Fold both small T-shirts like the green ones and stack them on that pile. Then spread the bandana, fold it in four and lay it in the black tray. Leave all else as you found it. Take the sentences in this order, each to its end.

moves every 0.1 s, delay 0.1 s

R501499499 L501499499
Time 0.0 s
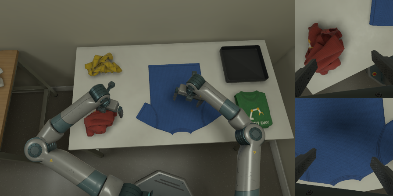C569 R561794357500600500595500470128e620736296 L452777334500600500595500470128e391727278

B503502500
B511506500
B522512500
B533518501
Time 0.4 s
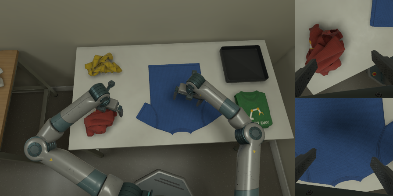C569 R560794359500600500595500470128e619736298 L451776337500600500595500470128e390727280

L500501502 B542523501
B549527501
B553529500
B554530500
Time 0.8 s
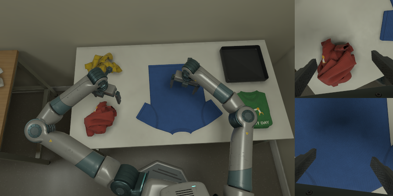C569 R555795381500600500595500470128e615736316 L447777358500600500596500470128e387727298

R501498497 B554530500
B551528501
B545525501
B537521501
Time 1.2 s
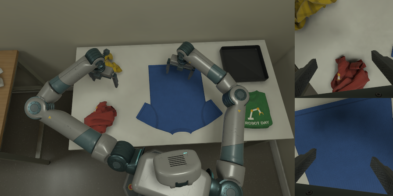C569 R550795405500600500596500470128e610736341 L441777382500600499596500470128e381727322

B529516500
B518510500
hold
hold
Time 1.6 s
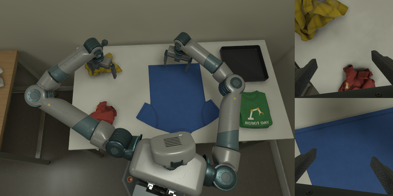C569 R547795417500600499596500470128e607736356 L439777394500600499596500471128e378727336

hold
hold
hold
hold
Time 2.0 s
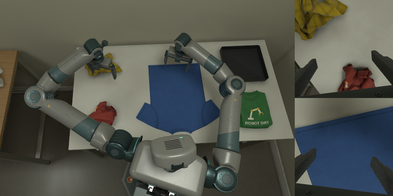C569 R548794416500600500596500470128e607736356 L439777393500600500596500470128e378727336

hold
hold
hold
hold
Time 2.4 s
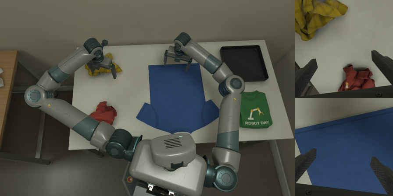C569 R548794416500600500596500470128e607736356 L439777393500600500596500471128e378727336

hold
R497499492500499500497 L505499502500499500497
R493499484500498500492 L510499505500499500492
R488499473500497500500 L518499510500498500500
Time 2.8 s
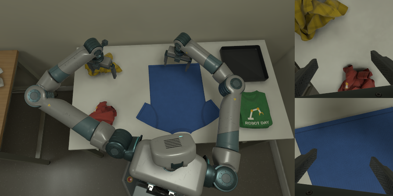C569 R547794416500600500596500471120e607736356 L439777394500600500596500471120e378727337

R483499464500497500492 L524500514500497500492
R478500455500496500500 L531502518500495500500
R473501447500495500491 L537504522501494500491
R469502441500493500500 L542507524501493500500
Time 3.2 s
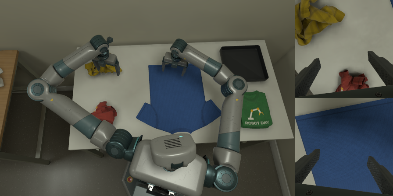C569 R542794405501600500597500474103e610736355 L447777398500600499597500474103e382722342

R467502438500492501490 L546509526501493500490e536475536
R466503438499492501500 L547511526501492500500e539477537
R465504439499492501491 L548514526500492500491e540480536
R465505442499493500500 L547516525501492499500
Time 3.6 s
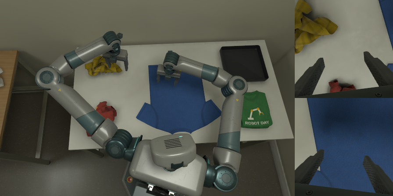C569 R531796387500600501598500482084e610737355 L460781407499600499598501482084e393714353

R465506444499493500491 L547518525501493499491
R466507447499492500500 L546520523501493499500
R467508450499492500490 L546521522501493500490
R468509453500492500500 L545523521501492500500
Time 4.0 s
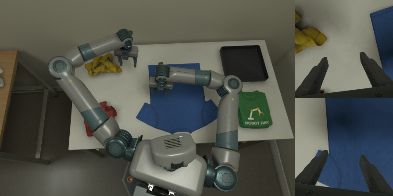C569 R520798370500600500600500490065e604738356 L475787415500600499600500490065e405710363

R469509456500492500491 L545524520501492500491e543501530
R469510459500492501500 L544525519501492499500e543504529
R469511462499492501492 L544526518501493499491e543505527
R469513465499493501500 L543528517501494499500e543509526
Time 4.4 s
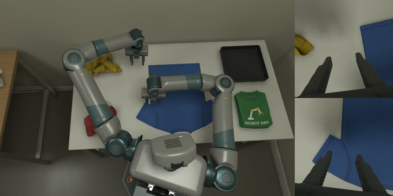C569 R510801356500600501600500499048e595739358 L488795421499600500600501499047e419710373

R470515468500494500496 L543529516501495500495e544511525
R472520472 L540532515501496500500e542514523
R474524476500498500497 L538533513501498500496
R478527480 L533534510
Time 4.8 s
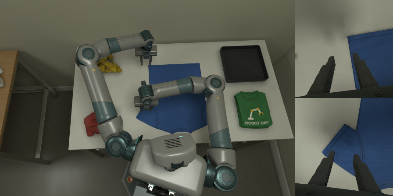C569 R501806347500600500600499505041e585742358 L501804427499600500600501505038e432712381

R481527484 L528531508
R485523488 L521526506
R489517491 L516519504
R494510494 L510512501500500499500
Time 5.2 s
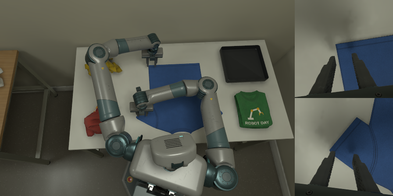C569 R495815342501600500600499505041e578747358 L510814430499600500600501505038e442718386

L506505500500500499497
R499501498
hold
hold
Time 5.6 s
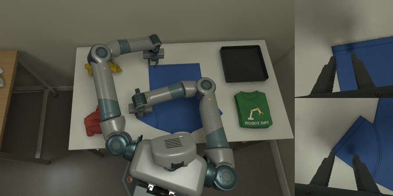C569 R494817341500600500600500505041e576749358 L512817430500600500600500505035e444720387

hold
hold
R501499499
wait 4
R501499498 L500497498
hold
R501498498
L501498498
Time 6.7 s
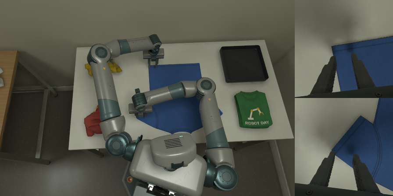C569 R494817341500600500600500505041e576749358 L512816430500600500600500505035e444720387

hold
hold
R501503499 L500502499
R501507500 L500506500
R501512500 L499512501
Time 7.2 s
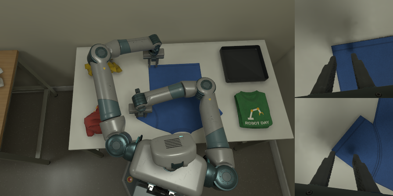C569 R494817341500600500600500505041e576748358 L512816430500600500600500505035e444720387

R501515501 L499516502
R501515501 L499515502e505508503
R501513500 L500513502
R501508499
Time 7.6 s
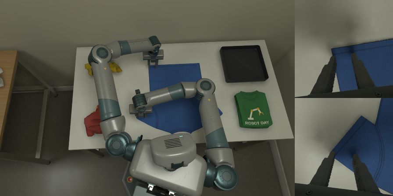C569 R494821342500600500600500505041e577751358 L511821431500600500600500505035e444723388

R501504499
L500500499
hold
hold
hold
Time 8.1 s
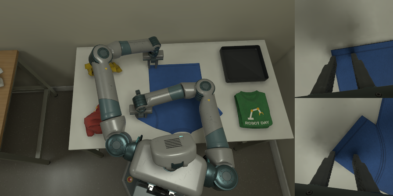C569 R494823342500600500600500505041e577752357 L511823431500600500600500505035e445723388

L501499499
R501500499 L501500499
R501501499 L501502499
R500503499 L501503499
R500503499 L500503499
R500503499 L500503499
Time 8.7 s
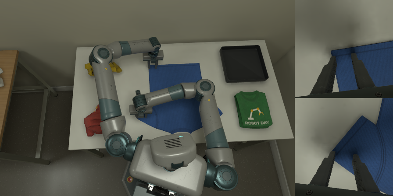C569 R494824342500600500600500505041e577753357 L511824431500600500600500505035e445724388

R501503499 L500503499
R501503499 L500504498
R501503499 L501504498
R500503499 L501504498
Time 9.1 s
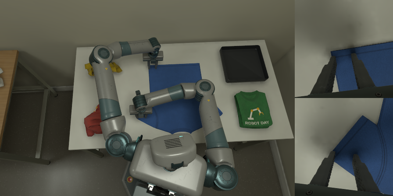C569 R494825342500600500600500505041e577753357 L511825431500600500600500505035e445724388

L501503499
R500501498500500500497 L500502499
R501501499500500500508
R501500499
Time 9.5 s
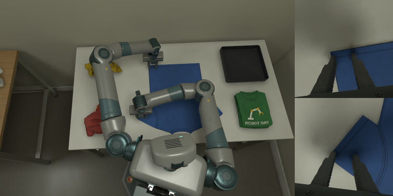C569 R494826342500600500600500505038e577754357 L511826431501600500600499505035e445725388

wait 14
R500501499 L500502499
R500502499
hold
hold
hold
R502501499500500500490 L501502499500500501492
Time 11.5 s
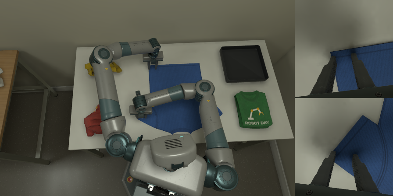C569 R494826342500600500600500505039e577754357 L511826431501600500600499505035e445725388

R503502499500500500490 L503503499
R505502499500500500490 L504502499500500501493
R507502499 L506502499
R508502500500500500492 L506503498500500500493
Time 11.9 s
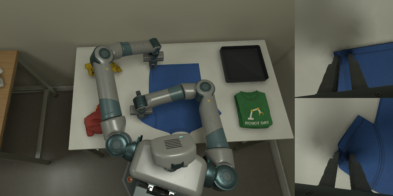C569 R494826342500600500600500505023e577754357 L512826431500600500600500505020e446725389

R508501500 L506503498
R508502500500500500494 L506503498500500500495
R508502499 L506502499
R507502499500500500495 L506502499500500500495
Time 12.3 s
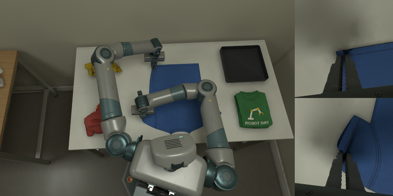C569 R496826342500600500600500505008e579754358 L513826431500600500600500505008e447725389

R506502499
hold
L502503498
L502502498
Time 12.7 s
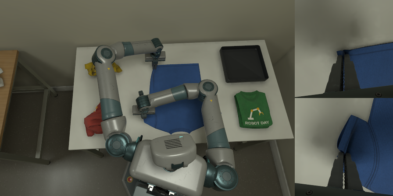C569 R498826342500600500600500505004e581754358 L515826432500600501600500505004e448725389

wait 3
R503497500500500500500 L501501498499500501500
R503492500500500501500 L501499498499500502500
R505485500500500503500 L502497499499500504500
R506478499500500504500 L502494499500500505500
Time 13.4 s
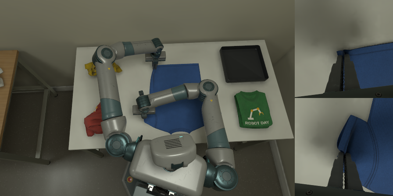C569 R498825342499600500600501505004e582754358 L515826432500600500600500505004e449725389

R509472499500500506500 L503491499500500506500
R512468499499500507500 L504488498500500507500
R517466500499500508500 L505487498499500508500
R521466500499500508500 L507487499499500509500
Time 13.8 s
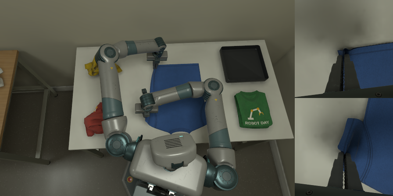C569 R500818342494600500600506505004e588751358 L515824432494600500600506505004e453724390

R528467500500500509500 L508488500499500509500
R532469500500500509500 L510489500500500509500
R536474500500500509500 L511490499500500509500
R538479500499500508500 L512491499500500509500
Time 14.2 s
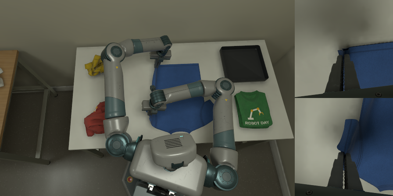C569 R508808343485599500599515505004e601748357 L518821432485599498599515505004e461722390

R540483500499500508500 L512492499500501509500
R541486501499500508500 L512494500500501509500
R543489501499500508500 L512495500500500509500
R544494501499500508500 L513496500500500509500
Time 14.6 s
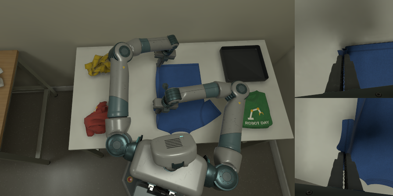C569 R520802343475597499597525505004e619748353 L521818432475597498597525505004e470721391

R544498501500500508500 L514497499500500508500e533512501
R544503501500500508500 L513499499500500508500e531516501
R543506500500500508500 L513500499500500508500
R542509500499500508500 L512501499500500509500
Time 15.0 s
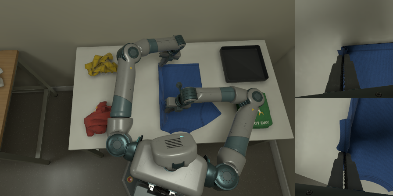C569 R534801344467594498594533505004e638753344 L525818432467594498594533505004e480723391

R541513501499500508500 L512502500500500509500
R539517501499500508500 L512504499500500509500
R536522500500500509500 L511505499500500509500
R532526500500500509500 L510506499500500509500
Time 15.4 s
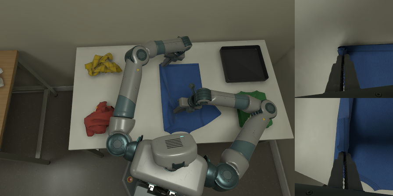C569 R547804345459591497591542504004e655761331 L529819432458591497591542505004e490727390

R526529500500501509500 L507507499500501509500
R520530500500501508500 L505508499500501509500
R514529500500500507500 L504507500500501508500
R510527500500500506500 L502507499500500507500
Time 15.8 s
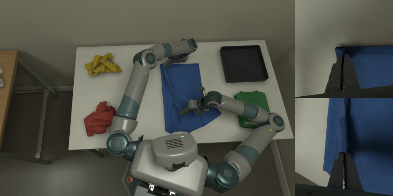C569 R556813345450586497586550504004e667770316 L532821432449586497586551504004e500732389

R506522500500500505500 L501505500500500506500
R504518500500500504500e508512483 L500504499
L500502499500500503500
hold
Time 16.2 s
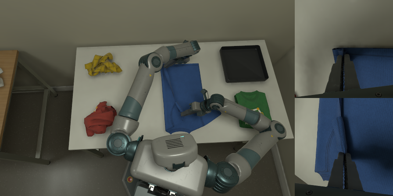C569 R559821345444583497583556504004e670777309 L533823432444582497582557504004e506736387

hold
R499500499
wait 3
R498499499500500501500 L498500499
R497499500 L497500499
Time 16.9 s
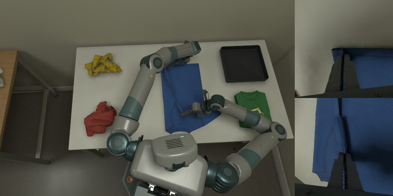C569 R559822345444583497582556504004e671777307 L533823432442582497582558504004e508737387

L496500499
hold
hold
hold
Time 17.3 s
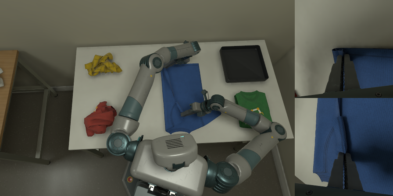C569 R559822345443582497582557504004e671777307 L533823432442582497582558504004e507737387

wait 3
R500499499500500498510 L500498499500500498510
R502498499500500496517 L502497499500500496518
R504496500500500493500 L503496499500500493500
R506495500501500491511 L505497499500500491511
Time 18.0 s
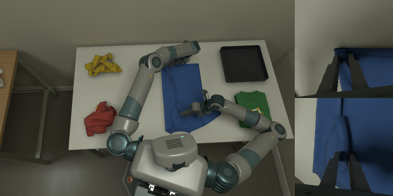C569 R559822345445583497583555504021e671777308 L533823432444583497583556504022e506736387

R508495501501500488500 L507496499500500488500
R509496500501500486504 L508498499501500486504
R509497500501500485500 L508496500501500485500
R508498500501500484500 L507497500501500484500e472489506
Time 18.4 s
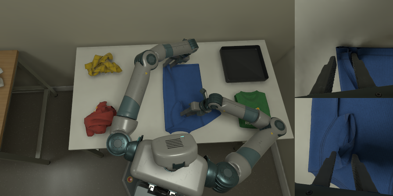C569 R562821345455589498589545505036e669773313 L536822432455589497589545504037e500733389

R507499500501500485500 L506497500501500485500
R505499499500500487504 L505498499500500487503
R504500499500500490500 L504499499500500490500
R503500499500500492500 L503499499500500492500
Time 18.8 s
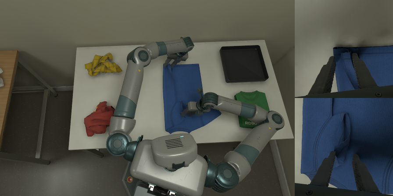C569 R564821345469595498595531505040e665768320 L538822433469595498595531504040e491729391

L502499499
R500499499
hold
hold
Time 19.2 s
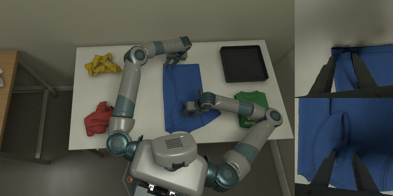C569 R565821346475597498597525505040e662766323 L538822433474596498596526504040e487729391

hold
R499500499500500499500 L499499499500500499500
R498500499500500498500 L499499499500500498500
R497501499501500496500 L499499499500500497500
R496501499501500494500 L499499499501500495500
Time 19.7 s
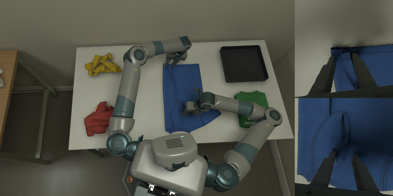C569 R564821345476597498597524505040e662766324 L538822433475597498597525504040e486729391

R496501499501500493500 L500499499501500494500
R497501500501500491500 L500499499501499493500
R499502500500500490500 L501499499500500492500
R501503499500500489500 L502499499500500491500
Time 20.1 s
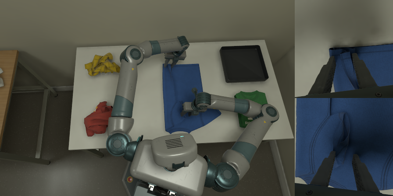C569 R563821345483599499598517505040e658764328 L539822433481598499598519505040e482728392

R504502499500500490500 L504500500500500490500
R509502500501500490500 L508501499500500489500
R514502500501500491500 L514501500501500489500
R519501500501500492500 L519501500501500489500
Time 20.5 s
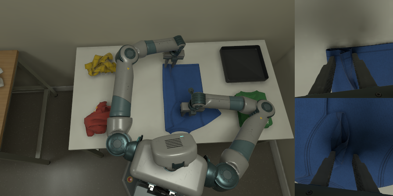C569 R565822346494600500600506505040e652762333 L540822433491600499600509505040e476729392

R524501500500500494500 L524500500e506506500
R528500500 L526499500e519505500
R531499500 L529498500500500498500
R533498500 L530497500
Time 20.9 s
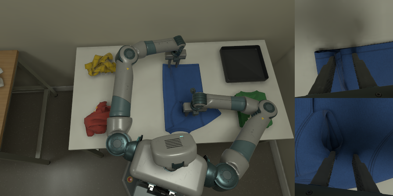C569 R572823346501600500600499505040e654760332 L547822433499600500600501505040e476730392

R532496501 L529495500
R530494501 L526494500
R527489500 L523490500
R524484500 L521487500
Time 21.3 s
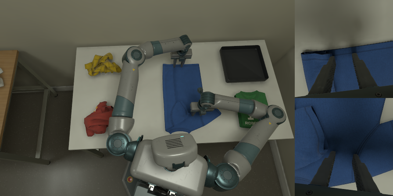C569 R582822347501600500600499505040e662759325 L556821433500600499600500505040e484731392

R520481500e516483485 L517484500
R515481500 L514484500
R511483500 L509487500
R508487500 L507490500
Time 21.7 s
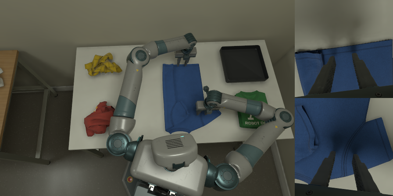C569 R589817347501600500600499505040e668754320 L562817434500600499600500505040e490731391

R505491500 L504493499
hold
hold
hold
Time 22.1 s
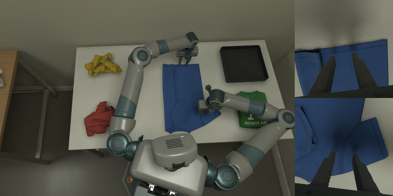C569 R591814347501600500600499505040e669752318 L563815434500600499600500505040e492730390

hold
R505499500 L505499500
R513499500 L513499500500500500497
R523500501 L523500500e531506493
R531501501500500500497 L531501500e540511491
R537503502 L537503501e547514487
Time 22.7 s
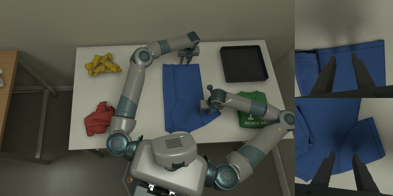C569 R594814347501600500600499505040e671751315 L567815434500600499600500505037e495731390

R540505502 L540505501501500500496
R539507502 L538508501
R534510501 L534510501
R526514501 L526514500
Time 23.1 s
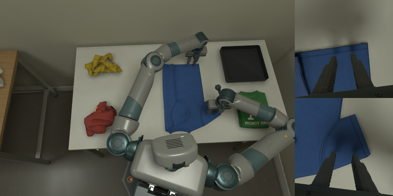C569 R606816348500600499600500505037e678752305 L579817435500600499600500505033e510735386

R519518501 L519516500
R512519500 L512518499
R507518500 L507516499
R503512500 L503511499
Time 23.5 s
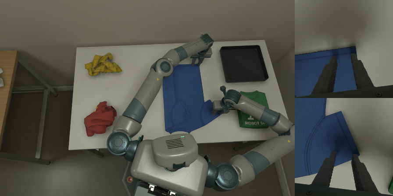C569 R613821348501600499600500505037e681754299 L586822435500600499600500505033e521742381

hold
hold
hold
R499499499
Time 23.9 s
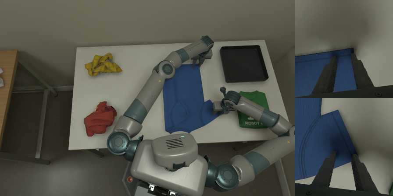C569 R614824349501600500600499505037e682756298 L588825435500600500600500505033e523744380

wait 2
R499500499 L498500498
R499501499 L498501498
R499502499 L498503498
R499503500 L498503498
R499503500 L498503499
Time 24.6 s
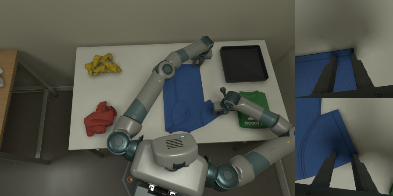C569 R614825348501600500600499505037e682756298 L588825435500600500600500505033e523745380

R499503500 L498503499
R499503499501500500497 L498504499
R498503499 L498504498
R497503499 L497504498
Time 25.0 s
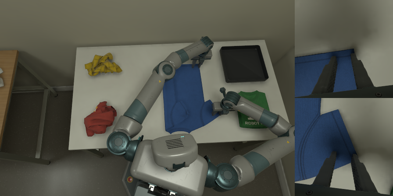C569 R614826348501600500600499505034e682757298 L588826435500600500600500505033e523745380

R496503499500500500496 L496503498499500500494
R495502499 L494503498
R494502499499500500494 L494503498499500500490
R493502499 L494503498
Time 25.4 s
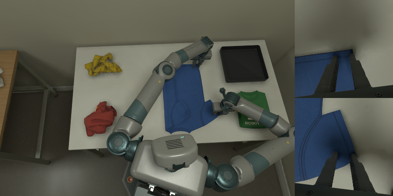C569 R614826348501600501600499505030e681757298 L587826435500600500600500505027e523746380

R493502499499500500494 L494503498500500500493
R493502499 L493503498
R494502499500500500493 L493502498500500500495
R494502499 L493502499
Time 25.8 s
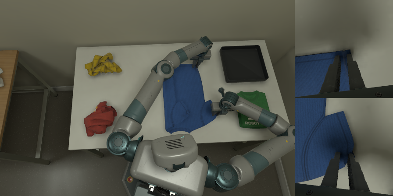C569 R612826348501600500600499505018e681758299 L586826435500600500600500505015e521745381

R494502499500500500496 L493503499500500500497
R494502498
L496502498
hold
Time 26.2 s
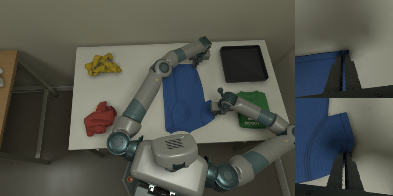C569 R611826348501600500600499505006e680758300 L584826435500600500600500505007e519744382

R498502499499500500495
hold
L498503498
hold
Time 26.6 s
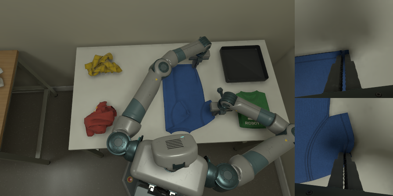C569 R611826348501600500600499505004e680758301 L584826435500600500600500505007e518744383

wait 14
R498503499
hold
R498502499
hold
hold
hold
hold
hold
hold
hold
hold
hold
hold
R499503499
hold
R499502499
hold
hold
hold
hold
hold
R498503499
hold
R498502499
hold
hold
hold
hold
hold
hold
hold
R499503499
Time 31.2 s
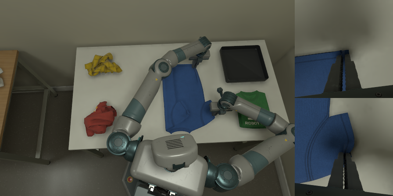C569 R611826348501600500600499505004e680758301 L584826435500600500600500505007e518744383

hold
R499502499
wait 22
L499499499500500500500
hold
hold
L498500499500500500495
L498499499
hold
hold
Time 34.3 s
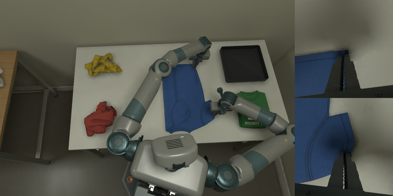C569 R611826348501600500600499505004e680758301 L584826435499600500600501505004e519744382

hold
hold
L499499499500500500510
L499499499500500500508
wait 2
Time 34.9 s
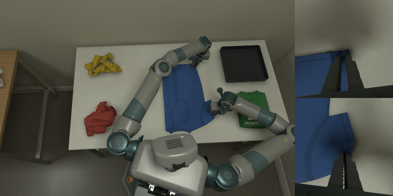C569 R611826348501600500600499505004e680758301 L584826435499600500600501505012e519744382

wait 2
L499500498500500499494
L499500498500500499494
hold
L498499499500500500500
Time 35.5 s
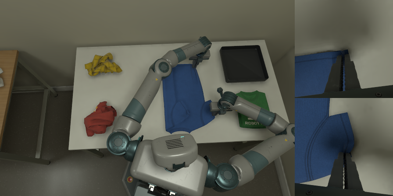C569 R611826348501600500600499505004e680758301 L584826435500600500600500505005e518744383

hold
hold
hold
hold
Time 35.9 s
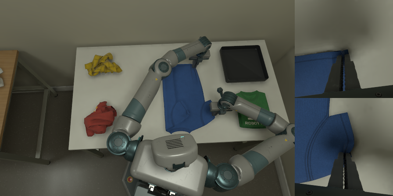C569 R611826348501600500600499505004e680758301 L584826435499600500600501505005e518744383

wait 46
R498498499 L498500499500500499500
R497493499500500499500 L497500498500500498500
R496485499500500498500 L496497498500500497500
R494478499501500497500 L496493498500500496500
R490471499501499496500 L495490499500499495500
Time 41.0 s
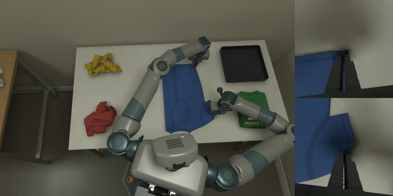C569 R610824348502600500600498505004e680757301 L584826435501600500600499505005e516743384

R487467498501500495500 L495487499500499494500
R482464498500500494500 L493486499500500494500
R477464498500500493500 L492485499500500493500
R472465498500500493500 L490486498500500493500
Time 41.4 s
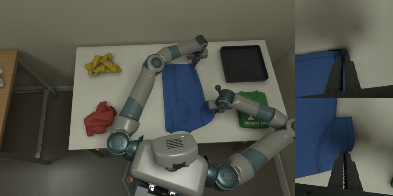C569 R606814348507600501600493505004e677752307 L583822435507600500600493505005e509740386

R467468497500500494500 L488487498500500493500
R463472497500500494500e467463541 L487488498500500494500
R460477497500500494500e464459541 L486489498500500494500
R458481497500500494500e457452541 L486491498500500494500
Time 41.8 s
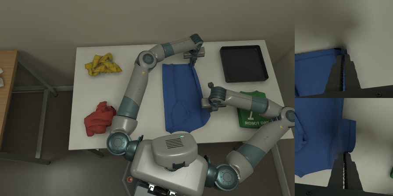C569 R596804348513599501599487505004e669745319 L579819435514599500599486505005e499737389

R457485497500500494500e453461540 L485493498500500494500
R456488497500500494500e451470539 L485494499500500494500
R455492497500500494500e449480538 L485495498500500494500
R455497496500500495500e447489536 L485497498500500494500
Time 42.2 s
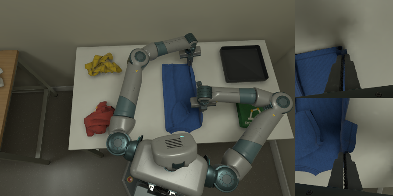C569 R583800347520598501598480505004e655731332 L575817434520598501598480505005e490735391

R454501497500500495500e444484533 L485499498500500494500
R455505496500500495500e442479529 L485500498500500494500
R456508496500500494500e440484528 L486501498500500494500
R457512497501500494500e441494526 L486502498500500493500
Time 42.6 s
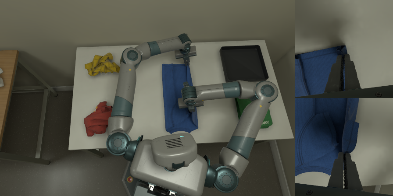C569 R569800346526596501596474505004e637725343 L571816434526596501596474505005e480736393

R459517497501500494500e442504524 L487503498500500493500
R462523497501500494500 L488505498500500493500e476508501
R466527497501500494500 L489506498501500494500
R472530497500499494500 L491507498501500494500
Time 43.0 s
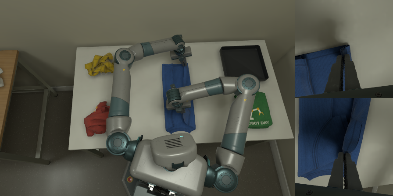C569 R556806346533594501594467505004e618724351 L566818434533594501594467505005e471737393

R478531498501499494500 L493508498501500494500
R485530498501500495500 L495508499500500494500
R489527498501500495500 L497507499500500495500
R493523498 L499506499500500496500
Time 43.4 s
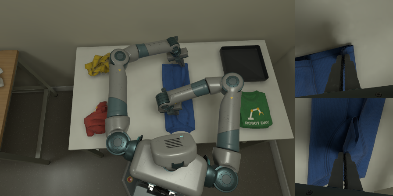C569 R549816345539592502592461505004e604730356 L564820434539592501592461505005e465739393

R496517498500500497500 L500504498500500497500
R498511499 L500502498
R500505499
L500500499
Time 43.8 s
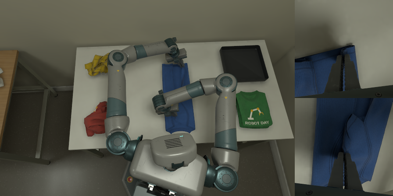C569 R548821345542591502591458505004e599735357 L564822434542591501590458505005e462742393

hold
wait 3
R502499498 L502499498
L502499498501500500500
hold
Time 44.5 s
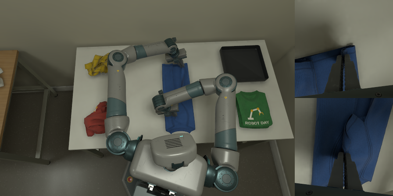C569 R548821345542591502591458505004e599735357 L564822434542591501590458505005e462742393

hold
hold
R500499499500500501509 L501498498500500501500
R501499499500500503510 L501498498500500502504
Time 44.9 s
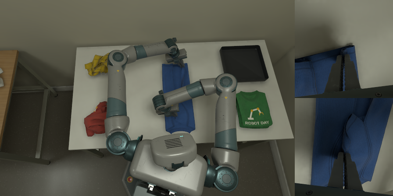C569 R548821345542591502591458505004e599735357 L564822434543590502590457505005e462742393

R501498499500500505504 L501497498500500505500
R502497499500500506500 L501497499500500506508
R501497499500500508508 L502497499500500509500
R501497498500500510517 L501497499499500510509
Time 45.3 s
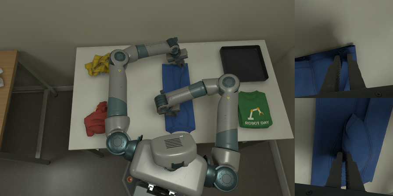C569 R548821345538593502592462505009e602735357 L564822434538592502592462505016e464741393

R500497498500500512500 L500497499499500512500
R500497498499500513503 L499497498499500513503
R498498498499500514500 L498498498500500514500
R497499499499500514500 L498498499500500514500
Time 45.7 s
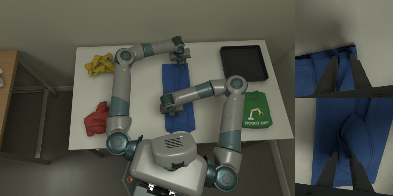C569 R548820345526597501596474505029e611736355 L564822434527596500596473505028e472738393

R496500499500500514500 L497499499500500514500
R496500499500500514500 L496500499499500514500e536494496
R496501499500500514500 L495500498499500514500
R495501498499500514500 L496499498500500514500
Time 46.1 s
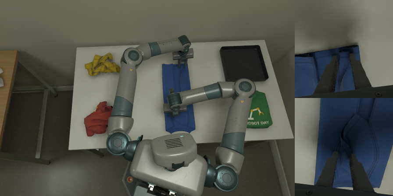C569 R547820345511599501599489505029e621739352 L563822434512599500599488505028e481735393

R495501498499500514500 L495499498500500514500
R493500499499500514500 L494499499500500514500
R487500499499500514500 L489499499499500514500
R479500498499500514500 L483499498499500514500
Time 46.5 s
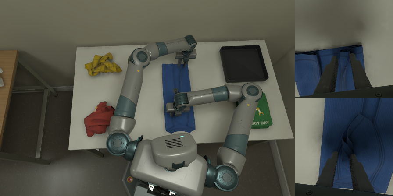C569 R545821345496600500600504505029e631744348 L561822433497600499600503505028e491734391

R469500497500500514500 L474498497499500514500
R463499497500500513500 L467498497500500513500
R464497497500500510500 L466495497500500510500
R470493498 L467493496e485490502
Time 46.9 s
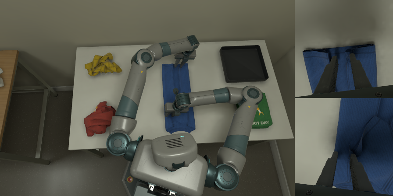C569 R536821344481598499598519505029e633749347 L554821433482598498598518505028e496733390

R479487498500500501500 L471486495500500502500
R485481498500500499500 L476480494500500499500
R489476498500500497500 L480476493500500497500
R493475499500500497500 L484475493500500497500
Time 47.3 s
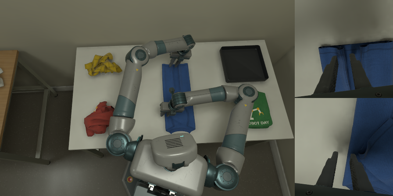C569 R529817344479598499598521505029e628749349 L545818432480598499598520505028e489729391

R496478499500500497500e490478504 L488478494500500497500
R498482499 L491482495
hold
L497494497
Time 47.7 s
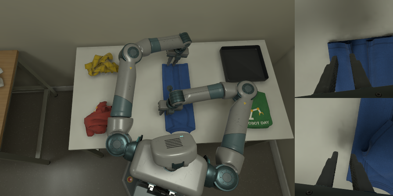C569 R528811344482598499598518505029e624742351 L541811430483599499598517505028e481723391

R501497499
hold
hold
hold
B500499501
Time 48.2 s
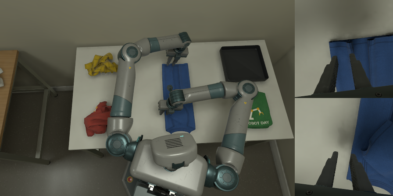C569 R528810344482598499598518505029e624741351 L541810430483599499598517505028e480723391

B497493509
B492480524
B486465541
R502498496501500500500 B482453554
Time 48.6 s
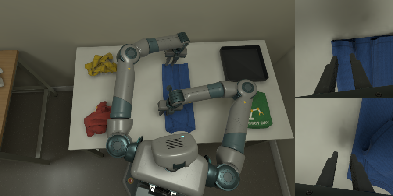C569 R527810342483598498598518508029e624741352 L538811429483599498598517508028e478723387

B480446563
B479443567
B480445565
B482451558
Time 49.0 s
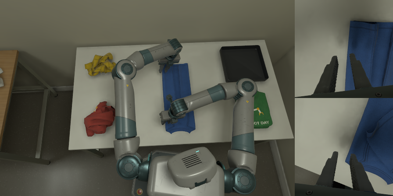C569 R531809327483598496595518525029e623741354 L526810415484599495595517525028e474722364

B486461546
B490475531
B496489514
hold
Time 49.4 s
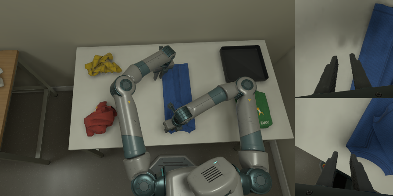C569 R536810317483598494591518538029e622741357 L519810403484598493591517538028e474723346

hold
hold
hold
hold
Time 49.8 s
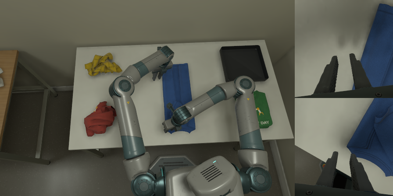C569 R534810318484598493591517538029e622741357 L517811403485599493591517538028e473723345

hold
hold
hold
R503498502500502500503 L500498500500502500503
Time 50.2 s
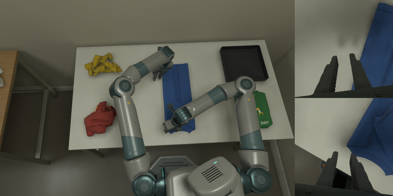C569 R535810317484598493591518538029e622741357 L518810403484599493591517538028e473723345

R506496504500504500500 L501497500500504499500
R511494509499508500500 L501495502501508498500
R515493513499510500500 L501494503501510497500
R519492518498514500500 L501493505501514497500
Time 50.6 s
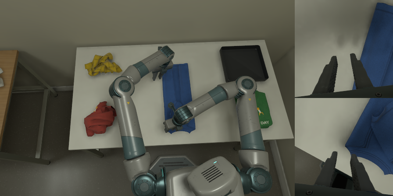C569 R536809319484598494592518535032e624740357 L518810403485599493592516535031e473723345

R522491522498516499503 L501493506501517496503
R525491527498519499500 L501493507501520496500
R526491531498521499500 L501493508501521495500
R526492534497522499500 L501494508501522495500
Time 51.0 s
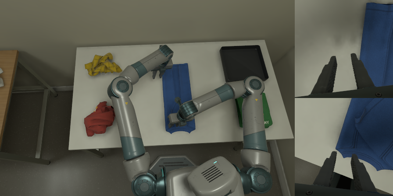C569 R542807325483598494597518519035e634739356 L518808405488599497597512519034e471723345

R525492535497522500503 L502494509501522495503
R524493537497522500500 L501495508501522495500e497506501
R523494538498522499500 L501495509501522495500e497505500
R522495539498523499500 L501496509501523495500e498504500
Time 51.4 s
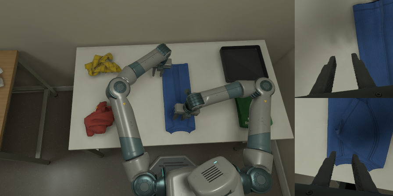C569 R550804336482598495598518495038e645739354 L518807408493600500600507495037e468724344

R521496540498523499503 L501497509501523495503
R520497541497523499500 L501497509501523495500
R518498542497522499500 L502497509501522494500
R517498543498522499500e514497495 L502497509501522494500
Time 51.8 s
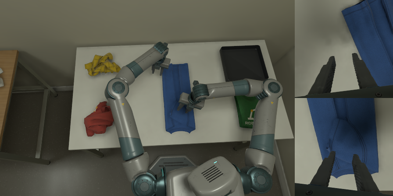C569 R557803349482598497594516471041e653738352 L518806411499600501596502471040e467725344

R515498543498522499503 L501498509501522494503
R513498544498522499500 L501499508501523495500
R511498545498523499500 L501499509501523495500
R509499546498523500500 L501499509501523496500e506509503
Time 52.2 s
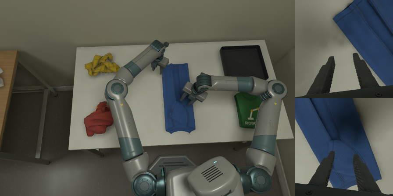C569 R562803363483598498585514449044e657737350 L519805414506600501586496449043e466728344

R508500546497523500500 L502500509502522496500
R507502547497522500500 L504501509503522496500
R506504549497522500500 L507503510503523497500
R505506551497522500500 L509504511504523497500
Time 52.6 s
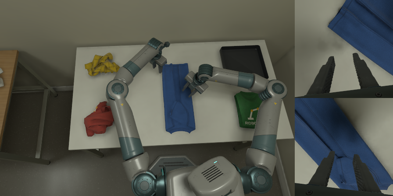C569 R564803377482598498570511429044e657738350 L519806418511599501571493429043e467731345

R505508553496523501500 L512507511504523498500
R504511555496523501500 L514509511504523497500
R503513556496523501500 L517510511504523497500
R502515558497523501500 L519512511504522497500
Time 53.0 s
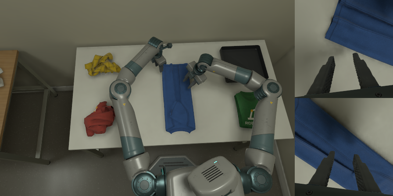C569 R566806394482598498550507414044e652740352 L523808421514599502550494414043e470734346

R502516558497523501500 L521513511504522497500
R501516558497522501500 L521513511504521498500
R500516555497520500500 L520513511504520498500
R499515549498518500500 L518511510504518498500
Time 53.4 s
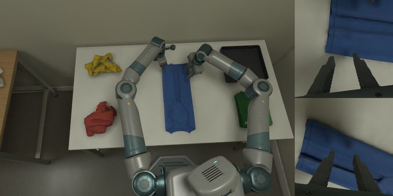C569 R567811412480598497528503404044e642744355 L529812425518598501528496404043e477739348

R499513542499515500500 L515510508503516498500
R499510533500512500500 L513508505502512499500
R499507525500509500500 L510505503502509499500
R499504514500506500500 L506503501
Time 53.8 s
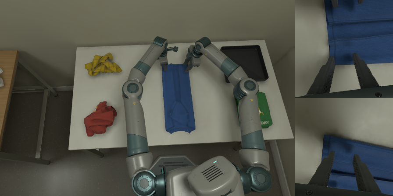C569 R566815427479598498510500401044e628746357 L534815429520598501510499401043e485743350

hold
R499500501 L501500499
hold
hold
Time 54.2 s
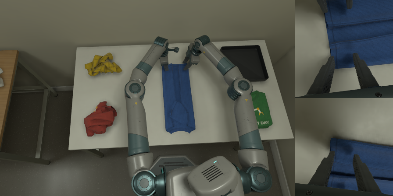C569 R566817431479598498505499400044e622747357 L535817429521598501506500400043e487744350

hold
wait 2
Le506498500
R500498497 L499498497
hold
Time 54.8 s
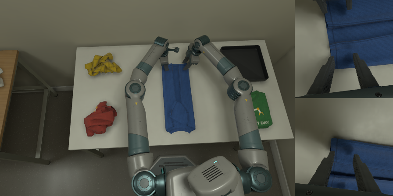C569 R566817431479598499505500400044e622747357 L536817429521598501506500400043e487744350

hold
hold
R500499498
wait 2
R500502498 L500502499
R501506499 L499506499
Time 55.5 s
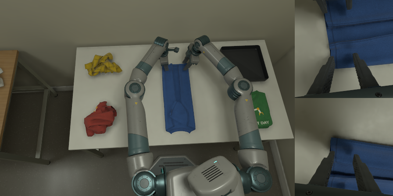C569 R566817431479598499505500400044e622747357 L535816429521598501506500400043e487744350

R501512499 L499512500
R501515500 L499516500
R500515500 L500516500
R500512500 L500513500
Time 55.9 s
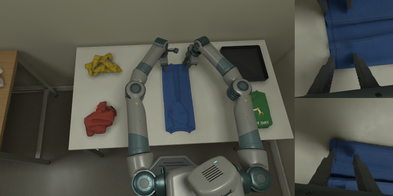C569 R566820431479598499505500400044e621749357 L535820430521598501506500400043e487746350

R501508499
hold
R501501498
hold
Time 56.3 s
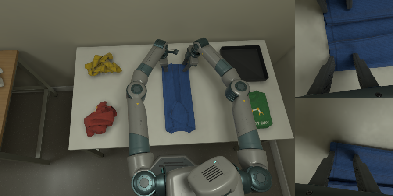C569 R566823432479598499505500400044e620751357 L535823430521598501506500400043e489748350

hold
R500500498 L500500498
R500501498 L500502498
R500502498 L501503498
R499503498 L501504498
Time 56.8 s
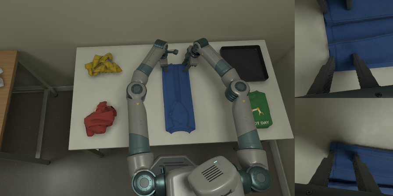C569 R566824432479598499505500400044e620751357 L535824430521598501506500400043e489748350

R499504498 L501504498
R499504498 L501504498
R500504498 L501505498
R500504498 L501505498
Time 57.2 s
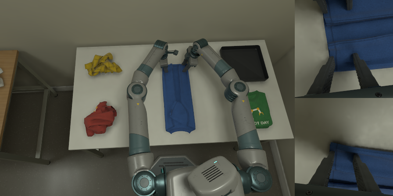C569 R566825432479598499505500400044e619752357 L535825430521598501506500400043e489749350

R500504497 L501504497
R500504495 L501503496
R500503494500500500493 L501503494500501500493
R500503493 L501503493
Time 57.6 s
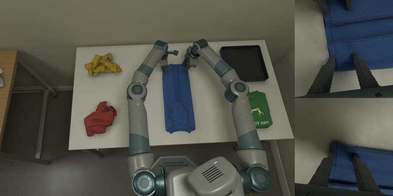C569 R566825431479598499505500400044e619752356 L536825430521598502506500400043e489749350

R500503492499500500490 L500503492500500500490
R500503492 L500503493
R500503492499500500493 L500504493499500500491
R500503492 L500504492
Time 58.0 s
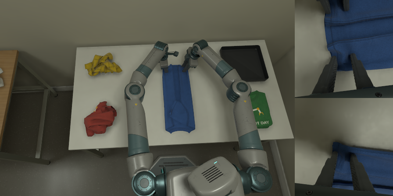C569 R565825430479598499505500400024e622752357 L536825428520598502505501400023e486749350

R501503492500500500494 L500503492499500500494
R501504491 L500503490
R501504491499500500491 L500504492499500500491
R501503493499500500491 L501503493499500500491
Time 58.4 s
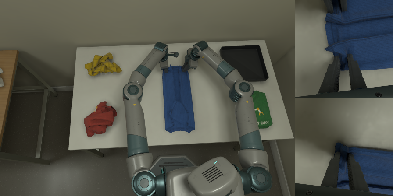C569 R566825428479598500505501400010e625752356 L536825427520598502506501400010e484749350

R501504495499500500495 L501504495499500500495
R500504497499500500495 L500504496500501500495
hold
R500503497 L500503497
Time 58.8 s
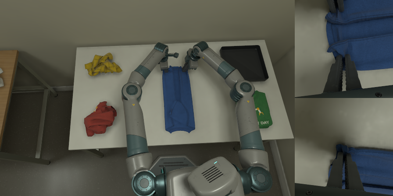C569 R566825427479598500505501400006e627752356 L536825426520598502505501400007e483749349

L500503498499500500500
R500504497 L500504498
hold
hold
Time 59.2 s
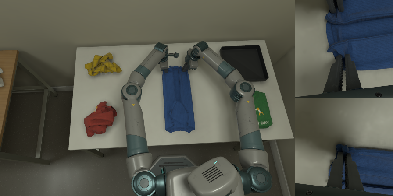C569 R566825427479598500505501400006e626752356 L536825426521598502505501400007e483749349

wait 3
R501499497 L500499497
R501494496500500500500 L500494496500500500500
R501486495 L500486495
R501477493501500500500 L500477493501500500500
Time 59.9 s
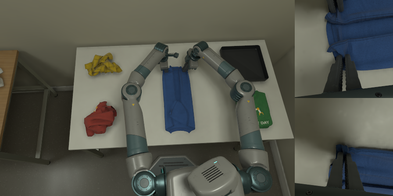C569 R566824427479598499505500400006e627752356 L536825426520598501505500400007e482749349

R501468489 L500468489502500500500
R501463486502500500490 L499463485
R501461483502500500500 L499461482503500500500
R501461480503500501500 L500461479e478476493
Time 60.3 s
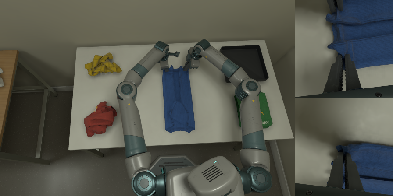C569 R566815424480598501505502400005e632747356 L536815423520598503505502400007e477744348

R501462475 L500462475503500500500
R502463469502500501500 L501463470
R502466464502499500500 L501465464502500500500
R502468460503499500500 L501468460502500500500
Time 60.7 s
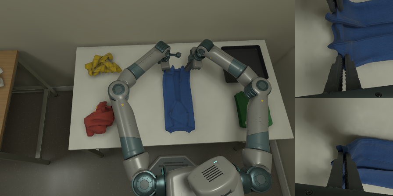C569 R566804417479598504505505400005e641741355 L536804415520598506505505400007e468736346

R502473458 L502473457502500500500
R502476456502500500500 L502477456502500500500e475482487
R503480455502500500500 L502480455502500500500
R503482454502500500500 L502482454502500500500
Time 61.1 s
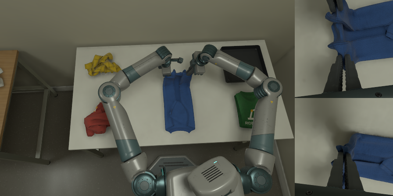C569 R567795404479598507505508400005e651735352 L536795402520598509505509401007e459730341

R503485453502500500500 L502485453502501500500
R502487452 L502487452502501500500
R502490451502500500500 L502491451502500500500
R502493451e518492492 L502493451502500500500e483491488
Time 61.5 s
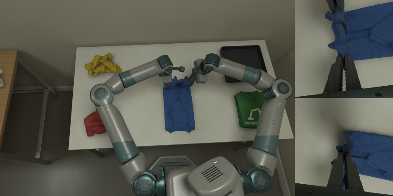C569 R567791390479597510505511401005e659732349 L537791388520597512505511401007e451725337

R503497451502500500500 L502497451502500500500e484492489
R503500451502500500500 L502500451e486493490
R503503451502500500500 L502503451501500500500
R502505451502500500500 L502505451502500500500
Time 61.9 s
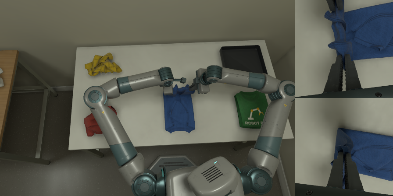C569 R568790375479597513505514401005e664729346 L538790373520597515505514401007e445722333

R503507452502500500500 L502506451502500500500
R502508452 L502508452
R502512452 L502511452501500500500
R502515453 L502515453
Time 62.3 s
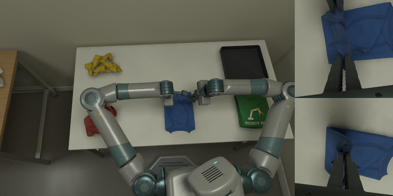C569 R569792360479597515505516401005e668729345 L538792358520596517505517402007e442721330

R503520454500500500500e502508500 L502521454e498506501
R503524457 L502525456
R502528461 L502529461
R502531465 L501531466
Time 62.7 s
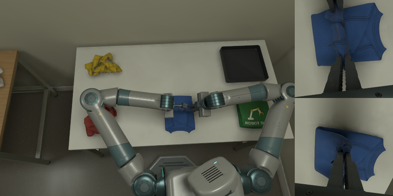C569 R570798346479596515505517402005e668731345 L539799345520596518506517402007e441723330

R501534471 L501533472
R501535476 L500535476
R501534482 L500533482
R500530486e497523502 L500530486e502519505
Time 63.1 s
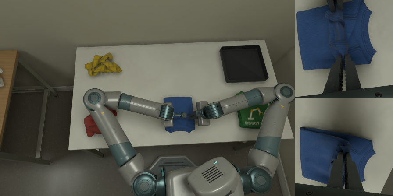C569 R570809338479597515505516401005e667738346 L539809336520596518505517402007e443729332

R500524490e498518502 L500525490e504519504
R500519493 L501519493e501517503
R500512496 L500512495
hold
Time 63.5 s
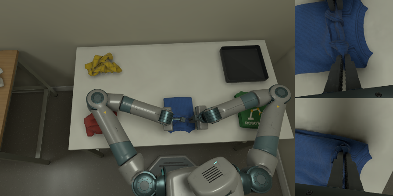C569 R570817335479597515505516401005e665744347 L539817333520596517505517402007e444735334

hold
L500500499
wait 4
R501499500 L501500500
hold
hold
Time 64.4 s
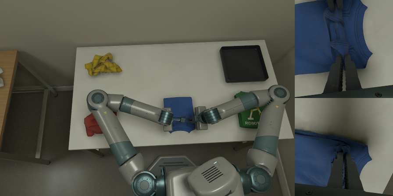C569 R570818335479597515505516401005e665746347 L539818333520596517505517402007e444737334

R500500500 L500500500
hold
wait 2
R500499500 L500499500
R500499502499500500500 L500499502499500500500
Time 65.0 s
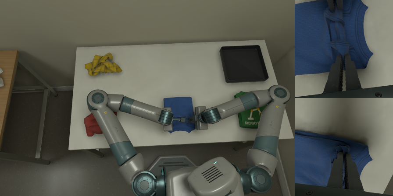C569 R570818335479597515505516401005e665746347 L539819333520596517505517402007e444737334

R500499504498500500500 L500499504497500500500
R500499505496500500500 L500498505496500500500
R500499505495500500500 L500498505495500500500
R500498505494500500510 L500498505494500500508
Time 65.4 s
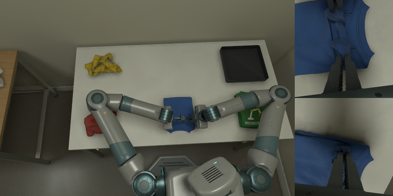C569 R570818336479597512505514401005e666746347 L539818335520597514505514401007e443737334

R500498504493500500500 L500498503493500499500
R500497502492500500520 L500498502492500499513
R500497501492500499500 L500498501492500499500
R500497499492500499500 L500497500492500500500
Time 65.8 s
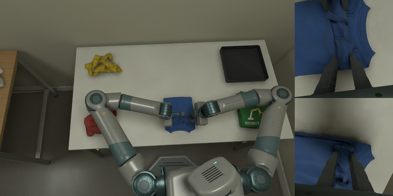C569 R570818338479598505505506400028e668745346 L539818336520598507505506400028e442736333

R500498498492500500500 L500498498492500500500
R500498497492500500500 L500498497492500500500
R500499496492500500500 L501499495492500499500
R500500495492500500503e499499500 L501500494492500499500
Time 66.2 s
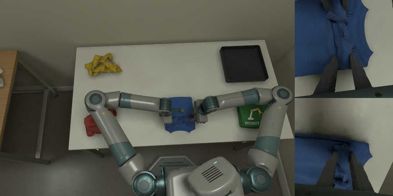C569 R570817337479598496505497400028e668746346 L539818336521598498505497400028e442736333

R500501494492500500500e499500500 L500501493492500499500
R500501492492500500497e499502500 L500501493492500500500
R501501492492500499500 L500501492492500500500
R501500491492500499500 L501500491492500500500
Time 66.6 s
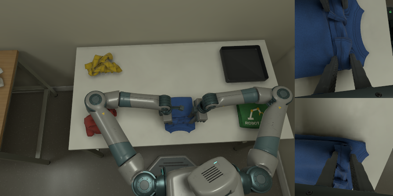C569 R570818336480597487505488401028e668746346 L539818334521597490505488401028e441738333

R501500488493500500500 L501500488493500499500
R501500485495500500500 L501500485495500499500
R501501479496500500500 L501501480496500500500e499501500
R501501474496500500503 L501501474496500500500e500500500
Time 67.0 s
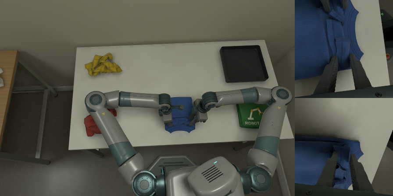C569 R570818332480596480505481402028e668747346 L539818331522596483505481402028e441739333

R502501471496500500500 L502500471
R502500470 L502500470497500500503
R502499473497500500500 L501499473497500500500
R502498476498500500505 L501498476498500500507
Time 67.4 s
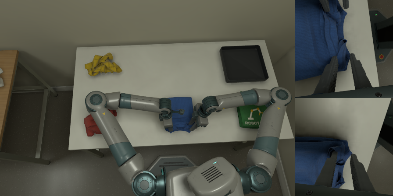C569 R571818324480595477505477403031e668749346 L540819322522595480505478403031e442739333

R501494482500500500500 L501494482500500500500
R501490486503500500500 L501490486502500500503
R500486491504500500500 L501486490504500500500
R500484493504500500504 L500484493504500500500
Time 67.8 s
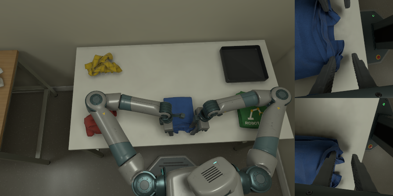C569 R571817318480595477505478403036e668748346 L540817317522595480505478403038e442738333

R500485495503500500500 L500485495504500500500
R500488497 L500488497
R500492498502500500500e499492501
Re499494500
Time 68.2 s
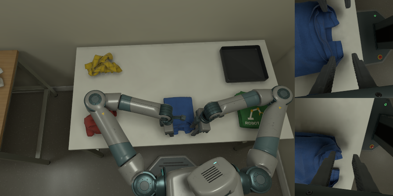C569 R571813317480596481505481402040e667745346 L540813315522596483505482402038e442735333

hold
hold
hold
hold
hold
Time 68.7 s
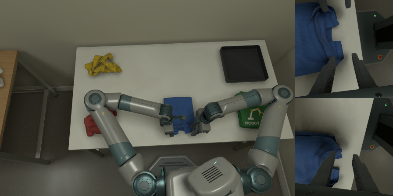C569 R571812317480596482505482402040e667743346 L540812315522596483505482402038e442734333

R499498501 L502498501
R498497503 L503496504
R496496507500500501500 L505495508501500499500
R495495510500500502500 L506494511501500498500
R494495513500500503500 L508494514501500497500
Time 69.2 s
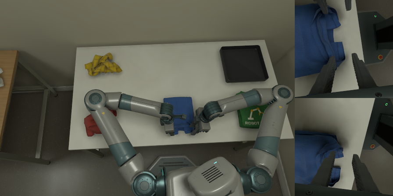C569 R570811318480596481505482402040e667743346 L541811317522596484505482402038e442734333

R493495515500500504500 L509494516500500497500
R492496517500500504500 L510495518500500496500
R492496518500501504500 L510495519500499496500
R492497519500501504500 L509497519501499496500
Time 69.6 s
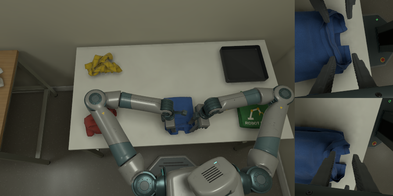C569 R568810323476595481506482402040e668743346 L543810322526595484504482402038e442734333

R492498519500501504500 L508498519501499496500
R493502519 L507502520
R493507519500501503500 L506506520501500497500
R494512517 L505512518
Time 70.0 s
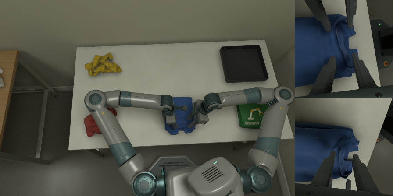C569 R566810330472594481505482402040e669745345 L546810329529594485505482402038e442736333

R496517514e500511500 L504516515
R498520507501500501500 L502520508500499499500
R499522501501500501500 L501522501e500513501
R499517494 L501518493
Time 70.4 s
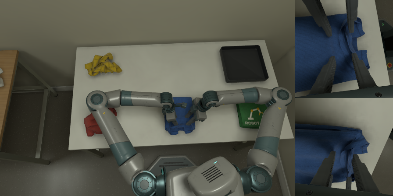C569 R564815334471594481505482402040e669748345 L547815333531594485505482402038e443739334

R500512488 L501512488
R501506483 L501505482
R502502478 L501502478
R502500475 L501500475
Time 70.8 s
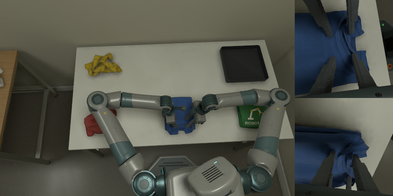C569 R564819331470594482505483402040e669751345 L547819330531594485505482402038e443742334

R501499473 L501500473
R501499472499500500500 L501500472
R501500471 L501500471
R502501470498500500500 L502501470499501500500
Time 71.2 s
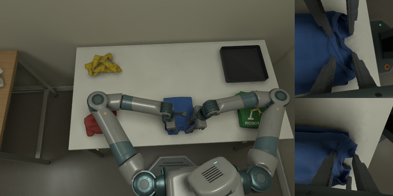C569 R565819323470594482505482402040e669752345 L548819322531594485505483402038e443743334

R502501469e497504501 L502501469
R502501470498500500500e497504501 L502501470498500500500
R502501473498500500500e496503501 L501501473498500500500
R501499480 L500500480
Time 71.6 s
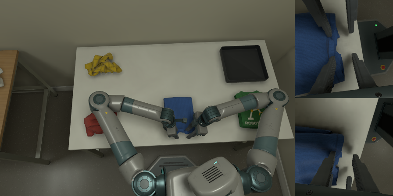C569 R565820313470593480505481402040e668754345 L548820313531594484505481402038e444744335

R501497486 L499497486
R502489494501500499500 L497489493500500501500
R503482499502499498503 L495482499502500501505
R504479503504499498500 L493479503503500502500e497477497
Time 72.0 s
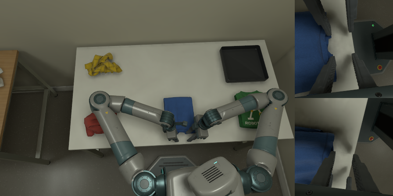C569 R566819310470593480505480402040e667753346 L548818309531594483505481402039e445744335

R505481506505499498504 L492481505505501503504
R505485509506500497500 L492485508506501503500
R506488512507500497505 L493488511507501504505
R505491514507500497500 L492491515507500504500
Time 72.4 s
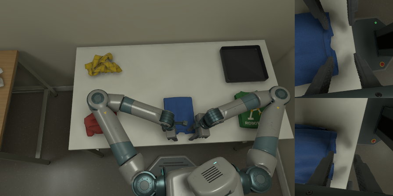C569 R567813312473595484505485401052e666748347 L545813311528595488505486401053e444737335

R505493517507500497504e497484500 L492493517507500504503
R505494519507499497500 L492494519507500504500
R505495520507499497503 L492495519506500504503
R505496520507500497500 L493496519506500503500
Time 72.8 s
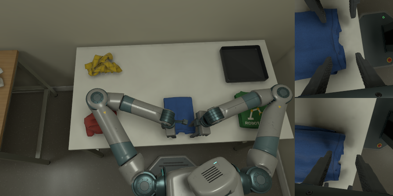C569 R569811317476597491505493400059e666743347 L543811316524597495505494400059e444733334

R504498518506500497500 L494497517505500503500
R503498515 L495498514504500502500
R502499511503500499500 L496499510503500502500
R501499507502500499500 L498499506
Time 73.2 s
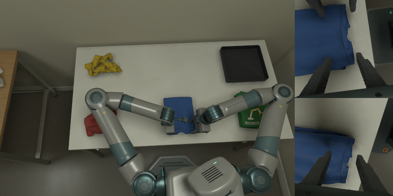C569 R570810323479598497506498400059e666740347 L541810321521598500505499400058e444730334

L499499503
hold
hold
hold
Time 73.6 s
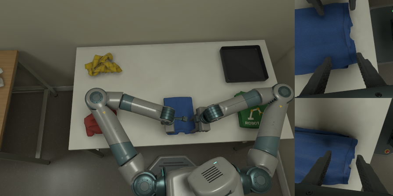C569 R570810324480598498506499400059e665740347 L540810323520598501505500400058e444730334

R500503500 L500503500
R500507501 L500507501
R499514504 L499514504
R499519506 L499519506
R499523507 L499523507
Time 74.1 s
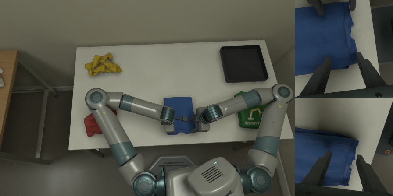C569 R570812325480598498506499400059e665741347 L540812323520598501505500400058e444731334

R499524507 L499524507
R499521506e501514499 L500521506
R499516504 L500516505
R500510502 L500510502
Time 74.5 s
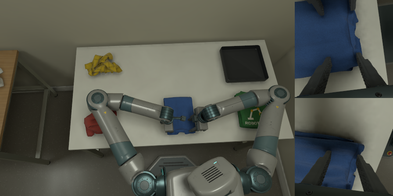C569 R570819327480598498506499400059e666747347 L540819326520598501505500400058e444737334

R500505500
hold
hold
L500499500
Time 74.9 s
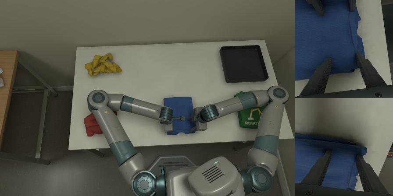C569 R570822328480598498506499400059e666748347 L540822327520598501505500400058e444739335

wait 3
L500499499
R500500499 L500500499
R500502499 L500501499
R499503499 L501503499
R499504499 L501504499
R499504499 L502504499
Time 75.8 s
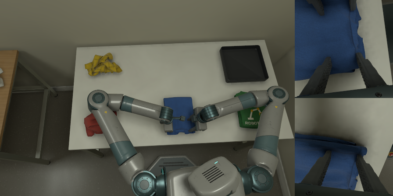C569 R569823328480598498506499400059e666748347 L540822327520598501505500400058e444739334

R499504499 L501504499
R499504499 L501504499
R499504499 L501504499
R499504500 L501504500
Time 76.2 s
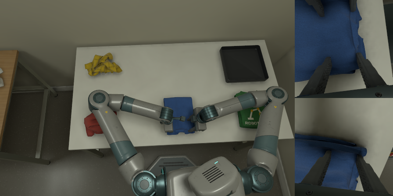C569 R569824328480598498506500400059e665750347 L540824327520598501505500400058e444740335

R499502501500500500493 L501503501500500500494
R499502503 L501503503
R500502504500500500493 L500502504500501500490
R500502505 L500502504
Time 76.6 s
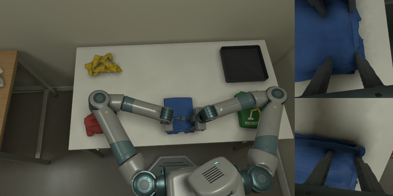C569 R569824329480598499505500400046e665750347 L541824328520598502505500400045e444741335

R500502504499500500494 L500502504500500500494
R500502505 L500502505
R500502504499500500492 L500503505500500500492
R500502505 L500502505
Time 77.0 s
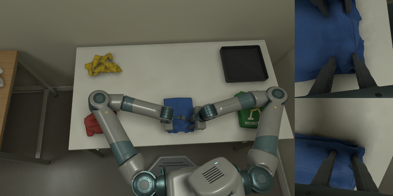C569 R569824330480598499505500400032e665750347 L541824329520598502505501400032e444741335

R500503505500500500494 L500502505499500500494
R500503506 L500503506
R500503507500500500490 L499503507500500500490
R500502507500500500490 L499503507500500500490
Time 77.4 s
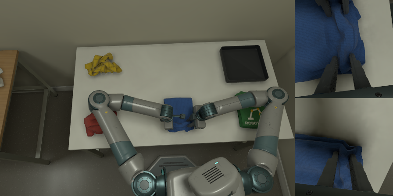C569 R569824332479598499505500400019e665750347 L541824331520598501505500400019e444740335

R500502505500500500491 L499503505500500500491
R500503503500500500491 L500503503500500500491
R500503501500500500493 L500503501500500500494
R501503501500500500493 L500503500500500500494
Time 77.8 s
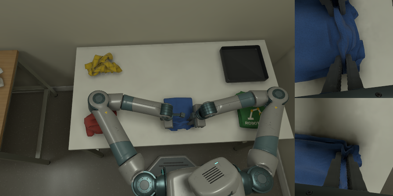C569 R568824333479598499506500400011e666750347 L540824332521598501505500400007e444740335

R501503500500500500494
R501503500500500500495
R501503500500500500495
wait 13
R500500501 L499500500
R500497501 L499497501
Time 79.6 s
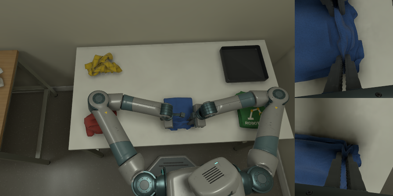C569 R568824333479598498506500400011e666750346 L540824332521598501505500400007e444740335

R501493502 L499493501
R501488502 L499488502
R501483502501500499500 L499483502501500500500
R500479502 L499479502
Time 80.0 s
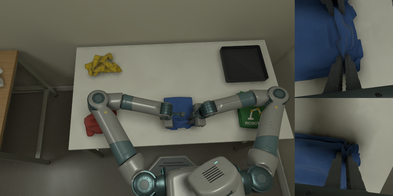C569 R569823334479598498506499400011e666749346 L540823333521598501505500400007e443739334

R500479502 L500479502
R500480502 L500481502
R500484502 L500484501
R501488502 L500488501
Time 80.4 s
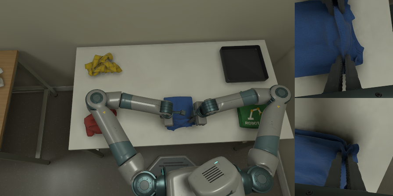C569 R569817335480598499506500400011e666744347 L540817334521598502505501400007e443735334

L500492500
R500496500
hold
hold
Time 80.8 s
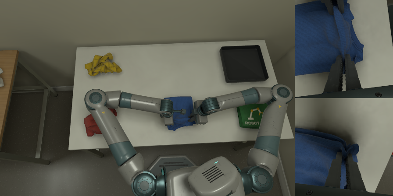C569 R569814336480598499506500400011e666743347 L540814334521598501505500400007e443733333

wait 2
R500502498 L500501499
R500504498 L500503499
R500507497500501500500 L499506498
R500509496 L499508498
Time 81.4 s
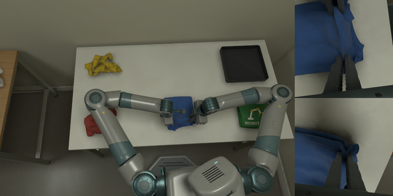C569 R569814336480598499506500400011e666743347 L540814334521598501505500400007e442733333

R500511495500501501500 L499511498500499501500
R500513495 L499512497
R501514495 L499512496499500502500
R501514495500500501500e503510498 L499511495
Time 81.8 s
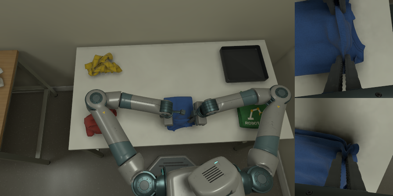C569 R568817335479598499505500400011e666746347 L539817334520598501505500400007e443735334

R500512496500500501500e502507499 L499509495500500502500
R500510496 L499508494500500502511
R500509496500500502500 L499506493501500502500
R500506497500500503500 L499503492502500502525
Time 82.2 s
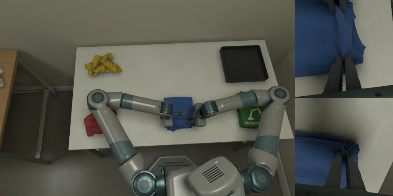C569 R569822334478598499505500400011e667748346 L539820333518598501505500400017e444737335

R500504497500500504500 L499501489503499502500e507496504
L499500486504500502518e508496504
L500499487503500503500
L499499489502500503500
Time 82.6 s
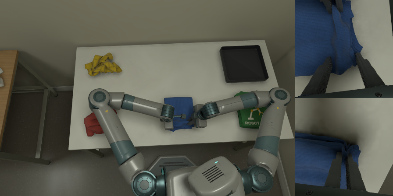C569 R569823333475597499505500400011e669750345 L539821330516599504506503400060e446737336

L499496493
L499493497500500502500
L499490499499500502500
L499488502499500502500
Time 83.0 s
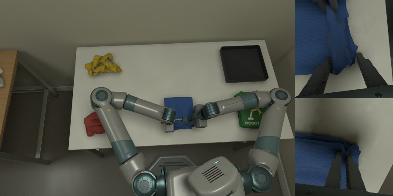C569 R569823333474597499505500400011e669750345 L538821327513599505506505400060e448736337

L499487504499500502500
L499487505
L499488506
L499490505500500501500
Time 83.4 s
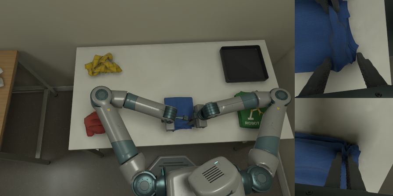C569 R569823333475597499505500400011e669750345 L538817329511599504505504400060e449732337

hold
L500496501
hold
hold
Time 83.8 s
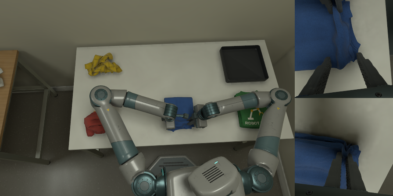C569 R569823333475597499505500400011e669750345 L538815330511599504505503400060e448730337

hold
L500502500
L501505500
L501510501501500500500
L502514502
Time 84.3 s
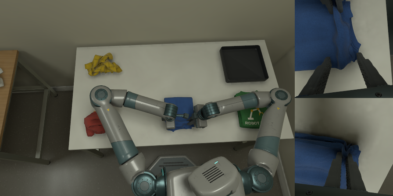C569 R569823333475597499505500400011e669750345 L538815330510599504505503400060e449731337

L502517502
L502517502501500500500
L501515502
L501512501
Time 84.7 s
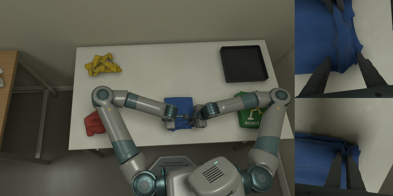C569 R569823333475597499505500400011e669750345 L539820331510599505505504400060e450734338

L501507500501500500500
hold
hold
hold
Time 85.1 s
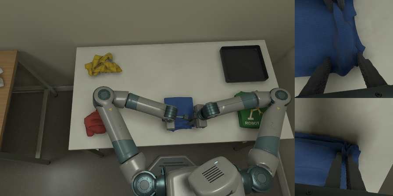C569 R569823333475597499505500400011e669750345 L539823332510599506505505400060e450737338

hold
L500501500
L500502500
L500504500
L500504499
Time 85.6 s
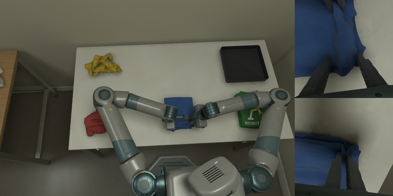C569 R569823333475597499505500400011e669750345 L539823332510599506505505400060e450737338

L501505499
L501504499
L501504499
L500503500
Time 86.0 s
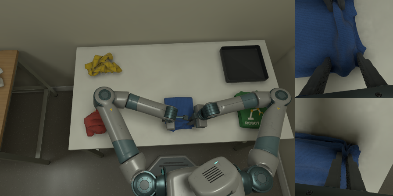C569 R569823333475597499505500400011e669750345 L539825332510599506505505400060e450738338

L500503501
L500503502501500500493
L500503503
L500503504501500500494
L500502504501500500500
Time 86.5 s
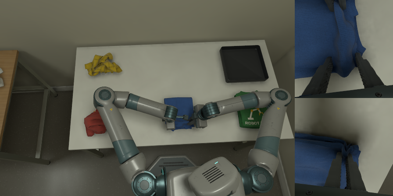C569 R569823333475597499505500400011e669750345 L539825333510599507505506400048e451738338

L499502505502500500493
L499503505
L499503505502500500494
L499503505502500500500
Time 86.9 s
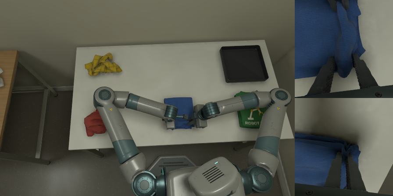C569 R569823333475597499505500400011e669750345 L539825334510599508505507400036e451738338

L499503505502500500493
L499503505503500500500
L499502505503500500493
L499503506505499500500
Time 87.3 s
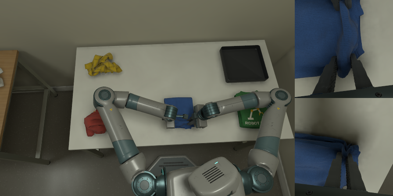C569 R569823333475597499505500400011e669750345 L539825336510599510505510401025e450738338

L499503506506499500490
L499502504506500501490
L499502502504500501491
L500503501502500500491
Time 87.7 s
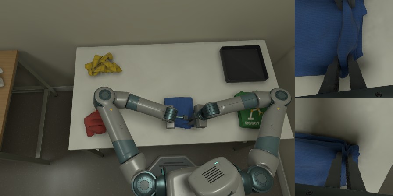C569 R569823333475597499505500400011e669750345 L539824337510598516505515401014e451738338

L500503501500500500493
L500503500500500500493
L499503500500500500494
L499503500500500500494
L499503500500500500494
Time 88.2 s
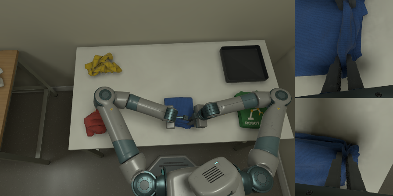C569 R569823333475597499505500400011e669750345 L539824337510598516505516401012e451738339

hold
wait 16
R500497500 L499500500
R500492501 L499496501499500500500
R500486502 L499490502498500499500
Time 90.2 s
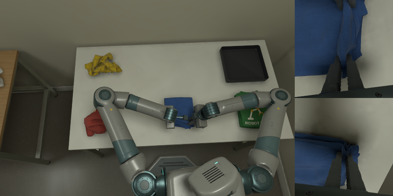C569 R569823333475597499505500400011e669750345 L539824337510598516505516401012e451738338

R500481503 L500484503497500498500
R500475504 L500477504496500498500
R500470506499499499500 L500472505495500497500
R500466509 L500468507494501497500
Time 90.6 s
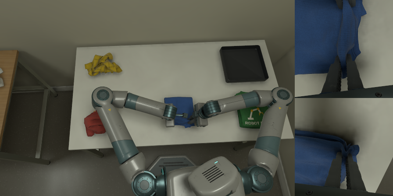C569 R569818334475597499505500400011e669747345 L539821338512598513506513401011e449736337

R499465512499499498500 L499468509493500497500
R499465515498500498500 L499468513493500497500
R499466519497500498500 L499470516494500497500
R499466523497500498500 L499471520494500497500
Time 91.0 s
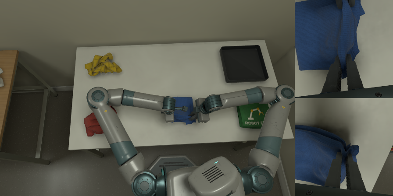C569 R569808338476597498505499400011e669740345 L538811341515599507506506400011e445730335

R499467526497500499500e497479500 L499472521494500497500
R499467526497500499500 L499472521494500497500e497488496
R499467525497500499500 L499472520494500497500e500491498
R499466521497500498500 L500471516494500498500e501489499
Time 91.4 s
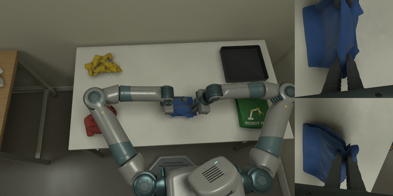C569 R568798345478597494505495400011e668733345 L538803348518598500506499400011e443727333

R499466516497500498500 L500471511494500498500
R499465510497500498500 L500469506495500498500
R500463505496500499500 L500466502495500499500
R500461501496500500500 L500463498495500499500
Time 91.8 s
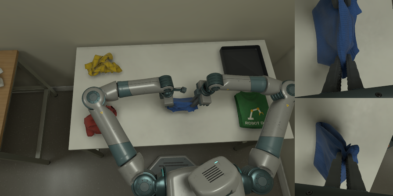C569 R568788352479597490505491401011e665727346 L538794353520598493506492400011e443723332

R501460500496500500500 L501462496495500500500
R500461499496500500500 L501462496496500500500
R500463499496500499500 L501464495496500500500e505482498
R500467499496500499500 L500467495
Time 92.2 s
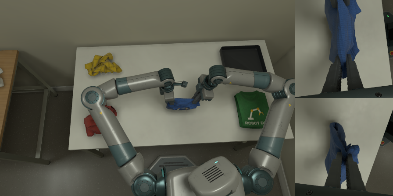C569 R568775352480597486505487401011e664721345 L538782352521597489506487401011e444718331

R500471499497500500500 L500471494497500500500
R500477498497500500500 L500476495497500500500
R500482498 L501482495
R501488498 L501488497
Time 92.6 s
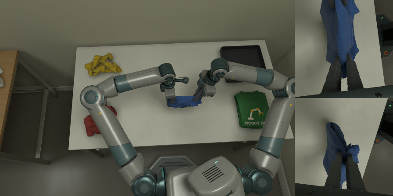C569 R568766352480596483505483402010e663717345 L538773351521597486506484401011e445713330

hold
hold
hold
R500499499
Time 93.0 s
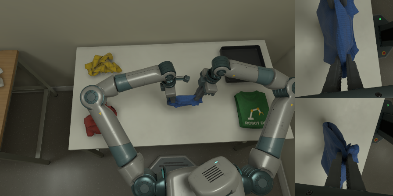C569 R568763352480596482505482402010e662716345 L538770350521596484506483402011e445712330

hold
hold
hold
hold
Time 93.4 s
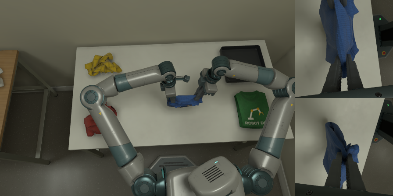C569 R568763352480596482505482402010e662716345 L538770350521596484506483402011e445712330

hold
hold
hold
hold
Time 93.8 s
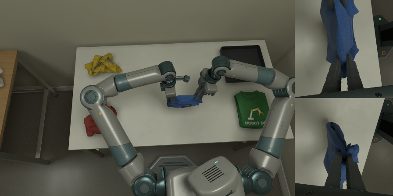C569 R568763352480596482505482402010e662716345 L538770350521597484506483402011e445712330

hold
hold
hold
hold
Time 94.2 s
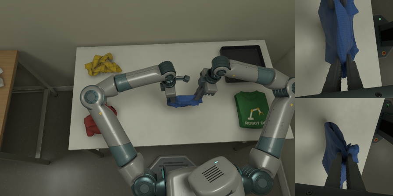C569 R568763352480596482505482402010e662716345 L538770350521596484506483402011e445712330

hold
B500499500
B499495500
B498486500
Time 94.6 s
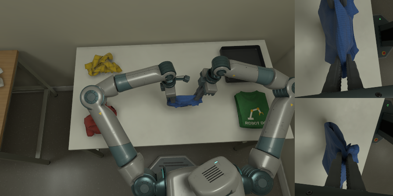C569 R568763352480596482505482402010e662716345 L538770350521596484506483402011e445712330

B496476500
B494467500
B493460500
B492452500
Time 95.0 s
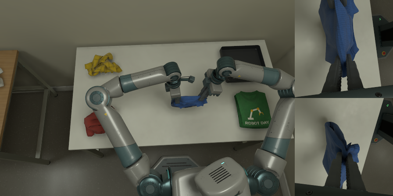C569 R576763351480596482505482402010e671716344 L546770349522596484506483402011e454712329

B491446501
B489440501
B488436500
B488432500
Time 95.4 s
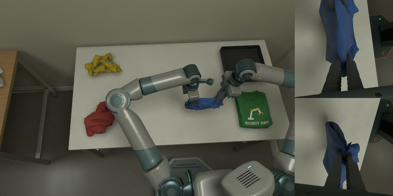C569 R598763348480596482505482402010e693716341 L568770347521596484506483402011e476712326

B488429500
B488428501
B488428501
B488430500
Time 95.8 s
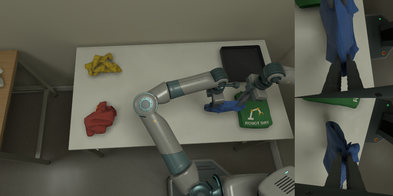C569 R628763345480596482505482402010e722716338 L598770343521597485506483402011e505712322

B488432500
B488435500
R499499499 B489439501
B490445500
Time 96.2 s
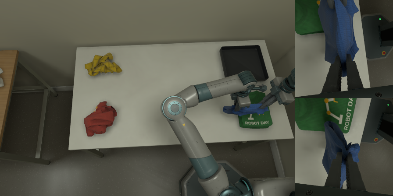C569 R657763341480596482505482402010e751716334 L627770339521597485506483402011e534712319

B492452500
B493459500
B495467501
B496476500
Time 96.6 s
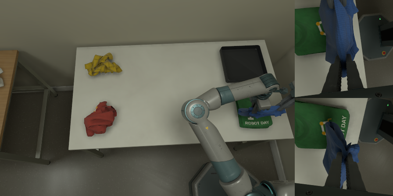C569 R678763339480596482505482402010e771716332 L648770337521597485506483402011e555712316

B497485500
hold
hold
hold
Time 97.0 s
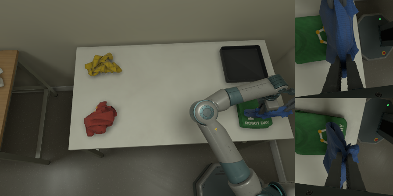C569 R685763338480596482506482402010e779716331 L655770336521597485506483402011e562712315

hold
hold
hold
R502499494499500500500 L502499494499500500500
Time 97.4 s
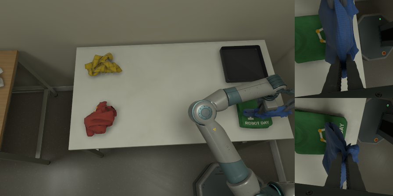C569 R684763338480596481506482402010e778716331 L654770336521596485506483402011e561712315

R503500489498500500500 L502500490498500500500
R505501482497500500500 L504501484496500500500
R507503477495500500500 L506503479495500500500
R508505472494500499500 L508505474493501499500
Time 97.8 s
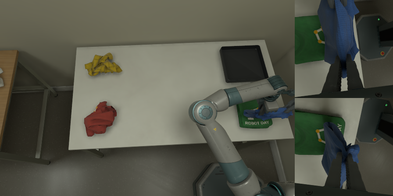C569 R685764335480596480505481402010e779716331 L655770334521596483506481402011e562712315

R509508469492500499500 L509508471492501499500
R508512470491500499500 L508511472491501499500
R508515474490500500500 L507514475490500499500
R506519481490500500500 L505518482490500499500e505515507
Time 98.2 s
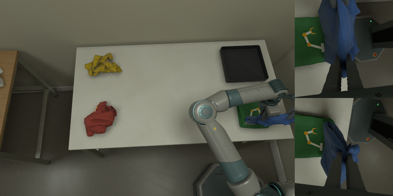C569 R687766327481594473505474404010e782719330 L658773326522595476505474404011e562715316

R503523488491500500500 L503523488491500499500
R501528494492500499500 L502527494492501500500
R500531498492500499500 L500530497492500500500
R500528503493500499500 L500527501493500500500
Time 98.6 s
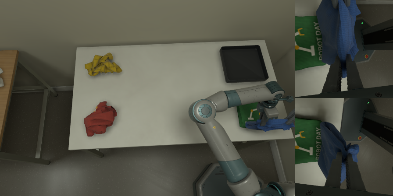C569 R689773322481591464505464407010e784725331 L659779321522591466505464407011e563720318

R500522508493500500500e497518504 L499522506494500500500
R499515516494500500500 L499515514494500499500
R499511524494500500500 L499510520494500500500
R498509531494500500500 L498508526494500500500
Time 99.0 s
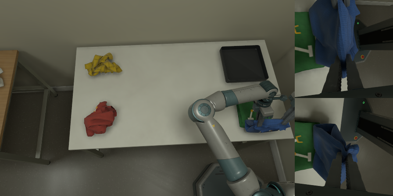C569 R689781324481588457505457410010e783731332 L659787323522589459505457410011e564726320

R498509535494500499500 L498507529494500500500
R499509534495500499500 L499508528495500500500e514512509
R499510532495500499500 L499508526495500500500e515511509
R499512528495500500500 L499509523495500500500e516509509
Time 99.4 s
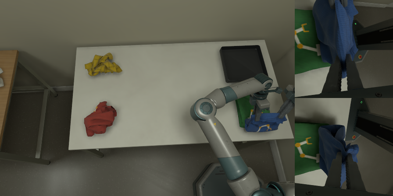C569 R688784335482585451505451413010e778735334 L658790332523585453504451413011e568731323

R498513525496500500500 L499510521495500500500
R499512521496500500500 L499510518
R499511518 L499509514497500500500
R499509513498500500500 L499507511498500500500
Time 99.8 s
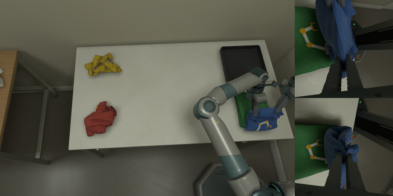C569 R688788344482582446505446416010e773738336 L658793339523583449504446416011e572733326

R500506509498500500500 L499505508498500500500
R500503505
hold
R500500500
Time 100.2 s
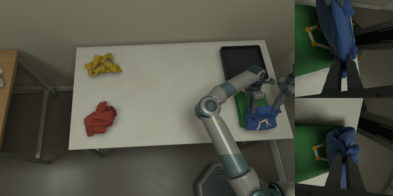C569 R687790347482581444505444417010e771740337 L658795342523581447504444417011e574736327

hold
hold
R500496497 L500496498
R500491496 L500492496499500500500
R500485492499500499500 L501486493
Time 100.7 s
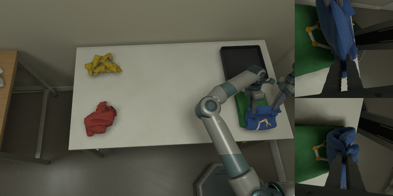C569 R687790348482581444505444417010e770741338 L658795342523581447504444417011e574736327

R501479489 L501481490498500500500
R501474485498500500500 L501477487
R501471481498500500500 L501473483498500499500
R501469477497500500500 L501471480497500499500e495486496
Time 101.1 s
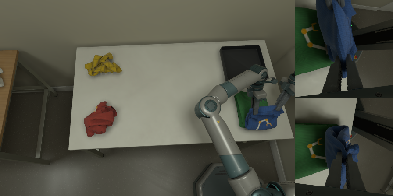C569 R688784344482581443504443418010e771738337 L658789340523581446505443418011e574734326

R502468473497500500500e506484497 L501470477
R502467470497500500500 L501469475497500500500
R502467466497500500500 L501469472497500500500
R502471463497500500500 L501472470497500500500
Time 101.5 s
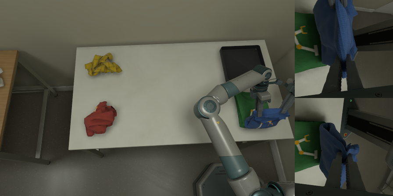C569 R688775337482579441504441419010e774733336 L658780333524579444504441419010e571728325

R502477461497500500500 L501477468496500500500
R503486461497500500500 L501486467
R502493463 L502493466
R502499466 L502499468
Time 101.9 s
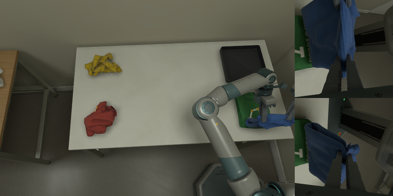C569 R688768325482578440504439421010e778730334 L659774323524578441505439421010e568725323

R502501470 L502502470e493500496
R501503476 L501503475
R501503481 L501503480
R501502488
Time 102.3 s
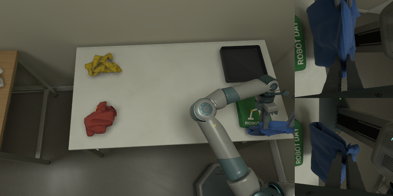C569 R689769316482577439504439421010e781730333 L659775315524577441505439421010e566725321

R501501493 L500501493
hold
hold
hold
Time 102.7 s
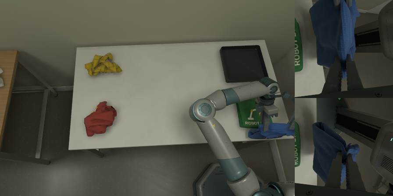C569 R689769314482577439504438421010e782731332 L659775313524577441504438421010e565725321

hold
hold
hold
hold
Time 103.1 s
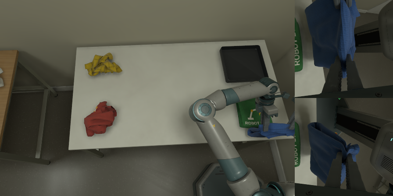C569 R689769314482577439504438421010e782731332 L659775312524577441504438421010e565725321

hold
hold
hold
hold
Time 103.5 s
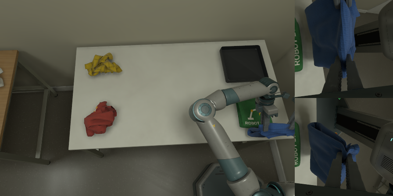C569 R689769314482577439504438421010e782731332 L659775313524577441504438421010e565725321

hold
hold
hold
hold
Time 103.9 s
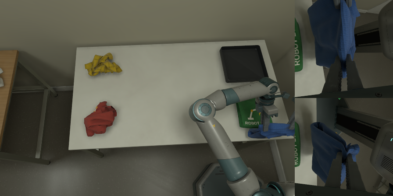C569 R689769314482577439504438421010e782731332 L659775313524577441504438421010e565725321

hold
hold
hold
hold
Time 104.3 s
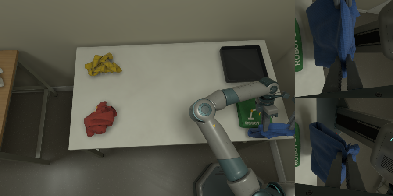C569 R689769314482577439504438421010e782731332 L659775313524577441504438421010e565725321

hold
hold
hold
hold
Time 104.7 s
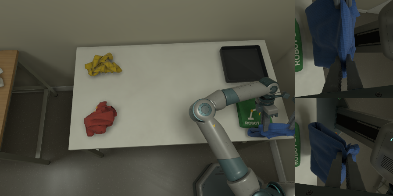C569 R689769314482577439504438421010e782731332 L659775313524577441504438421010e565725321

R499503499 L499502499
R498507499 L498505499
R497513499e497505502 L497510499
R496518499 L496514500
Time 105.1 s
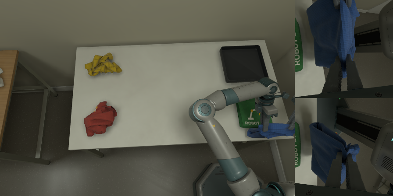C569 R689771314482577439504438421010e782731332 L659776312524577441504438421010e564726321

R495520499 L495515501
R495520500 L495515503
R496514505 L496510506
R498508510 L497506511
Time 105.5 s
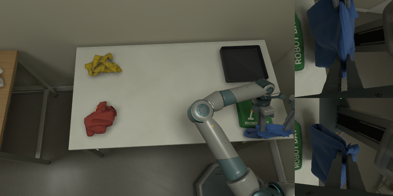C569 R687777314482577439504438421010e781734333 L658781313524577441504438422010e563729320

R499503518 L498502517
R499501525 L499501524
R498500532 L499500529e513499507
R498500536 L499500533e513500507
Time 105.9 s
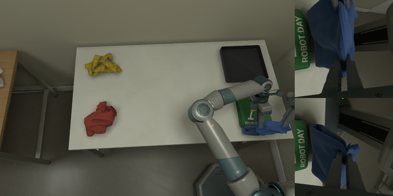C569 R687778320482577439504438422010e779735334 L657782319524577441504438422010e564730321

R498500536 L498499533
R499500535 L498499532
R499502533 L498501530
R499504531 L499504529
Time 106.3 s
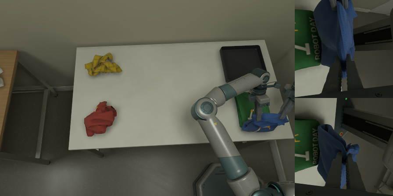C569 R686778332482577438504438422010e775736336 L656782330524577441504438422010e568730323

R498507530 L499506528500500500500
R498510529499500500500e480504507 L499509527
R498512528 L499511526499500500500
R499514527 L498512525
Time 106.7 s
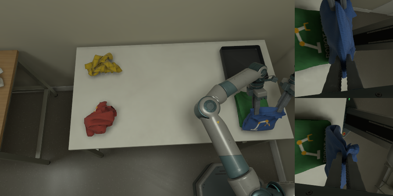C569 R686781342482576438504438422010e770737337 L656784339524577440504438422010e572732326

R499515526 L498514524
R499516525500500499500 L499514523
R499517524 L499515521500500500500
R499518523499500499500 L499517521499500500500e520510508
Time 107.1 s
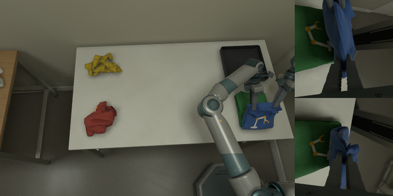C569 R685786350482576437504437423010e765739339 L656789347524576440504437422010e577735328

R499520522 L499518520
R499522521 L499519519
R499523520 L499520518
R499523518499500500500 L499521516499500500500
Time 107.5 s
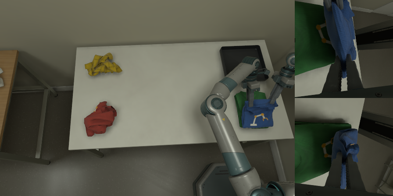C569 R685792358482575436504436423010e759743341 L655795353524575439504436423010e582738330

R499524517 L499521515
R499525516498500500500 L499521514498500500500
R500525514 L499521513
R500524512 L499520510499500500500
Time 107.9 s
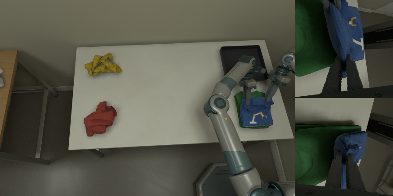C569 R684800363482574435504435424010e752747342 L655801359524574437504435424010e587743332

R500521510499500500500 L499518508499500500500
R500519507 L500515506
R500514505 L500512505499500500500
R500511503 L500509503
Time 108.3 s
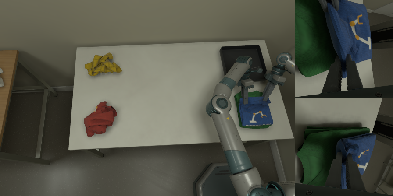C569 R684807367482573434504434425010e747751342 L655807361524573436504434425010e592747333

R500507502 L500505502
R500503500500500499500
L500500499
hold
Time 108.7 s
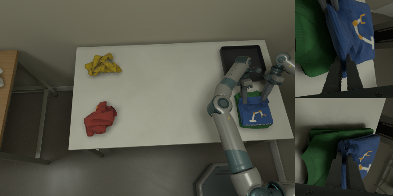C569 R684809368482573434504434425010e745753342 L655809363524573436504433425010e593749333

hold
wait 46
R500499497 L500499498501500500500
R500499496502500501504 L500499498502500500504e500497500
R500499496504500501500 L500499498504500500500e497494500
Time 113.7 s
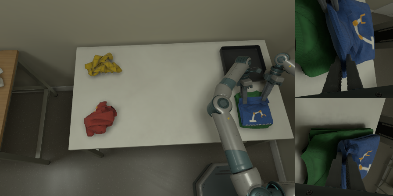C569 R684809368483573434504434425010e744752342 L655809362524573436504434425010e593749333

R501499497506500501510 L500499499506500500510
R501498499508500500507 L500497500508500501506
R500498500510500500510 L500497501510500501510
R500497501512500501500 L500497501511500501500
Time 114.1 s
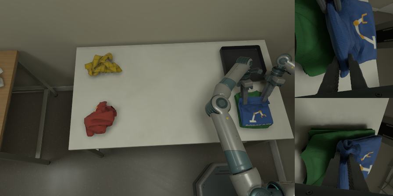C569 R684809367482577439504438421022e749751342 L655809363524577441504439421019e590746333

R500497501512500501509 L500497502512500500509
R500496501513500501500 L500497502513500500500
R500497502513500501500e517487498 L500497502513500500500
R500497502513500501500 L500497502513500501500
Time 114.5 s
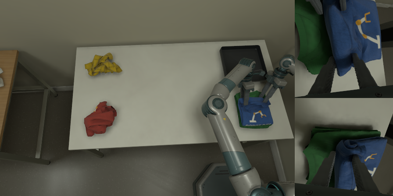C569 R684809368482584449505449414040e755748341 L655809363523584452505449414040e585743331

R500498503513500501500 L500498503513500501500
R500498503513500501500 L500498503513500501500
R500499503513500501500 L500498504513500500500
R500499503513500501500 L500499503513500500500e488489495
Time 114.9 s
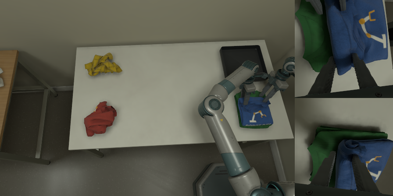C569 R684808369481591462505462408040e761744340 L655808365522591464505462408040e580740329

R500499503513501501500 L500499504513500500500
R500499504513500501500 L500499504513500501500
R500499504513500501500 L500498504513500501500
R500499505513500501500 L500498505513500501500
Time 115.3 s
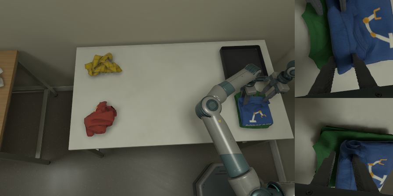C569 R684808371480595475505476403040e767742339 L655808366522595477505475403040e575736327

R499498505513500501500 L500498505513500500500
R500498505513500501500 L500499506513500500500
R500498505513500501500 L499499506513500500500
R500499506513500501500 L499499507513500501500
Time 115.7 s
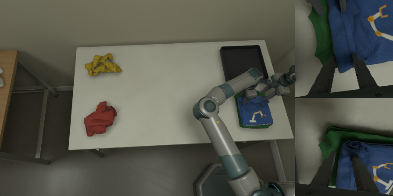C569 R684808373480597489505490401040e771740337 L654808368521597491505489401040e572734325

R500499508513500501500 L500499509513500501500
R500500513513500501500 L499499515513500501500
R499500519513500501500 L499500522513500501500
R498500525513500500500 L498500530513500500500
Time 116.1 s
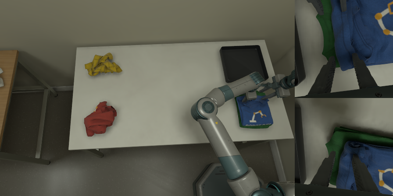C569 R684808376479598502505504400040e774739336 L654808372520598504505503400040e569732324

R498500530512500500500 L498500535513500500500e505502503
R498501533510500500500 L498501538510500500500e509503505
R498501535 L498501539e514502507
R499501535 L498501539504500500500e517507509
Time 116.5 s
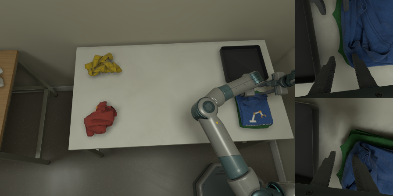C569 R683809385479597514506516401040e774739336 L654809383520597516505515401040e570732324

R499500533 L498500537501500500500e520507510
R499498525498501500500 L499498528498500500500
R499494515495500500500 L499494517495500500500
R499487507492500500500 L500487507492500500500
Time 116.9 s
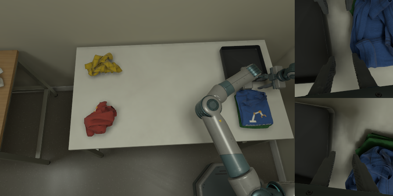C569 R683809395479597514505516401040e769740338 L653809394520597516505515401040e575733327

R500481502491500500500 L500481502491500500500
R499477499491500500500 L501477500491500500500
R500477498492500500500 L501477499492500499500
R500480498493500500500 L500480498494500499500
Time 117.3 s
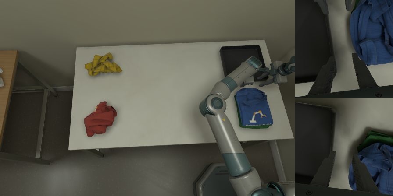C569 R683804396479598505505506400040e764738339 L653804395520598507505506400040e580733329

R500483498495500500500 L500484498495500500500
R500489498497500499500 L500489498
hold
hold
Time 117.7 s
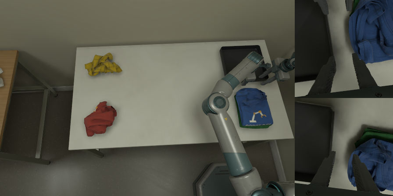C569 R683799396479598499505501400040e761736340 L653799395520598502505501400040e582731330

hold
hold
R501498496 L501498495500500500497
R501497493500500500495 L501497492
R502495489 L502495486
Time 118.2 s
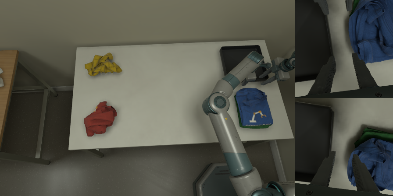C569 R683799396479598499505500400040e761735340 L653799395520598501505500400040e583730330

R502494485500500500489 L502494482500500501492
R503493481 L503493477e491492495
R503493478500500500493 L504493472500500501493
R503493474 L504493468500500501500
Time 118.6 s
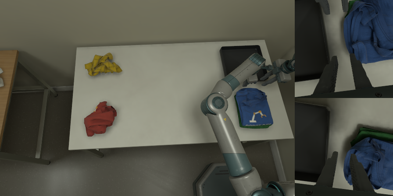C569 R683798392479598499505500400029e764734339 L654797390520598502505501400029e580729329

R503494472500500500494 L504494466499500502493
R504495471 L504495465
R504496470499500500494 L505496465499500502494
R504497470 L505497465
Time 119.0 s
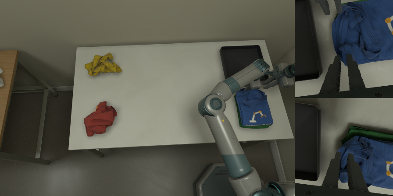C569 R684796384479598500505501400016e769733338 L655796381518598502505501400015e576726326

R504497470499500501490 L505497465500500501492e492493495
R504498470 L505498465500500501500
R504498470 L504499465500500502500
R504500468500500500500 L505501464
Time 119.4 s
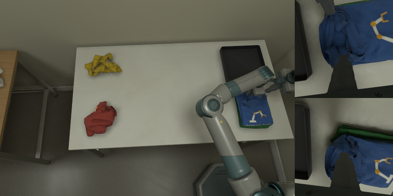C569 R685795375479598499505500400000e775733336 L657795370517599502506501400000e573724325

R504502467e512498495 L505503463
R505506465 L506506461499501500500
R505509464 L506509460
R505513464 L505513461e495503498
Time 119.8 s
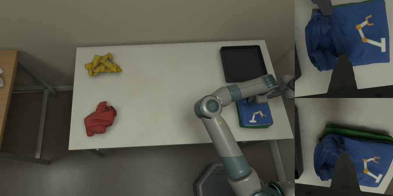C569 R687796366479598500505501400000e780732334 L658796359515599502505501400000e570722323

R504516467 L505516465
R504519474 L503518472
R502521482 L503521480
R501527492 L501525489
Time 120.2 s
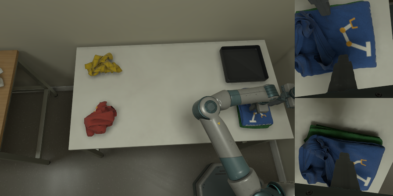C569 R688801355479598500505501400000e784734332 L660801348515599501505501400000e569723322

R500530500 L500529497
R500526506 L500524503
R500516512 L500515510
R499506517 L499506519
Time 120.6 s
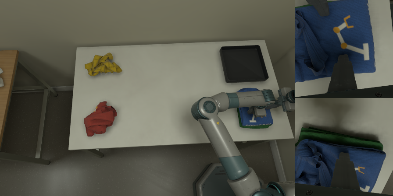C569 R688809354479598499505500400000e784740332 L660809346515599501505500400000e569728323

R499501522 L498501527
R498499527 L497500535e509504505
R498499530 L497500539e512502506
R498499530 L497500540e512503506
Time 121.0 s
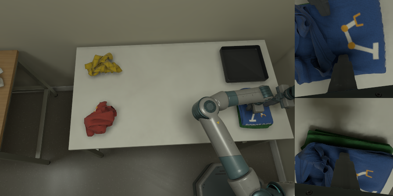C569 R688811361479598499505500400000e782741333 L660811353515599501505500400000e570730324

R499499530 L497499538
R499499529e485499506 L497499536
R498499528 L496499535
R498500528 L495500534
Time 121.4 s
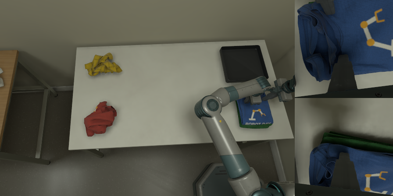C569 R688811370479598499505500400000e779741335 L659811366516599500505499400000e574731326

R498500528 L495500534
R498500530 L495500535
R499500532 L496500537
R499500533 L497500538
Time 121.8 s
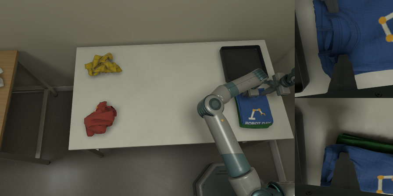C569 R687811380479598499505500400000e774741336 L657811377516599500505499400000e577733328

R498500534 L497500538e524506509
R498500529 L497499532
R498498523 L497497525
R499491515 L497491516
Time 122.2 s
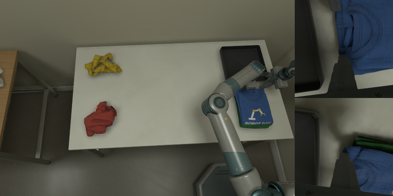C569 R686812390479598499505500400000e768742338 L656812389516599500505499400000e584735330

R499483509 L497484510
R499477505 L497478505
R499474502 L497475502
R499476501 L498477500
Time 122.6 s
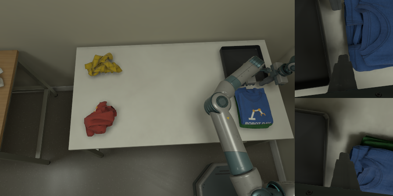C569 R686808395479598499505500400000e765741339 L655808393516599501505500400000e586734331

R499480500 L498481500
R499488499 L498487499
R499493499
hold
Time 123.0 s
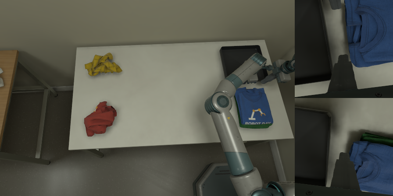C569 R686802395479598499505500400000e764737339 L655802394516599501505500400000e586731331

hold
L500499499
hold
B500501500
B500505500
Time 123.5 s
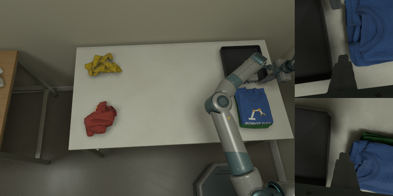C569 R686801395479598499505500400000e764737339 L655801394516599501505500400000e586730331

B501512500
B502521500
B503530500
B504538500
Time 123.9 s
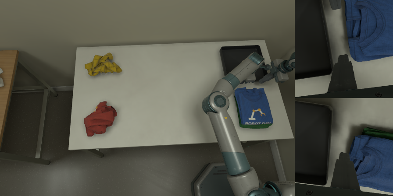C569 R680801395479598499505500400000e760737339 L649801394515599501505500400000e581730331

B504545499
B505552499
B505558500
B506563500
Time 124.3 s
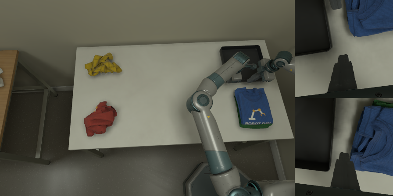C569 R661801396479598499505500400000e742737340 L630801395515599501505500400000e563731332

B506567500
B506570499
B506572499
B507573499
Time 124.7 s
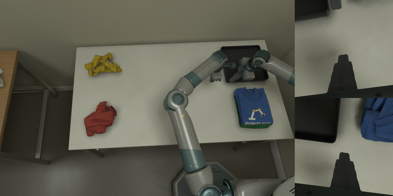C569 R632802397479598499505500400000e714737341 L601801396515599501504500400000e536730333

B507573500
B507572500
B506570500
B506567500
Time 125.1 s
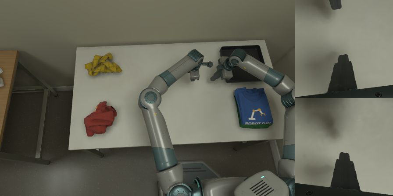C569 R602801399479598499505500400000e684737342 L571801397516599501504500400000e506731334

B505562500
B505557499
B505550499
B504543500
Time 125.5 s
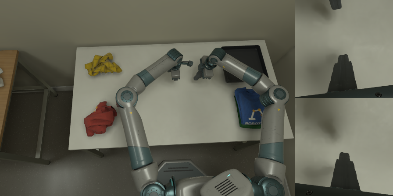C569 R577801399479598499504500400000e658737343 L545801398516599501504500400000e479730335

B503536500
B502528500
B502519500
B501510500
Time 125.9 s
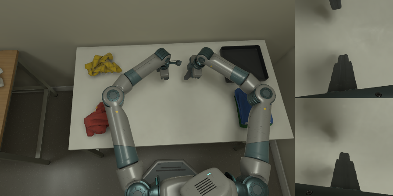C569 R562801400479598499504500400000e642737344 L531801399516599501504500400000e464731336

hold
hold
hold
hold
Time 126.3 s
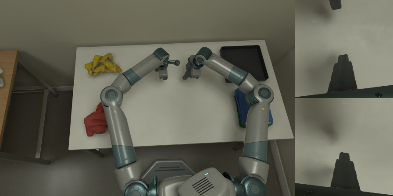C569 R562801400479598499504500400000e640737344 L531801399516599501504500400000e461730336

hold
R499497496501498500510 L494497496500498500510
R499495493501496500500 L488494493500496500500
R499491489502492500500 L479491489499492501500
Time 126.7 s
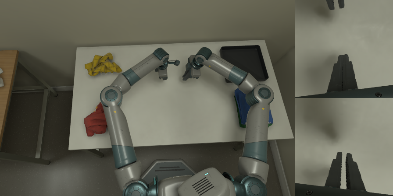C569 R561801400479598499505500400010e640737344 L530801399515599501505500400010e461730336

R498488486502489499505 L471488485499489501505
R497485482503486499500 L462485481498485501500
R496483478503483499508 L455482477498483502508e461487481
R496481475503480499500 L449480473497480502500e457485477
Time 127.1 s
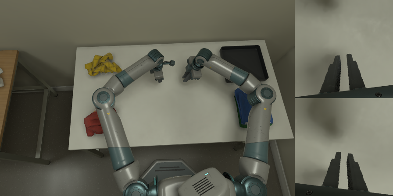C569 R561798396480598500517503401023e641735343 L521798394514599502517499401023e453728333

R495479473504478499508 L446479471497478502508e456483474
R495479472504478499500 L444479469497477502500
R494480472504477499508 L444480469497477502508
R495482472504477499500 L445481468497477502500
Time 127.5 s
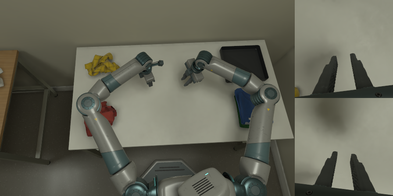C569 R559792388481598499539507408039e643732342 L504792386512599502540497408039e438723325

R495483472504477499507 L446483468496477502507
R495484472504477499500 L448484468496477502500e463491467
R495484472504477499505 L449486467496477503505
R494486472504477500500 L450488467497477503500
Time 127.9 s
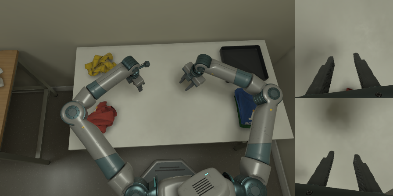C569 R557787379482598499561511421051e645729341 L487787376510600502561495421051e424720314

R494487472505477501500 L451490467497477503500
R493489472505477503500 L452491467498477502500
R492489472505478504503 L454491467498477502503
R492489473505478505500 L455491467499477502500e472501463
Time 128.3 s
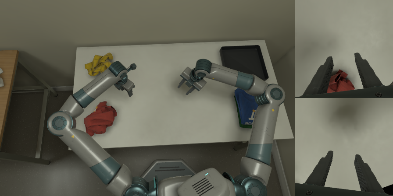C569 R555783371481598500578515439054e646728341 L471784366507600501579495439054e413719302

R493490473505478505500 L456492467498477502500e474501463
R493490473505478505500 L457493466499477502500e475501461
R493491473505477505503 L458493466498477502503
R492491472505477505500 L460493466499477502500
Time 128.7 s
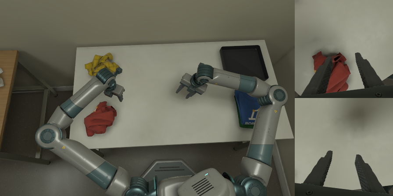C569 R552780363476597501589522460057e649728340 L457781356505600502592496461057e403719289

R492492473505478505500 L461494466498477502500
R492493474505479505500e504503499 L463495467499478502500
R493494476505480505500e504504499 L466496468499479502503
R493495478505482505500e503503499 L471497472499482502500
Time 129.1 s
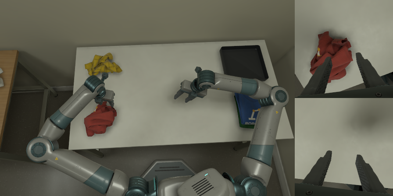C569 R550778355471596500594529484057e651729339 L445780346502600501599498484060e396721277

R495496481504484504503 L476498476499484502500
R496497485503488503500 L482498481499488501500
R497498489502491502500 L487498486499491501500
R498498493 L492499490499494501500
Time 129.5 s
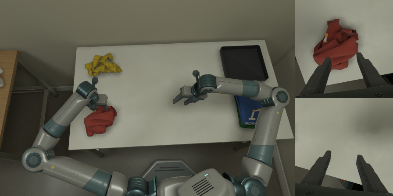C569 R548777349467594499594533501060e652730339 L437779339501600501600499501060e392724267

hold
hold
hold
hold
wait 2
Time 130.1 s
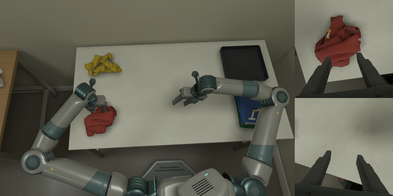C569 R547777348466594499594534504060e652730339 L435780337500600500600500505060e391725265

hold
L501498499
R503499499 L502498499
hold
L502498499
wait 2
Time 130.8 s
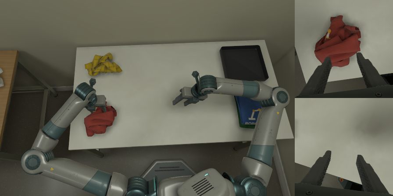C569 R547776348466594499594534504060e653730339 L435779337500600500600500505060e391725265

L504500500500500502500
L508501500500500504497
L514504501500500508500
L518506503500500510496
L521510504499500514500
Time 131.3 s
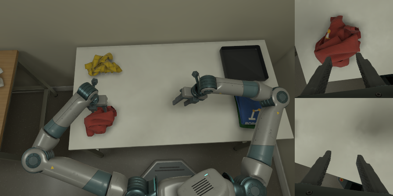C569 R547776348466594499594534504060e653730339 L437780338497600500600503505057e392724268

L524513505499500516497e521482541
L525518505499500519500
L525521506499500521496
L524524506499500522500
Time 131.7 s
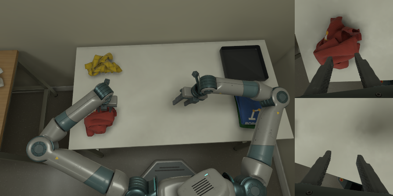C569 R547777348466594499594534504060e653730339 L444784339480598499598520505051e398719279

L522526506499500522500
L518527505499500521500
L515528505500501520500
L511527504500501517500
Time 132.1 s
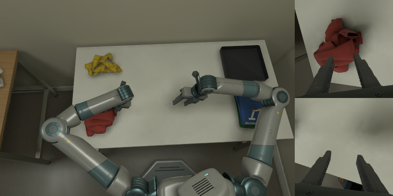C569 R548777348466594499594534504060e653730339 L450792342458591497590542505047e409716297

L509525503500500515500
L506521502499500512500
L505516501500500509500
L503510500
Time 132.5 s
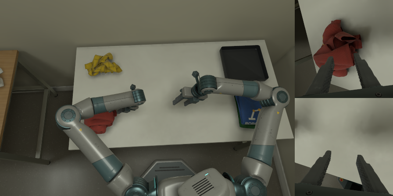C569 R548776348466594499594534504060e653730339 L453801343442582497582558504047e420719309

hold
hold
hold
hold
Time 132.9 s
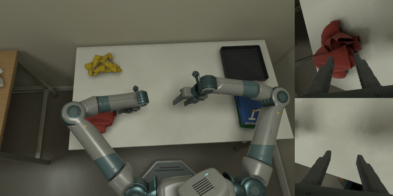C569 R548776348466594499594534504060e653730339 L454803343439579497579561504047e422720312

L498501499
L496504499500500500497
L492508499
L490512499500500500495
L487516498e495508497
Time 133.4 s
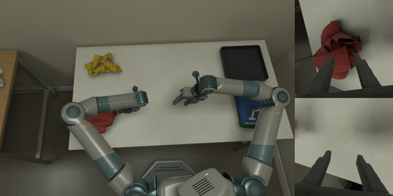C569 R548776348466594499594534504060e653730339 L453804343439579497579561504047e422721312

L485519498
L485519498500500500495
L486517498
L488513498
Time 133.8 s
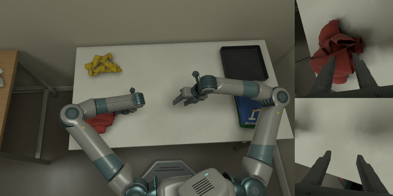C569 R548776348466594499594534504060e653730339 L448810343439579497579561504041e419724310

L491509499
L495505499
L498503499500500500497
hold
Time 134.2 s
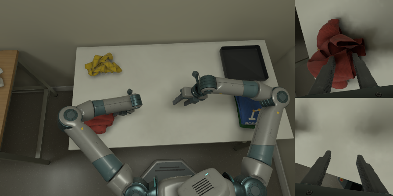C569 R548776348466594499594534504060e653730339 L445814343439579497579561504041e417726309

L501500499500500500490
L501499499500500500490
L501498499500500500490
hold
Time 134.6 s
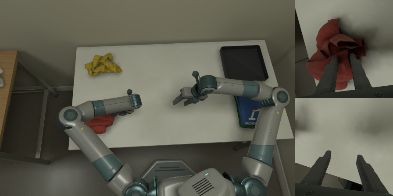C569 R548776348466594499594534504060e653730339 L445814343439579497579561504028e417726309

hold
hold
L500499499500500500491
L500499499500500500491
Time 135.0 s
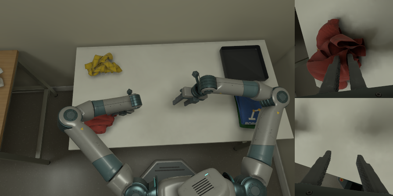C569 R548776348466594499594534504060e653730339 L445814343439579497579561504008e417726309

L500499499500500500495
hold
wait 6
L502495499
L502491499501500499500
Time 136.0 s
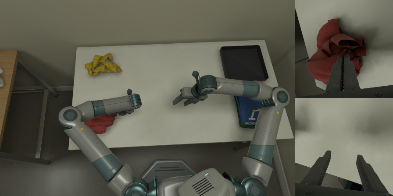C569 R548776348466594499594534504060e653730339 L445814343439579497579561504003e417726309

L504484500501500497500
L504478499501500495500
L505472499500500494500
L506468499500500493500
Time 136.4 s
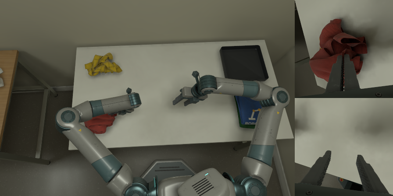C569 R548776348466594499594534504060e653730339 L446810343442581497581558504003e416724307

L506468499500500493500
L506469500500500494500e493485488
L505475500500500495500e496486491
L504481499500500496500
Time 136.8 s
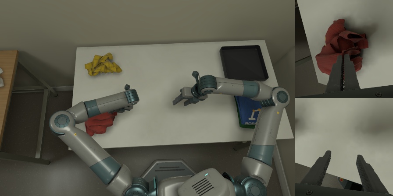C569 R548776348466594499594534504060e653730339 L447800343448585498585552504003e413720302

L503488499
hold
hold
hold
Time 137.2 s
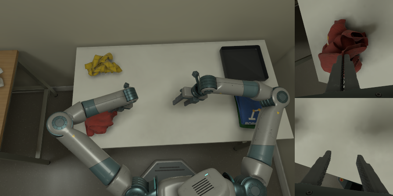C569 R548776348466594499594534504060e653730339 L448797343450587497587550504003e412717300

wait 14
R501498499 L500497499
R501494499e500496500 L500493499e501495501
R501488499e500491500 L500487499e501489501
R501482499e500484500 L501481499e501482502
R501476499e500478500 L501475499e501477502
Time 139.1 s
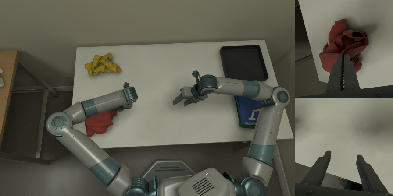C569 R548775348466594499594534504060e653729339 L448795343450587497587550504003e412716300

R501470499e500473500 L501470499e501473502
R501465499e499469500 L501464499e501470501
R501465499e499470500 L501465499e501470501
R500467499e499471500 L501467499e501471501
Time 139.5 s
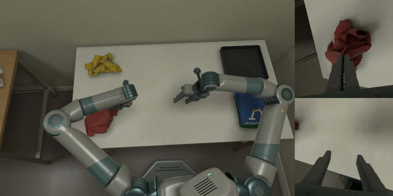C569 R548767348466594499594534504060e653721339 L448787343450587497587550504003e412708300

R500471499e499474500 L501471499e501473502
R501472499e500474500 L501472499e501473502
R501471499e500474500 L501471499e501472502
R501472498e500474500 L501471499e501472502
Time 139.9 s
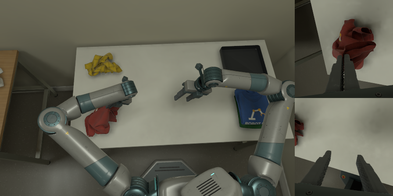C569 R547757348466594499594534504060e652712339 L448777343450587497587550504003e412699300

R501470498e500473500 L501470499e501472502
R501470498e500472500 L501469499e501472502
R501470499e500472500 L501470499e501472502
R501470499e500472500 L501469499e501472502
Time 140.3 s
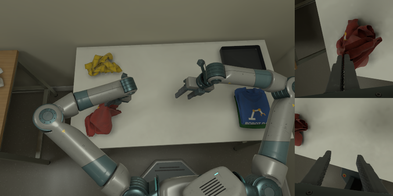C569 R548748348466594499594534504060e653703339 L448768343450587498587550504003e412690300

R501471499e500473500 L501471498e501472502
R501471499e500473500 L501470499e501472502
R501471499e500473500 L501470499e501472502
R501471499e500473500 L501470499e501472502
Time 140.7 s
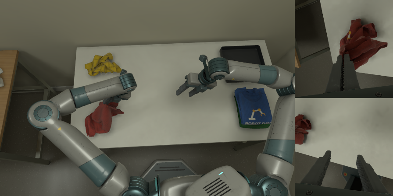C569 R548739348466594499594534504060e653694339 L448759343450587497587550504003e412681300

R501470499e499473500 L501469499e501471502
R501469499e499472500 L501469498e501471502
R501469499e499472500 L501469499e501470502
R501470498e499472500 L501470499e501471502
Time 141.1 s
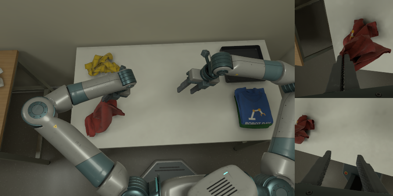C569 R548730348466594499594534504060e653685339 L448750343450587497587550504003e412672300

R501470498e499473500 L501470499e501471502
R501472498e500474500 L501472499e501472502
R501476499e500476501 L501476499e502474503
R501482499e500482501 L501482498e502480503
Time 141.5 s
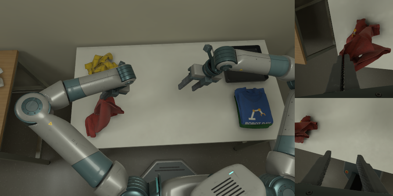C569 R548721348466594499594534504060e653676339 L448741343450587498587550504003e412662300

R501489499e499490501 L501488498
Re501495500
hold
hold
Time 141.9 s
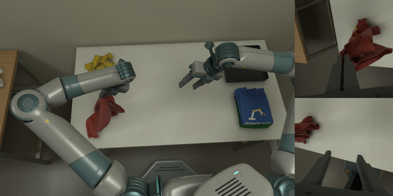C569 R548717348466594498594534504060e653671339 L448737343450587497587550504003e412657300

hold
L501498499
hold
hold
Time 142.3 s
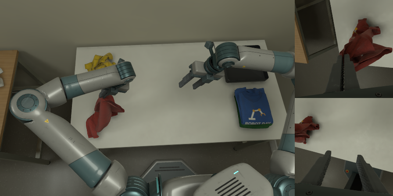C569 R548717348466594499594534504060e653670339 L448737343450587497587550504003e412657300

hold
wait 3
R502501498500499502503 L503494499
R503503497500499504508 L504490500500500499500
R504506497500500507500 L506483501500500498500
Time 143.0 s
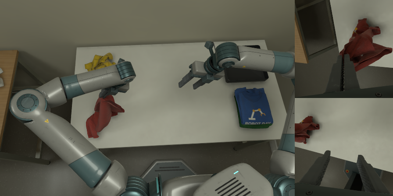C569 R548717348466594498594534505068e653670339 L448736343450587498587550504003e412657300

R506509496500500509509 L507478502500500497500
R507512495499500511500 L509471503501500496500
R509514494499500514509 L511466504501500496500
R509517494499500516500 L513461505501500495500e507473496
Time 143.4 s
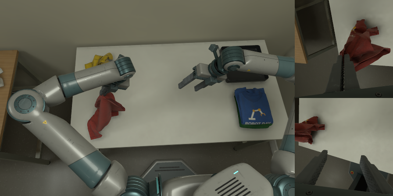C569 R549720347457590498590543505086e659676336 L450730344453588498588547504003e412655299

R509518493499500518510 L515458505500499495500e510467496
R509520493499500518500 L517456505500499494500e510468496
R508520493499500518509 L517456505500500494500e509475497
R507520493499500518500 L517456505500500494500e509479498
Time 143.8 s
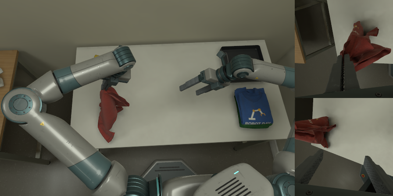C569 R551726346441581497580559504105e671688330 L454717346459591498591541505003e414646297

R505520493499500519506 L517457506500500494500e511476498
R503520493499500519500 L517457506500500494500e512476498
R502520493499500519500 L518457506501500494500e513475498
R502521492499500519500 L519457505501500494500e515471496
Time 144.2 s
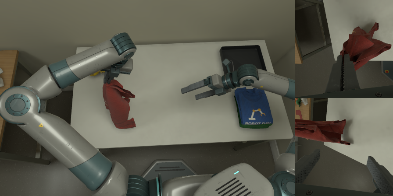C569 R553733344426567496567574504111e681700321 L459704348465594498593535505003e416639296

R501520492499500519504 L519457505501500494500e517470496
R501520492499500519500 L519458505500500494500e517474498
R501520493500500518500 L520458506500500494500e516479501
R501521494500500518500 L521459506500500494500e516483503
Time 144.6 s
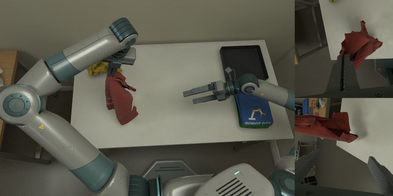C569 R553739342414551495550586503115e687713311 L465691350471596499596529505003e421630294

R501521494499500518504 L521459506501500494500e517483503
R501520494499501518500 L521462506501500494500e519479501
R500519494499501517500 L520463505501500494500e520476498
R500516494500501515500 L518467504501500495500e519478499
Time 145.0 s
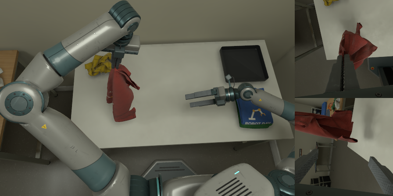C569 R553746340406533494533594502119e690725301 L472679353477597499597523505003e425624294

R500514494500500512500 L516472503500500496500e516484500
R500511495500500510500 L512479502500500497500
R499508497499500507500 L509484502500500497500
R499505498 L505490501
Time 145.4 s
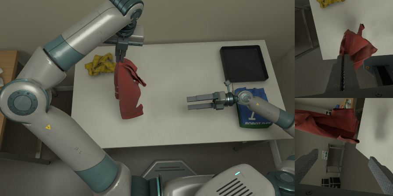C569 R554750339402520494520598502119e689736293 L477671354481598499598519505003e431618293

R499502498500500502500
hold
L500498498
hold
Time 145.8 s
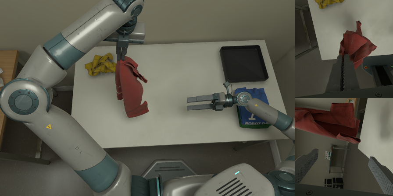C569 R553751339402517494517598501119e688739291 L478669355483599499598517505003e432617294

R500499499
hold
hold
R499499499
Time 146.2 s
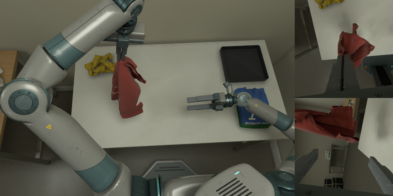C569 R553751339402517494517598501119e688739291 L478669355483599499598517505003e432617294

R498499499 L499500498
hold
hold
hold
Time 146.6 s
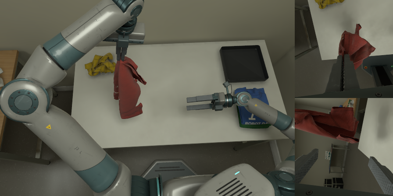C569 R553751339402517494517598501119e688739291 L477669355483599499598517505003e431617293

hold
hold
hold
hold
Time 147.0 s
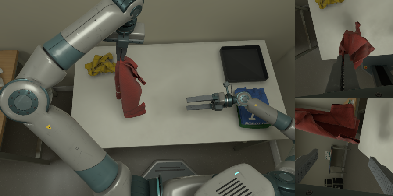C569 R553751339402517494517598501119e687739291 L477669355483599499598517505003e431617293

hold
hold
hold
hold
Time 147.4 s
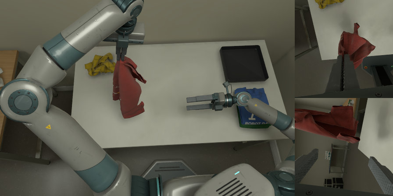C569 R553751339402517494517598501119e687739291 L477669354483599499598517505003e431617293

hold
hold
hold
hold
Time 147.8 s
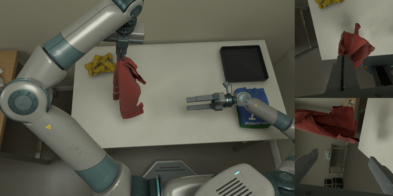C569 R553751339402517494517598501119e687739291 L477669354483599499598517505003e431617293

hold
hold
hold
hold
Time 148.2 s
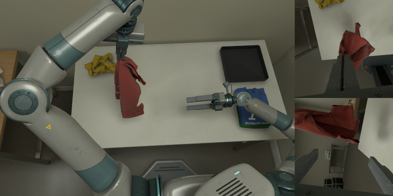C569 R553751339402517494517598501119e687739291 L477669355483599499598517505003e431617293

hold
hold
hold
hold
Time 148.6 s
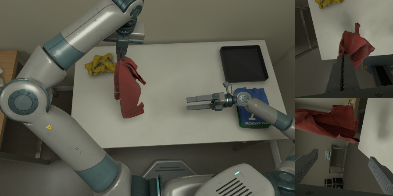C569 R553751339402517494517598501119e687739291 L477669354483599499598517505003e431617293

hold
hold
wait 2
R500497499498500500500 L500499498500502500500
R500494500496500500500 L500499499500504499500
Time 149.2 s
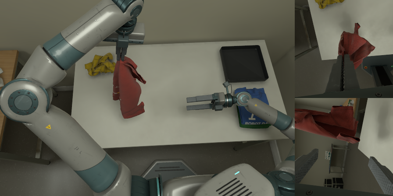C569 R553751339402517494517598501119e687739291 L477669354483599499598517505003e431617293

R500491501494501500500 L501499499499507499500
R499488502491501500496 L502499499499510498500
R499485502489501500500 L502499499498513498500
R499483503486501500495 L503499499498516498500
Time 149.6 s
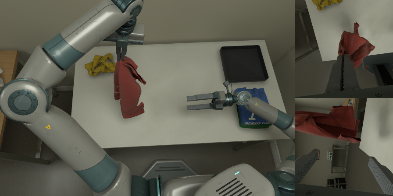C569 R553749339402517494517598496118e688738292 L478669355484599500599516499003e431618294

R499481504484501499500 L503499499498518497500
R498479505483501499497 L504499499498520497500
R498478505482501499500 L504499499498521497500e497506504
R497477505482501500497 L504499499498522497500e498506504
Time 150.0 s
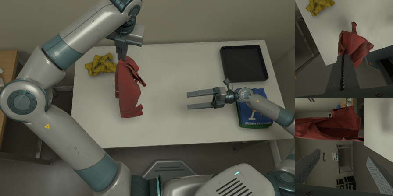C569 R553744341402517493518596480110e688735296 L479669355486599500597513481003e429620295

R497477505482501500500 L504499499498522497500e498506504
R497477504481501500497 L504499498497521497500e498507505
R497477505481501499500 L504499499497521497500e499507506
R497478505481501499500 L505499499497521497500
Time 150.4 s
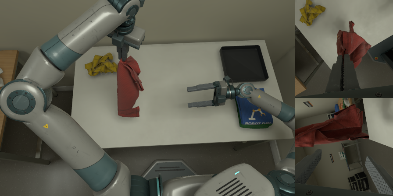C569 R552737343402515490518590461104e687730300 L480669355490599501590510458003e428621295

R496479504482501499500 L505499499498522497500
R496478504482502500495e498485513 L505499498498522496500
R496478504482502500500 L504499498498522496500
R496478504481502500497 L504499498497521497500
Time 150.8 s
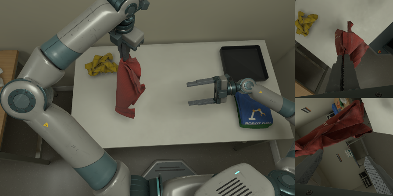C569 R551731345402514489518580443099e687726304 L481669355493600500579505438003e428624297

R496479504481501499500 L504499498497521497500e503501504
R495479504482501499497 L505499499498521497500e504496501
R496479504482501499500 L506499499498521497500e504496501
R495479503482501499497 L505498498498522497500e503500504
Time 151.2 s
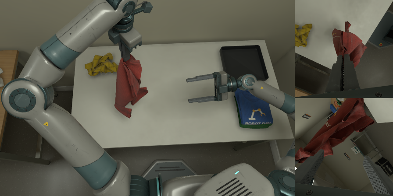C569 R549724346402512488517567427093e687721307 L483669355497600498563500422003e428625297

R495479503482501500500 L505498497498522497500e503504506
R495480504482501500500 L505499498498522497500
R495480504482501499500 L505499499499521497500
R495480504483500499495 L505499499501521497500
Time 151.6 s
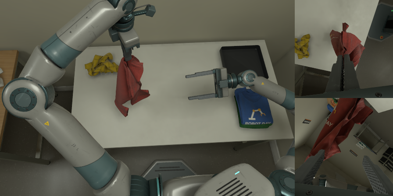C569 R548718348401510486517551416090e686717310 L484669355499600496542497409003e428625298

R494481503484500499500 L505499499502521497500
R494481502485499499497 L505499499503521497500
R493481501485499499500 L505499499503521497500
R492481502485499499497 L505499499503522497500e498506504
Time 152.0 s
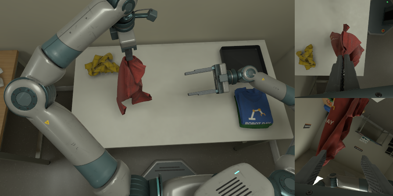C569 R546712349402509485517534408082e684713314 L486669355502600497521497402003e427627299

R492481502485499499500 L505499499503522497500e498505503
R491481503485499498497 L505499499503522497500
R491481502485499498500 L506499499503521497500
R490481502485499499500 L506499499503521497500
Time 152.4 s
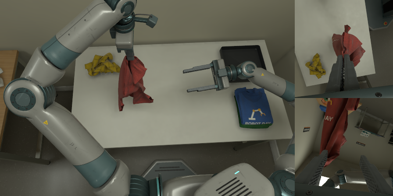C569 R544707350402508482519519404076e682709317 L488669355505600500497500400003e426629300

R489482502484499499500 L506499499503521497500
R489482502485499499495 L506499499503521497500
R489482502485499499500 L506499499503522497500
R489481501485499499497 L506499498503522497500e500506505
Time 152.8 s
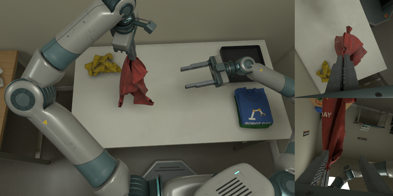C569 R541701351402506480520502402071e679706321 L489669356508600501475503403003e425631301

R488482501485500499500 L507499498503522497500e500506504
R488482502485500498497 L507499498503521497500
R487483501485499498500 L507499498503521497500
R487483501485499499500e487487512 L507499498503521497500
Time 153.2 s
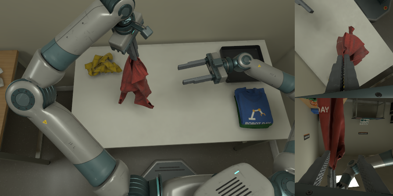C569 R537696352402504478521485403065e676703324 L491669356512599502453507412003e424633301

R487484501485499499500e488488511 L506499499502521497500
R488485501486500499496 L506499499502519497500
R490486501488500499500 L505499498502517498500
R491488500490499499500 L505499498502514498500
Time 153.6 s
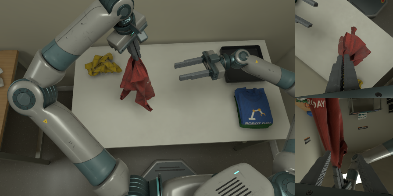C569 R533691353403502477522470407061e672698327 L493669356515599502435511425003e424636303

R493490500492499499500 L504499498502512499500
R495492499494500500500 L503499498501509499500
R497495499496500500500 L502499498
hold
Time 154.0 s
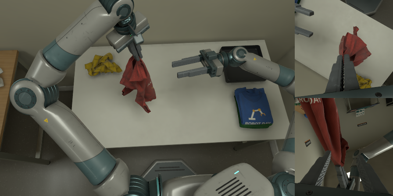C569 R530688354403500476522460411061e670696329 L494669355517599501425514435003e424637304

hold
hold
hold
hold
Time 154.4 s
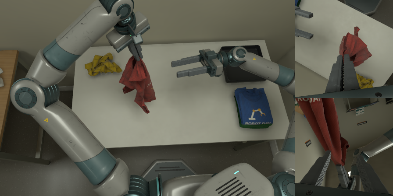C569 R530688354403500476522459412061e670696330 L495669355517598501424514437003e424638304

hold
hold
hold
hold
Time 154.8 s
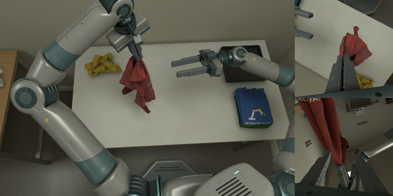C569 R530687354403500476522459412061e670696330 L495669355517598501424514437003e424638304

hold
hold
hold
hold
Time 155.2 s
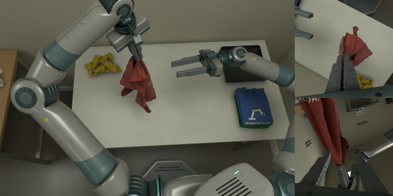C569 R530687354403500476522459412061e670696330 L495669355517598501424514437003e424638304

hold
hold
hold
hold
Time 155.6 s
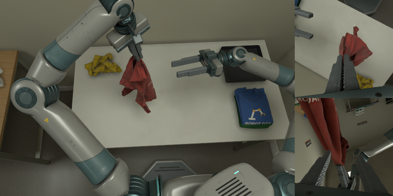C569 R530688354403500476522459412061e670696330 L495669355517598501424514437003e424638304

hold
hold
hold
hold
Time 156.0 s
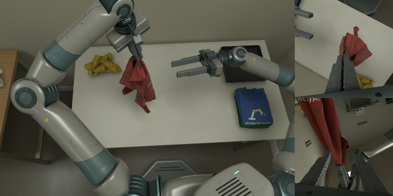C569 R530688354403500476522459412061e670696330 L495669355517598501424514437003e424638304

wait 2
R498497497500501499497
R496494495499502498500
R493491492499504496495
R490489489498506494488
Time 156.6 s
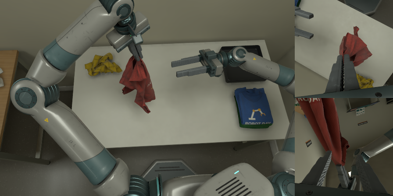C569 R529687353403500477521458412058e670695330 L495669355517598501424514437003e424638304

R485488486498507492500
R479488485497509490492
R473490484497510489500 L501499499501500500500
R469493485497511488496 L500499499
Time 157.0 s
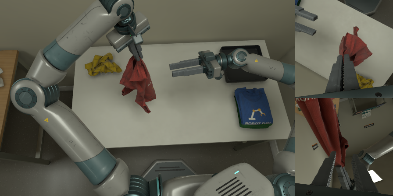C569 R525684350402507483512455411038e670684330 L495669355517598501424514437003e424638304

R467496486498509490500
R467499488499507492500
R468503489
R470504491500502498497
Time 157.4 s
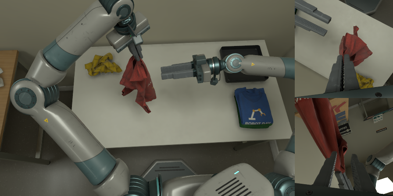C569 R515682346402518493498452412034e664664332 L494669355517598501424514437003e424638304

R475505493
R481504495
R488503496
hold
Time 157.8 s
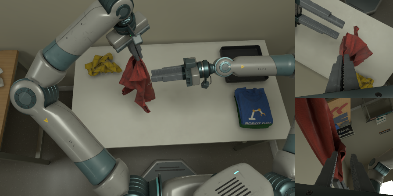C569 R506684344402519495495452413031e656659335 L494669356517598501424514437003e424638304

hold
R501499498
hold
hold
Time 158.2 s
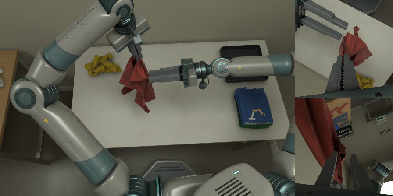C569 R504684344402519495495452412031e654659336 L494669355517598501424514437003e424638304

hold
hold
R502499498
hold
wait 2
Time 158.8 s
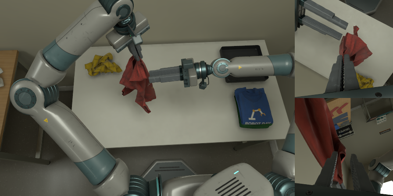C569 R505684343402519495495452413031e654659336 L494669355517598501424514437003e424638304

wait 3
R498499499
R494500498
R488502498
R483503498
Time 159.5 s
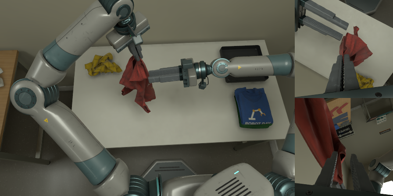C569 R504685343402519495495452412031e654659336 L495669355517598501424514437003e424638304

R480504498
R479504498
R482503498
R486502498
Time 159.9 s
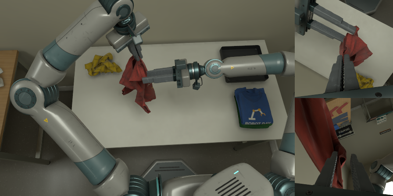C569 R497686343402519494495452413031e648659339 L494669356517598501424514437003e424638304

L502498498
R497500498
hold
hold
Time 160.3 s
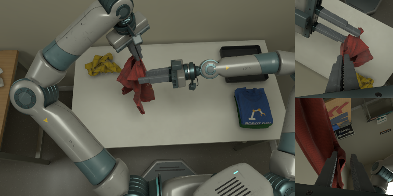C569 R494687343402519495495452413031e644659340 L494669355517598501424514437003e424638304

R501499499500500500469
hold
hold
hold
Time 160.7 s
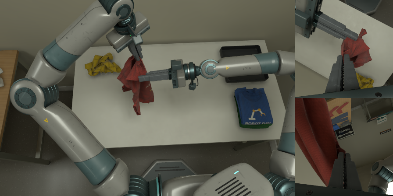C569 R494687343402519495495452413003e644659340 L495669355517598501424514437003e424638304

hold
hold
hold
hold
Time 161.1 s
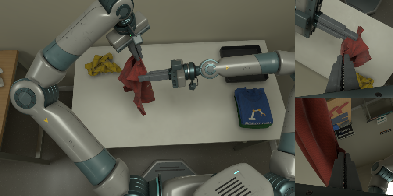C569 R494687343402519495495452413003e644659340 L495669355517598501424514437003e424638304

hold
hold
hold
hold
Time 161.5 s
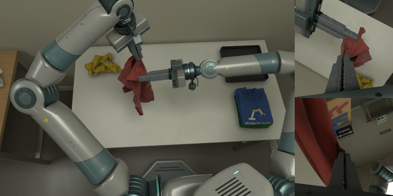C569 R494687343402519495495452413003e644659340 L495669355517598501424514437003e424638304

hold
hold
hold
hold
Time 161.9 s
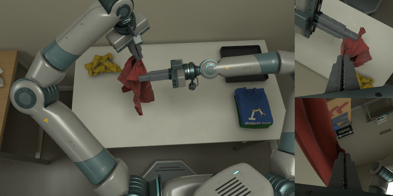C569 R494687343402519495495452413003e644659340 L495669355517598501424514437003e424638304

hold
hold
hold
hold
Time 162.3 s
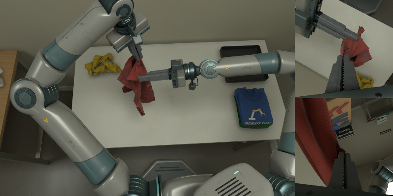C569 R494687343402519495495452413003e644659340 L495669355517598501424514437003e424638304

hold
hold
hold
hold
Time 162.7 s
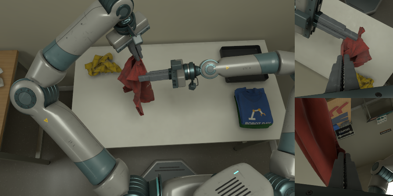C569 R494687343402519495495452413003e644659340 L495669355517598501424514437003e424638304

hold
hold
hold
hold
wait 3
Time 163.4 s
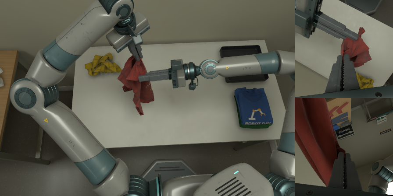C569 R494687343402519495495452413003e644659340 L495669355517598501424514437003e424638304

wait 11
R501494498 L501494498
R502489498 L501488498
R502481498 L501481498e508490501
R502475498 L501475498500500500520e510486500
R503469498 L498469498e510479496
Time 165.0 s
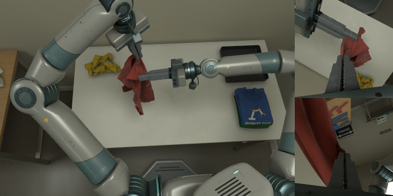C569 R494684343402519495495452413003e644657339 L494667355517598501424514437003e425636304

R505466499 L494466498500500500528e509476492
R510468499502499498500 L485470497500499499500e502482489
R514473499504499497500 L477478497499497497500e494492488
R516478500508498495500 L472487496498494495500
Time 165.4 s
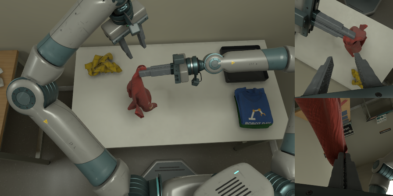C569 R496675343402520494495452412003e645650337 L493657355518598501424514437050e427630301

R515483500510497493500 L471494497497492493503
R514487500512496491500 L473499497497491492500
R514489500513496490500 L474501497497491491500
R515491500514496490500 L476502497497490491500
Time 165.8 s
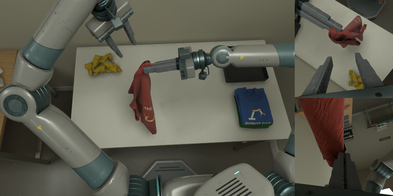C569 R500669344404527494495461408003e648640332 L484654355524597500430517431053e422631297

R515492500514496490500 L476502497496490491500
R515492500514496490500 L477503496496490491500
R515493500514496490500 L478504497496490491503e483514488
R514494501513496490500 L479505497496490491500
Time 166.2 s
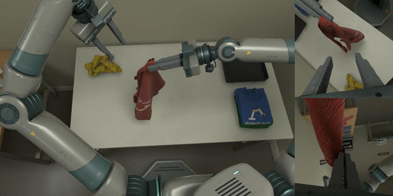C569 R504667344408538494496475403003e649630327 L476655354534594500439521423053e415636293

R513494501513496490500 L479506497497490491500
R513495501513496490500 L481506497497491491500
R512495501514496490500 L481506498497490491500
R512495501514496490500 L482506498496490491500
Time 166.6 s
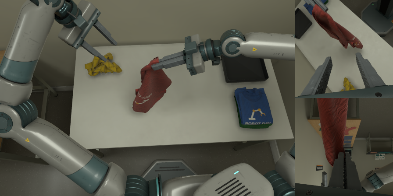C569 R508665345412548497498489401003e648622322 L469657354543590500450524417056e409641288

R511495501514496490500 L483506498496490491503
R511496501514496490500e490477484 L484507498496490491500
R510497501513496490500e489478484 L486508498497491491500
R509496501510497489500e487479486 L487509498496492490500
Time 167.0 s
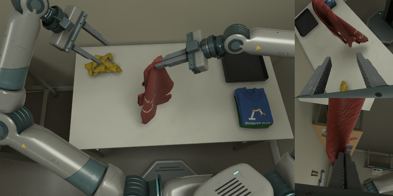C569 R511664346418558501502504400003e646615317 L463660354552586502462525411059e404647284

R509497500507499489500 L488510497496493488500
R508496500503500488500 L489512497495494487500
R508497500501500488500 L489514496494495485503
R508497500499501488500 L490518496494496485500
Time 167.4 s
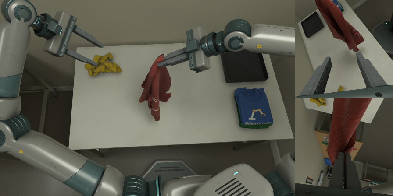C569 R513663346426567504505513401003e643609312 L458663353562579502473524407059e400653280

R509497499499501488500 L490521496494496485500
R509497499499501488500 L490525495494496485500e488524485
R509496499499501488500 L491528494494496485500
R509497499499501487500 L491531493494496484500
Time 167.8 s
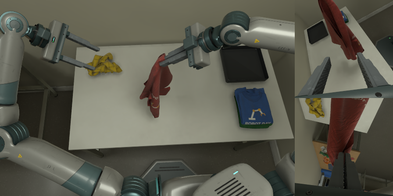C569 R516663347435576504506511401003e638604309 L455669352574568501481522404062e396660275

R509497499498501487500 L491534493494496484503
R508497499498501487500 L491537494494496484500
R508497499498501488500 L491539494494496485503
R508497499499501488500 L492542494494496485500
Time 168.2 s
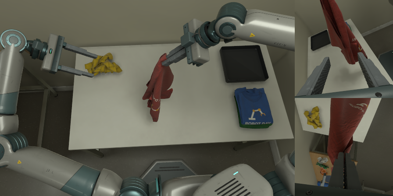C569 R518662347446584503507508401003e631601307 L451680351584554500488518402065e392669269

R508497499499501488500 L493544493494496485500
R508497499499501488500 L493546492494496485500e495521486
R507497499499501488500 L493547492494496485500
R506498498499500489500 L495542493495497487503
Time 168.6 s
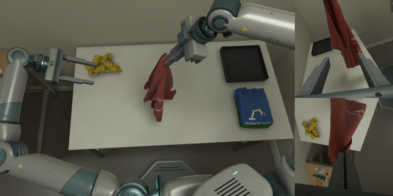C569 R520662347458591502506505400003e625598306 L449694349592539500495513401066e390677264

R506499498499500491500e477496498 L496536495496497489500e499525496
R505499498499500492500e485498498 L498530496497498491500e500529498
R505498499499501494500e482497499 L498528496497498492500e501533498
R505498498499501494500 L499528495497498492500e502535498
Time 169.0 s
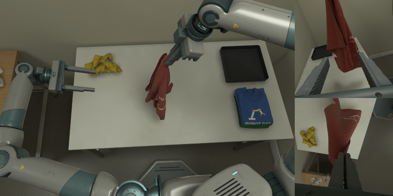C569 R521661347468595501507503400003e618597304 L447706348596527502500508400069e389684261

R504498499499501494500 L498528495497498492500e503536498
R504498498499500493500 L498529495497498492500e504537498
R503499498499500493500 L498531495496498492500e505537498
R504499499500500493500 L498531495496498492500e505535499
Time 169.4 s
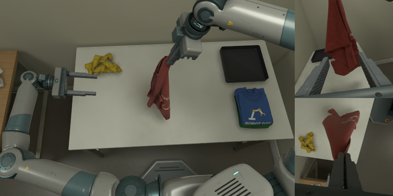C569 R522661347474597500506502400003e614595304 L446715347598518503502505400069e389694260

R504499499500500494500 L499528495497498493500e505532499
R504499499500500495500 L500523496498498494500e505527499
L501514496e504519500
hold
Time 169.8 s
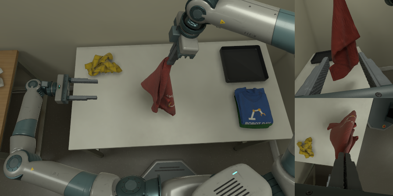C569 R523661347481598499506501400003e610596303 L445725346599510505505501400069e390704259

hold
hold
hold
L501499499
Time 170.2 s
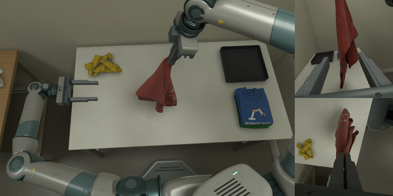C569 R523661347482598499506500400003e609595303 L445727345599509505505501400069e391706258

hold
hold
hold
L503498499
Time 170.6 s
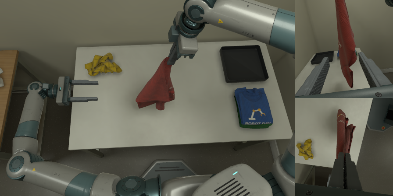C569 R523661347482598499506500400003e609595303 L445727345599509505505501400069e391706258

hold
hold
hold
hold
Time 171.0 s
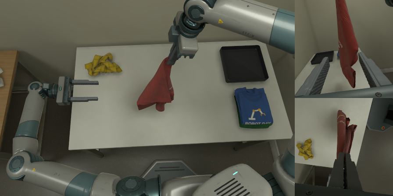C569 R523661347482598499506500400003e609595303 L445727346599509505505501400069e391706258

hold
hold
hold
hold
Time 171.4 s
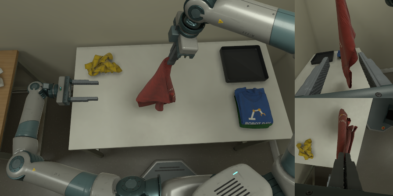C569 R523661347482598499506500400003e609595303 L445726346599509505505501400069e391706258

hold
hold
hold
hold
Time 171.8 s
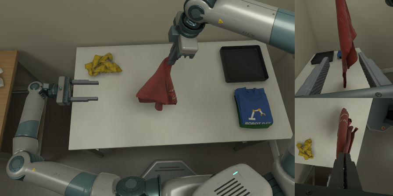C569 R523661347482598499506500400003e609595303 L445726346599509505505501400069e391706258

hold
hold
hold
hold
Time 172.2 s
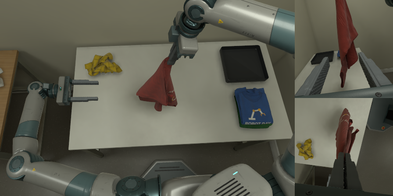C569 R523661347482598499506500400003e609595303 L445726346599509505505501400069e391706258

hold
hold
hold
hold
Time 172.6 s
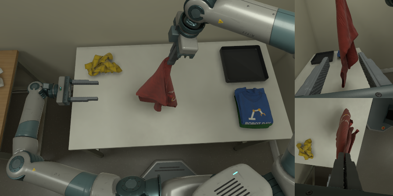C569 R523661347482598499506500400003e609595303 L445726346599509505505501400069e391706258

hold
hold
hold
hold
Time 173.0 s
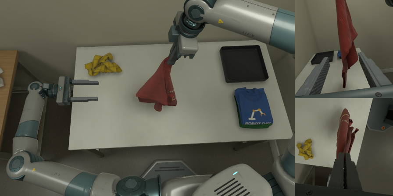C569 R523661347482598499506500400003e609595303 L445726346599509505505501400069e391706258

hold
hold
hold
hold
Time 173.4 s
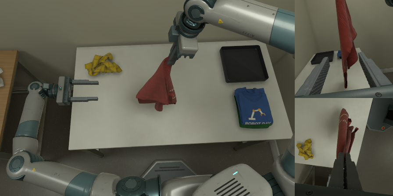C569 R523661347482598499506500400003e609595303 L445726346599509505505501400069e391706258

hold
hold
hold
hold
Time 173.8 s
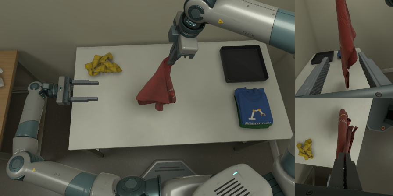C569 R523661347482598499506500400003e609595303 L445726346599509505505501400069e391706258

hold
hold
hold
hold
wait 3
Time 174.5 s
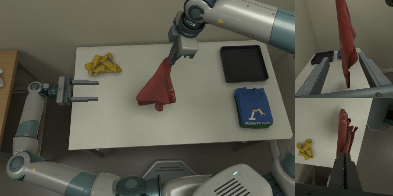C569 R523661347482598499506500400003e609595303 L445726346599509505505501400069e391706258

hold
hold
hold
hold
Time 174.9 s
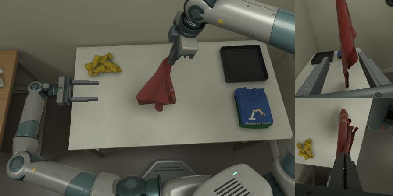C569 R523661347482598499506500400003e609595303 L445726346599509505505501400069e391706258

hold
hold
hold
hold
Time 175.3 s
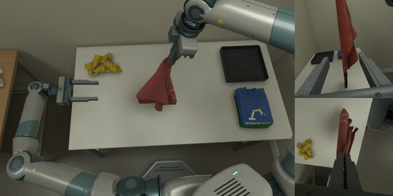C569 R523661347482598499506500400003e609595303 L445726346599509505505501400069e391706258

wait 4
R501499498500502500500 L502499498
R502499498500504500500 L503499498500499500500
R502499498500507500500 L504499497500498499500
R502499498500509500500 L505498497e500504495
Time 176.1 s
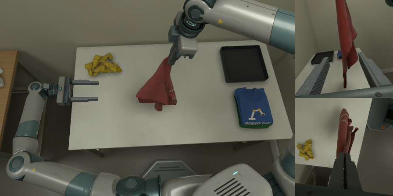C569 R523661347483598500503500400003e609595303 L446727345599509506506501400069e391706258

R502499498500512500500 L506498497500497499500e500506493
R502499498500515501500 L507498496500497499497e500507491
R503498499500517501500 L508499496500496499500e500508489
R504499499500519500500 L509499496500495499500e499506488
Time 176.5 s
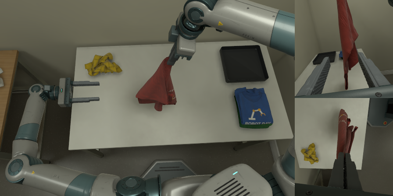C569 R523661347482598502490500400003e608594301 L447726345599508509509500400066e390707255

R504499499500519500500e496495493 L510498496500495499500e499507487
R503499499500520500500e497498497 L510498496500495499500e499506487
R503499499500520500500 L511498496500495499500e500507487
R503499499500520500500 L511499496501495499497e500507487
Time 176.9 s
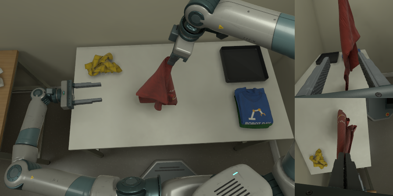C569 R523661347483598505470500405003e608592297 L450726344599507514514500401066e390708251

R504499498500520500500e496498495 L511499496501495499497e500507487
R503498498501520500500e498500498 L511499495501496499500e500507488
R503498498501520500500 L511498495500496499500e501508488
R503498499500520500500e498500500 L512498496500495499500e501507488
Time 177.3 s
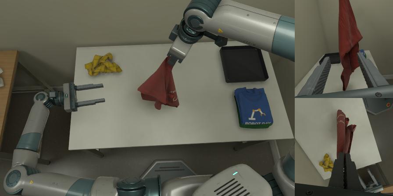C569 R524661347485598509450500413003e607591295 L453726343598505519519501402063e389709246

R504499499500520500500e498501502 L513499496500495499500e501507488
R503500499500520500500e499503505 L513499496500495499497e501506488
R503500499500519500500 L512499496500495499497e501506489
R503499499500519501500 L513499496500495499500e501506489
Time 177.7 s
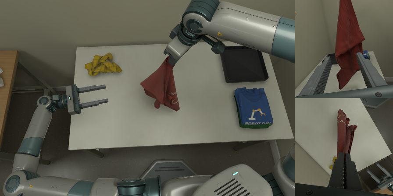C569 R525661347487598512433500426003e607590295 L456726342597504524524500403060e389711242

R503499499500519501500e493499496 L513499496501495499500e501507489
R503498498501520500500e494500499 L513499496501495499500e501507490
R504499498500520500500 L513499496501496499500e502508490
R504499499500520500500e493501501 L514499496500496499497e503509491
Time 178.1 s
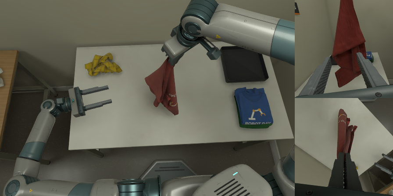C569 R525661347490598514419500442003e607590294 L460726341596503529529500404060e389712238

R503499500500520500500e492500499 L514500496500496499500e503511491
R503499500500520500500e492501500 L515500496500496499500e504512490
R503499499500520500500 L515500495500496500500e505515491
R503499498500520500500e492501501 L515500495500497500500
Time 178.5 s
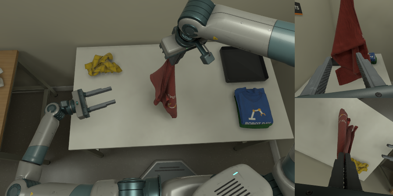C569 R526661347493598516408500461003e605590294 L464727341594502534534500406057e390714234

R504499498501520500500e494503504 L516500495501496500500e505515492
R504498499501520500500e496505507 L516500496501496499497e506516492
R504499499500520500500 L517500496501496499500e507518492
R503499499500520500500 L517500496500496499500e507517492
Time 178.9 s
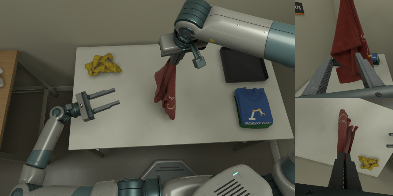C569 R526661347496598517402500481003e604590294 L468727340593502537537500407054e392718231

R503499499500520500500e490501501 L517500496500496500500e507517493
R503499499500520500500e492503504 L517501496500496500500e507517493
R503498498500519500500 L518501496e507517493
R504499499500519500500 L518501497501496499497e508517495
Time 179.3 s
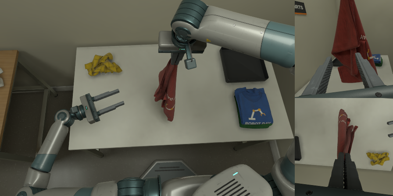C569 R527661347500598517400500503003e602590294 L473728339591501541541500409054e394723228

R503499499500520500500 L519502497e508517495
R503499498500520500500e489501499 L519502496500496500500e508517494
R502499498501519500500 L518501496500496500500e508516495
R503499498501518500500e493504505 L517501496500496500500e508515495
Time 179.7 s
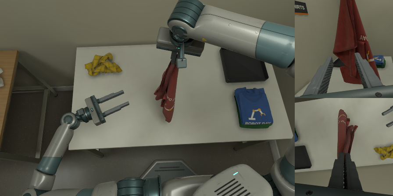C569 R527661347504599517403500524003e599590293 L479729338590500545545500410051e396729226

R503499499500516500500 L516500497e508515497
R503499499500513500500 L514501498500498499500e508514498
R503499499500510500500 L511500498501498500500e508514498
R502499498500508500500 L508500498e507512498
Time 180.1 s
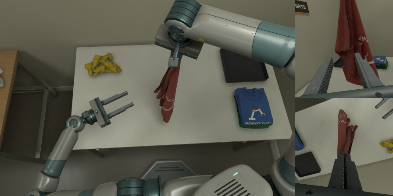C569 R528661347507598516408500540003e597590293 L484729338588500547547500412051e399733225

Le505509499
L504499498
hold
hold
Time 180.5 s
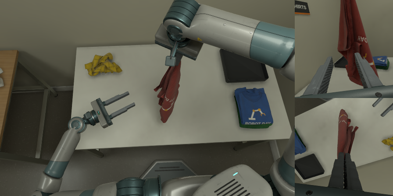C569 R528661347508598515411500545003e596590293 L485729337587500548548501413051e400736224

hold
hold
hold
hold
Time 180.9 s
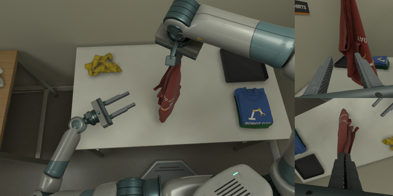C569 R528661347508599515411500545003e596590293 L485729338587500548548501413051e400736224

R502499498
hold
hold
hold
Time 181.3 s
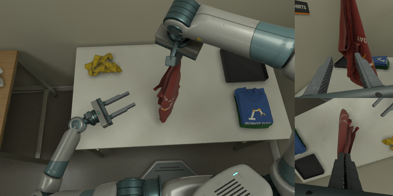C569 R528661347508598515411500545003e596590293 L485729338587500548548501413051e400736224

hold
hold
hold
hold
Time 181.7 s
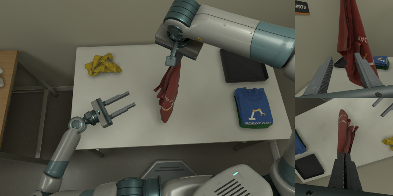C569 R528661347508598515411500545003e596590293 L485729338587500548548501413051e400736224

hold
hold
hold
hold
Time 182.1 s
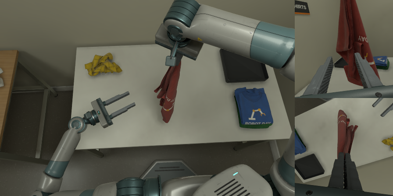C569 R528661347508598515411500545003e596590293 L485729338587500548548501413051e400736224

hold
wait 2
L506498498498499500497
L513496497496498500492
L522495497492497500500
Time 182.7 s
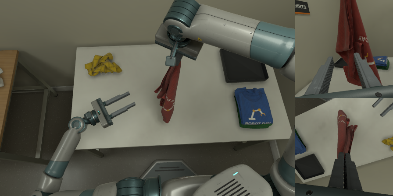C569 R528661347508598515411500545003e596590293 L486729338587500549549500413043e400736224

R502499498 L530494497490496501494
L537495499488495501500
L540497501488495501500
L539499505491496500500e486466540
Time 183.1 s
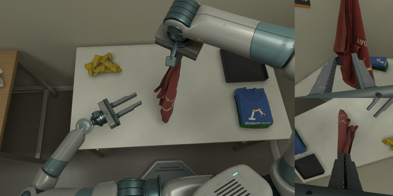C569 R528661347508598516411500545003e596590293 L495728337585506552553491415037e395727228

L536500511495497500497e494483542
L531501514e500495540
L525501515e503500536
L517501511
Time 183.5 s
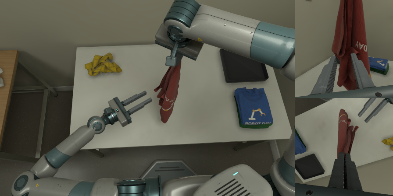C569 R528661347508598516411500545003e596590293 L505729341583509554555486418034e392719240

hold
hold
hold
hold
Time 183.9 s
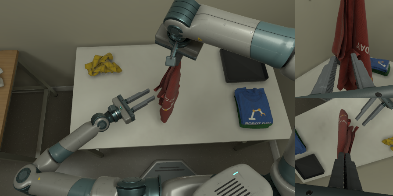C569 R528661347508598515411500545003e596590293 L508729343583509554555486418034e392719246

L502499499
hold
hold
hold
hold
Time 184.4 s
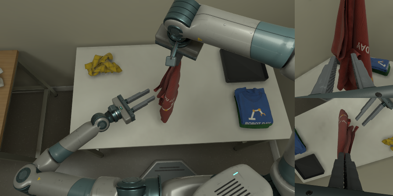C569 R528661347508598515411500545003e596590293 L508729344583509554555486418034e392719247

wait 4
L504499501
L507499503
L512500507
L516501510
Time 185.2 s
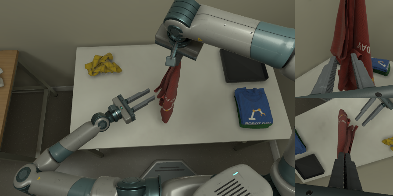C569 R528661347508598515411500545003e596590293 L509729344583509554555486418034e393719248

L519501513
L520501513e505499529
L518500510e508508522
L515500507e509517513
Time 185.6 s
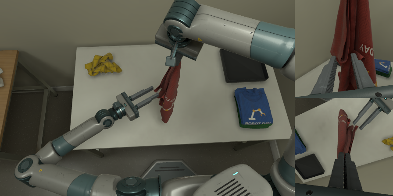C569 R528661347508598516411500545003e596590293 L513730348583509554555486418034e393716256

L510500504e508516507
Le505510504
L503499500
hold
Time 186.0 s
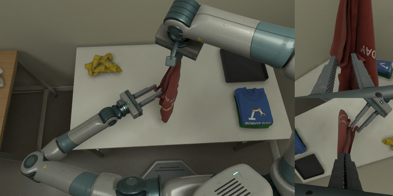C569 R528661347508598515411500545003e596590292 L517730350583509554555486418034e396721259

hold
L502499499500500500466
hold
L502499498
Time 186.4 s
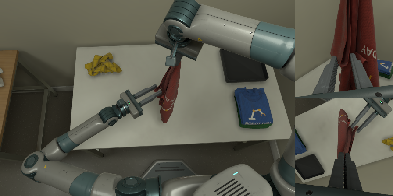C569 R528661347508598515411500545003e596590292 L517730350583509554555486418014e396721259

hold
hold
hold
hold
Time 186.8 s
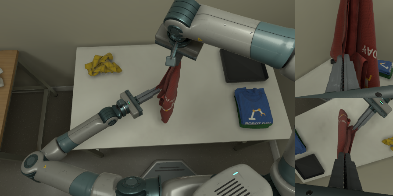C569 R528661347508598515411500545003e596590292 L516730350583509554555486418003e395721259

hold
hold
hold
L504498498
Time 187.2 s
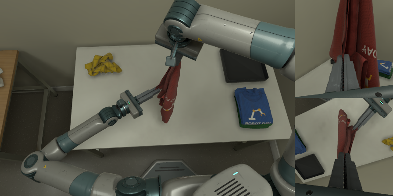C569 R528661347508598515411500545003e596590292 L516730350583509554555486418003e396721259

hold
hold
hold
hold
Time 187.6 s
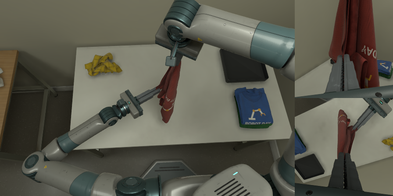C569 R528661347508598515411500545003e596590292 L517730350583510554555486418003e396722259

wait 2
R503499499500499500500 L501498498500501501500
R506500499500497501500 L501497498499501503500
R509500500499494501500 L499496497499502504500
R512501500498491501500 L499495497498503506500
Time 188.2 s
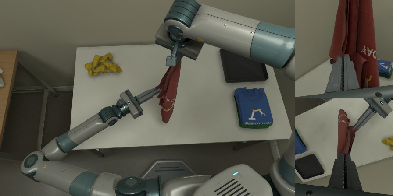C569 R528661347508599516410500544003e597590293 L517730350584510554555486418003e395720259

R515501500497488501500 L498493496498503508500
R517502500497485501500 L497491496498504509500
R519503500497483502500 L497490495498505510500
R520503500496482502500 L496489495498506511500
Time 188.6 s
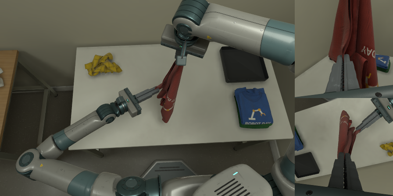C569 R532662347505599514406500533003e603591295 L515728350584517551553488416003e394714261

R521503500496481502500 L496488495498506512500
R522503500496480501500 L496487495498506512500
R522504500496480501500 L496487496498506512500
R522504500496480502500 L496487496497506512500
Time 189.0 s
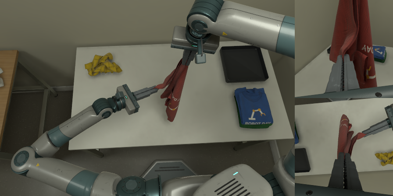C569 R538663348500599510401499514003e613593300 L513725349584529545549492413003e392708263

R522504500496480502500 L496487496497506512500
R522504500496480502500 L497486496497506512500
R522504499496480502500 L497486496498506512500
R522504499496480501500 L497486497498506512500
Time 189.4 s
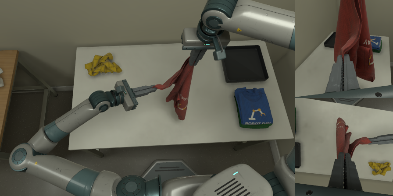C569 R544665348497600506400497492003e622597304 L512722348583541539544496411003e392704266

R522504499496480501500e522514513 L497486497498506512500
R522504499496480501500e521514512 L498485497497506512500
R522505499496481502500e521514512 L498485496497506512500
R522505499496481502500 L499484496497506512500
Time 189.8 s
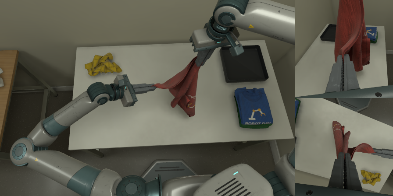C569 R550666349495600500404495471003e630601308 L510717347579552533539499408003e394701272

R522505499496480502500 L499484497498506512500
R522505498496480502500 L499484497498506512500
R522505499498480502500 L499484497498506512500
R522506500501481502500 L499484497498505512500
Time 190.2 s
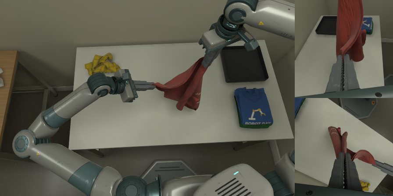C569 R557668349493600495413491452003e637606311 L510713346573563526533501406003e397697280

R522506500503480503500 L500483497498505512500
R522506499504480503500 L500482497497505513500
R522506500504480503500 L501482497497505513500
R522506500504481503500 L501482498498505513500
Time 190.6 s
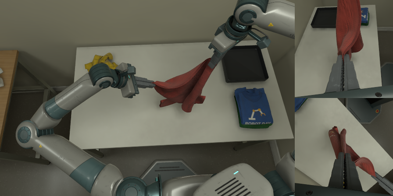C569 R563670349492600495425490434003e645610313 L509708346566572521527502404003e400693288

R522506501504481503500 L501482498498504512500
R521507500503481504500e524515501 L501481498498504512500
R521507500503480504500 L502480498498504512500
R521507499504480503500 L502479498498505512500
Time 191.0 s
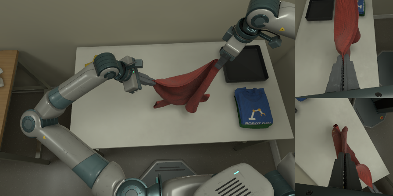C569 R570673350489599497441491420003e653615313 L509703346557581515523503403003e405686297

R521507499504480503500 L503479498498505512500
R521507499504480503500 L503479499497505512500
R521508500504481503500 L503479499497505512500
R520508500504481503500 L504478499498505512500
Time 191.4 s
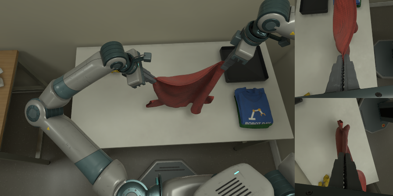C569 R576675350486599498460493409003e661620313 L509696346547588511517503401003e412679305

R520508500504481503500 L504477499498505512500
R520508499504480503500 L504477499498504512500
R519508498504481503500 L504478499498504512500e526465517
R518508498503482503500 L504479499498504511500e522461511
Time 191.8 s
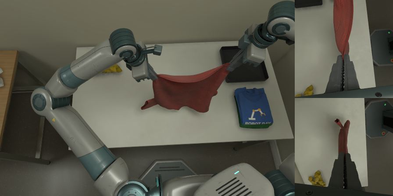C569 R582678350483599499480496402003e668626312 L510690346536593506511502401003e420670312

R516507498503484503500 L504481499499504510500e519462507
R513505499502487503500 L504483499499503508500e517467505
R510504499502490502500 L502486499499503506500e513475503
R507503499501492501500 L502489499499502505500e510479501
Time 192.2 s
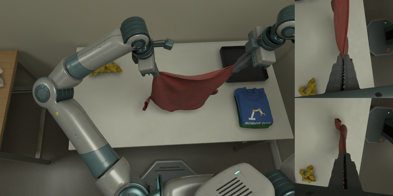C569 R587680350480598499498499400003e674631311 L512684346525597503507501400003e426659315

hold
R502500498 L500496499
hold
R500499498
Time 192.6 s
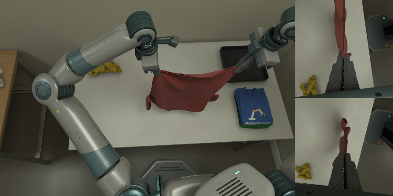C569 R589681350479598499505500400003e676633311 L512681346521598501505500400003e428653315

hold
hold
hold
hold
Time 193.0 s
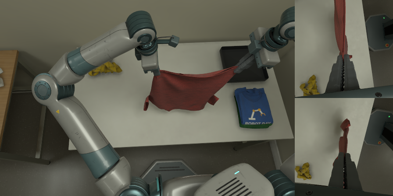C569 R589681350479598499505500400003e676633311 L512681346521598501505500400003e428653315

R499500499 L498499499
R498500499 L497500499
hold
hold
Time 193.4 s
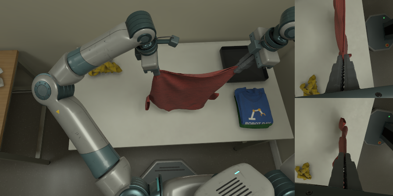C569 R589682350479598498505500400003e676633311 L512681346521598501505500400003e428653315

hold
hold
hold
hold
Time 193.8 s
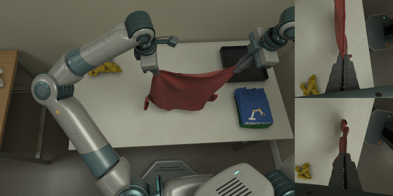C569 R589682350479598498505500400003e676633311 L512682346521598501505500400003e428653315

hold
hold
hold
hold
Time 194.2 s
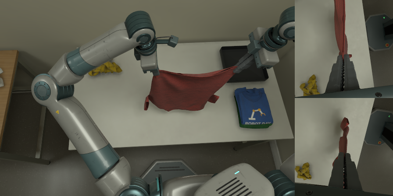C569 R589682350479598498505500400003e676633311 L512682346521598501505500400003e428653315

hold
hold
hold
hold
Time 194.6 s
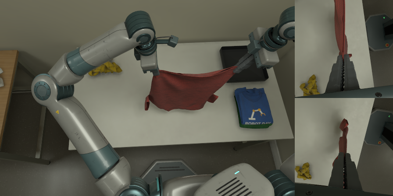C569 R589682350479598498505500400003e676633311 L512682346521598501505500400003e428653315

hold
hold
hold
hold
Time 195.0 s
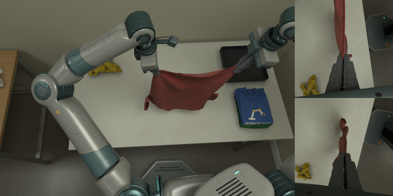C569 R589682350479598498505500400003e676633311 L512682346521598501505500400003e428653315

hold
B505499500
B515496501
B525493502
B529493502
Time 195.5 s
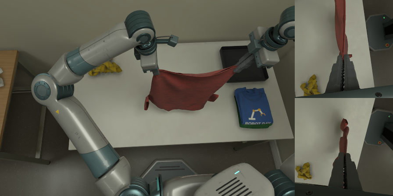C569 R589681351479598499505500400003e676633314 L512681347521598502505501400003e428653317

B524494502
L501499499 B513497501
hold
R499493486502500500500
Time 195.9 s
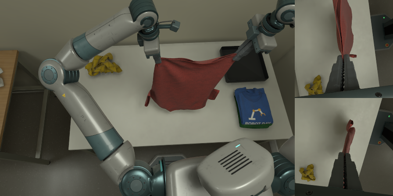C569 R591683366479598497506498400003e678634324 L514683361520598500506499400003e430653326

R498494489
hold
hold
hold
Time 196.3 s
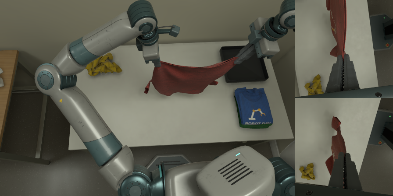C569 R590680360479598500506501400003e678633323 L513681355521598503506501400003e430653325

hold
hold
hold
hold
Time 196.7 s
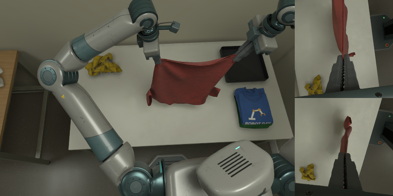C569 R591682363479598498506500400003e678633324 L513682359521598501506500400003e430653326

hold
hold
hold
R500499499
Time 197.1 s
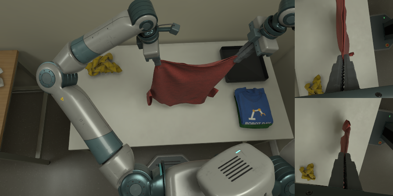C569 R591681362479598499506500400003e678633323 L513681357521598502506500400003e430653326

hold
L500498496
R500497494 L500497494500500500500
R501496491498500499500 L499496491498500500500e499492496
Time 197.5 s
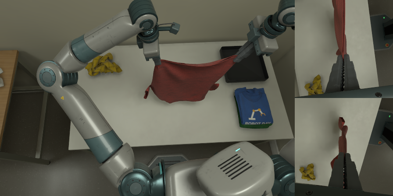C569 R591681362479598499506500400003e678633323 L513681358521598502506500400003e430653326

R501494486497500499500 L499494487496500501500e498486493
R502493481495500498500 L498492481495501501500e499484493
R502490475494499497500 L498490475493501502500
R503489470492499497500 L498489470492501502500
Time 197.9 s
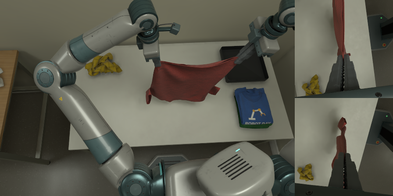C569 R591680359480598496506497400003e678632323 L513680355520598499506497400003e429650324

R502487466491499496500 L498488466491501503500
R503487463490500496500 L498488464490501503500
R503487461490500496500 L498488462489501503500
R504488460489500496500e497492496 L499488460489501502500
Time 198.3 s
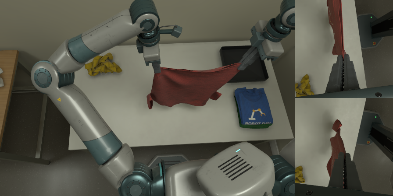C569 R592677350484598488506489401003e677630322 L512677345517598490505489401003e429646323

R504489460489499496500e497492496 L499488459489501503500
R503490460489499496500e497492496 L499489459489501503500
R503491460489499496500 L499490460489501503500
R503491460489500496500 L500492460488501502500e501494497
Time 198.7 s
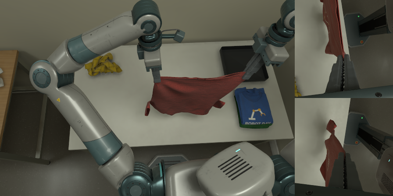C569 R593674338488597477506477403003e677627320 L512673333514597479505478403003e430644322

R503493459490500497500 L501493460489501501500
R502493459490500498500 L501493460489500501500
R502493459490500499500 L502493460490500500500
R502494459490500500500e505499495 L502494459490500500500
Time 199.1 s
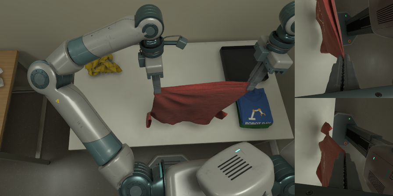C569 R593671326491594467505467406003e677626318 L512671321512594468505467406003e430642321

R502494459490500500500 L502494459490500499500
R502494459490500500500 L502494459490500499500
R502495459490500499500 L502495459490500499500
R502495460490500499500 L502495459490500500500
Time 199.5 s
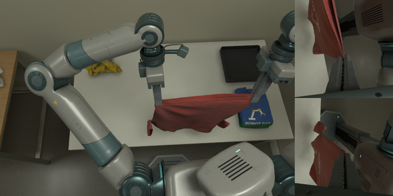C569 R594670313492590457505457410003e679625316 L513670309513590458505457410003e428641319

R502496461491500499500e505500495 L502496461491500500500
R502496463491500500500e505500494 L502496463491500500500
R502497467492500500500 L501497467492500499500
R502497471493500500500 L501497471493500499500
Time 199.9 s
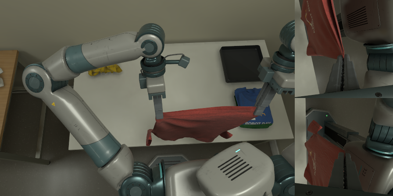C569 R595669301492585449504449414003e681625314 L513669297513586450504449414003e427641318

R501498477495500500500 L501498477495500499500
R501498483496500500500 L501498483496500500500
R500499489 L500499489
R500499494
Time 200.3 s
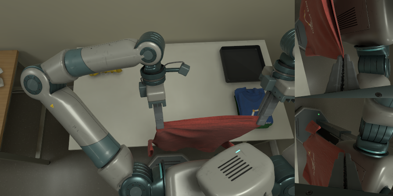C569 R595668294492582443504444418003e682626313 L514668289514582445504444417003e426642317

L500499497
hold
hold
hold
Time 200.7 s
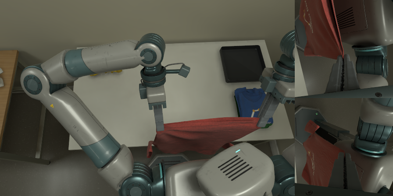C569 R595668293492581442504443418003e682626313 L514668288513581444504443418003e426642317

hold
hold
R500502498 L500502498
R500507498e499507501 L500507498e501511503
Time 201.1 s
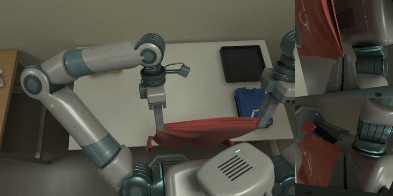C569 R595668292492581442504443418003e682626313 L514668288513581444504443418003e426642317

R500514498e499514501 L500514498e501518503
R500521499e499522501 L500521499e501525502
R500527499e499528502 L500527499e500529502
R500532499e500531503 L500533499e499533502
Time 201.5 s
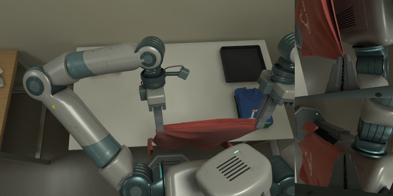C569 R595672292492581442504443418003e682629313 L514672288513582444504443418003e426646317

R500532499e500531503 L500532499e499533502
R500530499e500530502 L500530498e500531501
R500528499e499529501 L500528498e500530501
R500528498e499530501 L500528498e500530501
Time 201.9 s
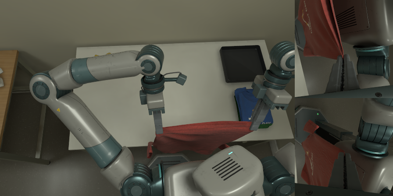C569 R595682293492581442504442418003e682638313 L514682288513581444504443418003e426655318

R501528498e499530502 L500529498e500531501
R500527498e499530502 L500528499e500530501
R500528499e499530502 L500528499e500530501
R500529499e499530502 L500528499e500531501
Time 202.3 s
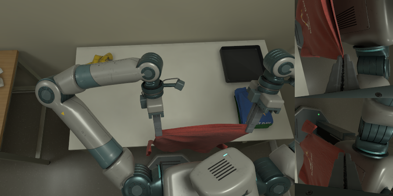C569 R595691292492581442504443418003e682647313 L514691288513582444504443418003e426664318

R500528499e499529501 L500528498e500530501
R500528498e499529501 L500528498e500530501
R500528498e499529501 L500528498e500530501
R500528498e499530502 L500528499e500531501
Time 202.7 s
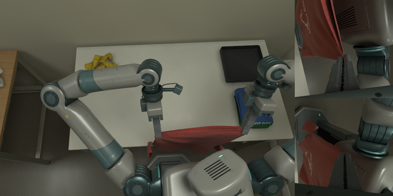C569 R595700292492581442504443418003e682656313 L514700288513581444504443418003e426673318

R500528499e499530502 L500528499e500531501
R500527499e499530502 L500527499e500530501
R500527499e499529501 L500527499e500530501
R500527499e499529501 L500527499e500530501
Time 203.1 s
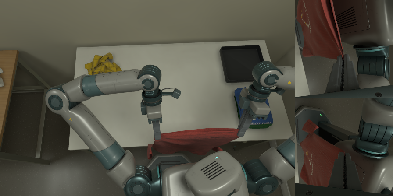C569 R595709292492581442504443418003e682665313 L514709288513581444504443418003e426682318

R500528499e499529501 L500528498e500530501
R500527499e499529501 L500527498e500530501
R500524499e499528501 L500524498e501528500
R500519498e498525500 L500519499e501524500
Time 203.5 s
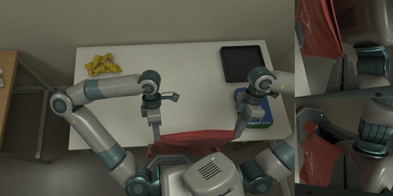C569 R595718292492581442504443418003e682674313 L514718288513581444504443418003e426691318

R500513498 L500513499
hold
hold
hold
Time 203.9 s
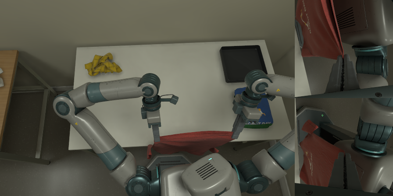C569 R595723292492581442504443418003e682680313 L514723288513581444504443418003e426697318

hold
hold
hold
hold
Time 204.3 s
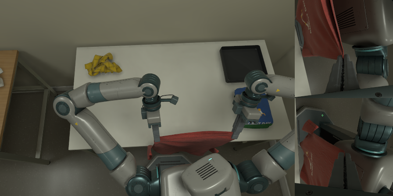C569 R595723292492581442504443418003e682680313 L514723288513582444504443418003e426697318

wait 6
R500499504 L500499504
R500500510501500500500 L499500509
R499500518 L499500518501500500500
R499501525502500500500 L498501525502500500500
R498501532503500500500 L498501532503500500500
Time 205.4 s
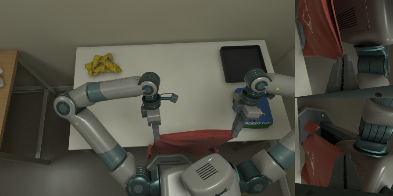C569 R595723295492582443504443418003e682681314 L514723291514582444504443418003e426698318

R498502538504500500500e490503512 L498502538504500500500
R498503543505500500500e488503513 L497503543504500500500e507506509
R498504547505500500500e487503514 L497505546505500500500
R498505548505500500500e487505515 L497506548505500500500
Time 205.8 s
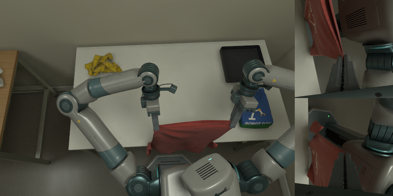C569 R594724306492583445504446416003e679682318 L513724302514583446504445416003e428700321

R498507547505500500500e486505516 L497507547505500501500
R498511546505500500500 L497511546505500501500
R498515544505500500500 L498515544505500501500
R498521543505500500500 L498521543505500500500
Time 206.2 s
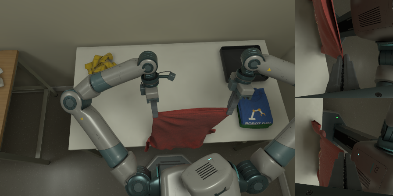C569 R594726321492586449504450414003e676684322 L512726317513586450504449414003e431702324

R498526542505500500500 L498526542505500500500
R498531541505500500500e491515517 L498531541505500500500e504515509
R498534541505500500500 L498534541505500501500e503507505
R498535540505500500500 L498535540505500501500e502503503
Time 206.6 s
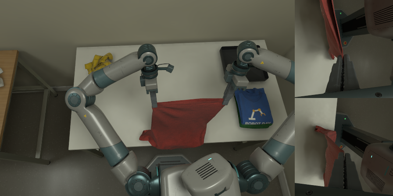C569 R593733335492588453505454412003e673688327 L512733331513588454504453412003e433707328

R498535540506500500500 L498535539506500501500e503499502
R498535539506500500500 L497534539506500500500e504503504
R498534540506500500500 L497534540506500500500e505508506
R498533539506500500500 L497533540506500500500
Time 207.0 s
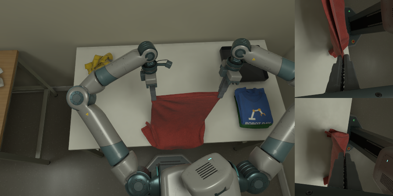C569 R592744348492590458505458409003e670693332 L511744344513590458504458410003e433708329

R498532540506500500500 L498533539506500500500
R498533539506500500500 L498533539507500501500
R498533539507500500500 L498533539507500501500
R498533538507500501500 L498533538507500501500
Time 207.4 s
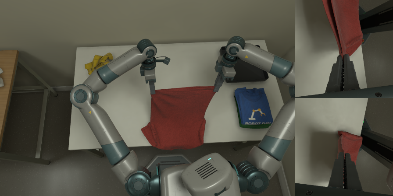C569 R592755361492592463505463407003e667698337 L510755357513592463504463407003e435712331

R498533538507500501500e488516514 L498533538507500500500
R498533538506500501500e488516513 L498534538507500500500
R498534538506500500500 L498534538507500500500
R498534538507500500500 L498534538506500500500e511516510
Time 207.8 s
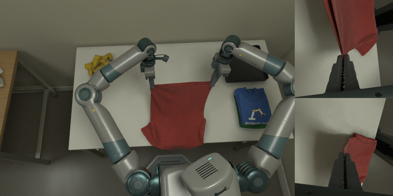C569 R591765373491595469505469405003e664703341 L510766369512594470504469405003e438718335

R498534538507500500500 L498534538506500501500e513514510
R498534538507500500500 L498534538506500501500
R498534538507500500500 L498534538507500501500
R498534538507500500500 L498534538507499500500
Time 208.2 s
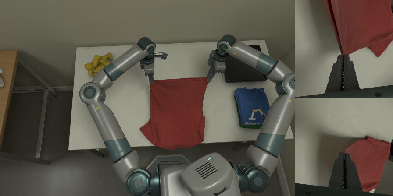C569 R590776385491596475505475403003e660709345 L509777381512596475504474403003e441722338

R498534538507500500500 L498534538507500500500
R498534537507500501500 L498534537507500500500
R498534537507500501500 L498534537507500501500
R499534537507500501500 L498535537507500501500
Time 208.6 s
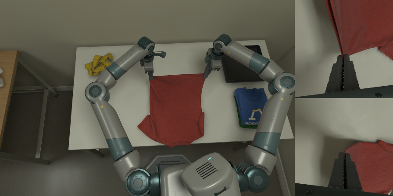C569 R590787398491598481505481402003e655715349 L509788393512598481505481402003e445728341

R498534537507500500500 L498535537507500501500
R499535537506500500500e476522512 L497535537507500500500
R498535537506500500500 L498535537507500500500
R498535537506500500500 L498535536507500500500
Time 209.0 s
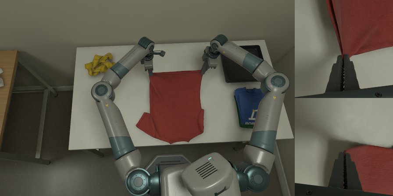C569 R589798410490599487505488401003e650722352 L508799405511599488505487401003e451734344

R498535536507500500500 L498535536507500501500
R499534534507500500500 L498534534506499501500
R499532532506500500500 L498532532506500501500
R499528528506500500500 L498528527506500501500
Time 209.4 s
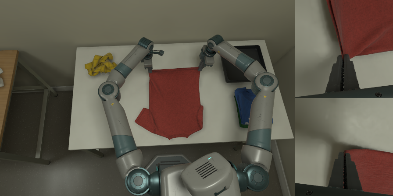C569 R589810421490599493506493400003e642729355 L507810417511599494505493400003e458740346

R499524523505500500500 L499524523505500500500
R499518518 L499519518504500500500
R499514513503500500500 L499514513503500500500
hold
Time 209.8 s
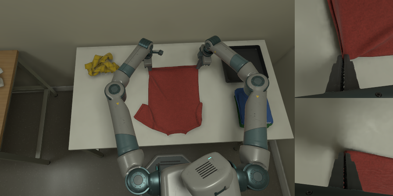C569 R588818430490599498506498400003e636735357 L507819425511599498505498400003e464745348

R500504503 L500503503
hold
hold
hold
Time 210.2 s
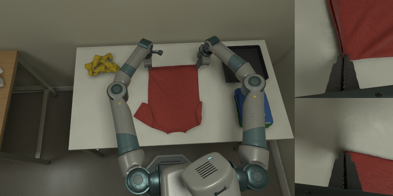C569 R588821432490599499506500400003e634737358 L507821427511599500505499400003e466746349

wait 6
R498500498 L498500498
R496502498 L495502498499500500500
R493504498499500500500 L492504499
R492505499497500500500 L491505499497500500500
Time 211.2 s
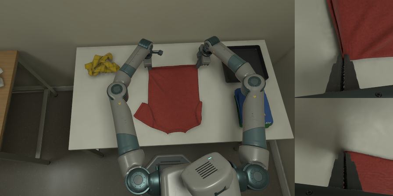C569 R588821432490599499506500400003e634737358 L506821427511599500505499400003e466746349

R491505501496500500500 L490505501497499500500
R491505503496500500519 L490504503496500500519
R493503506 L492502506497500500500
R495500509499500500508 L496499509499500500506
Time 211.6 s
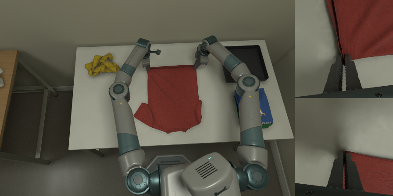C569 R585823432490599495506496400019e627740359 L503823428511599496505496400021e468748349

R498495510501501500500 L498496509501500500500
R499492509504500500500 L499492508504500500500
R500489507505500500500 L499489507505500501500
R501487505506500500504 L499487506506500501504
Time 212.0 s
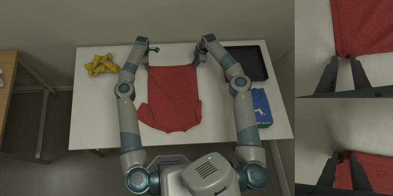C569 R584822436490599495505496400027e620742359 L502823431511599496505495400027e475748351

R500485504507500500500 L500485505507500501500
R500484503506500500500 L500485503506500500500
R500484501505500500500 L500484501505500500500
R500484499 L501484499e494491498
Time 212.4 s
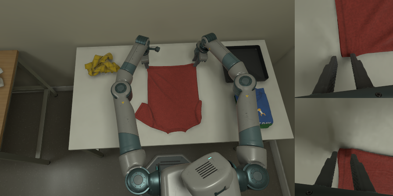C569 R584819438490599502505502400031e625738359 L502819434510599502505502400031e470745350

R500484496502500500500e506491498 L500484496502500500500
R501484494e505489498 L500483494
R500483492e506489498 L500483492
R501484490e506491499 L500484491e494496498
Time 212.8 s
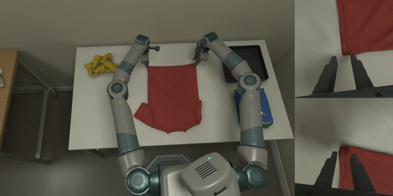C569 R584814438490599505505505400031e629734358 L502814433510599505505505400031e466742349

R501486490 L500487490
R501488491 L501488491
R500490492 L501490492
R500492494 L500491493
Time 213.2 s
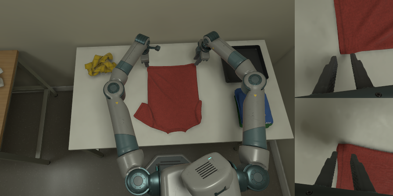C569 R584810435490599505505505400031e632731358 L502810431510599505505505400031e462740348

R500495495
hold
hold
hold
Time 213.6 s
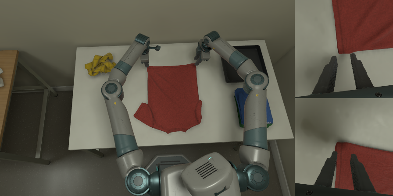C569 R584808434490599505505505400031e633729357 L502808430510599505505505400031e460739347

R501498495500498500500 L502499498500498500500
R501498491500496500500 L504499498500495500500
R500498485501492500500 L507499498500492500500
R500499481501490500500 L510499498500489500500
R500499475501486500500 L513499498499486500500
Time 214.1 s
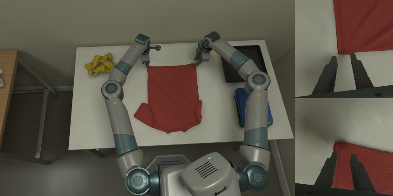C569 R584808433490599504509505401031e636729357 L503808430510599506509505401031e461739347

R501499471501483499503 L516499497499483500500
R500499466501480499500 L518499497498481500500
R500499463500479499500 L519499497499479500500
R500500461500478499500 L520499497498478500500
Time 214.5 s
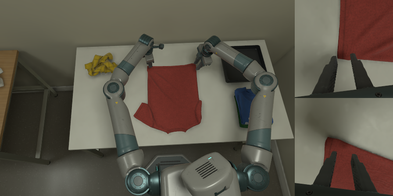C569 R584808425490599504525507404034e643727355 L507808429509599506525504403031e463739348

R500500461500477499500 L520499497499477500500e518499506
R500500461500477498500 L520499496498477500500e519497506
R500499461500477498500e516495493 L520499496499477500500
R500499461501477498500e516495493 L521499496499477500500
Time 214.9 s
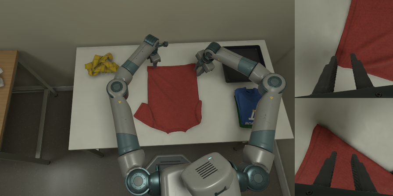C569 R584808413490600502548507413034e651725352 L513809429507600506548502412031e467738349

R500499461501477499500e516495493 L520499497499477500500
R500500461500477499500e514498494 L520499497498477500500
R500500461500478499500e513498494 L520499497498477500500
R500499461500478499500 L520500496498477500500
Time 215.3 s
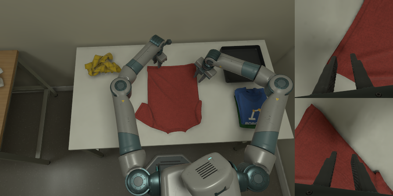C569 R584808401492600502568507427034e657723350 L520808428506600507568501427031e471737350

R500499461500477498503 L520500496499477500500
R500499461500477498500 L520499496499477500500
R500499461500477498500 L520499496499478500500
R500500461501477499500 L520499497498478500500
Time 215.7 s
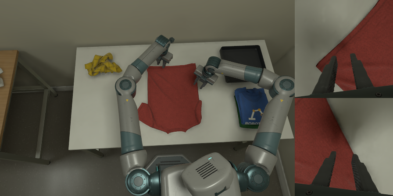C569 R584808389493600500584506446037e661722348 L526809427504600506584500446031e477737352

R500500462501477499500 L520499497498478500500
R500500461501477499500 L520499496498477500500
R500499461500477498500e505497497 L520499496499477500500
R500499461500478498500e505496497 L519500496499477500500
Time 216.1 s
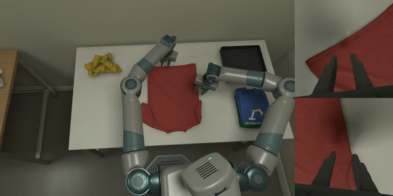C569 R584809378494600500595505469037e665722346 L533809427503600504595499468031e483737353

R500499462500478498500e502495498 L519499496499477500500
R499500462500478499500 L519500496498477500500
R499500462500477499500 L520499496498477500500
R500500461501477499500 L520499496498477500500
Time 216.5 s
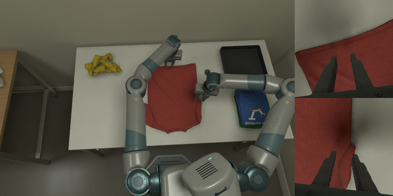C569 R584809366496600500600504492037e666720345 L539809426501600503600499493031e490737353

R500499461501477498503 L520499496499477500500
R500499463501478498500 L519499496499478500500
R499499465500479498500 L518499496499480500500
R499500469500482499500 L516499497499482500500
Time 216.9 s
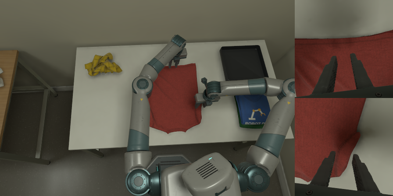C569 R585809354498600500598502517040e667720344 L545809425500600502598499518031e497738353

R499500473500485499500 L513499497499485500500
R499500479500488499500e499497501 L510499497499488500500
R499499484500491499500 L507499497500491500500
R499499490 L504499498500494500500
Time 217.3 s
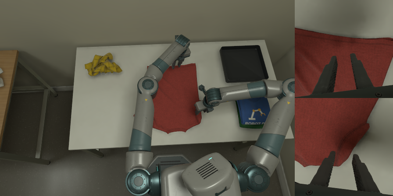C569 R585809346499600500594501535040e667720344 L550809425500600500594500535031e503738353

R499499494500497500500
hold
hold
hold
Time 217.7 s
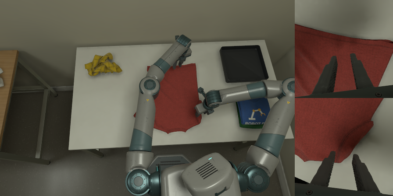C569 R585809343499600500592500539040e666719344 L552809425500600500592500540031e505738353

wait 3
R499499500 L498499498
R498499500 L497498498
hold
hold
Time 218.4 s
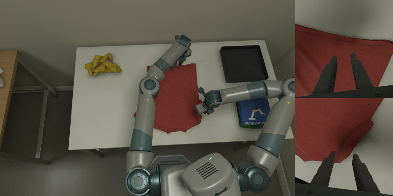C569 R585809344499600500592501540040e666719344 L551809425500600500592500540031e505738353

hold
L499499497
hold
hold
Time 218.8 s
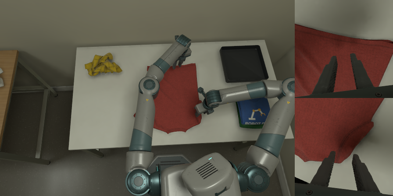C569 R584809344499600500592501540040e666719344 L551809425500600500592500540031e504738353

B501503496
B505512484
B510526466
B516539450
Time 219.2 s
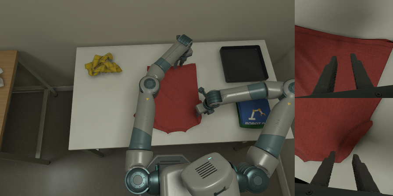C569 R585809343499600500593501537040e666719343 L554809425500600500593500537031e504738354

B520548439
B522552432
B522552430
B521549435
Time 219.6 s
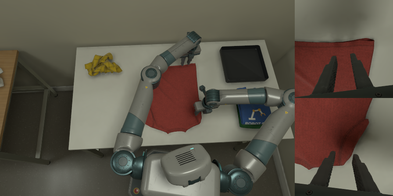C569 R584809345500600500598500520040e664719331 L568809431500600500598500520031e507738368

R501499498 B518542445
B513531458
B507518475
hold
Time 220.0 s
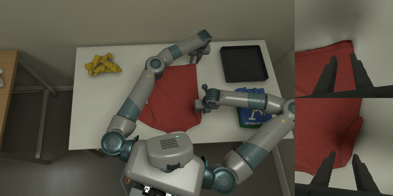C569 R584809346500600500600500505040e662719318 L581809433500600500600500505031e512738381

hold
hold
hold
hold
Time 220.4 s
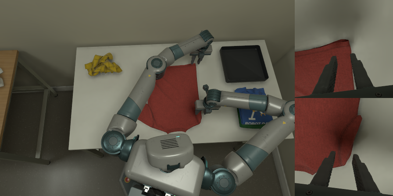C569 R585809345499600501600501504040e661719317 L583809432500600500600500505031e513738383

hold
L498499499
hold
hold
R499504500 L498503499
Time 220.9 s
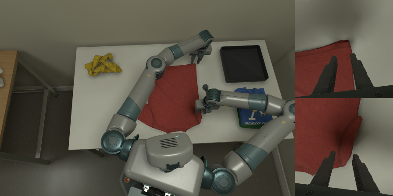C569 R584809345499600500600501504040e661719317 L582809433500600500600500505031e513738383

R499509500500500500497 L498509499
R498517500 L498518500
R498523500 L498524501
R498528501500499499500 L497529501
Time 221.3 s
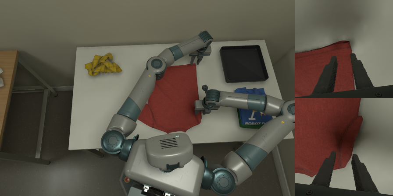C569 R584812346499600500600501504037e661721317 L582812433500600500600500505031e513740382

R499529501 L497530501
R499525501 L497525501
R499519501 L497520501
R499511500 L498511500
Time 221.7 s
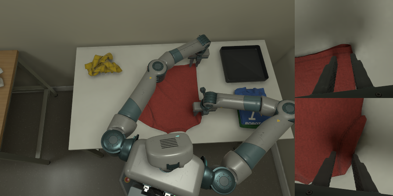C569 R584821346500600500600500505037e660727320 L582821434500600500600500505031e514745381

hold
hold
hold
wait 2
R499500499 L498500498
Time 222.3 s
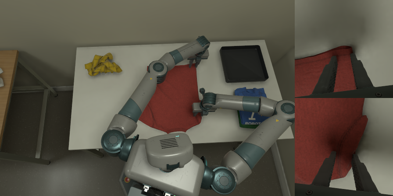C569 R584823346500600500600500505037e660729320 L582824434500600500600500505031e515747381

R499501499 L498501498
R499502499 L498503498
R499503500 L498503499
R499503500 L498503499
R499503500500500500497 L498503499
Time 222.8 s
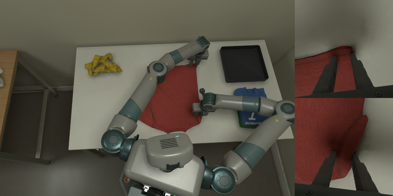C569 R584824346500600500600500505037e660730320 L582825434500600500600500505031e515748381

R499503499500500500509 L498504498
L498504498
R498502499 L498504498
R496502499 L496504498
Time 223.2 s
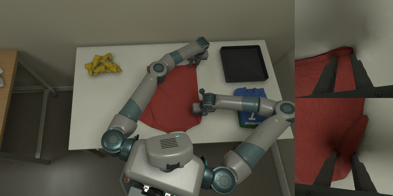C569 R584825346500600500600500505034e660731320 L582826434500600500600500505031e515749381

R494503499500500500495 L495503498500500500494
R493503500 L494503498
R493503500500500500493 L494503498500500500494
R493503500 L493502499
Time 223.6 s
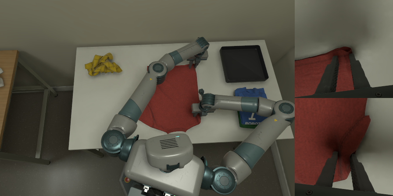C569 R583826346500600500600500505029e659731321 L581826434500600500600500505025e515749381

R493503499500500500493 L493502499500500500495
R492502499 L491503499
R493502499500500500492 L492503499500499500492
R495502499500500500492 L493503499500499500492
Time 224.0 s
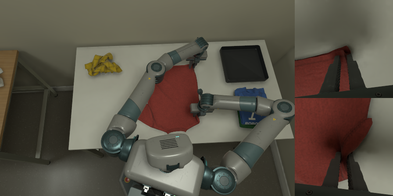C569 R581826346500600500600500505016e658732323 L580826434500600500600500504016e512749382

hold
L496502499
hold
R498501499
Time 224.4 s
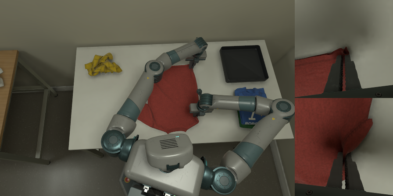C569 R580826346500600501600500505006e657732323 L579826434500600501600500505006e511749383

hold
L497503499
hold
R498502499 L497502499
hold
hold
R499501499 L497503499
hold
R499502499
hold
L497502499
hold
R499501499 L497503499
hold
hold
R499502499 L497502499
hold
L497503499
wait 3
L497502499
hold
R499501499 L497503499
hold
R499502499
hold
L497502499
hold
R499501499 L497503499
hold
R499502499
hold
L497502499
hold
L497503499
R499501499
hold
R499502499
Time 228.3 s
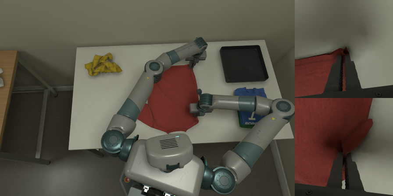C569 R580826346500600501600500505006e657732324 L579826434500600501600500505006e510749383

hold
L497502499
hold
L497503499
R499501499
hold
hold
R499502499
L497502499
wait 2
R499500499499500499500 L496500499499500499500
R498497499499500498500 L496497499499500498500
R497494499499500496500 L495493499500500496500
R496490499500500495500 L494488499500500495495
R494486498500500494500 L492484499500500493500
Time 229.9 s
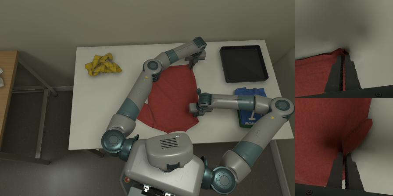C569 R580825346502600500600498505006e656731325 L578825434502600500600498505005e508749384

R491482498501500492500 L490481499500501492500
R488480499500500491500 L487482498500500491500
R485479499500500490500 L484484498500500490500
R481479499500500489500 L481486498500500490500
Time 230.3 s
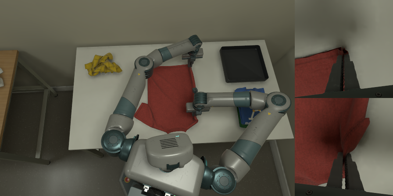C569 R578820346510600500599490505006e650727330 L575820434511599500599489505004e497747388

R479480498501500489500 L478489498500500489500
R477484498501500489500 L477492498500500489500
R477489498501500489500 L478495498500500489500
R477495498500500488500 L479499498500500490500
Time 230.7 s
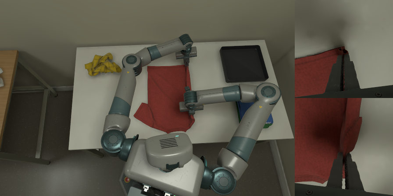C569 R571814346522598501598478505006e638721338 L569817434522598501597478505004e482748391

R478501498500500488500 L480502498500500490500e459510501
R482507498500500489500 L482506498500500490500
R486511498501500490500 L485508498501500490500
R491513498501500492500e465506514 L489509497500500491500
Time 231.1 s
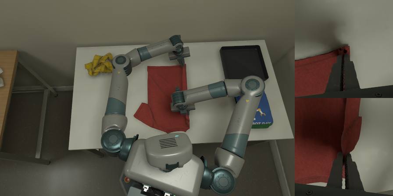C569 R565815346534594501594466505006e622719346 L563818434532595501595468505004e468751392

R494513498501499493500e472507511 L493509497500500492500
R497511499501500494500 L497507498500500493500
R499509499 L498506499
R500506499 L500504499501500497500
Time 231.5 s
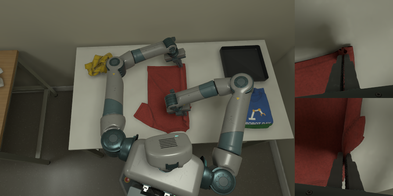C569 R563819345541591502591459505006e612721350 L561821433540592501591460505004e459755391

R501503499500500499500 L500501499
hold
hold
hold
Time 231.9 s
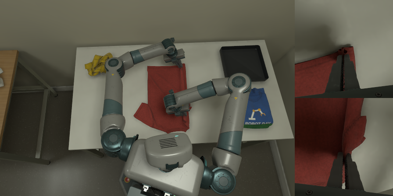C569 R563820345542591502590458505006e610723351 L560822433542591502591458505004e457757391

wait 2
R501499498 L502499499
R502499498
hold
L502499499
L501499499
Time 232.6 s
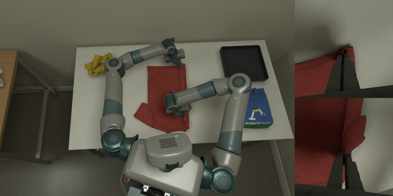C569 R563820345542591502590458505006e610723351 L561822433542591502591458505004e458757391

R500500499
hold
R500500499500500500497 L500499499500500500509
R501499499500500502500 L500499499500500501500
R501499499500500504504 L501498499500500504510
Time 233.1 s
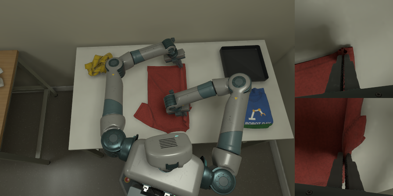C569 R563820345542591501590458505005e610723351 L561822433542591502591458505004e458757391

R501498499500500507500 L501497498500501507504
R501498499500500510508 L502496498500501510500
R501497499500500513500 L501496498499500513507
R500497499500500516507 L500496498499500516516
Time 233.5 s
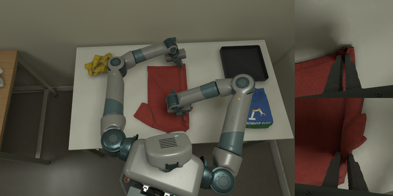C569 R563820345537593501593463505016e615723350 L561822433537593501593463504007e461755392

R498497499500500518500 L499496498499500518500
R497498499500500520503 L497496498500500520503
R495499499499500521500 L495498498500500521500
R494499499499500522500 L493498498500500522500
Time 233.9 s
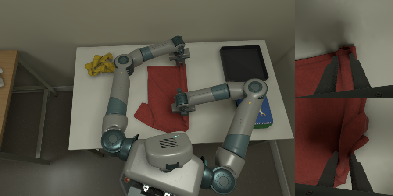C569 R563819345520598501598480505026e629724344 L561821433520598500598480505026e473750392

R492499499499500522500 L491499498499500522500
R490499499499500522500 L489498499499500522500
R484499498499500522500e537523473 L483499498499500522500
R477500498499500521503e528522479 L477498498500500521503
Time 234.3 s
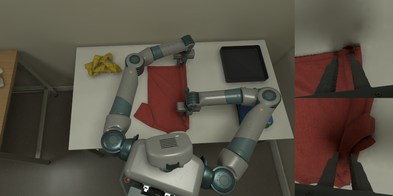C569 R561819345496600500600504505026e644730335 L558821433496600499600504505026e487746391

R466497497 L466496497
R456493497500500505500 L457492497500500506500e469491506
R456484497501500495500 L456484497500500495500
R463476498501500488500 L462475498500500488500
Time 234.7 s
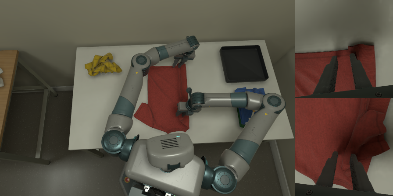C569 R552819344479598499598521505029e647735333 L550820432479598499598521505029e490744390

R475473498501500486500 L475471498500500485500
R487475498501500486500 L487470498501500486500
R494480498501500489500 L494476498500500489500
R499484499500500491500 L499481498500500491500
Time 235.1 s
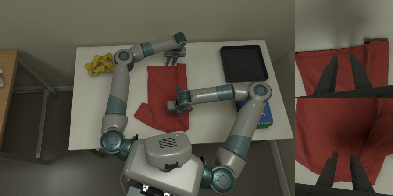C569 R542812344492600500600508505029e631726343 L540813432492600500600508504029e470740393

R500490499500500494500 L500488498
L501492499
L500496499
hold
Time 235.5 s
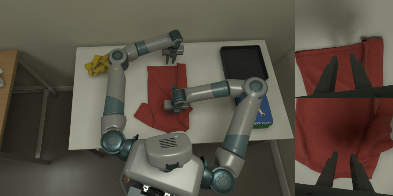C569 R542808344500600500600500505029e624721346 L540808432500600500600500504029e464739393

hold
R504497500500500502500
R509495501500500505503
R515492502500500508500
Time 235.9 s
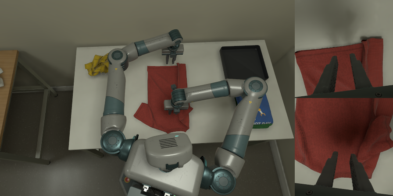C569 R542808344499600500600501505029e624721346 L540808432500600500600500504029e464739393

R521491503500500511503
R528490505499500515500
R533490507499500518503e572517452
R538491509499500521500e575523442
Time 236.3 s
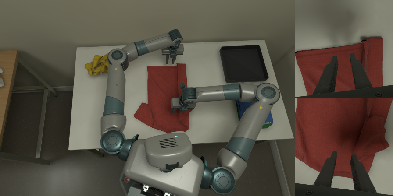C569 R549805346487599499599513505036e637723339 L540808432500600500600500504029e464739393

R541492510499500522500e574528435
R544496511499500523500
R547500513499500524503
R548505514499500524500
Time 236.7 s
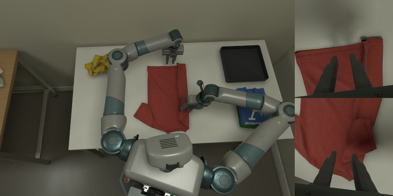C569 R562803349464593498593536505039e661731320 L540808432500600500600500504029e464739393

R547510514500500524500
R542518513500500523500
R535525512500500521500
R522535510499500518500e509537473
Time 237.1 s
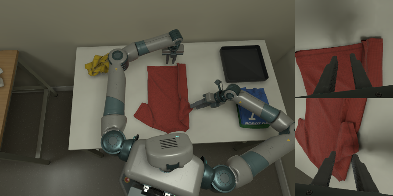C569 R576807354441581497581559504039e675744299 L540808432500600500600500504029e464739393

R508540507500500514500e501534487
R490534503e495527501
R476522500e492519510
R470510499e491509516
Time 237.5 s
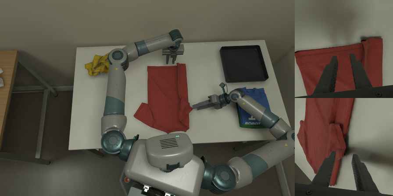C569 R578818356430571496571571504039e677755292 L540808432500600500600500504029e464739393

R473503498e492505515
R482500499e494501512
R490499498e496502507
hold
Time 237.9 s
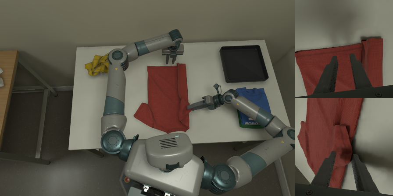C569 R571820356429571496571571504039e675757296 L540808432500600500600500504029e464739393

hold
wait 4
R498499500
hold
hold
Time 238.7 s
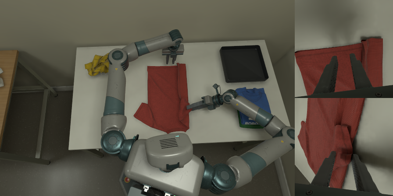C569 R570820356429571496571571504039e675757296 L540808432500600500600500504029e464739393

hold
R498499499500500500487
R498499498500500500475
R497499498
R496500497
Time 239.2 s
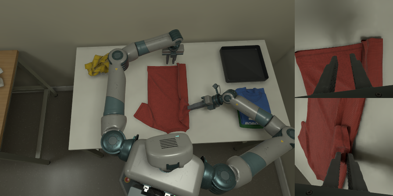C569 R570820356429571496571571504014e674757297 L540808432500600500600500504029e464739393

R497500498
hold
R499499499
R499499499500500500493
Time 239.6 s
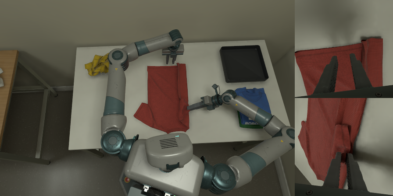C569 R569820355429571496571571504014e674758297 L540808432500600500600500504029e464739393

R499499499500500500493
R498499499500500500495
hold
hold
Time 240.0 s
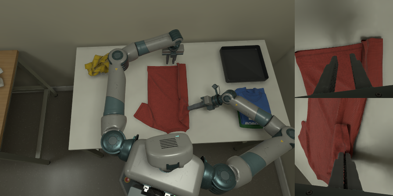C569 R569820355429571496571571504003e674758297 L540808432500600500600500504029e464739393

hold
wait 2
R498496499500500498500 L497499499
R497492499500500495500 L495500499
R495487499501500492500 L492501498
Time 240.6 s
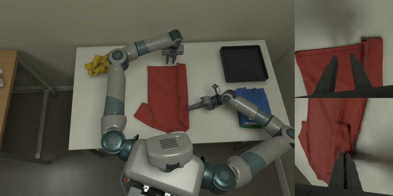C569 R569819355430571496571570504003e674757297 L540808432500600500600500504029e464739393

R492483498501500488500 L490501498
R488480498501500485500 L487502498
R485478497501500481500 L485502498
R480479497501500479500e475457545 L482502498
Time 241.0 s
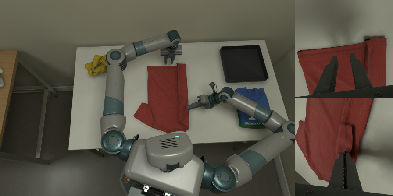C569 R566815355439579497579561504003e673751302 L537808432500600500600500504029e461739393

R476480497501500477500 L481503497e485501499
R473485496501500476500 L480503497
R472489496501500475500 L480503497
R471494496502500475500 L480503497
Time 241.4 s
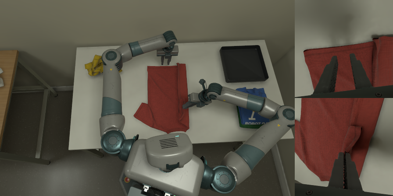C569 R559809354460592498592540505003e664737317 L532810431500600500600500504029e456739393

R471496496502500475500 L480503497
R472498496502500475500 L481503497
R473500495502501475500 L481502497
R475504495502500475500 L481502497
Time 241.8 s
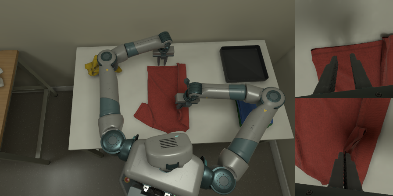C569 R550808353486599499599514505003e644725335 L525811431500600500600500504029e450740392

R476507495502500475500 L481502497500500500503
R478510496502500475500 L481503497
R479512496502500476500 L481503497
R480514496502500476500 L481503497
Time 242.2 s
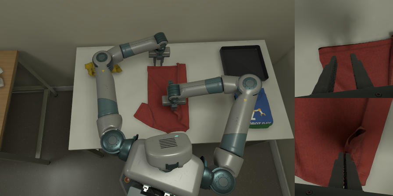C569 R543810352513599501599487505003e618718348 L519812430500600500600500504032e444741391

R481515496501500476500e415501517 L482502497
R483516496501500477500e418505512 L482502497
R484516496502500478500 L483502497
R487515497502500481500 L485502497
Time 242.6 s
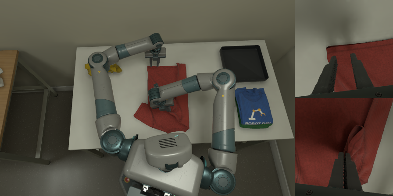C569 R537815351538592501592462505003e591717354 L513813429500600500600500504032e439741389

R490513498502500483500 L488502498
R494511498501500487500 L491501498
R496508499501500490500 L493500498
R498505498
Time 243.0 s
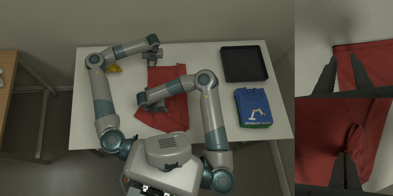C569 R533820351554584503584446504003e572721355 L509814429500600500600500504032e435742388

R499502499
hold
hold
hold
hold
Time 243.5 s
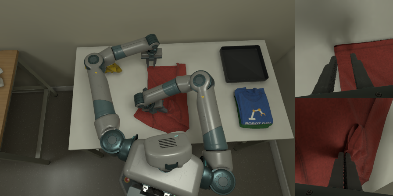C569 R533821351557582503582443504003e567723355 L508814429500600500600500504032e434742388

hold
R501500498
R502500498
hold
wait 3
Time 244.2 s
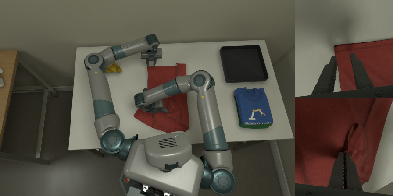C569 R533821351557582503582443504003e567723355 L508814429500600500600500504032e434742388

R499499499500500502510
R497499499500500504500 L500500499
R495499499499500508500
R493499498499500510507
R493498498499500514500 L501500499
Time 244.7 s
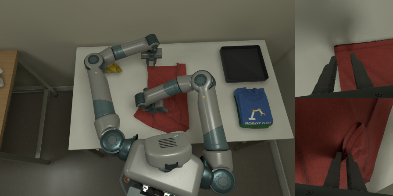C569 R532821351554584503584446504013e569723355 L508814429500600500600500504032e434742388

R493498498500500517508 L501501499
R494498499499500520500
R494498499499500521500 L501501499
R494499499499500522500 L500501499
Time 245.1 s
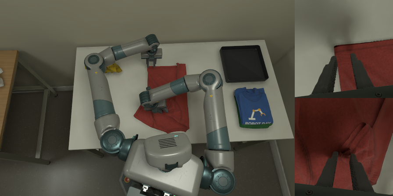C569 R530821350540592502592460505028e579722355 L508815429500600500600500504032e434742388

R493499499499500523500 L500502499
R492500498499500523500
R491499498499500523503 L501501499
R490499498499500523500 L501501499
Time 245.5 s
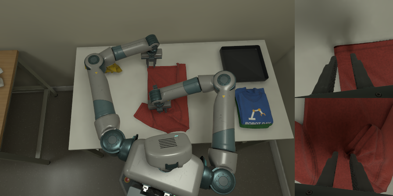C569 R528821350517599501598483505028e596725355 L508816429500600500600500504032e434743388

R486498498499500523500 L501501499
R472497496499500520500e525519495 L500502498
R456494494499500515504 Le503500501
R445487491500500507500 L500501499
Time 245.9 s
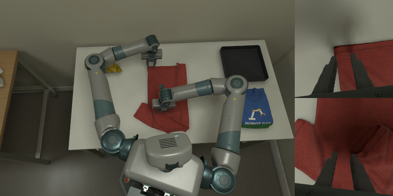C569 R523821350492600500600508505031e610731352 L509816429500600500600500504032e434743388

R441482489500500499500 L500501499
R444484487501500493500
R448490487501500491500 L501501499
R454497489501500492500 L501500499
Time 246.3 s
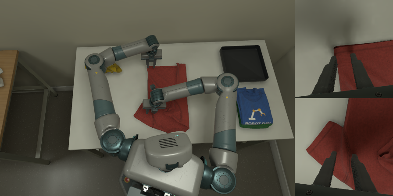C569 R506817347489599499599511505035e595729355 L508817429500600500600500504032e434743388

R460502491500500493500 L501500499
R468505493500500495500 L501500499
R476505495500500496500
R485504496
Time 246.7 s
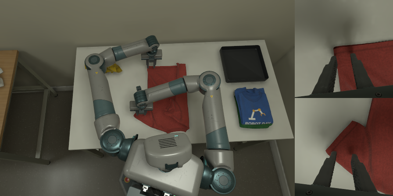C569 R492817345498600500600502505035e575728356 L508818429500600500600500504032e434743388

R493502497501500499500
hold
hold
hold
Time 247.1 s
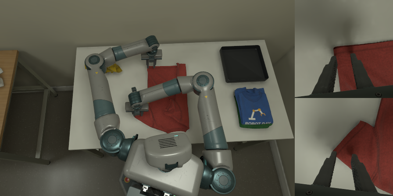C569 R489818344500600500600500505035e569729356 L508818429500600500600500504032e434743388

R501505499 L500505499
R502512499 L500512500
R503517499 L500517500
R503518499 L501518500
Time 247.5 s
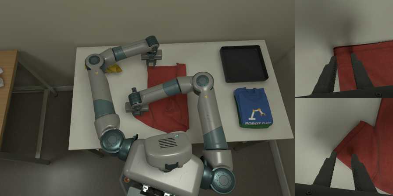C569 R489819344500600500600500505035e569729356 L508819429500600500600500504032e434744388

R502513499 L500513500
R501507498 L500507500
hold
hold
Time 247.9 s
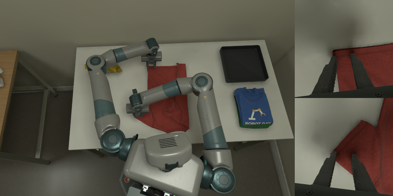C569 R489824344500600500600500505035e569732356 L508824430500600500600500504032e435747388

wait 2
R501500499 L501500499
R501501499 L501501498
R501502499 L501502498
R501502499 L501503498
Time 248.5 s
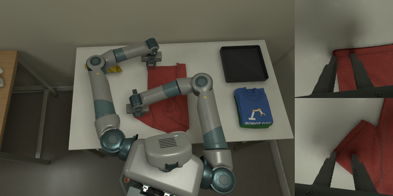C569 R489825344500600500600500505035e569733356 L508825430500600500600500504032e435747388

R501503499 L500503499
L500504499
R501503499 L501504499
R503503499 L502504499
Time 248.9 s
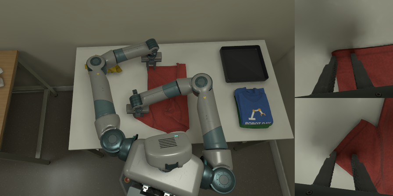C569 R489826344500600500600500505035e569733356 L508826430500600500600500504032e435748388

R504503499500500500492 L504504499500500500493
R506503500 L505504499
R507503500500500500490 L505503499500500500495
R507502500 L505503499
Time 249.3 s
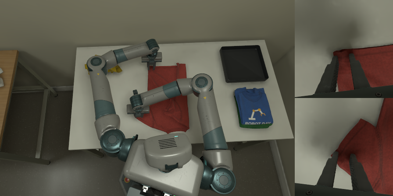C569 R490826344500600501600500505027e570734356 L509826430500600500600500505025e436748388

R507502500500500500493 L506503499500500500494
R508502500 L507502499
R508502499500500499493 L507502499500500500493
R506501499500500499493 L506502499500500500493
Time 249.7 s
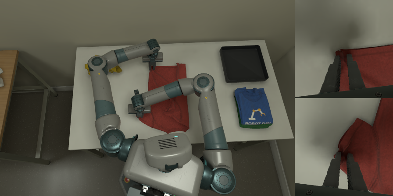C569 R492826344499600501600501505015e572734356 L510826430500600500600500505015e437748388

R504501499500500499495
R502502499
hold
hold
hold
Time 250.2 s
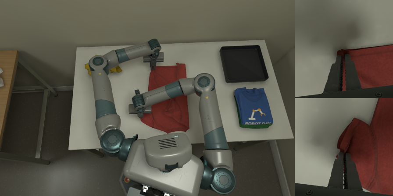C569 R493826344500600501600500505003e573733356 L512826430500600500600500505007e438748389

hold
hold
hold
L500503499
hold
hold
L501502499
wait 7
L500503499
hold
L500502499
hold
hold
hold
L501503499
hold
hold
L500502499
hold
hold
hold
hold
L501503499
hold
hold
L500502499
hold
hold
hold
hold
L501503499
hold
hold
L500502499
hold
hold
hold
hold
L501503499
hold
hold
hold
L500502499
hold
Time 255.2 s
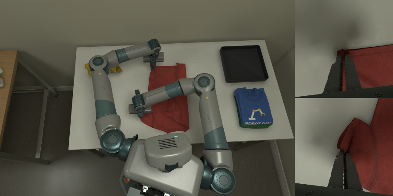C569 R493826344500600501600500505003e573733356 L512826430500600500600500505007e438748389

hold
R502496499499500501500 L501500499500500501500
R504489499499500503500 L501498498500500502500
R506480499499500505500 L502495498500500504495
R509471499499500507500 L503491498500499505500
R513465498499500508500 L505487499500499506500
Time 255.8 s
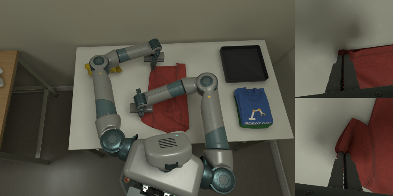C569 R494823344497600500600503505003e575732356 L512826430498600500600502504003e439748389

R519460498499500510500 L506484499500499507500
R528459499499500511500 L509484499499500508500
R538459500499500512500 L512484499499500509500
R545464500499500512500 L515486499499500509500
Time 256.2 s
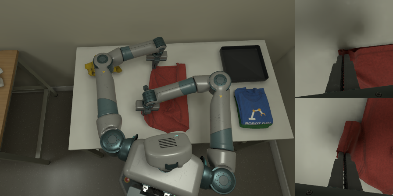C569 R500811344486599499599514505003e589728356 L514821430491600499599509505003e444745390

R550470500499500512500 L516487499500500509500
R554478500499500512500 L517490499500500509500
R556485500499500512500 L517492499500500509500
R558494500499500512500 L518496499500500509500
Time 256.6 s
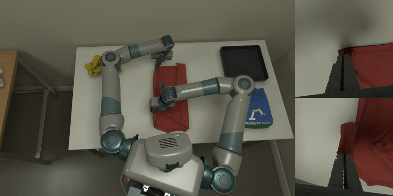C569 R515802344473596498596527505003e614726351 L519818430481598499598519505003e454743392

R558501500499500512500 L518498499500500509500
R557509500499501512500e582529450 L518500499500500509500
R554516499500501513500 L517502499500500509500
R548524499500500513500 L515505499500500510500
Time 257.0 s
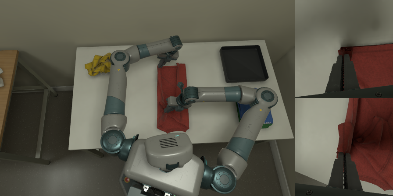C569 R533802345461592497592539504003e640733338 L524817430472596498596528505003e466742393

R539529498500500512500 L512507499500500509500
R529532499499500511500 L509508499500500509500
R520532499499500510500 L506508499500500507500
R512528499500500508500 L503507499500501506500
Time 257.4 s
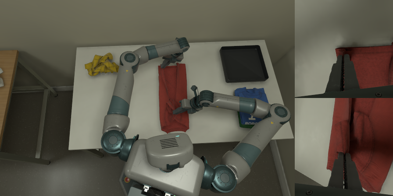C569 R546811345449586497586551504003e659745322 L528820430462593498593538505003e478743392

R507522498500500506500 L501506499500501505500
R503514499
hold
L499500499
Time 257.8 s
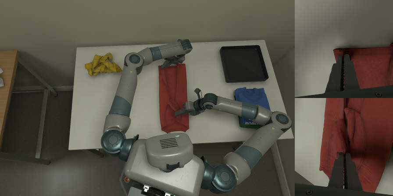C569 R548818345443582496582557504003e664754314 L529822430458591498590542504003e483745391

hold
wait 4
R498499499500500501500 L498499499
hold
R498499499
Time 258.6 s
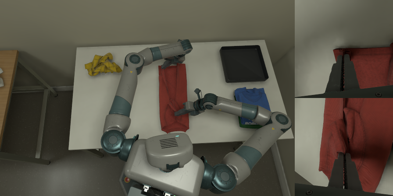C569 R548818345443582496582557504003e664754314 L529822430458591498590543504003e484745391

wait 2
R498499500500500498500 L499499499500499499500
R498500500501500496510 L499498499500499497510
R498500499501500493504 L498498499500500495504
R497500499501500490496e487485520 L498497499500500494496
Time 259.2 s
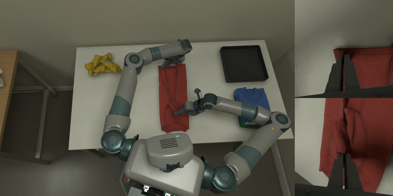C569 R548818345444582496582557504014e663754315 L529822430458591498591542505013e483745391

R498500499501500487500 L498497499501500492500e483497503
R498500500501500484506 L499497499501500490507
R499500500501500482500 L499497499501500488500
R500500499501500480505 L500497499501500487505
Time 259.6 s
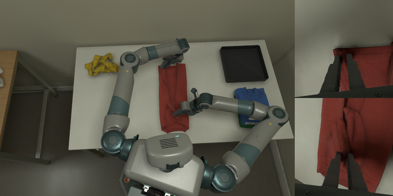C569 R547818345454589497589546504015e659749322 L529821430465594498594535505015e477744392

R501500499502500479500 L501497500501500487500
R503500499502500479504 L502498499500500487504
R504500499502500479500 L503498499500500486500
R505500500502501479500 L504499499501500484503
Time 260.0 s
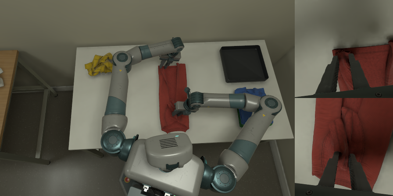C569 R548819345474597499596526505024e648741333 L529821430478598499598522505024e467744393

R506499500501501479500 L506499499501500482500
R508499500501500479504 L507499500501500480500
R510499500501500479500 L509499500501500479500
R512499500501500479500e459479520 L512499500501500479500
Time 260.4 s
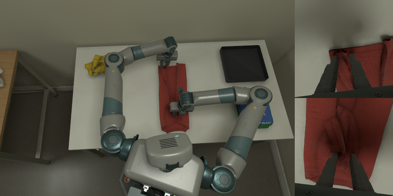C569 R549819345496600500600504505028e635734342 L531821430496600500600504505027e457747392

R518499499501500480500 L518498500501499480500e476514495
R525499500501500482500 L523498500501499482500e485512496
R536495500501500490500 L530494501501500490500
R544491501500500498500 L534490500500500499500
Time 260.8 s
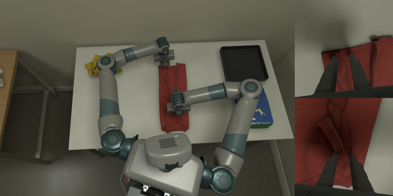C569 R554819345518598501598482505028e623728347 L535821431518598501598482506027e447751391

R541481501500500507500 L533480500500500508500
R532473500499500513500 L528470499499500513500
R519468499500500514500 L518464499500500514500
R510468499500500513500 L509464499500500513500
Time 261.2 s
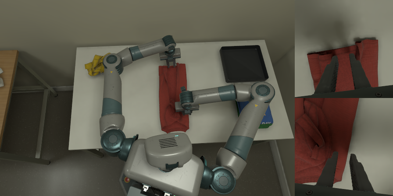C569 R566815346515599501599485505028e637724339 L545816431515599501599485506027e458748392

R504473498500500511500 L503468499500500511500
R500478499500500508500 L500474500500500508500
R500486499499500505500 L500483499500500505500
L499490499500500503500
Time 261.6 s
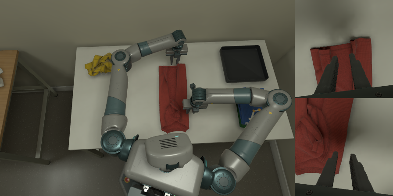C569 R569806346502600501600498505028e649722330 L547806431503600500600497506027e469740393

hold
L499498499
hold
hold
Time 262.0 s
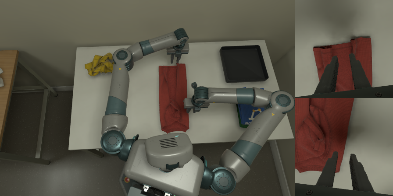C569 R569804346500600500600500505028e650721329 L547804431500600500600500505027e470738393

B499497504
B496488516
B491475533
B487463550
B484454561
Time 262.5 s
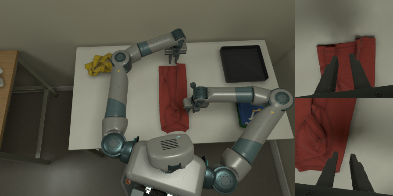C569 R568804346501600500600499509028e650721332 L542804430500600500600500510027e468738388

B482448567
B482447569
B484450566
B486457558
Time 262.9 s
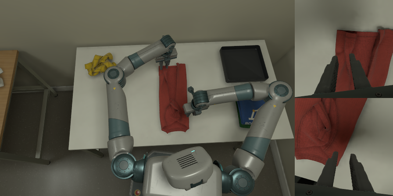C569 R568804340500600500596500528028e651721343 L527804418500600500596500528027e461738364

B489467544
B493480528
hold
hold
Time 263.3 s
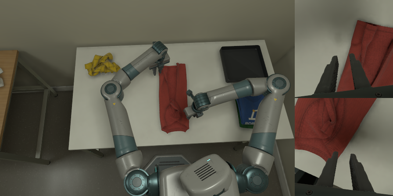C569 R569804337500600500592500540028e650721351 L518804409500600500591500541027e459739346

hold
hold
hold
hold
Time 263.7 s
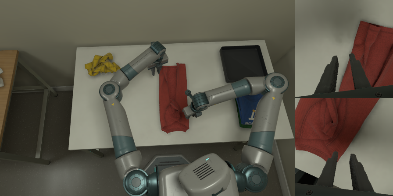C569 R567804338501600500591500540028e649721351 L516804410500600500591500541027e459738346

R500499499
hold
hold
hold
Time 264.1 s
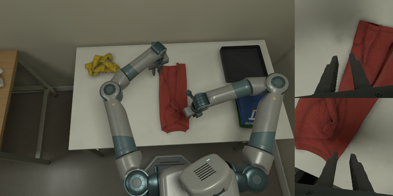C569 R568804338500600500592500540028e649721351 L517804409500600500591500541027e459738346

hold
R500499501500502500500 L500499499500502500500
R501499504500504500500 L500499499501504500503
R501499509499508501500 L500499499501508499500
R501499512499511501503 L500499499501511499500
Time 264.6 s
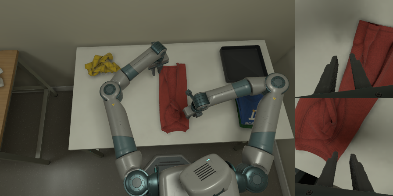C569 R568804338500600500592500539028e649721351 L517804409500600500592500540030e459738346

R501499516498515501500 L500499499502515499500
R502499520498517501500 L501499500502517499500
R502500524498520501500 L501499500502520499500
R502500527498522502500 L501499500502522499503
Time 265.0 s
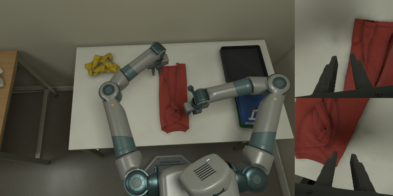C569 R568804343499600498597501526031e652722351 L517804410502600502596498526030e458739346

R501500528498523502500 L501499500503523499500
R501499529498523502503 L501499500503523499500
R501499530498523501500e503502499 L501499500503523498500
R500499531498523501500e503500499 L502499500503524498500
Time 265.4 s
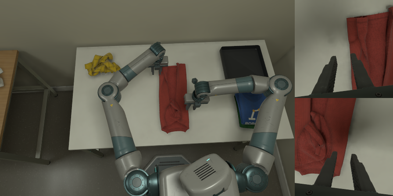C569 R569804352497600496600503502034e654724350 L517804410503600504600497503033e456740345

R500499532498524501500 L502500501503524498500e500501501
R500500532498524502500 L503500501503524499500
R500500532498524502500 L503499501503523499503
R500500532498523502503 L503499501503523499500
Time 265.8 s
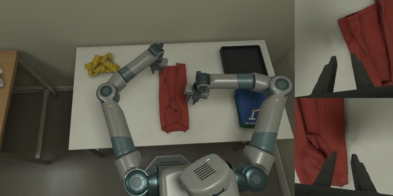C569 R568804362494600494597504476034e655724349 L518804410506600505597495477033e455740345

R499500533498523502500 L503500501502523498500
R498499533498523501500 L503500502502523498505
R498500534498523501500 L503500502502523498500
R498500534498523501500 L504499502503523499500
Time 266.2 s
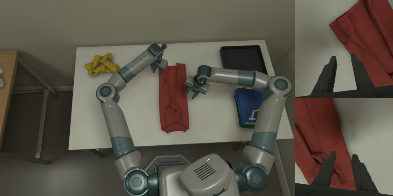C569 R568804372491599493588505453037e655725350 L519804411510599506588494453038e454741344

R498500535499524502500 L504500502503524499500
R498500535499524502500 L505500502503524499500
R498500536498524502503 L505500502503524498500
R498500536498523502500 L505500503503523498503e505500502
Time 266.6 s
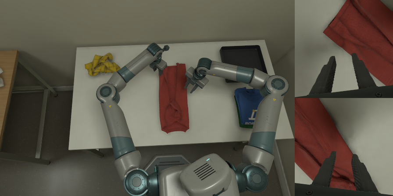C569 R568805383488599494573505432037e652727351 L520805412512599506573495432038e455742344

R498501536498523502500 L505500503503523498500e506502502
R498501537498523501500 L505501503503523499500e509501504
R498501537498523501500 L505501503503523499500
R497501537498523501503 L506501504503523499500
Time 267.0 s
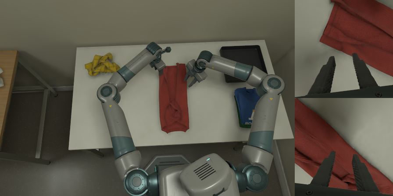C569 R567805395484599494553504416040e649728352 L522805413516599505554496416041e455742345

R497501537499524502500 L505501505503523498500
R498501537499524502500 L506501505502524498503
R498501537499524502500 L506501505502524498500
R498502538498523502500 L507502505503523499500
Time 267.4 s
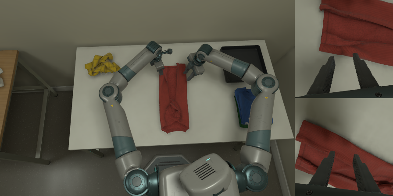C569 R566806407482598496530502405043e643730354 L523806415519598504531498405044e458743346

R496505537499519501500 L508505508503519499500
R495510535499514501500 L509510511502514499500
R492517531500508500500 L510517517
R490524526 L512523522501504500500
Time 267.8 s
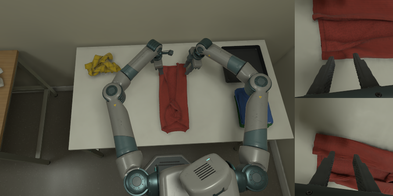C569 R565807419479598498509500400043e636733356 L526807418521598501509500400044e462745347

R490524521501502500500 L512524522
R491521515 L510521518
R495513509 L506513511
hold
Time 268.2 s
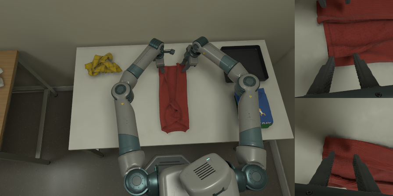C569 R562815427479598498505499400043e626738358 L529815425521598501505500400044e473748349

hold
hold
R500499499
hold
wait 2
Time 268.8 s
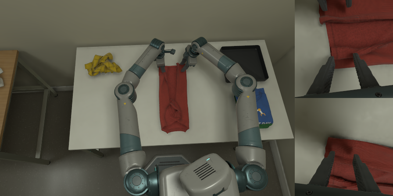C569 R562817428479598499505500400043e624739358 L530816426521598501505500400044e475749350

R500498498
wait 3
R501504499 L499505499
R502511500 L497511499
R502516501 L496516500
R501518501 L495517500
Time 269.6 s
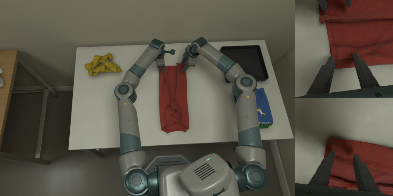C569 R562818428479598499505500400043e624740358 L530818426521598501505500400044e475749350

R501513500 L496512500
hold
L499502498
hold
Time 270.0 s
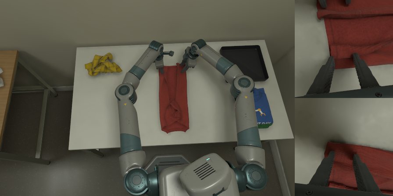C569 R562823429479598499505500400043e623743358 L529822427521598501505500400044e476752349

hold
hold
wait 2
R499500499 L501500499
R499502499 L501502499
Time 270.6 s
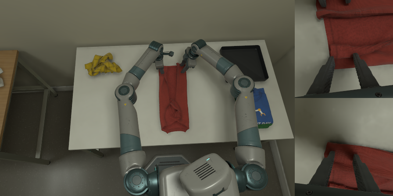C569 R562823429479598499505500400043e623743358 L528823427521598501505500400044e475752349

R499503499 L501504499
R499504498 L501505498
R499504498 L501505498
R499504498 L501504498
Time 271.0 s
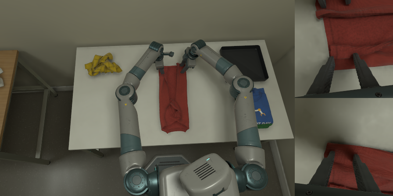C569 R562824429479598499505500400043e622744358 L529824427521598501505500400044e476753349

R499504498 L501504498
R499504498 L501505498
R499505497 L501505497
R499504496500500500493 L501504496500500500493
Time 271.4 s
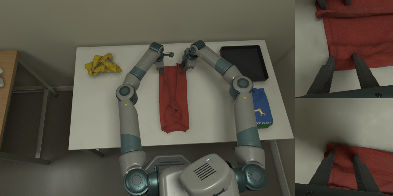C569 R562825429479598499505500400043e622745358 L529825427521598502505501400044e476754349

R500503494 L501503494
R500503494500500500493 L500503493499500500490
R500503493 L500503493
R501504493499500500494 L500504493499500500490
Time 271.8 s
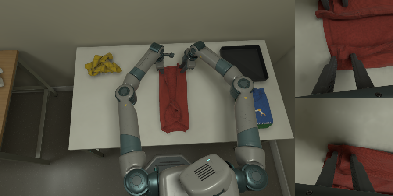C569 R561825427479598500505501400030e623745358 L529825426521598502505501400033e475754349

R501504493 L500503492500500500490
R501503493499500500493 L500503492500500500494
R501503492 L500503492
R501503492500500500491 L500504492499500500491
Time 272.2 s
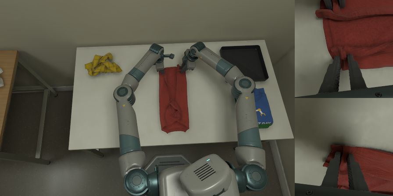C569 R561825426479598499505500400017e625744358 L529825424521598502505501400018e473754349

R501504493500500500491 L500504493499500500491
L500503494499500500495
R501503496 L500503496500500500495
L500504497
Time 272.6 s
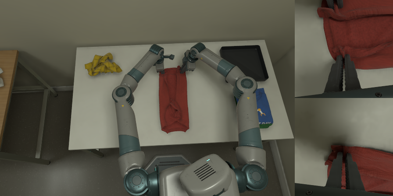C569 R561825425479598500505501400008e627744358 L530825423521598502505501400006e472755348

hold
R501504498
hold
hold
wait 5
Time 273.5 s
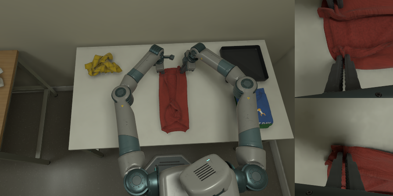C569 R561825424479598500505501400008e627744358 L530825423521598502505501400006e471755348

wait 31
R501505498
R501504498
hold
hold
hold
hold
hold
hold
hold
hold
hold
R501498497 L499498497
R500491496500500500500 L499491495
R500481493501500500500 L499480493500500501500
R500470490502500500500 L499469490501500501500
R500460484503500500495 L499460485502500501500
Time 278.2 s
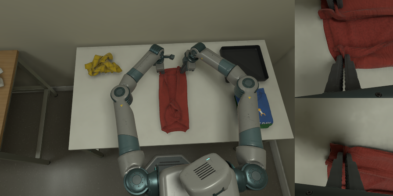C569 R561823424479598500505501400007e628743358 L529822422521598502505501400005e470754348

R499455477503500500500 L499455478503500500500
R499453469504500500500 L499454469503500500500
R499454460504500500500 L499454461504501500500e464480490
R500459452504500500500 L500458452503501500500e463481488
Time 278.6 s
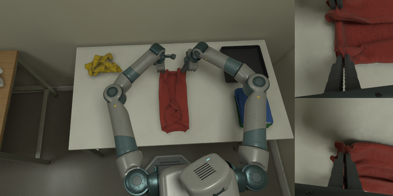C569 R561809417479598504505505400004e636734356 L529809415520598506506505400005e462748346

R501464446503500500500 L500464445503500500500
R502470441503500500500 L501470441503500500500
R502475439503500500500 L501476438503500500500
R501482436503499500500e527481487 L501481436503501500500
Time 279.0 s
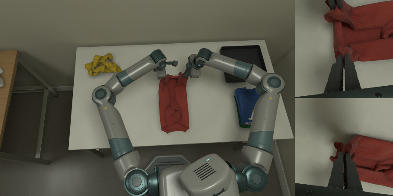C569 R561798400479597508505510401004e647725352 L529798399520597510505510401005e449743342

R501488435503499500500e523484488 L501488435503501500500
R501495434503499500500e520486489 L501495434503500500500
R501501434503500500500 L501501433503500500500
R501505434503500500500 L501506434502500500500
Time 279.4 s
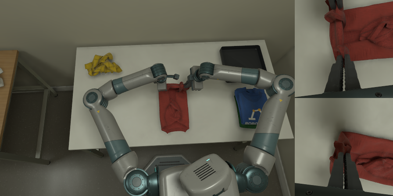C569 R562794381479597513505514401004e656719348 L530794379520597515505514401005e440741337

R501510435 L501510434502500500500e485505490
R501517436501500500500 L501518436e487509491
R501525439 L501525438
R501532447 L500532446
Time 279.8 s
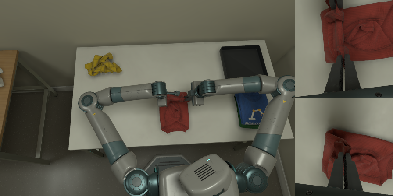C569 R562798361479597515505517402004e659717346 L530797359520596518505517402005e434743334

R500537456 L500537456
R500537468 L499538468
R499536476 L499536476
R499531484e495523505 L499531484
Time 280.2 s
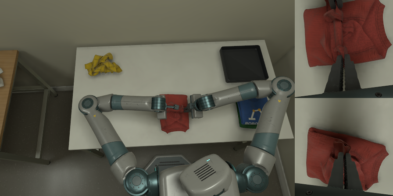C569 R562809348479597515505517402004e658724348 L530809346520596517505517402005e432750332

R499525489e496518504 L499524489
R499516494 L500516493
R500508497
hold
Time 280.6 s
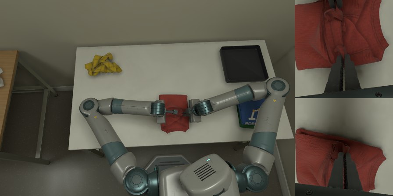C569 R562817344479597515505516401004e656730350 L529816343520597517505516402005e432756330

hold
hold
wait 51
R500499498498500501510 L500499498498501500510
R500498496495500501523 L501498497495501500522
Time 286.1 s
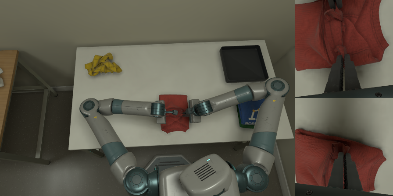C569 R562817344479597515505516401004e656731350 L529817343520597517505516401005e432756330

R500495495491500501500 L501496496491501500500
R500491495488500500503 L501492496488500499500
R499479498485500501500 L502481498485500497500
R496468504483500503484 L504469504483500495486
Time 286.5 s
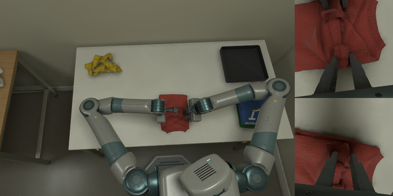C569 R562816343478597508505509401030e658730349 L530816342520598510504509400027e432755330

R491465519481500506500 L507465520482500493500
R487470534482500507479 L510469536482499492491
R487482542483501507500 L510482543484499492500
R488494541486501505495 L508495542486499494495
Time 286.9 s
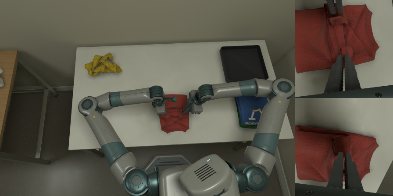C569 R560807348475596489505490401005e660728348 L531807346526596491505490401005e432751331

R491503533489501503500e487514507 L505504534490499496500
R494507524492500502500 L503508525493499497500
R497506514 L502506515496499498500
R499504507
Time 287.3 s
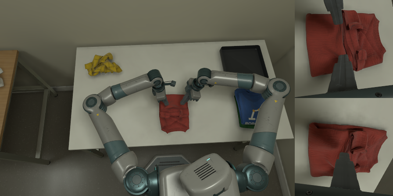C569 R556806360470592476505476403000e656732350 L533807358531593478504476403000e437753334

L501501502
hold
hold
hold
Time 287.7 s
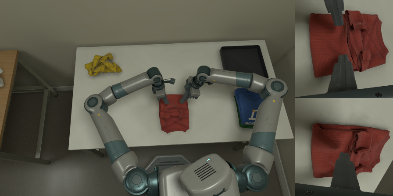C569 R556808362470592474505475403000e655733350 L533808361532592477505474403000e438754335

R501503499501500499500 L499503499501501501500
R503507498503500499500 L498506498502501502500
R505512497505500498500 L497511496504501503500
R506516494506499497500 L497516494506501504500
R507521490508499496500 L496521490509501505500
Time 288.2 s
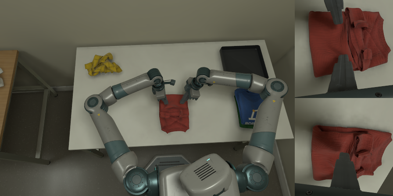C569 R557810361471593477505478403000e656733350 L533810360530593479504477403000e438754335

R506524485510499496500 L496524485510501505500
R505521477511500497500 L497520476510500504500
R504514469510500498500 L499514468509500503500
R503507462508500499500 L500507462508500502500e488503492
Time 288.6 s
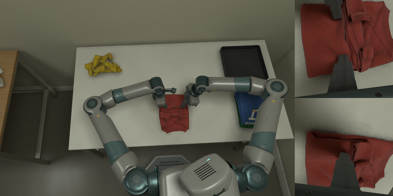C569 R559817357475596486505487401000e656734350 L532817355525596488505487401000e436757333

R503502458 L500503458e490502493
R503501456503500499500 L501501456503500501500e493501495
R503500455 L501500456501500501500
R502501455501500498500e493497503 L501501455500500502500
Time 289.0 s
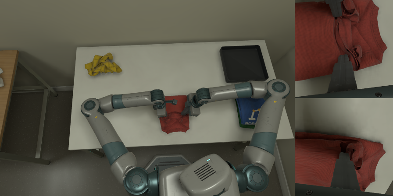C569 R560819344476597492505493400000e658733349 L532818343524597495505493400000e433757331

R503501455500499498500 L500502454
R503501455499499498500 L500501454498501502500
R504499456497500498510 L499499455497501502510
R504491462496500498500 L499490463
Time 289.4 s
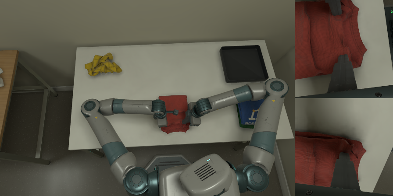C569 R560819330478597493505494400000e656733350 L532819329522597494505493400000e433758330

R504483472496500499521 L498483472496500501521
R503477485e500484498 L498477485498500500500
R503476495500500500507e504480497 L498475495499500500507
R502478502 L498478502501500500500
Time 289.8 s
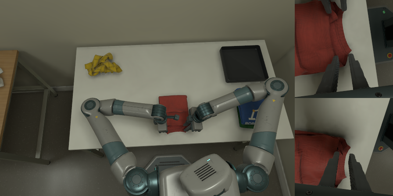C569 R562815322479597489505490401030e655731350 L531814321521597491505490401030e433757331

R502481505502500500500 L499480505
R502487504 L500488504
L500493502
hold
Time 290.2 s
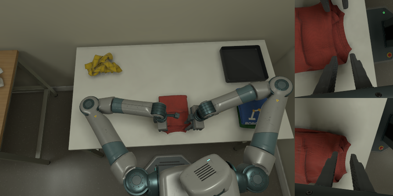C569 R562809324479597491505492400030e656725349 L531809322521597492505491401030e433753332

hold
hold
R500502503502500500508 L501502503502500500508
R499505506504500500525 L501505507505500500525
R499512511508500500500 L502512511509500501500
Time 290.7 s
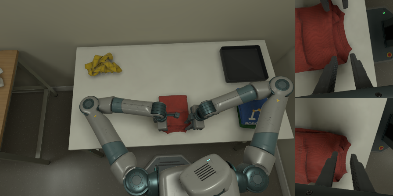C569 R562809324479597491505492400038e657725349 L531809322521597493505491400038e433752332

R499519513511500501505 L502518513511500501505
R500526512510500501500 L501525512510500501500
R500529509508500501500 L501529509508500500500
R500528506505500500500e497520503 L500529505505500500500
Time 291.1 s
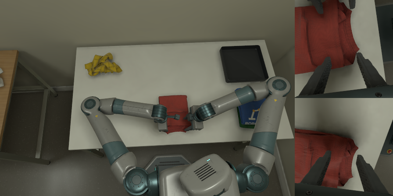C569 R562814328479598500505501400060e655728350 L531814326520598502505501400060e434755332

R500525503503500500500 L500525502
R499516501 L500516500
L500508500501500500500
hold
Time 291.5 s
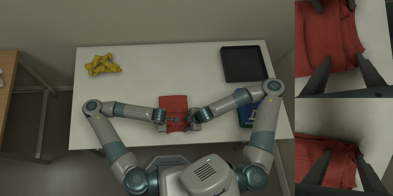C569 R562822330478598504505505400060e654734351 L531822328520598506505505400060e434761330

hold
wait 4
R500501499 L501501499
R500502500 L501502499
R500504500 L501504499
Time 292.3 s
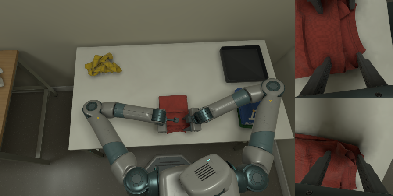C569 R562823330478598505505506400060e654735351 L531823328520598506505506400060e434762330

R499504499 L501504499
R499504499 L501505499
R499504499 L501505499
R499505500 L501505500
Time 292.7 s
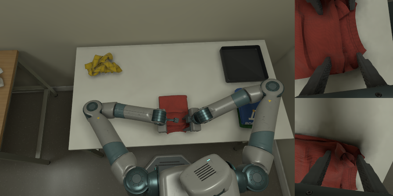C569 R561824330478598505505506400060e654736351 L532824328520598507505506400060e434763330

hold
R500503501 L501503501500500500500
R500502502500500500494 L501503502500500500494
R500502504 L501503503
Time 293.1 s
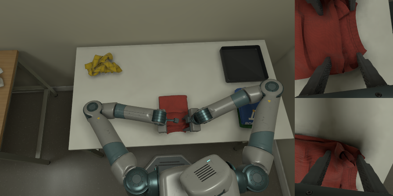C569 R561825330478598505505506400060e654737351 L532825328520598507505506400060e434763330

R499503504501500500492 L501503503500500500493
R499503504 L500502504
R500503504501500500495 L500503503500500500494
R500502505501500500500 L500503504501500500500
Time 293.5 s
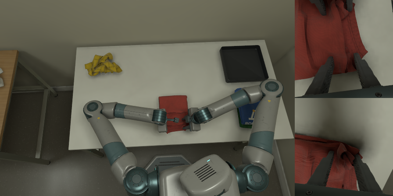C569 R561825331478597506505508400047e654737351 L532825329520598508505508400047e434763330

R500502504501500500493 L500503504501500500494
R500503505501500500500 L500503505501500500500
R500503504501500500494 L500503504501500500494
R500503505502500500500 L500502505502500500500
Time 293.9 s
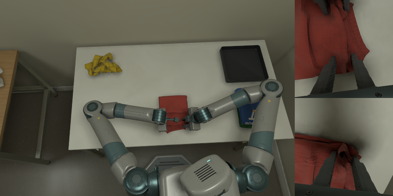C569 R561825333478597508505509401035e654737351 L532825331520597510505509401035e434763330

R500502505503500500493 L500503504502500500493
R500502506504500500500 L500503506504500500500
R500503506505500500490 L500503505505500500490
R500503505505500500490 L499502504505500500490
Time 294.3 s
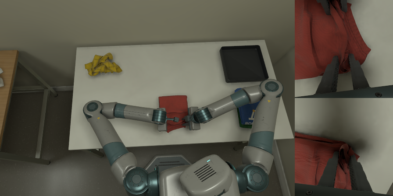C569 R561825334478597511505512401024e653737351 L532825332520597513505512401024e434763330

R500503503503500500492 L500503502503500500492
R500503501501500500492 L500503501501500500492
R500503500500500500494 L500503501500500501495
R501503500500500500494 L500503500500500501495
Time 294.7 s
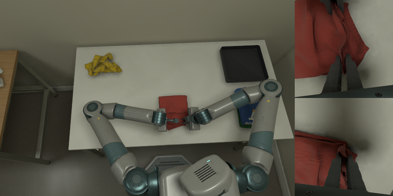C569 R561824335478596515505516402012e653737351 L532824334520596517505516401010e434764330

hold
hold
L500504499499500500500
hold
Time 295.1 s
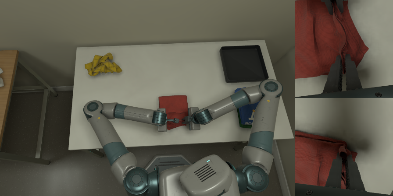C569 R561824336478596515505517402009e653737351 L532824334520596517504517402008e434763330

hold
L500503499
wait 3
R501501500498501500500 L500501500498500500500
R501497500496501499500 L500497500496499500500
R501492500492501499500 L500492500492499500500
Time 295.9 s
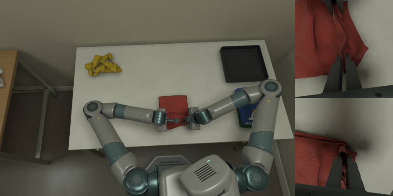C569 R561824335478596515505516402009e653737351 L532824334520597517504516401008e434763330

R501485500489500499500 L500486500489499500500
R501478501487500499500 L500478501486500500500
R500471501485500499500 L500472502485500499500
R500469502485500499500 L500469503485500499500
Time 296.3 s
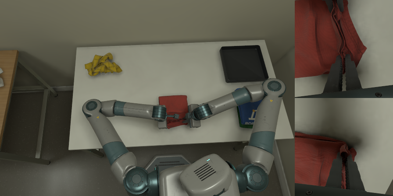C569 R561821336479598505505506400008e655733350 L531821334520598507505506400007e434760331

R499469503485500500500e504480496 L500470503486500499500
R499474503488500500500 L500474503488500499500
R499480503491500500500 L500480503491500499500
R500487501494500500500 L500487501
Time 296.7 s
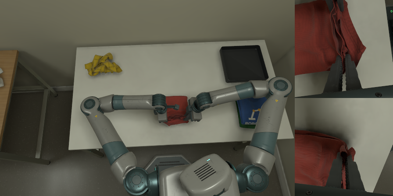C569 R561812337480597490505491401008e657727349 L531812335521597492505491401007e434754332

L500493500497500500500
R500497499
hold
hold
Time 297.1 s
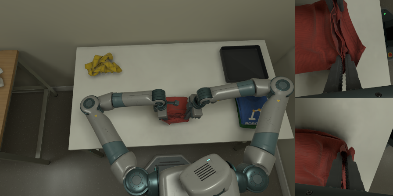C569 R561809338480597485505486401008e657725349 L531809336521597487505486401007e434752332

hold
hold
hold
L501500499
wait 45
R500492500498500500500 L500491501498500500500
R500484503494500500500 L500483503494500500500
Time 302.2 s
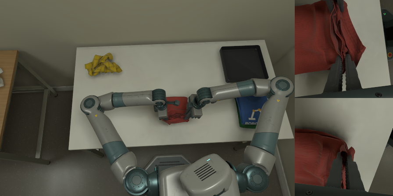C569 R561809338480597485505486401008e657725349 L532809336521597487505486401007e434752332

R500471506490500500500 L500471506490500499500
R500461507486500499500 L500461507486500499500
R499450506482500499500 L500450506482500499500
R499442504478500499500 L501442504478500499500
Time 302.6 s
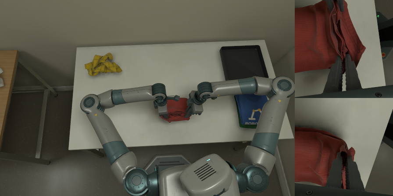C569 R561802339480595477504477403008e658724348 L531802338522595479505477403007e435749333

R499437500476500499500 L501437500476500499500
R500436496476499499500e489489503 L501436496476500499500
R500440488479499500500e490488502 L501439489479500499500
R501446481482499500500e494487500 L501446482482500499500
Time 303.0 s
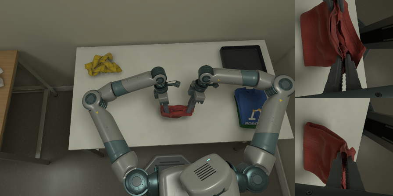C569 R561784340481587455504455411008e655720349 L532784339523587457505455411007e439742337

R501456477486500500500e497489499 L501456478487500499500
R501466478490500499500e499493499 L502466479490500499500
R501478485494500499500 L501479485
hold
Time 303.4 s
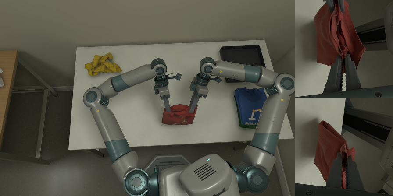C569 R561769335482579441504441420008e654716348 L532769333524579443504441420007e441738338

R500495497498500500500 L500495496498500500500
L500498498
hold
hold
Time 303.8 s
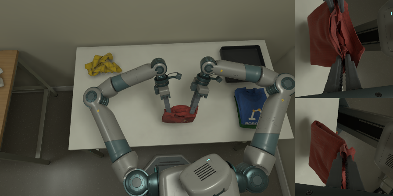C569 R561766333482577439504438421008e654716348 L532766332524577441504438422007e441737338

hold
hold
hold
hold
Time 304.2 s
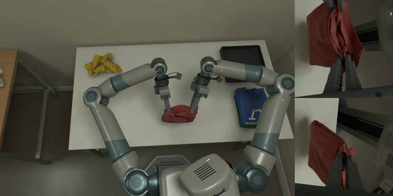C569 R561766333482577439504438421008e654716348 L532766331524577441504438422007e441737338

hold
hold
hold
hold
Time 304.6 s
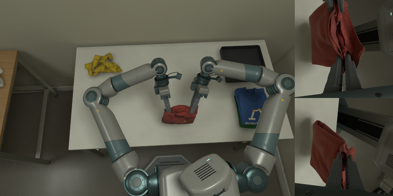C569 R561766333482577439504438421008e654716348 L532766331524577441504438422007e441737338

hold
hold
hold
hold
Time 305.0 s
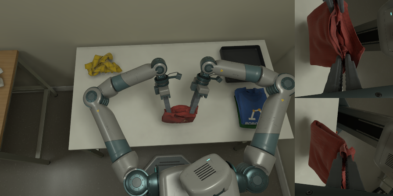C569 R561766333482577439504438421008e654716348 L532766331524577441504438422007e441737338

hold
hold
hold
hold
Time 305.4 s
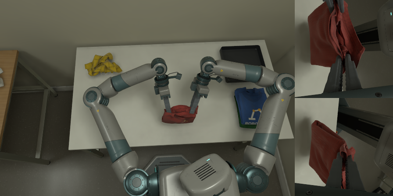C569 R561766333482577439504438421008e654716348 L532766331524577441504438422007e441737338

R500498498 L500498499
R500493498 L500493498
R500487498e500499500 L500486498e501490500
R500481498e497490499 L500481497
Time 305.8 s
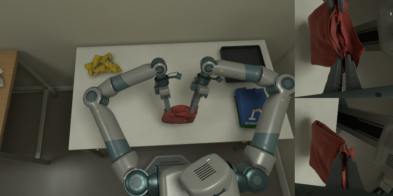C569 R561766333482577439504438421008e654715348 L532766331524577441504438422007e441737338

R500480498e497490499 L500480497
R500484498 L499484498
hold
hold
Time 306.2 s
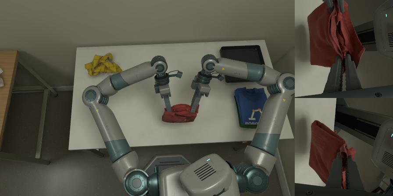C569 R561761333482577439504438421008e654712348 L532761331524577441504438422007e441733338

hold
hold
hold
B500498500
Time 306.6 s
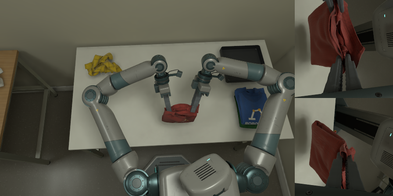C569 R561760333482577439504438421008e654712348 L532760331524577441504438422007e441732338

B499493500
B497484500
B495475500
B494466499
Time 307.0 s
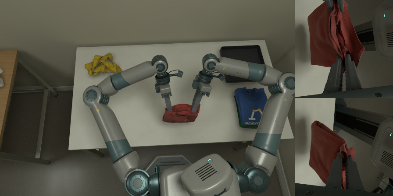C569 R563760332482577439504438421008e657712347 L534760331524577441504438422007e444732338

B492459499
B491452499
B490446499
B490440499
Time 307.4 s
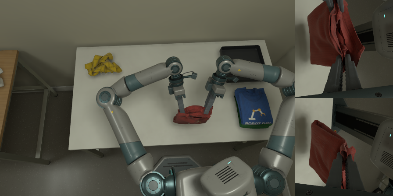C569 R581760330482577439504438421008e674712345 L551760329524577441504438422007e461732336

B489435499
B488432499
B487430499
B486428499
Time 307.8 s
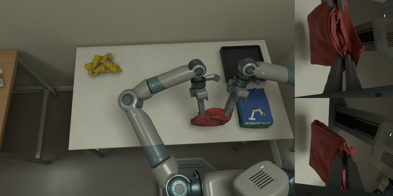C569 R607760327482577439503438421008e701712342 L578760326524577440504438422007e488732333

B487427498
B487428498
B487430499
B488433499
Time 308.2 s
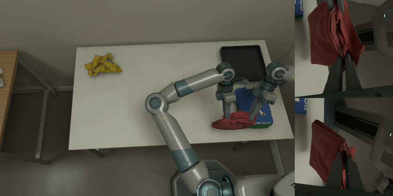C569 R638760323481577439503438421008e731712337 L609760322523577440504438422007e519732330

R499499498 B489437499
B490441499
B490447499
B491453499
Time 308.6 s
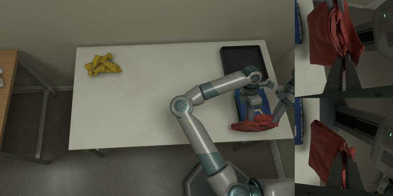C569 R666760319481577439503438421008e759712333 L636760318523577440504438422007e546732327

B493461499
L498499498501500499500 B494469500
L498500499 B496477500
B497485500
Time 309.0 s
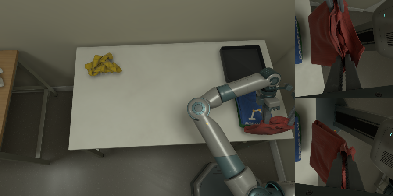C569 R684760317481577439503438421008e776712331 L654760316523577440503438421007e563732324

hold
hold
L498499499
hold
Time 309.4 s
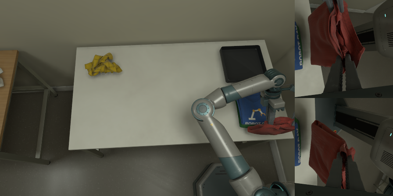C569 R687760316481577439503438421008e780712330 L658760315523577441503439421007e567732324

hold
hold
hold
hold
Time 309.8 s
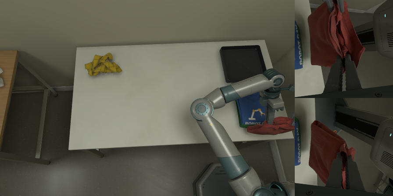C569 R687760316481577439503438421008e780712330 L657760315523577441503439421007e567732324

hold
hold
R500504499 L500504499
R500508500 L500509500
R500514502500499500500 L499515501
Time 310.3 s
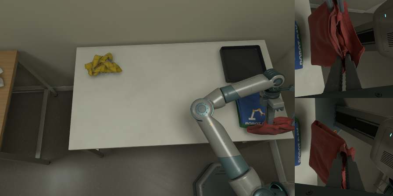C569 R687760316481577439503438421008e780712330 L657760315523577441503439421007e567732324

R500518505 L499518504500499500500
R499518511500498500500 L499517510
R499515518 L499515516
R499512527 L499511526
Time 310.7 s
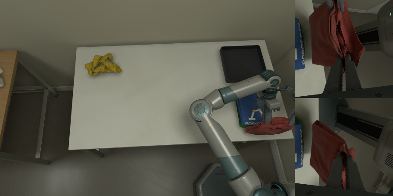C569 R687766319482577439504438421008e779715331 L657766317524577441504439421007e566736324

R498509534 L498510533
R498507537499500500500 L498508538499500500500
R498507539e479506509 L498507539498500500500
R498506538498500500500 L498506538e520497510
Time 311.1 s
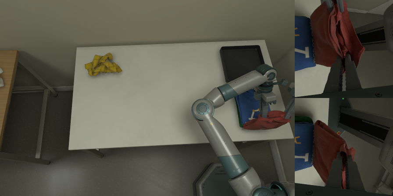C569 R686769329482576438504438422008e775719334 L657769328524577440504438422007e569738325

R498506538498500500500e483502505 L498506538498500501500e519488509
R498508536498500500500e476512509 L498507536498500500500e519487510
R499510536498500499500e472513510 L498509536498500500500e522492509
R499514535498500499500 L498513535498500500500e523493509
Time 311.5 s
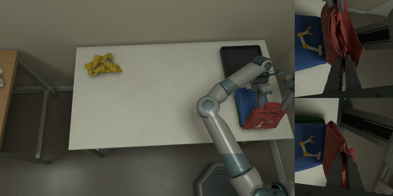C569 R685771341482575436504436423008e769720336 L656771340524575438504436424007e575736328

R498516535497500499500 L498516535498500500500e526495510
R498519532498500500500 L498519533e526500510
R498522530 L499522530499499500500e526506510
R499523527 L499523528e527509510
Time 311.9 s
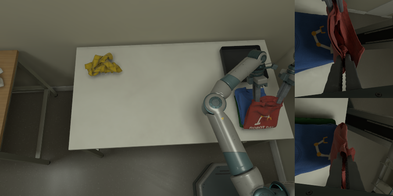C569 R685777353482573434504433426008e761725339 L655776351524573436503434425007e582734330

R499523525500500500500 L499523524
R499522520 L499522521
R499519517 L499519517
R500516512 L499516512
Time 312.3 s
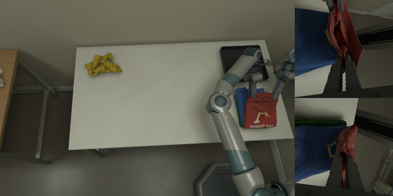C569 R684784361482572433504433426008e753730341 L655784359525573436504433426007e588737333

R500513508 L499512508
L499508504e511495504
hold
hold
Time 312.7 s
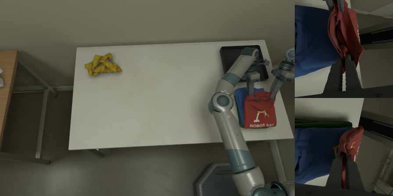C569 R684788364482573433504433426008e749733341 L655788362524573436504433426007e592739333

R500500499
hold
L500499499
hold
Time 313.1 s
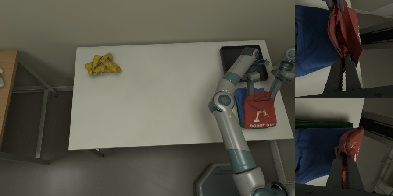C569 R684788364482573434504433426008e749733341 L655788362524573436504433425007e592737333

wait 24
R499499503 L499499503
R498499508 L498500508
R496501513 L497501513499501500500
R496505516 L497505517
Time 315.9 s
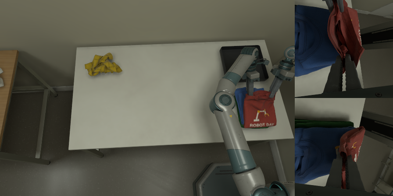C569 R684788366482573434504433426008e748733342 L654788364524573436504433425007e593737334

R496515517 L497515517
R498524516 L498525516500500501500
R499529513500500499500 L498530513
R500528510 L499529509
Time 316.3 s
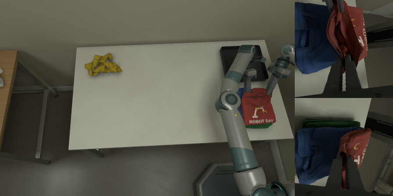C569 R683793371482573434504433426008e739736342 L653793370524572435503433426007e601739335

R500524505 L499523506
R500518502 L499517502
R500511499 L499510500
L500505499
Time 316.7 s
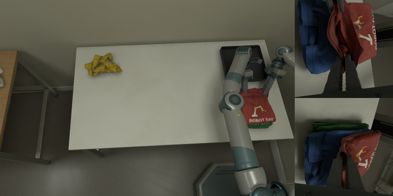C569 R682801374483572433504433426008e731741342 L653801372524572435504433426007e607744336

hold
hold
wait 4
R501498496 L500498497
hold
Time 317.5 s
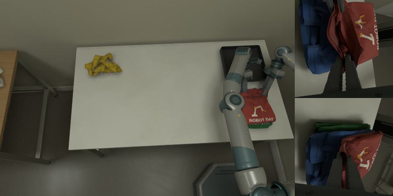C569 R682802374483573433504433426008e730742342 L653802373524573435504433426007e608745336

hold
L500498497
hold
hold
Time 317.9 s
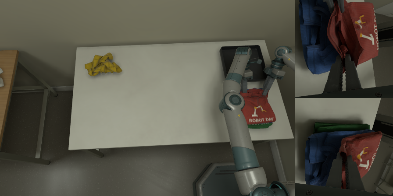C569 R682802374483573434503433426008e731742342 L653802373524573435504433426007e607744336

hold
L500499497
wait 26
R501500498502500500505 L500500498502500500505
R501502498503500501515 L500501498504500500516
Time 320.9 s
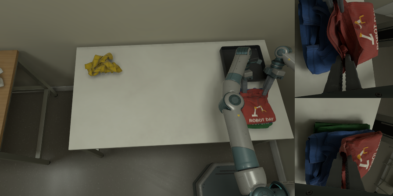C569 R682802374483573434504433426008e731742342 L653802372524573435504433426007e607744336

R501503499506500501500 L499503499506500500500
R501503500508500501505 L499503500508500500505e484494498
R501502501512500501500 L500503501511500500500
R500502502514500501505 L500502502514500500505
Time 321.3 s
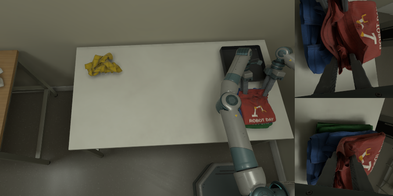C569 R683803374483576437504437423028e736741342 L653803373523576439504437423028e602744335

R500501502516500501500 L500502502516499500500
R500501503517500501503 L500501503517499500503
R500501504518500501500 L500500504518500500500
R500501505518500502500e529483496 L500500506518500500500
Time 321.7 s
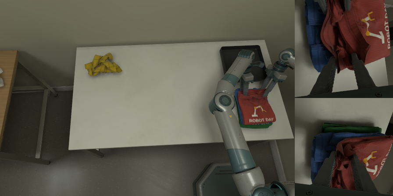C569 R683804375482585450505450414036e747736342 L653804374523585452504450414036e592740333

R500501508518500502500e525486496 L500501508518500501500
R500501510518501502500e521487497 L500501511518500501500
R499501514518501501500 L499501514518500501500
R499500517518500501500 L499501518518500501500
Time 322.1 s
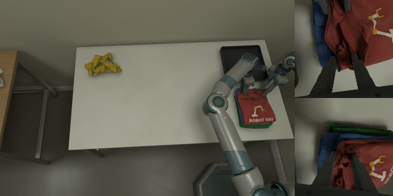C569 R683804378481593467505468405036e756731340 L653804376522593469505468406036e583737331

R499501523518500501500 L499501523518500501500
R498501529518500501497 L499501529518500500497e495493498
R498499537517500501500 L498499537517500500500e502496501
R498495541514500501493 L497495542515500500491e508496503
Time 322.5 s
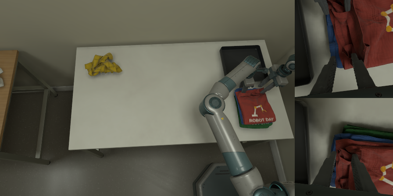C569 R682805385480597486505487401034e760728339 L653805383521597488505486401036e579735330

R498485536 L498485536509500500500e517494507
R499476525502500501496 L499476525503500500486
R499469511498500500500 L500470511498500500500
R500468499495500500497 L501468499495500500500
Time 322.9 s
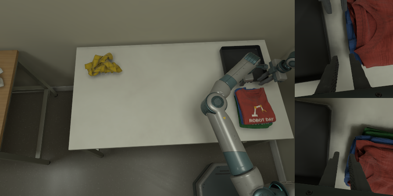C569 R681802396479598497505498400023e757727340 L652802395521598499505498400022e582732330

R501472492495500500500 L500471492495500500500
R501478489495500500500 L500477489495500500500
R501485491 L501485491
L501492494498500500497
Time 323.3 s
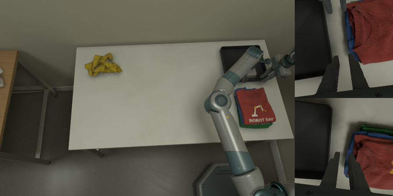C569 R682793396479597492505493400020e755723340 L652793394521597494505493400022e584728331

L501497497499500500497
hold
L500499498
L500499498
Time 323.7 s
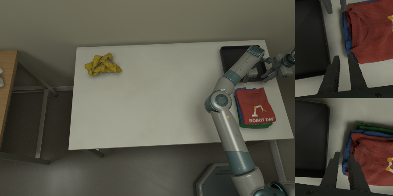C569 R682791395479597490505491401020e755722340 L652792393521597492505491401019e585728331

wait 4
R500499499 L500499499
R499500500 L500499500
hold
hold
hold
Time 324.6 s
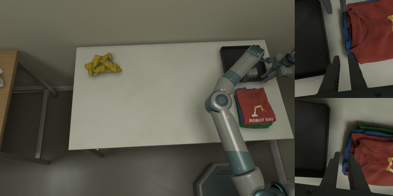C569 R681792395479597490505491401020e755723340 L652792393521597492505491401019e585728331

hold
hold
B501503500
B502509501
B503515501
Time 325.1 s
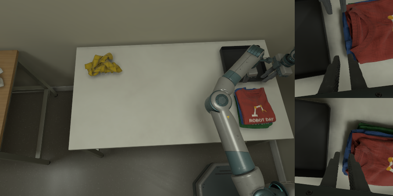C569 R681792395479597490505491401020e754723340 L652791394521597492505491401019e584728331

R498499499 B505522501
B506528501
B507534502
B508538502
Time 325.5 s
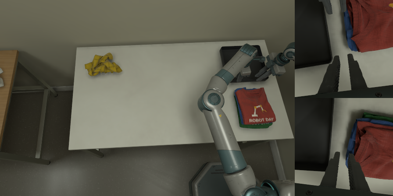C569 R671792397479597490506491401020e745723342 L641792395521597492505491401019e576728332

B510544503
B511549503
B512554503
B513558503
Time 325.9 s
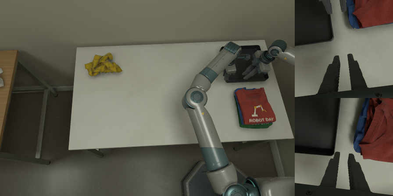C569 R650792400479597490506491401020e727723345 L621792398521597492506491401019e557728335

B514562503
B514565504
B515568504
B516571504
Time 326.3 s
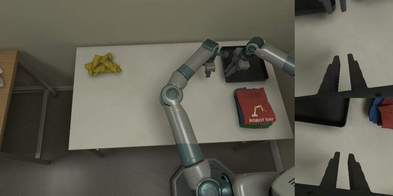C569 R622792404479597490508491401020e700723350 L592792402521597493507491401019e530728338

B516573504
B516574504
B516575504
B517575504
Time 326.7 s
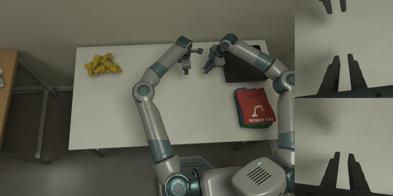C569 R589792409480597489509491401020e668723355 L559792406522597493508491401019e498728341

B517575505
B516574505
B516573504
B515571504
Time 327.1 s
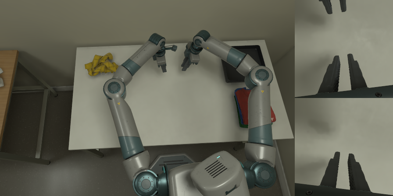C569 R555792413480597489510491401020e634723361 L525792410522597493509491401019e465728345

B515569504
B514566504
B514562503
B513558503
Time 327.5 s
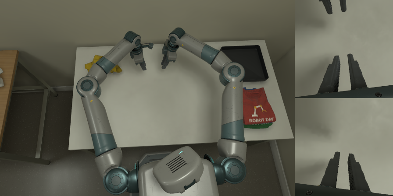C569 R524792417480597489511491401020e604723365 L494792413522597493510491401019e434728347

B512554503
B511550503
B510545503
B509539502
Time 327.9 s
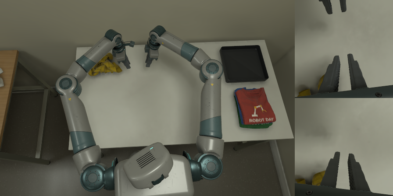C569 R500792419480597489512491401020e579723368 L470792416522597494511491401019e410728349

B508533502
B506528501
B505522501
B503516501
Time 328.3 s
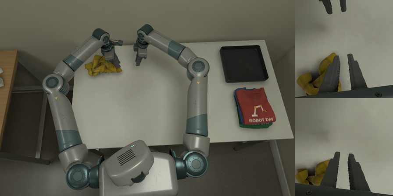C569 R485792421480597489512491401020e564723371 L456792417522597494512491401019e395728350

B502509501
hold
hold
L502498500500498501503
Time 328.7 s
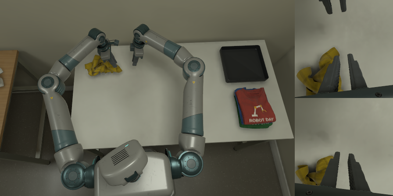C569 R481792421480597489513491401020e559723371 L452792417522597494512491401019e390728350

L500497502501495501507
L498495505502492502500
L498494507502489503506
L498492509502486504500
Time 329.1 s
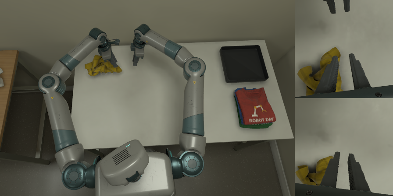C569 R482792421480597489512491401020e559723371 L452791418521598496517492402032e390727350

L499491511503483505508
L498490513504480505500
L497490513504478506507
L496490513504477506500
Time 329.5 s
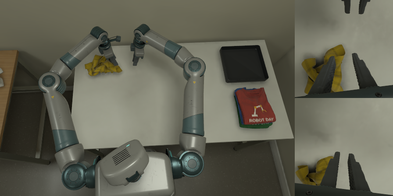C569 R482792421480597489512491401020e559723371 L452788422516599502535496407047e391724350

L496491512504477506507e513487503
L497492511504476507500
L497493509504476507507
L497495507504476506500
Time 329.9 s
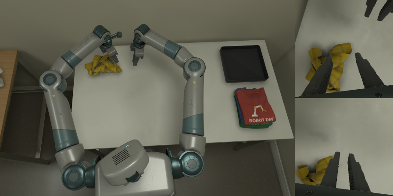C569 R482792421480597489512491401020e559723371 L450786426508599509558503418061e394720351

L495496505504477505507
L494498503503477502500
L492499501502476500507
L488499500502476498500
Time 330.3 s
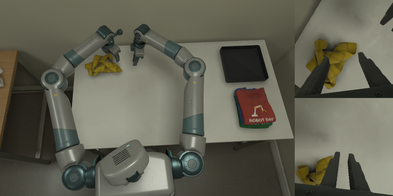C569 R482792421480597489512491401020e559723371 L449785428500599514576509436075e396717351

L484499500502475497507e492498497
L479499500501476496500
L475500499501476496506
L471501498501476496500
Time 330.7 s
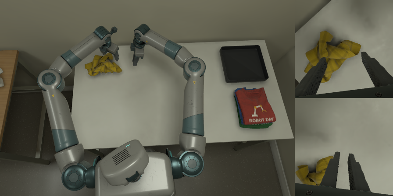C569 R482792421480597489513491401020e559723371 L444785429499599515591507459088e394716350

L469502498501476496506
L467502498501476497500
L467503498501478497504
L470503498501481497500
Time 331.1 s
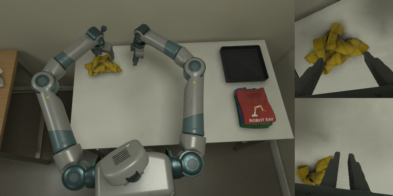C569 R482792421480597489512491401020e559723371 L434786429499599516599503484098e387717347

L474503498501484497500
L479502498501487498500e490501495
L484501498501490499500
L490500498
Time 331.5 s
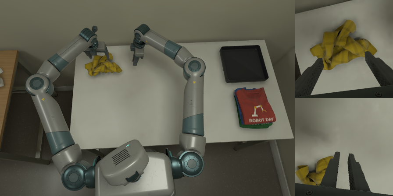C569 R482792421480597489512491401020e559723371 L426788428499599517600501501098e381718345

L496499499500497500503
hold
hold
hold
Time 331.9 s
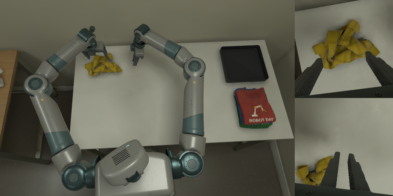C569 R482792421480597489512491401020e559723371 L424788428499599517600500505101e380717344

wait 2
R502499498 L502499498500502500500
R503499498500500501503 L504499498500505500494
R505498498501501502500 L508499498500508501500
R507498497501501504500 L510499498499511501495
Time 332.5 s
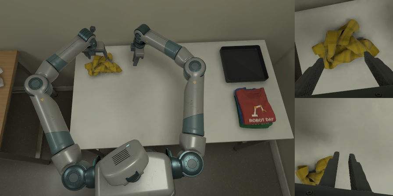C569 R482792421480597489512491401023e559723371 L425788428499599517600500502095e380717344

R510498496501501505500 L514500498499515502500
R514498495501501505504 L516500497498518502494
R517498492501501506500 L518501497498521502500
R520498491501502506500 L518502497498522502495
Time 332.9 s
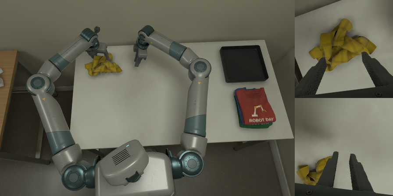C569 R485791420475596490512493401027e565723370 L429788428500599516599502486084e382718345

R523498488501502507500 L518504497498523503500
R525498487501502507504 L519505497497524503494
R528498485501502507500 L519505497497525503500e519504509
R529498484501502507503 L518505497497524503494
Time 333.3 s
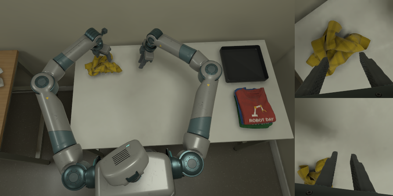C569 R492791417468594492510495401031e578724368 L434790427501599513592504462073e385719347

R531498483501502507500 L517506496498524503500
R532498481501502507500 L516506496498524503494
R534498480501502507500 L515508496498524502500
R535499479501502507504 L515508497498524502494
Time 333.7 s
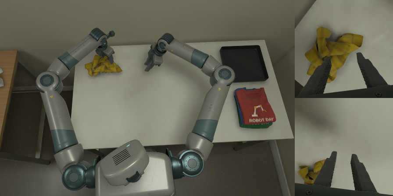C569 R502791412461592495508497400034e593726363 L440792427501600510579506439061e390720349

R537499479501501507500 L515509497497524502500
R538498479501501507503 L514509497498524503495
R538498478501501507500e543508471 L514509497498524503500
R539498477500502508504 L513509497498524502497e517507507
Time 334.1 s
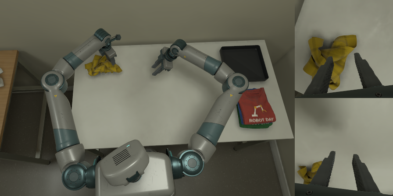C569 R513790406454589497506500400041e608729355 L444795426500600507560505420050e394723351

R541498475500501509500 L512511497498522502500
R543498473499501511504 L512513497498521501497
R547499470499500512500 L512517496498520501500
R550500468499500513504 L512519497498520500497
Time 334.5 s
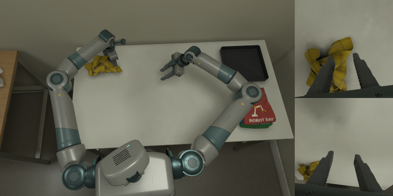C569 R526790398445583497505500400049e623732343 L449798425500600504539504408044e398725353

R554500465499500513500 L511522497498520500500
R556501462499500513504 L511524497498519500500
R557501462499499513500 L509525497498519500500
R555502462499499512500 L508524497499517500496
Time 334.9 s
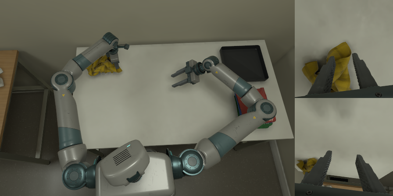C569 R544791388434575497505500400057e639738325 L452806425500600502519502402041e401730354

R550501466499499510500 L507522497499516500500
R543501470499500508503 L506520497499513500500
R534500476500500507500 L504516498499510500500
R526500481500500505500 L503512498500508500500e510506503
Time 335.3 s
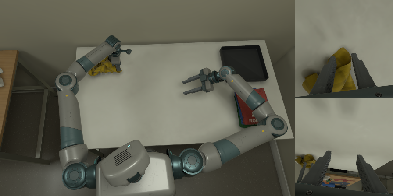C569 R559791378426567496505500400060e648740307 L455813424500600500502500400037e404735355

R516500488 L501507499500505500500
R508499493
hold
hold
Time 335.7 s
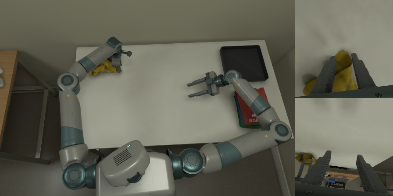C569 R565792374423564496505500400060e651740299 L455815424500600500496500400037e405736356

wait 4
R498499499 L498498499
hold
hold
R498499499
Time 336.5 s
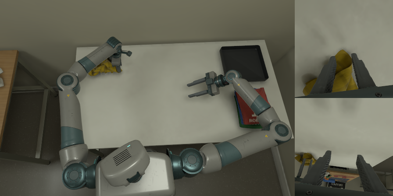C569 R565792374424564496505500400060e651740299 L455815424500600500496500400037e405736356

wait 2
L499504499
R499498499 L498509499500500500497
L497517500
L497522500
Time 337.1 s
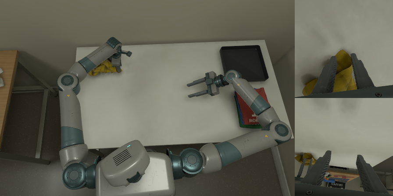C569 R565792374424564496505500400060e651740299 L455817424500600500496500400034e405736356

L497523500
L497520500
L498512500
hold
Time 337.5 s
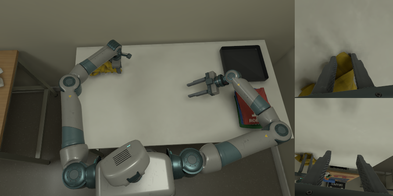C569 R564792374424564496505500400060e651740299 L454824425500600500496500400034e406741356

L499501499501500500500
hold
L499499499
hold
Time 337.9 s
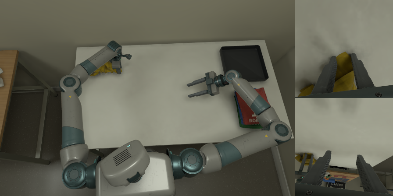C569 R564792374423564496505500400060e651740299 L454825425500600500496500400034e406742356

hold
L500501499
L499502498
L499503498
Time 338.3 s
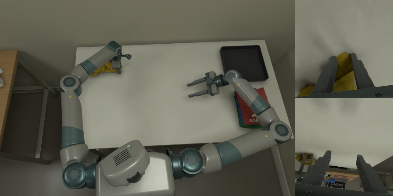C569 R565792374423564496505500400060e651740299 L454825425500600500496500400034e406742356

L499504498
L499504499
L499504499
L499504499
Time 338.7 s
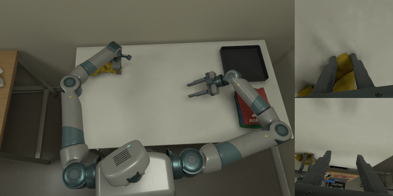C569 R564792374424564496505500400060e651740299 L454826425500600500496500400034e406743356

L499505499500500500493
L499504499
hold
L499503499
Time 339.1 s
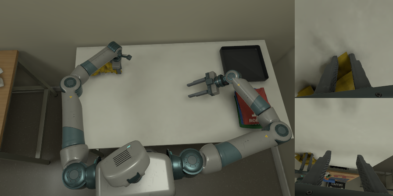C569 R565792374423564496505500400060e651740299 L454826425500600500496500400027e406743356

L499503499500500500494
hold
L499503499500500500493
hold
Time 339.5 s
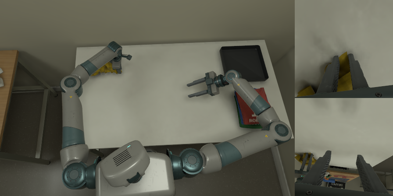C569 R564792374423564496505500400060e651740299 L454826425500600500496500400016e407743356

L499502498500500500494
hold
L499503498500500500495
L499503498500500500495
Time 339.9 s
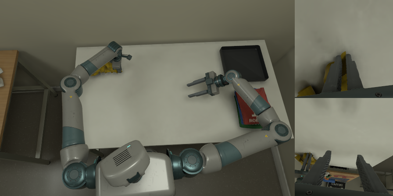C569 R564792374424564496505500400060e651740299 L454826425499600500496500400002e407743356

hold
hold
hold
hold
L499502498
hold
L499503498
hold
hold
hold
hold
hold
hold
hold
hold
L499502498
hold
L499503498
hold
hold
hold
hold
hold
hold
hold
hold
hold
hold
hold
L499502498
hold
L499503498
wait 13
L499502498
hold
L499503498
hold
hold
hold
hold
hold
hold
L499497498
L499489497
L500478497500500499500
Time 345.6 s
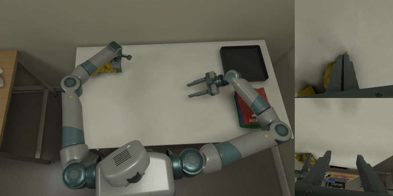C569 R565792374424564496505500400060e651740299 L454826425499600500496500400001e406743356

L501466496
L502456493500499499500
L504451490499498500500
L505451489499498500500
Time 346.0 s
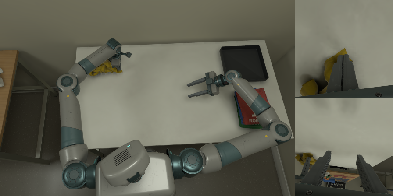C569 R564792374423564496505500400060e651740299 L455816424500600500497500400001e404739355

L506455488500498500500e498475499
L506463489500498500500e500478499
L505472491e500483498
L503483493
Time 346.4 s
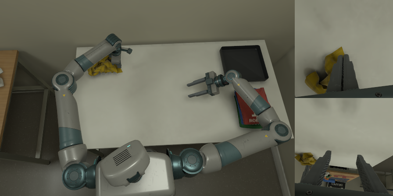C569 R565792374423564496505500400060e651740299 L457803421500600500499500400001e402730355

L501491496
hold
hold
hold
L499499500500498500505
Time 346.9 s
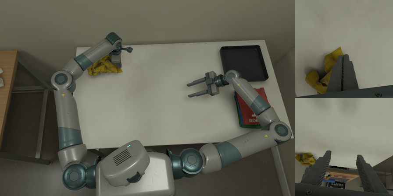C569 R564792374424564496505500400060e651740299 L458800420500600500500500400001e402728354

L498499502500496500508
L497500504500492500500
L496501505500490500508
L495503507500486500500
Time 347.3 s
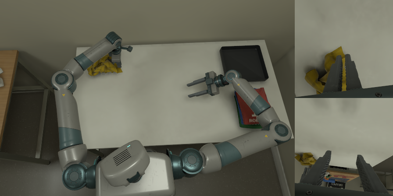C569 R564792374424564496505500400060e651740299 L457800421500600500505500400016e403728355

L494505508500484500510
L494507509500481500500
L494510509500479500509
L494513509501478500500
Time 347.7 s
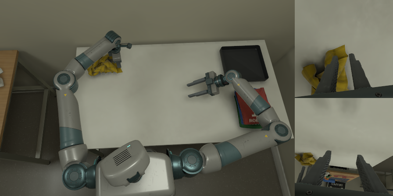C569 R564792374424564496505500400060e651740299 L456802424500600499522499402035e404729355

L494516508501478500510e508508502
L495518507501478500500
L495520506500479500503
L496524504500481500500
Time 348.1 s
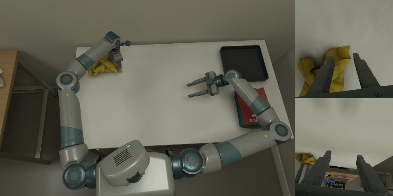C569 R564792374424564496505500400060e651740299 L454807427500600500545500411048e406732356

L496528503500483500500
L496533502500487500500
L497536501500490500500
L498533500501493500500
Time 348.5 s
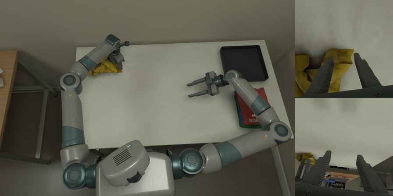C569 R565792374424564496505500400060e651740299 L453816428500600499560499420048e408737356

L499527499501495500500
L499517499
hold
hold
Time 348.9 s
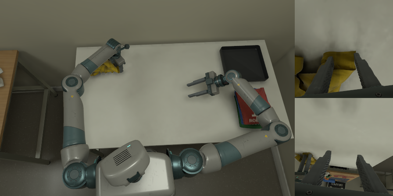C569 R564792374424564496505500400060e651740299 L453825428500600500564500423048e409742356

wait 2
L499500499
L499502499
L499503499
L500505499
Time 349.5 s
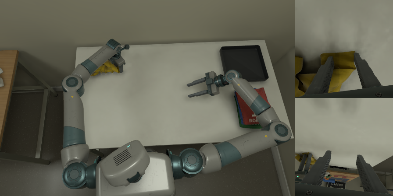C569 R565792374423564496505500400060e651740299 L453825428500600500564500423048e409743356

L500505498
L500506498
L499506498
L499505498
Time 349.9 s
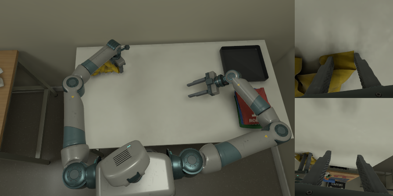C569 R565792374423564496505500400060e651740299 L453826428500600500564501423048e409744356

L499505498499500499492
L499504498
hold
hold
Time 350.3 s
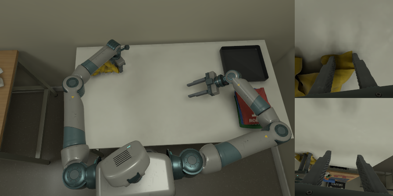C569 R565792374423564496505500400060e651740299 L453826429500600500564500423040e409744356

L500504498499500500492
hold
hold
L500504497
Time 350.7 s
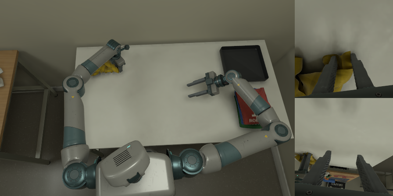C569 R564792374424564496505500400060e651740299 L453826429500600500564501423032e409744356

L500504497500500499493
hold
hold
hold
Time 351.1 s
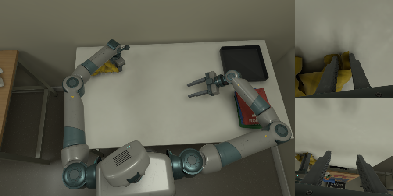C569 R564792374423564496505500400060e651740299 L453826429500600501564501424026e409744356

L500504497499500499492
hold
hold
hold
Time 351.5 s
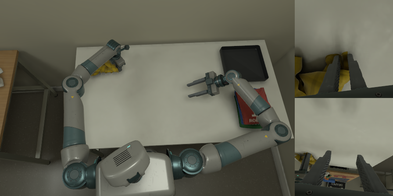C569 R565792374423564496505500400060e651740299 L453826429500600501564501424018e409744356

L500504498499500500492
hold
hold
hold
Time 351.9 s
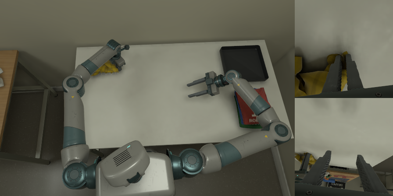C569 R565792374423564496505500400060e651740299 L453826429500600501565501424011e409744356

L500504497499501499496
hold
hold
hold
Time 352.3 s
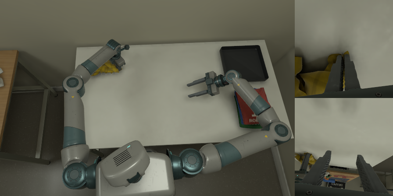C569 R564792374424564496505500400060e651740299 L453826429500600500564500423005e409744356

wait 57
L500502497
L500501497
hold
L499500498
hold
L499500498500500500495
hold
hold
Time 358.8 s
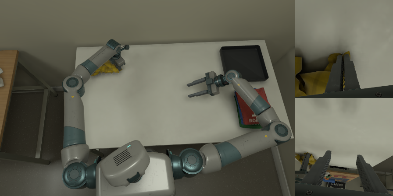C569 R565792374424564496505500400060e651740299 L453826428500600500564500423002e409744356

hold
L499499498
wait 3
L500493498
L500486498
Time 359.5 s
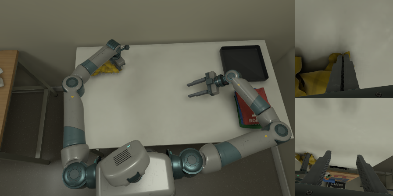C569 R564792374423564496505500400060e651740299 L453826428500600500564500423002e409744356

L501476497
L502467496500501499500
L504456493501504497500
Re498501503 L506448489501508494500e484473496
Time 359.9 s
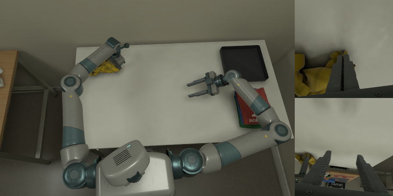C569 R564792374423564496505500400060e651740299 L454819428501600500564500423002e407741356

L508440485501511492500
L510436480501512491500
L513435477501513491500
L514436474501513491500
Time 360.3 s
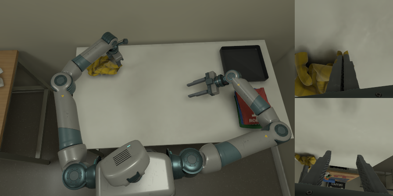C569 R564792374423564496505500400060e651740299 L456801423508600501555497416002e400732354

L518438472502513490500e480474490
Re500498503 L521439470503512488500
L525441467503511488500
L528442464503511487500
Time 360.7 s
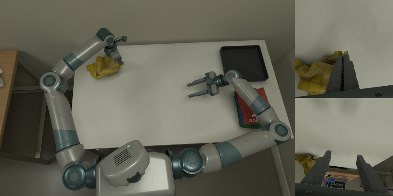C569 R565792374423564496505500400060e651740299 L462782415519598502542494410002e393723351

R499499499500500500500 L531445462503511487500
L534447460503512487500
L535448459503511487500
L536450458504511487500e492489494
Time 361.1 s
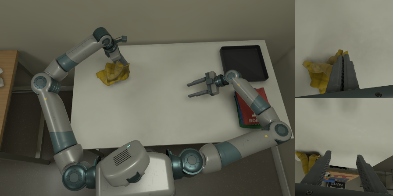C569 R564792374423564496505500400060e651740299 L472765404532595503530493405002e387718348

L537452458504510487500e494490495
L538454459505509486500e496491496
L540456459504509486500e498492497
L542457459505508486500e502493499
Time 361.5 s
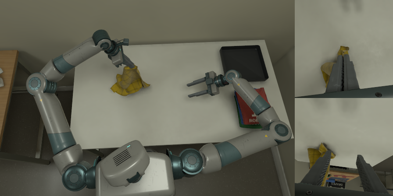C569 R564792374423564496505500400060e651740299 L484750391545589504519494402002e384714346

L542460459505508487500e505494501
L541464461505507488500e507495502
L537469465504506490500
L532474470503505491500
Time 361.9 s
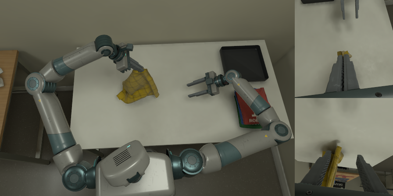C569 R564792374423564496505500400060e651740299 L497738379557582504511498401002e385712345

L526480476502504492500
L519485481502504494500
L512491488
hold
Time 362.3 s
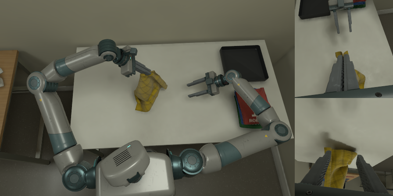C569 R564792374423564496505500400060e651740299 L506732372563577504506500400002e387710346

hold
hold
hold
hold
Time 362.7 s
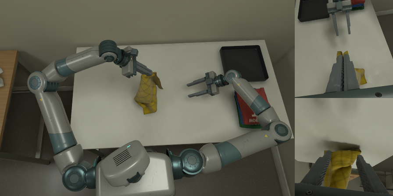C569 R564792374423564496505500400060e651740299 L507732371564577503505500400002e388710346

hold
hold
R500497499 L499497498
R500493499e499494502 L499493498e500494500
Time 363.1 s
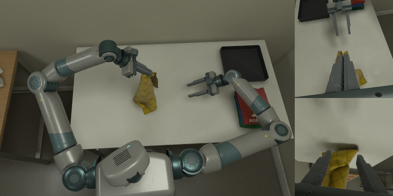C569 R564792374423564496505500400060e651740299 L507732371564577503505500400002e388710346

R499487499e499488502 L499487498e500488500
R499481499e499480503 L499480498e500481500
R499475498e499477503 L498475498e501477501
R499469499e499473502 L499469499e501473501
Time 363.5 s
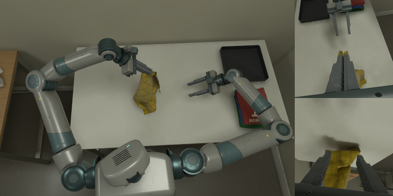C569 R565788374423564496505500400060e651737299 L507728371564577503505500400002e387707346

R499463499e499470502 L499464499e502469501
R499464499e499468502 L499463499e502468501
R499464499e499468502 L499464498e502468500
R499470498e499471503 L499470498e501473501
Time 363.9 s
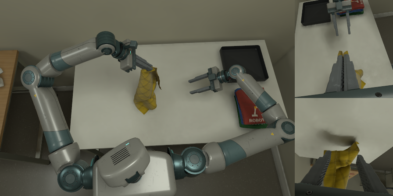C569 R565777374423564496505500400060e651728299 L507717371564577503505500400002e388698346

R499469498e499472502 L499470499e501473501
R499469499e499471502 L499470499e501472501
R499470499e499471503 L499470499e501472501
R499470499e499471503 L499470498e501472501
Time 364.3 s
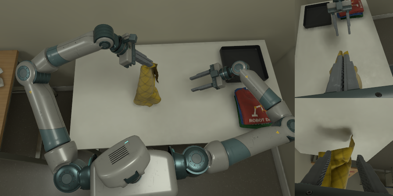C569 R565768374423564496505500400060e651718299 L507708371564577503505500400002e388688346

R499469499e499471503 L499469498e501472501
R499470499e499471503 L499470498e500472501
R499468499e499470503 L498468499e501470501
R499468498e499469503 L499468499e501470501
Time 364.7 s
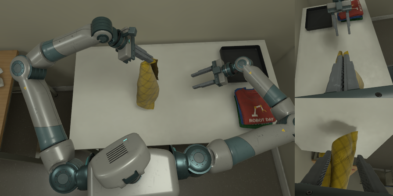C569 R565759374423564496505500400060e651709299 L507698371564577503505500400002e388679346

R499468498e499469503 L499468499e501470501
R499468498e499469502 L499468498e501470501
R499468499e499469503 L499468498e501470501
R499467499e499468503 L499467498e501470501
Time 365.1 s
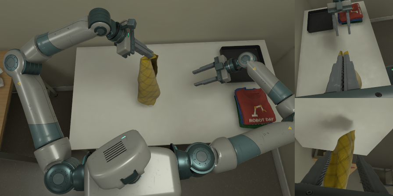C569 R565749374423564496505500400060e651699299 L507689371564577503505500400002e388669346

R499467499e499468503 L499467498e501470501
R499466499e499469503 L498467498e501470501
R499468498e499470503 L498469498e501471501
R499472498e499471503 L499472498e500473501
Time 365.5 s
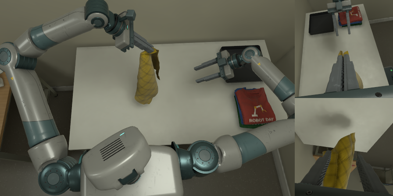C569 R565739374423564496505500400060e651689299 L507679371564577503505500400002e388659346

R499477498e499473503 L499477499e500477501
R499484499e499480503 L499484499e500483501
R499490499 L499490499
hold
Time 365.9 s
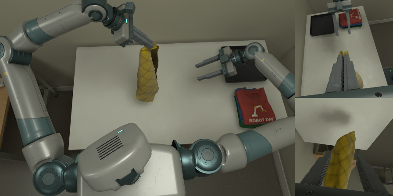C569 R565732374423564496505500400060e651681299 L507672371564577503505500400002e387651346

hold
hold
hold
hold
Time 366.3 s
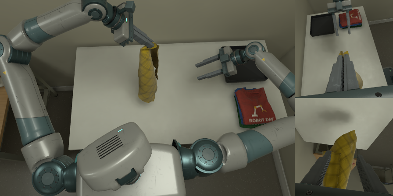C569 R565732374423564496505500400060e651680299 L507672372564577503505500400002e387650346

hold
hold
hold
hold
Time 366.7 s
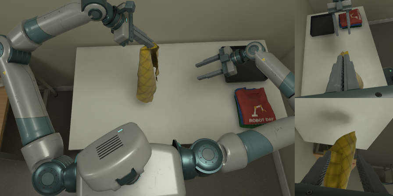C569 R565732374423564496505500400060e651680299 L507672371564577503505500400002e387650346

hold
hold
hold
hold
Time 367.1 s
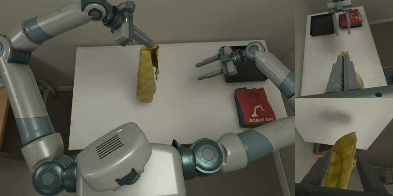C569 R565732374423564496505500400060e651680299 L507672371564577503505500400002e387650346

hold
hold
hold
hold
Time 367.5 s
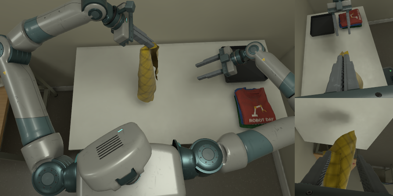C569 R565732374423564496505500400060e651680299 L507672371564577503505500400002e387650346

hold
hold
hold
hold
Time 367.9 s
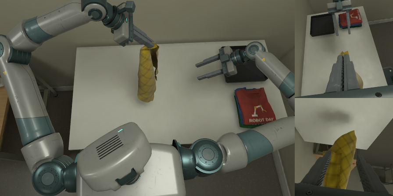C569 R565732374423564496505500400060e651680299 L507672371564577503505500400002e387650346

hold
hold
hold
hold
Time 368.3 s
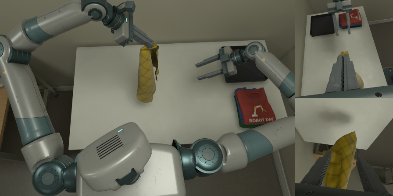C569 R565732374423564496505500400060e651680299 L507671371564577503505500400002e387650346

hold
R499504499500500503500
R500509499500500506503
R501518500499500510500
R502525501499500514500
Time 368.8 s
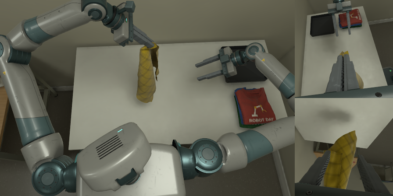C569 R565733374421561496505500400063e651680299 L507671371564577503505500400002e387650346

R503533502499500518500
R505540503499501521505
R506544503499501524500
R506544503500501524500
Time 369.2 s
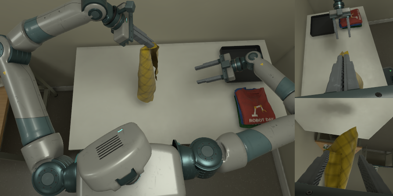C569 R566744375411545495506499400068e650684301 L507671371564577503505500400002e387650346

R506541502500501523500
R505535502500501520500
R504528501500501516500
R502520501500500511503
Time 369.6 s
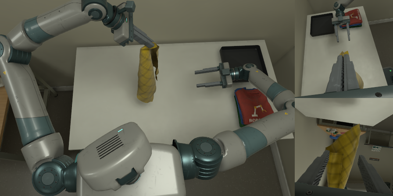C569 R568757376403522495505500400068e647695307 L507672372564577503505500400002e387650346

R501512500500500507500
hold
hold
hold
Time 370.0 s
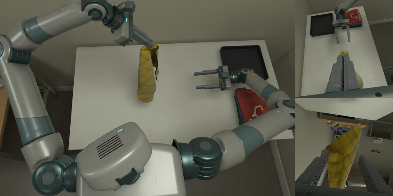C569 R569761377401514495505500400071e643701311 L507671372564577503505500400002e387650346

R499499499
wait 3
R494497498500501500497 L499499498500498500500
R489496497500502500494 L499499498500496500500
R481494497500504500500e503494496 L499499498500493499500
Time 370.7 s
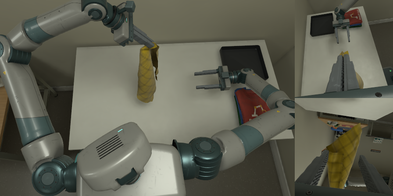C569 R569761377401513495505500400069e643702311 L507672372564577503506500400002e387650346

R474492496500505499495e504492495 L499499498500491499500
R467490496500507499500 L499499498501488500500
R460488495500509499493 L499499498500485500500
R455487494500510500500 L499499498500482500500
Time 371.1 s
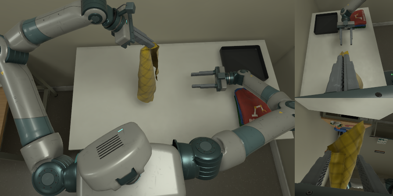C569 R562759376401514500500500400060e645699309 L507671371564576509514500401002e386648345

R451485494500511500494 L499498499500481500500
R449485493500511500500 L498499498500480500500
R448484494500512500495 L498498499501480500500
R450485493500511500500 L498499499500480500500
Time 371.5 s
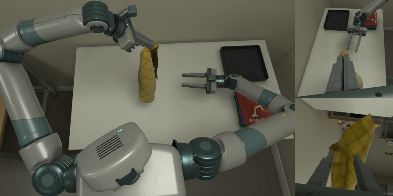C569 R547755375402514511489500401047e647698305 L507671371561577521534500406002e385642342

R452486494500511500496 L498499499500481500500
R458488494500509500500e498505503 L498499498500483500500
R464489495500508500500 L498499498500486500500
R472491496500506500500 L499499498501489500500
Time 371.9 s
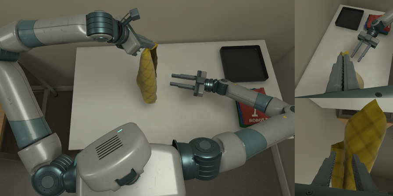C569 R532751374404514523477500403038e647699304 L507672372555577533552500415002e387635340

R478493497500505500500 L499499498500492500500e505489497
L499499498
R493497498
L499499498500499500500
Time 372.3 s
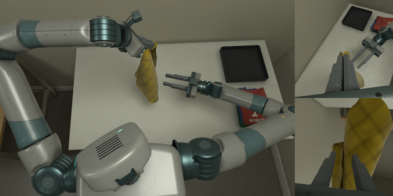C569 R525749373405514529471500404038e646701305 L507671371551577539561500421002e388631339

R498499498
hold
hold
hold
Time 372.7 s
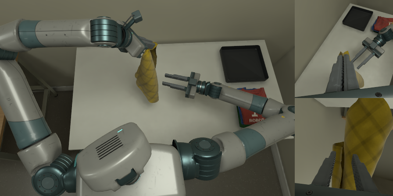C569 R524749373405514529471500404038e646701305 L507672371551577539562500421002e389631339

hold
L498499498
hold
hold
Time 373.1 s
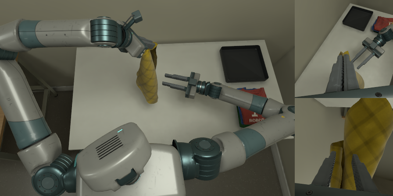C569 R524749373405514529471500404038e646701305 L507672371551577539562500421002e389631339

hold
hold
hold
hold
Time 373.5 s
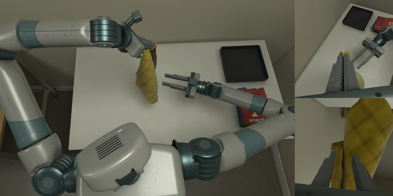C569 R524749373405514529471500404038e646701305 L507672371551577539562500421002e388631339

hold
hold
hold
hold
R499499499500500500497
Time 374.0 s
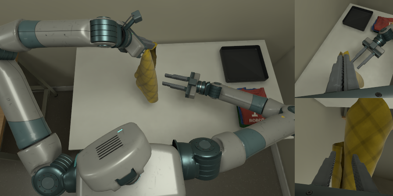C569 R524749373405514529471500404038e646701305 L507672371551577539562500421002e388631339

R497499502
R495500505501501500497
R491500509
R487501512501502499500
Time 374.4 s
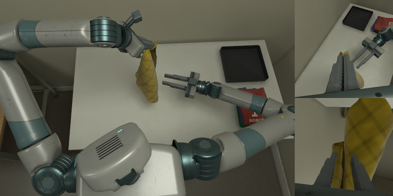C569 R524749373405514529471500404033e646701305 L507672371551577539562500421002e388631339

R481501515500503499500
R477502515500503500500
R472503514
R471504512500501500497
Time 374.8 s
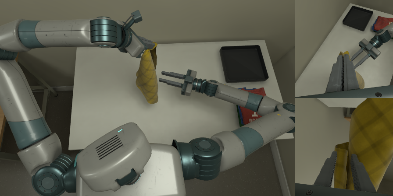C569 R519750378406514531468500405033e643705309 L507672371551577539562500421002e388631339

R472502510
R475502508
R480501506
R485501504
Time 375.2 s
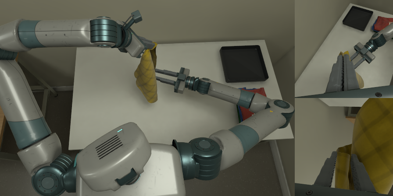C569 R511751382406514532468500405033e639710315 L507672371551577539562500421002e388631339

hold
R495500500
hold
hold
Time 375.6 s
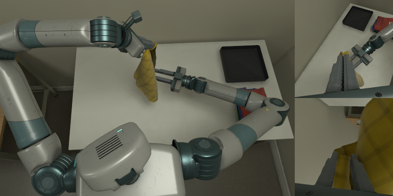C569 R507752383406514532468500405030e637712317 L507672371551577539562500421002e388631339

hold
hold
hold
hold
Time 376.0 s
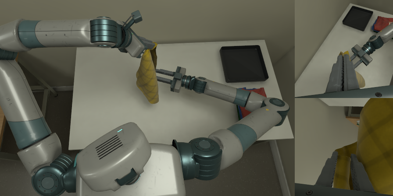C569 R507752383406514532468500405030e636712317 L507672371551577539562500421002e388631339

hold
hold
hold
hold
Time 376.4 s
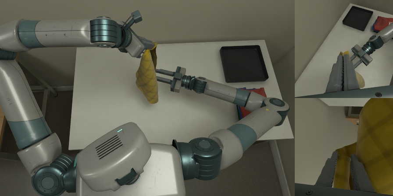C569 R507752383406514532468500405030e636712317 L507672371551577539562500421002e388631339

hold
hold
hold
hold
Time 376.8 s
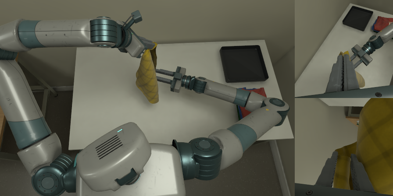C569 R507752383406514532468500405030e636712317 L507672371551577539562500421002e388631339

hold
hold
hold
R497499496500500500487
R496499493500500500490
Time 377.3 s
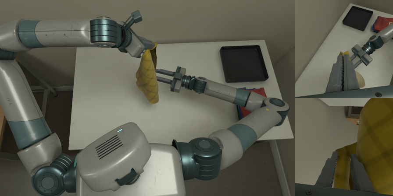C569 R507752383406514532468500405030e636712317 L507672371551577539562500421002e388631339

R495499491500500500484
R496499491
R497499493
hold
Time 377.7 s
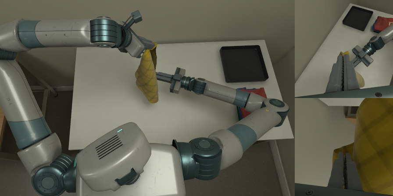C569 R506752381406514532468500405002e637713316 L507672371551577539562500421002e388631339

R498499496
hold
R499499498
hold
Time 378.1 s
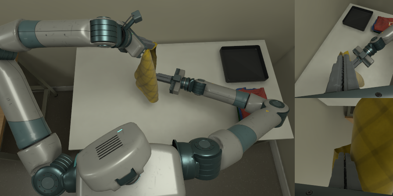C569 R506752380406514532468500405002e637714316 L507672371551577539562500421002e388631339

hold
hold
hold
hold
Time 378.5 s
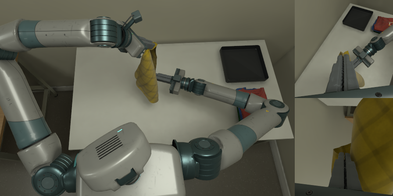C569 R506752380406514532468500405002e637714316 L507672371551577539562500421002e388631339

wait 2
B499500500
B491497498
B478493495
B463487492
B452483489
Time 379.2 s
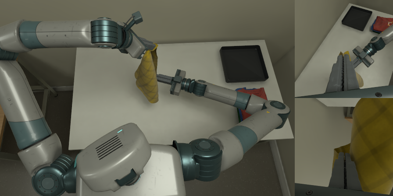C569 R507752378407515533467500406002e639714311 L508672370551577538561499421002e391631336

B445480487
B443480487
B446481488
B454484490
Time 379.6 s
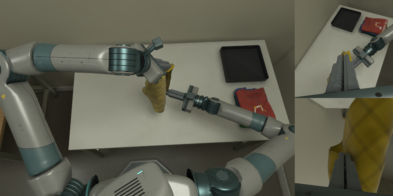C569 R524751354408514536464500407002e651714285 L524671345552577538558500419002e404630318

B466489492
B480494495
hold
L497501502
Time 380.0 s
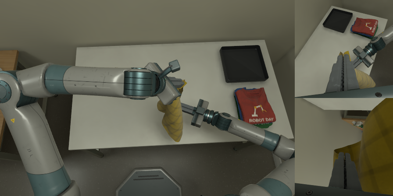C569 R533751339409514538461500408002e659714268 L533671330553577536557500418002e412631306

hold
hold
hold
hold
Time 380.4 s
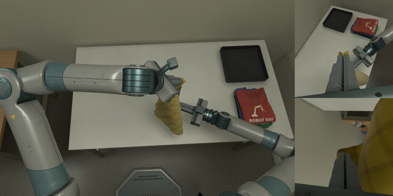C569 R532752341409514538462500408002e659714267 L532672333553577536556499417002e412631306

hold
hold
hold
hold
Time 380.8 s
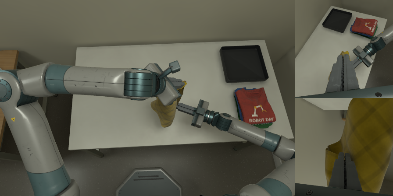C569 R533752339409514538461500408002e659714267 L533672330553577536556500417002e413631306

hold
hold
hold
hold
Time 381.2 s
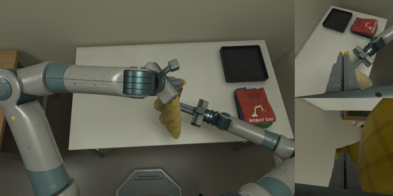C569 R532752340409514538462500408002e659714267 L533672331553577536556500417002e413631306

hold
hold
hold
hold
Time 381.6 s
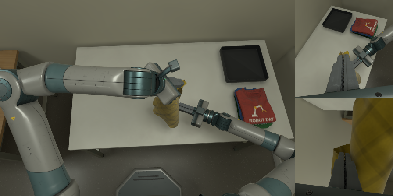C569 R532752340409514538462500408002e659714267 L533672331553577536556500417002e413631306

hold
hold
L498499499
R499499500500499499500 L496499500500501501500
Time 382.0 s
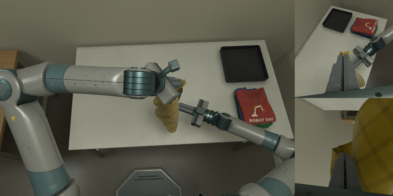C569 R532752340409514538462500408002e659714267 L533672331553577536556500417002e413631306

R500498502500498498500 L493500502501503502500
R501497504499496497500 L489500505501506503500
R502496506499495496500 L486500507502508504500
R502496508498494494500 L482501510502510505500
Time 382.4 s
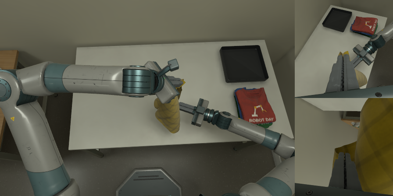C569 R533752341408515537463500407002e659711269 L531672332553577535554501416002e412631306

R504495511498493493500 L478501513503512506500
R505494512498491491500 L475502515503514508500
R506494514498490491500 L474503516504516509500
R506493514498490490500 L473504517504516509500
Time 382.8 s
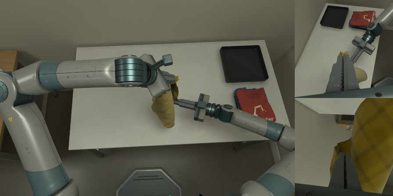C569 R534750344407522529470501405002e658701276 L526672336552580531543506410002e408635306

R506493515498490490500 L473505518504516509500
R505492515497490490500 L473506518504516509500
R505492515497490490500 L474506518504516509500
R505492515497490490500 L474507518504517509500
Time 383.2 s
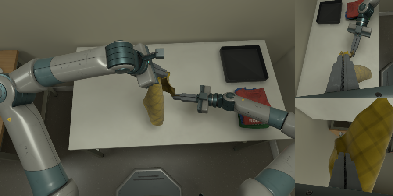C569 R536748349407532519480501402002e655688285 L518674342549584525526513404002e405639306

R505492515498490490500e477463529 L474506518504517510500e498508502
R505492515498490489500e476465527 L474507518504517510500e499507502
R504491515499491489500e476466526 L474507518505516510500e500505502
R504491516501494488500 L475508519506515510500e500506502
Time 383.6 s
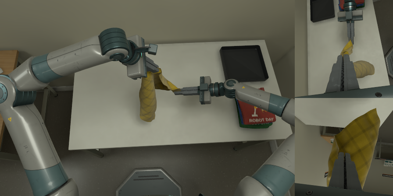C569 R538746354409541508491499400002e649676293 L510676348544588520506519402002e404642307

R504491518504498487500 L475509519507514510500e500505502
R505491519505500486500e486474511 L476510520508514510500
R505490519506501486500e487475509 L476511519509514510500
R505491519506501485500e487479509 L477512520509514510500
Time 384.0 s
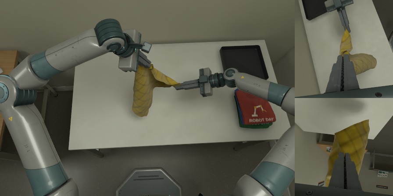C569 R539744360415553505496502400002e644666298 L502680355538591519488525404002e403643307

R504490519507501485500e486478509 L477513520509514511500
R504490520507501485500e485478509 L478514521509514511500
R504489520507502486500e483475509 L478515521509514511500
R504489521507502486500e482476509 L478516521509514510500
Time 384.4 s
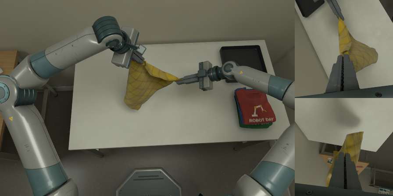C569 R541741366425565509496510401002e640659300 L496684361531593522470532410002e403645307

R504488521506502486500e481478510 L478516521509514510500
R503487521506501485500e479479511 L478517522509514510500
R503487522506501485500e478479511 L478518523509514510500
R503488523507502485500e477479511 L478519524508514511500
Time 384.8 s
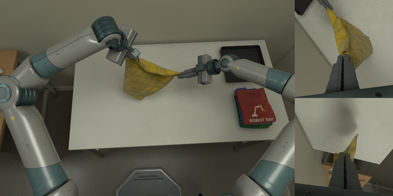C569 R543738373435575515496517401002e635651302 L489689368524593527453535419002e402647308

R503487524507503485500e475479511 L478519524507514511500
R502487524507503484500e473480512 L478519524506514511500
R501485525507503484500e470480513 L478520525505514512500
R499485526506503484500e468482514 L478521526505514512500
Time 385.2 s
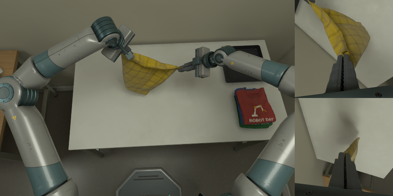C569 R544735381449583522497524403002e629644305 L483695376518594530438535430002e401650308

R498484527506503484500e466485515 L478523526504515512500
R497485527506504484500e465488515 L478525527504515512500
R496484528507504483500e464490515 L478525528504515512500
R496482528507504483500e463493516 L478526529504515512500
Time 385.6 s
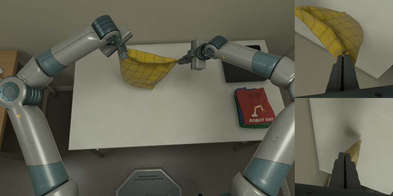C569 R544730389464589528499530405002e619639309 L476703385511594532423529443002e403653310

R495482528507504484500e463496516 L479526528504515512500
R494482528507503485500e464500516 L479527528504514512500
R494483526506503486500e465504517 L481526527504513511500
R494485524505503487500e469507515 L483523524503511510500
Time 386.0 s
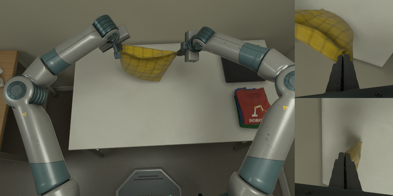C569 R542725398481591536501537407002e609636313 L469711394504594534412520457002e405657312

R495487520505503489500e471506514 L486520520503510508500
R496490516504502491500 L489515516502508507500
R497491511503501493500 L492511512502506505500
R498493506
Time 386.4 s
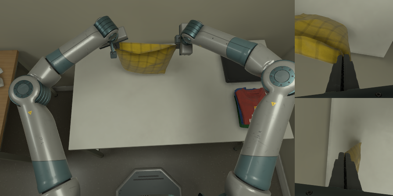C569 R540722406494591541504541409002e600637317 L464718402500593537406512468002e407660313

L497503502
R500498500501500499500
hold
hold
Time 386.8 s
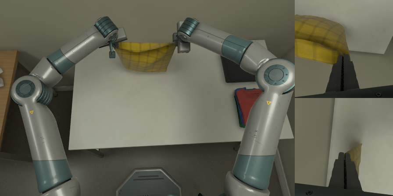C569 R540720408498591542505542409002e597636317 L463720404498593538405510471002e408661314

hold
hold
hold
R501499498 L502499498
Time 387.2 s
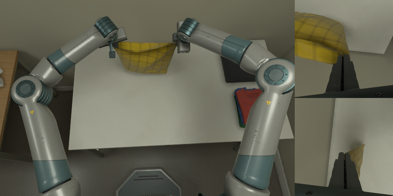C569 R540720408498591542505542409002e597636317 L463720404498593538405510471002e408661314

R502499497 L503498499
L503498499500501500500
hold
L501499498
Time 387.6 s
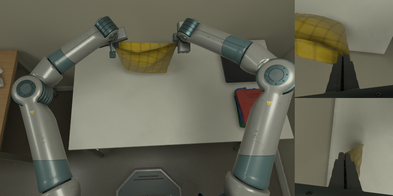C569 R540720408498591542505542409002e597636317 L464720404498593538405510471002e408661314

hold
hold
hold
hold
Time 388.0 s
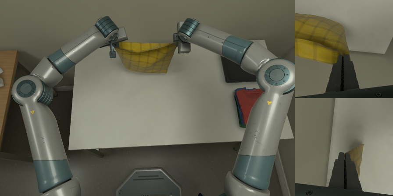C569 R540720408498591542505542409002e597636317 L464720404498593537405510471002e408661314

hold
hold
hold
L500499499500498500500
R500499499 L500499499500496499500
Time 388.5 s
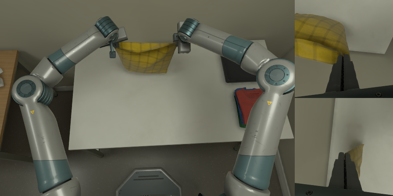C569 R540720408498591542505542409002e597636317 L464720404498593537405510471002e408661314

R500500499499500500500 L500499499499493498500
L499500499499491497500
R500500499498500500500 L499500499498488496500
R500500500 L499501499498486495500
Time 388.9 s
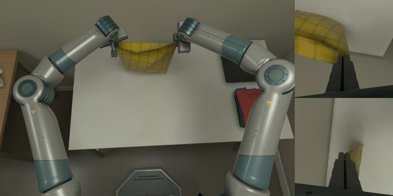C569 R540721408498591541505541409002e597636317 L464720404498593536407512464002e409661314

R500501500498500501500 L499501499497483494500
R500502500498500501500 L500501500497482494500
R500502500498500501500 L500501500497481494500
R501502500498500500500 L500501500497481494500
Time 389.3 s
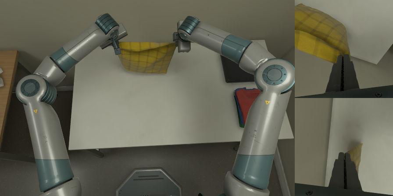C569 R540721408497592539505539408002e597637318 L463721404498594533416516448002e411662315

R500501499498500500500 L500501500497481493500
R500501499497500500500 L499501500497480493500
R500501499 L499502499497480493500
R500501500497500501500 L499502499497480493500
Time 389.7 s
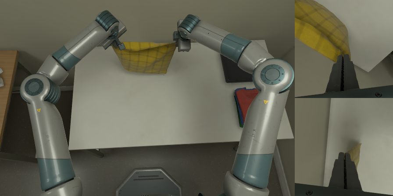C569 R540722408497593536504537407002e596639319 L463722405498596529430519431002e413663316

R500502500 L499502499498480494500e511501504
R500501500498499500500 L500501500498480494500
R500502499498499500500 L500501500498480495500
R500501499498499500500 L500501500498480495500
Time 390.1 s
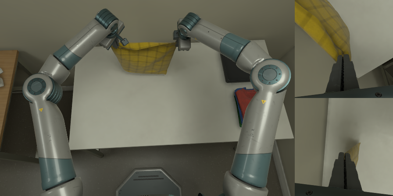C569 R540723409497594534505534406002e595641320 L463723405498597526448522417002e415663317

R500501500497500500500 L499501499498480495500
R500501500 L498502499498480495500
R500501500497500501500 L499502499498480495500
R500502500 L499502499497480496500
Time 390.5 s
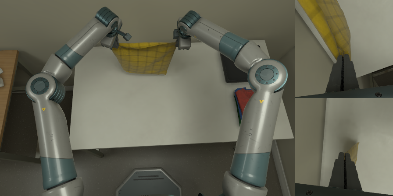C569 R540724409496595531505531405002e594642320 L463723406498597523468522408002e417664318

R500502500498500501500 L500501500497480496500
R500502499498500500500 L500501500498480496500
R500501499497500500500 L500501499498481496500
R500501499 L499501499498482496500
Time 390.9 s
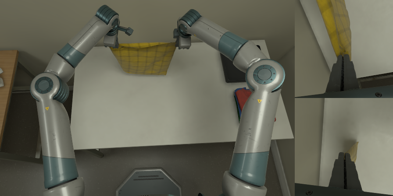C569 R540724410496596529505529404002e593644321 L463724406498598520490520403002e420665319

R499500499498500500500 L499501499498484496500
R500500500 L499501499499486497500
R500500499499500500500 L500500499499489498500
L500500498500492498500e507499503
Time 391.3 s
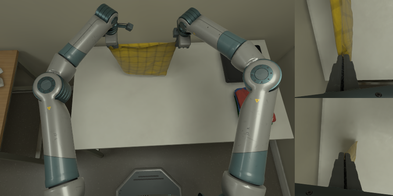C569 R540725410495596527505527404002e592645322 L463725406499598518508518402002e422665319

L500499498500495499500
hold
hold
hold
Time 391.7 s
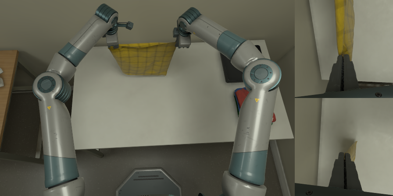C569 R540725410495596526505526404002e591645322 L463725406499598518513518402002e422665319

hold
hold
hold
hold
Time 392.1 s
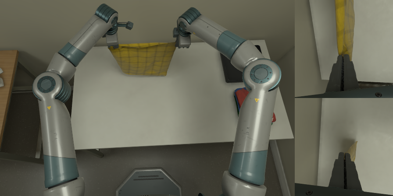C569 R540725410495596526505526404002e591645322 L463725406499598518514518403002e422665319

hold
hold
hold
L500499498500498499500
L500499498500495499500
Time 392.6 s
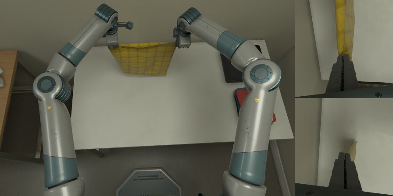C569 R540725410495596526505526404002e591645322 L463725406499598518514518403002e422665319

L500499498500492499500
L500499498500489498500
L500499498499486498500
L500499498499483497500
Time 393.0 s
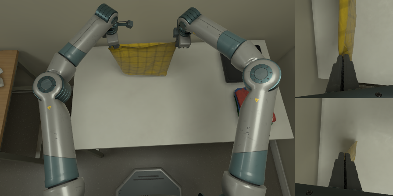C569 R540725410495596526505526404002e591645322 L463725406499598517522517404002e422665319

L501499498499480497500
L501499498500478497500
L501499498500477497500
L500499498500477496500
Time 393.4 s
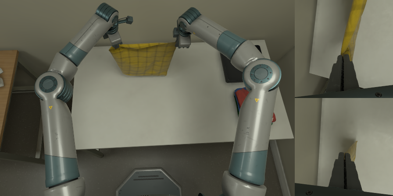C569 R540725410495596526505526404002e591645322 L463725406499599516542515411002e423665320

L500499498499477496500
L500499498499477496500
L501499498499477496500
L501499498499477496500e511500502
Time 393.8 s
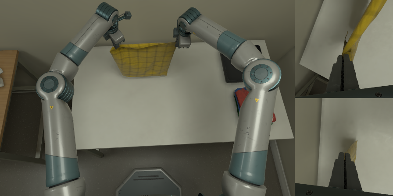C569 R540725410495596526505526404002e591645322 L463725406499599515564512424002e424666320

L502499498500477496500
L501498498500477497500
L501498498499477497500
L501498498499477497500
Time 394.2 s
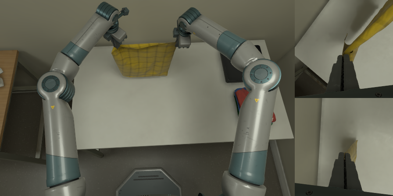C569 R540725410495596526505526404002e591645322 L464725406499599514581509442002e425665320

L501499498499477497500
L501499498499477497500
L500499498499477497500
L500499498499477497500
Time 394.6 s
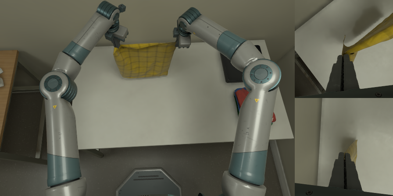C569 R540725410495596526505526404002e591645322 L464725407499599513593506464002e427665320

L500499498499477497500
L501499498499477498500
L501499498499477498500e514499501
L502499498499477498500
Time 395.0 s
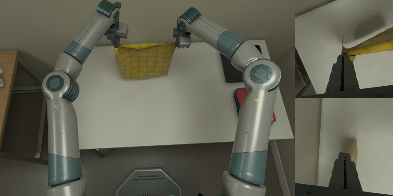C569 R540725410495596526505526404002e591645322 L464725407499599511599502488002e428666321

L501499498499477497500
L501499498499477497500
L500499498500478497500
L501499497500479497500
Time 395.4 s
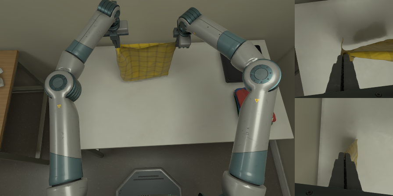C569 R540725410495596526505526404002e591645322 L464725407499600510599500513002e431665321

L501499497500482498500
L501499497499484498500
L501499498499488499500
L500499498499491499500
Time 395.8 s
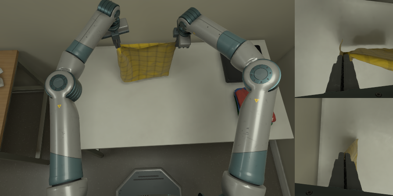C569 R540725410495596526505526404002e591645322 L465725407500600509595497532002e431665321

L500499498500494499500
hold
R500499498
hold
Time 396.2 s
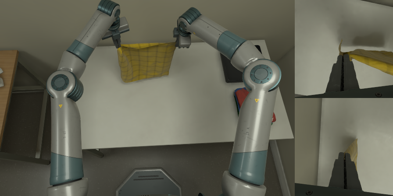C569 R540725410495596526505526404002e591645322 L465725407500600509592497539002e432665321

hold
hold
hold
hold
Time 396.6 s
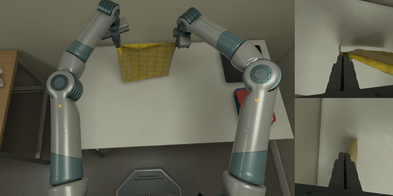C569 R540725410495596526505526404002e591645322 L465725407500600509592497539002e432666321

L500499496
hold
hold
hold
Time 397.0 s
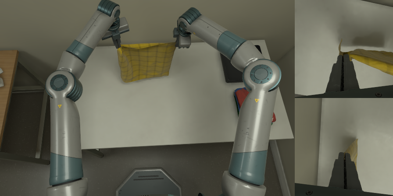C569 R540725410495596526505526404002e591645322 L465725406500600509592497539002e431666321

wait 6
R500504498 L500502498
R501510498 L500506497
R503518497 L502512497
R505523497 L505516496
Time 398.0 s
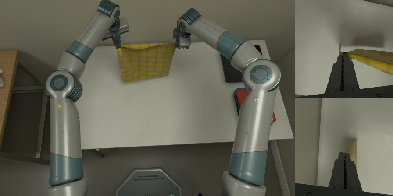C569 R540727410495596526505526404002e591646322 L465726406500600509592497539002e431666321

R509526496 L509519496
R515526495 L515520494
R525523493 L525518493e516510503
R536519491 L536516490e524508505
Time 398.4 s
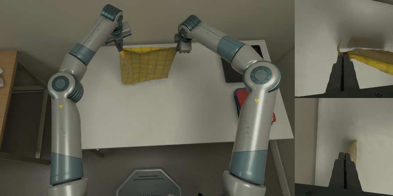C569 R543735409496596526505526404002e594649323 L468732406500600509592497539002e431669322

R543515488e530507493 L543514488
R547514485e534506490 L546514485
R546514481e535504488 L546513480
R542515476e536505487 L542514475
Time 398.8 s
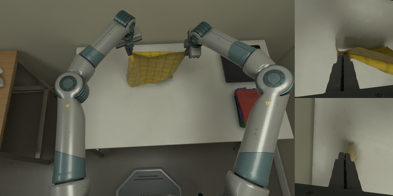C569 R556741406495596526505527404002e604651320 L481737403500600509592497539002e436671322

R533518471499500500500e537514487 L533515471500501500500
R522518469e533516488 L523517468500503500500
R514521467e527515490 L514520466500505500500
R508523466 L508523465499506500500
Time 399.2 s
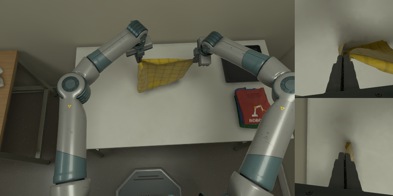C569 R567746398495596526505526404002e617653315 L492742394499600510593497537002e437673323

R505526464 L504526464499507500500
R504527462e522519491 L504527463499507500500
R503528462e521520491 L503529463500507500500
R503528464e519521492 L503529463500506500500
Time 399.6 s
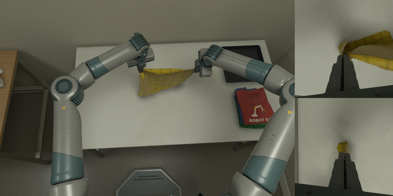C569 R569755387495597526505526404002e624655311 L494751384500600509595498530002e430677322

R502526467e513515494 L502527467500506500500
R501523471 L501524471499505500500
R500519476 L500520476499504500500
R500515481e506513498 L500515482499503500500
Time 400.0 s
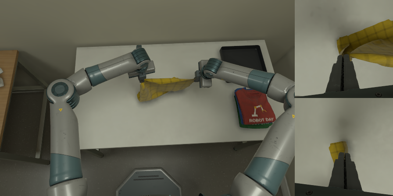C569 R570763378495596526505526404002e630660308 L495759374500600509597498524002e424682320

R499509488e504511499 L500509488
Re502509500
L499501496
hold
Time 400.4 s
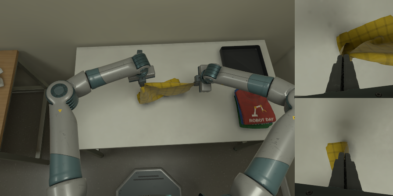C569 R570766374495597526504526403002e632663307 L495763370500600509597498522002e423684320

hold
hold
hold
hold
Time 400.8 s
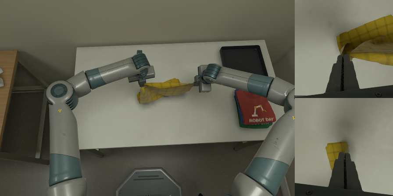C569 R570767374495597525505526403002e632664307 L495763370500600508597498522002e423684320

L498498500
R498498499
hold
hold
hold
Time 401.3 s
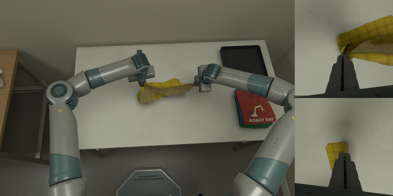C569 R570767374495597525505526403002e632664307 L495763371500600508597498522002e423684320

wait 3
R499496499 L499498499500499500500
R499492499 L499495499500497499500
R499487500 L499492500499494497500
R498482500499500499500 L499489500498491496500
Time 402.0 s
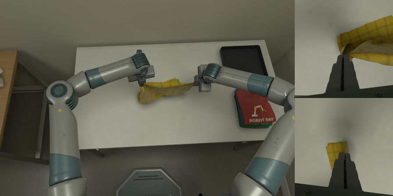C569 R570766374495597525505526403002e632663307 L495762371500600508597498523002e423684320

R498477500 L499486500497488494500
R497473501499500499500 L500484501497486494500
R497469501498500499500 L499482501496484493500
R496467501498500498500 L500482502496483492500
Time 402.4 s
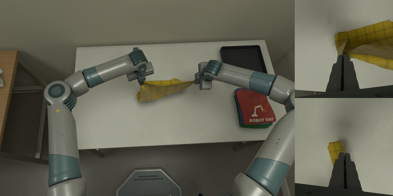C569 R570760375496597525505525403002e632660307 L495759371504600506594494534002e421683320

R496465502 L500481502496483491500
R495465502498500498500e491482502 L499483502495482491500
R496465502e491482502 L499483502495482491500
R496465501498500499500 L499485501495482491500
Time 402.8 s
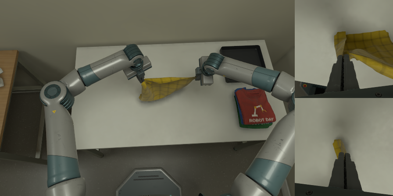C569 R569750376497597523505523403002e631655307 L495753372512599503585488551002e418683319

R496465501498500499500 L500486501495482491500
R495465501498500498500 L500487501495483490500
R495466501 L501487501495484488500
R494466502499501498500 L501487501494486487500e486506494
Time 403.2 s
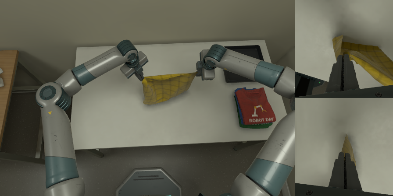C569 R568739376498598521505521402002e629650306 L495749373521598501572484567002e415683318

R495467501499501498500 L500488502494486486500
R494467502 L500488502494486485500
R494468501499500498500 L500489502494486485500
R494468501 L500489502494486485500
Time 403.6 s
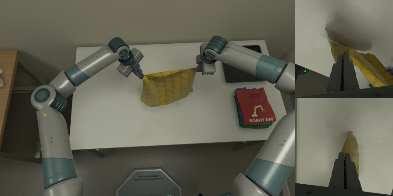C569 R566729377501598520505520402002e627645306 L496746374535594499558479579002e410685316

R493467501499500498500e485484503 L500489501494487486500
R493467501e485484503 L500489501494486486500
R492466501499501498500e483483503 L501491501494486486500
R491465500 L501491501494486485500
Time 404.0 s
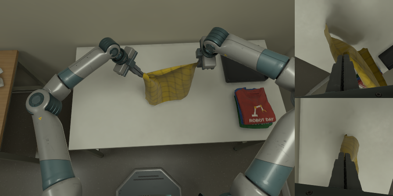C569 R564719378502598519505519402002e624640306 L496743375549587499542477588002e404689313

R491464499499500498500 L502494501494487485500
R490462498 L503494500494487485500
R487461498 L505495500493489485500
R484459498500500499500 L508495499492490484500
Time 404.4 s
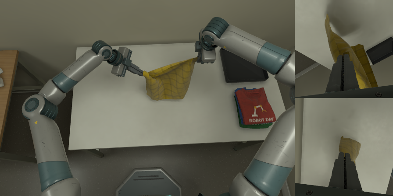C569 R562709379504598518505518402002e620634306 L496740375562578502525478594002e399694309

R481458498 L511496499491491484500
R477457497500501498500 L514496499491492483500
R473455497e468477503 L517497500491492483500
R470455497 L520497500491492483500
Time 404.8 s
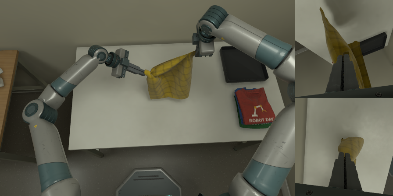C569 R556696378505598518505517402002e614629306 L499739376574567502512483598002e397701307

R468454497500500499500 L521497500491492484500
R469456497500500499500 L521498499491493485500
R472461497 L520499500492494487500
R475466497500500499500 L518499500494495489500e509517498
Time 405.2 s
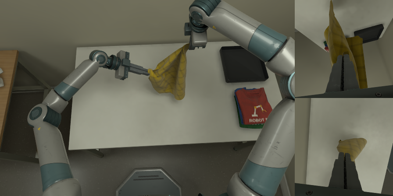C569 R547682378507598517505517402002e604621307 L506739376585553503502492600002e398709305

R480473497 L514499500495495491500
R485479497 L511500499496496493500
R491486497
hold
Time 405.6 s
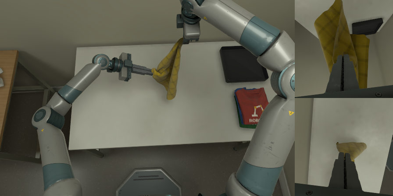C569 R540673378508598517505517402002e596617307 L510739376590544504496499600002e400714304

L502500499
hold
hold
hold
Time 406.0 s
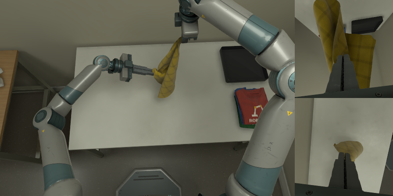C569 R538672377508598517505517402002e595616307 L511739376591542505495500600002e400715304

hold
hold
hold
L499500498500500501518
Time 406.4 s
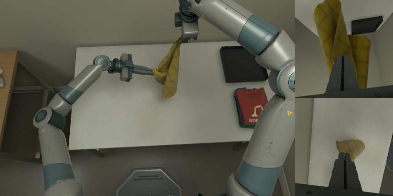C569 R539672377508598517505517402002e595616307 L512739376591541505495500600002e400715304

hold
hold
hold
hold
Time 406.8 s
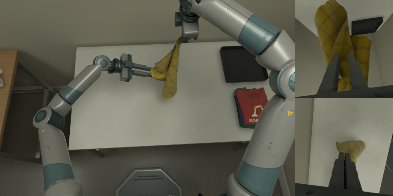C569 R539671377507598517505517402002e595616307 L511739376591542505495500600020e400715304

L501499499
hold
hold
hold
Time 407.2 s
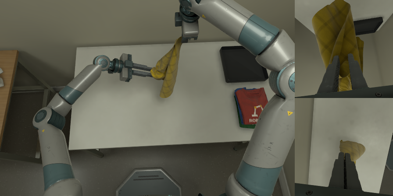C569 R539671377507598517505517402002e595616307 L511739376591542505495500600020e400715304

hold
hold
hold
hold
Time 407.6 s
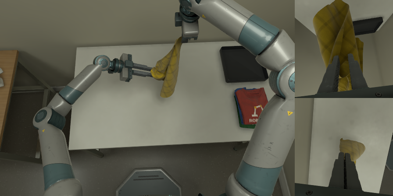C569 R539671377507598517505517402002e595616307 L511739376591542505495500600020e400715304

hold
hold
hold
hold
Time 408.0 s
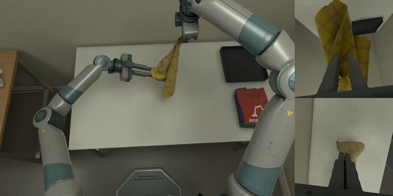C569 R539671377507598517505517402002e595616307 L511739376591542505495500600020e400715304

hold
hold
hold
hold
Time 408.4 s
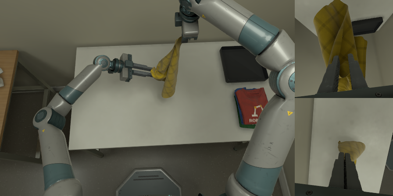C569 R539671377507598517505517402002e595616307 L511739376591542505495500600020e400715304

hold
hold
hold
hold
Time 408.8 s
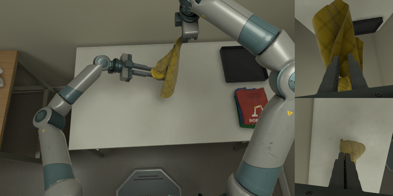C569 R539671377507598517505517402002e595616307 L511739376591542505495500600020e400715304

hold
hold
hold
hold
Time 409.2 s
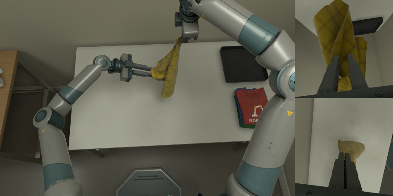C569 R539671377507598517505517402002e595616307 L511739376591542505495500600020e400715304

hold
hold
hold
hold
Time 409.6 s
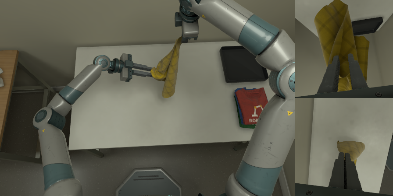C569 R539671377507598517505517402002e595616307 L511739376591542505495500600020e400715304

hold
hold
hold
hold
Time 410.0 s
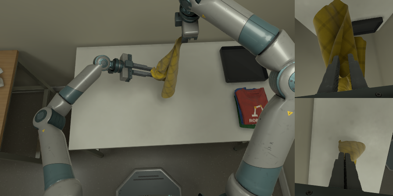C569 R539671377507598517505517402002e595616307 L511739376591542505495500600020e400715304

hold
hold
hold
hold
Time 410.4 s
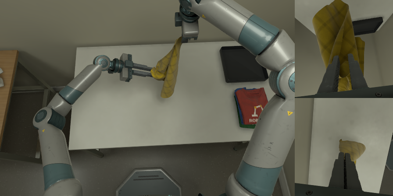C569 R539671377507598517505517402002e595616307 L511739376591542505495500600020e400715304

hold
hold
hold
hold
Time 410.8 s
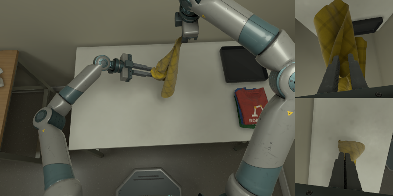C569 R539671377507598517505517402002e595616307 L511739376591542505495500600020e400715304

hold
hold
hold
hold
hold
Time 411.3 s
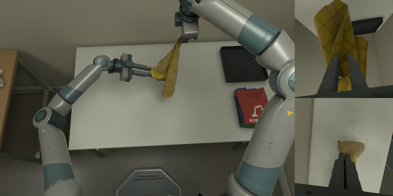C569 R539671377507598517505517402002e595616307 L511739376591542505495500600020e400715304

L500499498500500500510
hold
hold
hold
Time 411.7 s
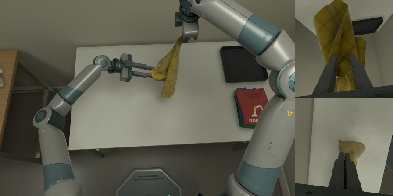C569 R539671377507598517505517402002e595616307 L511739376591542505495500600030e400715304

hold
hold
hold
hold
hold
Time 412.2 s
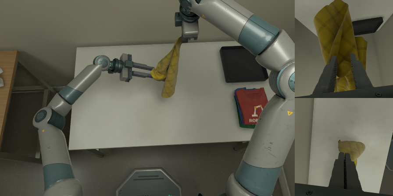C569 R539671377507598517505517402002e595616307 L511739376591542505495500600030e400715304

hold
hold
hold
hold
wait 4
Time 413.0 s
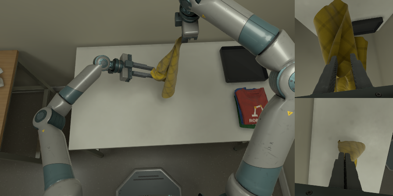C569 R539671377507598517505517402002e595616307 L511739376591542505495500600030e400715304

hold
hold
hold
hold
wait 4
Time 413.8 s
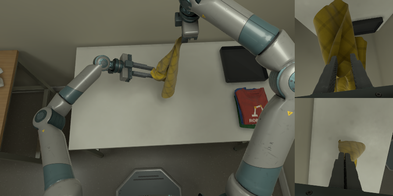C569 R539671377507598517505517402002e595616307 L511739376591542505495500600030e400715304

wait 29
L501499499
L502499499
hold
hold
hold
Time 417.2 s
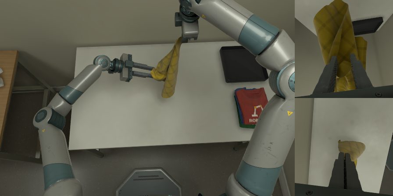C569 R539671377507598517505517402002e595616307 L512739376591542505495500600030e400715304

hold
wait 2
L493499498501500497500
L484499498501500494508
L471502497501500491500
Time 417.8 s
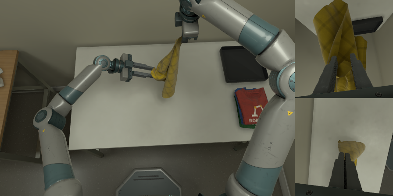C569 R539671377507598517505517402002e595616307 L511739376591541505495500600030e400715304

L461505497501500489514
L450514496501500487500
L443521495501500486508
L443528495501500486500
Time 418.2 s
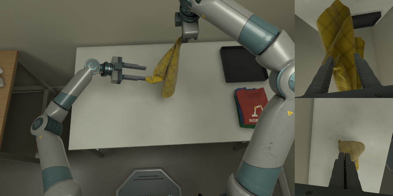C569 R539671377507598517505517402002e595616307 L499741376595530505495500600056e395722298

L448531496501500487504
L459529496500500489500e503521488
L470524497500500492500
L482515498500500495500
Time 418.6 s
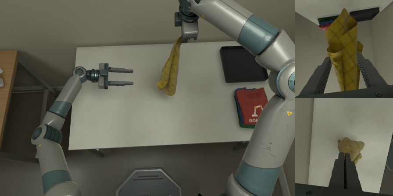C569 R538671377508598517505517402002e595616307 L483751375598517505495500600060e393732290

hold
hold
hold
hold
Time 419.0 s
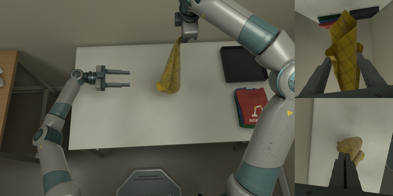C569 R538671377508598517505517402002e595616307 L479754375599514505495500600060e393734288

hold
hold
hold
hold
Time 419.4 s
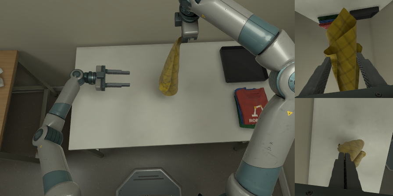C569 R538671377508598517505517402002e595616307 L479754375599514505495500600060e393734288

hold
hold
hold
hold
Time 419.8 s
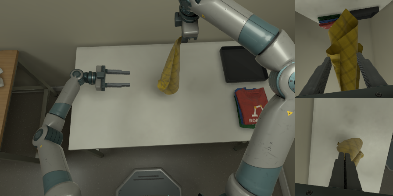C569 R538671377508598517505517402002e595616307 L479754375599514505495500600060e393734288

hold
hold
hold
hold
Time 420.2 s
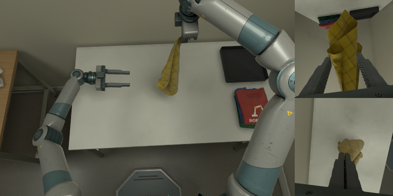C569 R538671377508598517505517402002e595616307 L479754375599514505495500600060e393734288

hold
hold
hold
hold
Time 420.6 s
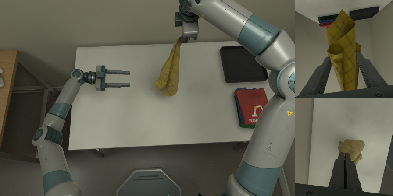C569 R538671377508598517505517402002e595616307 L479754375599514505495500600060e393734288

hold
hold
hold
hold
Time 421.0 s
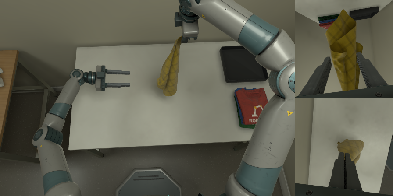C569 R538671377508598517505517402002e595616307 L479754375599514505495500600060e393734288

hold
hold
hold
hold
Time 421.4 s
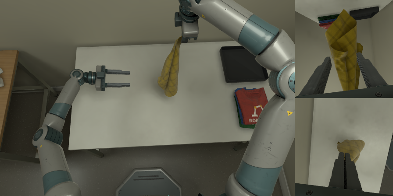C569 R538671377508598517505517402002e595616307 L479754375599514505495500600060e393734288

hold
hold
hold
hold
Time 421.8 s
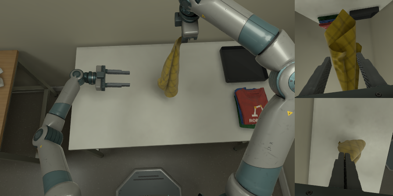C569 R538671377508598517505517402002e595616307 L479754375599514505495500600060e393734288

hold
hold
hold
hold
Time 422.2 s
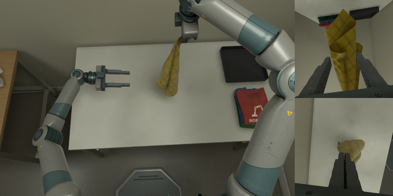C569 R538671377508598517505517402002e595616307 L479754375599514505495500600060e393734288

hold
hold
hold
hold
R501499499500498500500 L502498498500501500500
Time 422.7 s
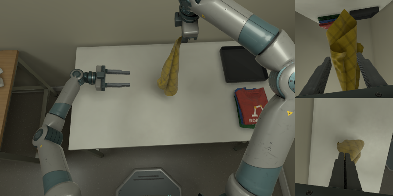C569 R538671377508598517505517402002e595616307 L479754375599514505495500600060e393734288

R501499499500496500500 L505497498500502500497
R501499499500494500500 L508495498500503500500
R501499499500492500500 L511494498500504500497
R501499499500489500500 L514493498500505500500
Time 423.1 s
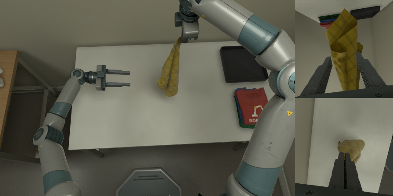C569 R538671378507598518508517402002e595617307 L480753375599514504496500600057e394733289

R501499498500487500500 L517492498500506500497
R501499498500484500500 L520491498500507500500
R501499498500483500500 L521490498500507501497
R501499499500482500500 L522490498500508501500
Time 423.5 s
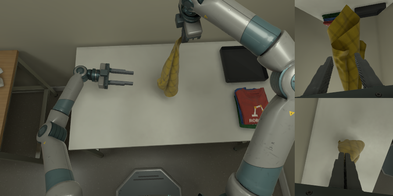C569 R538671378505598518521517404002e597618307 L485752375599513498502500600051e398732293

R501499499500482500500 L522491497500508500496
R500499499500482500500e504505501 L522491497501508500500
R500500498500482500500 L522493497501508500497
R500499498500482500500 L522493497501508500500
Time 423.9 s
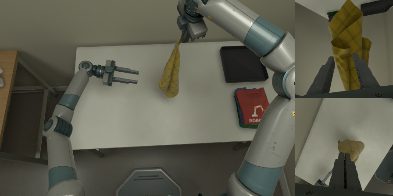C569 R539671378501598519539517409002e600619307 L491749374598514489511500599044e405730299

R500499498500482500500 L522495497500508501500
R501499499500482500500 L522496497500508501500
R501499499500482500500 L522497497500507501497
R501499498500481500500 L522498496500506500500
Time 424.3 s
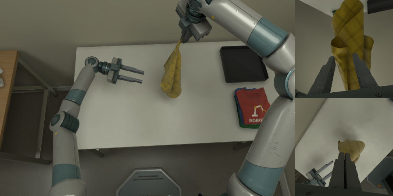C569 R538671378498598519556517419002e602620307 L498748374597514481519500598041e413727304

R500499498500481500500 L522498494500506500500
R499499498500481500500 L522498493500506500500
R499499498500482500500 L522498492500506500500
R500499498500482500500 L522498491500506500500
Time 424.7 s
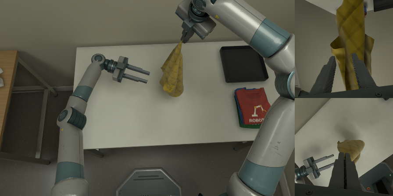C569 R539671378494598518571517432002e604623308 L505747373596514474526500597038e421725308

R500499498500482500500 L522498490500506500497
R501499498500483500500 L521498489500506500500
R500499498500484500500 L520498489500505500500
R500499498500486500500 L517498489500504500500
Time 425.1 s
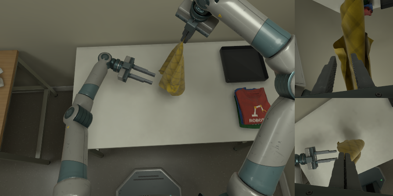C569 R539671378491598516583517447002e605625309 L512747371594514468532500595035e427724310

R499499498500488500500 L514499491500504500500
R499499498500490500500 L511499492
R499498498500492500500 L509499494
L505499495500501500500
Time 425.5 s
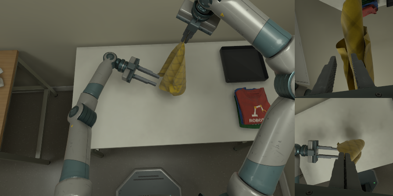C569 R539672378488598515590517459002e605626309 L517747368592514464537500593035e432724311

hold
hold
hold
hold
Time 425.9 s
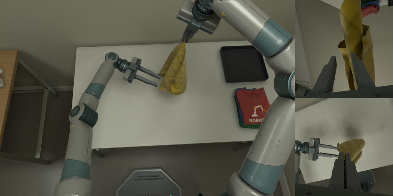C569 R539671378488598514591517463002e606627310 L518747368592514463537500593035e433724311

L500498498
hold
L500497497
hold
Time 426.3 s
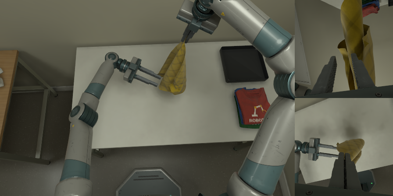C569 R539671378488598514591517463002e606627310 L518747368592514463538500593035e433724311

L499498497
hold
hold
R500499498
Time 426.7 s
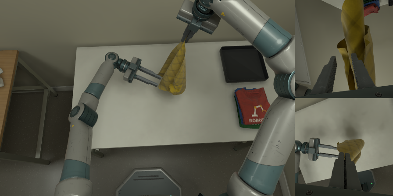C569 R539671378488598514591517463002e606627310 L518747368592514463538500593035e432724311

hold
hold
hold
hold
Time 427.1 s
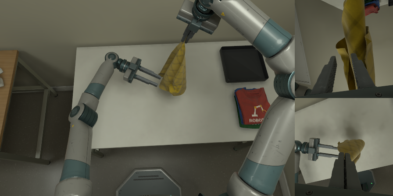C569 R539671378488598514591517463002e606627310 L518747368592514463538500593035e432724311

hold
hold
hold
hold
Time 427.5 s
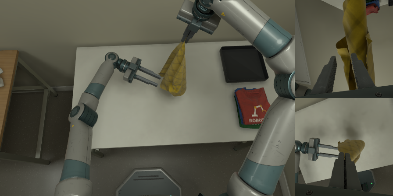C569 R539671378488598514591517463002e606627310 L518747368592514463538500593035e432724311

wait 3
L493498500501499500500e497494501
L485497503501496500500
L476496507500493500500
L471496509500490500500
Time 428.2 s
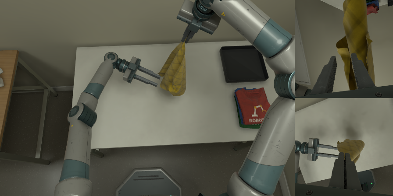C569 R539671378488598514591517463002e606627310 L517747368592514464536500593035e430724311

L472497513500487501500
R499499498 L477498517501485502497
L484499520501483503500
L489501522501482503500
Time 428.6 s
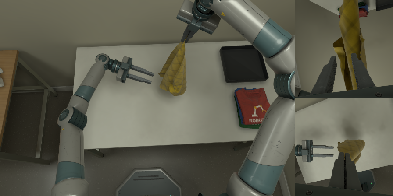C569 R539671378488598514591517463002e606627310 L508746372596515475525500597034e419726307

L492502520501483504500
L494503518500485503500
L497502514500488503500
L498502510500491502500
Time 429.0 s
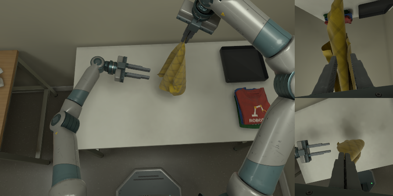C569 R539671377488598514591517463002e606627310 L505747379598519493507500600032e411728303

hold
L499500502
hold
hold
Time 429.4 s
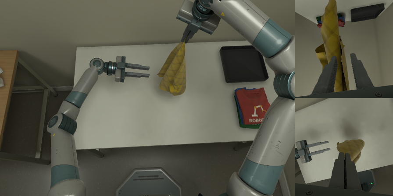C569 R539671378488598514591517463002e606627310 L505748382598521501499500600032e409729301

hold
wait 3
L501500499
hold
hold
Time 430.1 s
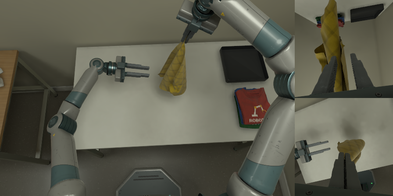C569 R539671377488598514591517463002e606627310 L505748382598521501499500600032e409729301

hold
hold
hold
hold
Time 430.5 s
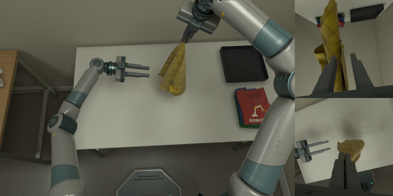C569 R539671378488598514591517463002e606627310 L505748382598521501499500600032e409729301

L504500497
L509501496500499501500
L516502494500500502500
L522504493500500503500
L529505494e514498507
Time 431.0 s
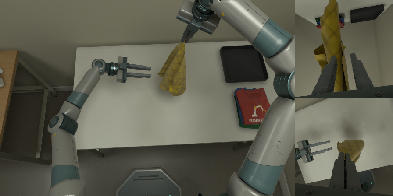C569 R539671378488598514591517463002e606627310 L508749382598522501499500600032e409729301

L533506495500500502500e518500508
Re497499501 L533507497e521501508
L531506498
L525505499
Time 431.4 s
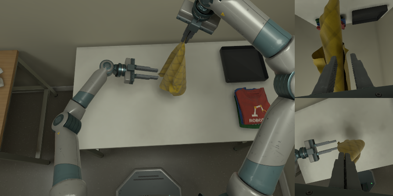C569 R539671378488598514591517463002e606627309 L518751380597524501499500600032e413729303

L519504499
L511502499
hold
hold
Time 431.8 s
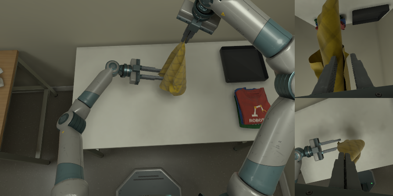C569 R539671378488598514591517463002e606626309 L524753381597524501499500600032e418730304

hold
hold
hold
hold
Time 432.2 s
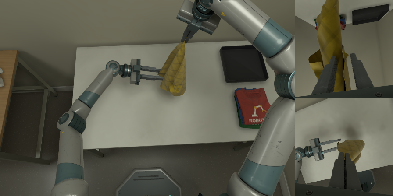C569 R539671378488598514591517463002e606626309 L524753381597524501499500600032e419730304

hold
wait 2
L500498498501500500488
L499498498
L497498498500500500480
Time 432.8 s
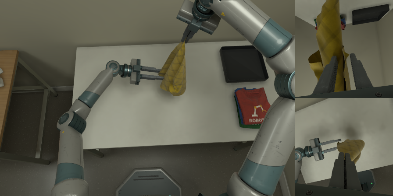C569 R539671378488598514591517463002e606626309 L524753381597524501499500600020e418730304

hold
hold
hold
hold
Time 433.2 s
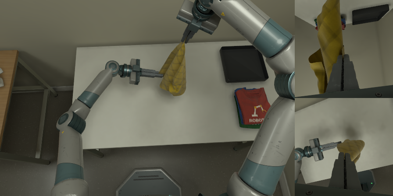C569 R539671378488598514591517463002e606626309 L523753381597524501499500600002e418730304

hold
hold
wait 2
R500501498500499501500 L496497498500499502500
R501503498499498503500 L491496498500499503500
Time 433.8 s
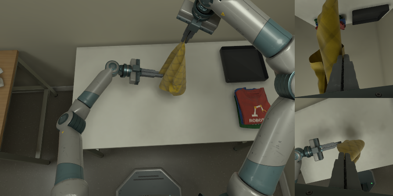C569 R539671378488598514591517463002e606626309 L523752381597524501499500600002e418730304

R503506497498497505500 L484493497500499506500
R504509497497496507500 L479491496500499508500
R505512496496495509500 L473488494500499511500
R505515495494494511500 L469486492500499513500
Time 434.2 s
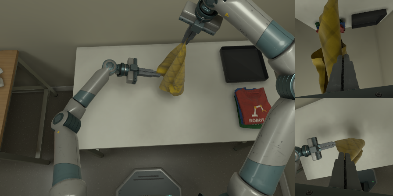C569 R540674377482598511591521465002e608628309 L519751380595530502498500600002e413728304

R506517494494493513500 L464484491500498515500
R506520493494492514500 L462483489500498516500e464461500
R507521491498491514500 L461481487499499517500
R507522489501490514500 L462480485499499518500
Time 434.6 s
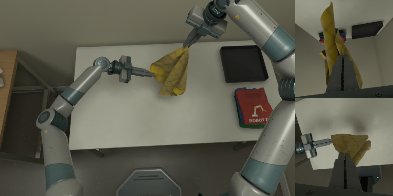C569 R541679376469595504590531471002e615636310 L508746378589545504495499600002e402718303

R507522486504490514500 L462480481499500518500
R507522483506490514500 L463480478499500519500
R507522479506490514500 L464480475499500519500
R507523476506490514500 L465479474499500519500
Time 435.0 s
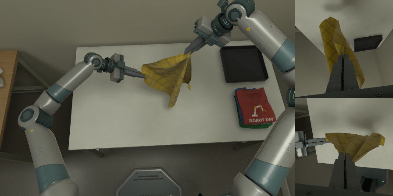C569 R543687372455589503587545482002e626646307 L496740372579561504495499600002e391705302

R506523474506490514500e536534481 L467479472499500519500
R506523473506490514500e535531478 L469480471499501518500
R505523473507490513500e532531478 L471481470499500518500
R505523472507491513500 L474482470498500518500
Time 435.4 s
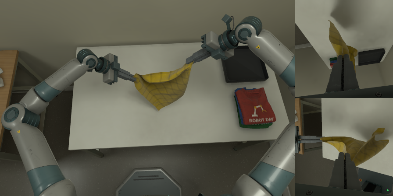C569 R546694365442581503581558494002e639656301 L486734364565576504495499600002e384692300

R504525472506492513500 L476482469498500519500
R504526471506493513500 L477482467498500519500
R504528470506494512500 L478482465499500519500e496464498
R504529468507494512500 L478481463499500519500
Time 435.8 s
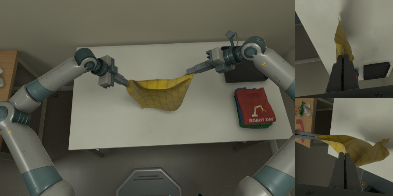C569 R547702356431572503572569506002e649666293 L478729355549587503495500600002e380682299

R504528466507495512500 L479482461499501519500
R504528464507495512500 L481483460499501519500
R503525463506495512500 L483485459499500519500
R503523462506494512500 L486487459498500519500
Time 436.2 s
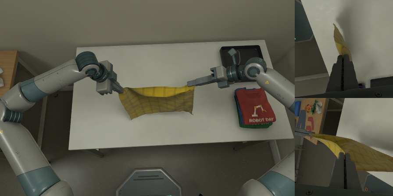C569 R548712346422562504562577515002e658675282 L472724343530595502495499600002e379671298

R502519461506495511500 L489490457498500517500
R501516459505495510500 L492494456497500515500
R501513456504497507500 L495497454496500511500
R501512454502498504500 L497500452494500506500e502489499
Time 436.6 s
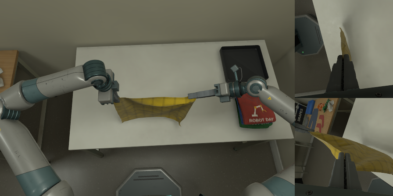C569 R549718334415553504552582523002e664682271 L469721330512599501495500600002e381663298

R501510451 L500502450492500502500e499480494
R501509449 L501504448491500500500e498459487
R501507449 L501505449491500499500e500445483
R502506450 L501507450492500499500e504441482
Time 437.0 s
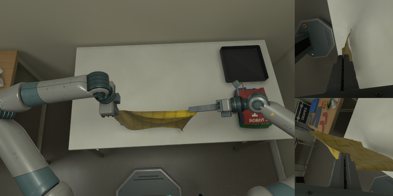C569 R550722320414550504550583524002e669684260 L469722315509599493495507600002e382656297

R502505454 L501508455493500499500e506449484
R501503459 L500508461494500499500e508458487
R500501467 L500507469495500500500e508470492
R500500476 L499505476e507478494
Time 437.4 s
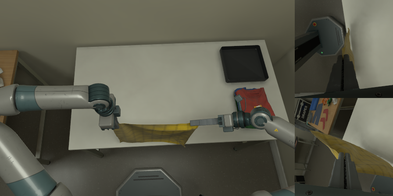C569 R551723306414550504550583524002e672682249 L470724301509599486495514599002e383639292

R499500485 L499503485498500500500e505487497
Le502493498
R499499495 L499500496
hold
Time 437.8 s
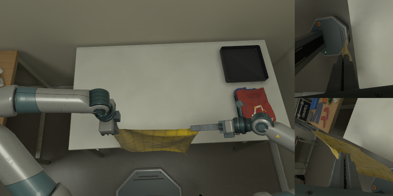C569 R551723301414550503550583524002e674681244 L470725297509598484495517598002e385633290

hold
hold
R499499499
hold
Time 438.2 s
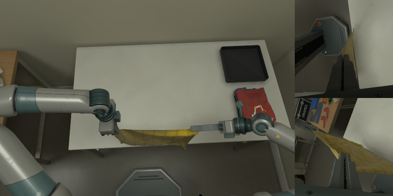C569 R551723301414550503550583524002e674681244 L470725297509598484495517598002e385633290

hold
L498500499
hold
hold
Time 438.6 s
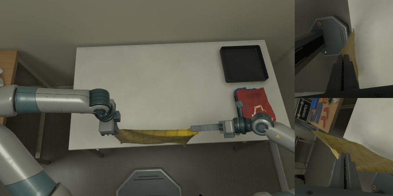C569 R551723301414550503550583524002e674681244 L470726297509598484495517598002e385633290

hold
hold
hold
hold
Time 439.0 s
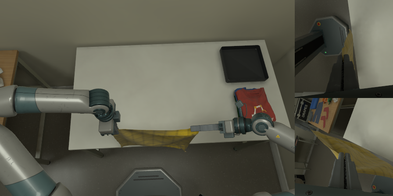C569 R551723301414550503550583524002e674681244 L470726297509598484495517598002e384633290

hold
hold
hold
hold
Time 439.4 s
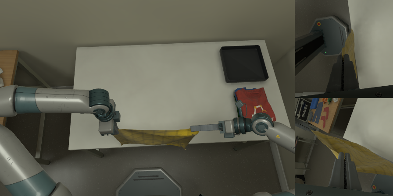C569 R551723301414550503550583524002e674681244 L470726297509598484495517598002e384633290

hold
hold
hold
hold
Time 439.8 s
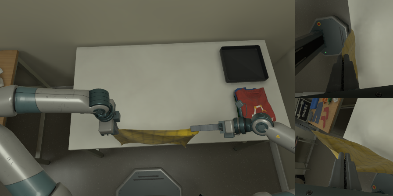C569 R551723301414550503550583524002e674681244 L470726297509598484495517598002e384633290

hold
hold
hold
hold
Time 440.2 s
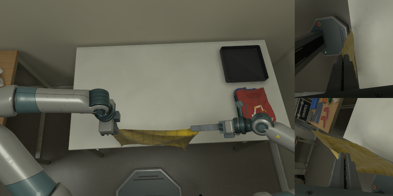C569 R551723301414550503550583524002e674681244 L470726297509598484495517598002e384633290

hold
hold
hold
hold
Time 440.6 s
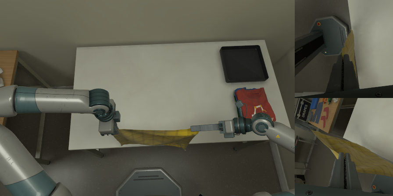C569 R551723301414550503550583524002e674681244 L470726297509598484495517598002e384633290

hold
hold
hold
hold
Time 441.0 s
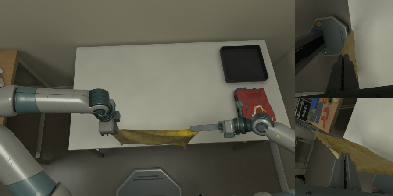C569 R551723301414550503550583524002e674681244 L470726297509598484495517598002e384633290

hold
R499501495 L500502495e502497500
R500504490 L500504491499500500500e504492499
R500508484 L500508484498500500500e508485498
R500512480 L500512480e512480498
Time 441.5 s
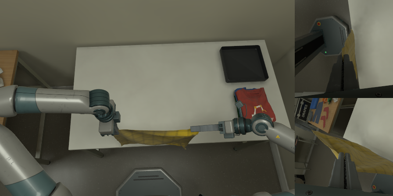C569 R551724300414550503550583524002e674681243 L470726296509598483495517598002e385632290

R500517478 L500517478497500500500e515481501
R500523480 L500523480e518482504
R500531485 L499531485e526484509
R500537490 L499537490499500499500e533483512
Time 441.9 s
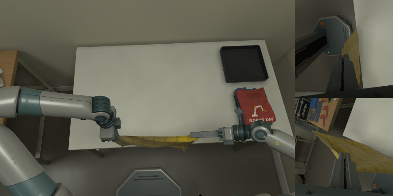C569 R551729294414550503550583524002e675680239 L470731290509598481495520598002e389626290

R500533494 L499533494e531485512
R500526496 L499525497e526489510
R500518497 L499517498e519493507
R499513498 L498513498e517495506
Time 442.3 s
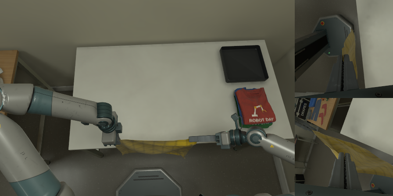C569 R551739292413550503549584524002e674682240 L470742288510597480496521598002e399622293

R498512498 L498512498e516496506
R498511498e499510502 L498512498e516497507
R499513502499501500500e498513503 L499513502e514501508
R499514509498501500500 L499514508499500500500
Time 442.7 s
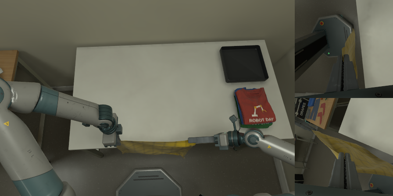C569 R551744292414550503550583524002e674684241 L470746288510597480496521598002e404620295

R499515519496502500500 L498514519498500500500
R497513532495503500500 L497514532
R496513541494504500500 L497514540498499500500
R496515543494505499500 L496515542
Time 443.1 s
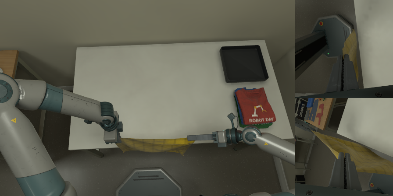C569 R551748297414550503550584521002e673689244 L470750292510597478496522597002e405623298

R497517540495505499500 L497517540
R498520536495506498500 L498520536
R498523533495506498500 L498523533e496535515
R498526531495506498500 L498526531501500500500e490545515
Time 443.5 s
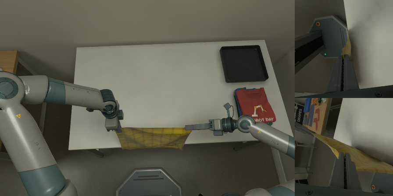C569 R551754310414551504551585513002e670696253 L469756306510597477495524597002e404632302

R498528531495506498500 L497529531502500500500e488549514
R497530530495507498500 L496531531e491546513
R497532530495507497500 L496532530e494547512
R498533529495507497500 L497533529502500500500e497544511
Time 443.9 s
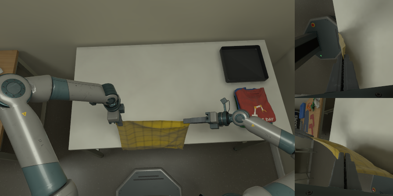C569 R550762320415553506553585504002e666702260 L469764316509597478495523597002e401645307

R498533529495506497500 L498533528
R498532529495506497500 L498533529e500542509
R498531529494506497500 L498532529502500500500e501542508
R498531530494507497500 L498531530
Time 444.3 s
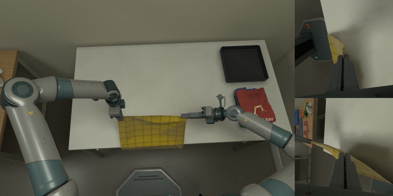C569 R550773329417556508556583496002e662708266 L468775325509597479495522597002e401658310

R498530530494508497500 L497531530
R497530530495508497500 L497530531502500500500
R498529530495508497500 L498530531
R498529530495508497500 L498530531502500500500
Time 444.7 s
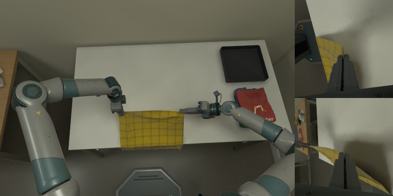C569 R549783339420559511557581486002e657713272 L468785335509597480495521598002e402669312

R498529530494508497500 L497530531502500500500
R498530530494508496500e478512524 L497530531
R498530530494508496500e477511524 L497530531502500500500
R498529531494508496500 L498529531
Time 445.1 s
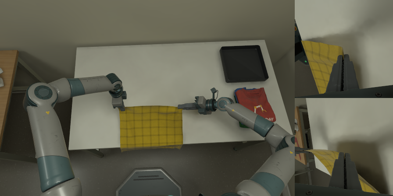C569 R549792349422562513558578477002e651718278 L467795345509598481495520598002e407679315

R498528531494509496500 L498529530502500500500
R498528531494509496500 L498528530502500500500
R498528531495508496500 L498528529503500500500
R498528532 L497526529
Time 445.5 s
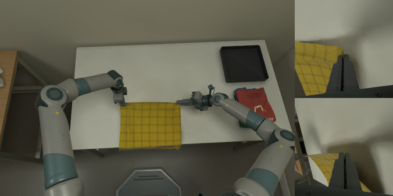C569 R548802359426566516558574466002e643721285 L467804355509598482496519598002e413688316

R497527531498503497500 L498525528503500500500e526529503
R497526530499502497500 L497523527503499500500e526528503
R498523528500502496500 L498521524e527525502
R498520524 L498517521503500500500e523524501
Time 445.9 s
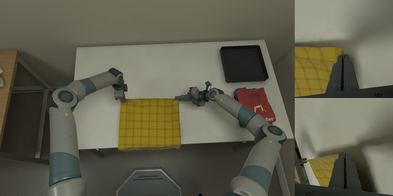C569 R548810369429568516559571461002e634726291 L467812364509598484496516599002e419697317

R499515520500501497500 L499514516
R499512515 L499510512502500500500
R499508511500501498500 L499507508
hold
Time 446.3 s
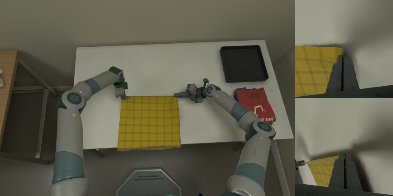C569 R547817376431570517560569460002e627730296 L466818370510599486496514599002e425703317

hold
hold
hold
hold
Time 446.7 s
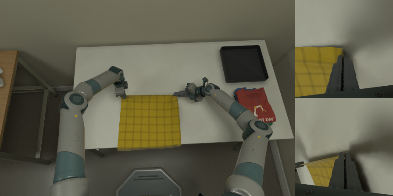C569 R547818378432571518561569460002e625730297 L466819372509599487495514599002e426704317

hold
hold
hold
hold
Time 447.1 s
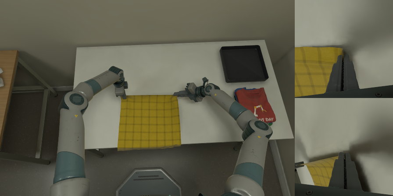C569 R547818378432571518561569460002e625730297 L466819372509599487495514599002e426705317

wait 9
R500501502 L499501501501500500500
R501503506 L499503504
R501506512 L498507508502500500500
R501508517 L498509512503500500500
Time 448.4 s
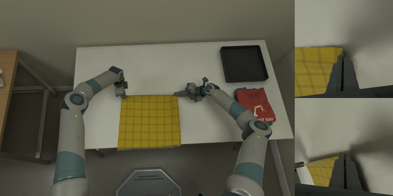C569 R547818379432571518561569460002e624731297 L466819372509599487495513599002e427705317

R501509522 L497510514505500500500
R500509523 L497510515506500501500
R499507520 L497508513506500501500
R499505515 L498505510505500501500
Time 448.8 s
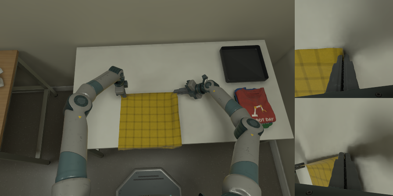C569 R548821385431571517561569460002e616733301 L466823377509599491495510599002e430709317

L498503505504500500500
hold
hold
R500498500
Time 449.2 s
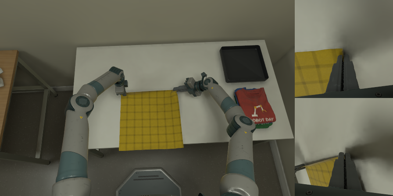C569 R548823389432571517561569460002e610734303 L465824380509599495495505600002e431710317

hold
hold
hold
hold
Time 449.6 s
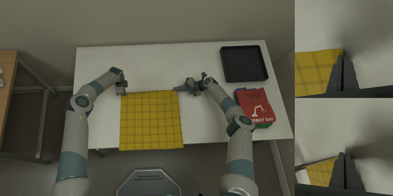C569 R548823389432571517561569460002e609734303 L465824380509599496495505600002e431710317

R500496498500500500512 L499497498501500500512
R500494498500500500516 L499497499501500500524
R502493498 L499496501503500500500
R503494498 L500496503505500500500
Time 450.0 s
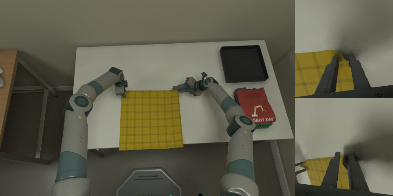C569 R548822389431571517561569460018e610734303 L465824380509600496495504600026e430710317

R509494497 L499496506506500500500
R514493496500500500506 L499495509506500500504
R520491495 L498493512507500500500
R523489493499501500500 L498490513508500500500
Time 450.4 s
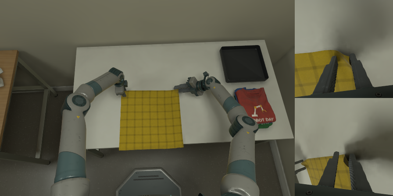C569 R551821389432571517561569460024e612733303 L465823382509600502495498600030e428708317

R521486491496505498500 L497486509508500500500
R517482489493509497504 L497482505506500499500
R511478487490512496500 L496479500505500497500
R508477485489513496500e527471499 L495477497504500497500
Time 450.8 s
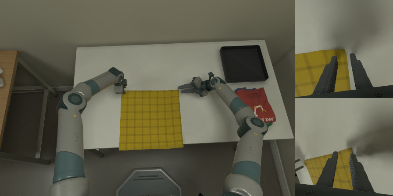C569 R557817387434573518560566454028e620730300 L464819386509599510495491599030e425704317

R505478485490512496500 L494478495503500497500
R504479487491511497500 L494479495503500497500
R503483489493509498500 L495483494
R502486491494507498503 L496486494
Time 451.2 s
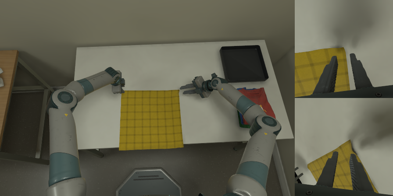C569 R559810383440577518555557439028e629721299 L463813385512598513495487599030e418698317

R500491493 L498490495
hold
hold
hold
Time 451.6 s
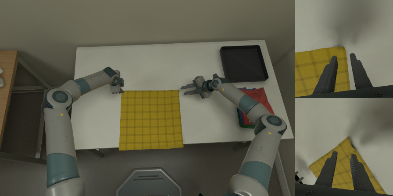C569 R560808381441579518553554435031e632716299 L462810384513598514495487599030e414694316

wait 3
R499496494500501500500 L499497492502500499500
R498493488501502499500 L498495486503501499500e484498494
R497490480501504498500 L497492476505501499500e474495491
R496487472502506498500 L497489467506501499503e462498484
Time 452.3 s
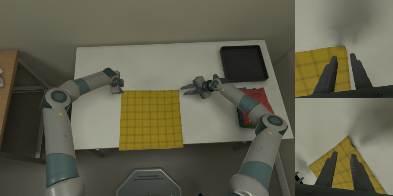C569 R560807380442579518552554434031e633716299 L462810382513598515495486599030e412693316

R495485463502508497500 L497486457508501498500e452503477
R495485456503509497500 L497485450509501498500e444514468
R494485451503510497500 L497486446511501497500e442525461
R493486449502510497503 L497488445511501497500e444534455
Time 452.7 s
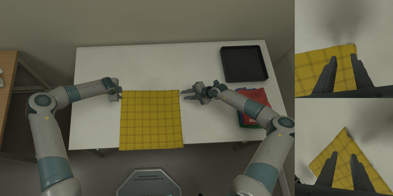C569 R559804371446581525549554432031e641708295 L461806371514596522496478598033e398693309

R492489445502510498500e523502473 L497489443512501497500e448543449
R493490443502511497500e523518464 L498490441512501497503e452550443
R495493441503512497500e521526460 L498491438513500497500e457555438
R496493442504513496500 L499493436514500497500e464557434
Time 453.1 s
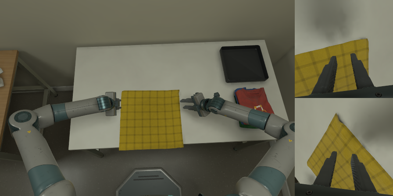C569 R557800354452582532544554428034e649706287 L460803353518593533496467594036e380705294

R497496443505513497500 L500495436514501498500e471558431
R496498445507513500500 L501498438514501499500e479559429
R496499451507511502503 L501499445513501499500e486552434
R496500462506509503500e506527466 L501501458510500500503e492539448
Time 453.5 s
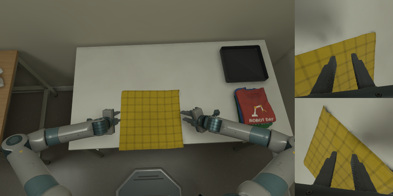C569 R556799336460582542536556425034e655714274 L460801334520586546496454588036e370722273

R497500474505506502500e503526469 L501501471507500500500e496526464
R496501482504504502500e499533466 L501502480505500500500e498517475
R497502486503503502500e497538460 L500503483504500500500e498513480
R498502486503503501500e495544452 L500503484503501500500e498512481
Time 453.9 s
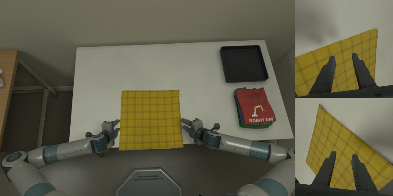C569 R554799326462578550528561426037e656722264 L461801323520581554496445584039e368732259

R498502485503503501500e491546447 L501502483503501500500
R500502484503503501500e487547443 L501501484504500500500
R499502485503503501500e482547441 L501502484504500500500e500510482
R501502486503503501500e478546439 L501502484504500500500e500511481
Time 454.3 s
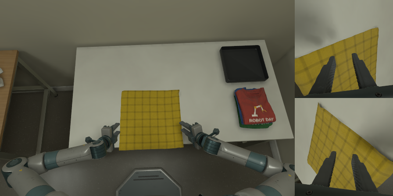C569 R553800321462576553525563427037e654736249 L461802318521580557496443582039e367736253

R500503485503504501500e469549432 L501502483504500500500e500511478
R501505482503505501500e457554419 L501503480505500500500e500513474
R501506478504506501500e443555408 L501504477505500500500e500514470
R502507476504506501500e433551404 L501505475506500500500e500514467
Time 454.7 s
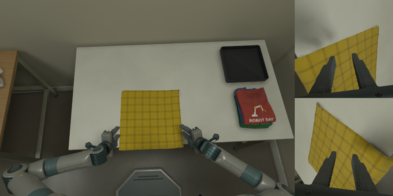C569 R553801317462574556522566428037e646751228 L461803313521577560496439579039e367739247

R502508475505506501500e428542406 L501505474506501500500e500514465
R501509474505506502503e423533410 L501506473507501500500e501514462
R501513470506508502500e413523406 L501509470508501500500e503516452
R501516466507510503500e407511403 L502512464510500500500e506518440
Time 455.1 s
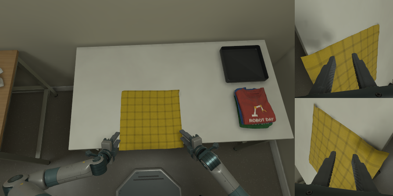C569 R553804310464571561516569429040e626765200 L462805305521573565497434575039e367744236

R502520462508511503500e409497407 L503516461511500499500e510519428
R502524461508510502500e420487418 L503521460511500499500e515518421
R503529464508508502500e434482435 L502526464510500500500e519516421
R503533471506505501500e449484454 L502531470508500501500e523515429
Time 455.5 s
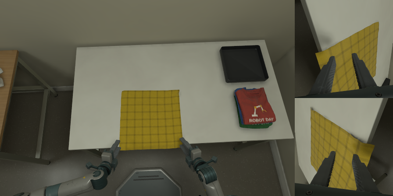C569 R553809299468565569507574434040e600766171 L462810294522566572496427568039e370750216

R503534478504503501500e462488470 L502533477e524513440
R503530485503501500500e472493482 L502530484503500501500e522511454
R501523490502501500500e480497490 L502524489502500500500e518508467
R501514495e488499495 Le511505480
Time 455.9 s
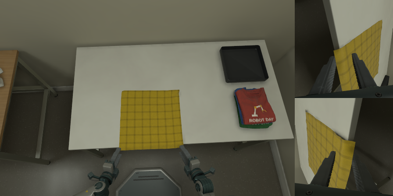C569 R554819291470560574503578438040e586762159 L463819286522561577497422563039e377754196

Re494500498
L501502499
hold
R501500500
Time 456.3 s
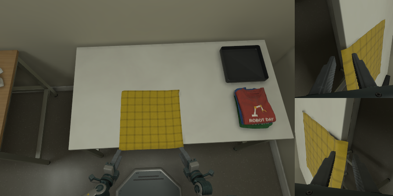C569 R554823289471559575503579439040e583762158 L463823284522560577497421562039e380755191

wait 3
R501501501 L501499501
R502501501 L502499502
hold
hold
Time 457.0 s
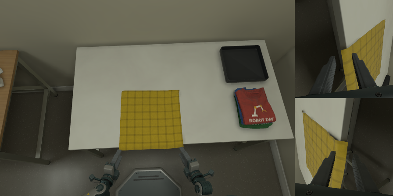C569 R554823289471560575503579439040e583762158 L463823285522560577497421562039e380755191

hold
hold
R501502502e497502501 L501502502501500500503
R502504505501500500503e494503503 L502504504501500501504e508505493
R503507508502500500500e493505506 L502507508502500501500e514508490
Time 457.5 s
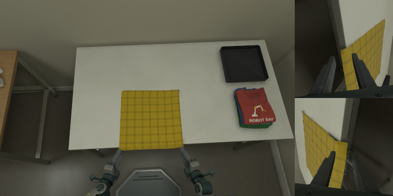C569 R554823290471560575503579439040e583762158 L463823285522560577497421562041e380756192

R504509511503501500500e493507508 L503509511503499501500e518511489
R504509515504501499500 L502509514504499501500e520513489
R503507518504501499500 L501507517e521513489
R501504520 L500504519503499501500e518511493
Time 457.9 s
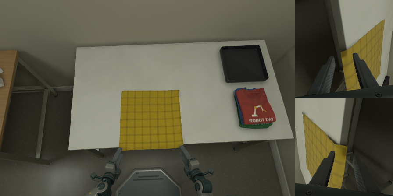C569 R555826293471558577503580441043e582764160 L464826288521558579497420559043e385759189

R500502519501501500503 L500502519501499500503e514509498
R500501516 L500501515501500500500e510507500
R500500512500500500492 L500500512500500500492e508506500
R500498508 L500498508e507504497
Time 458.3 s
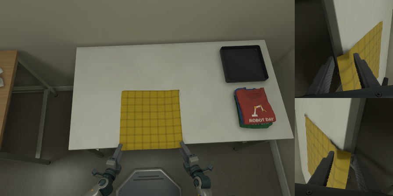C569 R555827299472556578503582442046e580767165 L464827294520556580497418558046e390762187

R500496504500500500482 L500496505500500500483e506502495
R501495501 L501494501e506501492
R501494498500500500472 L501492500501500500490e506500491
R501495497 L500492499e507500489
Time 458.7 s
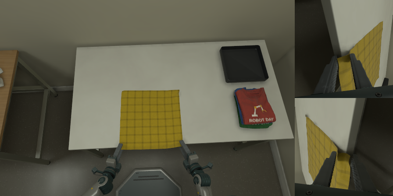C569 R555826301472556578503582442028e580768166 L464827295520556580497419558029e392763186

R500495496500500500491 L500491500502500500490e507500488
R500496496 L500493499501500500489e508501487
R500496497 L500493500e509501488
Le507501491
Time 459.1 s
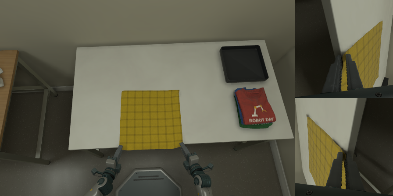C569 R555825299472556578503582442008e579767165 L464825294521557580497419559010e393763182

hold
hold
hold
hold
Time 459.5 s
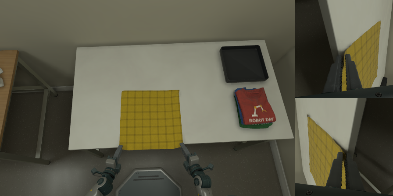C569 R555824299472556578503582442008e579767164 L464824294521556580497418558009e395763181

R500500501500500500497 L500500501500500500497
R500501501 L500501501e508503495
L501501502501500500495e511503492
R500500501 Le512503491
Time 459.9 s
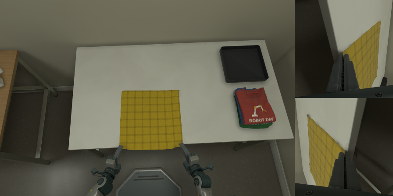C569 R555824299472556578503582442002e579767164 L464824294521556580497418558002e395763180

hold
hold
hold
hold
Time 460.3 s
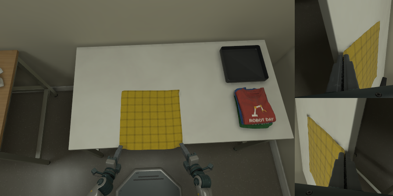C569 R555825299472556578503582442002e579767165 L464824294520555581497418557002e398764178

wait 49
R500496501499500500500 L501496502498500500500
R500492502497500500500 L501492502497500500500
R500485503495500500500 L500485504495499500500
R500480505493500500500 L499480505493499500500
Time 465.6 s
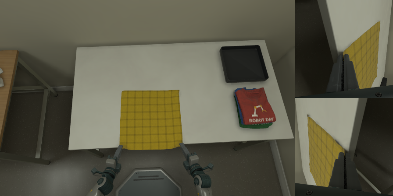C569 R555824299472557577503581442002e578767165 L464824295520556580497419558002e397764179

R500475507491500499500 L499474508490499500500
R501471510489501499500 L500471509488500500500
R500469513487501498500 L501469513487500500500e481501546
R501468517487501498500 L501468517487500501500e485503551
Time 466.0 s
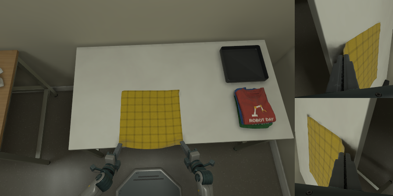C569 R555817301472563572504576435002e574770168 L464817297519563575496424565002e392763187

R501468521487501498500 L501469522487500501500e490506557
R501470525488501499500 L500470525487500501500e495507559
R501475524490501499500 L501475524489500500500e499506553
R501481521492501499500e493517552 L501480522491500500500e501504544
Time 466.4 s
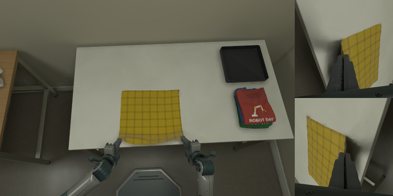C569 R555807307474573563504566425002e570777183 L463807303519573566496434575002e388765203

R500485518493500499500e505512545 L501485519493500500500e503503537
R500487517494500499500e540509544 L501487518494500500500e503503534
R500486521493500499500e557507552 L500486522494499500500e505502540
R501486527492501499500e548506563 L500484528492499501500
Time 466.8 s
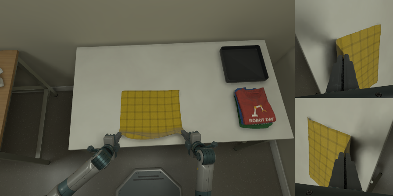C569 R555801314476578557504560420002e571782198 L464802310519579559496441580002e389766216

R501485533491501499500e530504573 L501483535491499501500
R500485537490500499500e527500577 L500484539490499501500
R499486539490500499500e533494578 L500487540490500500500
R500489539490500499500e540488577 L500489540490500500500
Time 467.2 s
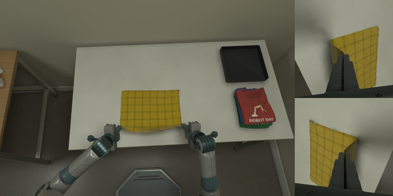C569 R555797324477584550504552415002e584783218 L464797320518584552496448585002e391766232

R501492538491500499500e541483574 L500492540491500500500
R502495539491500499500e540478571 L500494541491499500500
R501497539491500499500e537474568 L500496541491499500500
R500498540491501499500e533470566 L500497541491500500500
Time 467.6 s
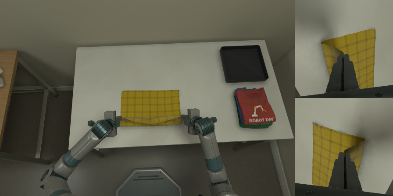C569 R554795336478589541505543410002e596779242 L463795333517589543496457590002e395764248

R500498540491501499500e529468564 L500498541491500501500
R500499540491501499500e526465561 L500499541492500501500
R500501540491500499500e522464559 L500501541491499501500
R500505539491500499500e518462556 L500505541491499500500
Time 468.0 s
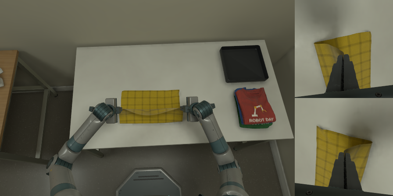C569 R554795349480593532505533406002e606770262 L463795346517593534495467594002e401761262

R501508539491500499500e511464552 L500508541491500500500
R500511538491500499500e499470546 L499511540491500501500
R501513537491500499500e487477542 L499514538491500501500
R499516536491500499500 L499516537491499501500
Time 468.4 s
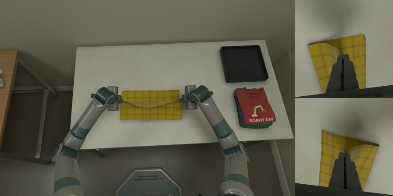C569 R554797362482596522505523403002e610758279 L463797359516596524495477597002e407757275

R499519535491500498500 L499519536491499500500
R499522534490500498500 L499521535491500500500
R499525531490500498500 L499525532490500501500
R499527528490501498500 L499528528490500501500
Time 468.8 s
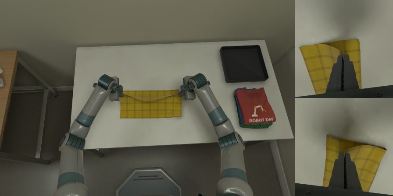C569 R554803373483598511506512401002e603753291 L463803371516598513495487599002e416751286

R499529522490501498500 L500530523489500501500
R500530517490500498500 L500531518490500501500
R500529512491500498500 L500529513491500501500
R500527508492500498500 L500526508492500501500
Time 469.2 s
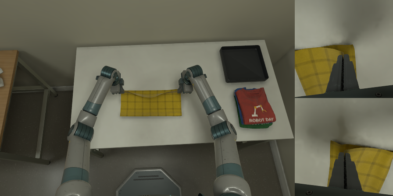C569 R554813382485599500505500400002e593746301 L463813380515599501495499600002e427744297

R500522505494500498500 L499521505494500501500
R500516502496500499500 L499516502495500501500
R500510501498500499500 L499510500
hold
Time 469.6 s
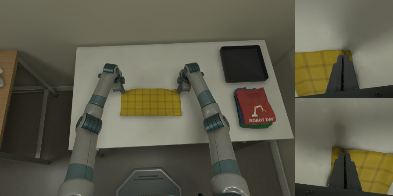C569 R554821384486599491505492400002e584740308 L463821383515599493495507600002e437737305

hold
R500499498
hold
hold
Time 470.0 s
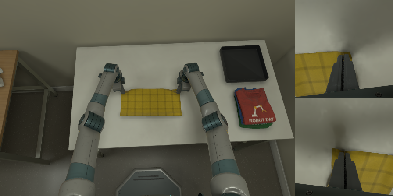C569 R554822385487599491505491401002e582739309 L463822383514599492495509600002e439735306

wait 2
L500498497
R499497497 L500498495
L499498495
hold
R500498497
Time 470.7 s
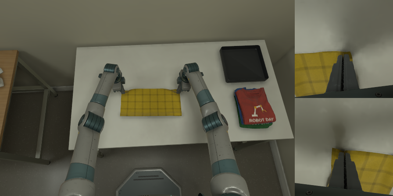C569 R554822385487599491505491401002e582739309 L463822383514599492495509600002e439736306

hold
hold
hold
R500500496 L500499494
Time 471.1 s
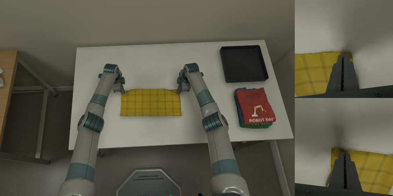C569 R554822384487599491505491401002e583740308 L463822383514599492495509600002e438736305

R500501494500500500512 L500500490500500500512
R500501494 L500501490
hold
R500499497
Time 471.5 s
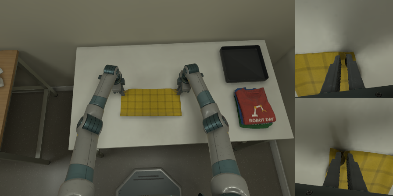C569 R554823383487599491505491401014e583741308 L463823381514599492495509600014e437738304

R500499498500500500514 L500499498500500500514
hold
R500497500500500500506 L500497499500500500506
R499495502502500500500 L500494501502500500500
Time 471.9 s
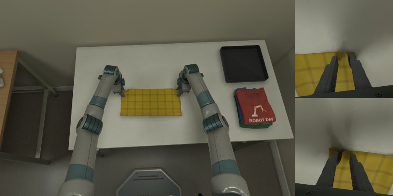C569 R554823383487599491505491401034e584741307 L463823381514599492495509599034e436739303

R499492503504500500500 L500492503504500500500
R500493502 L500493503
R500495501 L500495501
hold
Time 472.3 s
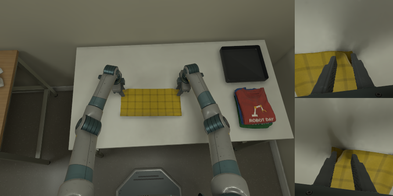C569 R554821384487599494505494400034e585741307 L463821382514599495495506600034e435739303

hold
hold
hold
R500492499502499501500e498501499 L500493499502501500500
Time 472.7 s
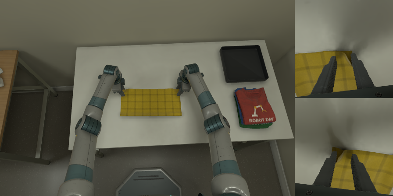C569 R554821385487599494505494400034e585741307 L463821382514599495495505600034e435740302

R500486499504498501505 L500486499504502500505
R500478500506496501500 L500478499507504500500
R498473501508493500504 L501473499509507501507
R497473501509490500500 L503472498510510501500
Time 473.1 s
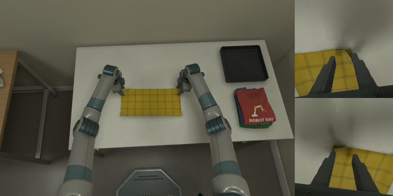C569 R554817385486599498508499400041e587743305 L463817382514599499498501600041e432741301

R495477500508487499500 L504476496509513502500e482505492
R492481499506483499500 L507480493509516503500
R489484499504481498503 L510483490508519504504
R485487499503479498500 L514486485508521504500
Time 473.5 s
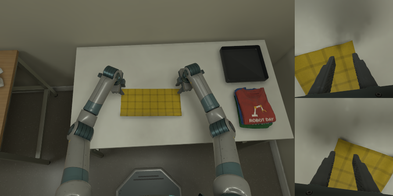C569 R552810385487599504522507403044e592744303 L464810381512599508512490599045e425744297

R481489498503479498500 L516488481507521505500
R477490497503478498500 L519489477508521505500
R476491497502479498504 L521490475508521505503
R474492497502479498500 L523492474508521505500
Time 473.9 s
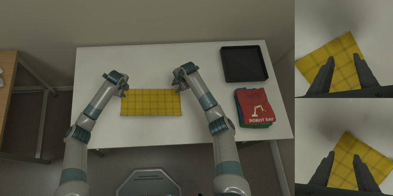C569 R546807385488599504544509411048e591743304 L469806376509599514534483592048e421747293

R473494498502479498500e481494509 L525493474507521505500
R473496497503478497500e481495508 L525495475507521505500
R473497497503478497503e480495507 L526496476507521505503
R475497497502478497500e481493508 L525497478507522506500
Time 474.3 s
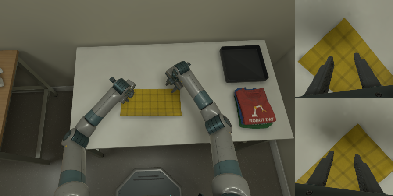C569 R538806384490599504564509424051e587741307 L477804368507598521555479580051e419750289

R475498498501478498500e480492509 L525498481506521507500
R476500498501478498500e479492510 L524500482505521508500
R477501498500478497500 L525501484504521508500
R476502497500478497500 L525503484504521509500
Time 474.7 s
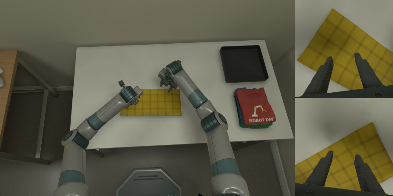C569 R530806384492600503580509441051e582739309 L485804362505596526574479564051e418751288

R476502497500478497503 L526504484504521509503
R476504497500478497500 L525505484504521510500e512497507
R475505497500477497500 L526506485504521509500e513497508
R475506498500478497500 L528508486504521509500e515497508
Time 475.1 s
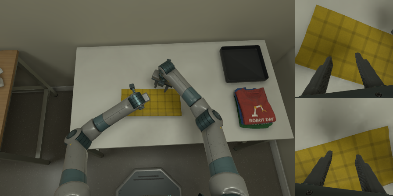C569 R523807384495600502592505462054e575737311 L492806358502596529588485544054e421751289

R475507497500478497500 L528510486504520509500
R476508498500479498500 L528511487504519509500
R477508498500480498500 L526510489504518509500
R479508498500482498500 L524510490504517507500
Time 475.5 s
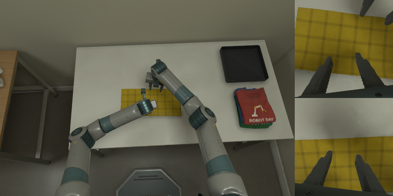C569 R515810383498600500599503485054e567734313 L501809354499594533597492524054e426750291

R482507497500484498503 L521509492503515506503
R486506498500488498500 L517507493502511505500
R490504498500491499500 L513505495502508504500
hold
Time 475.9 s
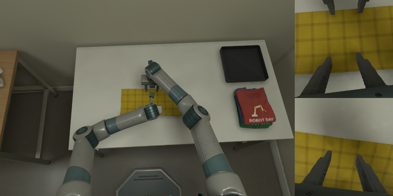C569 R509812383500600500600500502057e559732314 L508812352498593537600499508057e431751292

L504501498501503501500
hold
hold
hold
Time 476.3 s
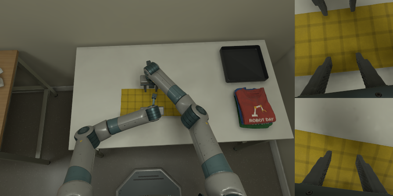C569 R508813383500600500600500505057e557731314 L509813351498593538600500505057e432751292

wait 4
L500500500
hold
hold
hold
R500503499 L500503499
R500507498 L501507498
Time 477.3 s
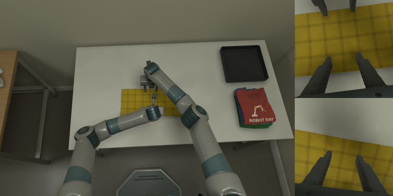C569 R508813383500600500600500505057e557731314 L509813352498593538600500505057e432751292

R500514498 L501513497
R499519498 L501518497
R500523499 L500522497e503505496
R500524499 L500523497
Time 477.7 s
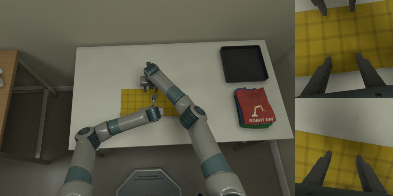C569 R508817383500600499600500505057e555731314 L509816351498593538600500505057e433752291

R501521498 L500520497
R500516498 L500515497
R501509498 L500509497
R500504498
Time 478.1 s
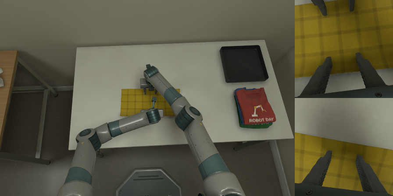C569 R508824383500600499600500505057e550732313 L509823351498593538600500505057e433754290

L500501499500500500497
L500500499500500500509
hold
hold
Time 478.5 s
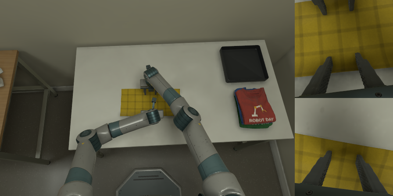C569 R508825383500600499600500505057e549731313 L509824350498593538600500505054e434754289

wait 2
R501499498 L500499500
R501500498 L500501500
R501502498 L500502501
R501503498 L500503501
R501503497 L500504501
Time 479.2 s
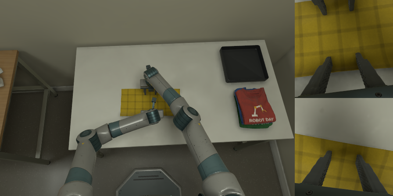C569 R508826383500600500600500505057e548731313 L509825351498593538600500505056e434754289

R501504497500499500497 L500504501
R501503497500499500509 L500505501
L500504501
R501503497500500500495 L500504500500500500493
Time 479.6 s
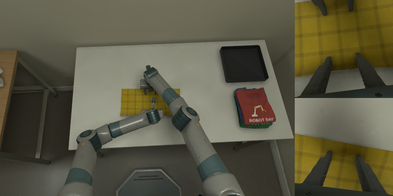C569 R508826383500600500600500505056e547731313 L509825351498593538600500505056e434754289

hold
R501502497 L499503499
hold
R501502497499500500493 L499503499499500500495
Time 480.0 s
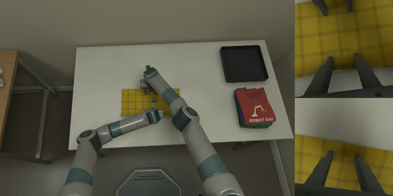C569 R508826383500600500600500505051e547731313 L509825351498592538600500505049e434754289

hold
hold
R501503497500500500500
R502502497500500500494 L499503499500500500493
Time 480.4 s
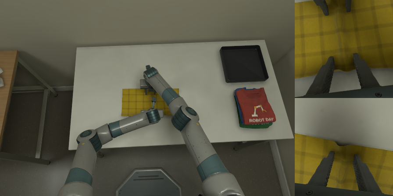C569 R508826383500600500600500505045e546730313 L509825351498593537600500505044e434754289

hold
hold
hold
R501502496500500500494 L500503499500500500494
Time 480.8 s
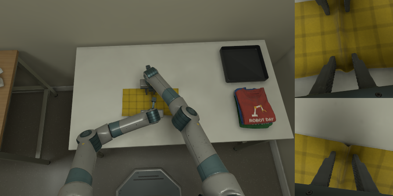C569 R508826384500600500600500505039e547731313 L509825351499593538600500505038e434754289

hold
R501503496 L500504499
hold
R501502496499500500494 L500503499500500500494
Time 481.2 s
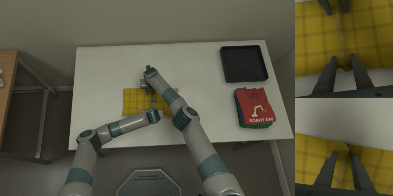C569 R508826384500600500600500505033e547731313 L509825351498593538600500505033e434754289

hold
hold
R501503497
R501503497500500500493 L500503498499500500493
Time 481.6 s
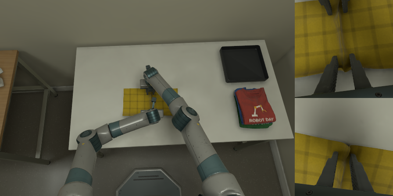C569 R508826383500600500600500505028e547731313 L509825351498593538600500505027e434754289

hold
R501502496
L500504499
R501502496500500500494 L500504499500500500493
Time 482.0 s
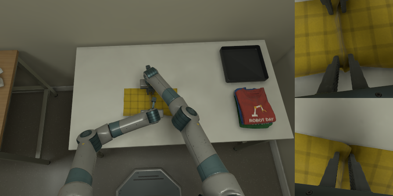C569 R508826384500600500600500505021e547731313 L509825351498593538600500505021e434754289

hold
R502503497 L500503498
hold
R502503497499500500493 L499504498500500500494
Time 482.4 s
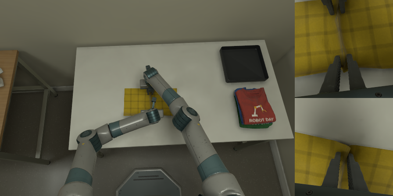C569 R508826383500600500600500505016e547731313 L509825351498593538600500505016e434754289

hold
L499504499
hold
R501502497500500500497 L499504499499499501496
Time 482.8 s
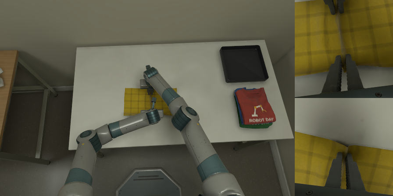C569 R508826383500600500600500506010e546730313 L509825351499592538600500505011e434755289

hold
R501503497
L500504498499500500500
hold
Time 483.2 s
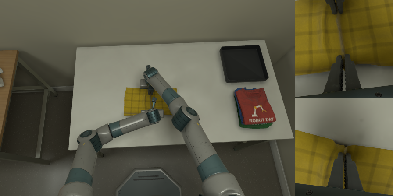C569 R508826384500600500600500506004e547731313 L509825351498593538600500505006e435754289

R501502497
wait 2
R501503496
hold
L499503499
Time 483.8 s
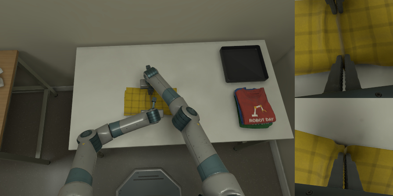C569 R508826383500600500600500506004e547731313 L509825351498593538600500505006e435754289

R501502497
hold
R501503497 L499504499500500500490
hold
L499504498
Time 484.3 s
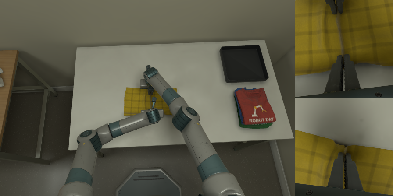C569 R508826383500600500600500506004e547731313 L509825351498593538600500505003e434754289

hold
R501502497
hold
hold
R501503497
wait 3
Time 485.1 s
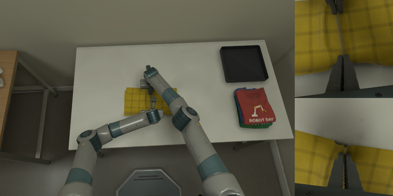C569 R508826383500600500600500506004e547731313 L509825351498592538600500505003e434755289

R501502497
hold
hold
R501503497
hold
hold
hold
R501502497
hold
hold
R501503497
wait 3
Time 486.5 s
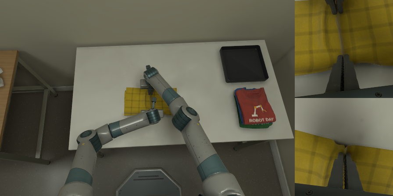C569 R508826383500600500600500506004e547731313 L509825351498592538600500505003e434755289

R501502497
hold
L499504499
R501503497
hold
hold
hold
hold
R501502497
hold
hold
R501503497 L499504498
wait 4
R501502497
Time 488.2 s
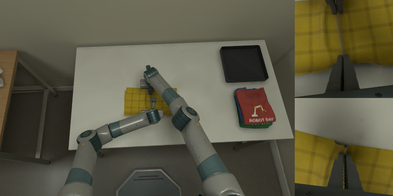C569 R508826384500600500600500506004e547730313 L509825351498592538600500505003e434755289

hold
hold
R501503497
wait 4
R501501497 L499503498
R501500497 L499502498
hold
L499501497
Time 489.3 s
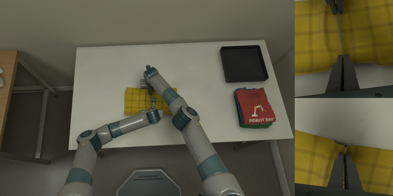C569 R508826383500600500600500506004e547731313 L509825351498592538600500505003e434755289

R501499496
hold
R501499497500500500495
L500501498
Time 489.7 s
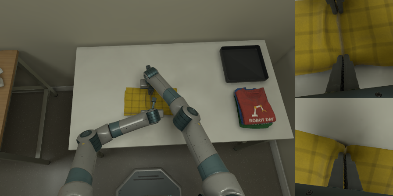C569 R508826383500600500600500505004e548731313 L509825351498592538600500505002e434755289

hold
L500500498
hold
hold
hold
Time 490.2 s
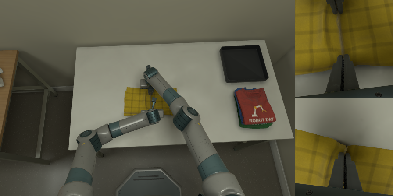C569 R508826383500600500600500505003e548731313 L509825351498593538600500505002e434755289

R501495497 L500497498
R501491497 L500493498
R501485498 L500486499
R500479498 L500480499
R500473498 L500474499
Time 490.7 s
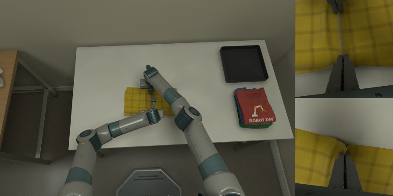C569 R508824383500600500600500505003e550732313 L509824351498593538600500505002e434754289

R500468498 L500469499
R500465498 L501466499
R500464498 L501465499
R500467498 L501468499e500487512
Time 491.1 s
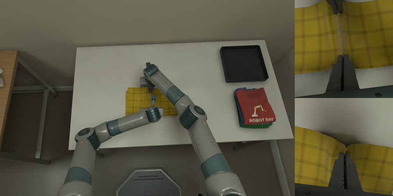C569 R508816383500600500600500505003e556731314 L509815351498593538600500505002e432752291

R500471498500501500500 L501471500
R500477499 L501477499
R500483498 L500483499499500500500
R500489498 L500489499
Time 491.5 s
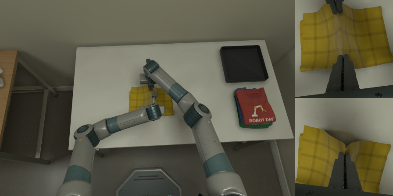C569 R508806383500600500600500505003e560729316 L509806351498593538600500505002e432749294

hold
hold
hold
hold
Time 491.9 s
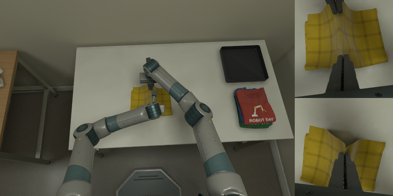C569 R508804383500600500600500505003e561728316 L509803351498593537600500505002e432748295

R500494499 L500494499
R500488499 L500489499
R500480499 L500480499
R500474499e501494503 L500474499
R501467498 L500467499
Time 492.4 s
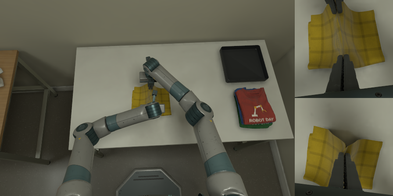C569 R508801383500600500600500505003e562727317 L509800351498593537600500505002e432747296

R500462498 L500462500
R500458498 L500458499
R500457499 L500457499500500501500e502481515
R501457500500503501500 L499457500500503502500
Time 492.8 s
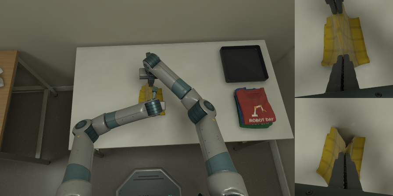C569 R508789383500600500600500505003e564725318 L509788351499593537600500505002e432744299

R502458501500507502500 L497458502500507503500
R503459504500511504500 L493460505500511504500
R504462506500513505500 L488462508500513504500
R503467509501514505500 L485467510500514505500
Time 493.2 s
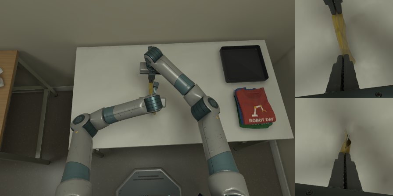C569 R508777384498600500600502497003e567720321 L508776352498593537600503497002e431737303

R502474510501515505500e500493503 L483474512501515505500
R501482510501516505500 L482482513501515506500
R500486510502516505500 L483486514502516506500
R499489510502516506500 L483490514502516506500
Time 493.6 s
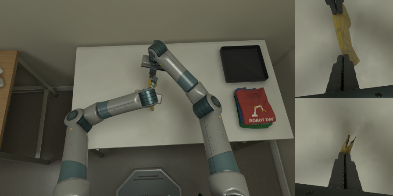C569 R509769387492600502598508481003e569717322 L503768356499593538598508482002e426730307

R499491510503515506500 L483490515503515505500
R498492510503515506500 L482492516503515505500
R498493510503515506500 L482492517503515505500
R498493510503515506500 L482493517503515506500
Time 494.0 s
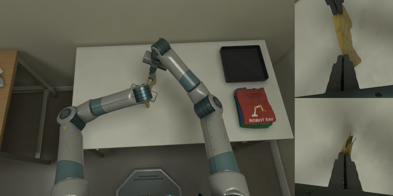C569 R508766391487599507593515466003e570718322 L498765361501591540593515466002e420725308

R498494510503515506500 L482494518503516506500
R498495510503516506500 L482495518503516506500
R498496510503516506500 L482496519503516506500e481484500
R499496510503516506500 L482497519503515505500
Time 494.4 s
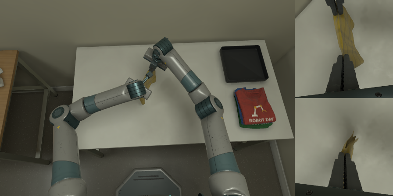C569 R508765394482598512585522451003e571719321 L492764367502590543584522451002e414720308

R498496510503515506500 L482497520503515505500
R499497510504515505500 L483498520504515505500
R498498511505515505500e497509496 L483498520505515505500
R498498511506515505500 L484498521506515505500
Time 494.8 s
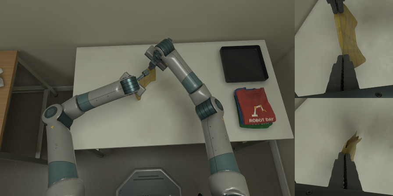C569 R507764398479596519574528439003e572721320 L486764374504589545574528439002e408716307

R497498511506514505500 L484497522506514505500
R495498511507514505500 L484498523506514505500
R495499511507514505500 L484498523507514505500
R494499511507515505500 L484499524507515505500
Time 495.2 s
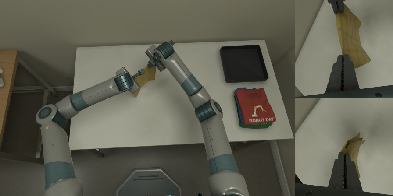C569 R506764402477593528562536430003e572724319 L481763381507586550562535430002e403714306

R494498511507515505500 L485499524507515505500
R494499510506514505500 L485499524506514505500
R494499510506513505500 L486499522506513504500
R495499508505511504500 L488499520506511504500
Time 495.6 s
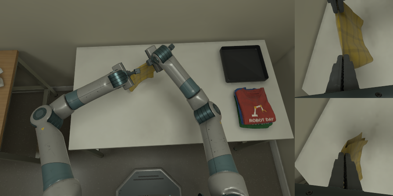C569 R504764406478590538548544424003e571727317 L476763389511583554548543424002e399712305

R495499507505510503500 L490499517505510503500
R496499505504508503500e498499501 L492499513504508503500
R498500503503506502500e500496503 L495499509503506502500
L497499505
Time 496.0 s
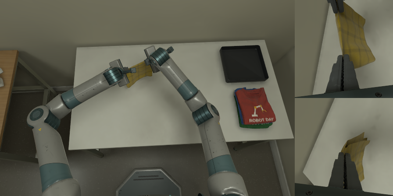C569 R502764408479587544539549422003e570729316 L473764394514581557539549422002e397711304

R501499500
hold
hold
hold
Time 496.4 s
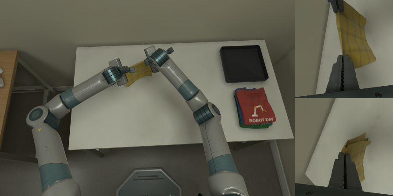C569 R502764409479586546537550422003e571728316 L472764396514580558537550421002e396710303

hold
hold
R501499499
hold
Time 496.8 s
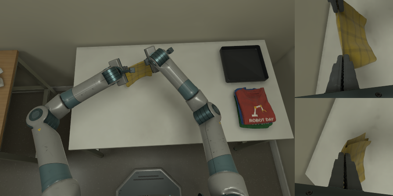C569 R502764409479586546537550422003e571728317 L472764396514580558537550421002e396710303

hold
R501499499
R501499499500501500500 B501498499
B505493496
B510486492
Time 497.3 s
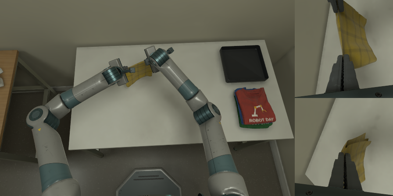C569 R502764409479586546536550422003e571728317 L473763396515580558537550421002e396710304

B515478488
B520471484
B525464480
B529458477
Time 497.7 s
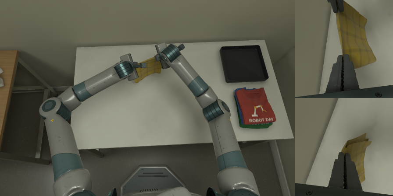C569 R520764416482587547533550420003e583728321 L490764404517580557534550420002e408710313

B532452474
B534448472
B536444470
B538441468
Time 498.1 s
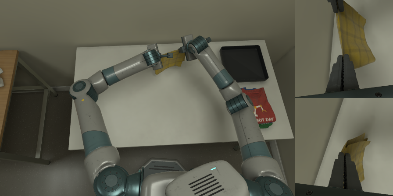C569 R556764429485587548527550418003e610728329 L525764420521580556527550418002e435710334

B540439466
B540439466
B540440467
B539441467
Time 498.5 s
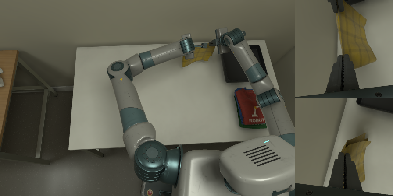C569 R603764441489587549519550415003e646728335 L571764435526580553519550415002e472710358

B538443468
B535446470
B533450473
B530456476
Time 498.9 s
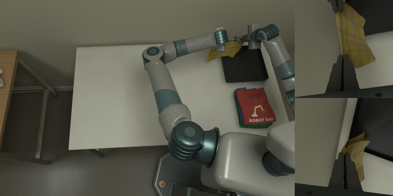C569 R647764448494587550511550414003e681728339 L615764444531580551511550414002e510710377

B526462479
B521468482
B517475486
B512483490
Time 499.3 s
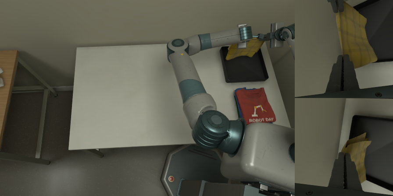C569 R676764450497587550506550414003e706728339 L644764449534581549506550414002e537710388

B507491495
hold
hold
hold
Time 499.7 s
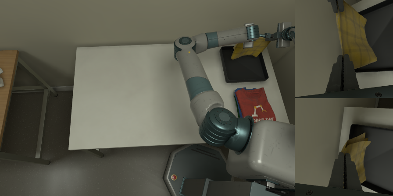C569 R683764451497587550505550414003e713728340 L650764449534580549505550414002e545710392

hold
hold
hold
hold
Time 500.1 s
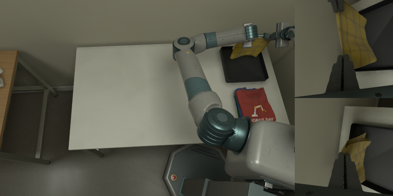C569 R682764451498587550505550414003e713728340 L650764449535580548505550413002e545710392

hold
hold
hold
hold
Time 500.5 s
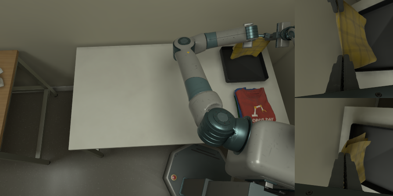C569 R682764451498587550505550414003e713728340 L650764449535580548505550413002e545710392

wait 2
R501498502501500500500 L501498502501500500500
R502498507503500500500 L502498507503500500500
R503498514505500500500 L503497514505500500500
R503498520507500500500 L504497519507500501500
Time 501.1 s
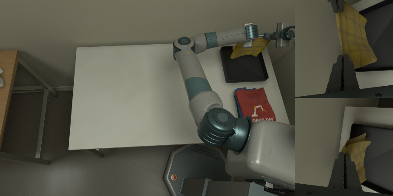C569 R682764452498586551505551414003e713728340 L650763450535580549505551414002e545710392

R504498526509500501500 L504497526509501501500
R505497531511500501500 L505496531511501501500
R505497536513500501500 L504496536513501501500
R505498540514500501500 L504497539514500501500
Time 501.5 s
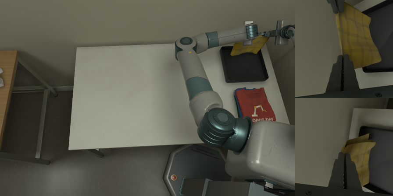C569 R683764459497582557505557418003e711727341 L651763458534576555504557418002e548711392

R504502542514500501500 L504501542514500501500
R503507542514501501500e482489512 L504506542514500500500
R503512533512501500500 L502511534512500500500
R502515521510500500500 L502516521510500500500
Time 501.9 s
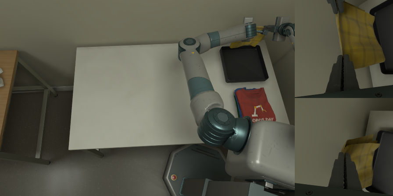C569 R685765473496573568504568427003e707725344 L653763471534568565504568427002e552712392

R501518509506500500500 L501519510
R501521502 L500522502
R501520499 L500520499
R501517498 L500517498
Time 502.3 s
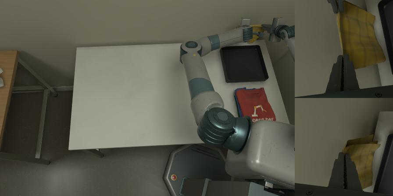C569 R685770478496567574504574433003e705726344 L653769477534562571503574433002e554717390

R500511498 L500511499
hold
hold
hold
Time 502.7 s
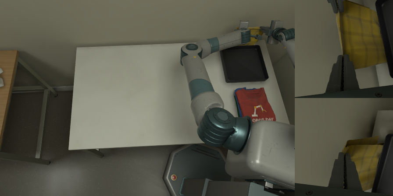C569 R685775479496567574504574433003e703727344 L653774477534562571504574433002e555720389

hold
hold
R500499498
hold
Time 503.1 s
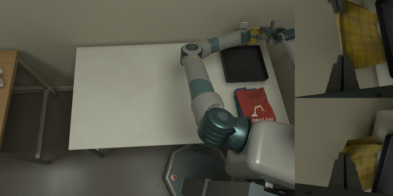C569 R685775478496567574504574433003e703727344 L653774477534562571504574433002e555720389

hold
hold
hold
hold
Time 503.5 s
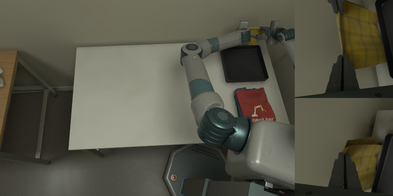C569 R685775479496567574504574433003e703727344 L653774477534562571504574433002e555720389

hold
hold
hold
hold
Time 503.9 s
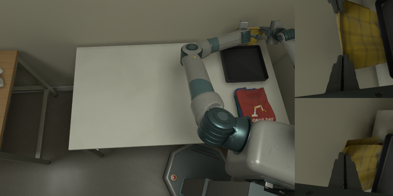C569 R685775478496567574504574433003e703727344 L653774477534562571504574433002e555720389

hold
hold
hold
hold
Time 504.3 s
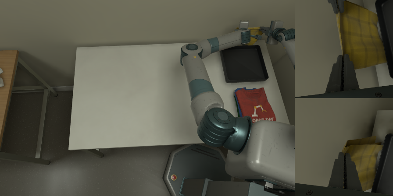C569 R685775478496567574504574433003e703727344 L653774477534562571504574433002e555720389

hold
hold
hold
hold
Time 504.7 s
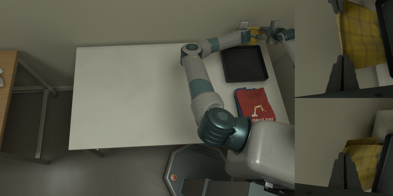C569 R685775478496567574504574433003e703727344 L653774477534562571504574433002e555720389

hold
hold
hold
R500499495 L500499495
R500500491 L501500492
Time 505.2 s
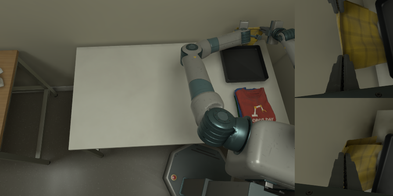C569 R685775478496567574504574433003e703727344 L653774477534562571504574433002e555720389

R501502486 L501502487e499501499
R502503482 L501503482
R502504478 L501505478499500500500
R502507474499500500500 L501508474
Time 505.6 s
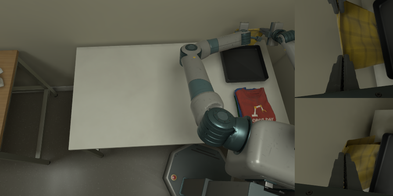C569 R685776476496567574504574433003e706730341 L653775474534562571504574433002e554720389

R502509470 L501510471
R502511469 L502511469499500500500
R502513468498500500500 L502512468498500500500
R501515468497500500500 L502515468497500500500
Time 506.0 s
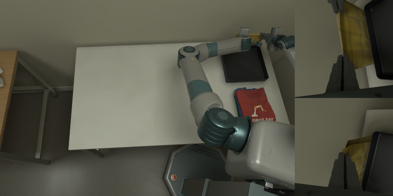C569 R686779468497568574504574432003e711736335 L654778466534563570504574432002e552723387

R502516469495500500500 L502516469496500500500
R501519469494500500500e507514485 L501519469495500500500
R502520470494500500500 L501520469494500500500
R501522470494500500500 L501521470493500500500
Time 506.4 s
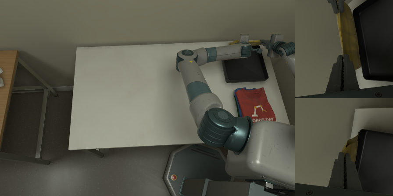C569 R686784458497571571504571429003e716741329 L654783456534565568504571430002e551727385

R502521471494500500500 L501522471493500500500
R502523471493500500500 L502523471493501500500
R502523472493500500500 L502524472493501500500e502508495
R501525472491500499500 L502525472492500500500e502507496
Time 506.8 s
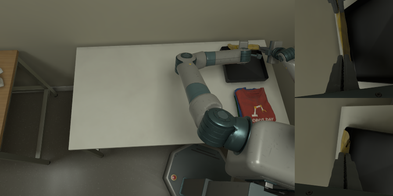C569 R687791449496575566504566425003e718745324 L654790448534570563504566425002e550731383

R501526472491500499500 L501526472491500499500
R501527473490500499500 L501526473490500499500
R502527474490500500500 L501526474490500499500
R501526474490500500500 L501526475490500500500
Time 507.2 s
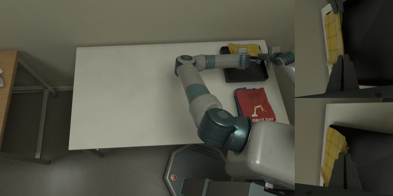C569 R687799441497581559504559419003e720747321 L655798439535575556504559419002e550733382

R501526475489500500500 L501526475489500500500
R501525475489500499500 L501525476489500500500
R501524476488500499500 L501524476489500499500
R501523477488500499500 L500523477488500499500
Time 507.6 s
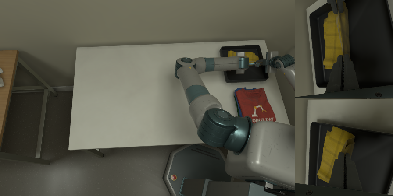C569 R688808433497587549504549413003e720748320 L655807432535581547504549413002e550736380

R501521479489500499500 L500522478488500499500
R501519480489500500500 L501519480489500500500
R501516483491500500500e491500505 L501516483491500500500
R501514485492500500500 L501513485492500500500
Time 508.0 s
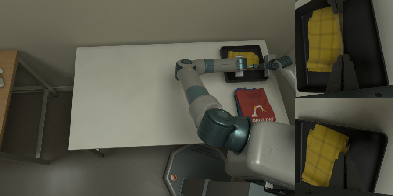C569 R688815427498592538505538408003e719749321 L656814425536586537505538407002e551738379

R501510488494500499500 L500510488494500500500
R500508491495500499500 L500508491495500500500
R500504494
R500501497498500500500
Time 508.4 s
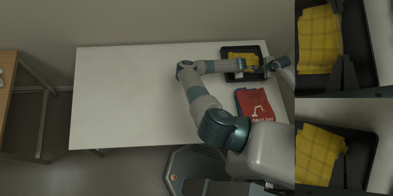C569 R688819423498595531505531405003e717749321 L656818421536588530505531405002e552739378

hold
hold
hold
R500501496497500500500 L500501496497500500500
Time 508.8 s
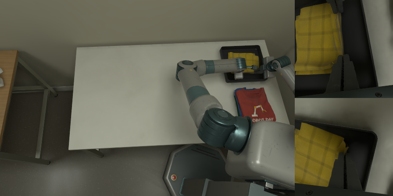C569 R688820422498596529505529405003e717748322 L656819421536589529505529405002e552739378

R500503494494500500510 L500503494494500499510
R500503493493500499500 L500503493493500499500
R500502494493500499511 L500502494493500499513
R500500495493500499500 L500500495493500500500
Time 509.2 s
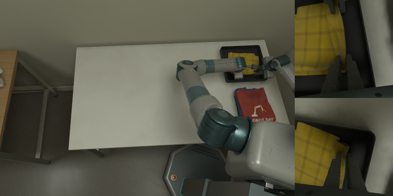C569 R688821421499597524505524403023e716748323 L656820420536590524505524403024e552739378

R500499496493500500506 L500499496493500500505
R500497496493500500500 L500497496494500500500
R500495495494500500500 L500495496494500500500
R500491495495500500500 L500491495495500500500
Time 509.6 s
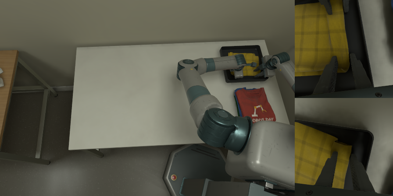C569 R688821420499599517505517402030e713745327 L656820419536591518505517402030e553738379

R500486493496500499504 L500486493496500500505
R501479492496500499500 L500479492496500500500
R501472491 L500473492e496487508
R501464493498500500500 L500464494497500499500e495483511
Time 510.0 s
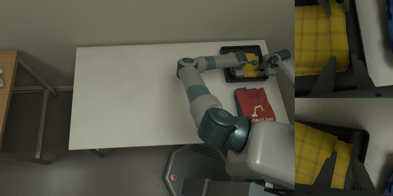C569 R688817418500599512505512401034e713743329 L656816417536592513505512401035e553736380

R500458496499500500506 L500458496499500500505
R499454501 L501454500
R499453505e501483513 L500453505
R500458507 L499459507
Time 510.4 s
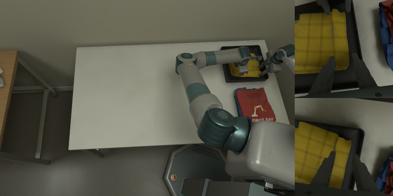C569 R688804418500599511505511401040e717740330 L656803416537592512505511401040e550731383

R500466508 L499466507
R500479505 L500479504
hold
L500495500
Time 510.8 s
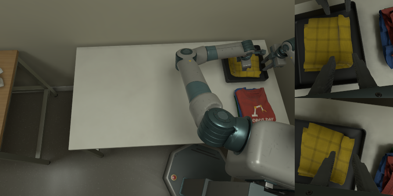C569 R688794420500599511505511401040e718736333 L656793419536592512505511401040e550725386

hold
hold
hold
R500504499499500500500 L494496498499498500505
R501510500 L488492496498496500513
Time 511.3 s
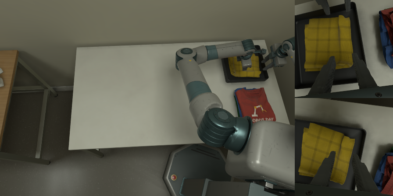C569 R688794420500599511505511401040e718735333 L656793419536592512505511401040e550725386

R502518502498500500500 L478487494497493501500
R502525503497500500500 L470482492496490501512
R503531504496500500500 L461479488495487502500
R503535504496500500500 L453476485494484502513
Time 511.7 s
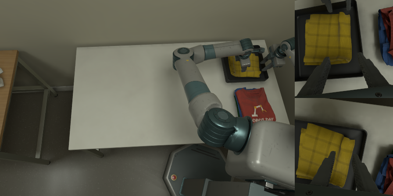C569 R689799421500600508505508401040e715735334 L651790418535593512511508401065e545724386

R503534503496500500500 L445478481494482503500
R502532501 L440480478494480504514
R501529501498500500500 L437483475495479504500e453487489
R501526500 L436484473495478505513
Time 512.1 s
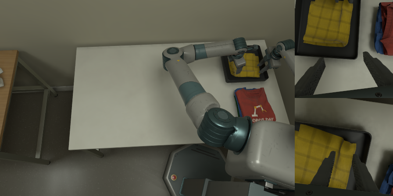C569 R690810423499600504505504400040e710735337 L635783413531594512529503404091e531721384

R501524500499500499500 L435486470495477505500
R501521499499500499500 L436488468495477505512
R501518499 L438490466496478505500
R501514499499500500500 L441492466496480504508
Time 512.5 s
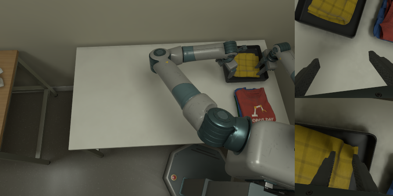C569 R690818423500600502505502400040e704735339 L615779404523596514551500414116e516717379

R501509499 L448494468497482504500
R501506498499500500500 L456495472497485503504
L466497477497488503500
L475498482498491502500
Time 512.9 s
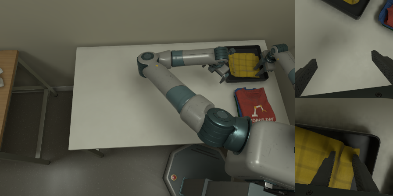C569 R690822423500600501505501400040e701734341 L597777395516597515568500427128e503714372

L484499488
hold
hold
hold
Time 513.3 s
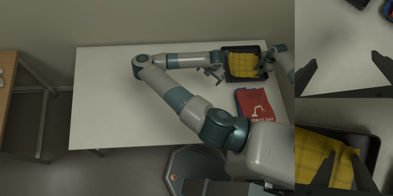C569 R690823423500600500505500400040e700733341 L591776391514598515573500432128e498713369

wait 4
L502499499
hold
hold
hold
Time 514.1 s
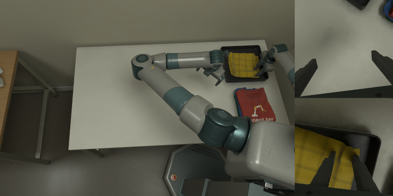C569 R690823423500600500505500400040e700734341 L591776390514598515573500432128e498713369

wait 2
R500500498
hold
R500501498
R501501498
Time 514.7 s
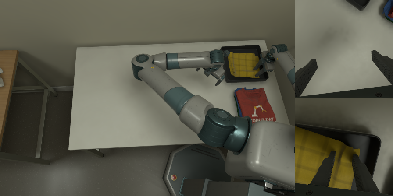C569 R690823423500600500505500400040e700734341 L591776390514598515573500432128e498713369

R501501498
R501501498
R500501498
R500501498
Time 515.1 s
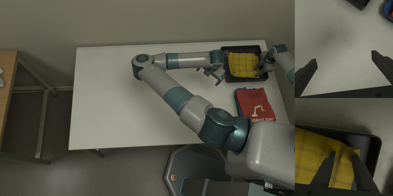C569 R690824423500600500505500400040e700733341 L591777391514598515573500432128e498713369

R500501498
R500501498
R500501498
R500501498500500500505
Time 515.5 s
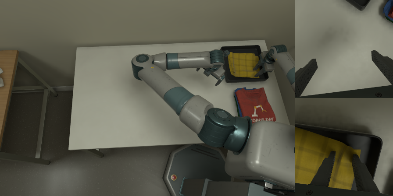C569 R690825423500600500505500400040e699733341 L591777390514598515573500432128e498713369

R500501499
R500501501500500500505
R499500501
R499500502500500500506
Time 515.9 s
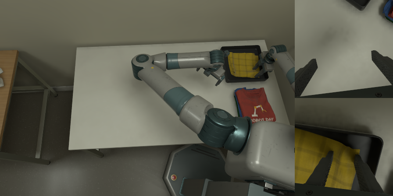C569 R690825424500600500505500400049e698733342 L591776390514598515573500432128e498713369

R499500501
R500500502500500500505
R500500501
R500500501500500500504
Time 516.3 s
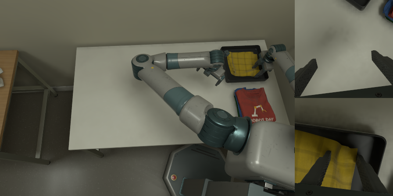C569 R689825425500600500505500400060e696731343 L591777390514598515573500432128e498713369

R499499500
hold
R500500498
hold
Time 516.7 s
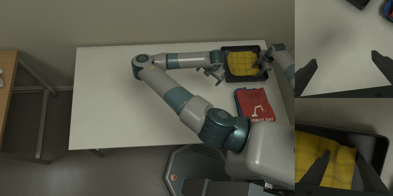C569 R689825426500600501505501400064e693730345 L591777390514598515573500432128e498713369

hold
R500499497
hold
hold
R500493497499500501500
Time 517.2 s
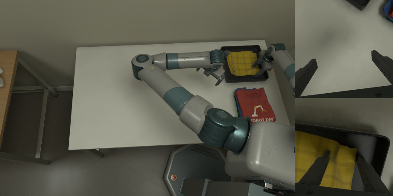C569 R689825427500600501505501400064e693729345 L591776390514598515573500432128e498713369

R500484497499500501503
R500472497
R501461497500501501513
R506451495502501503500
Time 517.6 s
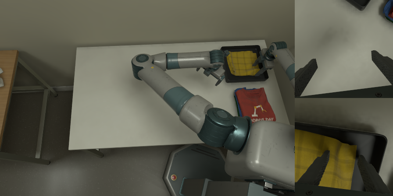C569 R689820427500600500505500400079e695729345 L591777391514598515573500432128e498713369

R510442493503500504517
R517435491504500506500
R522432489505499507515e550497480
R527434487507500508500
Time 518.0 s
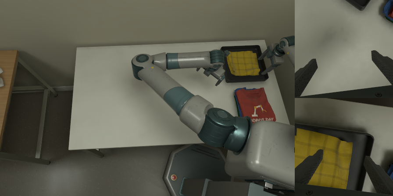C569 R692803425496600503505504400109e710730340 L591776390514598515573500432128e498713369

R529439486508499509511
R530448485507499509500
R529456486506499508505
R525466488505499507500
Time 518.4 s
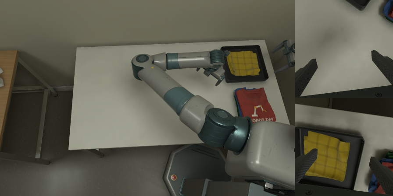C569 R701785421487598511505512401128e726730332 L591776390514598515573500432128e498713369

R520475490504500505500
R513485493
R507492496501500502500
hold
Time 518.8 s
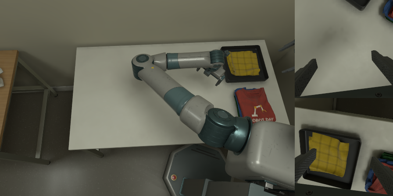C569 R707777419482597516505517401128e735728326 L591776390514598515573500432128e498713369

hold
hold
hold
R500499498
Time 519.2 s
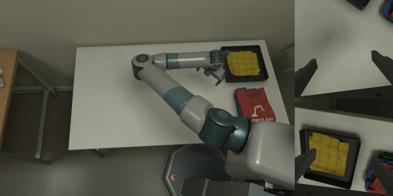C569 R707777419481597515505517401128e736728326 L591777391514598515573500432128e498713369

hold
hold
hold
hold
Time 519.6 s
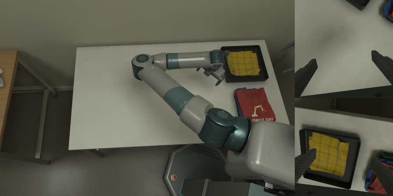C569 R707777419481597515505517401128e736728326 L591776390514598515573500432128e498713369

hold
hold
hold
hold
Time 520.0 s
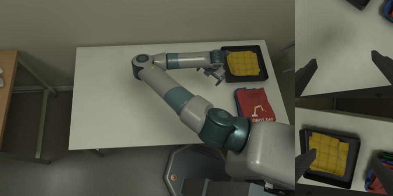C569 R707777419481597515505517401128e736728326 L591776390514598515573500432128e498713369

done
